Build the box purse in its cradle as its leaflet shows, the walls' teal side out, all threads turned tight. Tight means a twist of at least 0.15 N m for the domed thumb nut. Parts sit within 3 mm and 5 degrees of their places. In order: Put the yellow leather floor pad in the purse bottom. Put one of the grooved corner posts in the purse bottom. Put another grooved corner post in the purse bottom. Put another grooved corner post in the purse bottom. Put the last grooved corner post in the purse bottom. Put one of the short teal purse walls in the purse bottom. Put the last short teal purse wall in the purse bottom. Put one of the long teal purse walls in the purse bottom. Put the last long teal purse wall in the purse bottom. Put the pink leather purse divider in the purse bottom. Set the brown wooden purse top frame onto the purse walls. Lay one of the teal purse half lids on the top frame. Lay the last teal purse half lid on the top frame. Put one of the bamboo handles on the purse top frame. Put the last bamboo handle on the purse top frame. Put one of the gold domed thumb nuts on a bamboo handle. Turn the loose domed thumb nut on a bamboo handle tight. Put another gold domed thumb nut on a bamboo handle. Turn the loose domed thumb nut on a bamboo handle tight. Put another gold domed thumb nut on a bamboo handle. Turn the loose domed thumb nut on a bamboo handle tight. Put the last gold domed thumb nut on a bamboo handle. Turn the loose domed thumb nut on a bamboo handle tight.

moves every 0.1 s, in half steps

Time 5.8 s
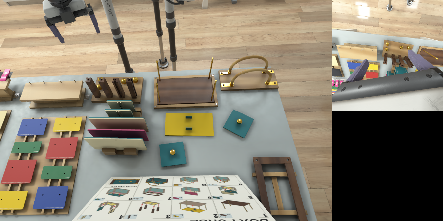C561 R415625392500600500594500535110e502590402

hold
R500496500
R500484500e500484500
R500470500e500468500
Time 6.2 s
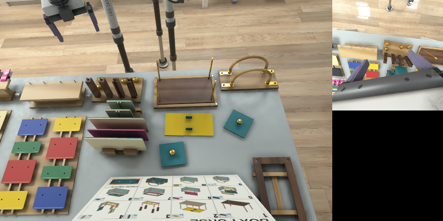C561 R415623392500600500594500535110e502589402

R500456500e500458500
R500448500e498454501
R500450500e498454501
R500458500e500458500
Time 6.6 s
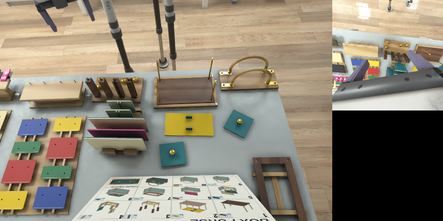C561 R415612392500600500594500535110e502579402

R500458500e500458500
R500458500e500458500
R500460500e500458500
R500460500e500460500
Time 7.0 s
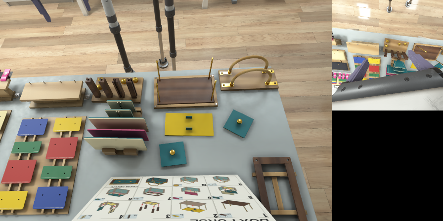C561 R415602392500600500594500535110e502570402

R500462500e500462500
R500470500e502466499
R500484500e504476498
hold
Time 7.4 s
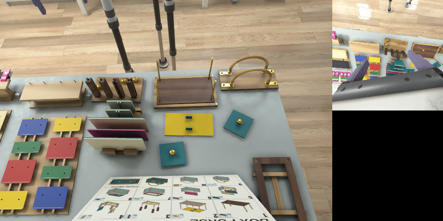C561 R415597392500600500594500535110e502563402

hold
hold
hold
R520512495500500500460
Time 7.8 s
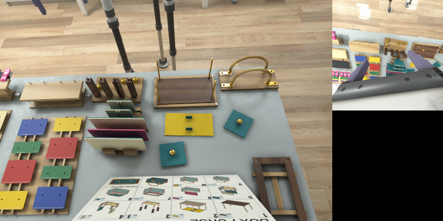C561 R415597392500600500594500535110e502563402

R544530489500500500460
R573548481500500500460
R593562476e583550541
R603570473500500500460e587532564
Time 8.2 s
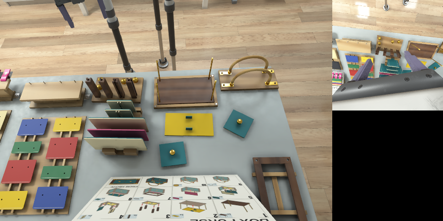C561 R432609388500600500594500535083e515571407

R605570473500500500472e584534570
R605568473e575548566
R605570473
R605570473
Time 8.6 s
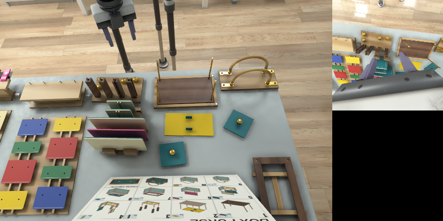C561 R455625381499600500594501535062e532581422

R605570473
R600568473
R592562474499500498500
R569546481
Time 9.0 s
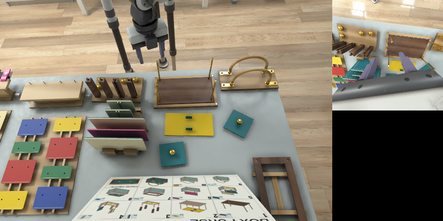C561 R476639376499600500594500535062e542593435

R544528489
R520512495
R505504497
hold
hold
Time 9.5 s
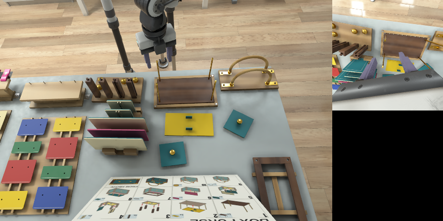C561 R480642374500600500594500535062e543595439

hold
R511504486500486500500
R523510466500470500500
R538520441500448500500
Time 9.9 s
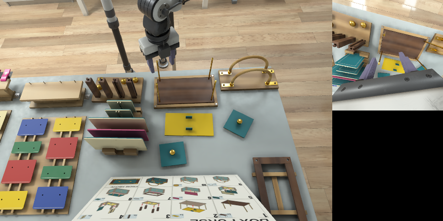C561 R484643369500600500587500549062e543595438

R551528419500430500500
R558532411500420500500
R558534411499420498500
R555540417497426499500
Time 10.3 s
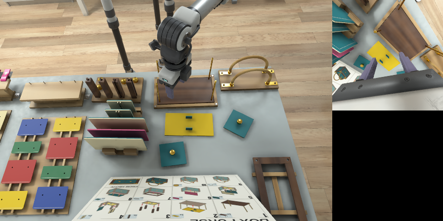C561 R496651350500600501546499589062e540597431

R550548426497434499500
R541560439499446498500
R531570451499456498500e481540471
R521578465498468501500
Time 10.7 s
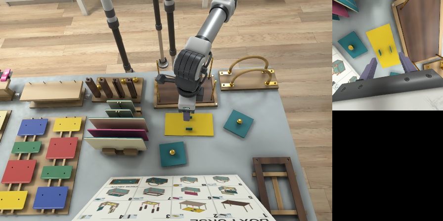C561 R504664338500600501509499600062e535603424

R513580478498480501500
R508564489
R503540496
R500520500
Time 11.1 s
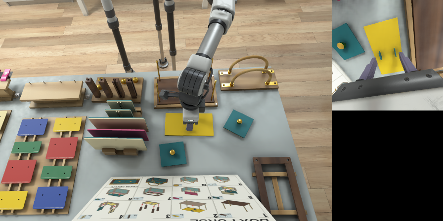C561 R505676336500600501503499600062e534610422

hold
hold
hold
R500500500500498500500
hold
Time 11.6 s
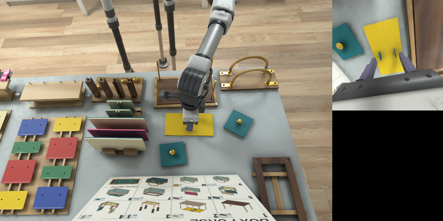C561 R505677336500600500502500600062e534610422

hold
R499514498
R497526499
R497530499
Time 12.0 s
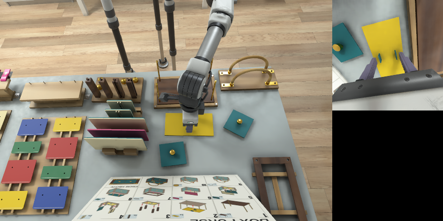C561 R505679336500600500502500600062e533612422

R500524500
R500514500
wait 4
R500500500500500500460
R500500500500500500460
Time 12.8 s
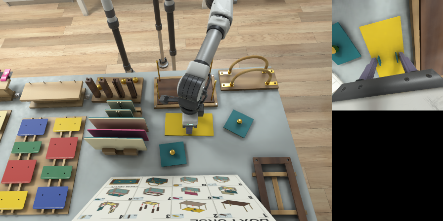C561 R505683336500600500502500600062e533613422

R500500500500500500460
hold
R500500500500500500460
R500500500500500500490
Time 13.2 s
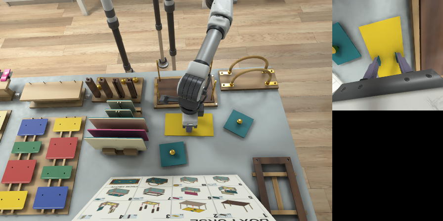C561 R505683336500600500502500600049e533613422

R500488500500500500490
R500468500500500500490
R502438499
R502408499
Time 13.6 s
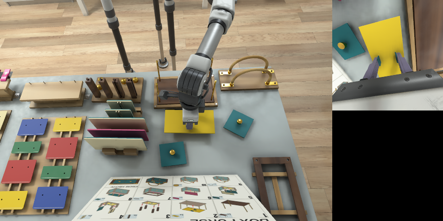C561 R505676336500600500502500600049e534610422

R500392504
R498390510
R499402521e512460514
R497418535
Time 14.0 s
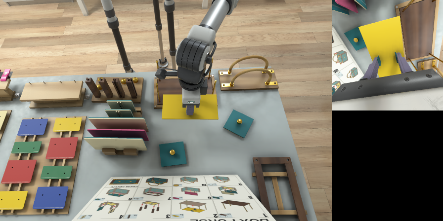C561 R505651339500600500502500600049e536599424

R494440552500498500500
R494460568500496500500
R493482580
R492502587503496501500
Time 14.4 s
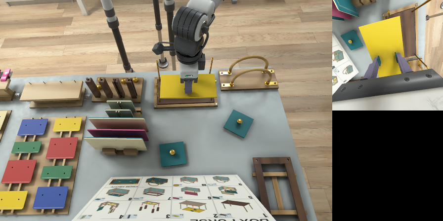C561 R503643355501600499500501600049e541594434

R491524585
R493544575501498502500
R494564559501498502500
R496582542
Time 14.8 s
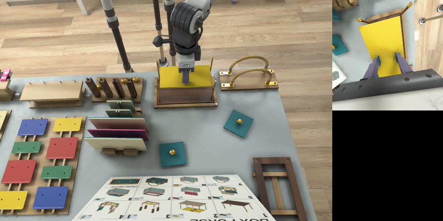C561 R502652368500600500498500600049e547599447

R497594526
R497600513500498500500
R500586504e498546505
R501560502e497536504
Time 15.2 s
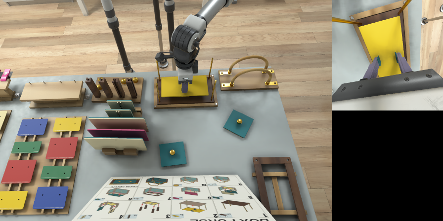C561 R502674372500600500497500600049e547609451

R500532500
hold
R500502500
hold
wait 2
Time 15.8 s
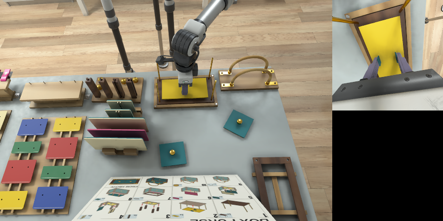C561 R502677372500600500497500600049e547612451

R500506500
R502512499
R502512499
R500508500
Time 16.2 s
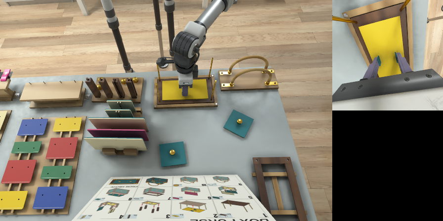C561 R502679372500600500497500600049e546613451

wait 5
R500500500500500500511
hold
hold
hold
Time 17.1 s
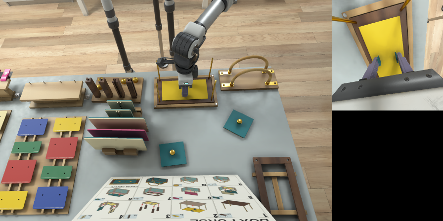C561 R502679372500600500497500600051e546613451

hold
hold
R500494500
R500484500
R500476500
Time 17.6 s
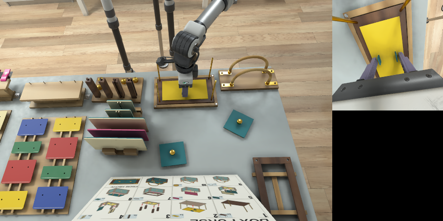C561 R502677372500600500497500600060e546612451

R500476500
R500482500
hold
hold
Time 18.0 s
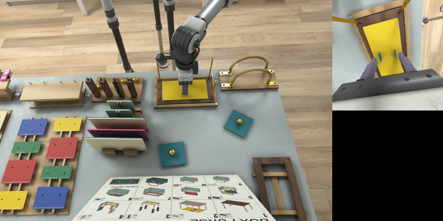C561 R502674372500600500497500600060e547610451

hold
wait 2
R498476501500500500472
R493450499
R480430496500502500500
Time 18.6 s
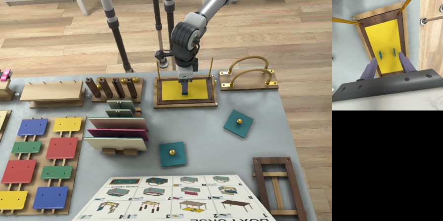C561 R501668372500600500497500600059e547607450

R462420496
R443422493500504500500
R424432491500504500500e483472444
R404446487500504500500
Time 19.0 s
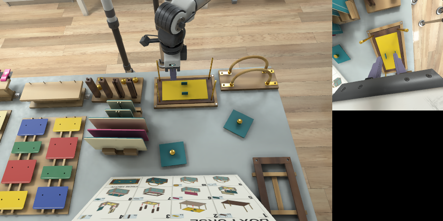C561 R489652371500600500500500600032e545599442

R390458485500506500500
R381470485500506500500
R381482485500506500500
R396504489501506502500
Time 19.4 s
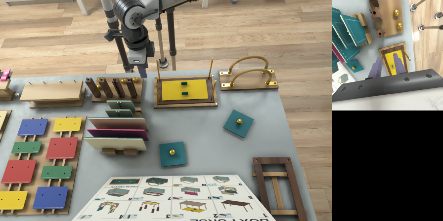C561 R464645368501600500504500600032e535594423

R418520492501504502500
R450530494
R476532496
R493522499
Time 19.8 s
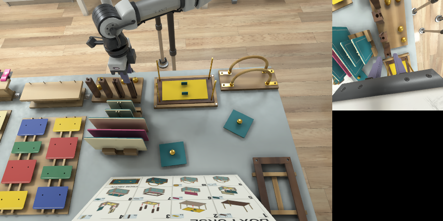C561 R452650366500600501506499600032e529596414

hold
R500502500
hold
hold
hold
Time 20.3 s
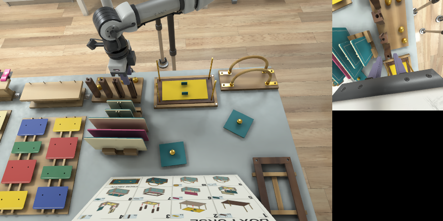C561 R452651366500600500506500600032e529597414

R501512502
R501524502
R501534502
R500536500
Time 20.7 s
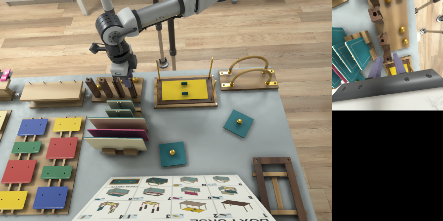C561 R452657367500600500506500600032e529599415

R498532501e500522500
R500522500e501522502
R500512500e500508500
hold
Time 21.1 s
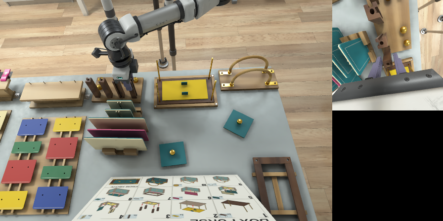C561 R452661367500600500506500600032e529602415

hold
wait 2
R500500500500500500468
hold
hold
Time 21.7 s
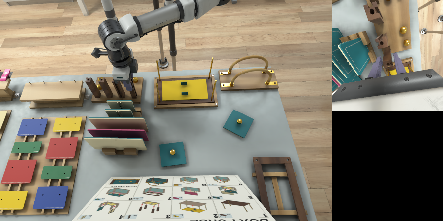C561 R452661366500600500506500600028e529602415

hold
hold
hold
R500496500
R500476500
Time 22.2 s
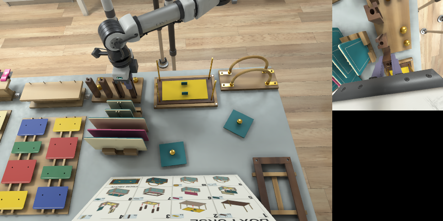C561 R452661366500600500506500600020e529602415

R503450501
R514418497
R530396492500498500500
R550394484500494500500
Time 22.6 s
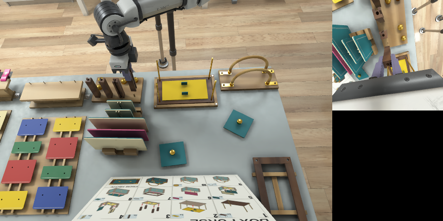C561 R455644366500600500505500600019e530594416

R572402478500492500500
R584412476502492499500e519434542
R584426476502492499500e516438541
R564446481499494498500
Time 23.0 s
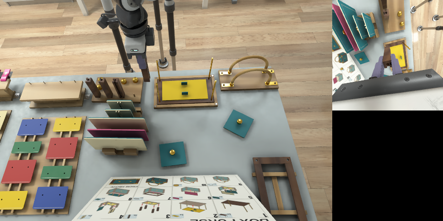C561 R472625361500600501500499600019e534581425

R541468488
R520486495500498500500
R505496497
hold
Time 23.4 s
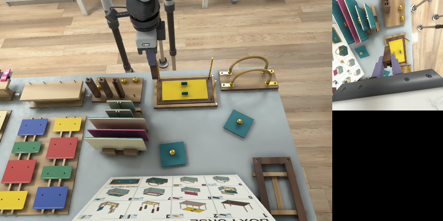C561 R477620359500600500498500600019e535579427

hold
hold
R498516501
R498532501
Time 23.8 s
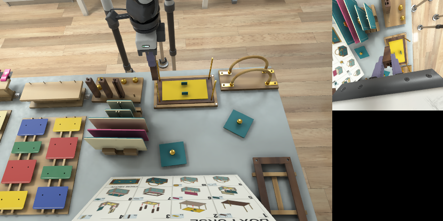C561 R477623359500600500498500600019e535580427

R500538500
R500534500
R498526501
R500518500
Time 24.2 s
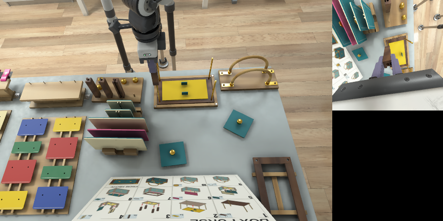C561 R477629359500600500498500600020e536583427

R500510500
hold
hold
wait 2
R500520500
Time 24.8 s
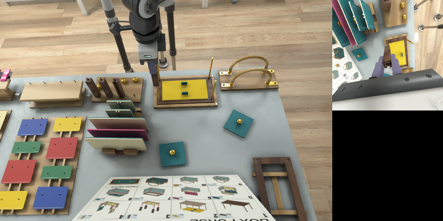C561 R477630359500600500498500600019e536584427

R500542500
R500562500
R500574500
R500580500
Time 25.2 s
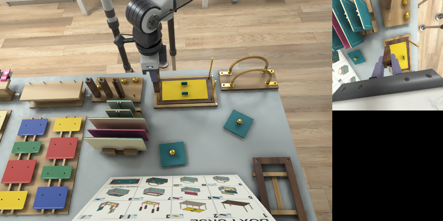C561 R477643359500600501498499600019e537590427

R500580500
R500568500
R499554498
R500534500
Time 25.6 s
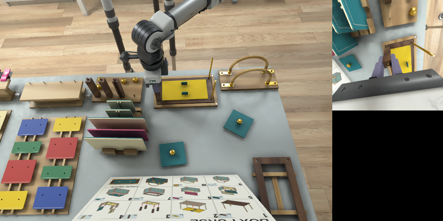C561 R477658359500600500498500600020e537597427

R500520500
R500508500
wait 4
R500500500500500500513
hold
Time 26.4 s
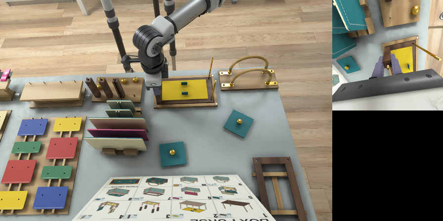C561 R477661359500600500498500600019e537598427

hold
hold
hold
hold
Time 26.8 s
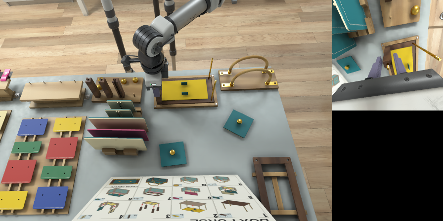C561 R477661359500600500498500600032e537598427

R500488500
R500468500
R498448501
R496438500e496474497
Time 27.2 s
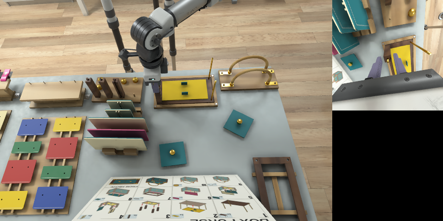C561 R477654359500600500498500600032e537595427

R478446504500502500500e493480490
R447466511500504500500
R417490517500506500500
R397508522500508500500
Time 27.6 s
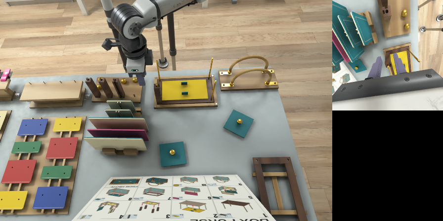C561 R463647362500600500501500600032e534592422

R389518524500508500500
R391522523500506500500
R411518518500504500500
R439512512500504500500
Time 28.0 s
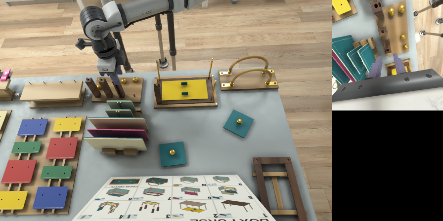C561 R444650366501600500505500600032e523592409

R468506507
R487502504
hold
hold
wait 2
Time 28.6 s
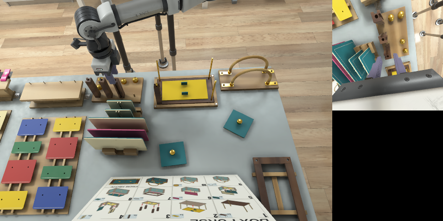C561 R439651367501600500506500600032e521592407

R500512500
R500526500500498500500
R500534500
R500536500
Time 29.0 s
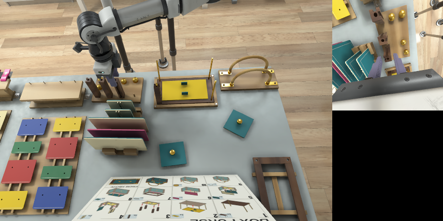C561 R439655367501600500505500600032e521594406

R500532500
R500522500
R500512500
hold
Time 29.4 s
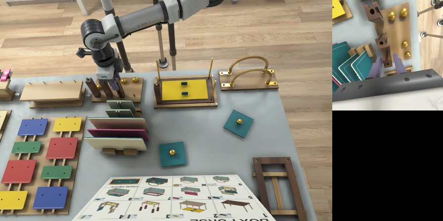C561 R439661367501600500505500600032e521597406

hold
hold
R500500500
hold
hold
R500500500500500500468
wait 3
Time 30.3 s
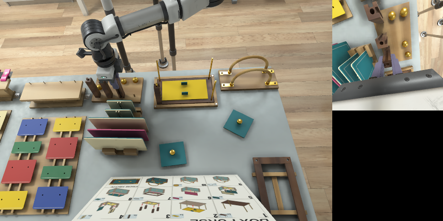C561 R439661367501600500505500600020e521597406

hold
hold
R500488500
R500468500
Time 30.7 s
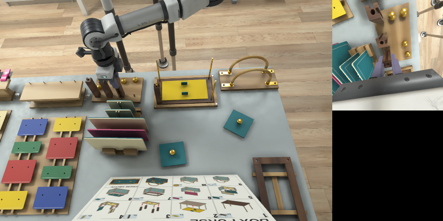C561 R439659367500600500505500600020e521596406

R509446504500490500500
R526432512500470500500e517470521
R544426521500446500500
R561430528500424500500
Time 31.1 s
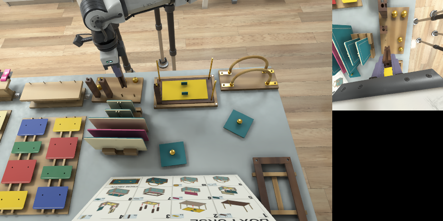C561 R446644370500600499476501597020e525590411

R570436532502412499500
R572442533503408501500
R572444533500408500500
R571446532500410500500
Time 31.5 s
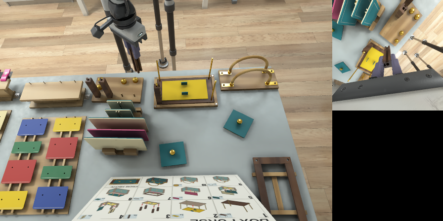C561 R462631377500600500419500559020e535580427

R570448532502412499500
R566450530502414499500
R554458524500430500500
R538472517500452500500e511484544
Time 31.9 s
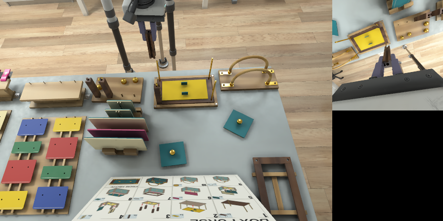C561 R475621383500600500400500506020e541571444

R521486510502474499500
R508494503502490499500
hold
hold
hold
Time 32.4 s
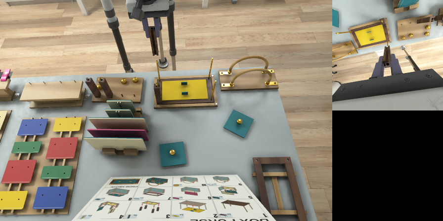C561 R477620384500600501400500498020e541570447

hold
R500516500
R499532498
R499540498
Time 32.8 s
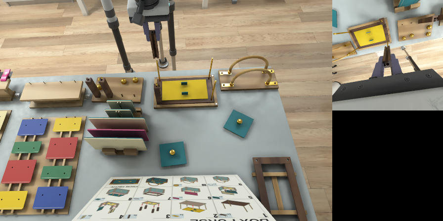C561 R477625384500600501400500498020e542572446

R500538500
R500528500
R500518500
R500510500
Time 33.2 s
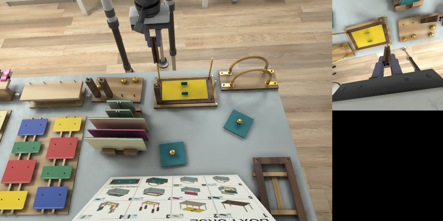C561 R477630384500600501400500498020e542575446

hold
hold
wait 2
R500518500
R500542500
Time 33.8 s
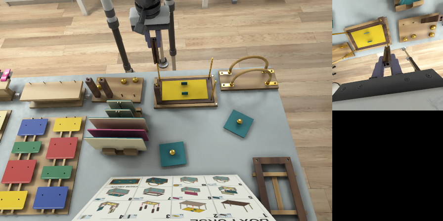C561 R477632384500600501400500498020e543575446

R500562500
R500574500
R498580501
R498578501
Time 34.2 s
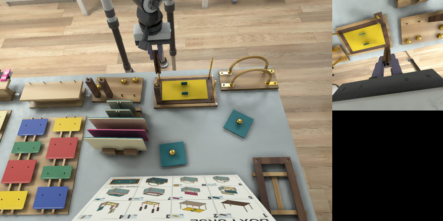C561 R477648384500600501400500498020e544582444

R499568498
R500554500
R500534500
R500518500
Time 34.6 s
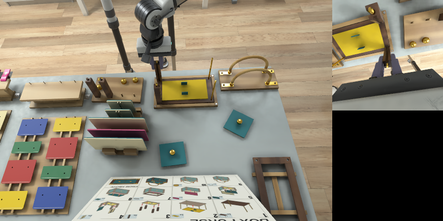C561 R477660384501600501400501498020e544588442

R500508500
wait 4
R500502500500500500513
hold
hold
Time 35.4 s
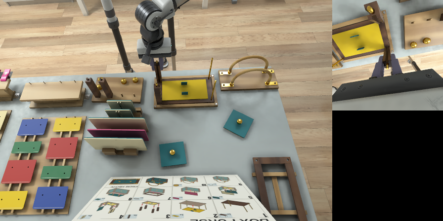C561 R477661384500600501400500498020e544588442

hold
hold
hold
R500488500
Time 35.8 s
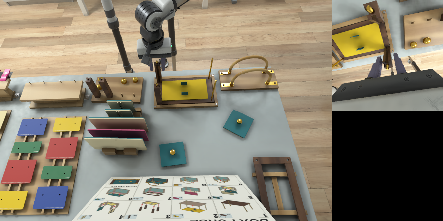C561 R477661384500600501400500498033e544588442

R500466500
R497448499
R495436498e497476504
R479444493500502500500
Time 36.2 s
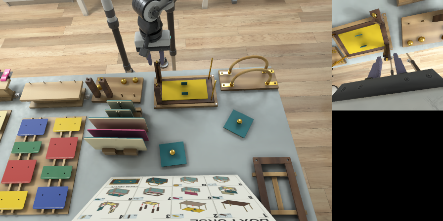C561 R476651384500600501400500498033e544584443

R451464482
R421486472500502500500
R398504466500504500500
R386514463500504500500
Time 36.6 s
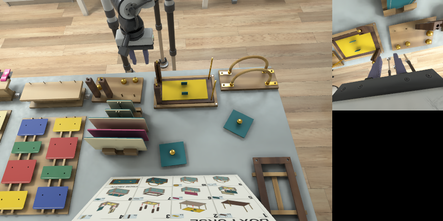C561 R463646380500600501400500500033e536581428

R383516462498504501500
R387516462498504501500
R393516464498504501500
R412514470498504501500
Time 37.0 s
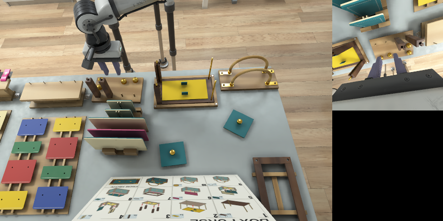C561 R435650370501600500400501503033e518582406

R439510481
R468504489500502500500
hold
R499500498
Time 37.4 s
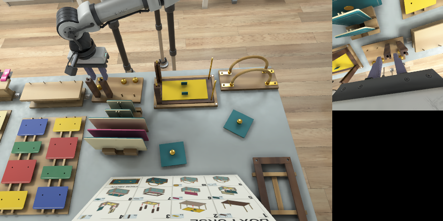C561 R427651368501600500400501505033e511582400

hold
hold
hold
R501512502
R501524502500502500500
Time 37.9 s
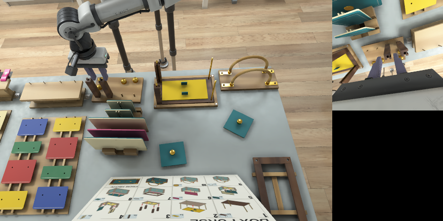C561 R427652368501600500400501505033e511583400

R499534503e503522496
R498538501e499528494
R500534500e500522496
R500524500e502510499
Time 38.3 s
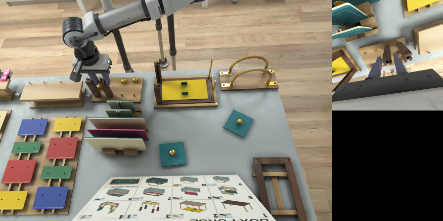C561 R427660368501600500400501506033e511588399

R500512500
hold
hold
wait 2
R500500500500500500468
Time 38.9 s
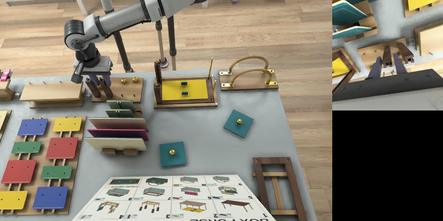C561 R427661368501600500400501506033e511588399

hold
hold
hold
hold
hold
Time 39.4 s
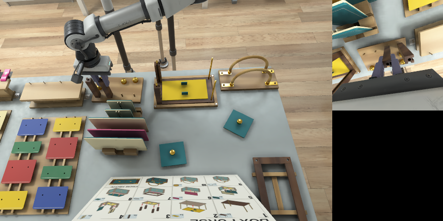C561 R427661368501600500400501506020e511588399

R500488500
R500466500
R504440500
R508422498
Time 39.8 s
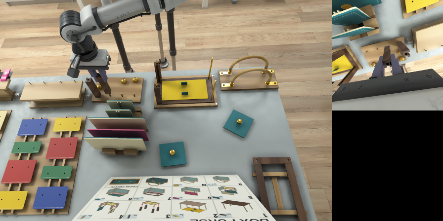C561 R427652368500600500400500506020e511584400

R517416498
R535424498
R556434497500498500500
R575442494
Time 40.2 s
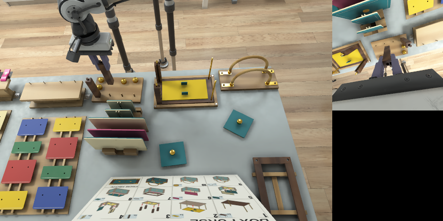C561 R437636367500600500400500505020e516576406

R590450493500498500500
R606458492e559496565
R616466491502496499500e558504567
R623474491
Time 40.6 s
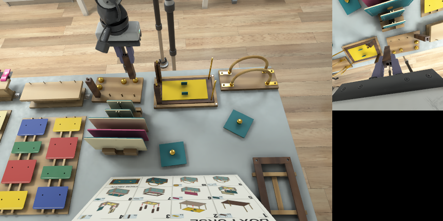C561 R457628365500600500400500503020e529575420

R623482492500498500500
R623486492500498500500
R625488491499496498500
R624488490
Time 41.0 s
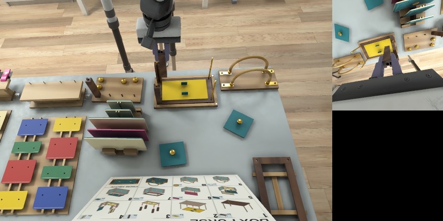C561 R488624363500600500400500501020e539576436

R624490490502498499500
R624490490502496499500
R621490491
R615490492499498498500
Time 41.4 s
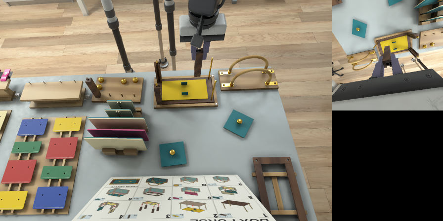C561 R514621361499600501400499499020e543578445

R595492493
R567494496499498498500
R537498497
hold
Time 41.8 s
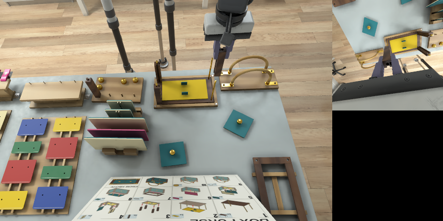C561 R527620360500600500400500498020e544578448

R502500499
hold
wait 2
R497516499501500502500
R499532498
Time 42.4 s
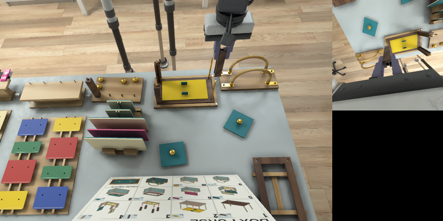C561 R527622360500600500400500498020e544579448

R499538498e505526497
R499534498
R497526499
R500518500
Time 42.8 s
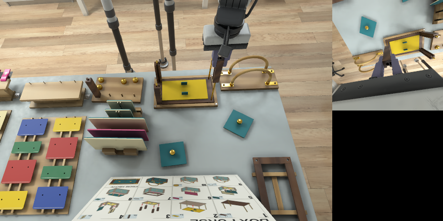C561 R527629360500600501400500498020e545583448

hold
hold
hold
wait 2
R500496500
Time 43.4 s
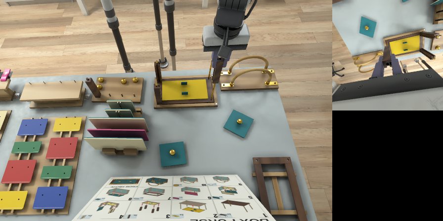C561 R527629360500600500400500498020e545584448

R500484500
R500472500
R500466500
R500470500
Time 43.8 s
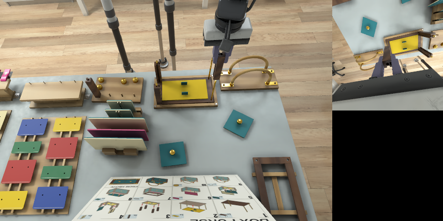C561 R527624360500600500400500498020e545581447

R500478500
R500488500
hold
hold
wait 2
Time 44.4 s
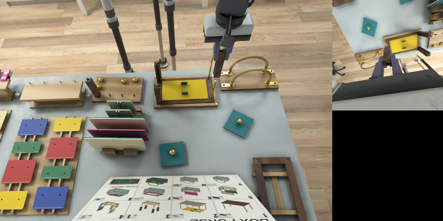C561 R527621360499600501400499498020e544579447

R502514499
R503528501500498500500
R501534502
R498530501
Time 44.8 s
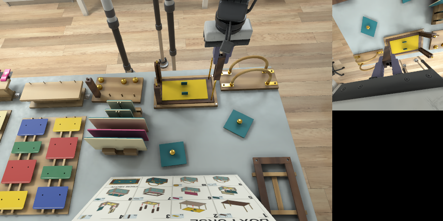C561 R527626360500600501400500497020e545582448

R500524500
R502516499
R500508500
hold
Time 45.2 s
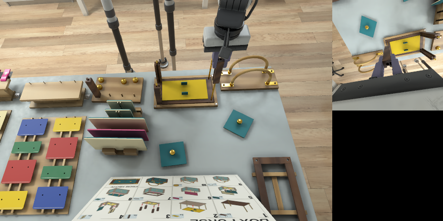C561 R527630360500600501400500497020e545583448

hold
R500500500
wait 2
R500520500
R500542500
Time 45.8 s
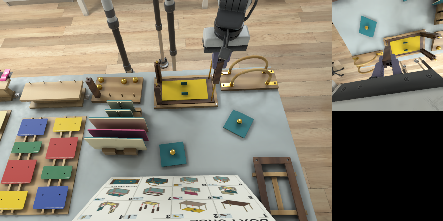C561 R527630360500600501400500497020e545584448

R500562500
R500576500
R500582500
R500578500
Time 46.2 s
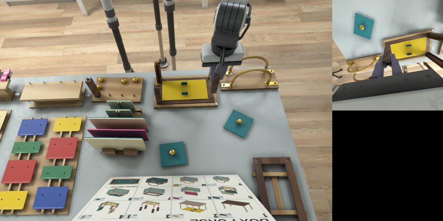C561 R527645360500600501400500497020e546592448

R500568500
R500554500
R500536500
R500520500
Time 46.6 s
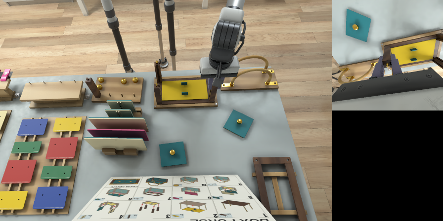C561 R527660360500600501400500497020e547598448

R500508500
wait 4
R500500500500500500513
hold
hold
hold
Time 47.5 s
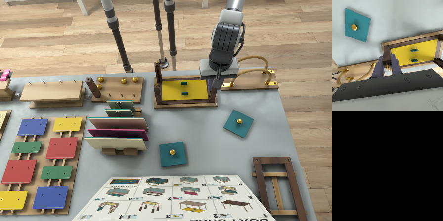C561 R527661360500600501400500497020e547598448

hold
hold
R500486500
R500462500
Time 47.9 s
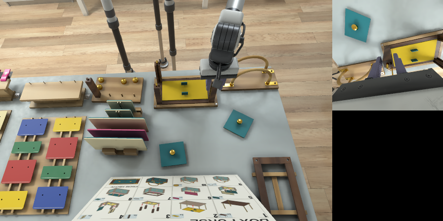C561 R527660360500600501400500497033e547598448

R498440501e499480498
R491424500e498468501
R474428502e496464497
R448444503500502500500
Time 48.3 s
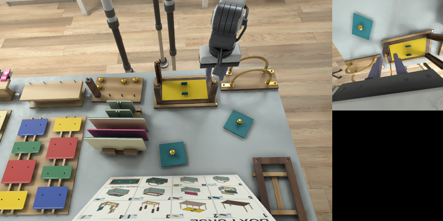C561 R524645360500600500400500497033e546591448

R418464505
R392482507500502500500
R377496509500502500500
R371508510500502500500
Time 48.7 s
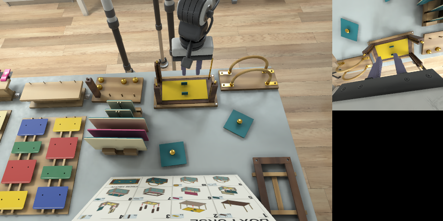C561 R506640361500600500400500499033e544587442

R370514509501504502500
R369516507
R370518509500502500500
R368518509500502500500e458506425
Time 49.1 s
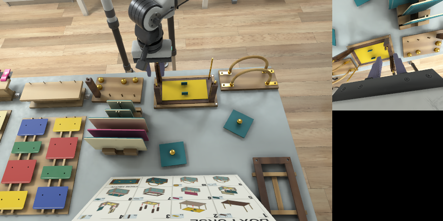C561 R478643363500600500400500501033e537586429

R368518509500504500500e449506420
R370518509e439508417
R371518510e430504418
R370518509501502502500
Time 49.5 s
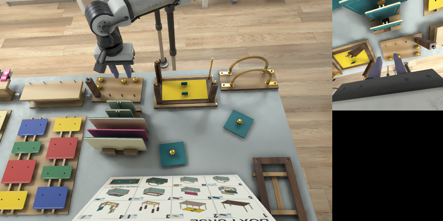C561 R445647366501600500400501502033e524588410

R372516508499504503500
R377516508
R399514508500502500500
R429508506500502500500
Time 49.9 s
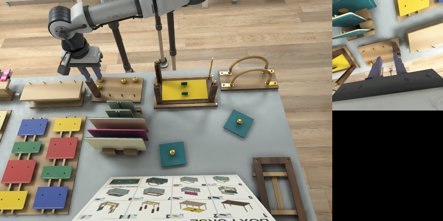C561 R419651368501600500400501505033e505588396

R461504502
R485502501
hold
hold
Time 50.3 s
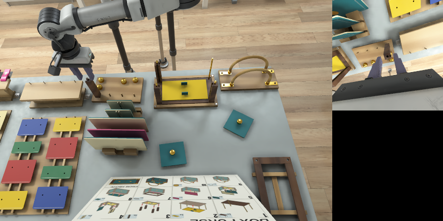C561 R414651368500600500400500505033e501588393

hold
hold
R502512499
R503524501
R503534501
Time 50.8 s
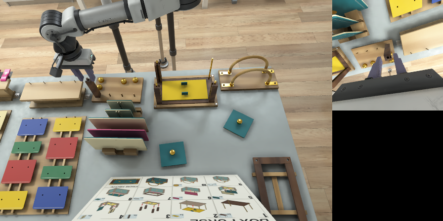C561 R414654368500600500400500505033e502590393

R500538500
R500532500
R500522500
R500512500
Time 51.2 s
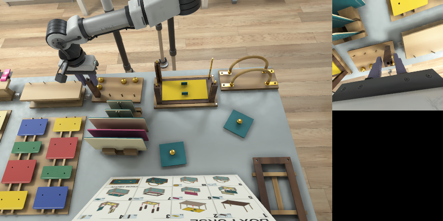C561 R415661368500600500400500505033e501593393

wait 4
R500500500500500500468
hold
hold
hold
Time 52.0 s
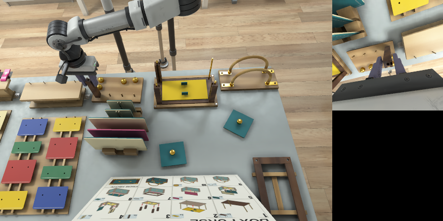C561 R415661368500600500400500505023e501593393

hold
hold
R500488500
R500466500
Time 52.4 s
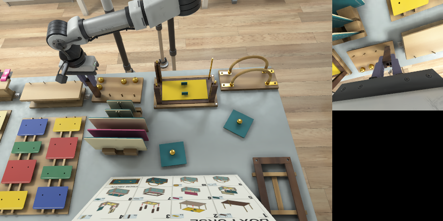C561 R414660368500600500400500505020e501593393

R504444500
R510430502500496500500e512470510
R522426505500490500500e521470516
R541430506500482500500
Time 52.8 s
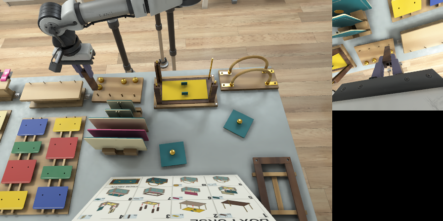C561 R417646369500600500400500501020e504586395

R560438508502476499500
R575446512502468499500
R589452514500462500500
R604458516500456500500
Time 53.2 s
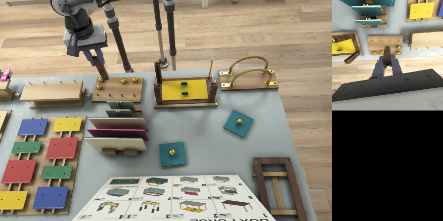C561 R430635371500600500402500482020e517579406

R614466517502452499500
R619472519502450499500e574492591
R621478518502450499500
R621482518500450500500
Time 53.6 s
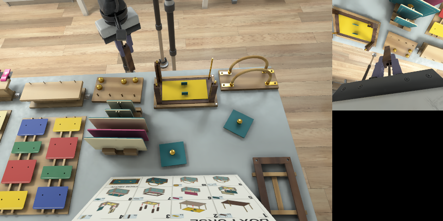C561 R459627375499600500417500444020e534577426

R621486518499450498500
R621488518502450499500
R621488518502450499500e535504594
R621488518500450500500
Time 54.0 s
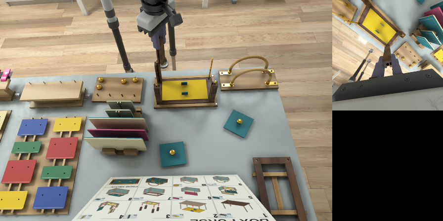C561 R485624379499600500444500417020e543576448

R621488518499448498500
R621488518501448497500
R618488517502450499500
R613488516500454500500
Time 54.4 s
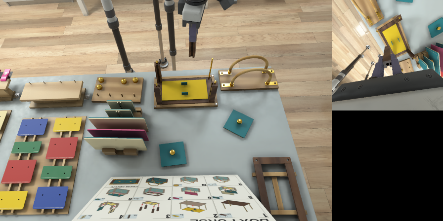C561 R512622383499600501480500402020e547575465

R592492515500462500500
R563494511499474498500
R534496505499486498500
R512498501
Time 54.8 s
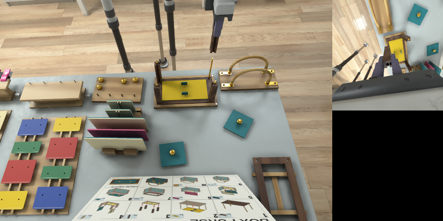C561 R527620385499600500501500400020e547575473

R502500499500498500500
hold
hold
hold
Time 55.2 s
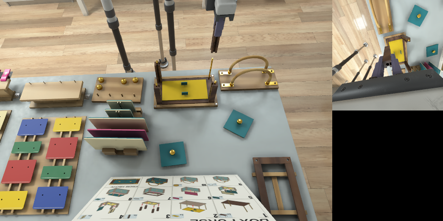C561 R527620385500600500502500400020e547575473

R500516500e504516500
R502532499
R502540499
R500538500
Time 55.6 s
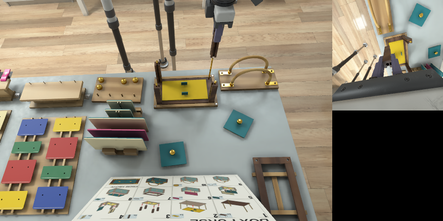C561 R527627385499600500502500400020e548578473

R500528500
R500518500
R500510500
hold
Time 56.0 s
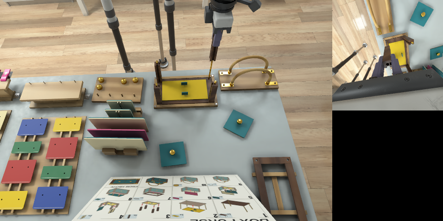C561 R527630385500600500502500400020e548580473

hold
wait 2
R500520500
R500542500
R500562500
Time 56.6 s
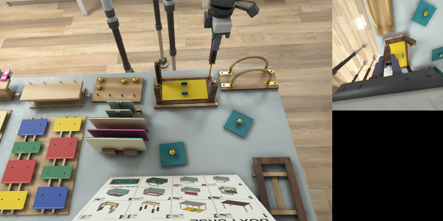C561 R527637385500600500502500400020e549582473

R500574500
R500580500
R500580500
R500568500
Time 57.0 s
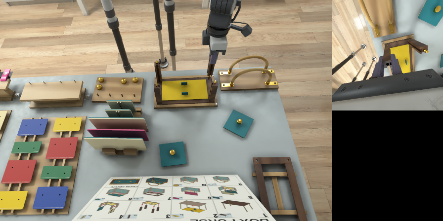C561 R527654385500600500502500400020e550590473

R500552500
R500534500e502526499
R500520500e502518504
R500508500
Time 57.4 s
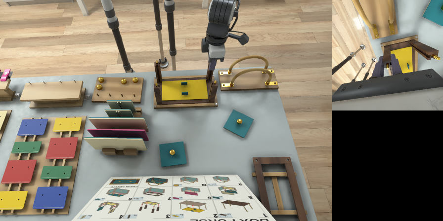C561 R527661385500600500502500400020e550595473

R500502500
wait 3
R500500500500500500510
R500500500500500500509
hold
hold
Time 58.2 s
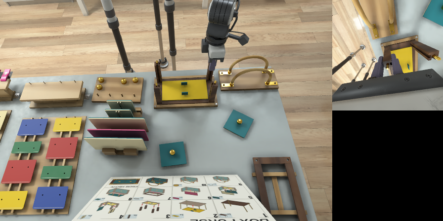C561 R527661385500600500502500400022e550595473

hold
hold
R500488500
R500464500
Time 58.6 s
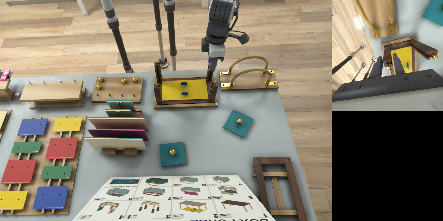C561 R527660385500600500502500400029e550595473

R498442501
R496426500
R482426491
R463440480
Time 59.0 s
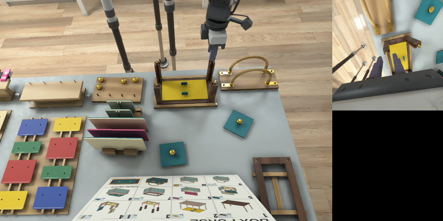C561 R524644383500600500502500400029e549587472

R440460469500502500500
R418476460
R401492453
R394506448500502500500e482496404
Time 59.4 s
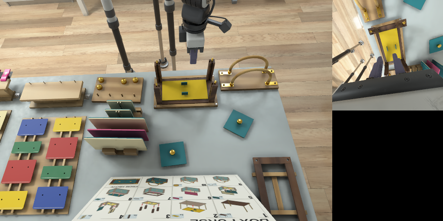C561 R506639374500600500501500400029e547582458

R388516446e476504398
R388522446500502500500e467504393
R388524446500502500500e461508394
R388524446
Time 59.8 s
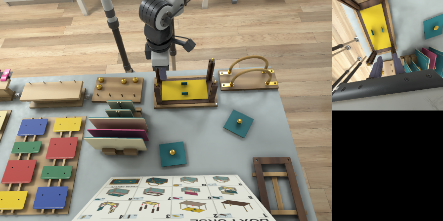C561 R481644363500600500500500400029e540583435

R388524446500502500500
R388526446
R391524447498502501500
R396524449
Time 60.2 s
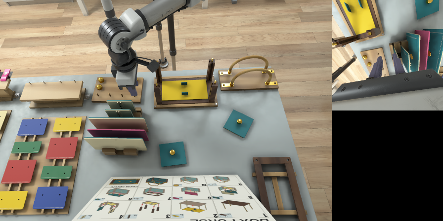C561 R457649351501600500498500400029e526585413

R414520458498502501500
R441514471
R468506485
hold
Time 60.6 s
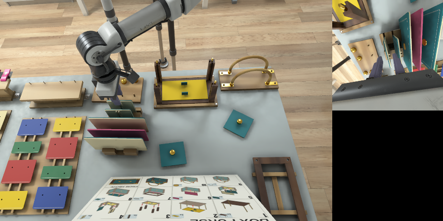C561 R445652346501600500498500400029e516587403

R499500498
hold
hold
hold
R498510501500500500496
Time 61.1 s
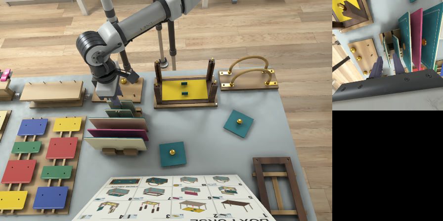C561 R445652346500600500498500400029e516587403

R498522501
R498530501
R500534500
R500530500
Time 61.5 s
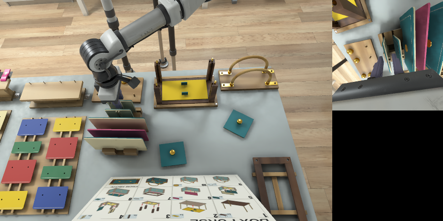C561 R445659346500600500498500400025e515590402

R500520500
R500510500
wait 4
R500500500500500500476
hold
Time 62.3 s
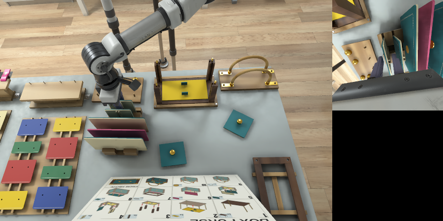C561 R445661346500600500498500400025e515591402

hold
hold
hold
hold
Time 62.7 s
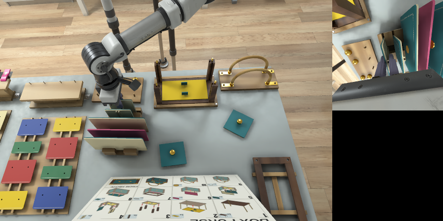C561 R445661346500600500498500400010e515591402

R500488500
R500468500e501492502
R504444500500502500500
R508424503500504500500
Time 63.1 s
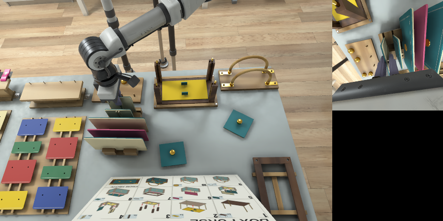C561 R445654346500600500497500400010e516589403

R519416506500510500500
R532420511500518500500
R550428515500528500500
R567434523500536500500
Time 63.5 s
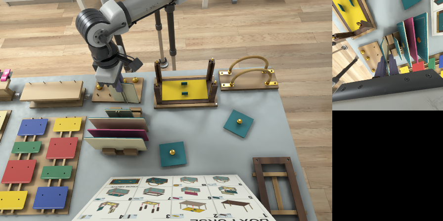C561 R450639348500600500487500401010e520580408

R583440528502544499500
R598446532502552499500e554496565
R606454534500558500500
R610464537500560500500
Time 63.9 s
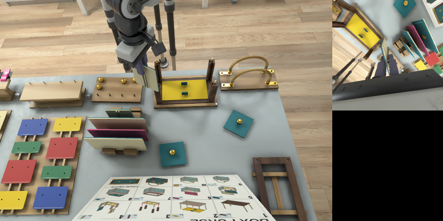C561 R470626354500600500453500412010e532579423

R613470538502562499500
R613472538502562499500e539486583
R614478537500562500500e533484584
R615484539500564500500e527480585
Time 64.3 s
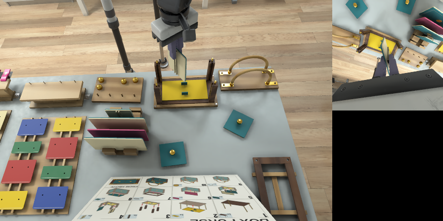C561 R498619363500600500415499447010e541577441

R613494538502562499500e523492578
R604504533501556497500
R586518529499548498500
R564534522500538500500
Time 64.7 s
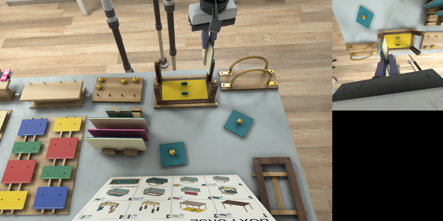C561 R520620370500600500401500486010e546579456

R543542514500526500500
R521540507500512500500
R508528503500504500500
hold
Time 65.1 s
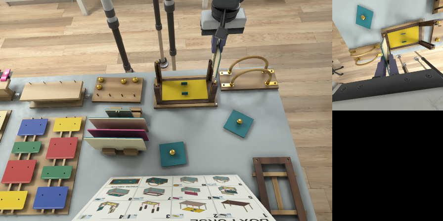C561 R526627372500600500400500498010e548585459

R500502500
hold
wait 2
R500514500
R502526499
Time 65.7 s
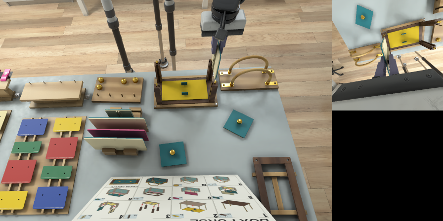C561 R526628372500600500400500498010e548585459

R502526499
R500520500
hold
R500502500
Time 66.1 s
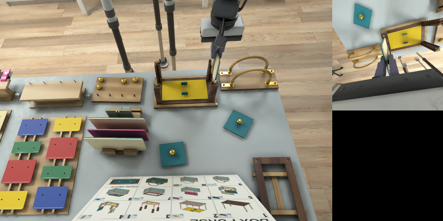C561 R526634372499600500400499498010e548587460

R500500500
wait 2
R500516500
R500536500
R500556500
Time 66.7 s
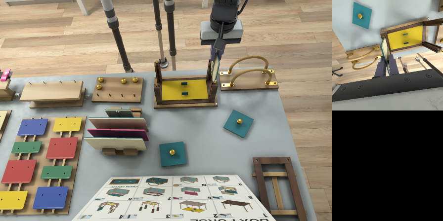C561 R526636372500600500400500498010e549589460

R500568500
R500572500
R500570500
R500558500
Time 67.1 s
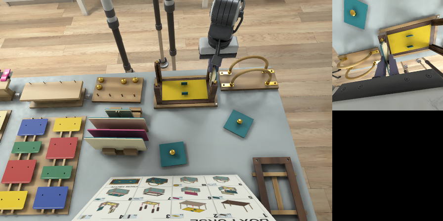C561 R527653372500600500400500498010e549596460

R500544500
R500528500
R500516500
hold
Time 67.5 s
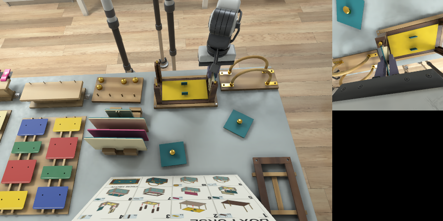C561 R527660372500600500400500498010e549600460

R500502500
hold
hold
hold
R500500500500500500514
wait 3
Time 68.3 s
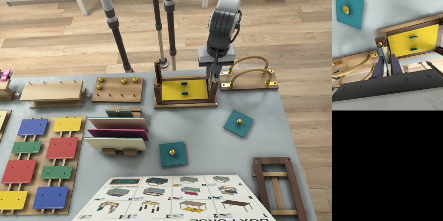C561 R527660372500600500400500498024e549600460

hold
hold
R500490500
R500470500
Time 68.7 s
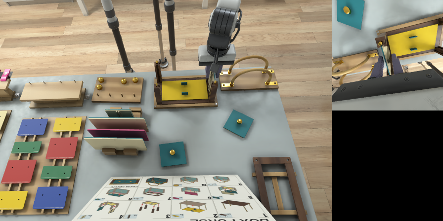C561 R527659372500600500400500498024e549600460

R497450499500502500500
R489436496500506500500e498476492
R474438488500516500500
R454452478500526500500
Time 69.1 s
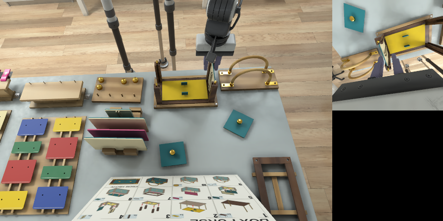C561 R522646371500600500400500507024e549594459

R433466468500538500500
R413480460502550499500
R402494455500556500500
R394504452500560500500
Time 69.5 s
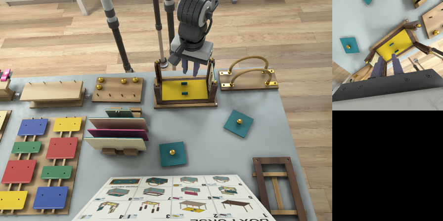C561 R506642363500600500408500538024e545591445

R391512451500562500500
R390516450500562500500
R392520449500562500500
R393520450500562500500e445520411
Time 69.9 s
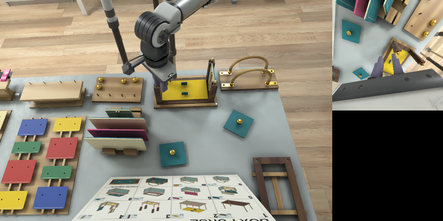C561 R479646351501600501440500580024e536592425

R394520452501560502500e441520418
R391520451499560503500
R394518452498560501500
R400518456499558498500
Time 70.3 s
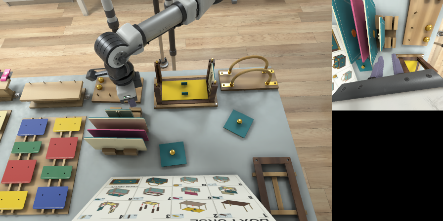C561 R456650341500600501482499598024e521595407

R419516462500546500500
R445510474498530501500
R471504486498516501500
R490502494498508501500
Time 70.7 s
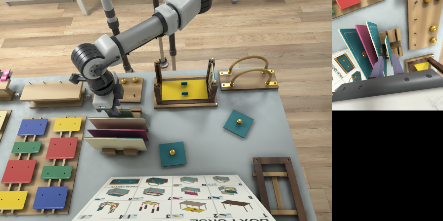C561 R445652336500600501502499600024e511596398

hold
R501500502
hold
hold
hold
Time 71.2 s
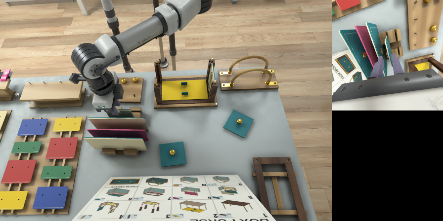C561 R445652336500600500503500600024e511596398

R500520500500498500500
R501538502
R501542502
R500534500
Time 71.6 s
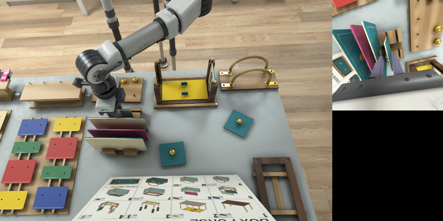C561 R445658336500600500502500600024e511599398

R500520500
hold
R500500500
hold
hold
R500500500500500500476
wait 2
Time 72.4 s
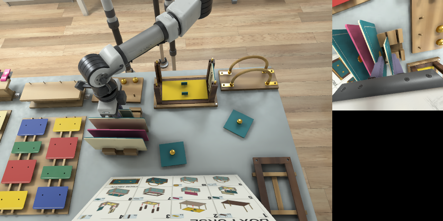C561 R445661336500600500502500600023e511601398

hold
hold
hold
R500488500
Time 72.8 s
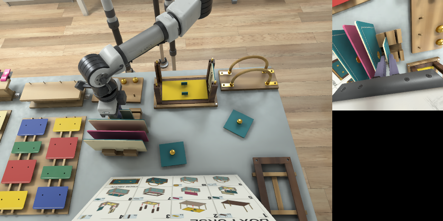C561 R445661336500600500502500600010e511601398

R500464500
R508440507500488500500
R521426523500470500500
R538422541500446500500
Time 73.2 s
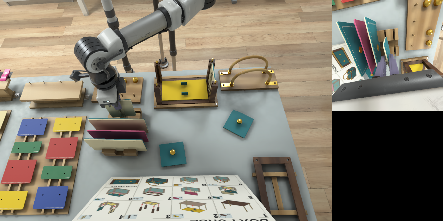C561 R447650338500600500492500600010e513595400

R555426562500422500500e560468553
R565434573500406500500
R569438575502402499500
R569442575503402501500
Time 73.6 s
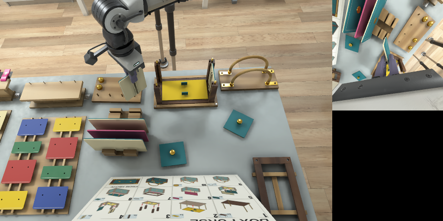C561 R462633355500600500426500568010e527587414

R569446575501402502500
R564458571502408499500
R556476564502418499500
R541496547502438499500
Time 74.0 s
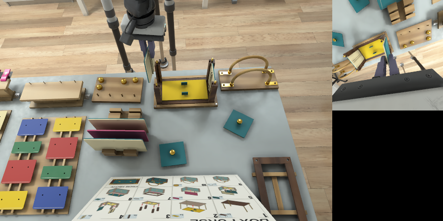C561 R475625369500600500400500509010e538579432

R524514526500464500500
R510520511500484500500
R504512503
hold
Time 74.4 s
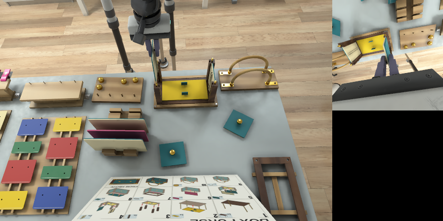C561 R477628372500600500400500497010e540579437

R500500500
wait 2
R501510502
R501520502500502500500
R501520502
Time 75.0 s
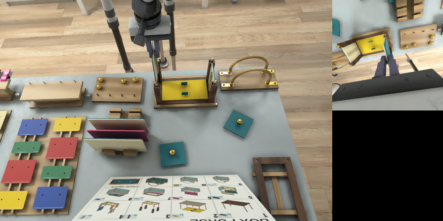C561 R478630372501600500400501498010e540580437

R500516500
R500514500
R500512500
hold
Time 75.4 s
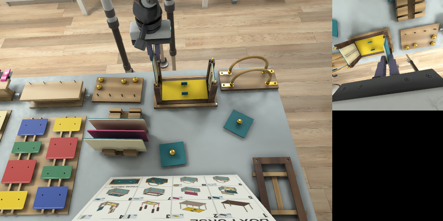C561 R478634372500600500400500498010e541582437

hold
R500500500
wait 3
R500516500
R500536500
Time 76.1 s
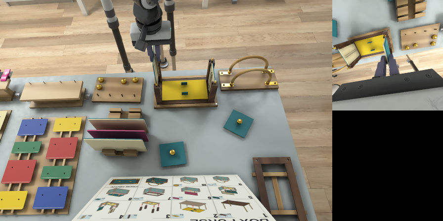C561 R478634372500600500400500498010e541583437

R500554500
R500566500e505540497
R499574498
R499572498500498500500
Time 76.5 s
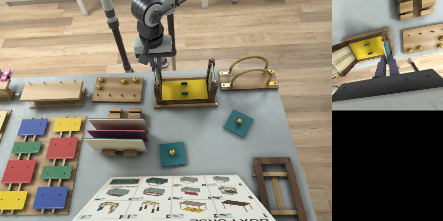C561 R478649372500600500400500498010e542590436

R500558500
R498542501
R498528501
R500516500
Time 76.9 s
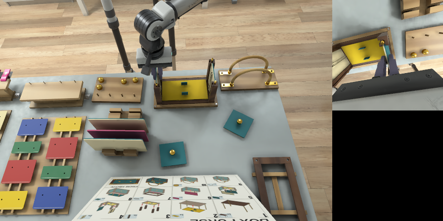C561 R478659372501600500400501498010e542595435

R500508500
hold
hold
hold
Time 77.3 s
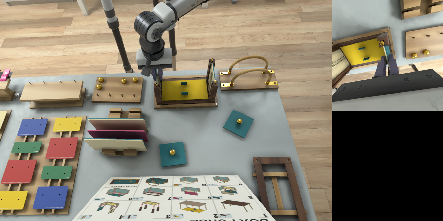C561 R477660372501600500400501498010e542595435

hold
R500502500500500500514
hold
hold
hold
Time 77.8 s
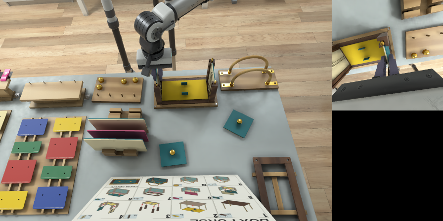C561 R477660372501600500400501498016e542595435

hold
hold
R503488501
R502470499
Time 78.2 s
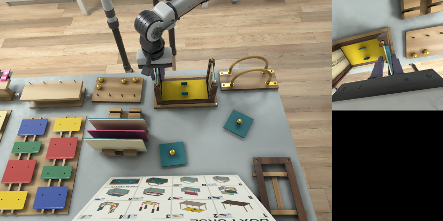C561 R478658372501600500400501498024e542595435

R498452496500504500500
R491438491498508501500
R482440478496522502500
R470456461494540501500
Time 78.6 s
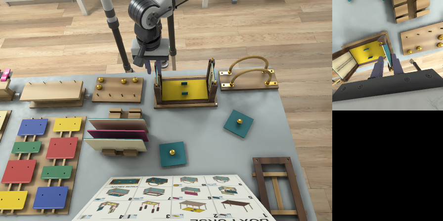C561 R475646368500600498401500510024e541589434

R455476444492558502500
R443492430490574503500
R435504423487582506500
R431514420488584508500
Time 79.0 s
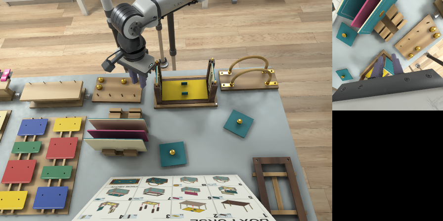C561 R462645353493599492421500562024e533591421

R431520420489586510500
R431524420492588511500
R433524424493584512500
R437522431495578513500e438542442
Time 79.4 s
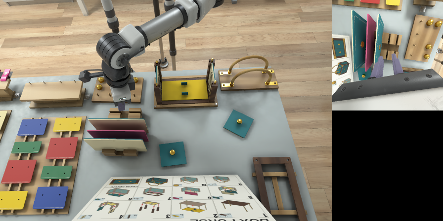C561 R447650336480598496474499596024e522598407

R448516445496564511500
R465512461498544505500
R480506478499524503500
R492502493499510503500
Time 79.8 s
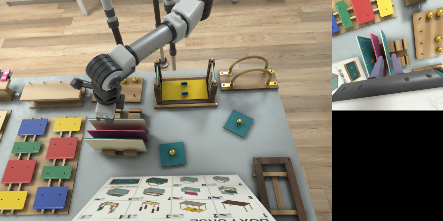C561 R440652329476597502503499600024e511603399

hold
hold
hold
hold
R501518497
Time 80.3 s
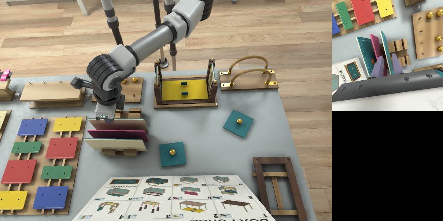C561 R440652329475597502503499600024e512603399

R500536496500498500500
R500542496
R499534498
R500520500
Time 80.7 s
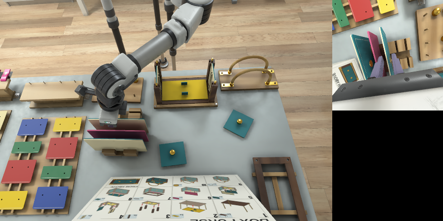C561 R440660329475597502502499600024e511607399

hold
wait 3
R500500500500500500476
hold
hold
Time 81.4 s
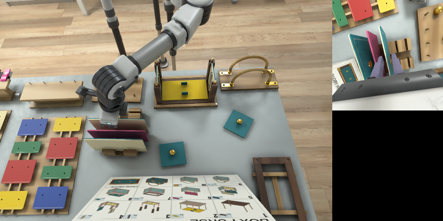C561 R440661329475597501502499600017e511607399

hold
hold
hold
R500488500
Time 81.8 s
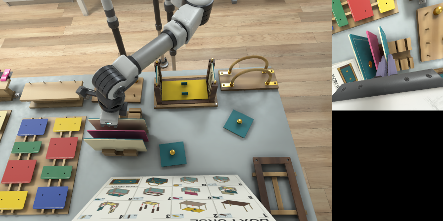C561 R440661329475597501502499600005e511607399

R500466500
R504442503
R510426511
R523422524
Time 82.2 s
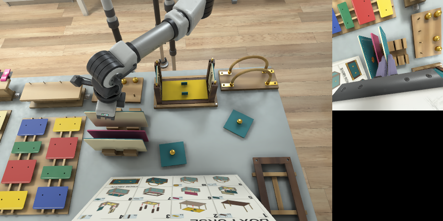C561 R442647330475597501502499600005e512602399

R541424538
R558430554
R570436568500498500500
R577442578
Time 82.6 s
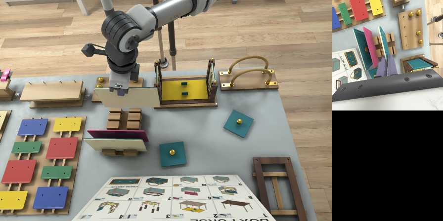C561 R455632343475597500501500600005e524595409

R580448581502498499500
R584456583e561498583
R586460583e558500590
R588466583
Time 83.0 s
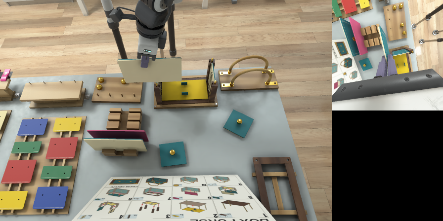C561 R473623361475597500500500600005e538593428

R587470586502498499500
R584480583e542480611
R578492577e534478613
R569508566
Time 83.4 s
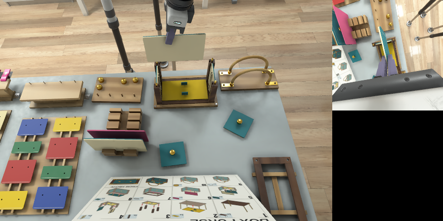C561 R491620378476597500499500600005e547590451

R552524550501498502500
R534536532
R517538516
R505530506
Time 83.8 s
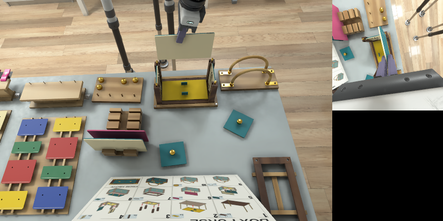C561 R497627384475597500499499600005e549596462

R503514501
hold
hold
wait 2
R500504500499502498500
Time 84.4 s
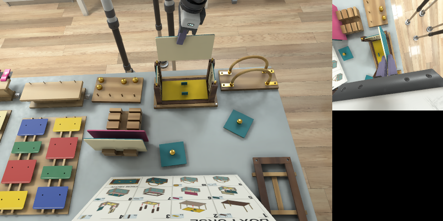C561 R498628384475597500499499600005e550597463

R500508500
R498514501
R498518501501500502500
R500518500
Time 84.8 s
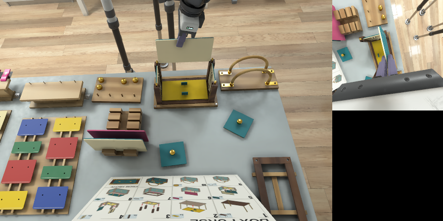C561 R497631384475597500500500600005e550598463

R502516499500498500500
hold
R500502500
R500500500
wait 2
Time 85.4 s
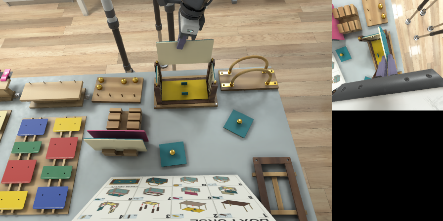C561 R498633384475597500499500600005e550599464

R500516500
R500536500
R500556500
R501568502
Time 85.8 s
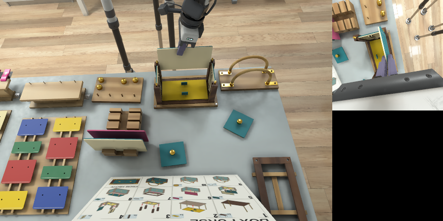C561 R498643384475597500499499600005e550603464

R501572502
R500570500
R500560500
R500544500
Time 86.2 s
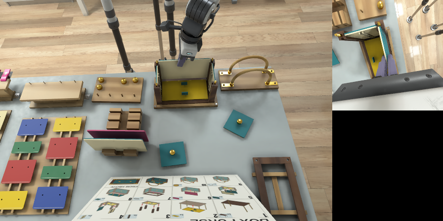C561 R498657384475597500499499600005e549611466

R500528500
R500516500
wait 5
R500502500500500500519
hold
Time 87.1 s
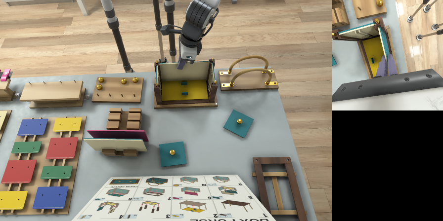C561 R498660384475597500499500600005e549613467

hold
hold
hold
hold
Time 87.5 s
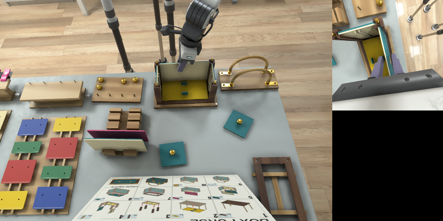C561 R498660384475597500499500600024e549613467

R501486502
R500464500
R496444497
R493430490
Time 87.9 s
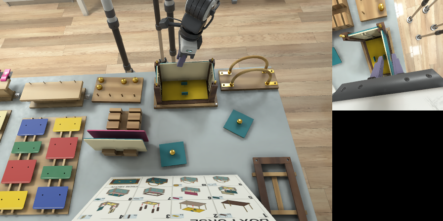C561 R497651384475597500499500600024e549609466

R484430477
R472442462
R457460445500502500500
R445474429
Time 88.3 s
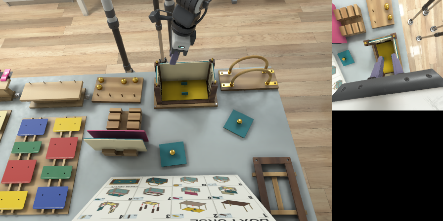C561 R490640374475597500499500600024e548602454

R433488415
R426502405500502500500
R422512400
R421520399
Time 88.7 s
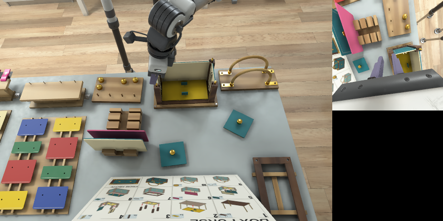C561 R473640354475597501501499600024e540598430

R421526399
R422528398498502501500
R423530400
R423530400
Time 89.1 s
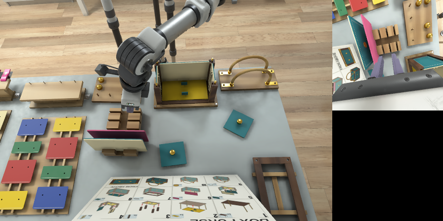C561 R458645335475597502502499600024e523599408

R424530401497502499500
R428528404
R439524418
R459516444
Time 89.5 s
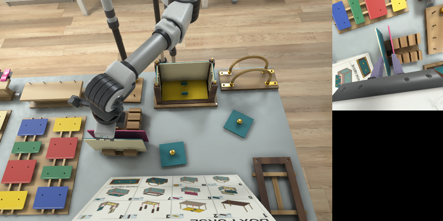C561 R441651314475597502503499600024e502600393

R480510470
R496504487
R500502496
hold
hold
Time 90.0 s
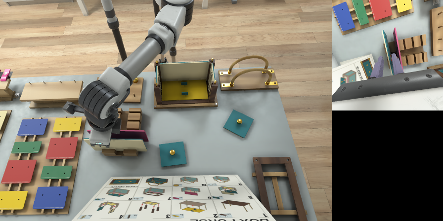C561 R439652311475597501502500600024e497600390

hold
R500520500
R500538500
R500540500
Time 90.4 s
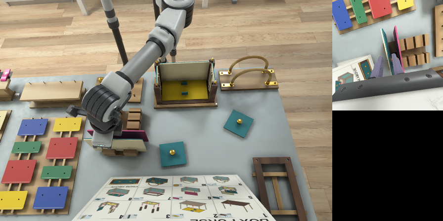C561 R439657311475597501502500600024e497602390

R500532500
R500520500
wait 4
R500500500500500500476
hold
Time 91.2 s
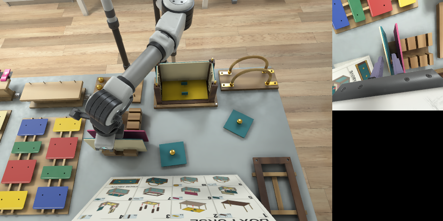C561 R439661311475597501502500600024e497605390

hold
hold
hold
hold
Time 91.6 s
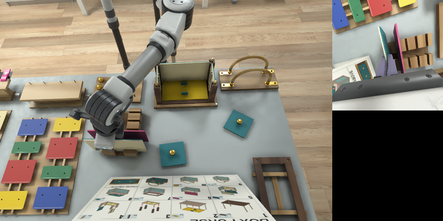C561 R439661311475597501502499600005e497605390

R500500500
hold
R500488500
R500466500
R500434500
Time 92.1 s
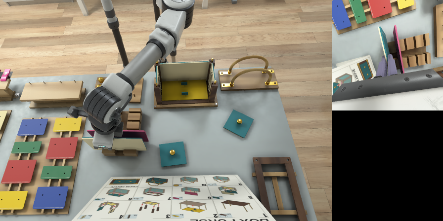C561 R439656311475597501503499600005e497603390

R500402500
R506394504500492500500
R514410511500480500500
R527432518500460500500
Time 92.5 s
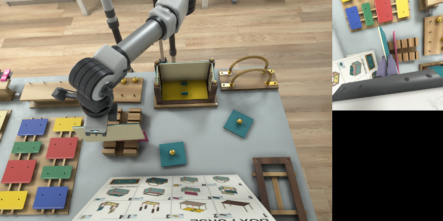C561 R442635312476597498491500600005e499593391

R543446528501440502500e562480534
R554456536501424502500e575480548
R563466542500414500500
R567474545500408500500
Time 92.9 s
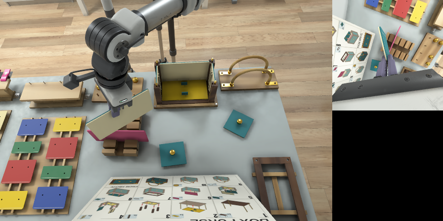C561 R454626320481597484437500578005e514587402

R568478547501406502500
R568482547501406502500
R569486549502406499500
R569488549502406499500
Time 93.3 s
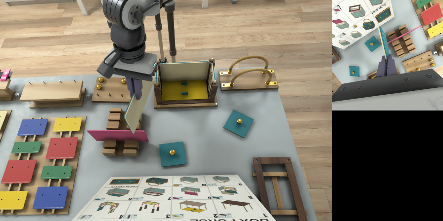C561 R469623331496597475402500518005e526579415

R569488549501406502500
R571488549500406500500
R570490552502406499500
R569490553500406500500e513470540
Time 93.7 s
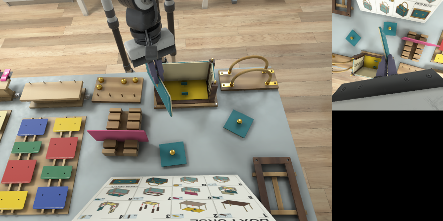C561 R484620342513597478414500449005e531570426

R569492553500406500500
R567496554500406500500
R565502555503406501500e518506527
R561512550501414502500e521524521
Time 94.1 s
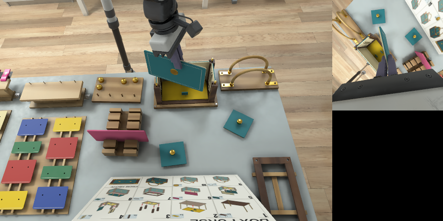C561 R499620354523597492467500406005e534567434

R553524543500426500500
R538532532502444499500
R521534519502468499500
R508528507500486500500
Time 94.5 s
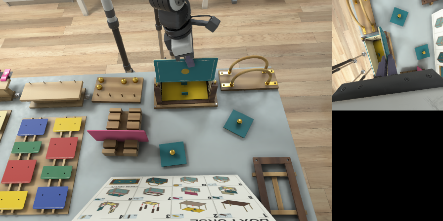C561 R506627359525597501502501400005e537569437

hold
R500502500
hold
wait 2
R500502500500502500500
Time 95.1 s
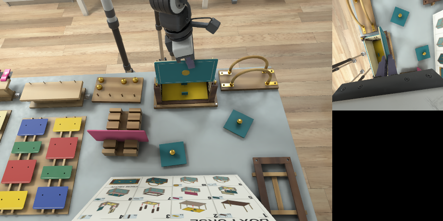C561 R506628359525597501502500400005e538570437

R499506498
R499514498
R500520500
R500520500
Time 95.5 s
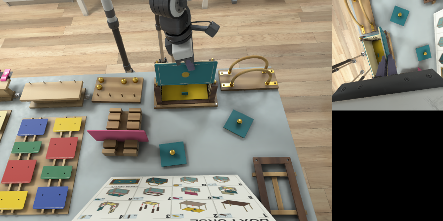C561 R506631359525597501501500400005e538571437

R500516500
hold
R500502500
hold
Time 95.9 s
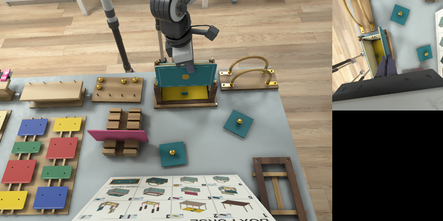C561 R506633359525597501502500400005e538572437

hold
hold
R500516500
R500536500
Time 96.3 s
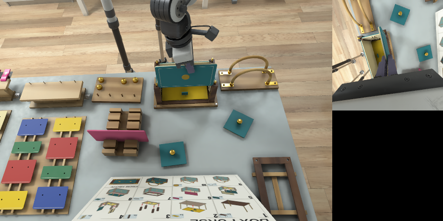C561 R506634359525597501502500400005e538573437

R498556501
R498568501500498500500
R500572500
R500570500
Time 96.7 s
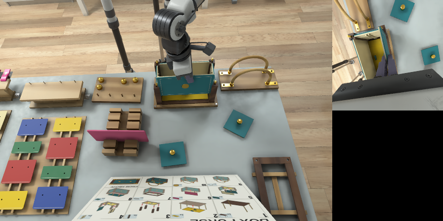C561 R506648359525597501502500400005e539579435

R500560500
R500544500
R500528500
R500516500
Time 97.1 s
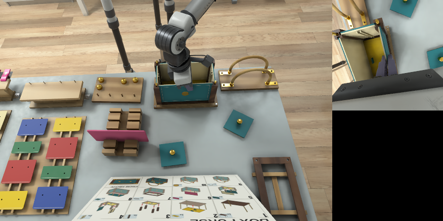C561 R506658359525597501502500400005e540584434

hold
R498502501
hold
hold
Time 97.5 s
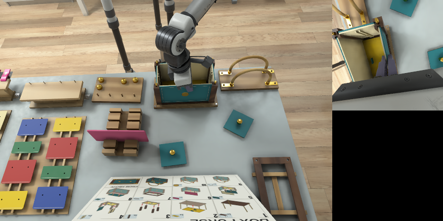C561 R506659359525597501503500400005e540585434

R500502500
hold
hold
R500502500500500500517
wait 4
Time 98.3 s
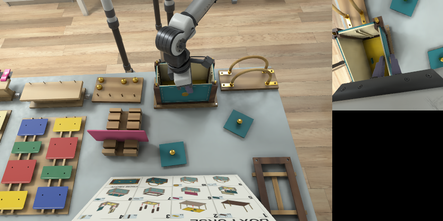C561 R506660359525597501503500400022e540585434

hold
R500488500
R500468500
R496454497
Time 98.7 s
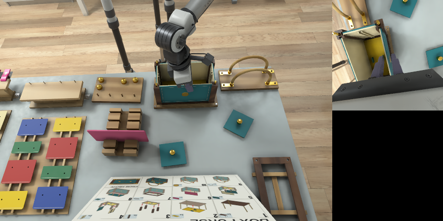C561 R506655359525597501503500400022e540583434

R489450492
R469458478
R438474457500502500500
R416492439e453508418
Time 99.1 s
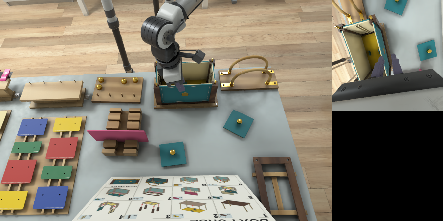C561 R499648354525597500502500400022e536579428

R405504431500504500500
R401510431
R401510431500502500500
R401510431500502500500
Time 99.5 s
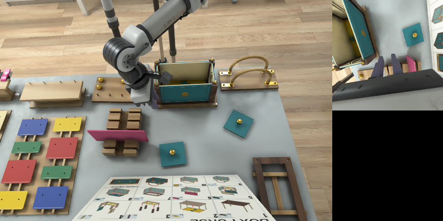C561 R475649337525597501500501400022e521583408

R401510431500504500500
R404510432
R408510436497504499500
R425508448
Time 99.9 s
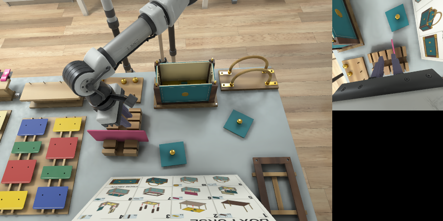C561 R454652324525597500497501400022e501586393

R450504462
R474502479
R489502492
hold
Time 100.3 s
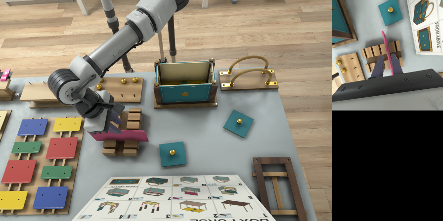C561 R449652320525597500497500400022e492588389

hold
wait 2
R502514499
R503530501
R503542501
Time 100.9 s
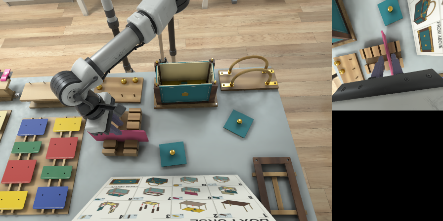C561 R449655320525597499497500400022e492589389

R500544500
R498538501
R500528500
R500516500
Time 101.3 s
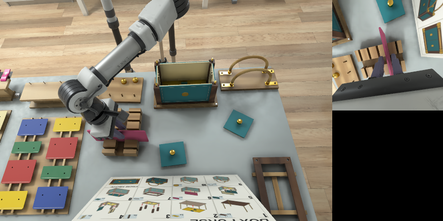C561 R449663320525597499497500400022e492593389

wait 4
R500500500500500500478
hold
hold
hold
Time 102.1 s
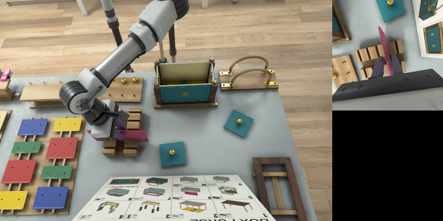C561 R449664320525597499497500400016e492593389

hold
hold
hold
hold
R500486500
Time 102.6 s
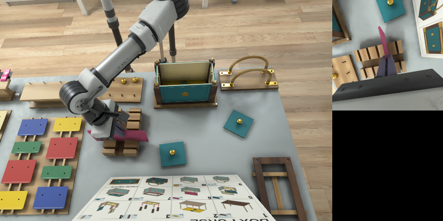C561 R449664320525597499497500400003e492593389

R500464500
R504440504
R512426512
R529422526
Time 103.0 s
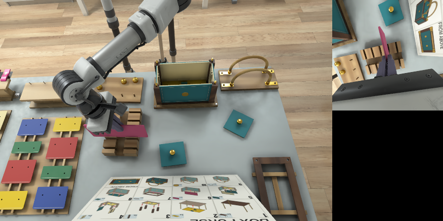C561 R450655320525597499497500400003e494587390

R548426543
R567434558502498499500e576464549
R580442572502496499500
R587452582
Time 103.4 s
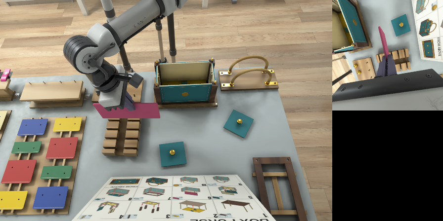C561 R461639331525597499498500400003e510578400

R592458586503498501500
R595464587503498501500
R596468586
R595472587500496500500
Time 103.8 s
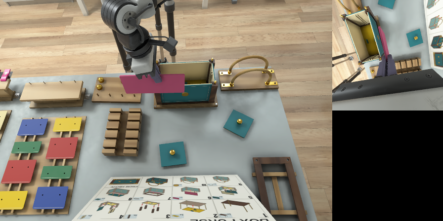C561 R481630349525597500499500400003e528572421

R595478587e565494608
R589492581
R577510569503498501500
R554524549
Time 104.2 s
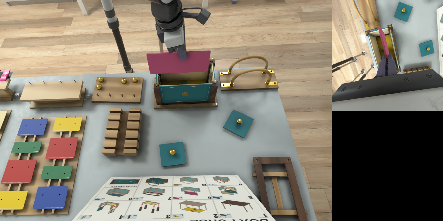C561 R503628368525597500501500400003e540572443

R529534526
R512530510
hold
hold
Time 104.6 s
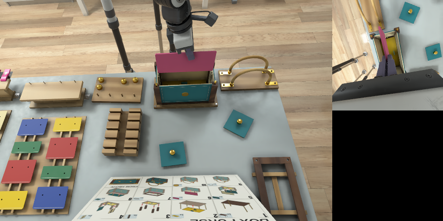C561 R507633372525597501502500400003e543574447

R500500500
hold
hold
R499510498
R499518498
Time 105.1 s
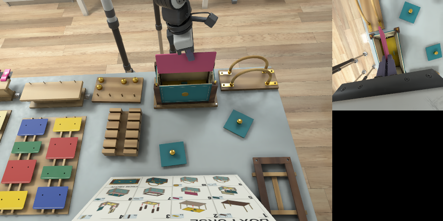C561 R507635372525597501502500400003e543574447

R499514498
hold
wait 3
R501500502
hold
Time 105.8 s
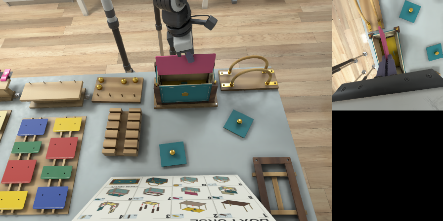C561 R507636372525597501502500400003e543575447

hold
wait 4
R500506500
R500512500
R500510500
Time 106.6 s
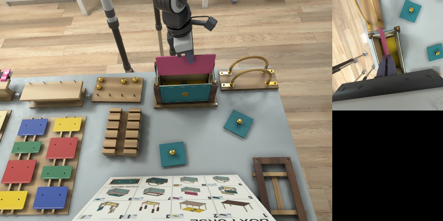C561 R507637372525597501502500400003e543576447

hold
hold
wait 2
R498522501
R498548501
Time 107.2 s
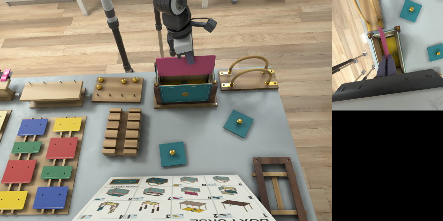C561 R507639372525597501502500400003e543577446

R500570500
R500580500499500498500
R498576501
R498564501
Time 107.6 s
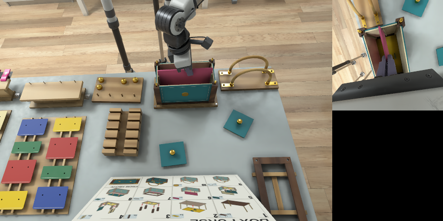C561 R507655372526597501502500400003e544584444

R498544501
R500524500
R500510500
hold
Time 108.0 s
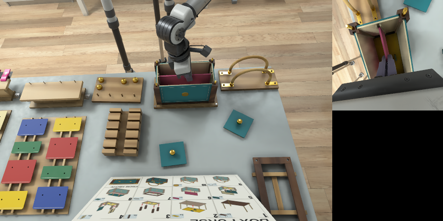C561 R507662372526597500502500400003e544587444

hold
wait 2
R500502500499500498529
hold
R500502500502500499500
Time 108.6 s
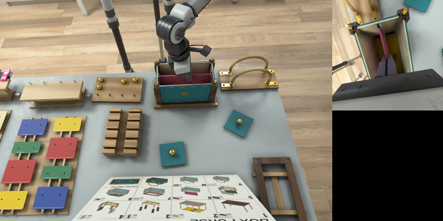C561 R507662372526597500501499400003e545587444

hold
hold
hold
R500490500
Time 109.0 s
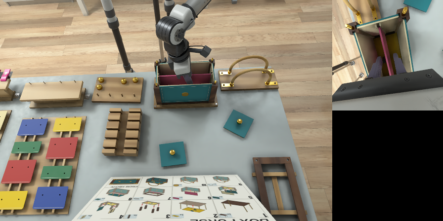C561 R507662372526597501501500400032e544587443

R500474500
R500452500
R500434500
R502434499e498474510
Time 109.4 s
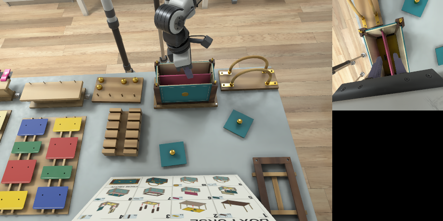C561 R507651372526597500501500400032e544582444

R502450499
R500472500
R500490500
hold
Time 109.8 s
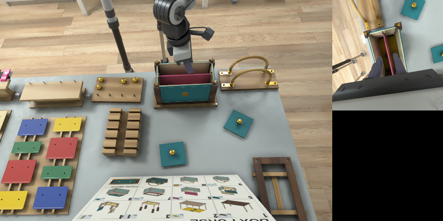C561 R507645372526597501501500400032e544580445

hold
B501501500
B503505500
B507510500
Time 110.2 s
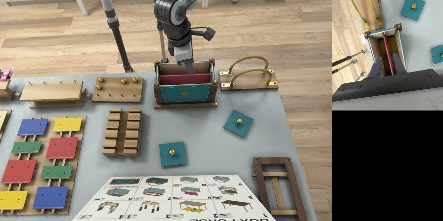C561 R508645371526597501501500400032e545580445

B510515500
B514519500
R500500500 B517524500
B520528500
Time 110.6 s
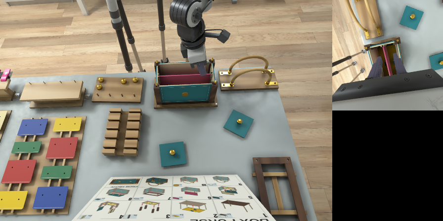C561 R519645369526597501501500400032e554580443

B522532500
B524535500
B526538500
B528540499
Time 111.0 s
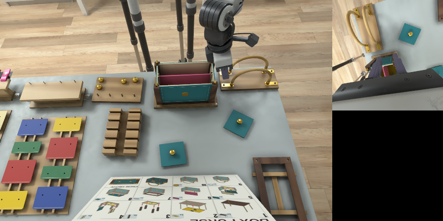C561 R538645364526597501501500400032e572580438

B529541499
B529542500
B529543500
B529543500
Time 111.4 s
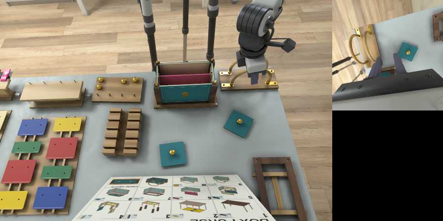C561 R557645359526597501501500400032e594580432

B529541500
B528539500
B526538500
B524535500
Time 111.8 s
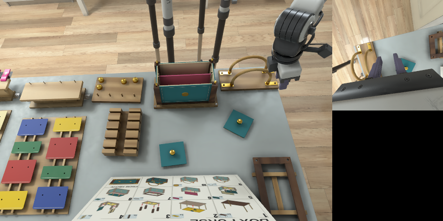C561 R580645353526597501501500400032e614580427

B522532500
B520528500
B517524499
B514520500
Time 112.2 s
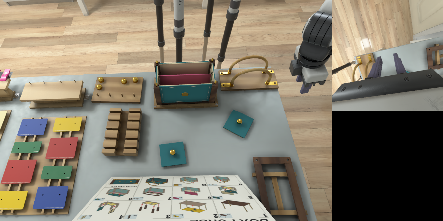C561 R593645349526597501501500400032e629580423

B510515500
B507510500
B504505500
hold
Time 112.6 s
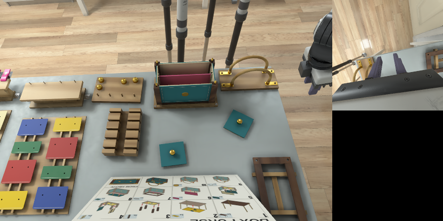C561 R598645348526597501501500400032e635580421

hold
hold
hold
R499500498500502500504
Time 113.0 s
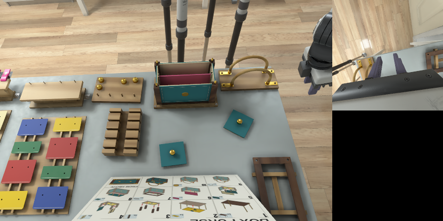C561 R598645348526597501501500400032e635580421

R496500491500518500500
R490502480501536502500
R482504464500562504500
R475506454501582506500
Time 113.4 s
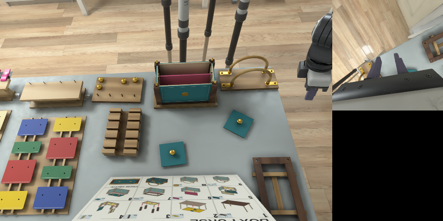C561 R596646344524597494474501403036e635581420

R473506451502592504500
R472504449502594504500
R471504450504594503500
R470504453504594503500
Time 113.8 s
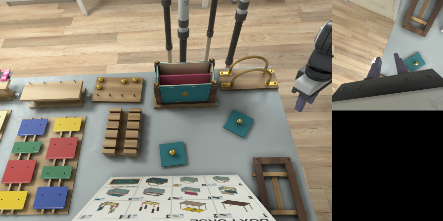C561 R589647331511598483413501450036e634585417

R470504453504594503500
R472506453505594502500
R472506453504596500500
R472506456504596500500e483530457
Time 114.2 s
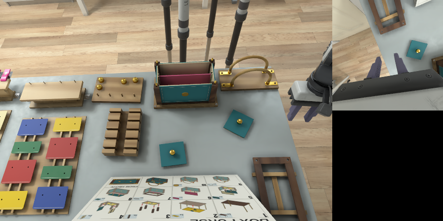C561 R582648321497599484402500519036e632589409

R474504457504594498500
R474506457503594496500
R474506457504594496500
R474504457504594496500
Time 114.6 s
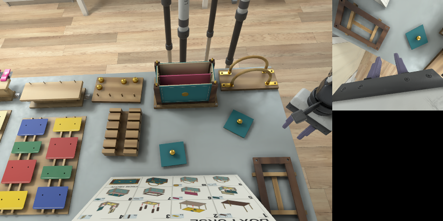C561 R576649312490599493438500579036e626593398

R477504458502594495500
R479506457500594496500
R478506455500594496500
R476508456499596494500
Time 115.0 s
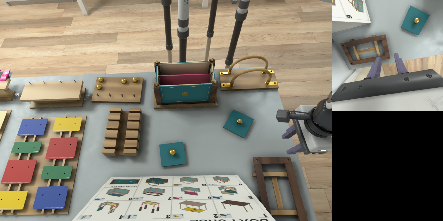C561 R571651302491600500505500600036e616595386

R478510455499596494500
R478512455497594495500
R478514455497594495500
R479516453495594494500
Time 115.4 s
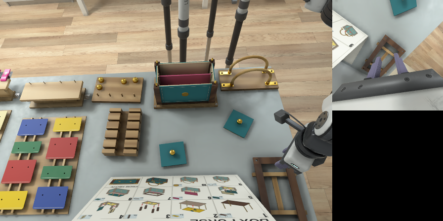C561 R566653293496600504569500572036e604596376

R479522453494594496500
R478528455496590497500
R480536461496580497500
R484544468495564498500
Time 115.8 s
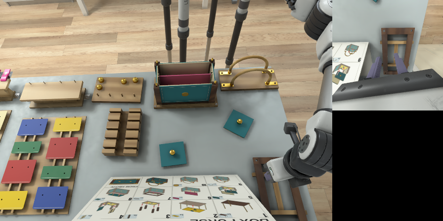C561 R562660284499600502598500517036e593598369

R492562479496542500500
R496578491497522499500
R498568496
R499546498
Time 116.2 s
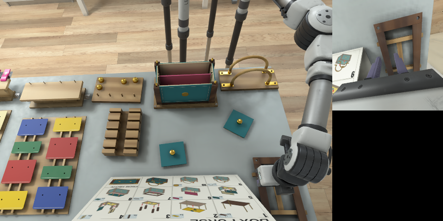C561 R561675281500600500600500503036e589606367

R500524500
hold
hold
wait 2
R493512508500502500500
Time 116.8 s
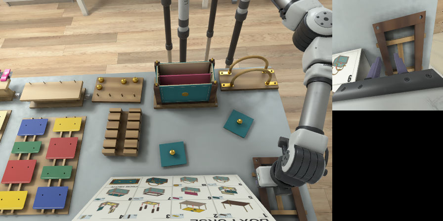C561 R561677281500600500600500503036e588607367

R489526514
R492534511500502500500e504526503
R497532504
R500520500
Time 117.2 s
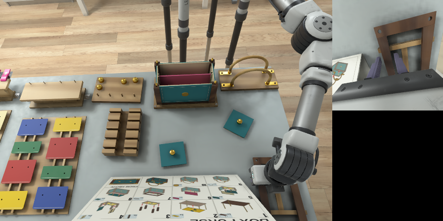C561 R559683283500600500600500501036e589611368

hold
R500500500
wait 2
R500500500500500500464
hold
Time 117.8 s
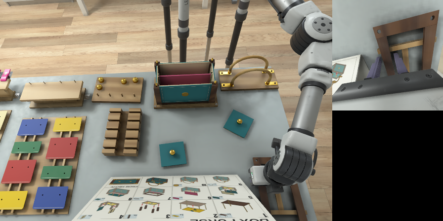C561 R559684283500600500600500501036e589612368

hold
hold
hold
hold
R500496500
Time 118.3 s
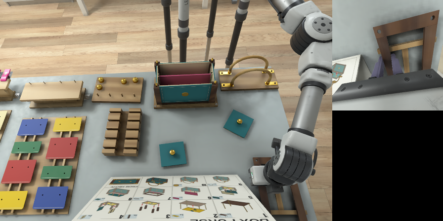C561 R559684283500600500600500501021e589612368

R500478500
R500454500
R500422500
R499400503
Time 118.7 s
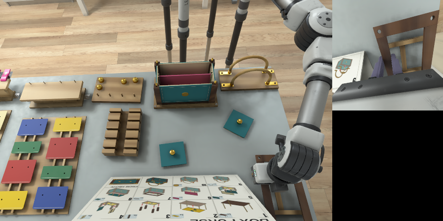C561 R559674283500600500600500501021e591607368

R492404511500496500500
R485422519500490500500
R473438531500482500500
R460446545500474500500
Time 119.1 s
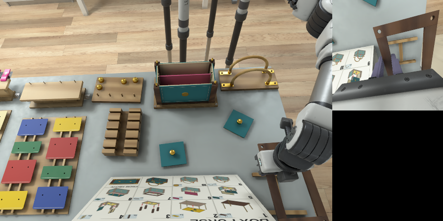C561 R556656287500600499600500509021e595598370

R448456562503466501500
R436464574503458501500
R430474584500452500500
R423482592500450500500
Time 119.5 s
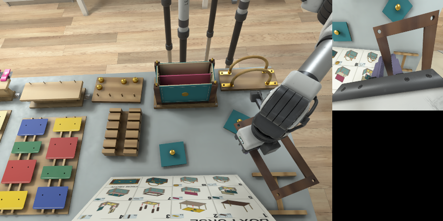C561 R543648303501600499592500539021e600593373

R420490595501448502500
R418496596501446502500
R418502596501446502500
R418504596503446501500
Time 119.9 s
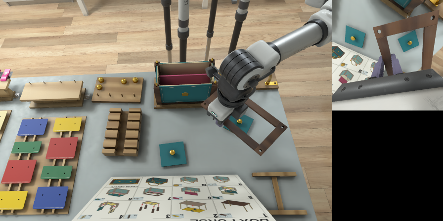C561 R526647324501600499570500572021e601590374

R418504596503446501500
R417504595501446502500
R419506594500446500500
R420506595502448499500
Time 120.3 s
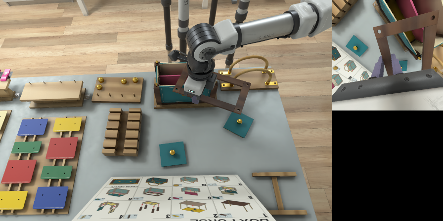C561 R510647342501600499540500592021e595587371

R423504592503450501500
R430504584501452502500
R448502562500464500500
R468502538500478500500
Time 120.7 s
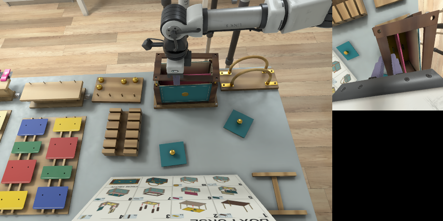C561 R494648362501600500503500600021e584585366

R484502517503490501500
R496500504
hold
hold
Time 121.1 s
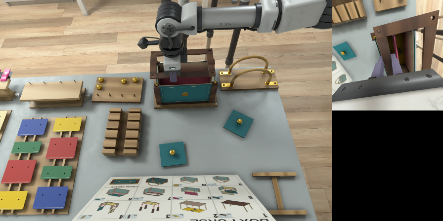C561 R492648364501600501499499600021e582585365

R500500500
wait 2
R507502488
R513508478
R514514479
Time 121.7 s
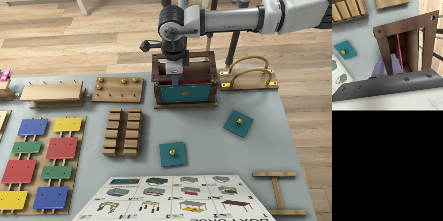C561 R493649362501600501499499600021e583585366

R510518484
R506518490
R503514496e502514499
R500506500
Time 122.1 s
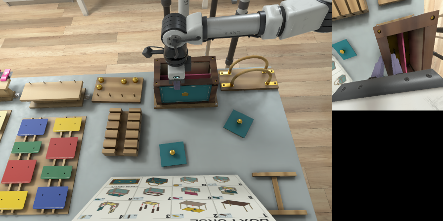C561 R495653360501600501498499600021e585588366

hold
hold
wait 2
R500506500
R498514501
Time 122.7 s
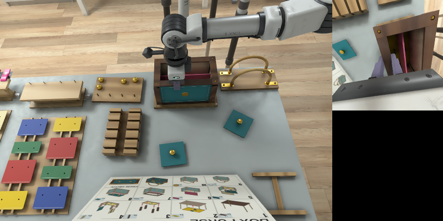C561 R495654360501600501499499600021e585589366

R498514501
R500512500
hold
hold
hold
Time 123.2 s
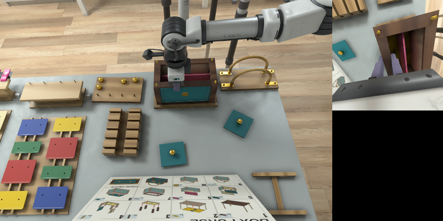C561 R494656360501600501499499600021e584590365

hold
hold
R500504500500500500511
hold
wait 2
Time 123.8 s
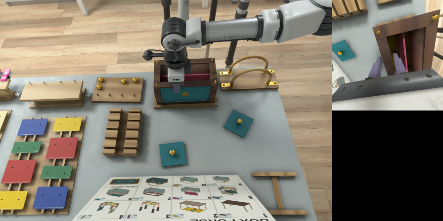C561 R494656360501600501499499600032e584590365

R500486500
R500464500
R499454489500498500500
R498456470
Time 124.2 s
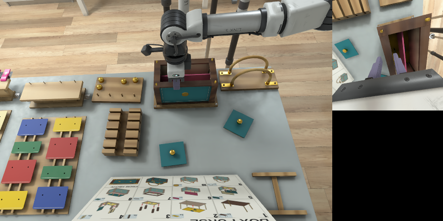C561 R494650359501600501498499600032e584587366

R496474442500496500500
R492502412500494500500
R490528391500494500500
R489544383500494500500
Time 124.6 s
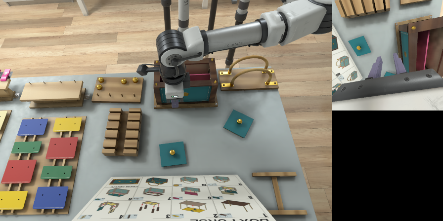C561 R492650338501600501494499600032e580588364

R491554382498492501500
R490562385497492499500
R490572394497494499500
R490580409498494501500
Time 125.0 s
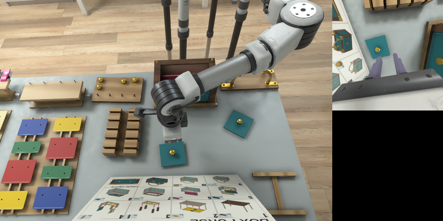C561 R490665315501600502489498599032e569596360

R495574436
R498558465
R497536486
R498516496
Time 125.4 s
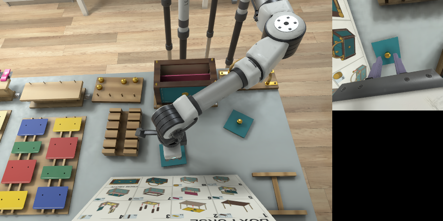C561 R490675308500600501487499599032e562603359

hold
hold
hold
hold
R500516500
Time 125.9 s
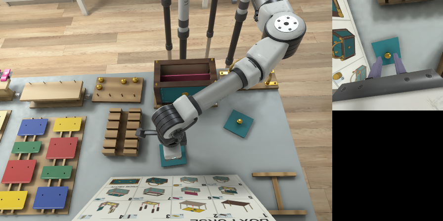C561 R490676308500600501487499599032e563603359

R500530500
R500534500
R500526500
R500514500
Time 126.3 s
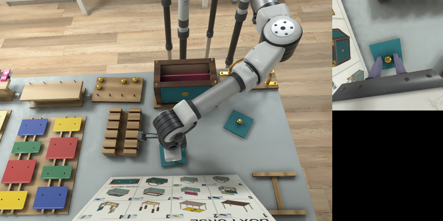C561 R490682308500600501487499599032e562606359

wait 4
R500500500500500500468
hold
hold
hold
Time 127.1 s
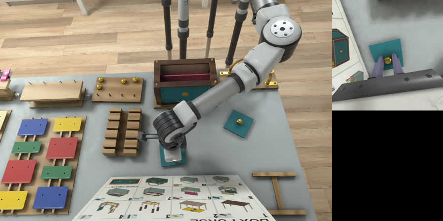C561 R490682308500600501487499599018e562607360

hold
hold
R500490500
R500468500
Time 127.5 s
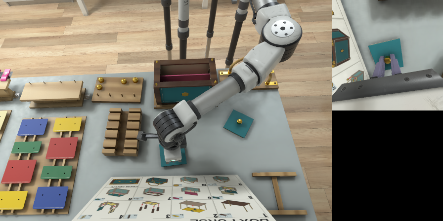C561 R490682308500600501487499599017e562606360

R501442502
R501420506
R501414520
R499418538
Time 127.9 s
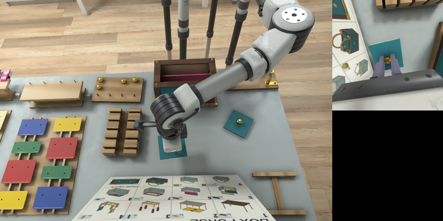C561 R490664311500600500487500599017e565598360

R499426561500504500500
R502432581e541464511
R502440599502504499500e542470513
R502448608502506499500
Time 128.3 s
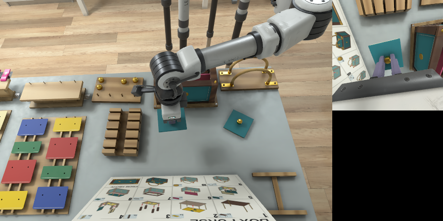C561 R490650329500600500491500600017e574590362

R501454614502506499500
R502458617502506499500
R502466617502506499500
R501474618503506501500
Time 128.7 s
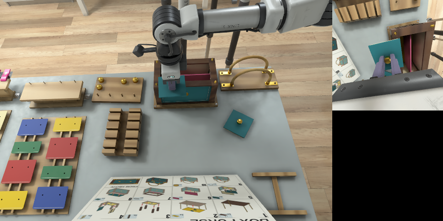C561 R491641355501600500495500600017e580583365

R500488607503506501500
R502506589
R500520563502504499500
R498530532
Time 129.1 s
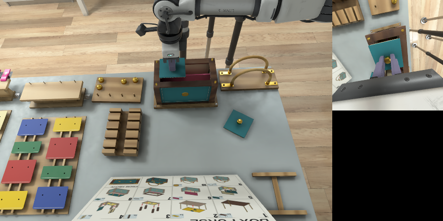C561 R491643371501600500499500600017e581581366

R499526512
R500512504501500502500
hold
hold
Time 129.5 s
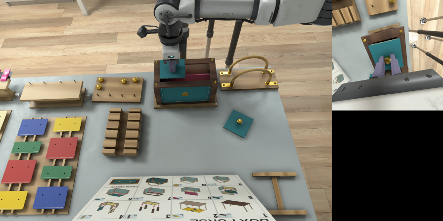C561 R491646372500600501499499600017e581583365

hold
hold
R499512498
R501524497
R502524499
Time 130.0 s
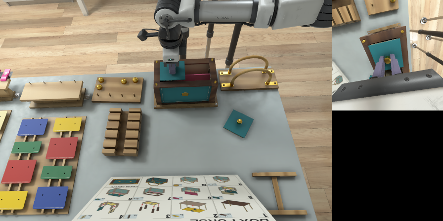C561 R491649372501600501499499600017e581584365

R500518500
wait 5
R500500500500500500515
hold
hold
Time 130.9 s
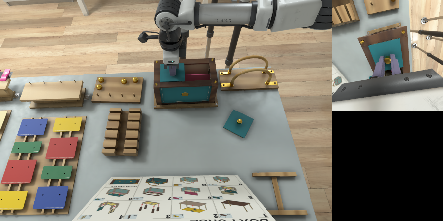C561 R491650372500600501499499600017e581585365

hold
hold
hold
R500488500
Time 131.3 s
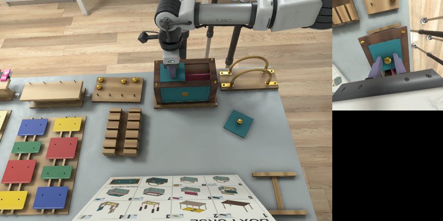C561 R491650372500600501499499600032e581585365

R500468500
R509452496500502500500
R524448486500506500500
R546460471500512500500e548496521
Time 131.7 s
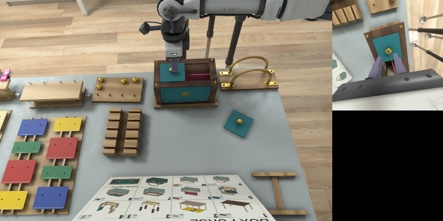C561 R494640370500600500502500600032e584581367

R570480456500520500500
R590502447500524500500
R602518440499528498500
R607530436499530498500
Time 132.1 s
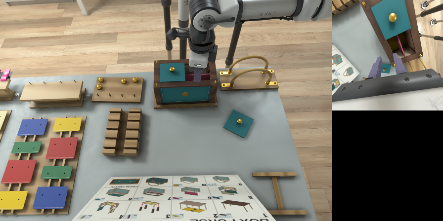C561 R515641358500600500521500598032e601585375

R607538436500530500500
R603544438500528500500
R598552440500526500500
R589562445499526498500
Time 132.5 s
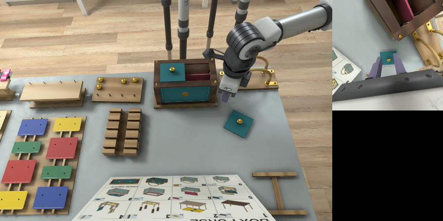C561 R534650346500600501538499592032e615593386

R579570452497522499500
R564576462498518501500
R547580472500514500500
R527574482499508498500e506540508
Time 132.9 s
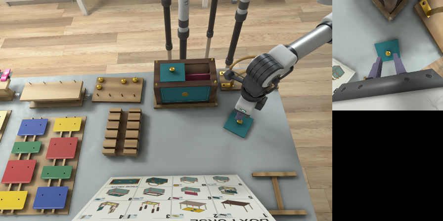C561 R549669336500600501552499585032e621601391

R513558491
R505536497
hold
R500502500
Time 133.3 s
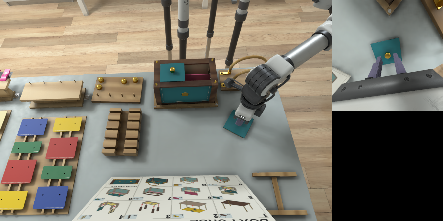C561 R550676336500600500552500585032e621606392

hold
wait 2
R498514501500502500500
R498530501
R500532500
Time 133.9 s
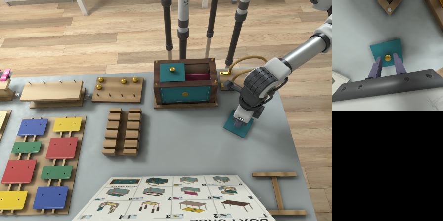C561 R550680336500600500553500585032e621607392

R500526500
R500514500
R500506500
hold
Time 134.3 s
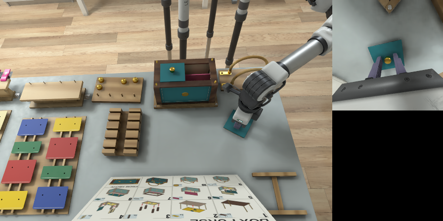C561 R550682336500600500553500585032e620609392

hold
hold
R500500500500500500468
hold
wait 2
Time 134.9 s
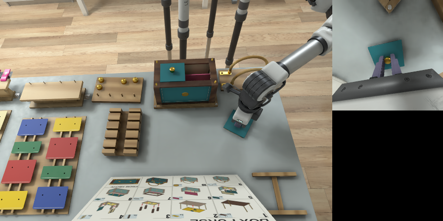C561 R550682336500600500553500585017e620609392

hold
hold
R500486500
R500462500
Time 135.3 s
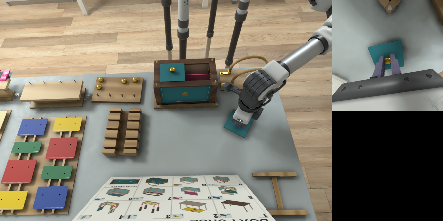C561 R550680336500600500553500585017e620608392

R499432503
R496404504500504500500
R487394511500510500500e502452499
R478402522500518500500
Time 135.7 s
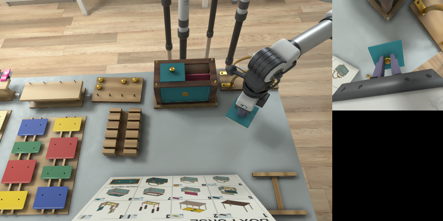C561 R548660338500600499557500582017e621599392

R464414536502528499500
R450424547502538499500
R435436562500548500500
R423450574500558500500
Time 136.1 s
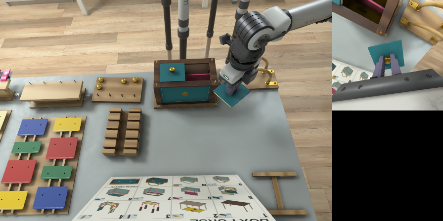C561 R536644349501600499580500560017e619590390

R417462581500564500500
R412472584501568502500
R417488579503564501500
R429508569502554499500
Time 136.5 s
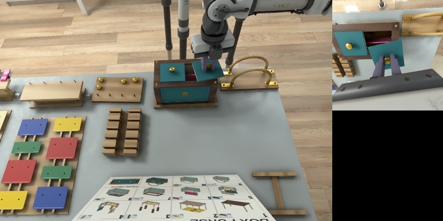C561 R518640367500600499599500516017e609587381

R450524547500538500500
R472532525501520502500
R489528510501508502500
R497514504
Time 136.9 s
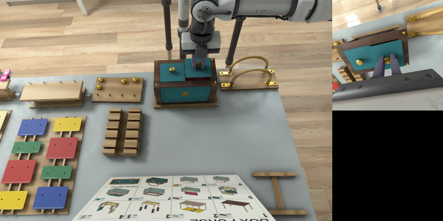C561 R513645372500600499600500501017e604590376

hold
hold
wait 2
R501512497e497514499
R499524498
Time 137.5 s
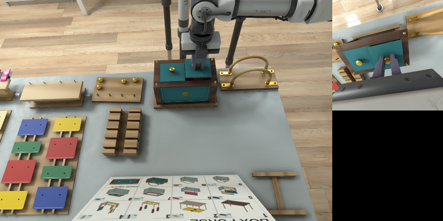C561 R513647372500600499600500501017e604591376

R499524498
R500516500
R500510500
hold
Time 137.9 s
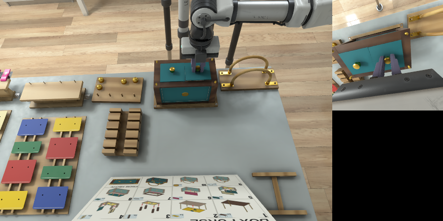C561 R513650372500600499600500501017e604593376

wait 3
R500502500
R501500502
hold
R499500503
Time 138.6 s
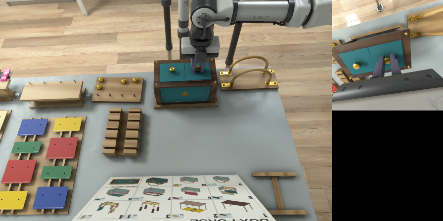C561 R513650372500600499600500501017e604593376

R499500503504500500500
R500502500507500501500
R501504497509500500500
R500506500509500500500
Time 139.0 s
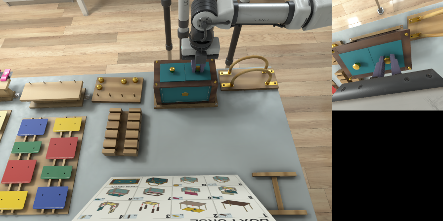C561 R513650372500600504600500502017e604594376

R500504500
R500502500
hold
hold
R500502500500500500515
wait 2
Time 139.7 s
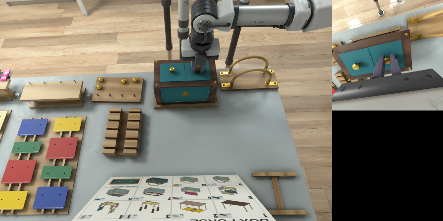C561 R513651372500600506600500501018e604595375

hold
hold
hold
R500490500
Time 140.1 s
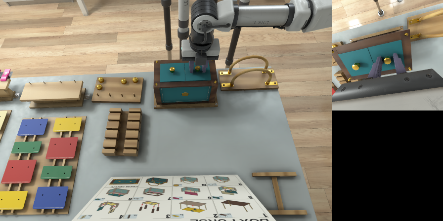C561 R513651372500600506600500501032e604595375

R500472500
R500462500
R500462500
R500474500
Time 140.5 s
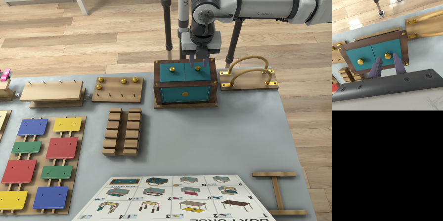C561 R513644372500600506600500502032e603591376

R500488500
hold
hold
B499500500
B490500500
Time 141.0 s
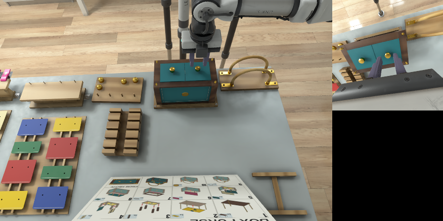C561 R513642373500600506600500501032e603590376

B475501500
B461501500
B455501500
B459501500
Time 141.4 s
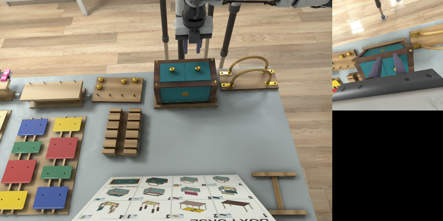C561 R507642389500600506600500501032e599591390

B471501500
hold
hold
hold
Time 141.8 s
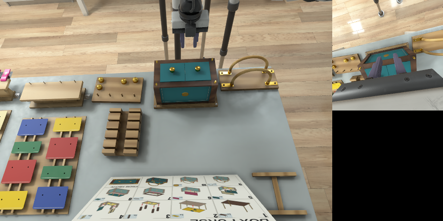C561 R506642393500600506600500501032e596590397

hold
hold
hold
hold
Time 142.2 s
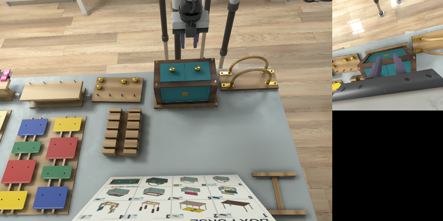C561 R506642393500600506600500501032e596591396

R520500495502486499500
R543500492504468500500
R572500484505446502500
R596502477508428503500
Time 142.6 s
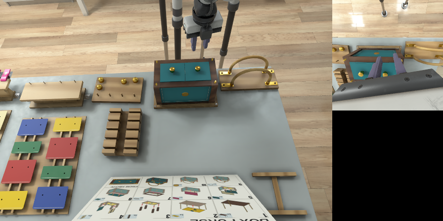C561 R518642390497600509595500531032e605591403

R608502475509418504500
R610502474509416504500
R609502473510416506500
R608504471508418507500
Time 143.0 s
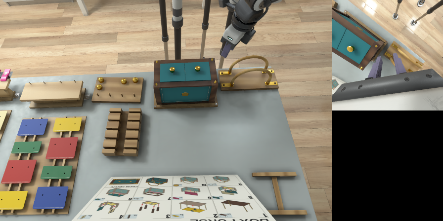C561 R542643384486598510557500582032e623594426

R607510472504420509500
R602518472504424507500
R584530476503436505500
R564540481500452504500
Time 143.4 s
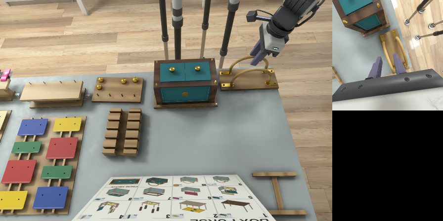C561 R562648379476597503508499600032e631598447

R537540488499472503500
R515534495500486500500
R505520497500496500500
hold
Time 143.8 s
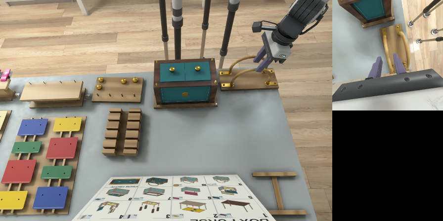C561 R566654377475597501498499600032e633602451

hold
hold
hold
R498518501
R498536501
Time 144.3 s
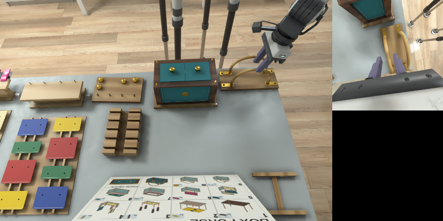C561 R566655377475597500499499600032e633602451

R498540501
R500534500
R500520500
hold
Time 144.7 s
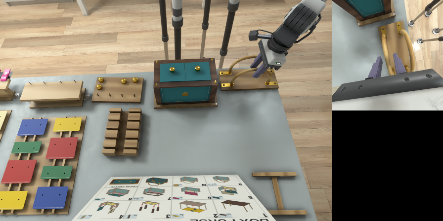C561 R565662377475597500499499600032e632606451

hold
hold
hold
R500500500500500500468
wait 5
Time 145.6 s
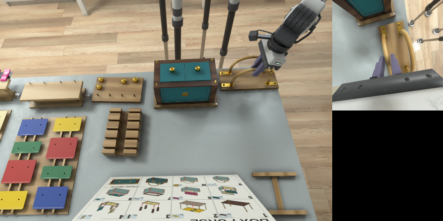C561 R565662377475597500499499600011e632606451

hold
hold
R500490500
R500470500
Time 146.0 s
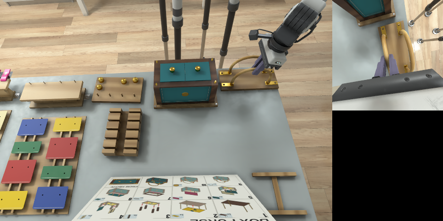C561 R565661378475597501499499600010e632605451

R500438500
R500406500
R498392501
R495394498
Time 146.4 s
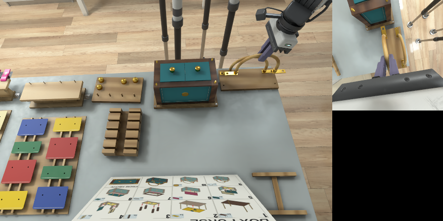C561 R565641378475597500499500600010e632596451

R487406495
R473422491
R457440486
R438456479
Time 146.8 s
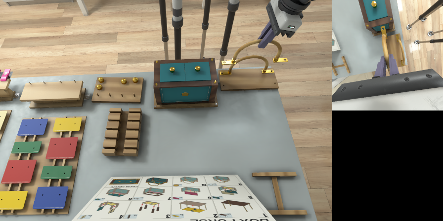C561 R558625375475597500499499600010e630586445

R422470474
R407482470
R397494468
R391506465
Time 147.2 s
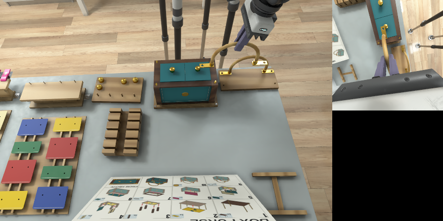C561 R537622369475597501499499600010e622580428

R388514464
R386516463
R389516466
R396516467
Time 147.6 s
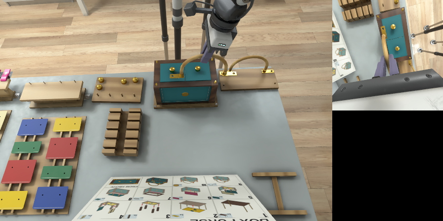C561 R512625361475597501499499600010e607577409

R414512471498498501500
R444508481
R471504490
R489502496
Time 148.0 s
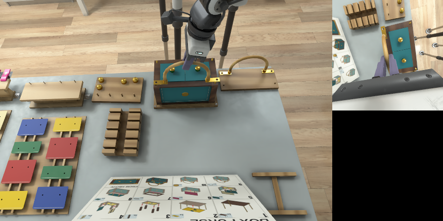C561 R501627358475597500498499600010e596576400

hold
hold
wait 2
R500502504500502500500
R498506510
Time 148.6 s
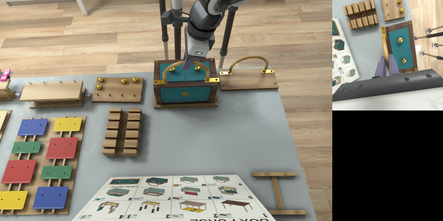C561 R501627358475597500499500600010e596577400

R498510510
R499514507
R500516504
R500516500
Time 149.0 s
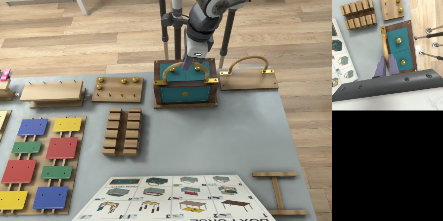C561 R501630360475597500499499600010e597578400

R502516499
R500514500
R500508500
hold
R500502500
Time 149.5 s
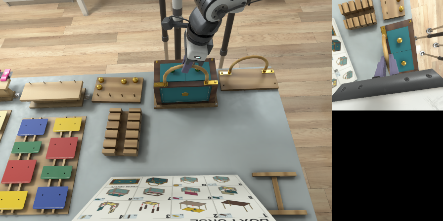C561 R501632360475597500499500600010e597579399

hold
hold
R500502500500500500520
hold
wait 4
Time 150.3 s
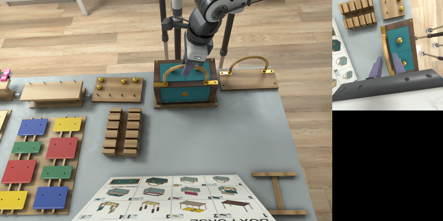C561 R501633360475597500499500600030e597579399

R500490500
R500470500
R505454502
R512450507
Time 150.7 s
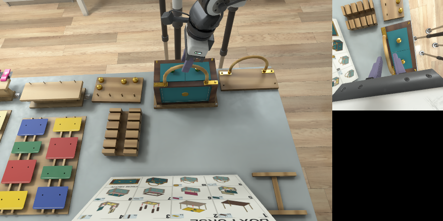C561 R501627360475597500499500600030e597577400

R530464516
R554488529
R577512538
R589532545
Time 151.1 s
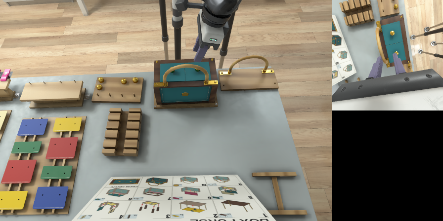C561 R512623365475597500499500600030e607576409

R594546549
R595554551
R594556549
R593556548
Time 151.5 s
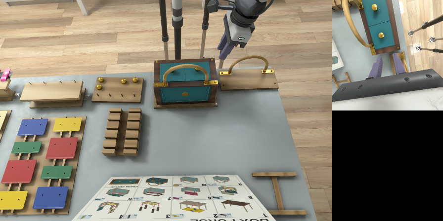C561 R533635376475597500499500600030e623584428

R593556548
R593556548
R590554547
R585550545
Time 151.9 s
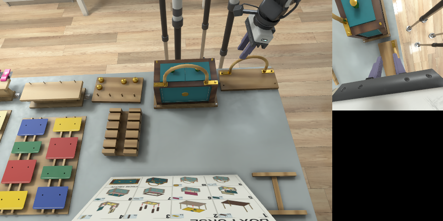C561 R554647386475597500499500600030e632593451

R570542537
R547528523
R525516514
hold
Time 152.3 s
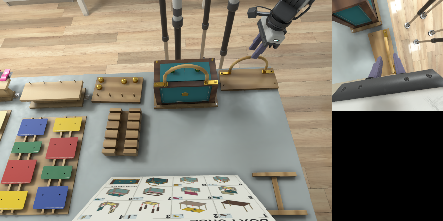C561 R564653392475597500499500600030e634598465

R503502501
hold
hold
hold
R500518500
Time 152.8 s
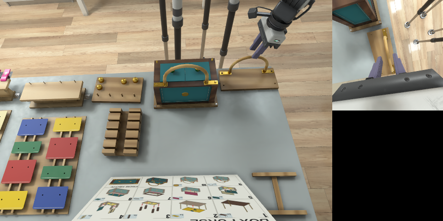C561 R565654392475597500499500600030e634598465

R502536499
R501540497e499528498
R499534498
R500520500
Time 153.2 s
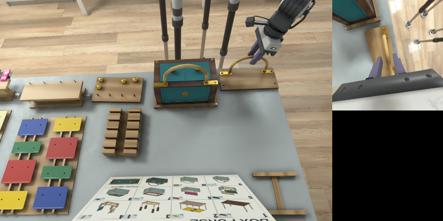C561 R565662392475597500499499600030e634603465

hold
hold
R500500500
hold
hold
R500500500500500500470
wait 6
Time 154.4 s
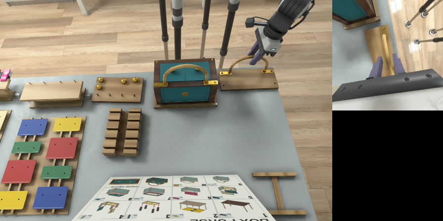C561 R565663392475597500499500600022e634603465

hold
hold
hold
R500488500
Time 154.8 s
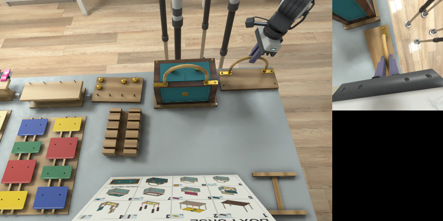C561 R565663392475597500499500600010e634603465

R500464500
R500432500
R500398500
R496386500
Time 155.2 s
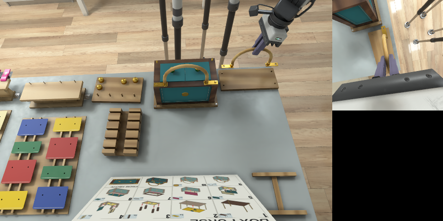C561 R565652392475597500499500600010e634596465

R487396497
R473414495
R456430493
R435446490
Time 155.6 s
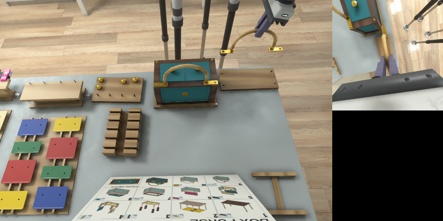C561 R560628391475597500499500600010e633585459

R415462486
R398478484
R386494481
R377504481
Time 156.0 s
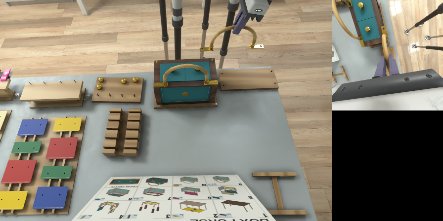C561 R538623388476597500499499600010e626576440

R374510480501498502500
R376514479
R380514479
R400510483e430504412
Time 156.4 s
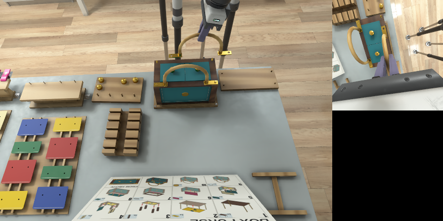C561 R511626384475597501498499600010e610569416

R432506489e454522438
R463504494e474516466
R486502498
hold
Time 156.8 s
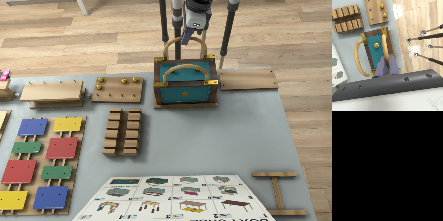C561 R501626383475597501498499600010e603571407

hold
hold
hold
R500502504500502500500
R500506509500504500500
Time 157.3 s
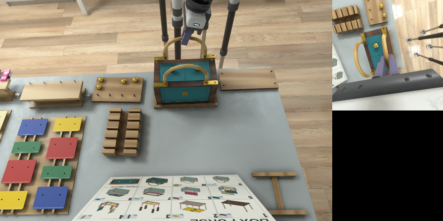C561 R501627383475597501499499600010e603572407

R500510509498502501500
R499514507496498500500
R500516504
R500516500
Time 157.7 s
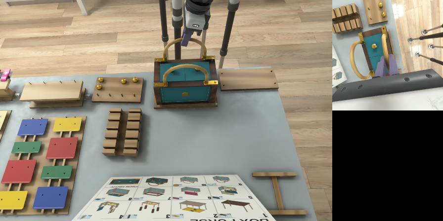C561 R501630384475597499499501600010e604572408

R500516500
R500514500
R500508500
hold
hold
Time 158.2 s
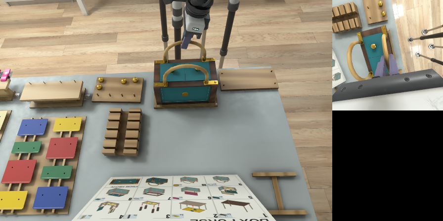C561 R501632384475597499499501600010e604573407

hold
hold
R500502500500500500522
hold
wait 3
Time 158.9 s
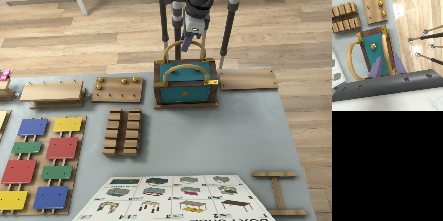C561 R501633384475597499499501600032e604573407

hold
R500488500
R500468500
R496454500
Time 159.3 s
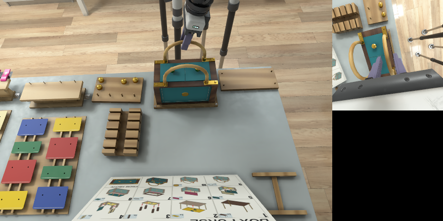C561 R501629384475597498499501600032e604572408

R487448500
R470464499500500496500e466486477
R449494501500498491500e441506449
R427526501501498488500e419506435
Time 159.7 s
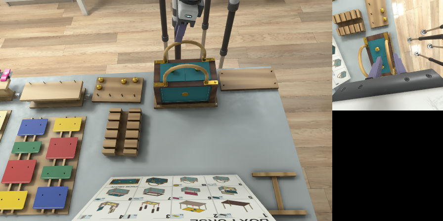C561 R494622385478598498498501600032e596570402

R413552501501498488500
R408566503501498488500
R410574502501498488500
R413580501501498488500
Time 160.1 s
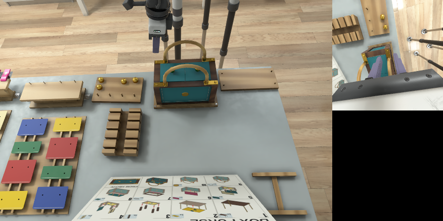C561 R475636385487599499497500600032e573570389

R416586502501498488500
R420590502501498488500
R427594501499498489500
R437596500498498492500
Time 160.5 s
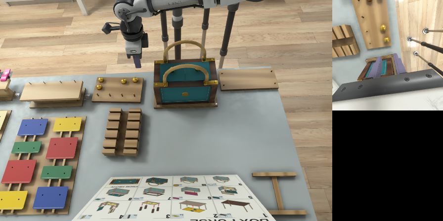C561 R459653386496600500495499600032e548578382

R452596502500500496500
R470584502501500497500
R487560500
R495534498
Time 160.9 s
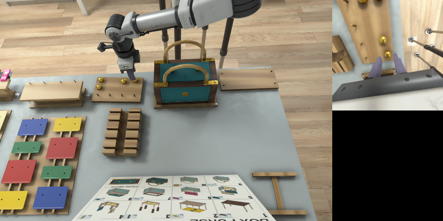C561 R450673386500600500495500600032e537588380

hold
hold
R500500500
hold
hold
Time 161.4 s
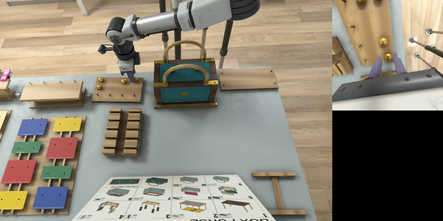C561 R450674386500600500495500600032e536588380

R502514499
R502526499
R500528500
R500522500
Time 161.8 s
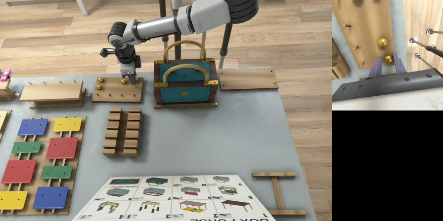C561 R450679386500600500495500600032e536591380

hold
R500504500
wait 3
R500500500500500500468
hold
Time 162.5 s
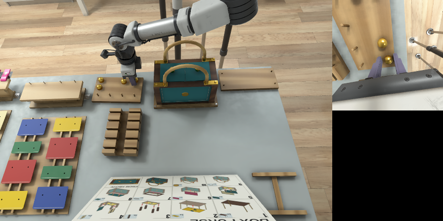C561 R450680386500600500495500600032e536592380

hold
hold
hold
hold
R501488502
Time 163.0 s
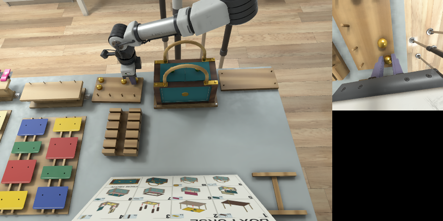C561 R450680386500600500495500600022e536592380

R501464502
R510436497500488500500
R527410496500470500500
R546396497500448500500
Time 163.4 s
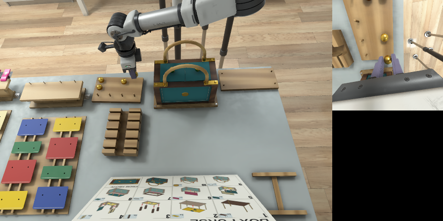C561 R453667385499600500484500599022e540584381

R560392495502430499500
R571394494502420499500e576436523
R575398494502414499500e584462521
R569418495500420500500e579494515
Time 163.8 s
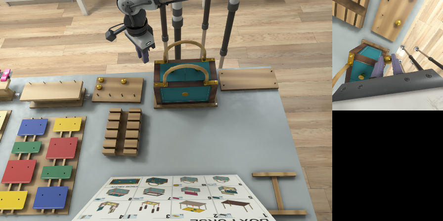C561 R465647384499600500439500579022e557571385

R555450495500434500500e559504511
R538486495501456497500e536498509
R519514497501478497500
R506522499500492500500
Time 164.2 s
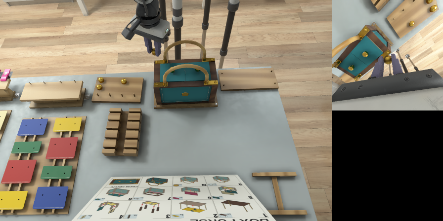C561 R476639383500600500411500546022e566571387

R500514500
R500504500
hold
hold
hold
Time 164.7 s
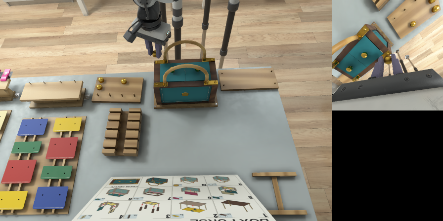C561 R476641383499600500411500545022e567572387

R500514500
R500526500500498500500
R500532500
R500530500
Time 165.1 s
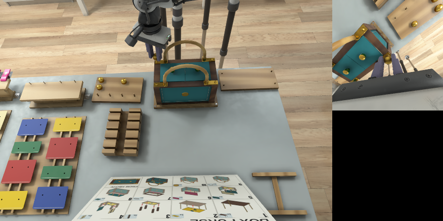C561 R476646383500600500411500545022e566574386

R500524500
R500514500
R500508500
hold
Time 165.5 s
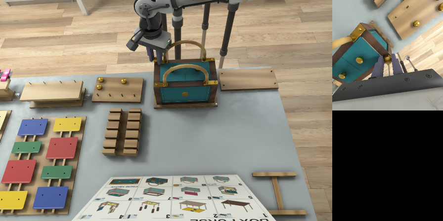C561 R476649383500600499411500545022e566576385

hold
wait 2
R498502501500548500500
R496502502500596500500
R497502504500614500500
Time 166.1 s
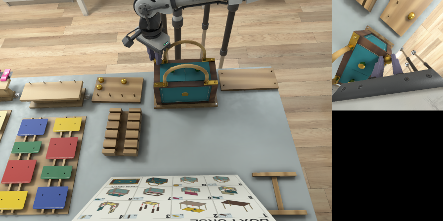C561 R476649383500600500424500565022e566578385

R497502504500616500500
R498502505499618498500
R498502505497618499500
R500502504500616500500
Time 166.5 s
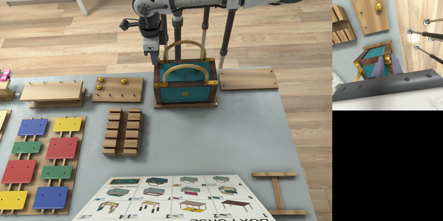C561 R475649384500600500500500600022e566582384

R502502504500616500500
R502502504500618500500
R502502504500610500500
R501502502500568500500
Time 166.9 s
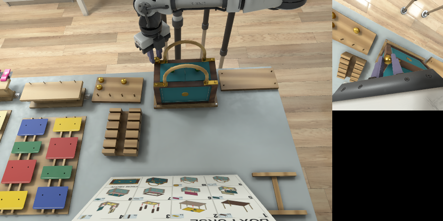C561 R476649385500600500576500565022e567585383

R500502500500526500500
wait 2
R500502500500500500510
R500502500500500500507
hold
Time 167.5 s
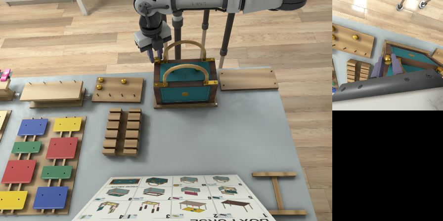C561 R476649385500600500588500548022e567586383

hold
hold
hold
R498498501500492500500
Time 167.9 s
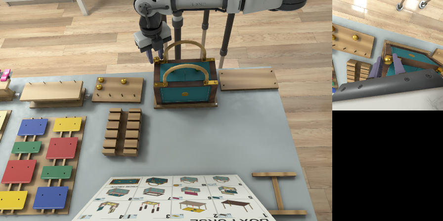C561 R476650385500600500588500548029e567586383

R497498499500452500500
R498500496500408500500
R498500496500388500500e498490501
R498500496500386500500
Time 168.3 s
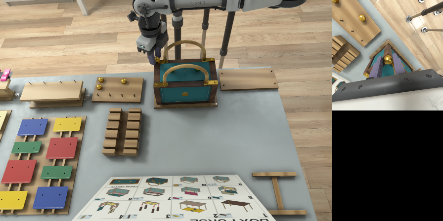C561 R476649385500600500548500588029e566584383

R500500496500386500500
R500500496500384500500
R502498495500384500500
R502500495500386500500
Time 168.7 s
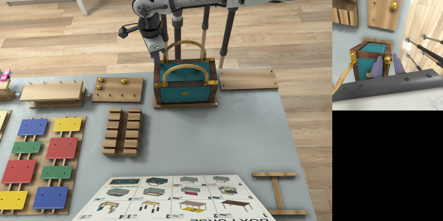C561 R476649384501600500454500589029e566580384

R503500496500386500500
R503500496501394502500
R504500498501432502500
hold
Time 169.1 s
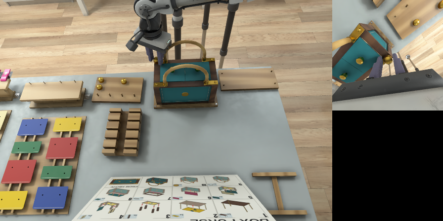C561 R476649383500600500412500547029e566576385

R500500500499496498500
hold
hold
hold
R500500500501500502471
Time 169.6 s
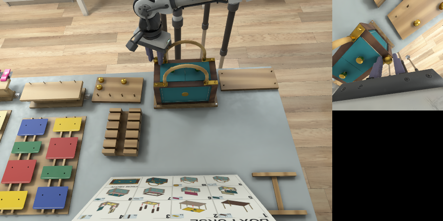C561 R476649383501600500411500545029e565575385

hold
hold
hold
hold
hold
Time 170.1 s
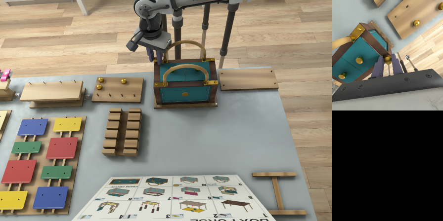C561 R476649383500600500411500545022e566576385

R500500500500526500500
R498500501500572500500
R497500504500604500500
R497500504500614500500
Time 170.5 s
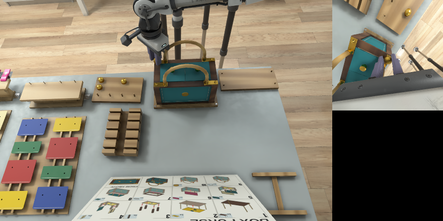C561 R476649384500600501432500573022e566578385

R497500504500616500500
R500500504500616500500
R500500504500614500500
R502500504500614500500
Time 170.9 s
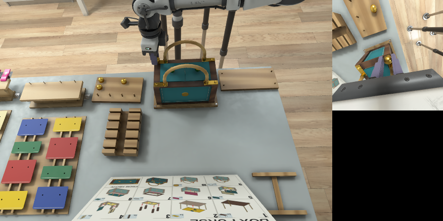C561 R475649385500600500512499599022e566583384

R502500504500616500500
R504500503500616500500
R503500501500590500500
R500500500500542500500
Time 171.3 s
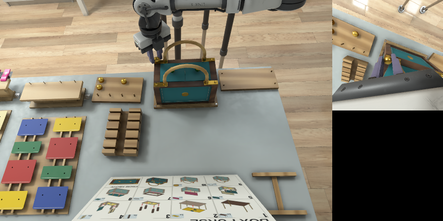C561 R476649385501600500585499552022e566586383

R500500500
hold
R500500500500500500500
R500500500500500500510
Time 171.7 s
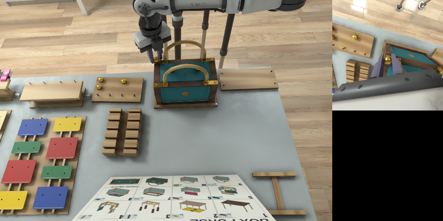C561 R476649385501600500588499548022e566586383

R500500500500500500507
hold
hold
hold
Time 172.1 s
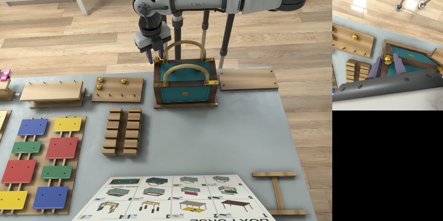C561 R476649385501600500588499548032e566586383

hold
R499500498500474500500
R497500499500428500500e500498500
R496500497500398500500
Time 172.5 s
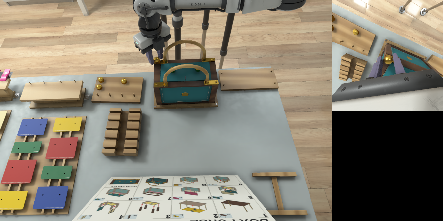C561 R476649385501600500573499568029e566586383

R498500496500388500500
R498500496500384500500
R500500496498384501500
R500500496500384500500
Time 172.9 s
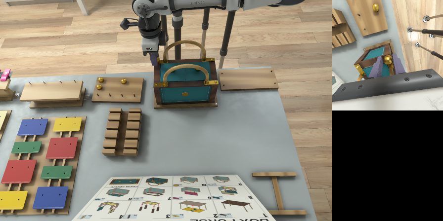C561 R475649384500600500496500600029e566582384

R500500496500384500500
R503500496500386500500
R503498496500386500500
R504500498500412500500
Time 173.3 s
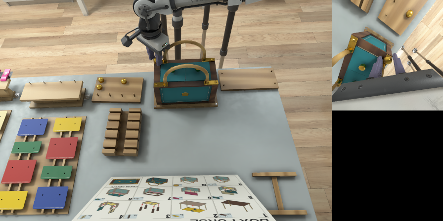C561 R476649384500600500421500562029e566577385

R502500499500458500500
R500500500500488500500
hold
R500500500
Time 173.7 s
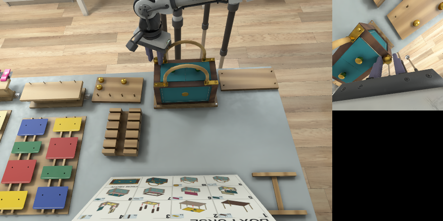C561 R476649383500600500411500545029e566576385

hold
hold
R500500500500500500471
hold
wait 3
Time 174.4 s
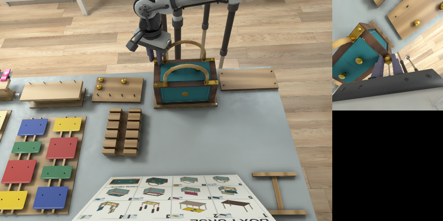C561 R476649383500600500411500545022e566576385

hold
R498500501500526500500
R496500502500572500500
R497500504500604500500
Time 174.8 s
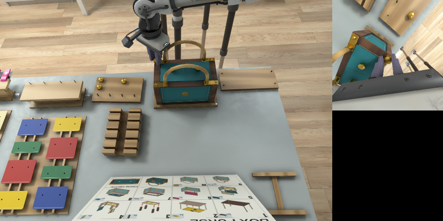C561 R476649384500600500432500573022e566577385

R497500504500614500500
R497500504500616500500
R498500505500616500500
R500500504500614500500
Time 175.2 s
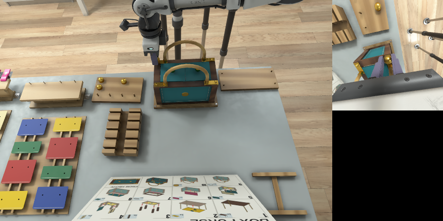C561 R476649384500600500512500599022e566581384

R500500504500614500500
R502500504500616500500e504528496
R502500504500616500500
R502500504500588500500
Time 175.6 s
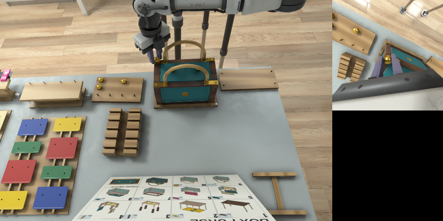C561 R476649385501600500582500557022e566586383

R501500502500542500500
R500500500500512500500
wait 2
R498500501500500500510
R498500501500500500507
hold
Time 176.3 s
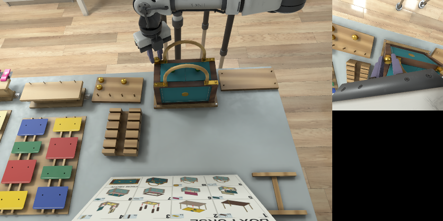C561 R476649385501600500588500548022e567587383

hold
hold
R500500500
R500500500500474500500
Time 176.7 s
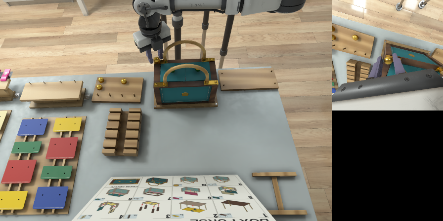C561 R476649385500600500588500548029e566587383

R499500498500428500500
R498500496500396500500
R498500496500386500500
R500500496500384500500
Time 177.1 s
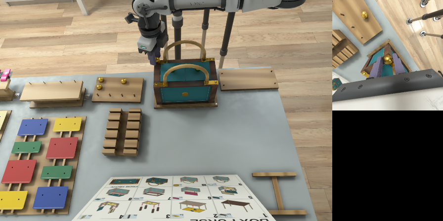C561 R476649385501600500528500596029e566584383

R500500496500384500500
R500500496500386500500
R502500495500386500500
R503500496500384500500
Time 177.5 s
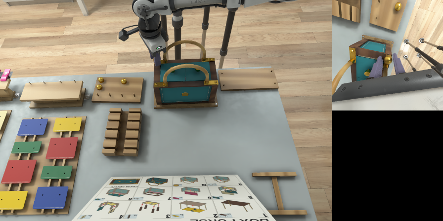C561 R476649384501600501445500584029e565580384

R503500496498386501500
R503500496498412501500
R502500499500456500500
hold
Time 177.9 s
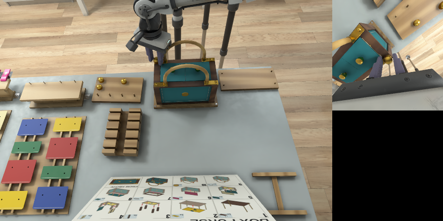C561 R476649383500600500411500545029e566576385

hold
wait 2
R502500499500500500471
hold
R500500500
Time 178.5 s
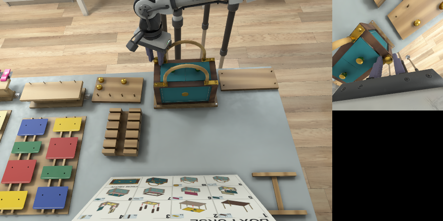C561 R476649383500600500411500545029e566576385

hold
hold
hold
R500500500500526500500
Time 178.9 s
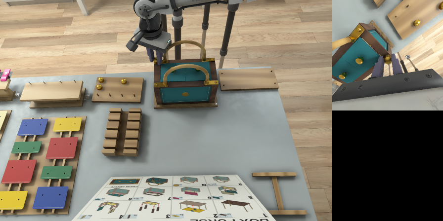C561 R476649383500600500411500545021e566576385

R498500501500572500500
R497500504500604500500
R497500504500614500500
R498500505500614500500
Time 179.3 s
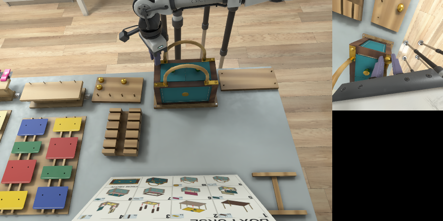C561 R476649384500600500459500591021e566580384

R500500504500614500500
R500500504500616500500
R502500504500616500500
R502500504500614500500e503526496
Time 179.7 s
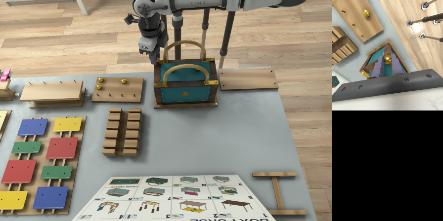C561 R476649385500600500543500590021e566584383

R502500504500614500500
R502500504500590500500
R501500502500544500500
hold
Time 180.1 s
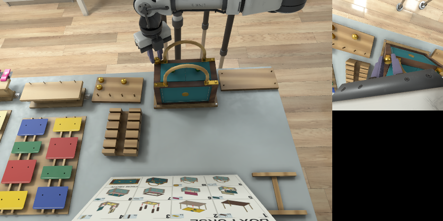C561 R476650385500600500588500548021e567587383

hold
R500500500500500500510
R500500500500500500508
hold
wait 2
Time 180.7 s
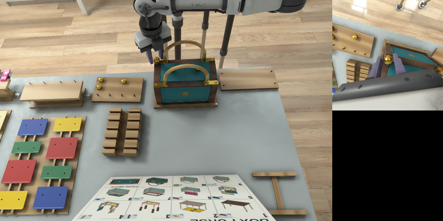C561 R476650385500600500588500548031e567587383

hold
R500500500500492500500
R499500498500452500500
R496500497500410500500
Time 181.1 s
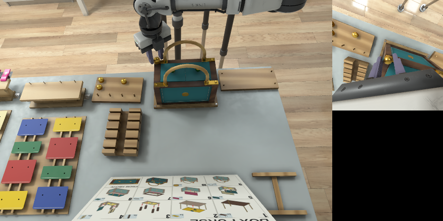C561 R476650385500600500579500561029e567586383

R496500497500390500500
R498500496500384500500
R500500496500384500500
R500500496500386500500
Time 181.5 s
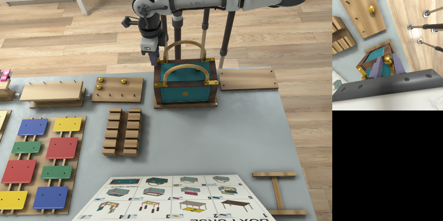C561 R476650384501600500507500600029e566582384

R502500495500386500500
R503500496500384500500
R503500496500384500500
R503500496500394500500
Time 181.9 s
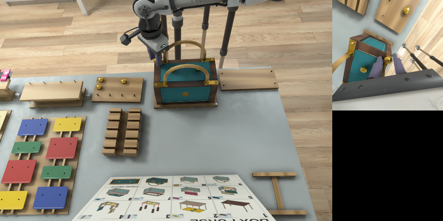C561 R476650384501600500436500577029e566578385

R504500498500434500500
R502500499500476500500
hold
hold
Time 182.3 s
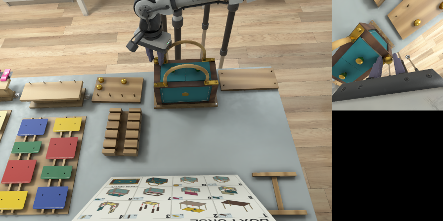C561 R476650383500600501411500546029e566576385

hold
R500500500498500501471
hold
R500500500500500500500
hold
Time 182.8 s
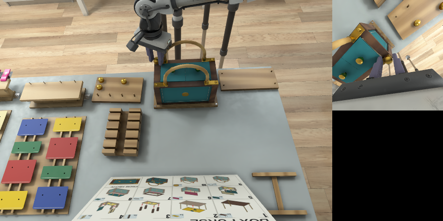C561 R476650383500600500411500545022e566576385

R500500500
hold
R500500500500526500500
R498500501500572500500
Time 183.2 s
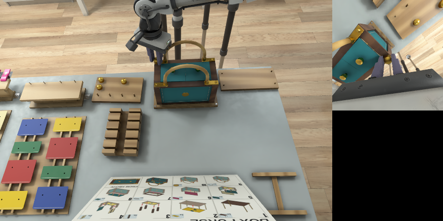C561 R476650383500600500415500552021e566576385

R497500504500604500500
R497500504500614500500
R498500505500614500500e502528495
R500500504500614500500
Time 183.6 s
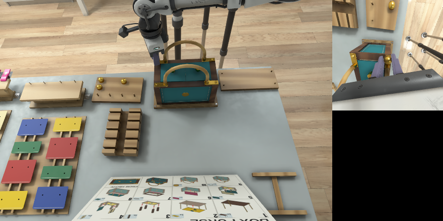C561 R476650384500600500480500598021e566581384

R500500504500616500500
R502500504500616500500
R502500504500614500500
R504500503500614500500
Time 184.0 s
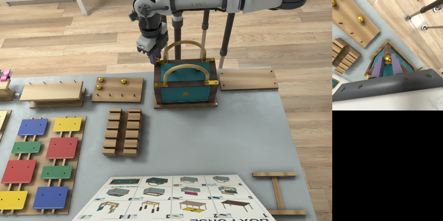C561 R476650385500600500561500579021e567585383

R504500503500590500500
R501500502500544500500
hold
hold
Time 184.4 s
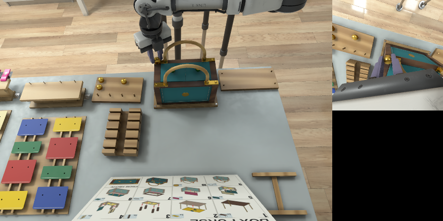C561 R476650385500600500588500548021e567587383

R500500500500500500510
R500500500500500500508
hold
hold
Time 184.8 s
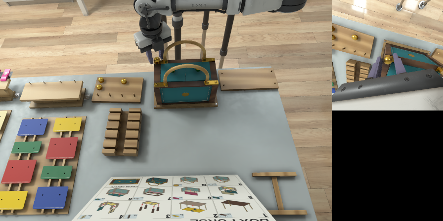C561 R476650385500600500588500548029e567587383

R500500500500492500500
R499500498500452500500
R496500497500408500500
R496500497500388500500
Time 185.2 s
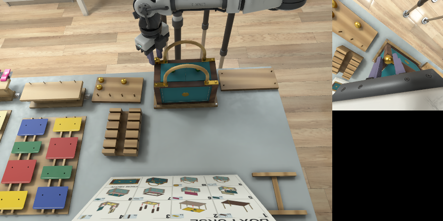C561 R476650385500600500557500582029e567585383

R498500496500386500500
R500500496500386500500
R500500496500386500500e501488502
R500500496500384500500
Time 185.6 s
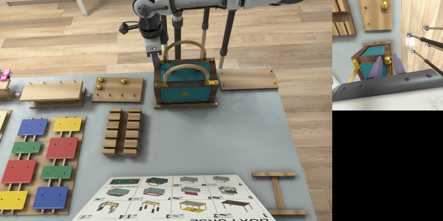C561 R476650384500600500475500597029e566582384

R502500495500384500500
R503500496500386500500
R504500498500394500500
R504498498500434500500
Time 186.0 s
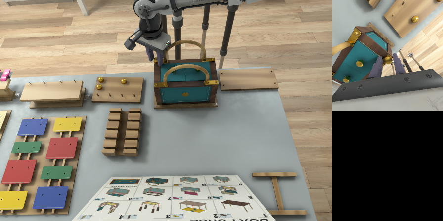C561 R476650383500600500413500550029e566577385

R502500499500476500500
hold
R500500500500500500500
hold
hold
R500500500500500500471
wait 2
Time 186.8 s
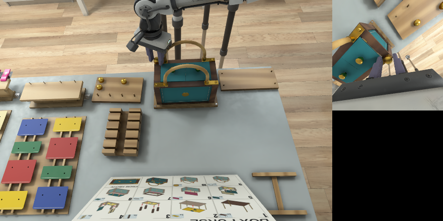C561 R476650383500600500411500545029e566577385

hold
hold
hold
R500500500500508500500
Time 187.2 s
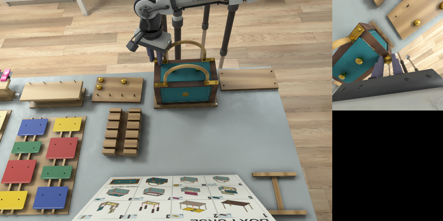C561 R476650383500600500411500545022e566577385

R498500501500548500500
R496500502500592500500
R497500504500612500500
R497500504500614500500
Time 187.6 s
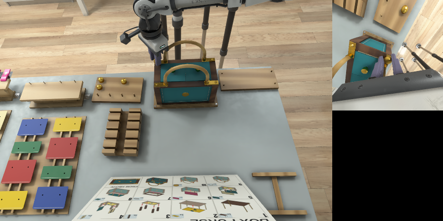C561 R476650384500600500450500586022e566580384

R497500504500614500500
R500500504500614500500
R500500504500616500500
R500500504500616500500
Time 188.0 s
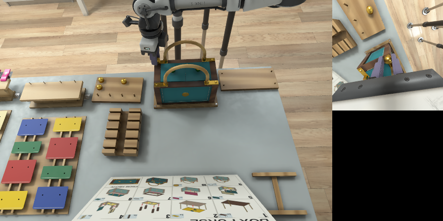C561 R476650384500600500522500597022e566584383

R502500504500614500500
R502500504501606502500
R501500502501568502500
hold
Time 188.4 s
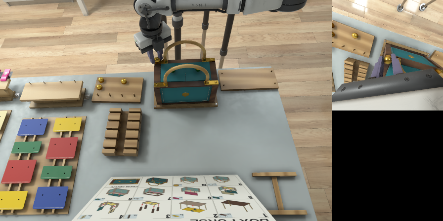C561 R476650385500600500587500550022e567586383

R500500500500504500500
hold
R498500501500500500510
R498500501500500500507
hold
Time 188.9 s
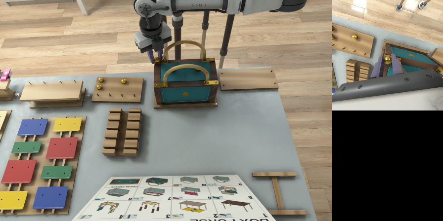C561 R476650385500600500588500548024e567587383

hold
R500500500500492500500
R499500498500452500500e500500500
R498500496500408500500
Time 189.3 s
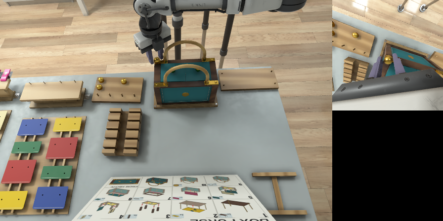C561 R476650385500600500580500561029e567586383

R498500496500388500500
R498500496500386500500
R500500496500386500500
R500500496500384500500
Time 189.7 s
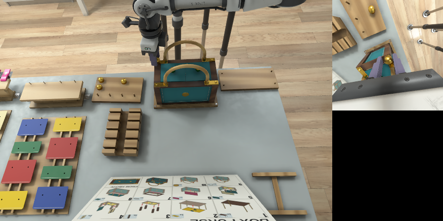C561 R476650384500600500518500598029e566583384

R500500496500384500500
R503500496500386500500
R503500496500386500500
R503500496500394500500e502486504
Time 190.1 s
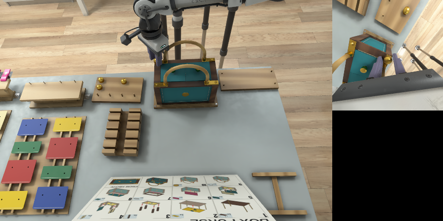C561 R476650383500600500428500570029e566578385

R502500499500434500500
R500500500500476500500
R500500500
R500500500500500500500
hold
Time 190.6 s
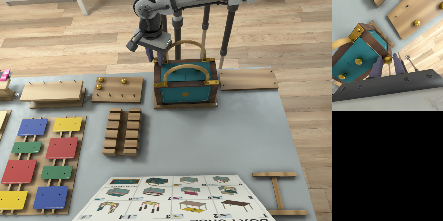C561 R476650383500600500411500546029e566577385

hold
R500500500500500500471
hold
hold
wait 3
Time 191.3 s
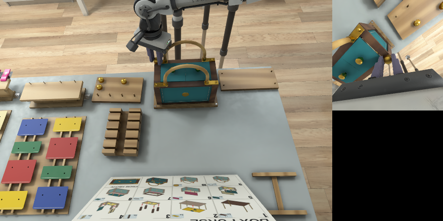C561 R476650383500600500411500545022e566577385

R498500501500526500500
R496500502500572500500
R497500504500604500500
R497500504500614500500
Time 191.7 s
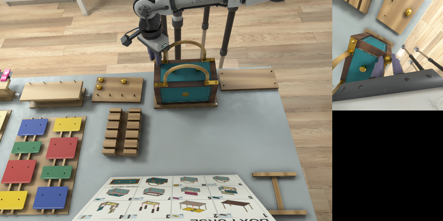C561 R476650384500600500440500580022e566579384

R497500504500614500500
R498500505500614500500
R500500504500616500500
R500500504500616500500
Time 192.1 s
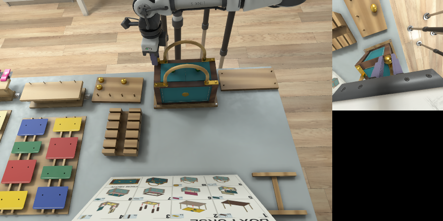C561 R476650384500600500523500597022e566583384

R502500504500614500500
R502500504500614500500
R502500504500590500500
R501500502500544500500
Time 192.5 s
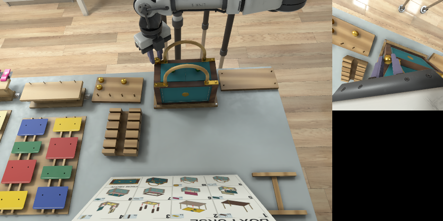C561 R476650385500600500585500552022e567586383

hold
hold
R498500501500500500510
R498500501500500500507
hold
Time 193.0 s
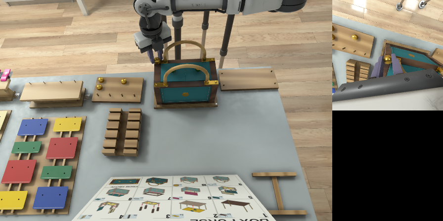C561 R476650385500600500588500548026e567587383

hold
R500500500500492500500
R501500497500452500500
R498500496500408500500e500494500
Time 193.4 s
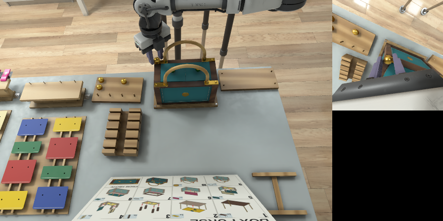C561 R476650385500600500573500568029e567586383

R498500496500388500500
R498500496500386500500
R500500496501386502500
R500500496501386502500
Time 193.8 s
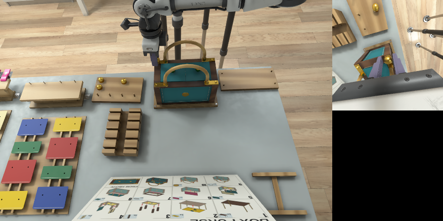C561 R476650384500600500496500600029e566583384

R502500495500384500500
R500500496500384500500
R503500496500386500500
R504500498500394500500
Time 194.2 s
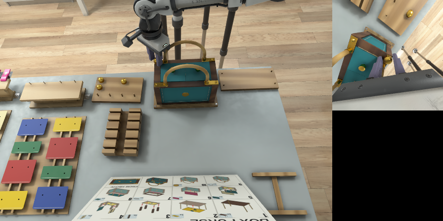C561 R476650383500600500429500570029e566579384

R504498498500434500500
R502500499500476500500
hold
R500500500500500500500
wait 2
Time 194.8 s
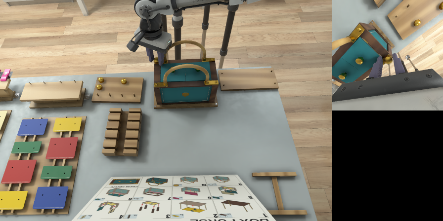C561 R476650383500600500411500545029e566577385

hold
R500500500500500500471
hold
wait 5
R500500500
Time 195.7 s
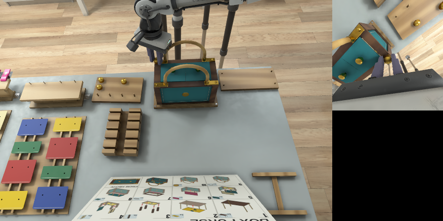C561 R476650383500600500411500545021e566577385

hold
hold
R498500501500526500500
R498500501500572500500
R496500502500604500500
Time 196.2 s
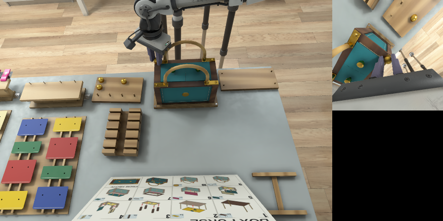C561 R476650383500600500425500566021e566578385

R497500504500614500500
R497500504500614500500
R500500504500614500500
R500500504500616500500
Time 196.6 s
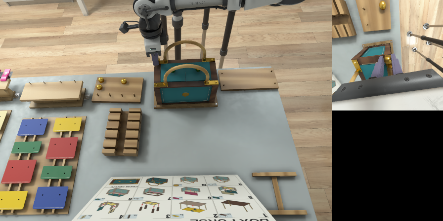C561 R476650384500600500501500600021e566582384

R500500504500616500500
R502500504500614500500e503526496
R502500504500614500500
R501500502500590500500
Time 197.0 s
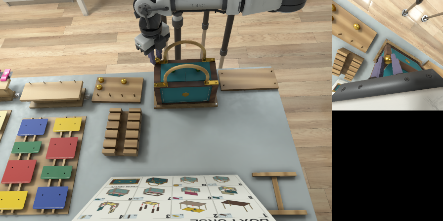C561 R476650385500600500577500564021e567587383

R501500502500544500500
R500500500
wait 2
R500500500500500500510
R500500500500500500508
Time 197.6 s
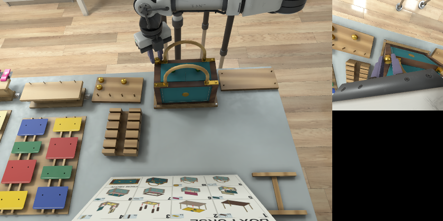C561 R476650385500600500588500548021e567588383

hold
hold
hold
hold
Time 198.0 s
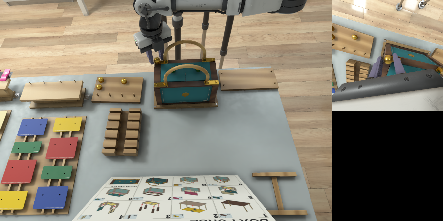C561 R476650385500600500588500548029e567588383

R497500499500474500500
R497500499500428500500
R496500497500396500500
R498500496500386500500
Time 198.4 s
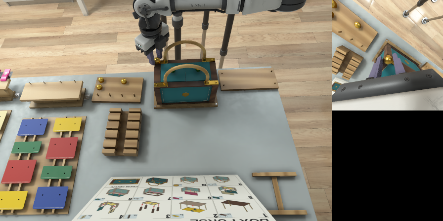C561 R476650385500600500557500582029e566586383

R500500496500386500500
R500500496500386500500
R500500496500384500500
R500500496500384500500
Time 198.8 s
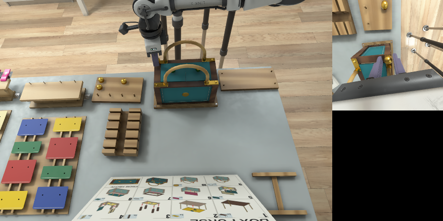C561 R476650384500600500485500599029e566582384

R503500496500386500500
R504500498500386500500
R503500496500412500500
R502500499500456500500
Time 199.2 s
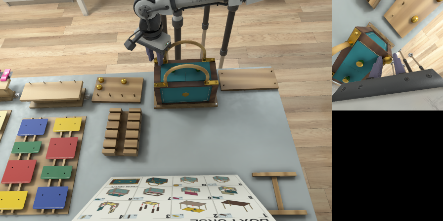C561 R476650383500600500414500550029e566577385

R500500500
hold
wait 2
R500500500500500500471
hold
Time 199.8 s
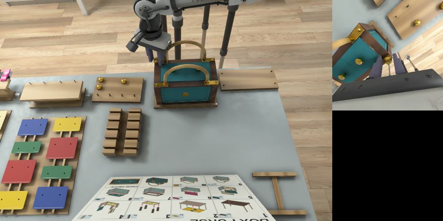C561 R476650383500600500411500545029e566577385

hold
hold
hold
hold
R498500501500526500500
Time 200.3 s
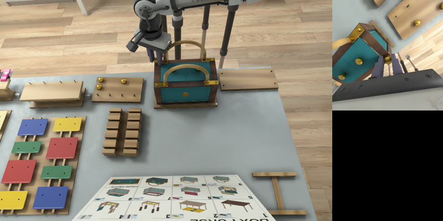C561 R476650383500600500411500545021e566577385

R496500502500572500500
R497500504500604500500
R497500504500614500500
R498500505500616500500
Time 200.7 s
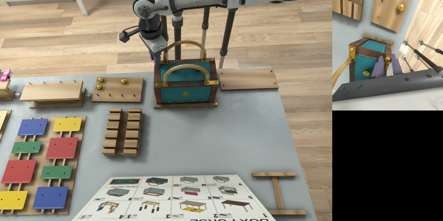C561 R476650384500600500459500591021e566580384

R498500505500614500500e506530495
R500500504501614502500
R500500504501616502500
R502500504500616500500
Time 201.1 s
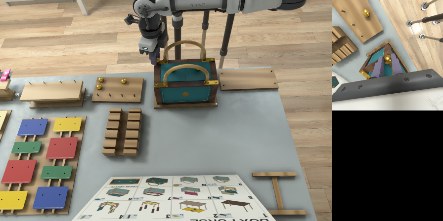C561 R476650385500600500543500590021e566586383

R502500504500614500500
R501500502500588500500
R501500502500544500500
hold
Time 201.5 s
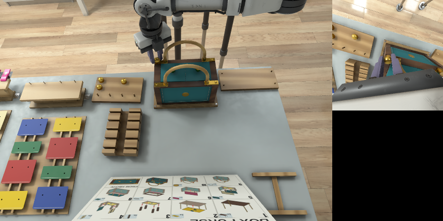C561 R476650385500600500588500548021e567588383

hold
R500500500500500500510
R500500500500500500508
hold
hold
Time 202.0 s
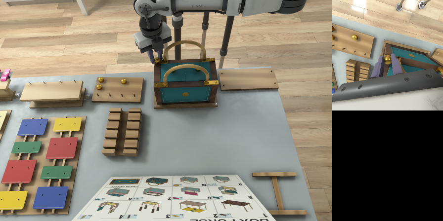C561 R476650385500600500588500548028e567588383

hold
hold
R500500500500492500500
R497500499500452500500
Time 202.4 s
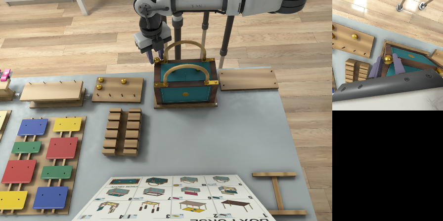C561 R476650385500600500584500554029e567588383

R496500497500408500500
R498500496500388500500
R500500496500386500500
R500500496500386500500
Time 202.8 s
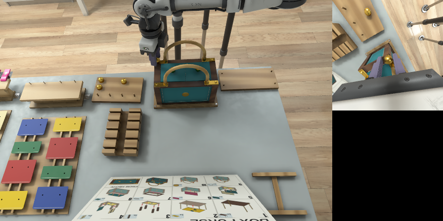C561 R476650384500600500518500598029e566584383

R500500496500384500500
R500500496500384500500
R502500495500386500500
R503500496500386500500
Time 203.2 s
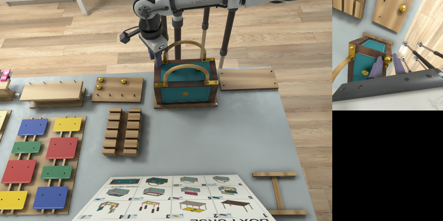C561 R476650383500600500437500577029e566580384

R503500496500394500500e502486504
R504500498500434500500
R502500499500476500500
hold
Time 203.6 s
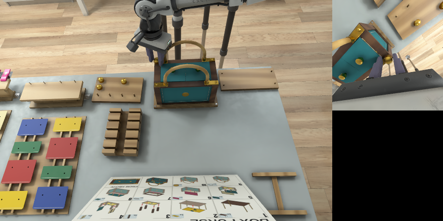C561 R476650383500600500411500546029e566578385

R498500501500500500500
hold
R500500500
hold
hold
R500500500500500500471
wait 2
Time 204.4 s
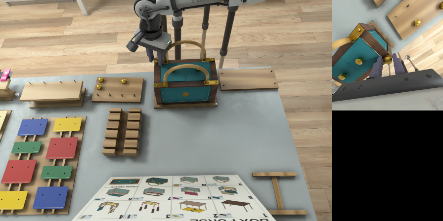C561 R476650383500600500411500546023e566578385

hold
hold
hold
R500500500500526500500
R498500501500572500500
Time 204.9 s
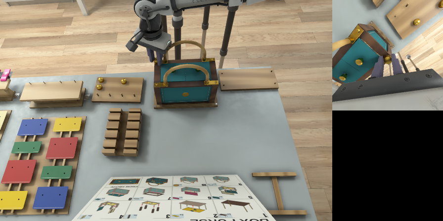C561 R476650383500600500415500552022e566578385

R497500504500604500500
R497500504500614500500
R498500505500614500500
R500500504500614500500
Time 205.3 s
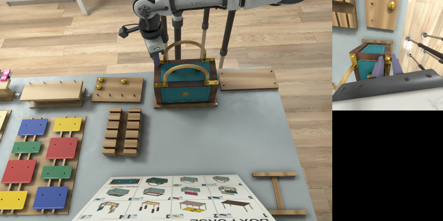C561 R476650384500600500480500598022e566582384

R500500504500616500500
R502500504500616500500
R502500504500614500500
R502500504500614500500
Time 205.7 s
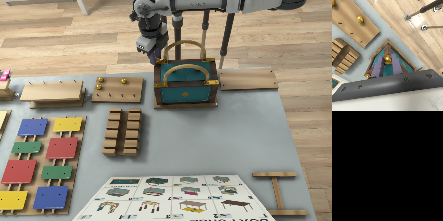C561 R476650385500600500553500585022e566586383

R504500503500590500500
R501500502500544500500
hold
hold
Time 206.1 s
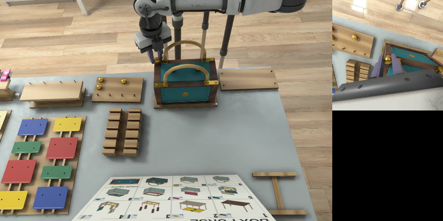C561 R476650385500600500588500548022e567587383

R500500500500500500510
R500500500500500500507
hold
hold
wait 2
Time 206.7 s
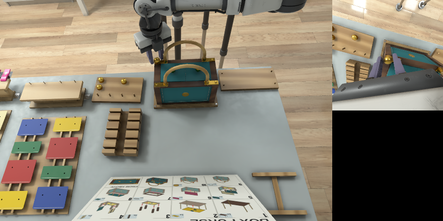C561 R476650385500600500588500548029e567587383

R500500500500492500500
R499500498500452500500
R496500497500408500500e500496500
R496500497500388500500
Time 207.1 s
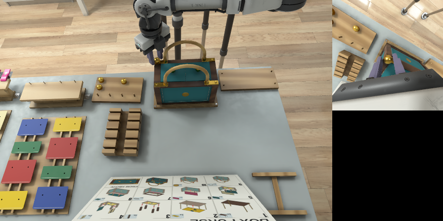C561 R476650385500600500566500575029e567586383

R498500496500386500500
R500500496500386500500
R500500496500384500500
R502500495500384500500
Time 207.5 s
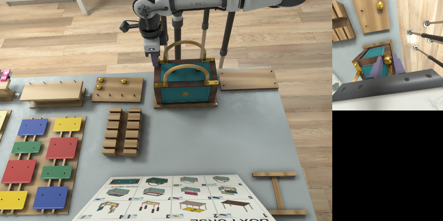C561 R476650384500600500496500600029e566583384

R502500495500386500500
R503500496500386500500
R504500498500394500500
R504500498498434501500
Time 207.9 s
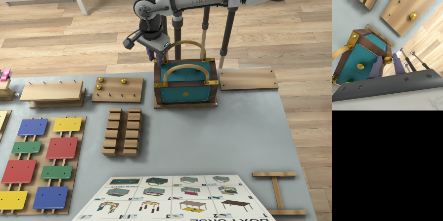C561 R476650383500600500416500555029e566578385

R502500499500476500500
hold
R498500501500500500500
hold
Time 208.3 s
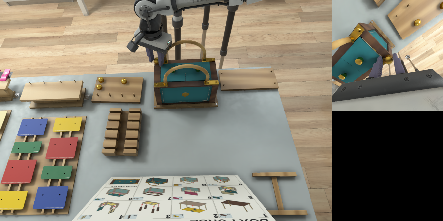C561 R476650383500600500411500546029e566577385

R500500500
hold
hold
R500500500500500500471
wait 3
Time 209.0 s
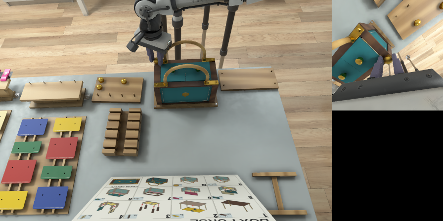C561 R476650383500600500411500546025e566577385

hold
hold
R500500500500526500500
R498500501500572500500
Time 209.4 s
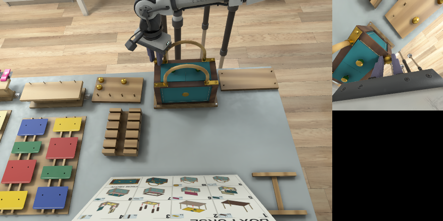C561 R476650383500600500419500559022e566578385

R497500504500604500500
R497500504500614500500
R497500504500614500500
R500500504500614500500
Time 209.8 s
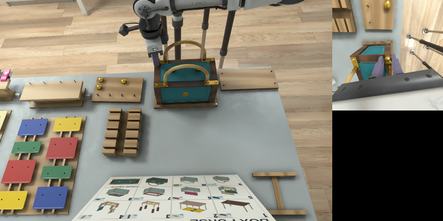C561 R476650384500600500490500600022e566582384

R500500504500616500500
R502500504500616500500e503524496
R502500504500614500500
R504500503500614500500
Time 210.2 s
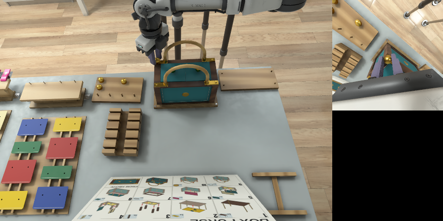C561 R476650385500600500569500572022e567586383

R503500501500590500500
R501500502500544500500
R500500500
hold
hold
R500500500500500500510
R500500500500500500507
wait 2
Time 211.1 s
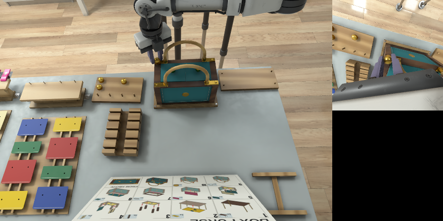C561 R476650385500600500588500548022e567588383

hold
hold
hold
hold
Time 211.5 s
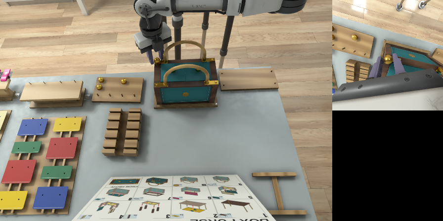C561 R476650385500600500588500548029e567588383

R499500498500476500500
R499500498500434500500
R499500498500406500500
R500500496500398500500
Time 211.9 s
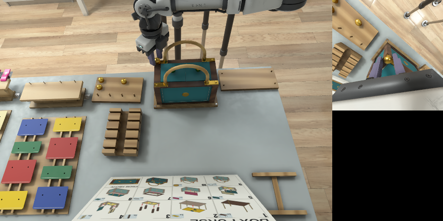C561 R476650385500600500553500585029e567586383

R501500497500396500500
R501500497500396500500
R504500498500396500500
R502500499500396500500e504490503
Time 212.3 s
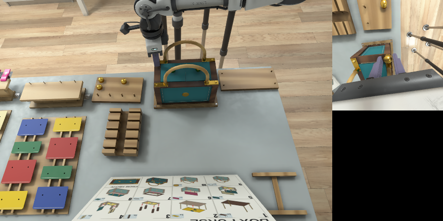C561 R476650384500600500487500599029e567582384

R502500499500398500500
R503500501500398500500
R503500501500420500500
R500500500500460500500
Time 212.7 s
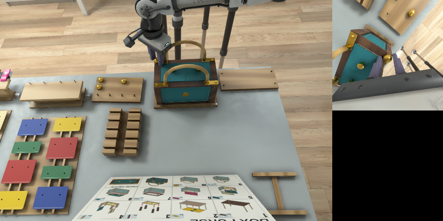C561 R477650384500600500423500564029e567579385

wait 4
R500500500500500500471
hold
hold
hold
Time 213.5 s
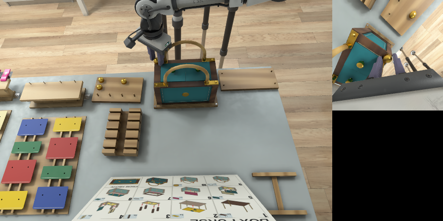C561 R477650384500600500422500563029e567579385

hold
hold
R500500500500526500500
R500500500500570500500
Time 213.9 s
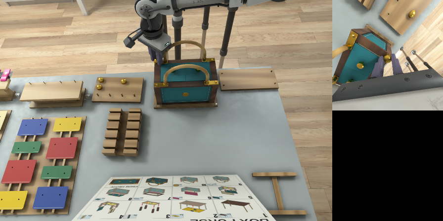C561 R477650384500600500427500569021e567579385

R500500500500598500500
R500500500500608500500
R500500500500610500500
R500500500500610500500
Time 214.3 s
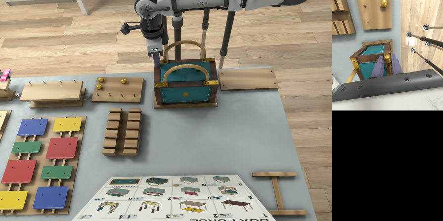C561 R477650384500600500497500600021e567583384

R500500500500610500500
R500500500500610500500
R500500500500586500500
R500500500500542500500
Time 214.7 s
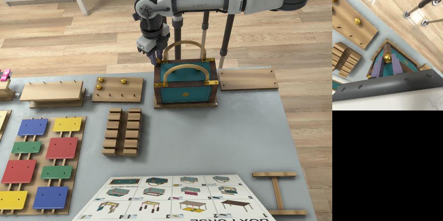C561 R477650384500600500565500576022e567586383

R500500500500512500500
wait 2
R500500500500502500510
R500500500500502500507
hold
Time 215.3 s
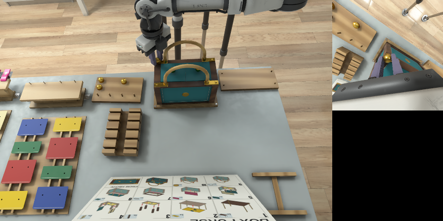C561 R477650384500600500569500572022e567586383

hold
hold
hold
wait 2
R500476500500500500503
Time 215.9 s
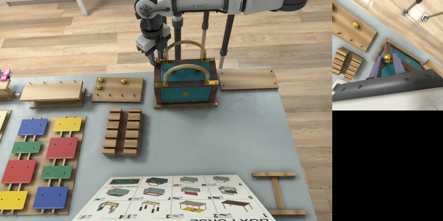C561 R477650384500600500570500572029e567586383

R500450500
R498438501
R494442501
R475474499
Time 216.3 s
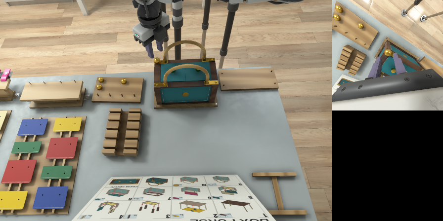C561 R476638384500600500570500572032e567580384

R453516499500498500500
R432558498
R419584498
R414596498499498503500
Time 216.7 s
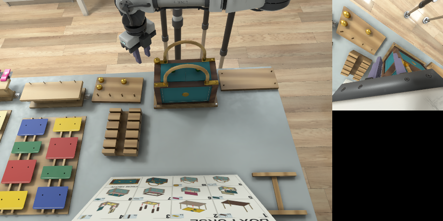C561 R463648384501600500569499572032e553585381

R414598498e414558489
R417596499500498500500e415558495
R424588500500498500500e422556501
R444566499
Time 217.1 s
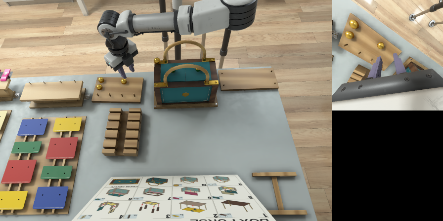C561 R447667384501600501568499574032e535597380

R464542500
R482522500
hold
hold
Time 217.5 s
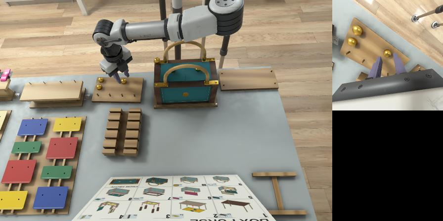C561 R440675384500600500567500574032e530601380

hold
hold
R500512500500498500500
R500526500
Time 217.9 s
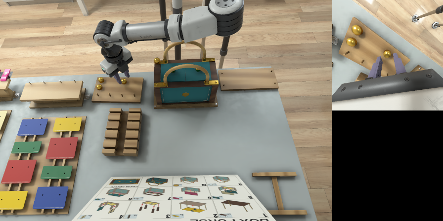C561 R440676384500600500567500574032e530601380

R500528500
R500522500
R500514500
hold
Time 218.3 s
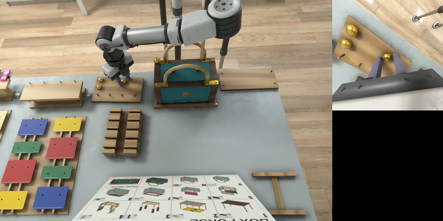C561 R440681384500600500567500574032e529604381

hold
hold
hold
R500500500500500500468
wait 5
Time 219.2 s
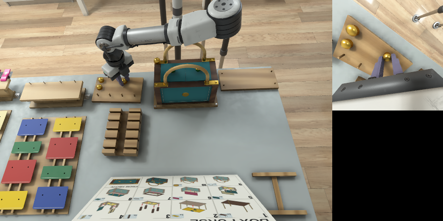C561 R440681384500600500567500574022e529604381

R500488500
R500466500
R502440499
R505418497500496500500
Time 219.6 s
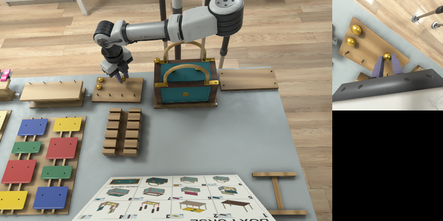C561 R440673384500600500567500574022e530600380

R518408496500490500500
R531410491500482500500
R549414487500470500500
R567418482502460499500
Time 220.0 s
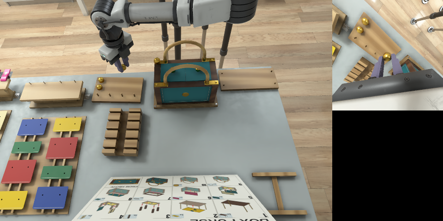C561 R447654382500600500556500583022e538589380

R581422480502452499500
R593428476502444499500
R601434474500440500500
R605438473499438498500
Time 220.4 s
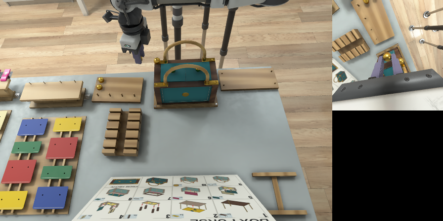C561 R467638377499600500518500598022e558580382

R607444472501436497500
R609448473502434499500
R613454471500432500500
R613458471500432500500
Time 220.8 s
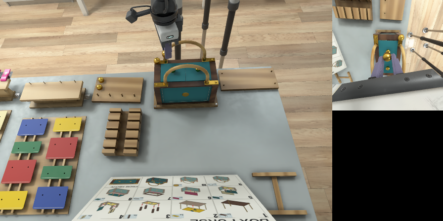C561 R491626371499600500468500595022e580571391

R613464471502432499500
R610474470502434499500
R600486473500440500500
R589502476499448498500
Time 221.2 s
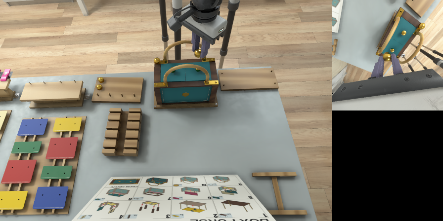C561 R514620364499600500427499568022e597567403

R572520482499458498500
R554538487500468500500
R536558491500478500500
R518576496500488500500e516538501
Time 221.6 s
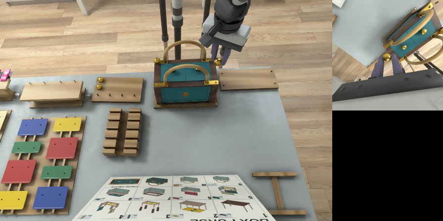C561 R527628361499600500412499547022e604569409

R508574498
R502556499
R500532500
R498514501
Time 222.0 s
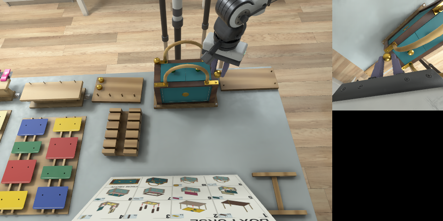C561 R528641361500600500411500546022e606575408

hold
hold
hold
hold
R500512500500498500500
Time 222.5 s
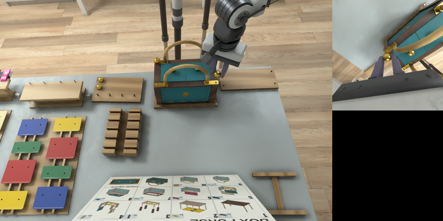C561 R528641361500600500411500546022e606576408

R500526500
R500532500
R500530500
R500522500
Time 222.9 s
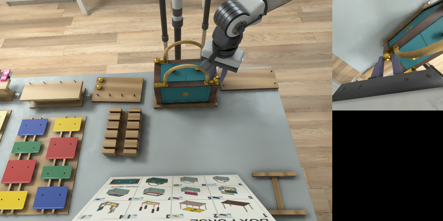C561 R528648361500600500411500545022e606578407

R500514500
R500508500
hold
hold
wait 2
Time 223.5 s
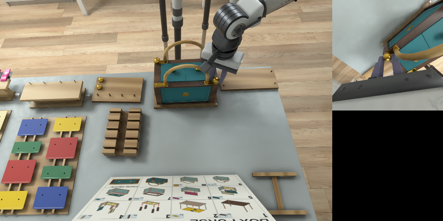C561 R528649361500600500411500545022e606579407

R500502500500548500500
R501502497500596500500
R503502496500614500500
R501502497498616501500
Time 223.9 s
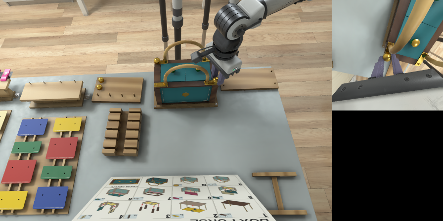C561 R528649360500600500458500591022e606582406

R500502496498616501500
R498502496500616500500
R498502496499618498500
R498502496498618501500
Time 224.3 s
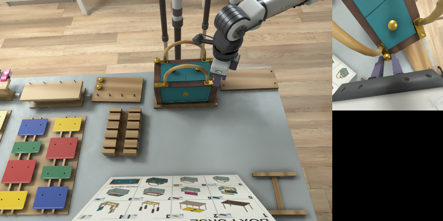C561 R528649359500600500533500595022e607586406

R496500497500616500500
R496500497500608500500
R497500499498568501500
hold
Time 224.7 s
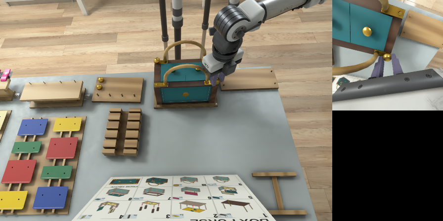C561 R528649359500600500588501548022e606588405

R498500501500504500500
hold
hold
R500500500500498500510
R500500500500498500507
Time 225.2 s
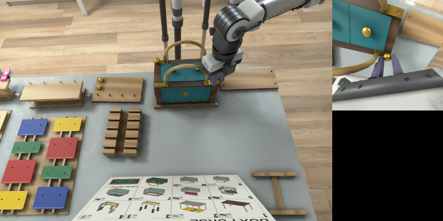C561 R528649359500600500588500548022e606588405

hold
hold
hold
hold
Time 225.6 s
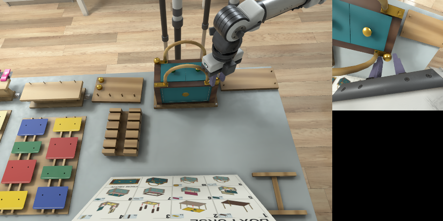C561 R528649359500600500588500548029e606588405

R500500500500492500500
R501500502500452500500e500502500
R502500504500410500500
R504500503501390502500
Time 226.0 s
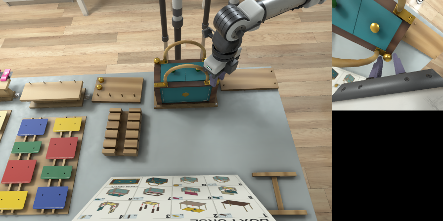C561 R528649359500600500566500575029e607588405

R504500503501386502500
R502500504500384500500
R500500504502384499500
R498500505501384502500
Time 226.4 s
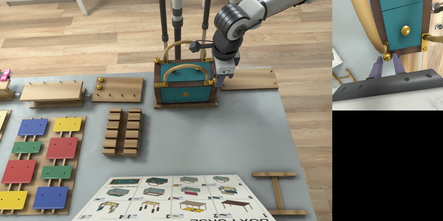C561 R528649360500600500485500599029e607584406

R500500504500386500500
R499500503502386499500
R496500502500394500500
R498500501500434500500
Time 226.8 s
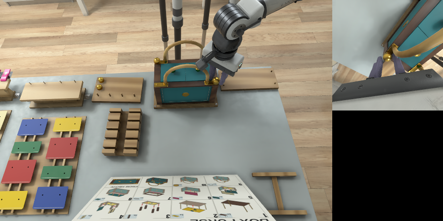C561 R528649361500600500416500555029e606580407

R499500503500476500500
R500500500
hold
R500500500500500500500
R500500500
hold
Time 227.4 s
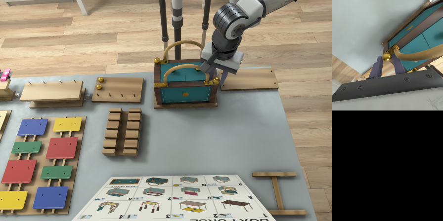C561 R528649361500600500411500545029e606579407

hold
R500500500500500500471
hold
hold
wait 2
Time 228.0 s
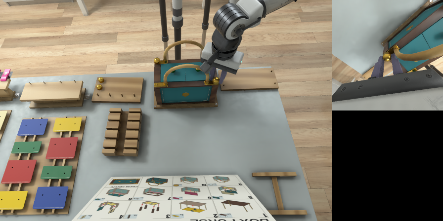C561 R528649361500600500411500545021e606579407

hold
R500500500500526500500
R501500497500572500500
R503500496500604500500
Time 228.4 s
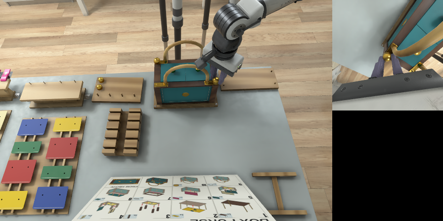C561 R528649361500600500425500566021e606580406

R503500496500614500500
R502500495500614500500
R500500496500614500500
R498500496500616500500
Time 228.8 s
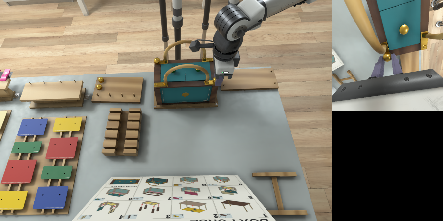C561 R529649360500600500511500599021e606584406

R498500496500616500500e503526496
R498500496500616500500
R496500497500616500500
R496500497500590500500
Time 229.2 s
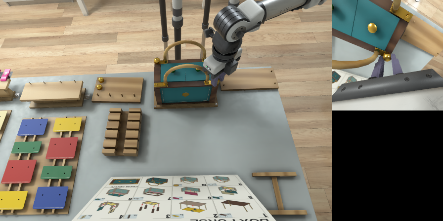C561 R528650359500600500582500557021e606589405

R497500499500544500500
hold
hold
R500498500500498500510
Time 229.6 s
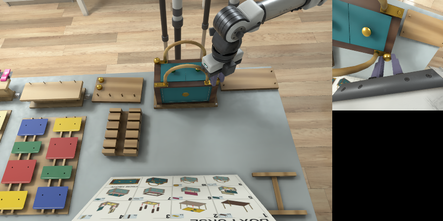C561 R528650359500600500588500548021e606589405

R500498500500498500508
hold
hold
hold
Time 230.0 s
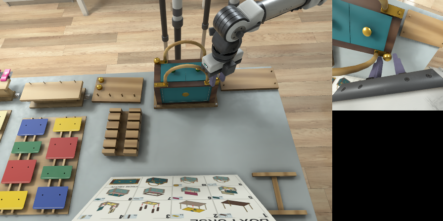C561 R528649359500600500588500548029e606589405

hold
R500502500500492500500
R501502502500452500500
R504500503501410502500
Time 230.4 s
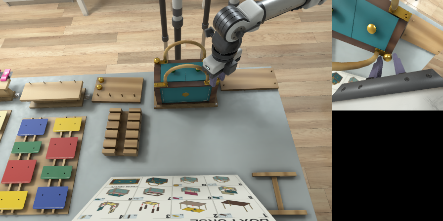C561 R528649359500600500573500568029e606589405

R504500504501390502500
R502500504500386500500
R500500504500384500500
R500500504500384500500
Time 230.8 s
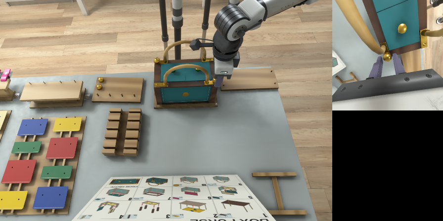C561 R528649360500600500507500600029e607585406

R500500504500386500500
R498500505500386500500
R497500504500386500500
R496500502501394502500
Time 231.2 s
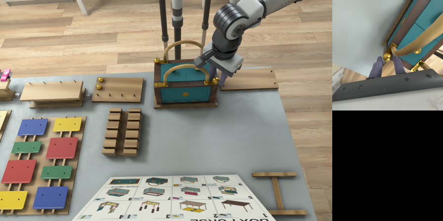C561 R528649361500600500422500563029e606581406

R498500501501432502500
R500500500500474500500
hold
hold
hold
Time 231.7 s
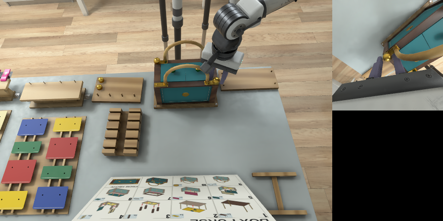C561 R528649361500600500411500545029e606579407

R500500500500500500471
hold
hold
hold
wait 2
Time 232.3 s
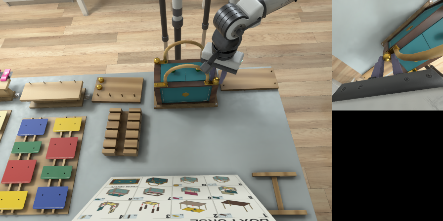C561 R528649361500600500411500545021e606579407

R500500500500526500500
R502500499500572500500
R503500496500604500500e505528497
R503500496500614500500
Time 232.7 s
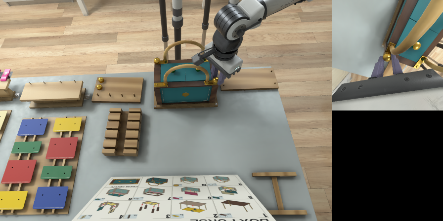C561 R528650360500600500449500586021e606582406

R500500496500616500500
R500500496500616500500
R498500496498616501500
R498500496498614501500
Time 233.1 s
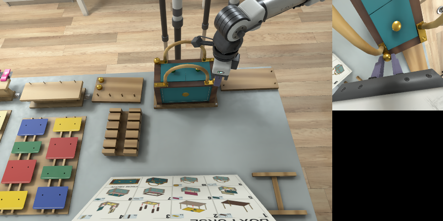C561 R528650359500600500533500594021e607586406

R498500496500614500500
R496500497500616500500
R496500497500590500500
R497500499500544500500
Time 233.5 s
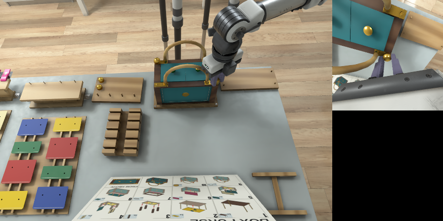C561 R528650359500600500585500552021e606589405

hold
hold
R500500500500500500510
R500500500500500500508
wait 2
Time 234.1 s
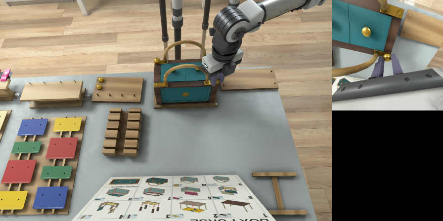C561 R528650359500600500588500548025e606589405

hold
hold
R500500500500492500500
R501500502500452500500
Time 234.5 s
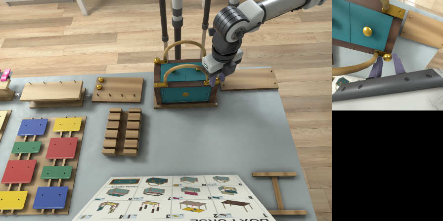C561 R528650359500600500584500554029e606589405

R504500503500408500500
R504500503500388500500
R502498504500386500500
R500498504500386500500e502490504
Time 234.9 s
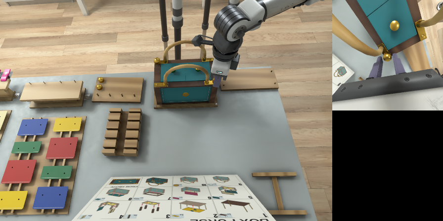C561 R528649359500600500518500598029e606586406

R500500504500384500500
R500502504500384500500
R498500505500386500500
R497500504500386500500
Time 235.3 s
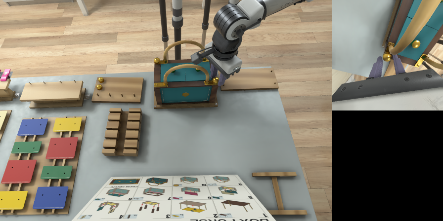C561 R528649361500600500436500577029e606583406

R497500504500394500500
R498500501500432500500
hold
R500500500
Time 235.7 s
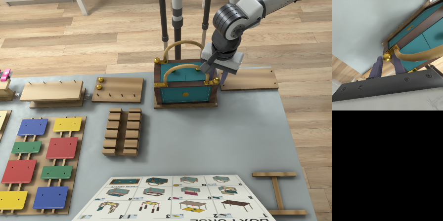C561 R528650361500600500411500545029e606580406

R500500500500500500500
hold
hold
R500500500500500500471
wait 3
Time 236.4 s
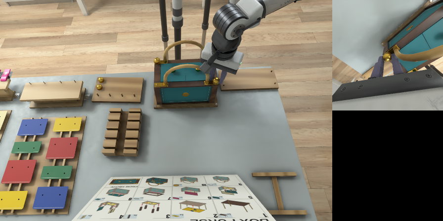C561 R528650361500600500411500545022e606580406

R500500500500508500500
R502500499500548500500
R504500498500592500500
R503500496500612500500
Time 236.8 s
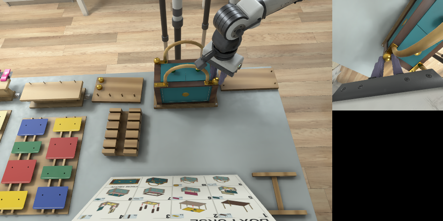C561 R528650361500600500432500573022e606582406

R503500496500614500500
R500500496500614500500
R500500496500616500500
R498500496501616502500
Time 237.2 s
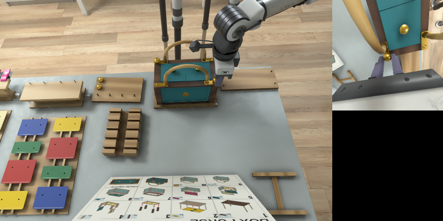C561 R529650360500600500512500599022e606585406

R498500496500614500500
R496500497500616500500
R496500497500608500500e500522496
R497500499500566500500
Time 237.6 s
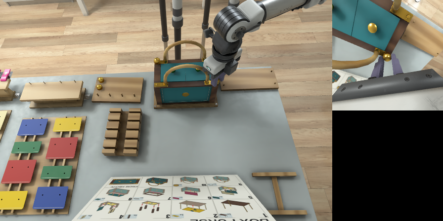C561 R528650359500600500582500557022e606589405

R500500500500524500500
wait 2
R500500500500500500510
R500500500500500500507
hold
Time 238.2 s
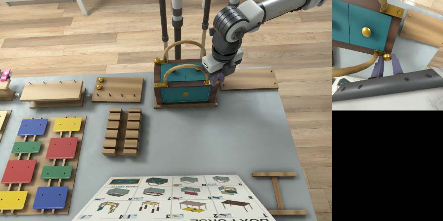C561 R528650359500600500588500548022e606590405

hold
hold
hold
R500500500500492500500
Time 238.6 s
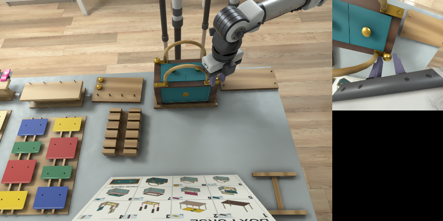C561 R528650359500600500588500548029e606590405

R501500502500452500500
R502500504500408500500
R502500504500388500500
R502500504501386502500
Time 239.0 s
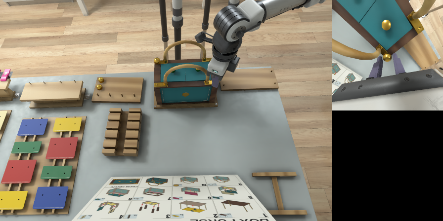C561 R528650359500600500538500592029e606588405

R502500504501386502500
R502498504500384500500
R500500504500384500500
R498500505500386500500
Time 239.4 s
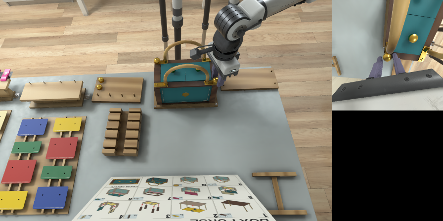C561 R528650360500600500454500589029e607584406

R497500504500386500500
R496500502500394500500
R498500501500432500500
hold
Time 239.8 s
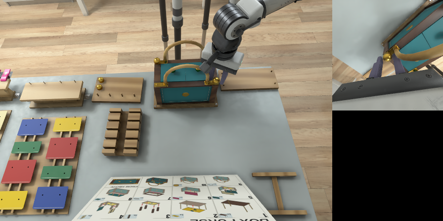C561 R528650361500600500412500547029e606580406

R498500501501496502500
hold
R500500500
hold
hold
R500500500500500500471
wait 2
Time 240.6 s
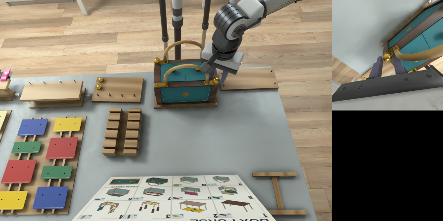C561 R528650361499600500411499545029e606580407

hold
hold
hold
R502500499499526498500
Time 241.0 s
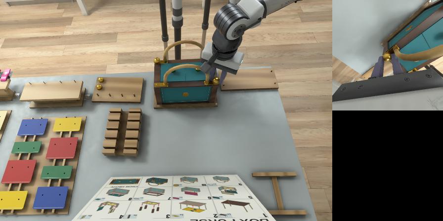C561 R528650361499600500411499545022e606580407

R502500499499572498500
R503500496500604500500
R503500496500614500500
R501500497500616500500
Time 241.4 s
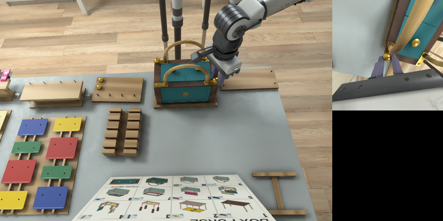C561 R528650360500600500459500591022e606583406

R500500496500616500500
R500500496500614500500
R498500496500614500500e504522498
R498500496498616501500
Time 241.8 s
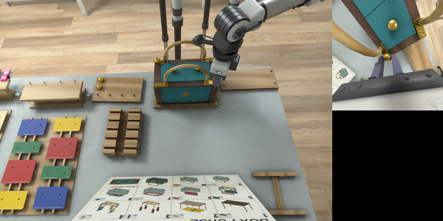C561 R528650359500600501543500590022e607587405

R496500497498616501500
R497500499500590500500
R498500501500544500500
R500500500
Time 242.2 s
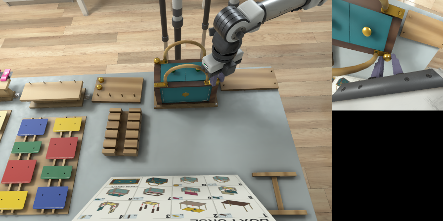C561 R528650359500600500588500548022e606590405

hold
hold
R500500500500498500510
R500500500500498500507
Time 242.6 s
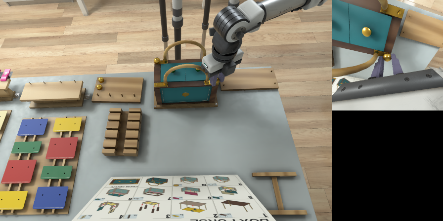C561 R528650359500600500588500548022e606590405

R500500500500500500500
hold
hold
hold
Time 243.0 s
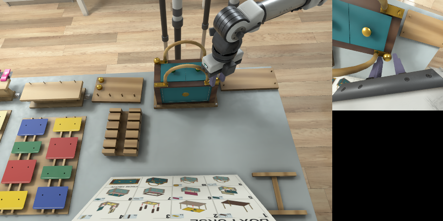C561 R528650359500600500588500548029e606590405

R501500502500474500500
R501500502500428500500
R504500503500396500500
R502500504500386500500
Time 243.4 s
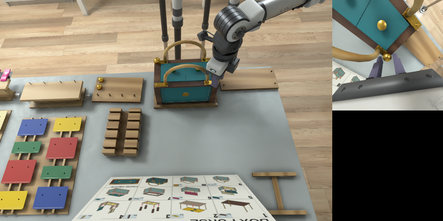C561 R528650359500600500548500588029e606588405

R502500504500386500500
R500500504500386500500
R500500504500384500500e502490504
R500500504500384500500
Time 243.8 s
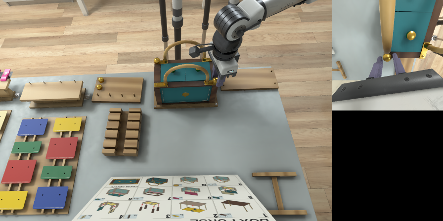C561 R528650360500600500475500597029e606584406

R497500504500386500500
R497500504500386500500
R497500504501412502500
R500500500500456500500
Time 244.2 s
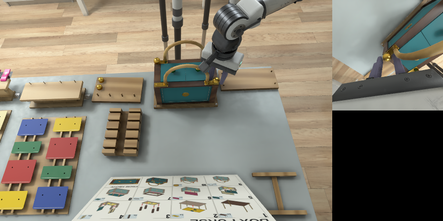C561 R528650361500600500412500547029e606581406

R500500500500488500500
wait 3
R500500500500500500471
hold
hold
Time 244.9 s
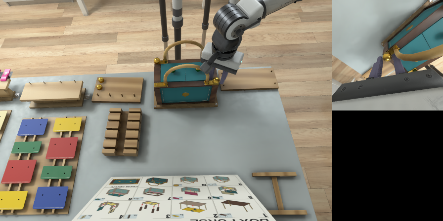C561 R528650361500600500411500545029e606581407

hold
hold
hold
R502500499500526500500
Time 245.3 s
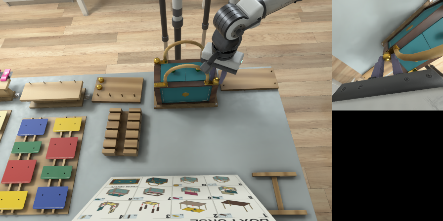C561 R528650361500600500411500545021e606581407

R503500496500572500500
R503500496500604500500
R503500496500614500500
R502500495500614500500
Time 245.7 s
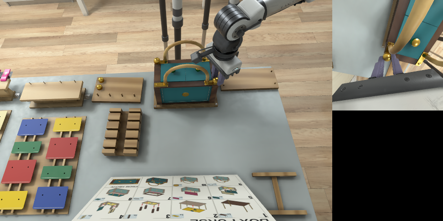C561 R528650360500600500459500591021e606584406

R500500496498614501500
R500500496498616501500
R497500495500616500500
R497500495500616500500
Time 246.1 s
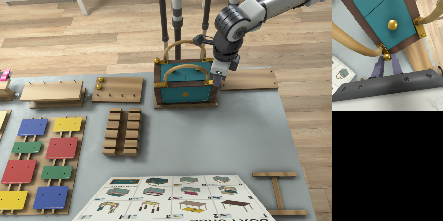C561 R529650359500600500533500594021e607587406

R496500497500616500500
R496500497500588500500
R497500499500542500500
hold
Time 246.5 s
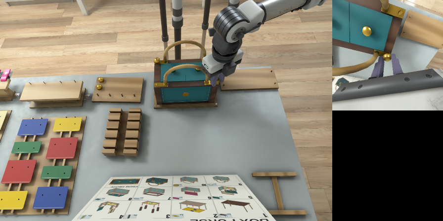C561 R528650359500600500587500549021e606589405

R500500500
hold
R500500500500500500510
R500500500500500500508
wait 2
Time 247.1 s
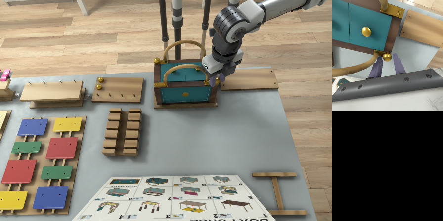C561 R528650359500600500588500548031e606589405

hold
hold
R501500502500474500500
R501500502500428500500e504500503
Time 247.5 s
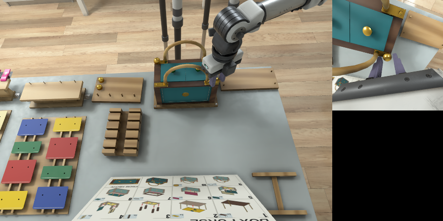C561 R528650359500600500584500555029e606589405

R504500503500396500500
R502500504500388500500
R502500504500386500500
R500500504500384500500
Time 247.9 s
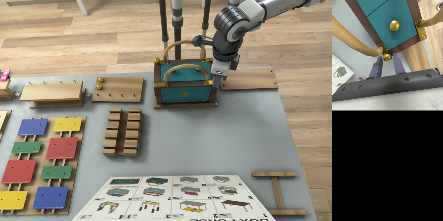C561 R528650359500600500528500596029e607587406

R500500504500384500500
R498500505500386500500
R498500505500386500500
R497500504500386500500
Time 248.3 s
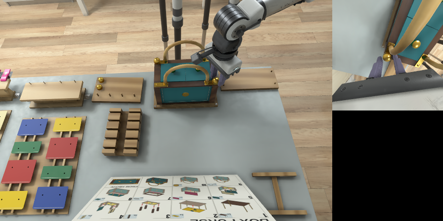C561 R528650361500600500437500577029e606583406

R496500502500410500500
R498500501500456500500
hold
hold
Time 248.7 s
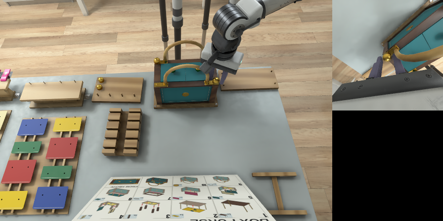C561 R528650361500600500411500546029e606580406

hold
hold
R500500500500500500471
hold
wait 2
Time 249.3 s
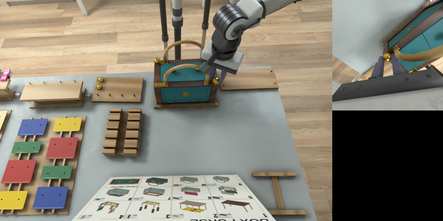C561 R528650361500600500411500546021e606580406

hold
hold
R500500500500526500500
R502500499500572500500
R503500496500604500500
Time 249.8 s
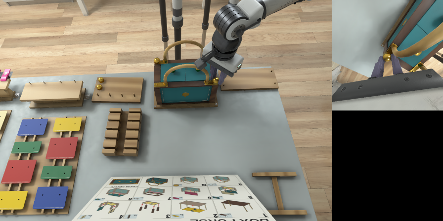C561 R528650361500600500425500566021e606582406

R503500496500614500500
R500500496500614500500
R500500496500614500500
R498500496500616500500e500522496
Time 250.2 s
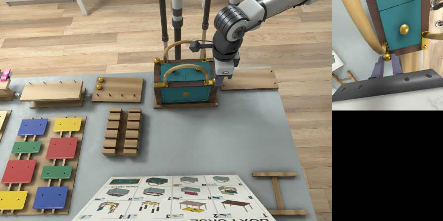C561 R529650360500600500512500599021e607585406

R498500496500616500500
R496500497500616500500
R496500497500614500500
R496500497500588500500
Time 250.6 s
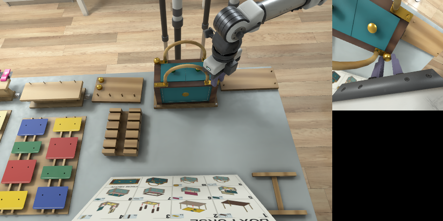C561 R528650359500600500582500557021e606589405

R497500499500544500500
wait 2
R500500500500500500510
R500500500500500500508
hold
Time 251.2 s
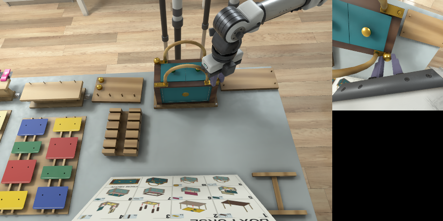C561 R528650359500600500588500548021e606590405

hold
hold
hold
R500500500500492500500
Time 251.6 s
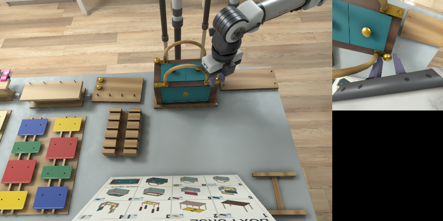C561 R528650359500600500588500548029e606590405

R501500502500452500500
R504500503500408500500
R504500503500388500500
R502500504501386502500
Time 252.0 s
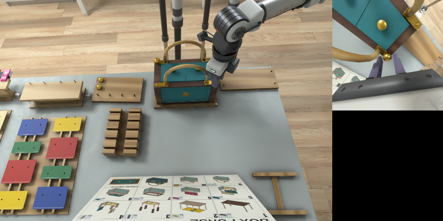C561 R528650359500600500548500588029e606587405

R500500504500386500500e501494502
R500500504500384500500
R500500504500384500500
R500500504500386500500
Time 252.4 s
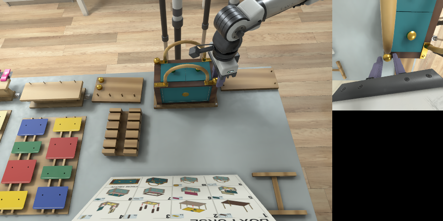C561 R528650360500600500474500597029e607585406

R497500504500386500500
R497500504500394500500
R496500502500434500500
R500500500500476500500
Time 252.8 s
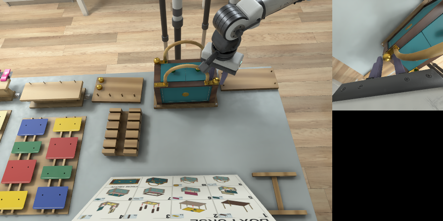C561 R528650361500600500412500547029e606581406

hold
R500500500
R500500500500500500500
hold
R500500500
hold
R500500500500500500471
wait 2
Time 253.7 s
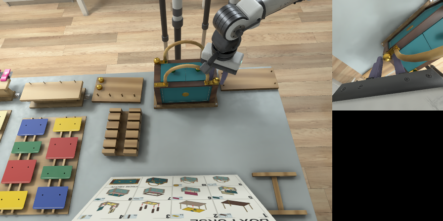C561 R528650361500600500411500545028e606581406

hold
hold
hold
R500500500500508500500
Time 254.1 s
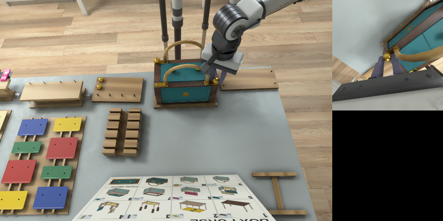C561 R528650361500600500411500546022e606581406

R502500499500548500500
R502500499500590500500
R503500496500610500500
R503500496500616500500
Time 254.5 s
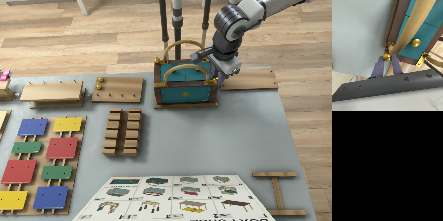C561 R528650360500600500459500591022e606584406

R500500496500616500500
R500500496500614500500
R498500496500616500500
R498500496500616500500
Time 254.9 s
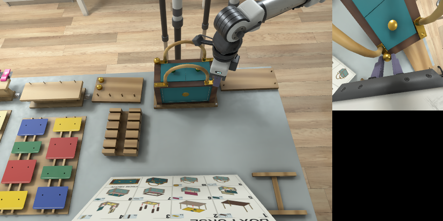C561 R528650359500600500543500590022e607587406

R496500497500616500500
R496500497500606500500
R497500499500566500500
R500500500500524500500
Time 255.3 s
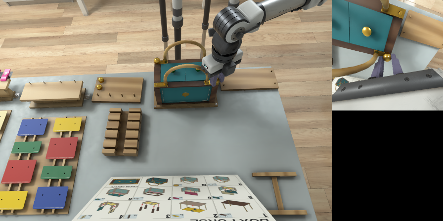C561 R528650359500600500587500550022e606589405

R500500500
hold
R500500500500500500510
R500500500500500500507
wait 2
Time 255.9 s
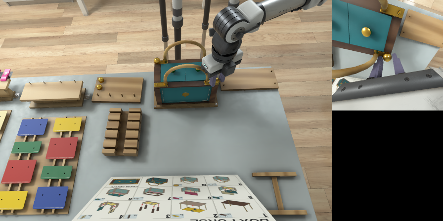C561 R528650359500600500588500548027e606589405

R500500500500492500500
R501500502500452500500e504500503
R502500504500408500500
R502500504500388500500
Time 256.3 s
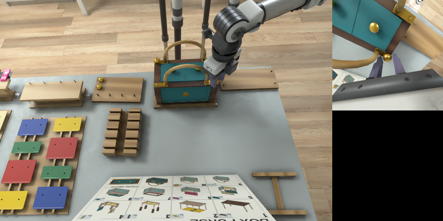C561 R528650359500600500566500575029e606589405

R502500504500386500500
R502500504501386502500
R502498504500384500500
R500500504500384500500
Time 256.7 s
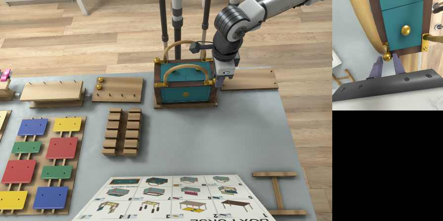C561 R529650360500600500496500600029e607585406

R496500506500386500500
R497500504500386500500e498488501
R496500502500394500500
R498500501500434500500
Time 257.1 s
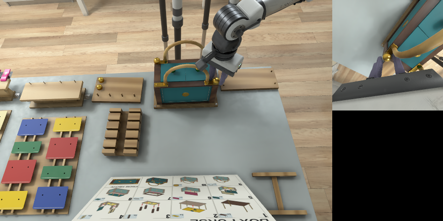C561 R528650361500600500416500555029e606582406

R500500500500476500500
hold
hold
R500500500500500500500
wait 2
R500500500500500500471
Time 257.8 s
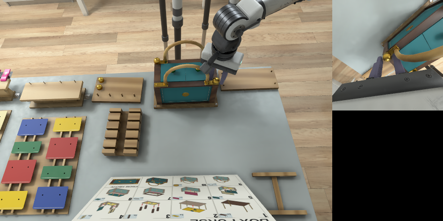C561 R528650361500600500411500545029e606581406

hold
hold
hold
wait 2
R500500500500526500500
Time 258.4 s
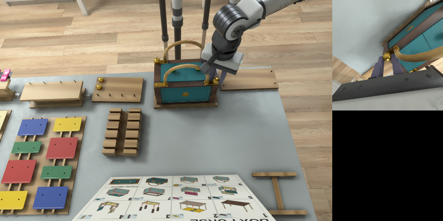C561 R528650361500600500411500545022e606581406

R502500499500572500500
R504500498500604500500
R503500496500614500500
R501500497500616500500
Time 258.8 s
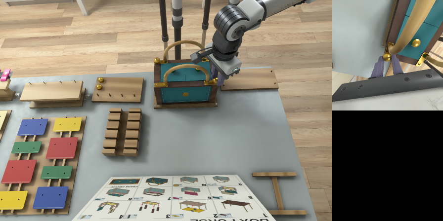C561 R528650360500600500459500591022e607584406

R500500496500616500500
R498500496500614500500
R498500496500614500500
R498500496500616500500
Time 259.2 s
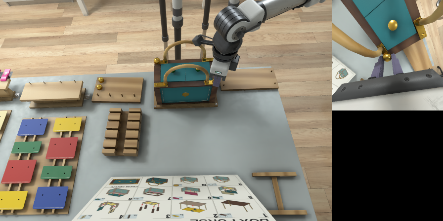C561 R528650359500600500533500595022e606587405

R496500497500616500500e497520495
R496500497500590500500
R497500499500544500500
hold
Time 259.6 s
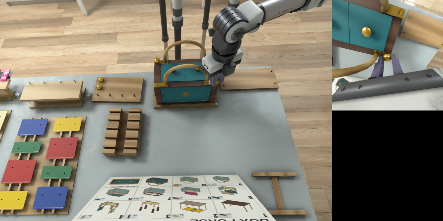C561 R528650359500600500587500549022e606590405

hold
R500500500500500500510
R500500500500500500507
hold
hold
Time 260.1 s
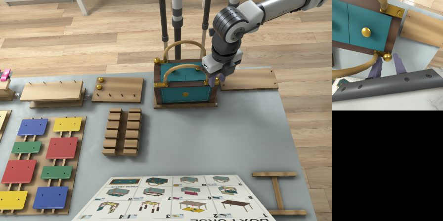C561 R528650359500600500588500548032e606590405

R500500500500490500500
R501500502500450500500
R504500503500410500500
R504500503500390500500
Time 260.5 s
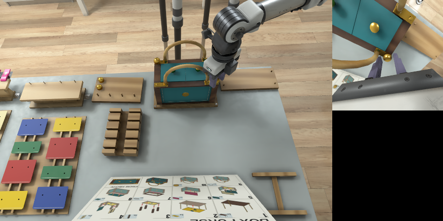C561 R528650359500600500566500575031e606589405

R502500504500386500500
R500500504500384500500
R500500504500384500500
R500500504500386500500
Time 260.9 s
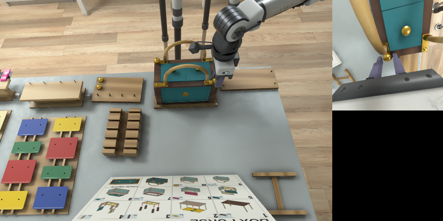C561 R528650360500600500485500599029e606585406

R498500505500386500500
R497498504500386500500e502488504
R497500504500394500500
R498500501500432500500
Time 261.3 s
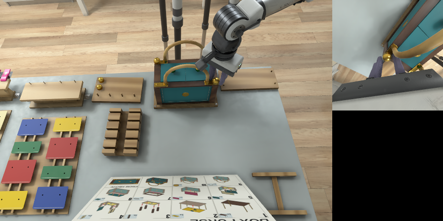C561 R528650361500600500422500563029e606582406

R500500500
R500500500500496500500
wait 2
R500500500500500500471
hold
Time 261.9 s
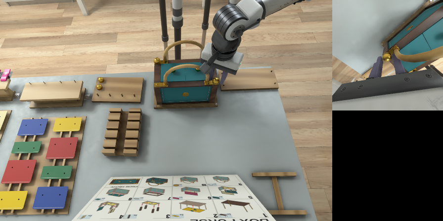C561 R528650361500600500411500545029e606582406

hold
hold
hold
hold
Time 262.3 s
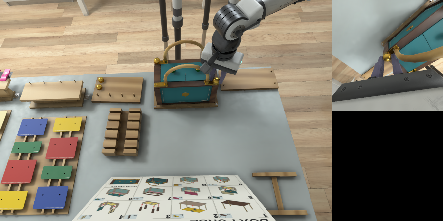C561 R528650361500600500411500545022e606582406

R502500499500526500500
R502500499500572500500
R503500496500604500500
R503500496500614500500
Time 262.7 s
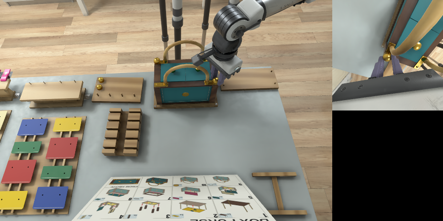C561 R528650360500600500449500586022e606584406

R503500496498616501500
R500500496500616500500
R500500496500614500500
R498500496500614500500
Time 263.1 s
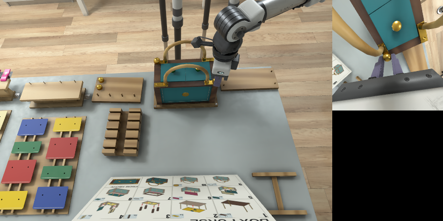C561 R528650359500600500533500595022e607587406

R498500496500616500500
R496500497500616500500
R496500497500590500500
R497500499500544500500
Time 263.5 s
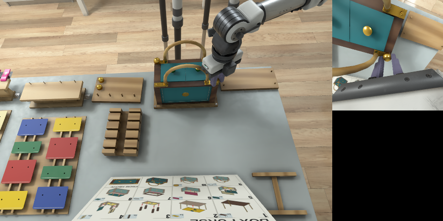C561 R528650359500600500587500549022e606589405

R500500500
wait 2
R500500500500500500510
R500500500500500500508
hold
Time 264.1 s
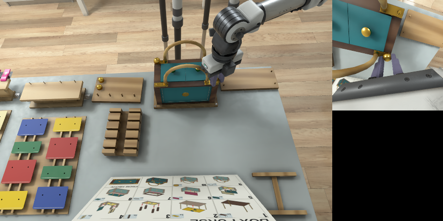C561 R528650359500600500588500548027e606590405

hold
hold
hold
R501500502500474500500e503508501
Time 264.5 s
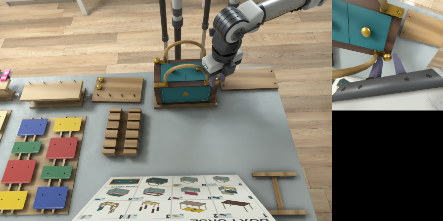C561 R528650359500600500587500550030e606590405

R501500502500428500500
R504500503500396500500
R502500504500386500500
R502500504500384500500
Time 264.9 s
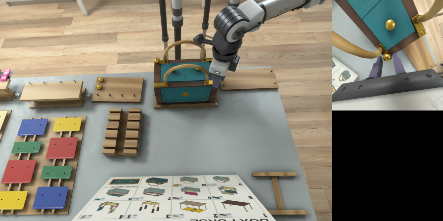C561 R528650360500600500528500596030e607588405

R500500504500384500500
R500500504500386500500
R500500504500386500500
R498500505500384500500
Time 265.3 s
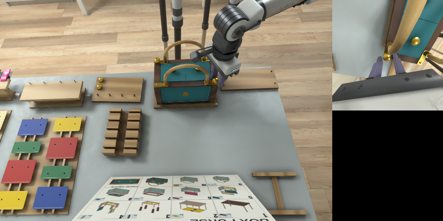C561 R528650360500600500445500584030e607585406

R496500504500386500500
R496500502500412500500
R498500501500456500500
hold
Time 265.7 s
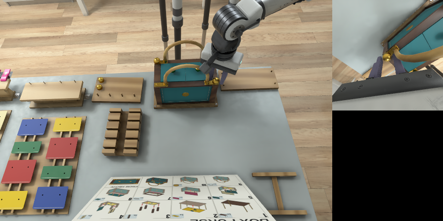C561 R528650361500600500411500545030e606582406

hold
hold
hold
R500500500500500500470
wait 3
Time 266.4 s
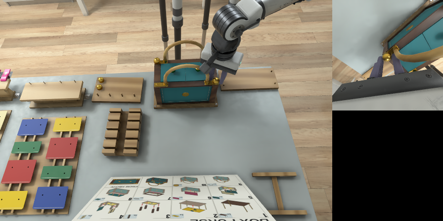C561 R528650361500600500411500545022e606582406

R500500500
hold
R502500499501526502500
R501500497501572502500
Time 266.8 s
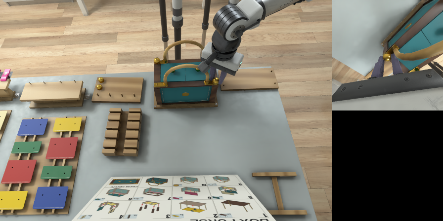C561 R528650361500600500415500552021e606582406

R503500496498604501500
R503500496498614501500
R502500495500614500500
R500500496500614500500
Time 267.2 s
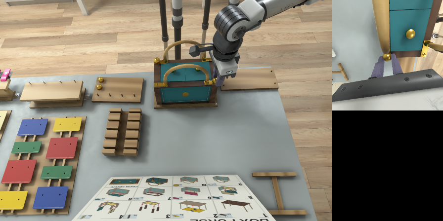C561 R529650360500600500490500600021e607585406

R500500496500616500500
R498500496500616500500
R498500496500616500500e497520495
R496500497500616500500
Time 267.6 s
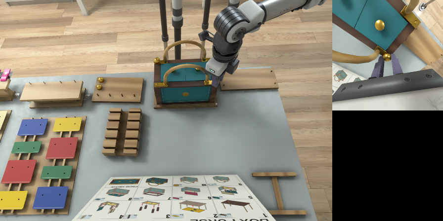C561 R528650359500600500570500572021e607589405

R496500497500588500500
R497500499500542500500
hold
R500500500
hold
R500500500500500500510
R500500500500500500508
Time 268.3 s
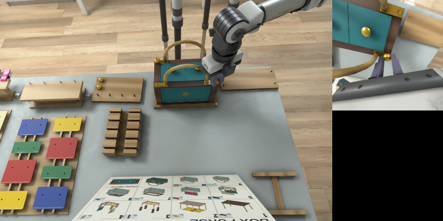C561 R528650359500600500588500548021e606590405

hold
hold
hold
hold
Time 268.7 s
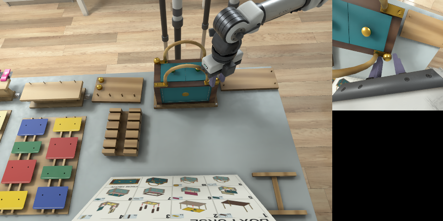C561 R528650359500600500588500548029e606590405

R501500502500478500500
R501500502500436500500
R502500504500406500500
R500500504500396500500
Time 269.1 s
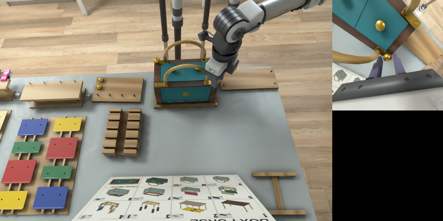C561 R528650359500600500553500585029e606589405

R500500504500396500500
R497500504500396500500
R498500501500396500500
R498500501500396500500e497494499
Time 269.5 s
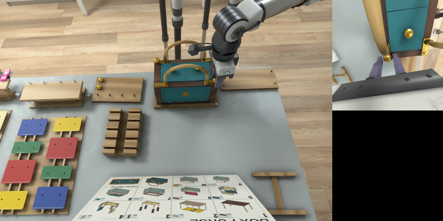C561 R528650360500600500477500597029e606585405

R498500501500396500500
R497500499500398500500
R497500499500422500500
R500498500500462500500
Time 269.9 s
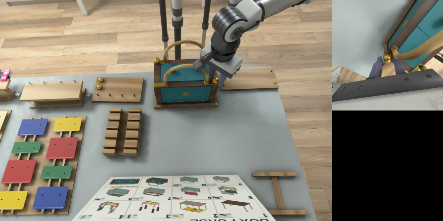C561 R527650360500600500424500564029e605583405

R500500500500488500500
hold
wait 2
R500500500500502500471
hold
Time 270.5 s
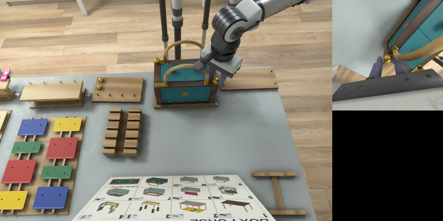C561 R527650360500600500422500563029e605583405

hold
hold
hold
hold
R500500500500524500500
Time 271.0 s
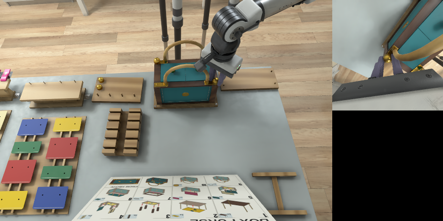C561 R527650360500600500423500563022e605583405

R500500500500568500500
R500500500500598500500
R500500500500608500500
R500500500500610500500
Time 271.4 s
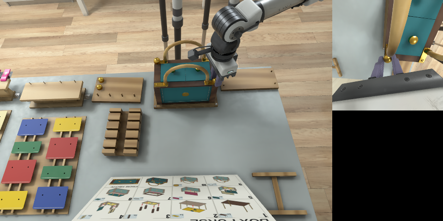C561 R527650360500600500476500597022e606586405

R500500500500610500500
R500500500500610500500
R500500500500610500500
R500500500500586500500
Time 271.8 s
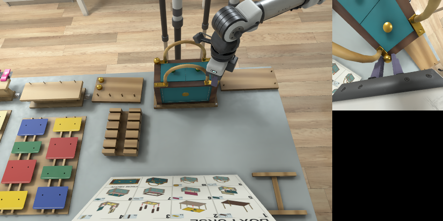C561 R527650360500600500555500584022e606588405

R500500500501542502500
hold
R500500500500502500500
hold
R500500500500500500510
R500500500500500500508
hold
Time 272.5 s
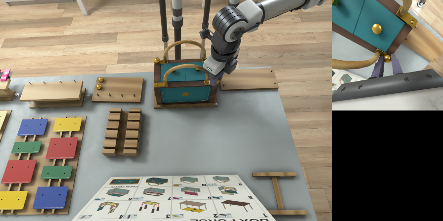C561 R527650360500600500569500572021e606589405

hold
hold
hold
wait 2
R500500500500470500500
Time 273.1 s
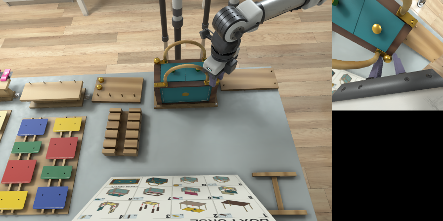C561 R527650360500600500569500572029e606589405

R500500500500444500500
R500500500500458500500
R498500501500484500500
hold
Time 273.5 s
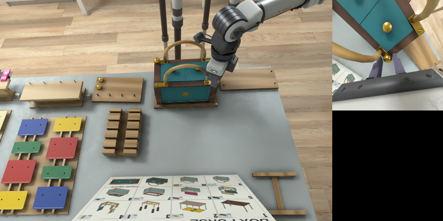C561 R527650360500600500546500589029e606588405

R500500500
hold
hold
R500500500500500500471
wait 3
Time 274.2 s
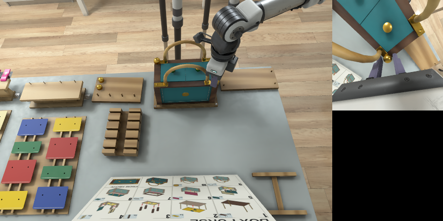C561 R527650360500600500546500589025e606588405

hold
hold
R500500500500508500500
R500500500500522500500
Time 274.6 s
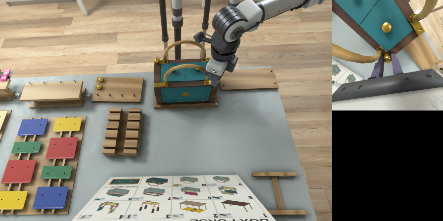C561 R527650360500600500550500587022e606588405

R500500500500526500500
hold
hold
hold
R500500500500502500510
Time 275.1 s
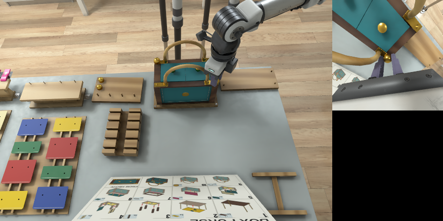C561 R527650360500600500558500582021e606588405

R500500500500502500508
R500500500500500500500
hold
hold
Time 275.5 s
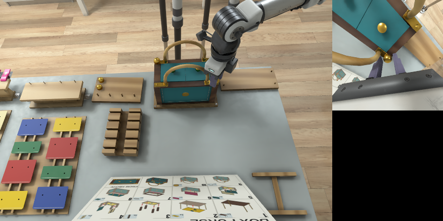C561 R527650360500600500558500581029e606588405

hold
hold
hold
R500500500500500500471
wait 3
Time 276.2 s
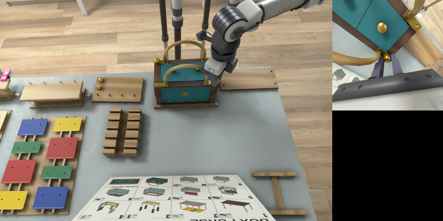C561 R527650360500600500558500581021e606588405

R500500500500508500500e503506501
R500500500500524500500e499510498
R500500500500526500500
R500500500500514500500
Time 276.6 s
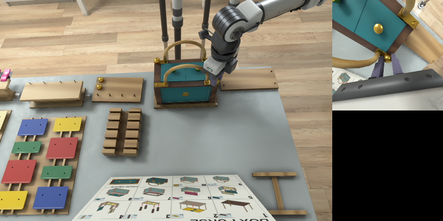C561 R527650360500600500567500574021e606590405

hold
hold
R500500500500502500510
R500500500500502500508
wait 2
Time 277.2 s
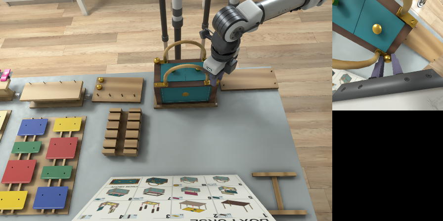C561 R527650360500600500569500573023e606590405

hold
hold
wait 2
R500476500500500500503
R500448500
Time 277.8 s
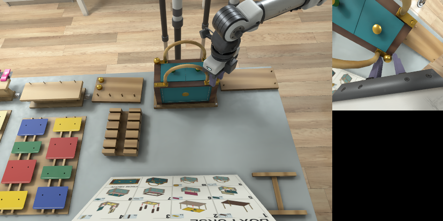C561 R527648360500600500569500572029e606589405

R500418500
R497400499500498500500
R487408502500494500500
R473430504500488500500
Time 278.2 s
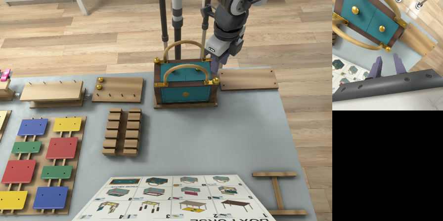C561 R526629360500600500568500574032e605579406

R452452506500480500500
R431468510500470500500
R411484513500462500500
R395498514500454500500
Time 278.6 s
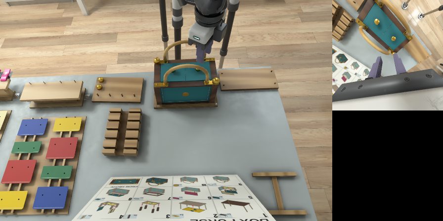C561 R515621362500600500554500584032e594572400

R384514518500450500500
R377524518500448500500
R377532518500446500500
R377536518500446500500e396526453
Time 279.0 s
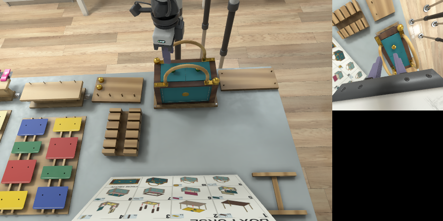C561 R486626366501600500514500599032e573568390

R379540518499446503500e396538458
R379544518499448503500e394526470
R381546517498448501500
R381548517500448500500
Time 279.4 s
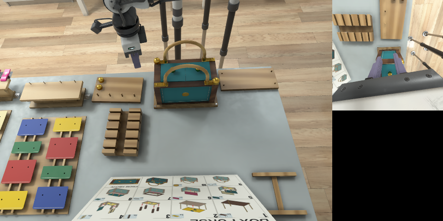C561 R459635371501600500474500597032e549574383

R383552516499450503500
R386558514499450503500
R389564515498452501500
R395568514498454501500
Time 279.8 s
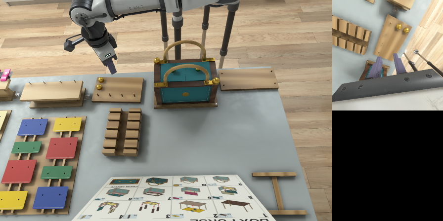C561 R434648375500600501440500580032e524580384

R408572512498460501500
R424576509501466502500
R441580507501474502500
R459578503498482501500
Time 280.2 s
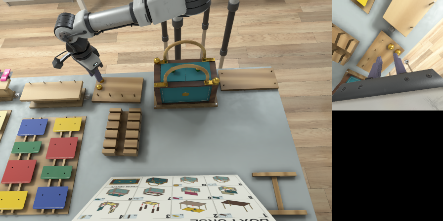C561 R418662377500600501423500564032e505591388

R478564500498490501500
R493546499
R497524499
R500508500
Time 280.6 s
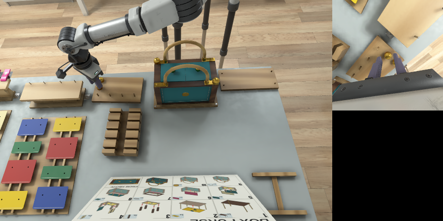C561 R414674378500600500419500559032e501597390

hold
hold
hold
hold
R500512500
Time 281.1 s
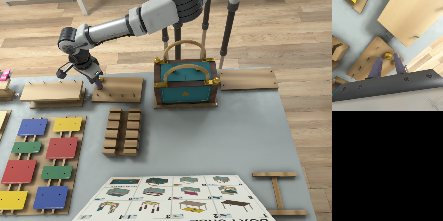C561 R414675378500600500419500559032e502597390

R500526500
R500530500
R500522500
R500512500
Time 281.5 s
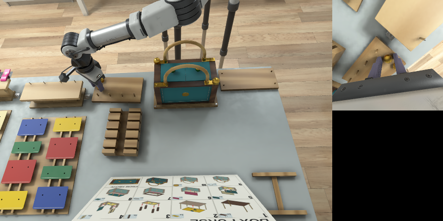C561 R414680378500600500419500559032e501600390

hold
hold
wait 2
R502500499500500500468
hold
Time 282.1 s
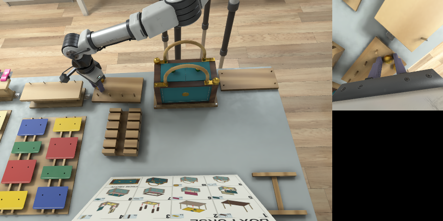C561 R414680378500600500419500559032e501600390

R500500500
hold
hold
hold
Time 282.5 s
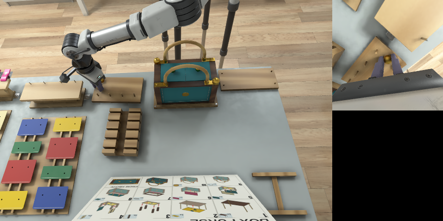C561 R414680378500600500419500559021e501600390

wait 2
R500490500
R500470500
R508448498
R523434493500498500500
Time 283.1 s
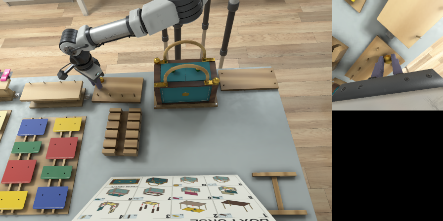C561 R414674377500600500419500559021e502596390

R547428486500496500500
R572428478500494500500
R590432473500494500500
R598434472502494499500
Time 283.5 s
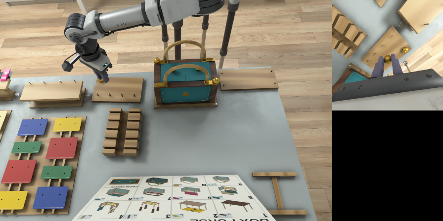C561 R428659373499600499417500556021e518586384

R599438471502494499500
R599438471502492499500
R599440471502492499500
R599440471500492500500
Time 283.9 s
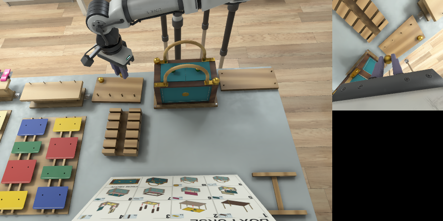C561 R450645367499600500414499551021e539576383

R599446471500494500500
R599456471502494499500
R585474473502494499500
R565498479500494500500
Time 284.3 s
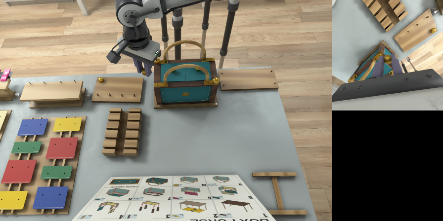C561 R471636360499600500412499547021e559570385

R543518488
R521528494
R505524497
R499512498
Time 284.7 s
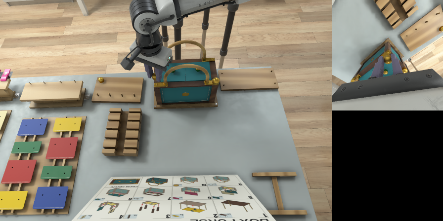C561 R477640358499600500411499546021e564572386

hold
hold
hold
hold
R500514500
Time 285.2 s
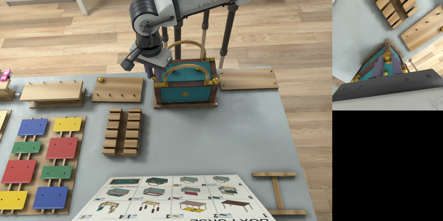C561 R477641358499600500411499546021e563572386

R500526500500498500500
R500532500
R498530501
R498524501
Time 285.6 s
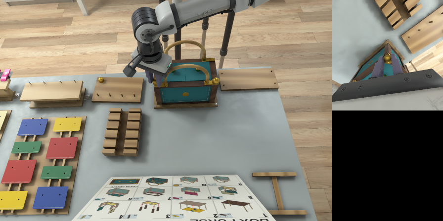C561 R476648358499600500411499545021e563575385

R501516502
hold
hold
hold
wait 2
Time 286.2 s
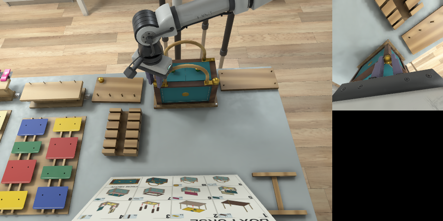C561 R477649358499600500411499545021e563576385

R498502501500548500500
R499502503500596500500
R497502504499614498500
R499502503499616498500
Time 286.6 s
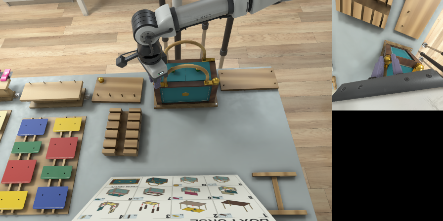C561 R476649359499600500458500591021e563579384

R500502504498616501500
R500502504498616501500
R502502504497616499500
R502502504497616499500
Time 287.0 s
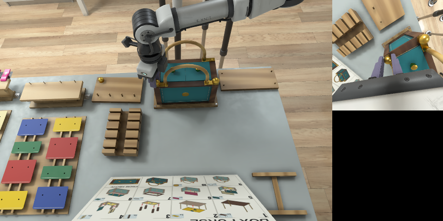C561 R476649360499600500543501590021e564583383

R504500503499616498500
R504500503499608498500
R503500501498566501500
R500500500500524500500
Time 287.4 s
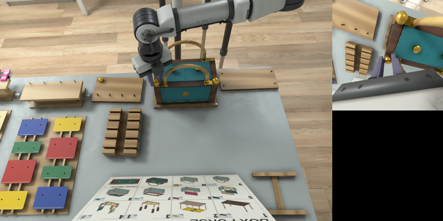C561 R477649360499600500587501548021e565586383

R500500500
hold
R500500500500498500510
R500500500500498500508
hold
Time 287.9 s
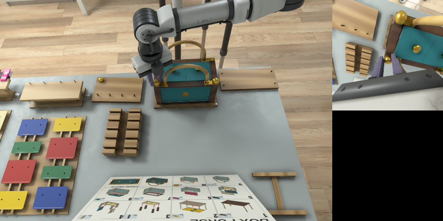C561 R477649360499600500588501548021e565586383

hold
hold
hold
R500500500500492500500
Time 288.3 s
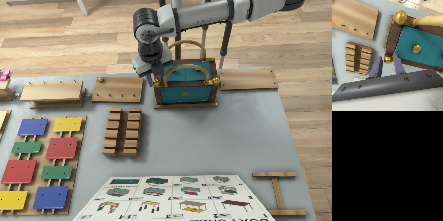C561 R477649360499600500587501548029e565586383

R499500498500452500500
R496500497500410500500
R496500497500390500500
R498500496500386500500
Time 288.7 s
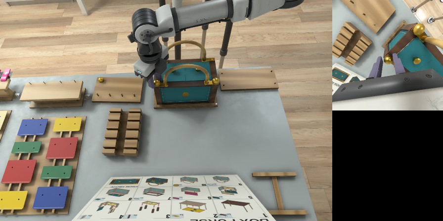C561 R476649360499600500548501588029e564583383

R500500496501384502500
R500500496501384502500
R502500495502384499500
R502500495502386499500
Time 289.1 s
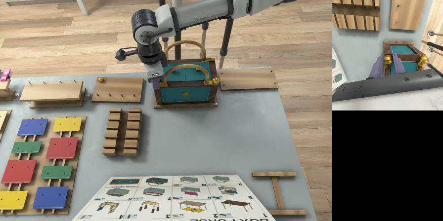C561 R476649359500600500464500593029e563580384

R503500496500386500500
R504500498500394500500
R502500499500434500500
R500498500500476500500
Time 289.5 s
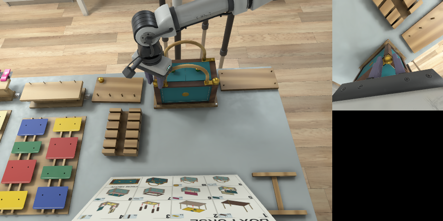C561 R477649358500600500412500547029e563576384

R500500500
hold
R500500500500500500500
hold
hold
R500500500500500500471
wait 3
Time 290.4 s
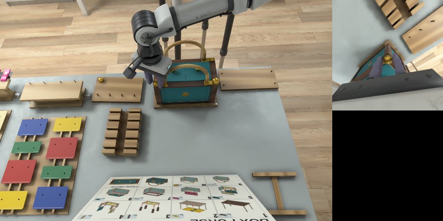C561 R477649358500600500411500545029e562576384

hold
hold
R500500500500526500500
R498500501500572500500
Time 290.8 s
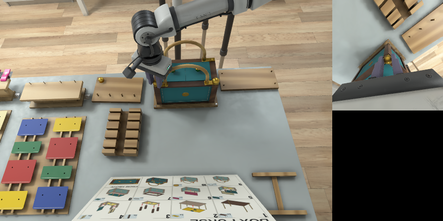C561 R476649358500600500414500552022e563576384

R497500504500604500500
R497500504500614500500
R498500505500614500500
R500500504500614500500
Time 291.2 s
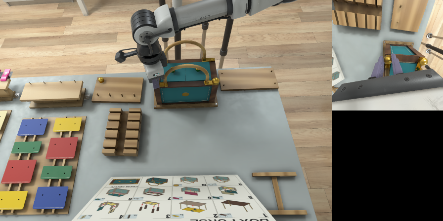C561 R476649359500600500479500598022e563581383

R500500504500616500500
R502500504500616500500
R502500504500616500500
R504500503500614500500
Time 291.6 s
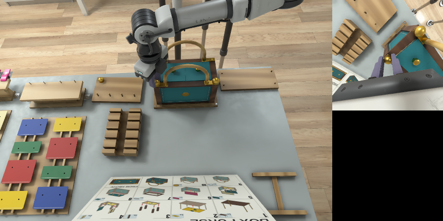C561 R476649360500600500562500579022e564584383

R504500503500588500500
R501500502500544500500
R500500500
hold
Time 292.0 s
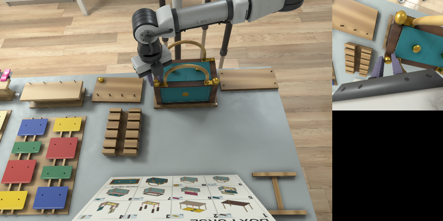C561 R477649360500600500588500548022e565586383

hold
R500500500500500500510
R500500500500500500507
hold
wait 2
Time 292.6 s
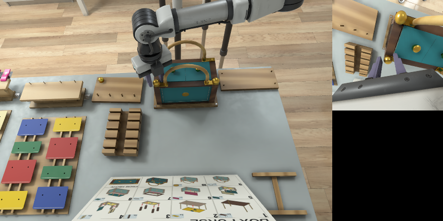C561 R477649360500600500588500548032e565586383

hold
R500500500500474500500
R499500498500428500500
R496500497500396500500
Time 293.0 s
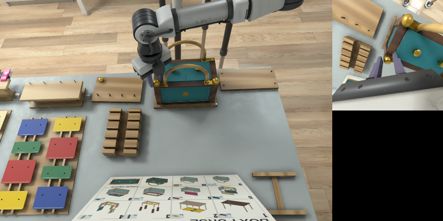C561 R477649360500600501579500561029e564585383

R496500496500386500500
R498500496500384500500
R500500496500384500500
R502500495500386500500
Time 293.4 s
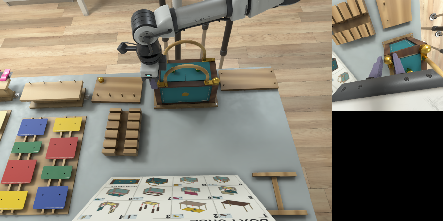C561 R476649359500600500495500600029e563581383

R503500496500386500500
R503500496500386500500
R503498496500386500500
R502500499500410500500
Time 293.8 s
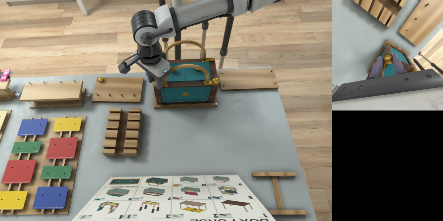C561 R476649358500600500428500570029e563577384

R500500500500456500500
R500500500
hold
R500500500500500500500
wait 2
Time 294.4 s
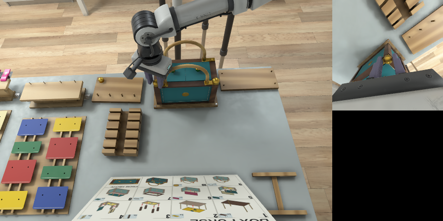C561 R477649358500600500411500545029e562576384

R500500500500500500471
hold
hold
hold
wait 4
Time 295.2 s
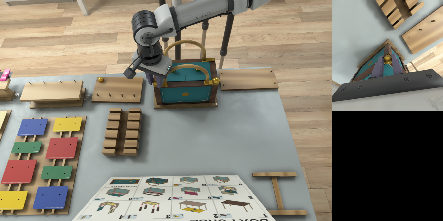C561 R477649358500600500411500545022e562576384

R500500500500526500500
R498500501500572500500
R497500504500604500500
R497500504500614500500
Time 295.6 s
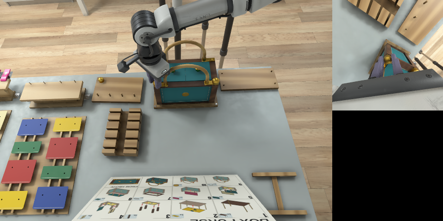C561 R476649359500600500440500580022e563578384

R497500504500616500500
R500500504500616500500
R500500504500614500500
R502500504500614500500
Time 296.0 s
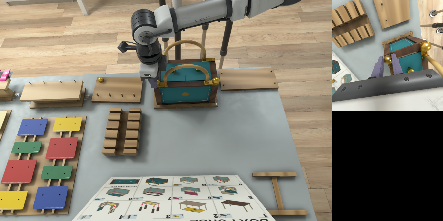C561 R476649360500600500522500597022e563582383

R502500504500616500500
R504500503500616500500
R503500501500588500500
R501500502500542500500
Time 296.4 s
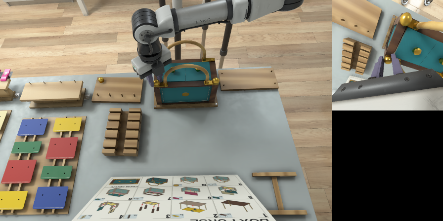C561 R477649360500600500582500557022e564585383

R500500500
R500500500500502500500
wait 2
R500500500500500500510
R500500500500500500507
hold
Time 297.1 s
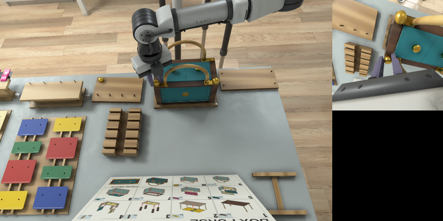C561 R477649360500600500588500548022e564586383

hold
hold
hold
R500500500500474500500
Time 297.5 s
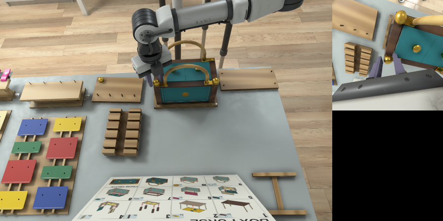C561 R477649360500600500588500548029e564586383

R497500499500428500500
R496500497500396500500
R497500495500386500500
R500500496500384500500
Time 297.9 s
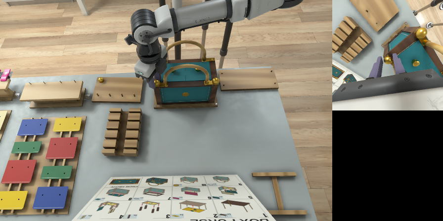C561 R476649360500600500538500592029e563583383

R500500496500384500500
R500500496498386501500
R501500497500386500500
R503500496500386500500
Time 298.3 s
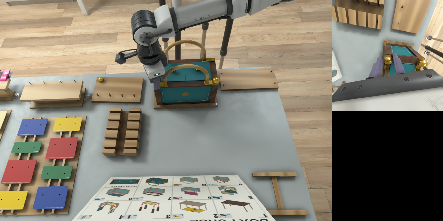C561 R476650359500600500464500593029e563579384

R503498496500386500500
R504500498500410500500
R502500499500456500500
R500500500
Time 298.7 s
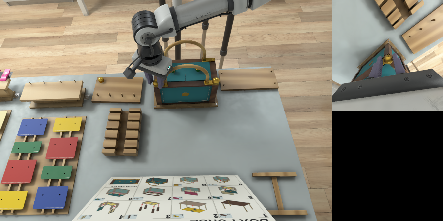C561 R477649358500600500411500545029e562576384

hold
hold
hold
R501500497
R502500495
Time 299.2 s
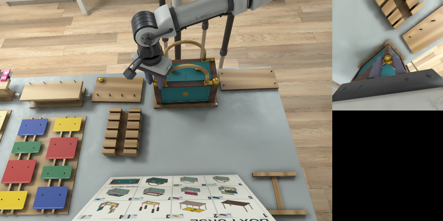C561 R477649358500600500411500546029e562576384

hold
hold
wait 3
R500500500498500501471
hold
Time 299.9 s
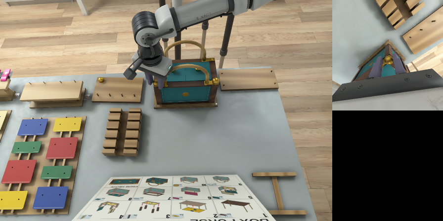C561 R477649358500600500411500546029e563576384

hold
hold
hold
hold
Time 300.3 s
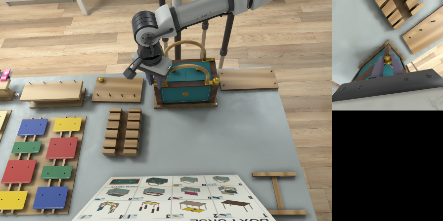C561 R477649358499600500411500546022e563576384

R502500499500524500500
R500500500500570500500
R499500503499604498500
R499500503499616498500
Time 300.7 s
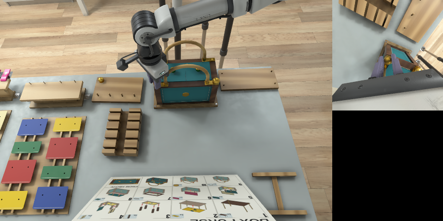C561 R476649358499600500440500580022e563578384

R502500504499616498500
R504500503499616498500
R504500503499616498500
R505500502499616498500
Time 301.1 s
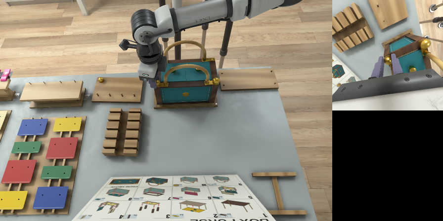C561 R476649360500600500532500595022e564582383

R505500502499616498500
R506500499499616498500
R506500499500590500500
R505500497500544500500
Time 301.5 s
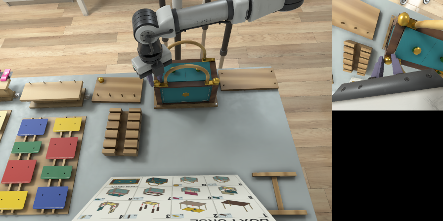C561 R477649360500600501587500550022e565585383

R503500496
R503500496497502499500
hold
hold
hold
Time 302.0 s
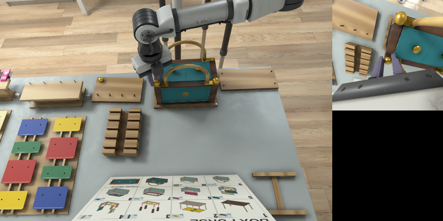C561 R477649360500600501588500548022e565586383

R502500495499500498510
R502500495499500498507
hold
hold
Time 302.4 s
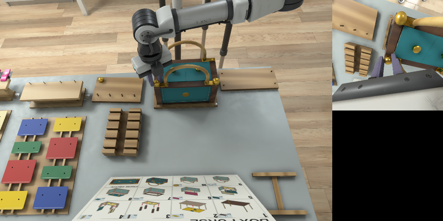C561 R477649360500600501588500548028e564586383

hold
hold
R498500501500474500500
R497500499500428500500
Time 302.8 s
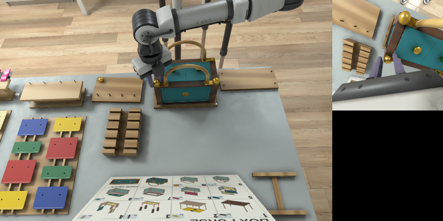C561 R477650360500600500579499561029e564585383

R498500496500396500500
R498500496498386501500
R498500496500386500500
R498500496501386502500e498492501
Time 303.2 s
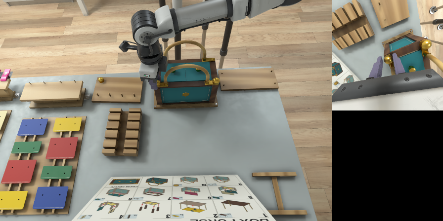C561 R476650359500600500507500600029e563582383

R500500496500384500500
R503500496500384500500
R503500496500386500500
R504500498500386500500
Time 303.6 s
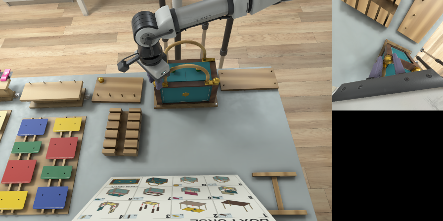C561 R477650358500600500428500570029e563579384

R504500498500412500500
R502500499500456500500
hold
hold
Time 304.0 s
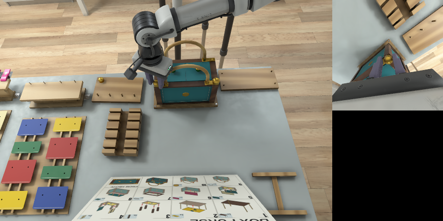C561 R477650358500600500411500545029e563577384

hold
hold
R500500500500500500471
hold
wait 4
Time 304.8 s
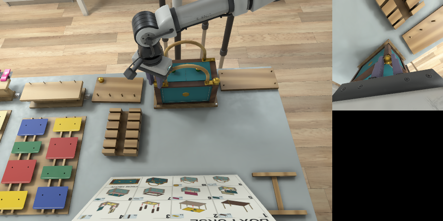C561 R477650358500600500411500545021e563577384

R500500500500526500500
R498500501500572500500
R499500503500604500500
R499500503500614500500
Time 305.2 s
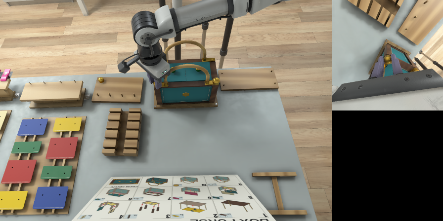C561 R476650358500600500440500580021e563579384

R499500503500614500500
R501500502498614501500
R501500502498616501500
R504500503499616498500
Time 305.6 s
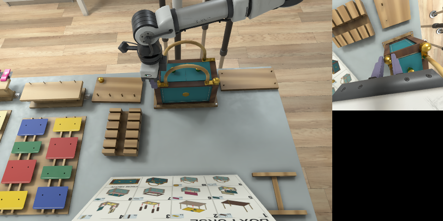C561 R476650359500600500522500597021e564583383

R503500501499616498500
R504500500499614498500
R504500500500588500500
R502500499500544500500
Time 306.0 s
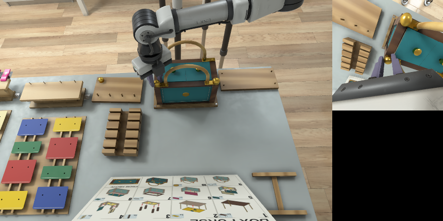C561 R477650360500600500585500553021e565586383

R501500497
hold
hold
R501500497498498501510
R501500497498498501508
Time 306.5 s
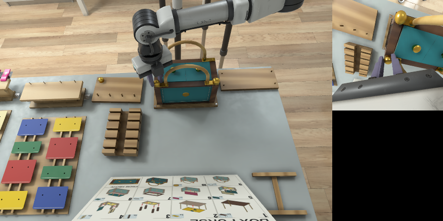C561 R477650360500600501588500548021e565586383

hold
hold
hold
hold
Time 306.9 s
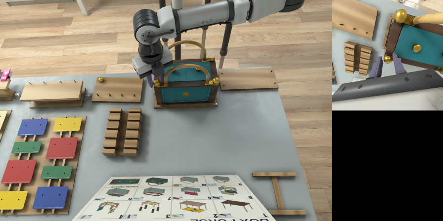C561 R477650360500600500588500548029e565586383

R498500501500474500500
R497500499500428500500
R498500496500396500500
R498500496500386500500
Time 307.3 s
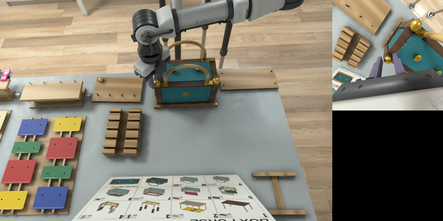C561 R477650360500600500557500582029e564584383

R498500496500386500500
R500500496501386502500
R500500496501384502500
R502498495500384500500
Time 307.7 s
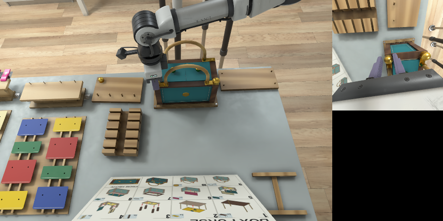C561 R477650359500600500474500597029e564581383

R503500496500386500500
R503500496500386500500
R503500496500412500500
R502500499500456500500
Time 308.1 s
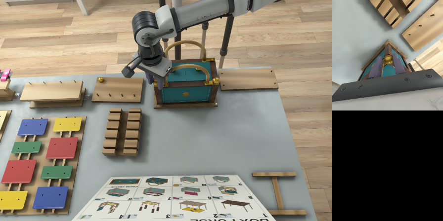C561 R477650358500600500413500550029e563577384

hold
hold
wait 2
R500500500500500500471
hold
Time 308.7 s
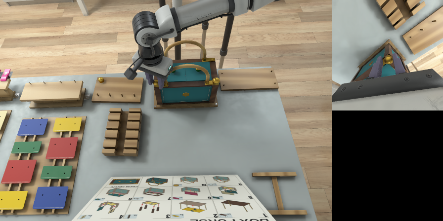C561 R477650358500600500411500545029e563577384

hold
hold
hold
hold
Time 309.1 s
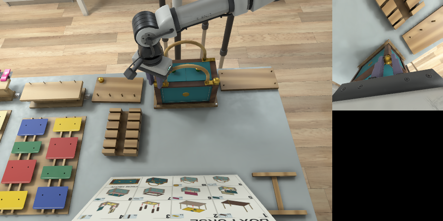C561 R477650358500600500411500545022e563577384

R502500499500526500500
R500500500500572500500
R499500503499604498500
R499500503499614498500
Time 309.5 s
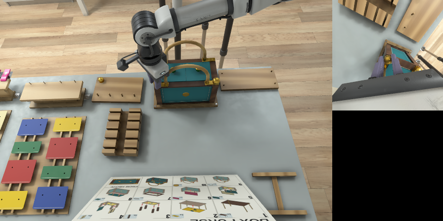C561 R476650358500600500440500580022e563579384

R500500504500616500500
R502500504500618500500
R502500504499618498500
R504500503499616498500
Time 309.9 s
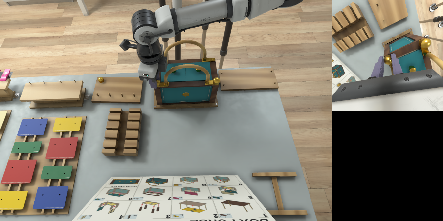C561 R476650360500600500533500595022e564583383

R504500503499616498500
R505500502500616500500
R504500500500590500500
R504500498500544500500
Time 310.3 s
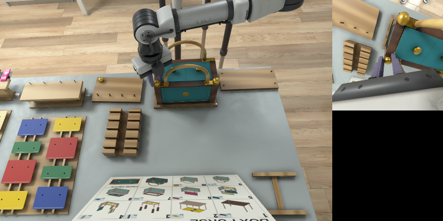C561 R477650360500600500587500550022e565586383

hold
hold
R502500499497500499510
R502500499497500499508
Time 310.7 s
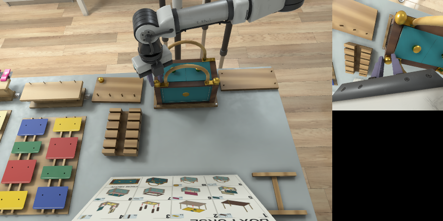C561 R477650360500600500588500548022e565586383

R501500497500498500500
hold
hold
hold
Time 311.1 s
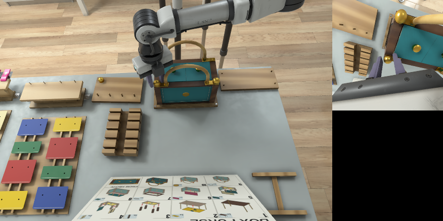C561 R477650360500600500588500548030e565586383

R500500500500492500500
R498500501500452500500
R496500497500410500500
R496500496500390500500
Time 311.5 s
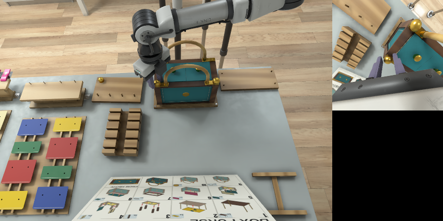C561 R477650360500600500557500582030e564585383

R497500495500386500500
R500500496500384500500
R502500495501384502500
R502498495498384501500
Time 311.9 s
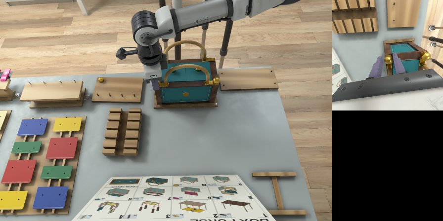C561 R476650359500600500485500599030e563581383

R503500496500386500500
R503500496500386500500
R504500496500394500500
R502500499500434500500
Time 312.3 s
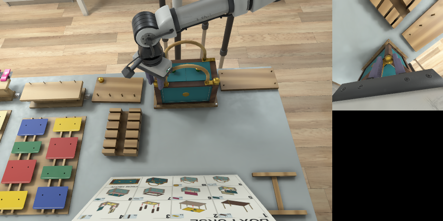C561 R477650358500600500416500555030e563577384

R500500500498476501500
hold
R502500499500500500500
hold
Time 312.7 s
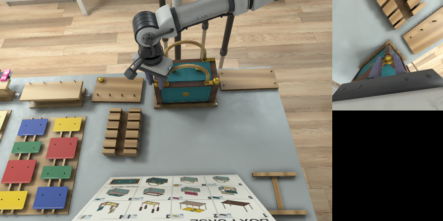C561 R477650358500600499411500545030e563577384

R500500500
hold
hold
R500500500500500500471
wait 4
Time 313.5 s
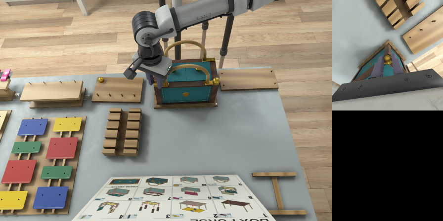C561 R477650358500600500411500545022e563577384

hold
R502500499500526500500
R500500500500572500500
R499500503499604498500
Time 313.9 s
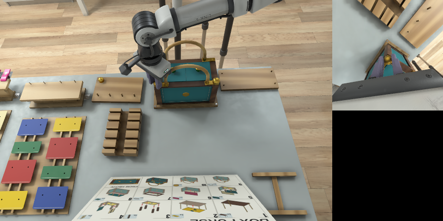C561 R476650358500600500432500573022e563578384

R499500503499614498500
R502500504499616498500
R502500504499616498500
R504500503499616498500
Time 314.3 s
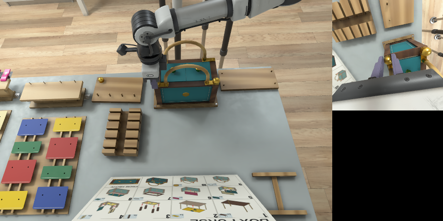C561 R476650359500600500511500599022e564582383

R504500504499616498500
R505500502499616498500
R505500502499616498500
R507500501499590498500
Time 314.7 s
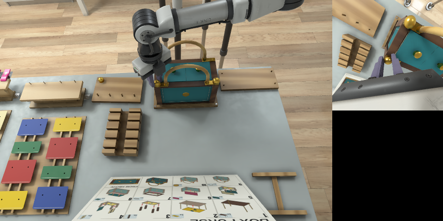C561 R477650360500600500582500558022e565585383

R504500498499544498500
hold
hold
R504500498500500500510
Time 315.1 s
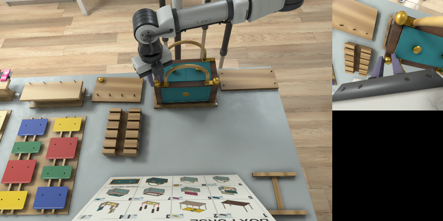C561 R477650360500600500588500548022e565586383

R504500498500500500507
hold
hold
R498500501499492498500
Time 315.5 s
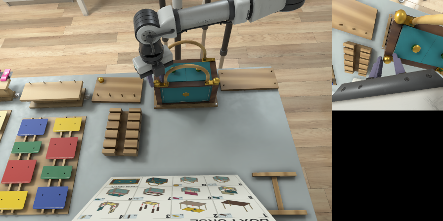C561 R477650360500600500587500549029e565586383

R497500499500452500500
R496500497500410500500
R497500495500390500500
R497498495498386501500e496494500
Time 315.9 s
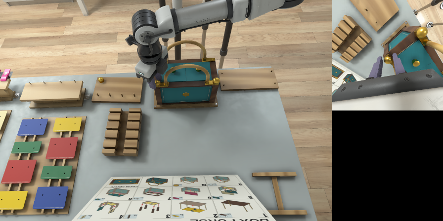C561 R477650359500600500538500592029e564584383

R500500496498384501500
R500500496501384502500
R500500496501384502500
R500500496500386500500
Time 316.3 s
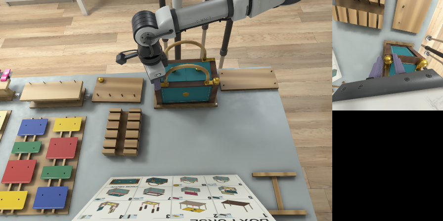C561 R477650358500600500454500589029e564582383

R503500496500386500500
R504500498500394500500
R504500498498434501500
R502500499498476501500
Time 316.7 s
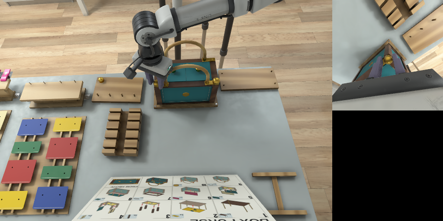C561 R477650358500600499411500546029e563578384

R500500500
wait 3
R500500500500500500471
hold
hold
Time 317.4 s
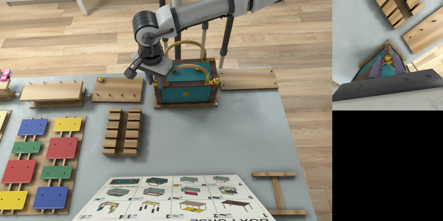C561 R477650358500600499411500545029e563578384

hold
hold
hold
R500500500502526499500
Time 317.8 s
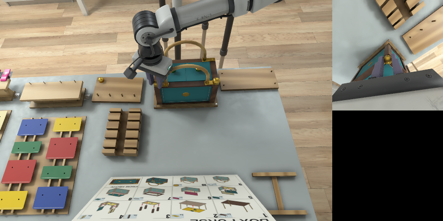C561 R477650358500600499412500548022e563578384

R498500501502572499500
R499500503500604500500
R499500503500612500500
R500500504499614498500
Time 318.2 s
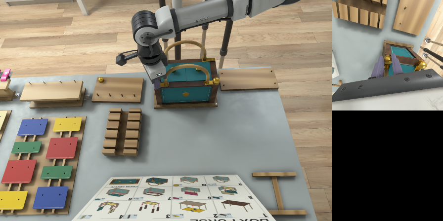C561 R476650359500600500459500591022e564581383

R502500504499616498500
R502500504499616498500
R504500503499614498500
R504500503500614500500
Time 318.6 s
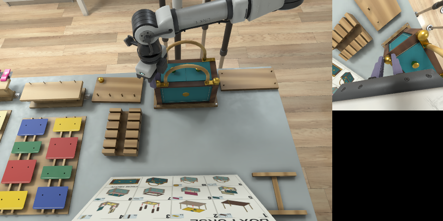C561 R476650360500600500543500590022e564584383

R505500502499616498500
R504500500499590498500
R502500499500542500500
R502500499500510500500
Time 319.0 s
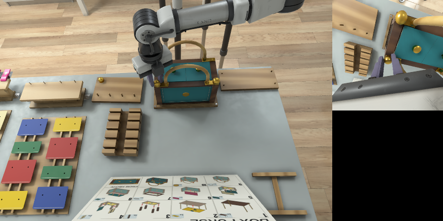C561 R477650360500600500588500548022e565587383

hold
hold
R501500497499500498510
R501500497499500498507
hold
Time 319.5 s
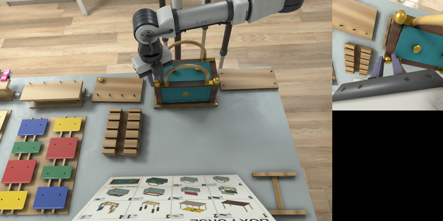C561 R477650360500600500588500547022e565587383

R502500499500498500500
hold
R498500501
R497500499500474500500
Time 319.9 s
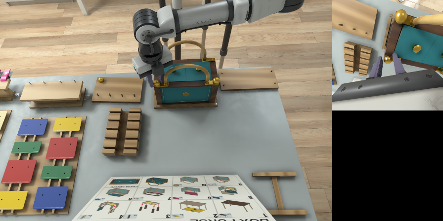C561 R477650360500600500587500550029e565586383

R497500499500428500500
R496500497500396500500
R498500496500386500500
R497500495499384503500
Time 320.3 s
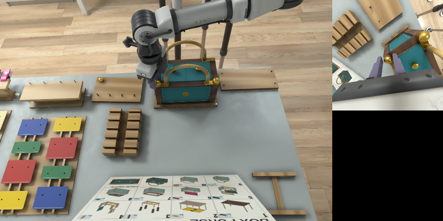C561 R476650359500600500528500596029e564584383

R500500496499384503500
R503500496500386500500
R502498495500386500500
R500500496500386500500
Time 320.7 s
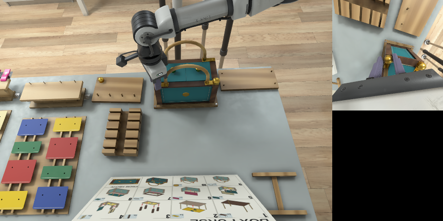C561 R477650358500600500445501584029e563580383

R503500496501386502500
R504500498499410503500
R502500499500456500500
hold
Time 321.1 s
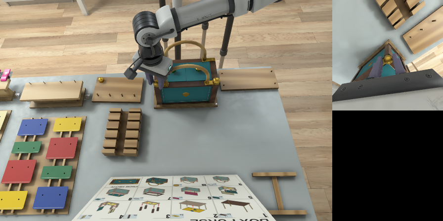C561 R477650358500600500411500545029e563578384

R500500500500500500500
hold
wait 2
R500500500500500500471
hold
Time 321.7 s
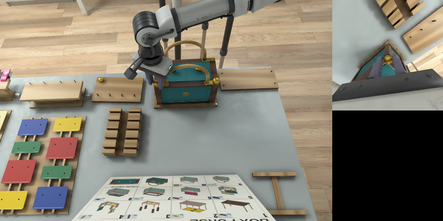C561 R477650358500600500411500545029e563578384

hold
hold
hold
hold
R500500500499508498500
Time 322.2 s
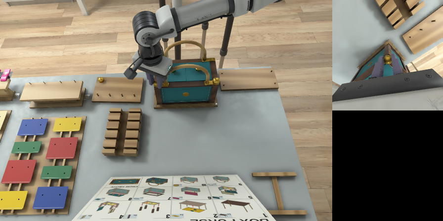C561 R477650358499600500411500545021e563578384

R498500501499548498500
R498500501499590498500
R499500503499610498500
R499500503499616498500
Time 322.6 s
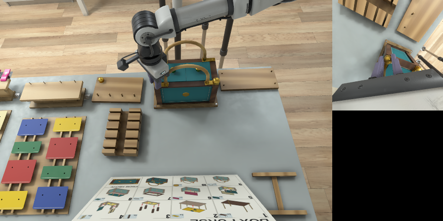C561 R476650359500600500449500586021e563580383

R500500504499616498500
R500500504499614498500
R502500504499614498500
R502500504500616500500
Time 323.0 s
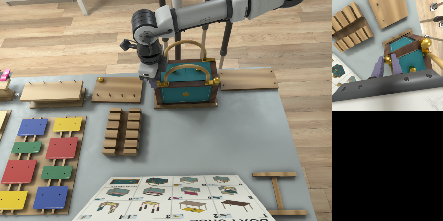C561 R476650360500600499533500595021e564584383

R504500503500616500500
R504500503499608498500
R503500501499566498500
R502500499500524500500
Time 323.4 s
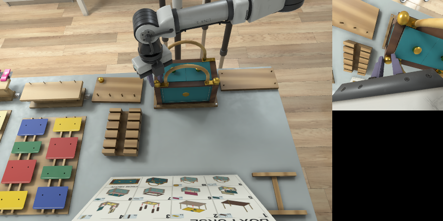C561 R477650360500600499586500552021e565586383

hold
hold
R500500500500498500510
R500500500500498500508
hold
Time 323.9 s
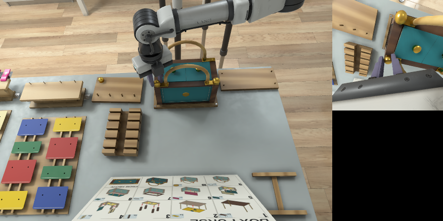C561 R477650360500600499588500548022e565586383

hold
hold
R500500500
R500500500500492500500
R499500498500452500500
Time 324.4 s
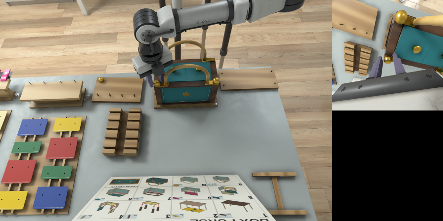C561 R477650360500600499587500549029e565586383

R496500497500408500500
R496500497500390500500
R498500496501386502500
R500500496501384502500
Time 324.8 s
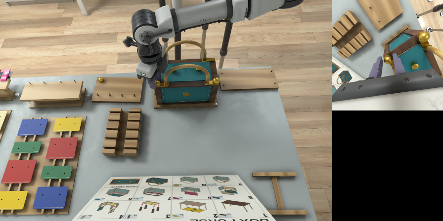C561 R476650360500600500528500596029e564583383

R502500495500384500500
R500498496500386500500
R502498495498386501500
R503500496498386501500
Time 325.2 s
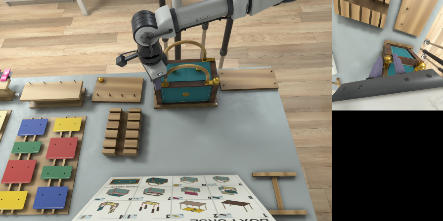C561 R477650359500600500454500589029e563580384

R504500498501394502500
R502500499501432502500
R501500497500474500500
R500500500
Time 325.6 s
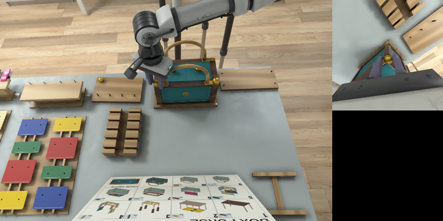C561 R477650358500600500411500545029e563577384

hold
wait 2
R500500500500500500471
hold
hold
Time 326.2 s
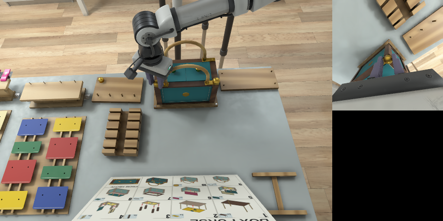C561 R477650358500600500411500545022e563577384

hold
hold
hold
R500500500500526500500
R498500501500572500500
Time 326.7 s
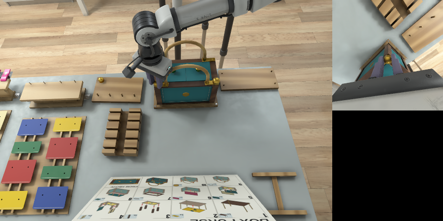C561 R477650358500600500419500558021e563578384

R499500503500604500500
R499500503499614498500
R499500503499616498500
R500500504499616498500
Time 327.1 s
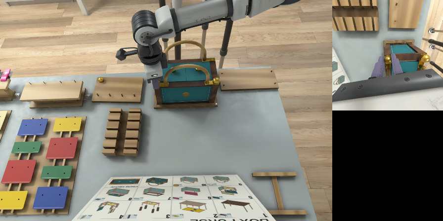C561 R476650359500600500490500600021e564581383

R502500504499614498500
R502500504499614498500
R504500503500616500500
R504500503500616500500
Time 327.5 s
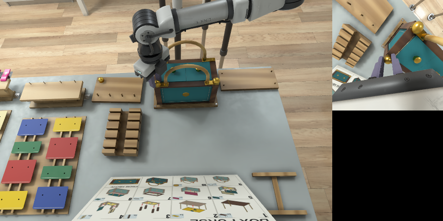C561 R477650360500600500561500579021e565585383

R504500503499588498500
R503500501499542498500
hold
R502500499500502500500
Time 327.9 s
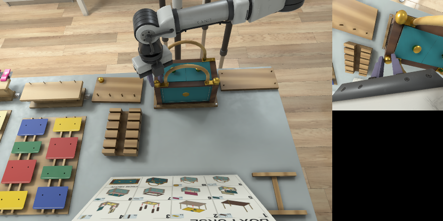C561 R477650360500600499588500548021e565586383

hold
hold
R500500500500498500510
R500500500500498500508
hold
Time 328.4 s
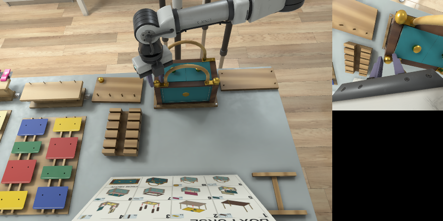C561 R477650360500600499588500548027e565586383

hold
R500500500500474500500
R497500499500428500500
R496500497500396500500
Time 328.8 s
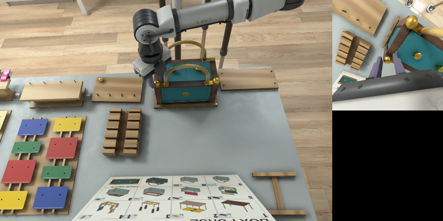C561 R477650360500600499566500576029e565585383

R496500496500386500500e496494500
R499500494501386502500
R500500496501386502500
R502500495500384500500
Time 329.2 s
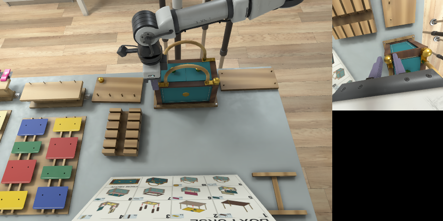C561 R477650359500600500485500599029e564583383

R501500497500384500500
R503500496498386501500
R503500496498386501500
R502500499501412502500
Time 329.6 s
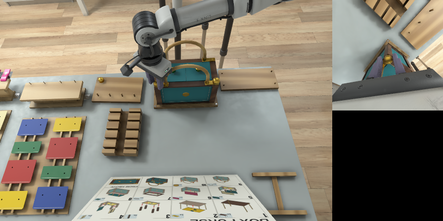C561 R477650358500600499416500555029e563579384

R502498499501456502500
R502500499500488500500
hold
hold
hold
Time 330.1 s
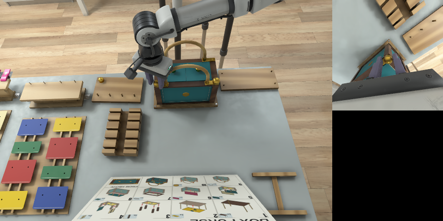C561 R477650358500600500411500545029e563578384

R500500500500500500471
hold
hold
hold
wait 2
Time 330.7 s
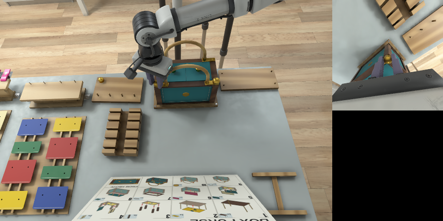C561 R477650358500600500411500545022e563578384

R500500500500526500500
R498500501500572500500
R498500501499604498500
R499500503499614498500
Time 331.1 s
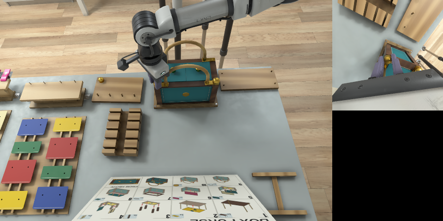C561 R477650359500600500449500586022e564581383

R499500503499614498500
R499500503499614498500
R502500504499616498500
R502500504500616500500
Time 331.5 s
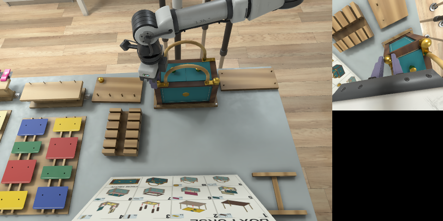C561 R476650360500600500533500594022e564584383

R504500503500614500500
R504500503499614498500
R503500501499590498500
R502500499500544500500
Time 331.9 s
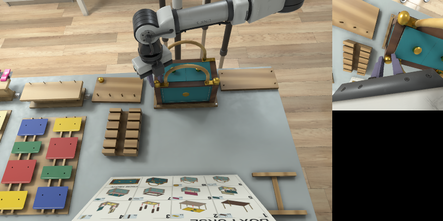C561 R477650360500600499587500549022e565586383

hold
hold
R502500499500500500510
R502500499500500500507
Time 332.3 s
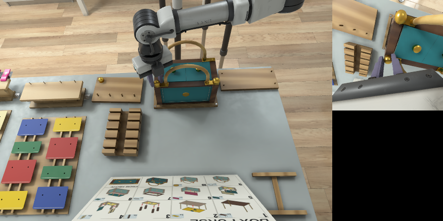C561 R477650360500600500588500547022e565587383

hold
hold
R498500501500490500500
R497500499500456500500
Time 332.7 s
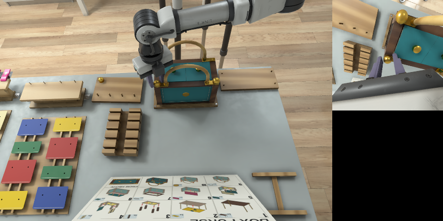C561 R477650360500600500584500554029e565587383

R498500496500418500500
R498500496500400500500
R499500498500396500500
R501500497500396500500
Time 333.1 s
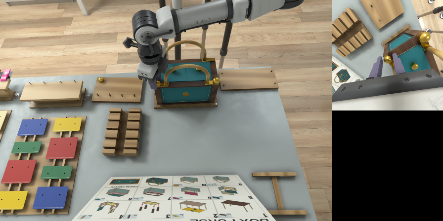C561 R477650359501600500526500597029e564584383

R503500496499396503500
R502500499499396503500
R502500499500396500500
R502500499500396500500
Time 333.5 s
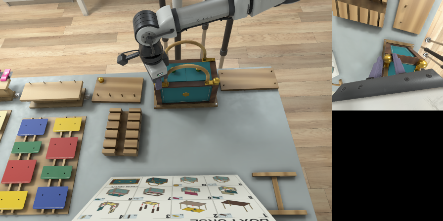C561 R477650359500600499450501587029e564581384

R503500501500404500500
R501500502501440502500
hold
R500500500500496500500
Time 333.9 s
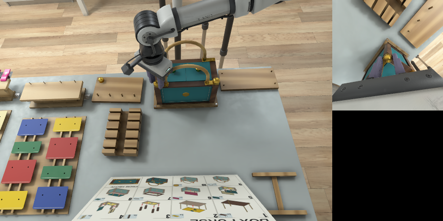C561 R478650359500600500422500563029e564579384

hold
hold
R500500500500502500471
hold
R500500500500500500500
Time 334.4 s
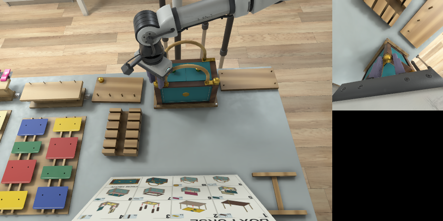C561 R478650359500600500422500563029e564579384

hold
hold
hold
R500500500500508500500
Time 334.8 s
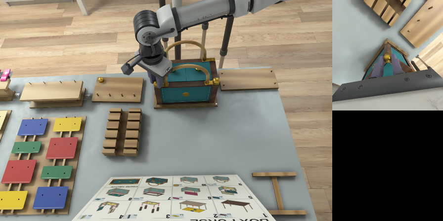C561 R477650359500600500422500563021e564579384

R500500500500546500500
R500500500499586498500
R500500500499606498500
R500500500500610500500
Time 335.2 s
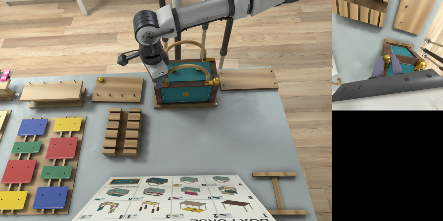C561 R477650359500600500466501594021e564581384

R500500500500610500500
R500500500500608500500
R500500500499608498500
R500500500499602498500
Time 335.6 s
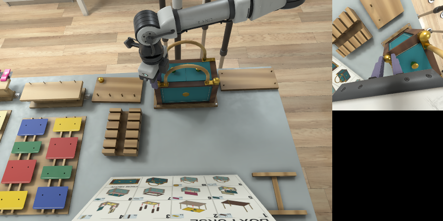C561 R478650359500600499545501589021e565584383

R500500500500566500500
hold
R500500500500506500500
hold
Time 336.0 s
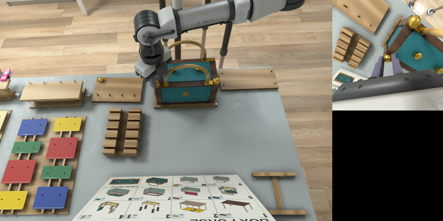C561 R478650359500600499569501573021e565585383

hold
R500500500500502500510
R500500500500500500508
hold
hold
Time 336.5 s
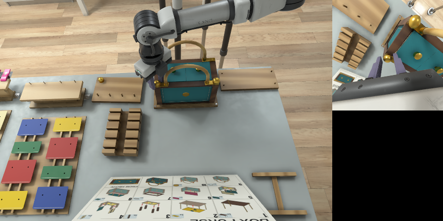C561 R478650359500600499569501573031e565585383

hold
hold
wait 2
R500500500500470500500
R499500498500444500500
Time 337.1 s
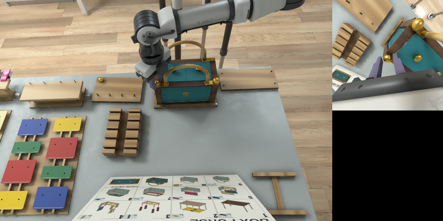C561 R478650359500600499557501582029e565585383

R499500498500458500500
R500500500500484500500
hold
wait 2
R502500499500500500471
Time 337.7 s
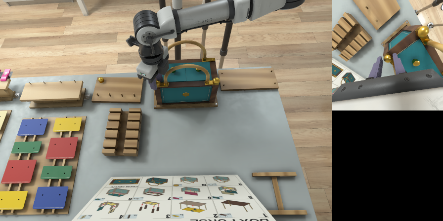C561 R477650359500600499546501589029e565584383

hold
R500500500
hold
hold
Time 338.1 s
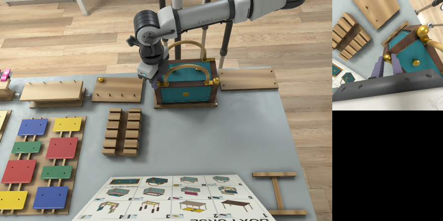C561 R478650359500600499546500589022e565584383

hold
R499500498500518500500
R499500498500550500500
R499500498500554500500
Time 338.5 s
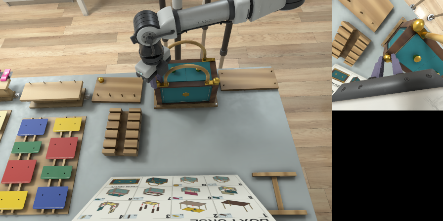C561 R478650359500600500560500580021e565585383

R499500498500530500500
hold
hold
R497500499498502501510
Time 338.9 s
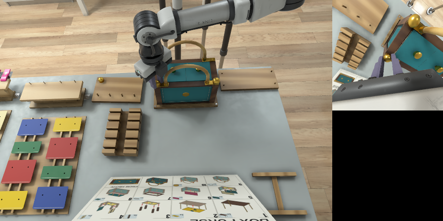C561 R478650359500600500570500572021e565585383

R497500499498502501508
R497500499500502500500
hold
hold
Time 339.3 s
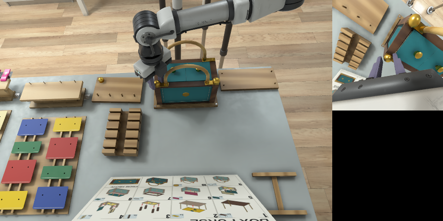C561 R477650359501600500570500571029e565585383

hold
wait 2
R500476500
R500448500500500500503
R498430501
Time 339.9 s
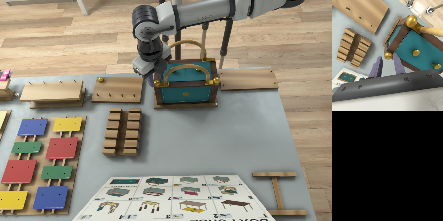C561 R477646359500600500570500571029e565583383

R489428505
R466448517500498500500
R440480528
R414512538500496500500
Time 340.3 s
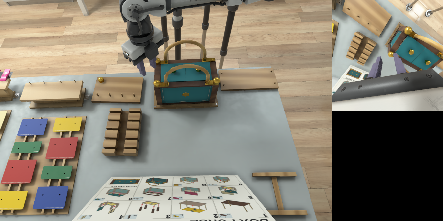C561 R470634362500600499570500572032e559577383

R397536544500494500500
R392552547500494500500
R392556547500496500500
R394560548500496500500
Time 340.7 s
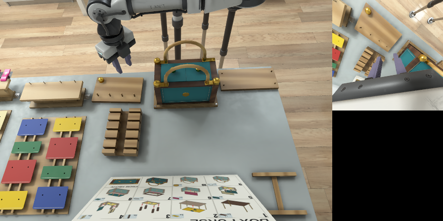C561 R447644372501600500567500575032e537582381

R394564548501496502500
R398570546499496503500
R404576541498496501500
R419582536500496500500
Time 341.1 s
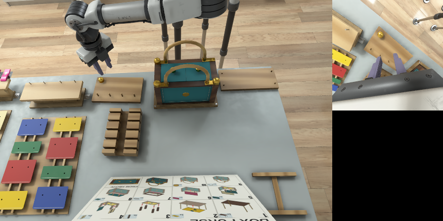C561 R425659383501600500564500577032e515590385

R436582528
R463568516499498503500
R483548506
R496524500
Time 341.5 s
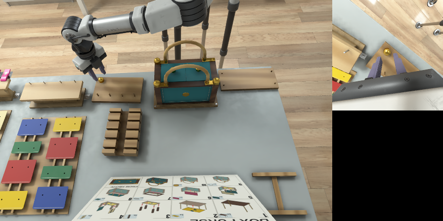C561 R416673387501600500563500578032e505599388

hold
hold
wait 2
R500500500
R500502500
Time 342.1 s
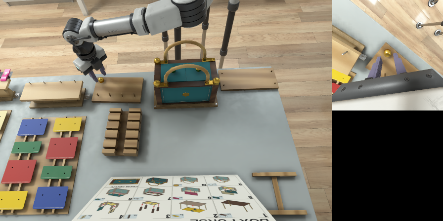C561 R416674387500600500563500578032e505599388

R500514500
R500526500
R500528500
R500522500
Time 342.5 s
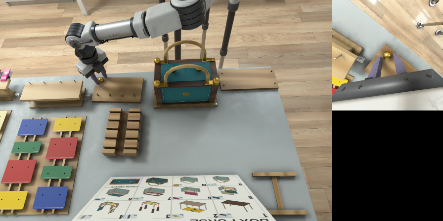C561 R416679387500600500563500578032e505602388

R500512500
R500504500
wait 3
R500500500500500500468
hold
hold
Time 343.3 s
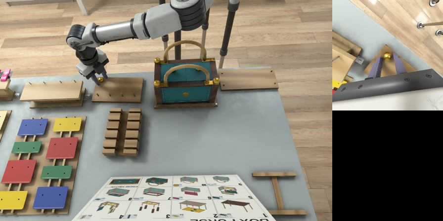C561 R416680387500600500563500578032e504602388

hold
hold
hold
R500488500
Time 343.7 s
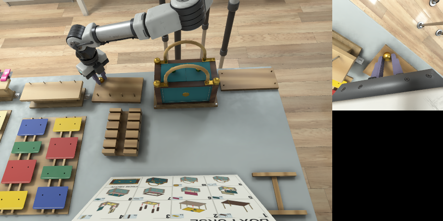C561 R416680387500600500563500578022e504602388

R500464500
R504440500500498500500
R512424501500496500500
R527416500500488500500
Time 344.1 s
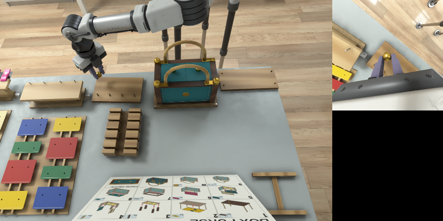C561 R417669387500600500562500579022e507596387

R544416498500480500500
R564420499502472499500
R582422499502462499500
R596426499502456499500
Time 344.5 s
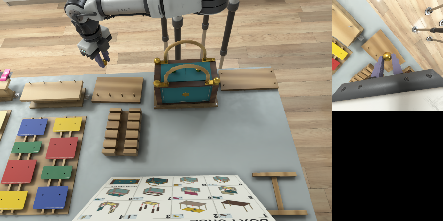C561 R430651387500600500544501590022e521585384

R607432500502452499500e602456490
R614438499502448499500e610458497
R616444500502446499500e614456506
R616446500502446499500e613456516
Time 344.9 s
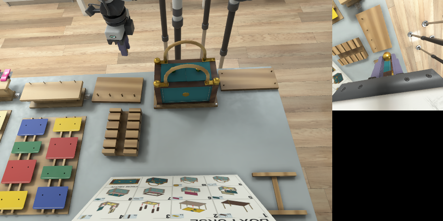C561 R454637386499600500507500600022e545575383

R619450501501446497500e617458525
R621454500501444497500e618484526
R623456499500444500500e621502532
R624460499500444500500e621494545
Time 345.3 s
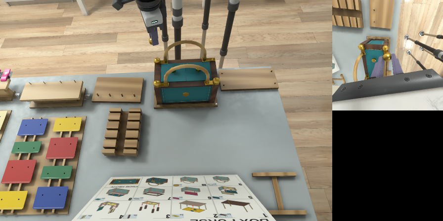C561 R480627386500600499467501594022e571570389

R624464499502442499500e617480560
R623470499502442499500e612482569
R620480499502444499500
R613492498500448500500
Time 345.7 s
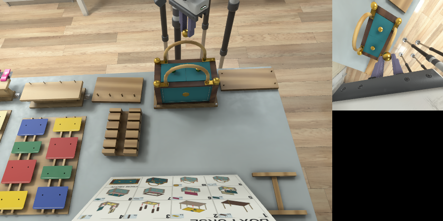C561 R507620386500600500431500572022e596567403

R598504500500454500500
R579520501502464499500
R560538499501474497500
R539556498499482498500
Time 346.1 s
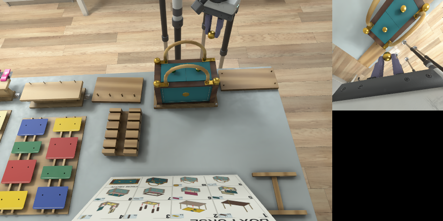C561 R523623386500600500414500551022e610568416

R521574498500490500500
R509574500
R503558501
R498534501
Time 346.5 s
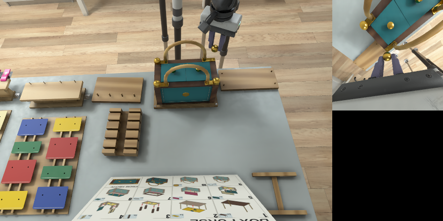C561 R528639386501600500411500546022e613574417

R498514501
R500504500
hold
hold
hold
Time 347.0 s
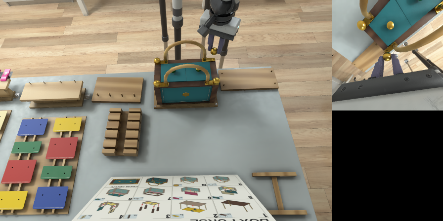C561 R528641386500600500411500546022e613575416

R500512500
R501524497500498500500e502518495
R501532497
R500532500
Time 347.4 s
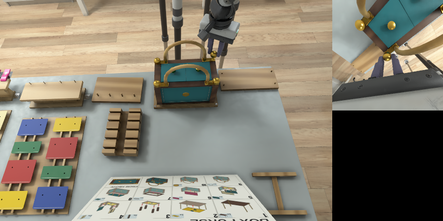C561 R528646385501600500411500545022e613578415

R500524500
R500514500
R500506500
hold
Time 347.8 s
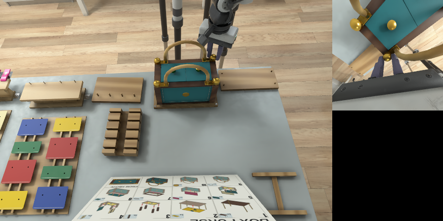C561 R528649386500600500411500545022e613580415

hold
hold
hold
R502502499500548500500
R503502496500596500500
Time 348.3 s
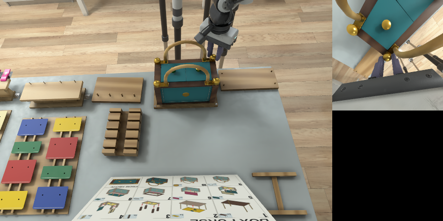C561 R528649385500600500424500565022e613580415

R503502496500614500500
R502502495500616500500
R502502495500618500500
R502502495500618500500
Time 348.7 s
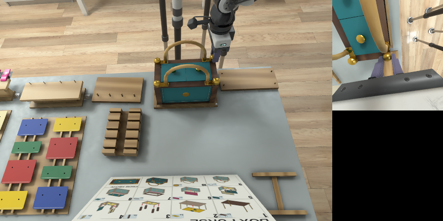C561 R528649385500600500490500599022e614585414

R499502494500616500500
R499502494499616498500e499522494
R497502495499616498500
R497502495499608498500
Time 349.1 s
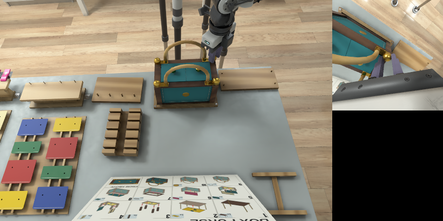C561 R528649384500600500576500565022e614589413

R498502496500568500500
R499502498500526500500
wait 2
R501502497500500500510
R501502497500500500507
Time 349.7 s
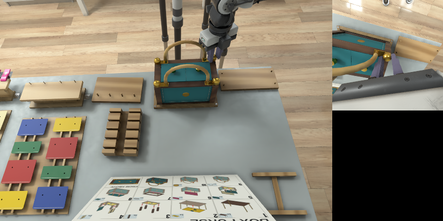C561 R528649384500600500588500548022e614590413

hold
hold
hold
hold
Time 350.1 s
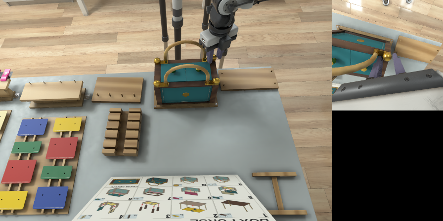C561 R528650383500600500588500548029e614590413

R498500501500492500500
R501500502500452500500
R502500504500408500500
R503498505500388500500e499488503
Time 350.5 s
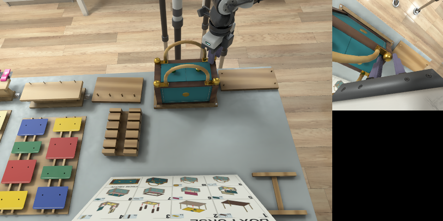C561 R528650384500600500566500575029e614589413

R503498505500386500500
R502500504500384500500
R500500504500384500500
R498500505500386500500
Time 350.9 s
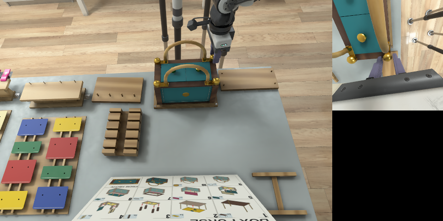C561 R528649385501600500485500599029e614585414

R498500505501386502500
R497500504499386503500
R496500502498392501500
R498500501500432500500
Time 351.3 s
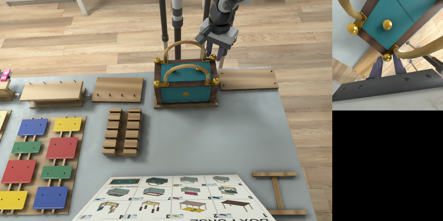C561 R528649386500600500413500549029e613580415

R498500501500476500500
hold
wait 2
R500500500500500500471
hold
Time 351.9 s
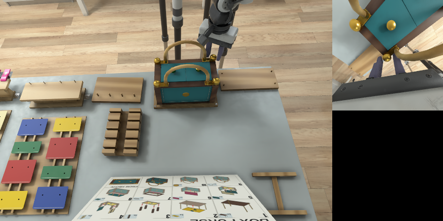C561 R528649386500600499411500545029e613579415

hold
hold
hold
hold
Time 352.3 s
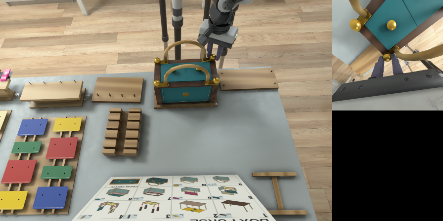C561 R528649386500600499411500545022e613579415

R500500500500526500500
R502500499500572500500
R503500496500604500500e506528499
R503500496500614500500
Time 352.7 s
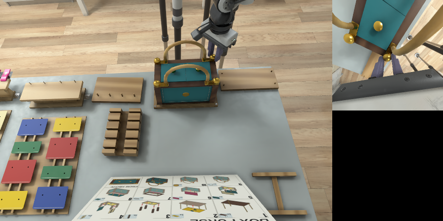C561 R528649385500600500440500580021e614582415

R501500497500614500500
R500500496499614498500
R500500496499616498500
R498500496500616500500
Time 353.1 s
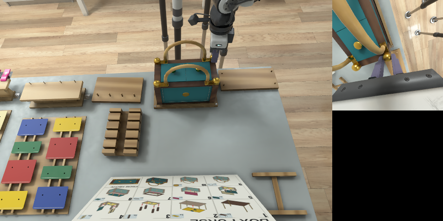C561 R528649384500600500522500597021e614587414

R498500496500616500500
R498500496500616500500
R496500497500590500500e496520493
R499500498500542500500
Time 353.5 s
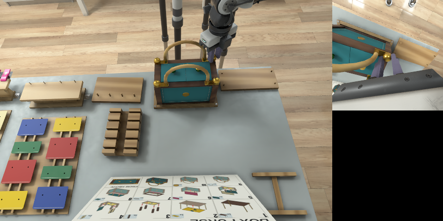C561 R528649384500600500582500557021e614591413

R499500498498510501500
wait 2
R500500500500500500510
R500500500500500500508
hold
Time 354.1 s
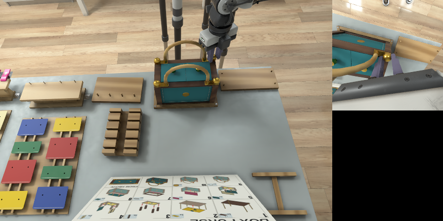C561 R528649384500600500588500548021e614591413

hold
hold
hold
R500500500500474500500
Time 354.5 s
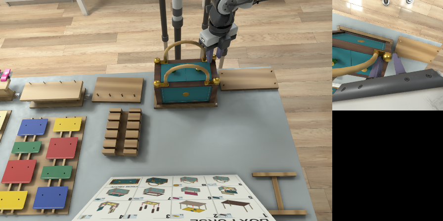C561 R528649384500600500588500548029e614591413

R503500501500428500500
R504500503500396500500
R503500505500386500500
R502500504500384500500
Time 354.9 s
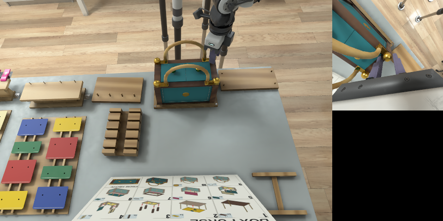C561 R528649384500600500538500592029e614587414

R500500504501384502500
R500500504501386502500
R500500504500386500500
R497500504500384500500e496486500
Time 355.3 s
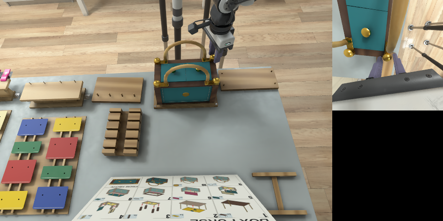C561 R528650385500600500454500589029e614583415

R496500502500386500500
R498500501500412500500
R500500500500456500500
hold
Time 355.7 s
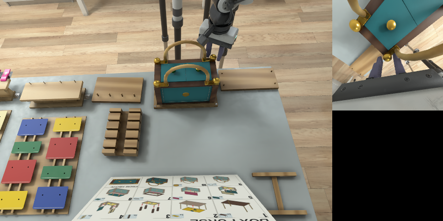C561 R528649386500600500411500546029e613580415

hold
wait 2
R498500501500500500471
hold
R500500500
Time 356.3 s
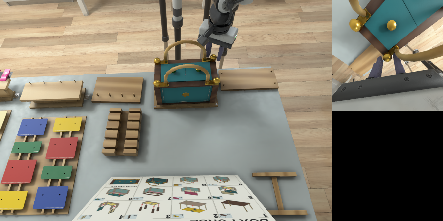C561 R528650386500600500411500545029e613580415

hold
hold
hold
R502500499500526500500
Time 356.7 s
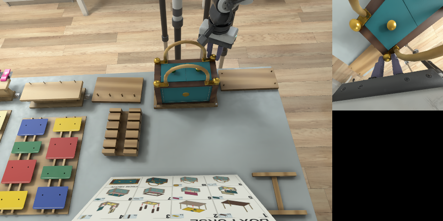C561 R528650386500600500412500547021e613580415

R502500499500572500500
R504500498500604500500
R503500496500614500500
R503500496500614500500
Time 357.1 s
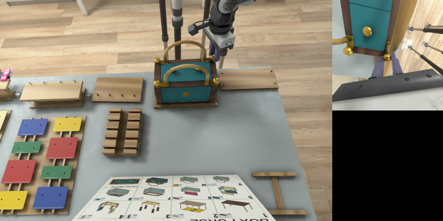C561 R528650385500600500469500595021e614584414

R502500495500614500500
R500500496500616500500
R500500496498616501500
R498500496500614500500e503522496
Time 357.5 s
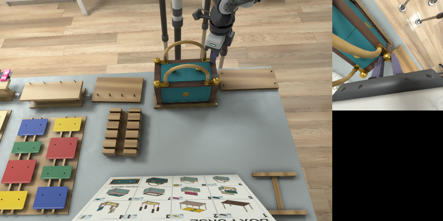C561 R528650384500600500552500585021e614588414

R498498496499614498500
R496498497497590499500
R499498498500544500500
R500498500500512500500
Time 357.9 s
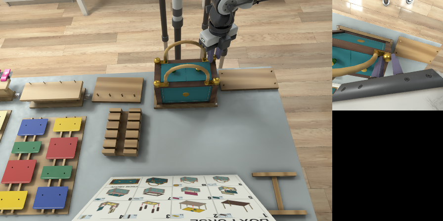C561 R528650384500600500588500548021e614591413

hold
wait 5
R500496500500500500510
R500496500500500500508
hold
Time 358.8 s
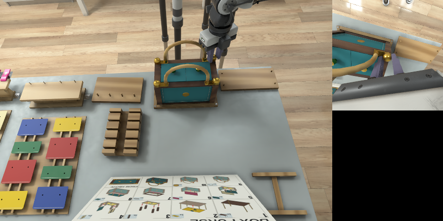C561 R528649384500600500588500548030e614591413

hold
hold
hold
R502502499500474500500
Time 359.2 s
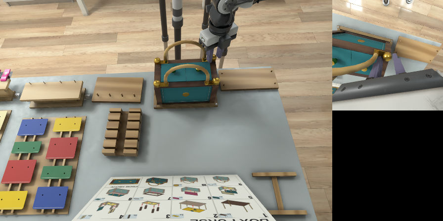C561 R528649384500600500587500550029e614590413

R503502501500428500500
R502500504500396500500
R503500505500386500500
R502500504501384502500e504486507
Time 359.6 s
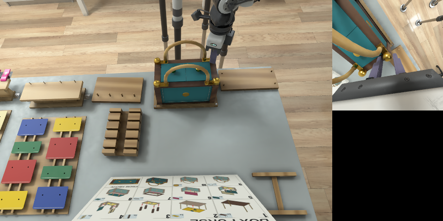C561 R528649384501600500538500592029e614587414

R500500504501384502500
R500500504500386500500
R500500504500386500500e499486503
R497500504500384500500
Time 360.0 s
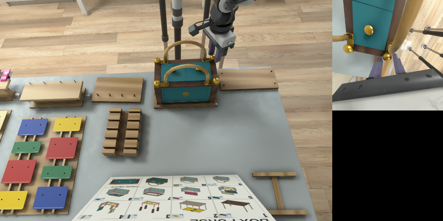C561 R528649385500600500445500583029e614583415

R497500504500386500500
R496500502500412500500
R498500501500456500500
hold
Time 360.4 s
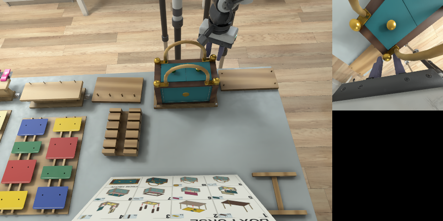C561 R528649386500600500411500545029e613580415

hold
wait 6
R500502500500500500471
hold
R500500500
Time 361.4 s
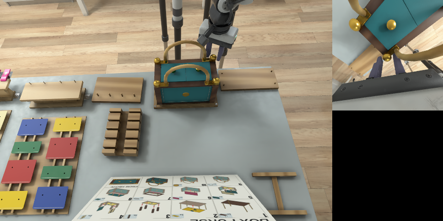C561 R528650386500600500411500546029e613580415

hold
hold
hold
R502500499500526500500
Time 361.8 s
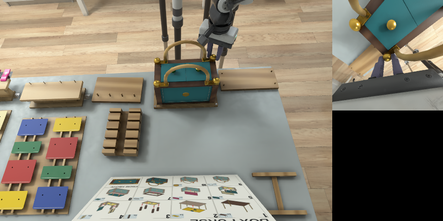C561 R528650386500600500411500546022e613580415

R501500497500572500500
R503500496500602500500
R503500496500612500500
R502500495500616500500
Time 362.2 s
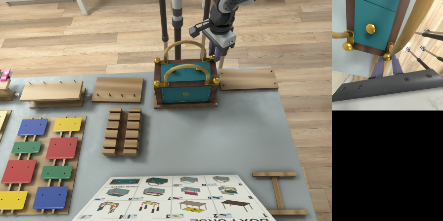C561 R528650385500600500459500591022e614583414

R500500496500616500500
R499500494500616500500
R497500495500616500500e499524494
R497500495498614501500
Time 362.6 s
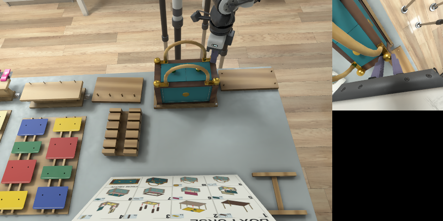C561 R528650384500600500543500590022e614588414

R496500497500614500500
R496500497500590500500
R497500499500544500500
hold
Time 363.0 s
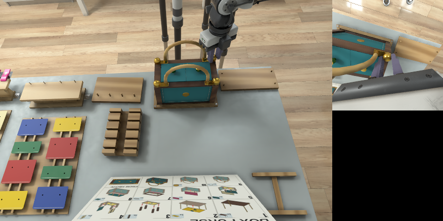C561 R528650384500600500587500549022e614590413

hold
R500500500500500500510
R500500500500500500507
hold
hold
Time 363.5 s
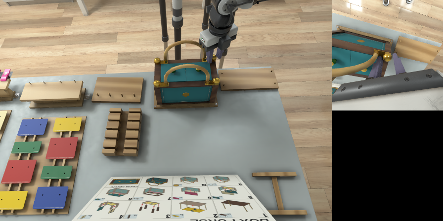C561 R528650384500600500588500548032e614590413

hold
hold
R500500500500492500500
R501500502500452500500
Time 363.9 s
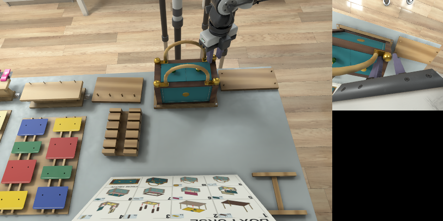C561 R528650384500600500587500550029e614590413

R504500503500408500500
R504500503500388500500e505490506
R502500504500386500500
R500500504500386500500
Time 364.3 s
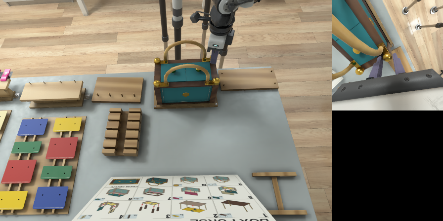C561 R528650384500600500518500598029e614588414

R500500504500384500500
R500500504500384500500
R498500505501386502500
R497500504499386503500
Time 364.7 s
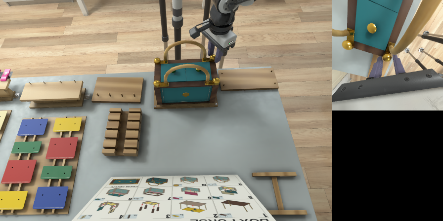C561 R528650385500600500445500584029e614583415

R498500501500394500500
R498500501500432500500
hold
R500500500500496500500
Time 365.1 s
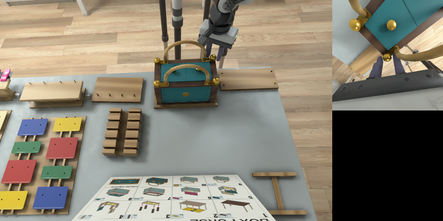C561 R528650386500600500411500545029e613580415

hold
hold
R500500500500500500471
hold
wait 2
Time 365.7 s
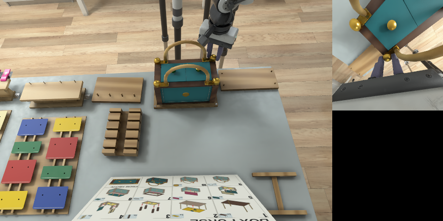C561 R528650386500600500411500545022e613580415

hold
hold
R500500500500508500500
R502500499500548500500e504514500
R504500498500592500500
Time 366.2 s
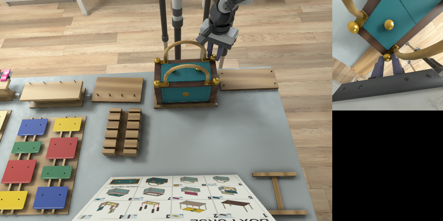C561 R528650385500600500419500558022e614581415

R503500496500612500500
R503500496499614498500
R501500497499614498500
R500500496500616500500e503526496
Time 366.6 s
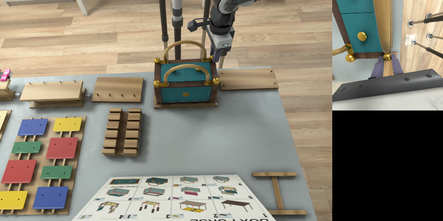C561 R528650385500600500490500599022e614585414

R500500496500616500500
R498500496500616500500
R498500496498616501500
R496500497498608501500
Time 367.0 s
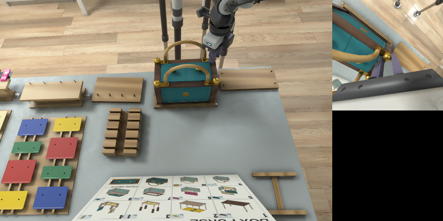C561 R528650384500600500570500572022e614590413

R499500498499566498500
R500500500500524500500
R500500500500504500500
hold
R500500500500500500510
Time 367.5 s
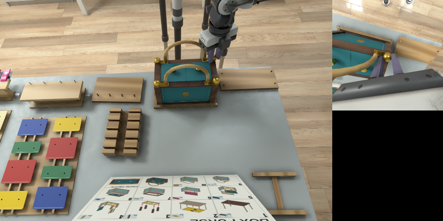C561 R528650384500600500588500548022e614591413

R500500500500500500507
hold
hold
hold
hold
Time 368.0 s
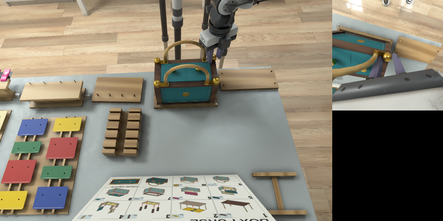C561 R528650384500600500588500548029e614591413

R500500500500492500500
R501500502500452500500
R504500503500408500500
R504500503500388500500e505488506
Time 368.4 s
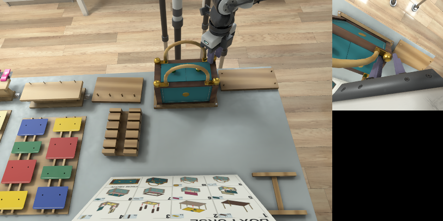C561 R528650384500600500566500575029e614589413

R502500504500386500500
R500500504500386500500
R500500504500384500500
R502498504500384500500
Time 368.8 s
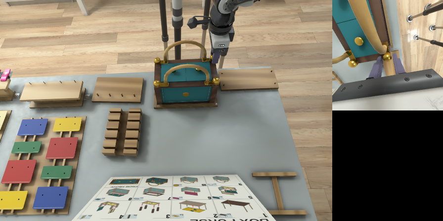C561 R528650385500600500496500600029e614585414

R499498503501384502500
R497500504501386502500
R496500502500394500500e498484501
R498500501500434500500
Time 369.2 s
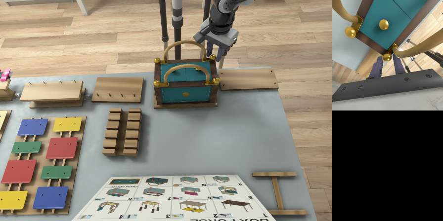C561 R528650385500600500416500555029e613581415

R500500500500476500500
hold
hold
R500500500500500500500
hold
hold
R500500500500500500471
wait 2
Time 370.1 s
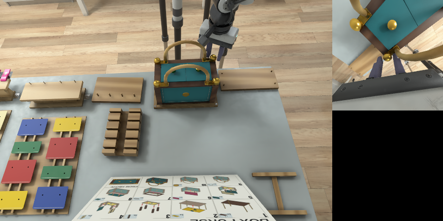C561 R528650386500600500411500545029e613580415

hold
hold
hold
R502500499500526500500
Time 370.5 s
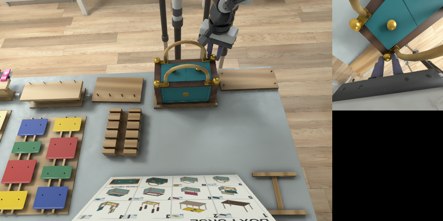C561 R528650386500600500412500547022e613580415

R504500498500572500500
R503500496500604500500
R503500496499614498500
R503500496497614499500
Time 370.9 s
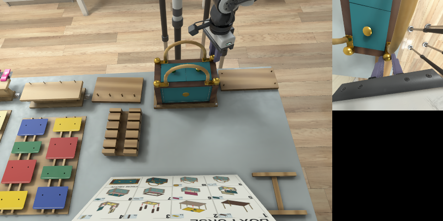C561 R528650385500600500469500595022e614584414

R502500495500614500500
R500500496500616500500
R500500496500616500500e500522496
R498500496499616498500
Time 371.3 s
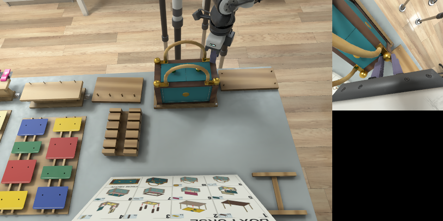C561 R528650384500600500553500585022e614588414

R498500496497616499500
R498500496500590500500
R499500498500542500500
hold
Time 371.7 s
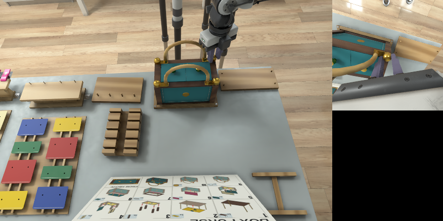C561 R528650384500600500588500548022e614591413

hold
R500500500500500500510
R500500500500500500507
hold
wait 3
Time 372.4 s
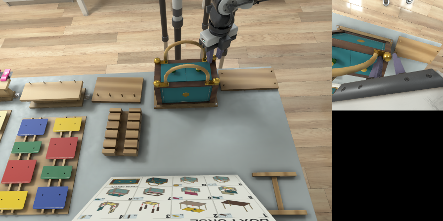C561 R528650384500600500588500548029e614591413

R500500500500492500500
R501500502500452500500
R504500503500410500500e502494504
R504500503500390500500
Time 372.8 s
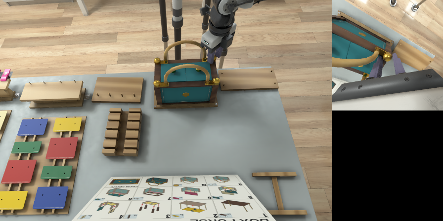C561 R528650384500600500573500568029e614590413

R502500504500384500500
R500500504500384500500
R500500504500386500500
R500500504500386500500
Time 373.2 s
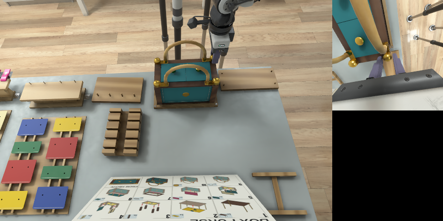C561 R528650385500600500485500599029e614585414

R498500505501384502500
R497500504501384502500
R497500504500394500500
R498500501500434500500
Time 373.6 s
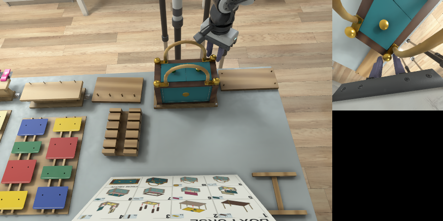C561 R528650386500600500416500555029e613581415

R500500500500476500500
hold
R500500500500500500500
hold
hold
R500500500500500500471
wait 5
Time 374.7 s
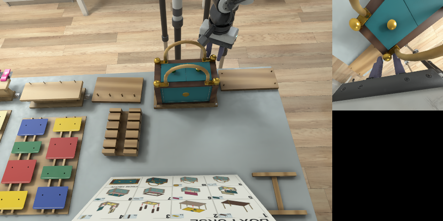C561 R528650386500600500411500545029e613580415

hold
hold
hold
hold
R500500500500526500500e502512499
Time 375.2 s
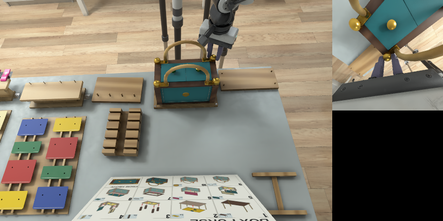C561 R528650386500600500411500545021e613580415

R502500499500572500500
R503500496500604500500
R503500496500614500500
R502500495498614501500
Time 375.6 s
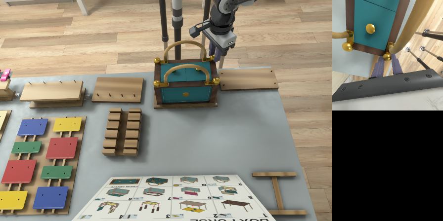C561 R528650385500600500449500586021e614584415

R500500496498616501500
R499500494497616499500
R497500495499616498500
R497500495499614498500
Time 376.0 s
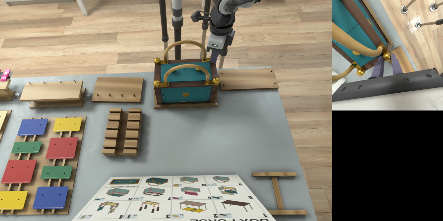C561 R528650384500600500543500590021e614588414

R496500496500614500500
R496500497500590500500e503520496
R499500498500544500500
hold
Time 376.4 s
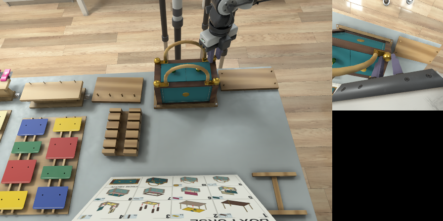C561 R528650384500600500587500549021e614591413

hold
R500500500500500500510
R500500500500500500508
hold
hold
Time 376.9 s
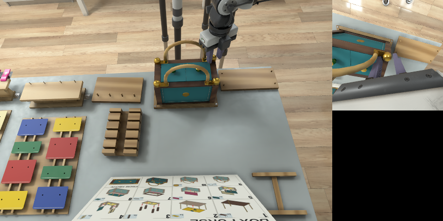C561 R528650384500600500588500548029e614591413

hold
hold
R500500500500492500500
R501500502500452500500
R502500504500408500500
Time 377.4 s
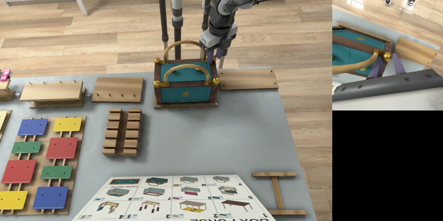C561 R528650384500600500584500554029e614591413

R502500504500388500500
R502500504500386500500
R503500505500386500500
R500500504499386503500
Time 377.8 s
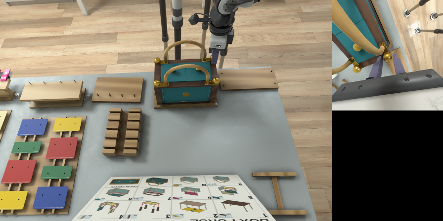C561 R528650385500600500507500600029e614586414

R498500505498384501500e499488503
R497500504500384500500
R497500504501386502500
R497500504501394502500
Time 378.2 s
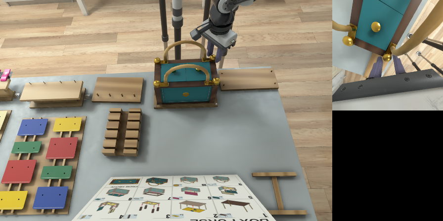C561 R528650385500600500428500570029e614583415

R499500503500432500500
hold
R499500498500496500500
hold
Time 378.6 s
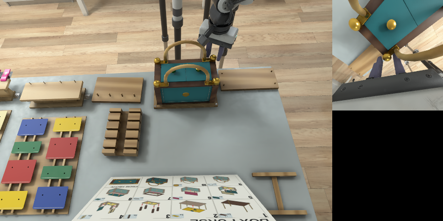C561 R528650386500600500411500545029e613581415

R500500500
hold
hold
R500500500500500500471
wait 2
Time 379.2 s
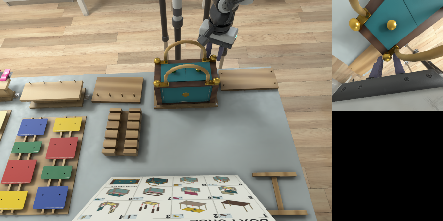C561 R528650386500600500411500545028e613581415

hold
R500500500500508500500
R502500499500548500500
R502500499500592500500
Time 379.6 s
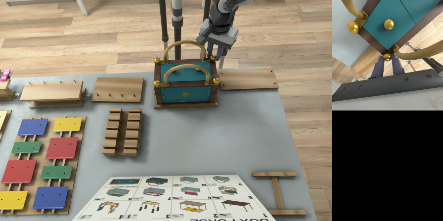C561 R528650386500600500414500551022e614582415

R503500496500612500500
R501500497500614500500
R500500496500614500500
R500500496500616500500
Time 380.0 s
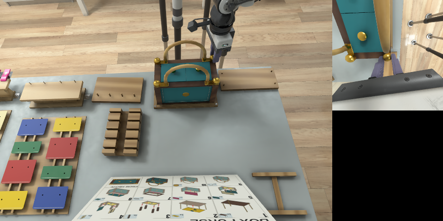C561 R528650385500600500479500598022e614586414

R498500496500616500500e499526494
R498500496497616499500
R496500497498616501500
R496500497500608500500
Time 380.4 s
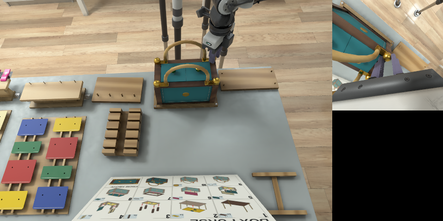C561 R528650384500600500570500572022e614590413

R497500499500566500500
R498500501500524500500
hold
hold
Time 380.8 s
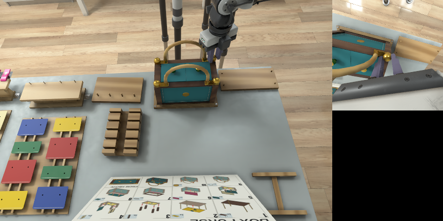C561 R528650384500600500588500548022e614591413

R500500500500500500510
R500500500500500500508
hold
hold
R500500500500490500500
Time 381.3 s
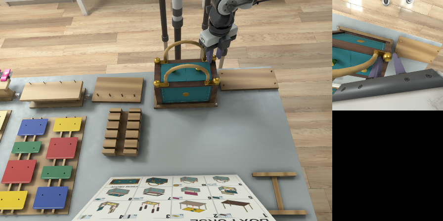C561 R528650384500600500588500548030e614591413

R501500502500450500500
R502500504500410500500
R504500503500390500500
R504500503500386500500
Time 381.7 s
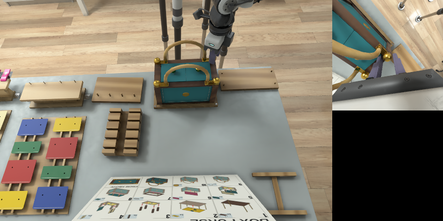C561 R528650384500600500548500588030e614588414

R502500504501384502500e503492505
R500500504501384502500
R500500504500384500500
R500500504500386500500
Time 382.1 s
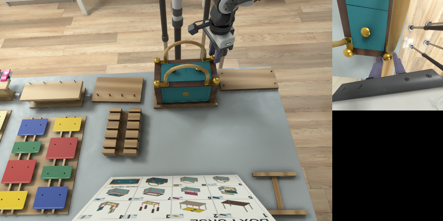C561 R528650385500600500454500589030e614585414

R497500504500386500500
R497500504500394500500
R496500502500434500500
R500500500500476500500
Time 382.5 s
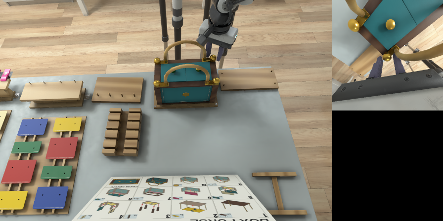C561 R528650386500600500411500546030e613581415

hold
R500500500
R500500500500500500500
hold
R500500500
hold
R500500500500500500471
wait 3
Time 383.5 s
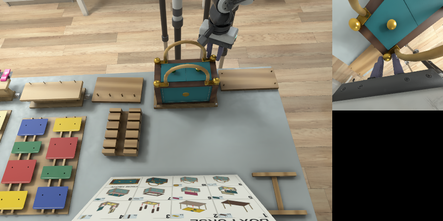C561 R528650386500600500411500545024e613581415

hold
hold
R500500500500508500500
R502500499500548500500
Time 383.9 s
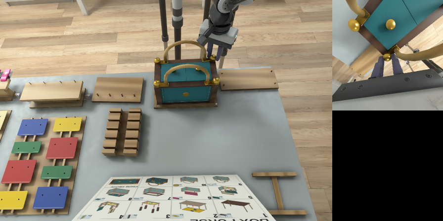C561 R528650386500600500414500552022e613581415

R503500496500592500500
R503500496500610500500
R502500495500614500500e503528496
R500500496500616500500
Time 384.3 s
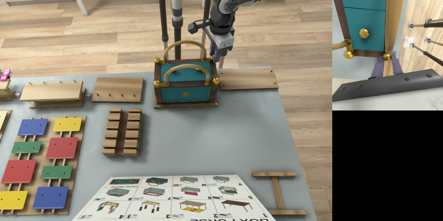C561 R529650385500600500480500598022e614585414

R500500496500616500500
R497500495500614500500
R497500495500614500500
R496500496500616500500
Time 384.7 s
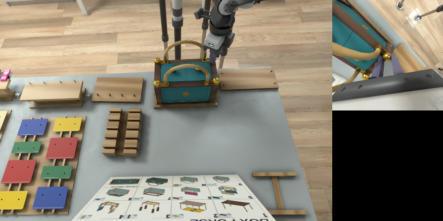C561 R528650384500600500561500579022e614589413

R496500497500608500500
R496500497500568500500
hold
hold
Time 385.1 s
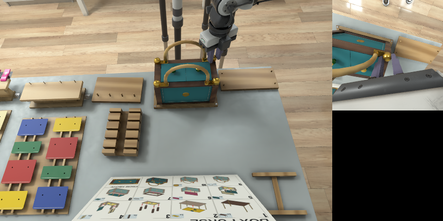C561 R528650384500600500588500548022e614591413

hold
R500500500498500501510
R500500500498500501507
hold
hold
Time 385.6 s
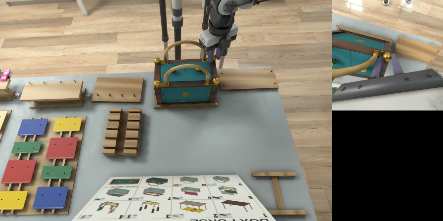C561 R528650384500600500588500548029e614591413

hold
hold
R500500500500474500500
R501500502500428500500
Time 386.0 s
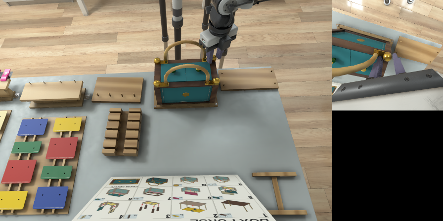C561 R528650384500600499584500554029e614591413

R502500504502396499500
R503500505502386499500e504488504
R503500505500384500500
R502500504498384501500
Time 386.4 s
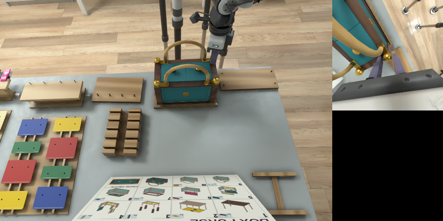C561 R528650385500600500517500598029e614587414

R500500504501386502500
R498500505501386502500
R497500504500384500500e498484501
R497500504500386500500
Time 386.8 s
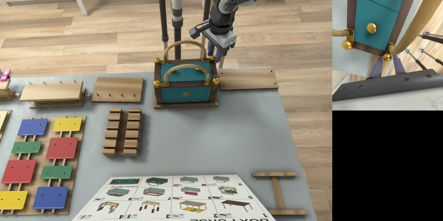C561 R528650385500600500436500577029e614583415

R496500502500412500500
R498500501500456500500
hold
hold
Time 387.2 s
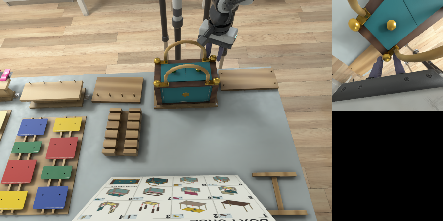C561 R528650386500600500411500545029e613581414

R500500500500500500500
hold
hold
R500500500500500500471
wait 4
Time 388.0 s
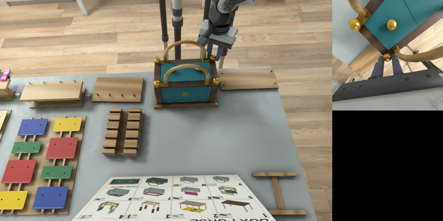C561 R528650386500600500411500545022e613581414

hold
R502500499500526500500
R504500498500572500500
R503500496500604500500
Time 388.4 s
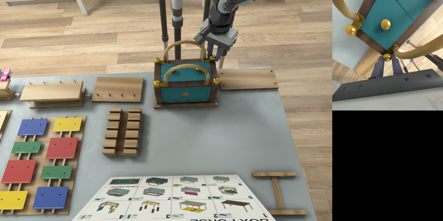C561 R528650386500600500425500566022e614582415

R503500496500614500500
R502500495500616500500
R500500496500616500500
R500500496500614500500
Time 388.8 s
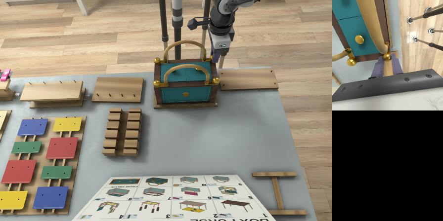C561 R528650385500600500490500600022e614587414

R498500496500614500500e499526494
R498500496500616500500
R498500496498616501500
R496500497498590501500
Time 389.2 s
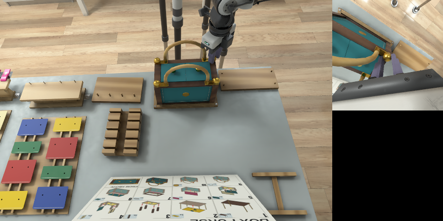C561 R528650384500600500577500564022e614591413

R499500498500544500500
hold
hold
R500500500499498498510
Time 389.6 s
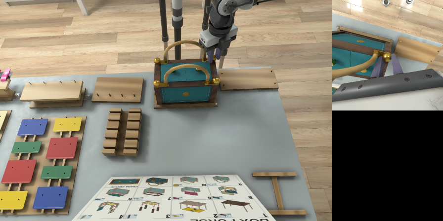C561 R528650384500600500588500548022e614592413

R500500500499498498507
R500500500500500500500
hold
hold
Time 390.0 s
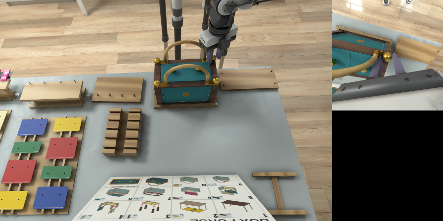C561 R528650384500600500588500548032e614592413

hold
R500500500500492500500
R501500502500452500500
R504500503500408500500
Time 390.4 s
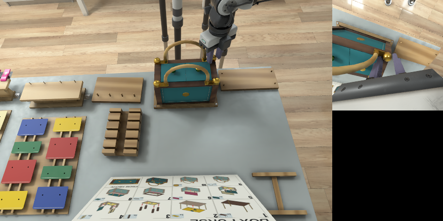C561 R528650384500600500579500561029e614591413

R504500503500390500500
R502500504500386500500
R500500504501384502500
R500500504501384502500e503490505
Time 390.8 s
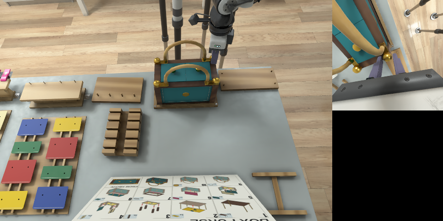C561 R528650384500600500518500598029e614587414

R500500504500386500500
R499500503500386500500
R497498504500386500500
R497500504500392500500
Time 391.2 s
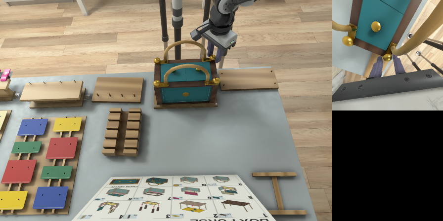C561 R528650385500600500436500577029e614583414

R498500501500432500500
R500500500500476500500
hold
hold
hold
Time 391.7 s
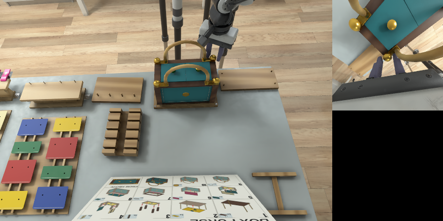C561 R528650386500600500411500545029e613581415

R500500500500500500471
hold
hold
hold
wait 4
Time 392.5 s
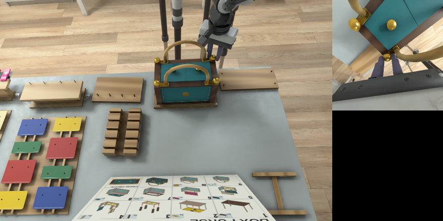C561 R528650386500600500411500545021e613581415

R500500500500526500500
R502500499500572500500
R503500496500604500500
R503500496500614500500e506526499
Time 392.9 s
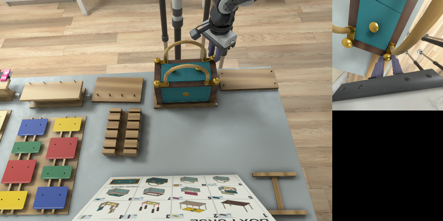C561 R528650385500600500449500586021e614583415

R502500495500614500500
R500500496500614500500
R500500496500616500500
R498500496500616500500
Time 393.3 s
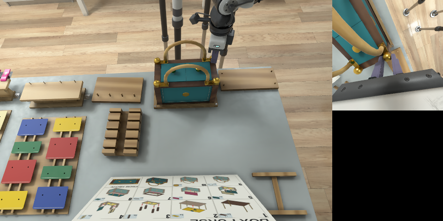C561 R528650384500600500533500594021e614588414

R498500496498616501500
R496500497498616501500
R496500497499588498500
R499500498500542500500
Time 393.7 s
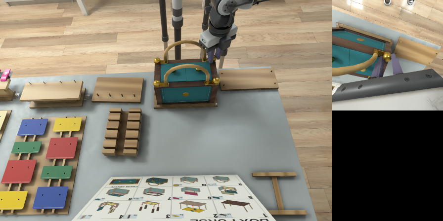C561 R528650384500600500585500552021e614591413

R500500500500512500500
hold
hold
R500500500500498500510
R500500500500498500508
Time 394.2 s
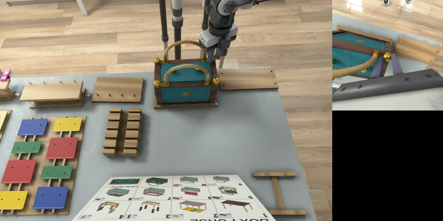C561 R528650384500600500588500548021e614591413

R500500500500500500500
hold
hold
hold
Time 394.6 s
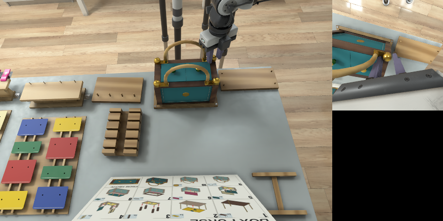C561 R528650384500600500588500548029e614591413

R501500502500476500500e500504500
R501500502500434500500
R500500504500406500500
R500500504500398500500
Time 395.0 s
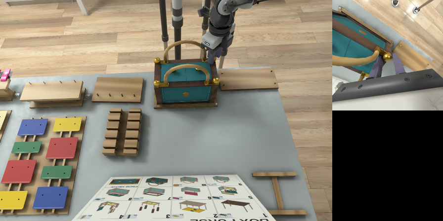C561 R528650384500600500561500580029e614590413

R499500503500396500500
R499500503501396502500
R498500501501396502500
R498500501500396500500
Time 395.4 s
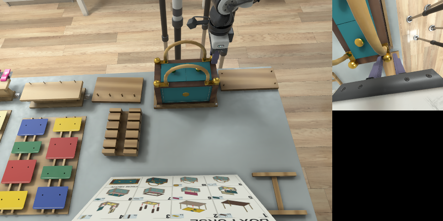C561 R528650385500600500487500599029e614586414

R497500499500398500500e497490499
R497500499500398500500
R500500500500420500500
R500500500500460500500
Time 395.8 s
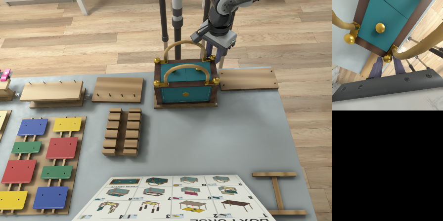C561 R527650385500600500425500567029e613583414

hold
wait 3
R500500500500500500471
hold
hold
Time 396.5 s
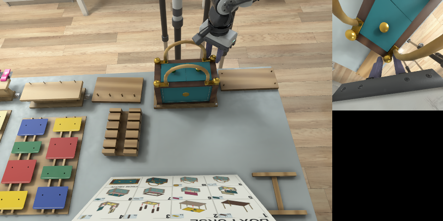C561 R527650385500600500422500563029e613583414

hold
hold
hold
R500500500500522500500
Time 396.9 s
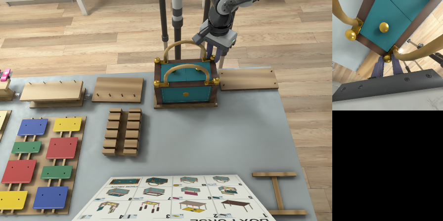C561 R527650385500600500422500563022e613583414

R500500500500560500500
R500500500500586500500
R500500500500594500500
R500500500500594500500
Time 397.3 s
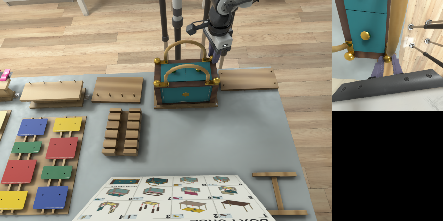C561 R527650385500600500468500595022e613585413

R500500500500594500500
R500500500500594500500
R500500500498594501500
R500500500498596501500e499520498
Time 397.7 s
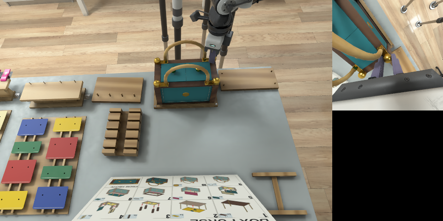C561 R527650385500600500545500589022e614588413

R500500500499596498500
R500500500499574498500
R500500500500536500500
hold
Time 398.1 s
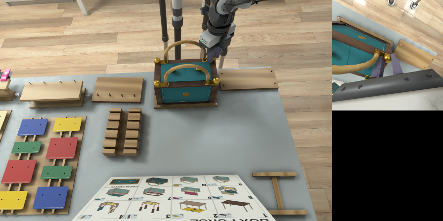C561 R527650385500600500578500563021e614591413

hold
R500500500500502500510
R500500500500502500508
hold
hold
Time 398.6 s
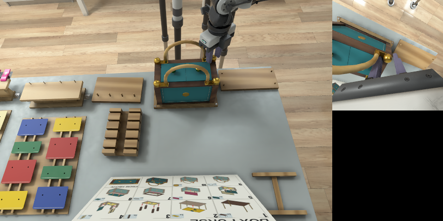C561 R527650385500600500578500562030e614591413

hold
hold
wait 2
R500480500
R500458500
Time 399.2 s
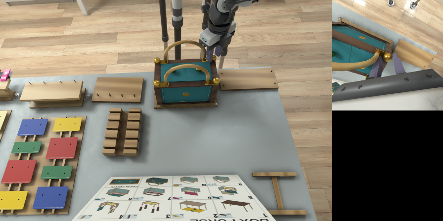C561 R527647385500600500579500562029e614590413

R500434500
R501414502
R503406514
R505404529
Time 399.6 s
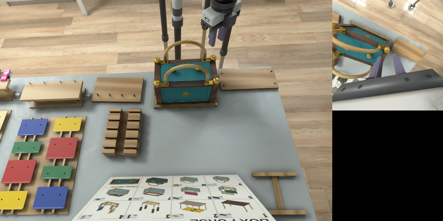C561 R528629387500600500579500562029e613581415

R507406537
R507414537
R505436529
R503462519
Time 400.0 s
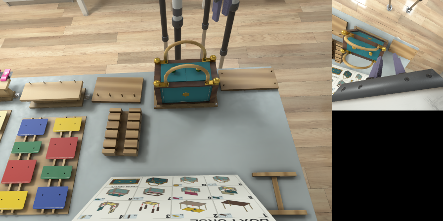C561 R529612394500600499579501562029e614573419

R502484508
R501494502
hold
hold
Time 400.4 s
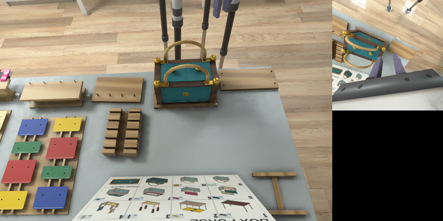C561 R529611394500600500579500562029e614572420

hold
hold
hold
hold
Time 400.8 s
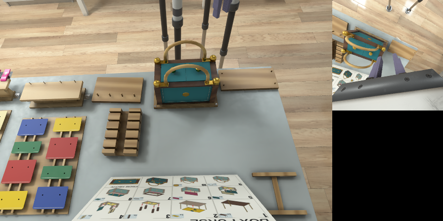C561 R529611394500600500579500562029e614572420

hold
hold
hold
hold
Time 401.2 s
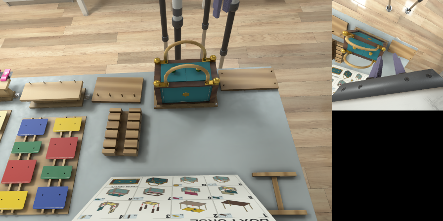C561 R529611394500600500579500562029e614572420

done
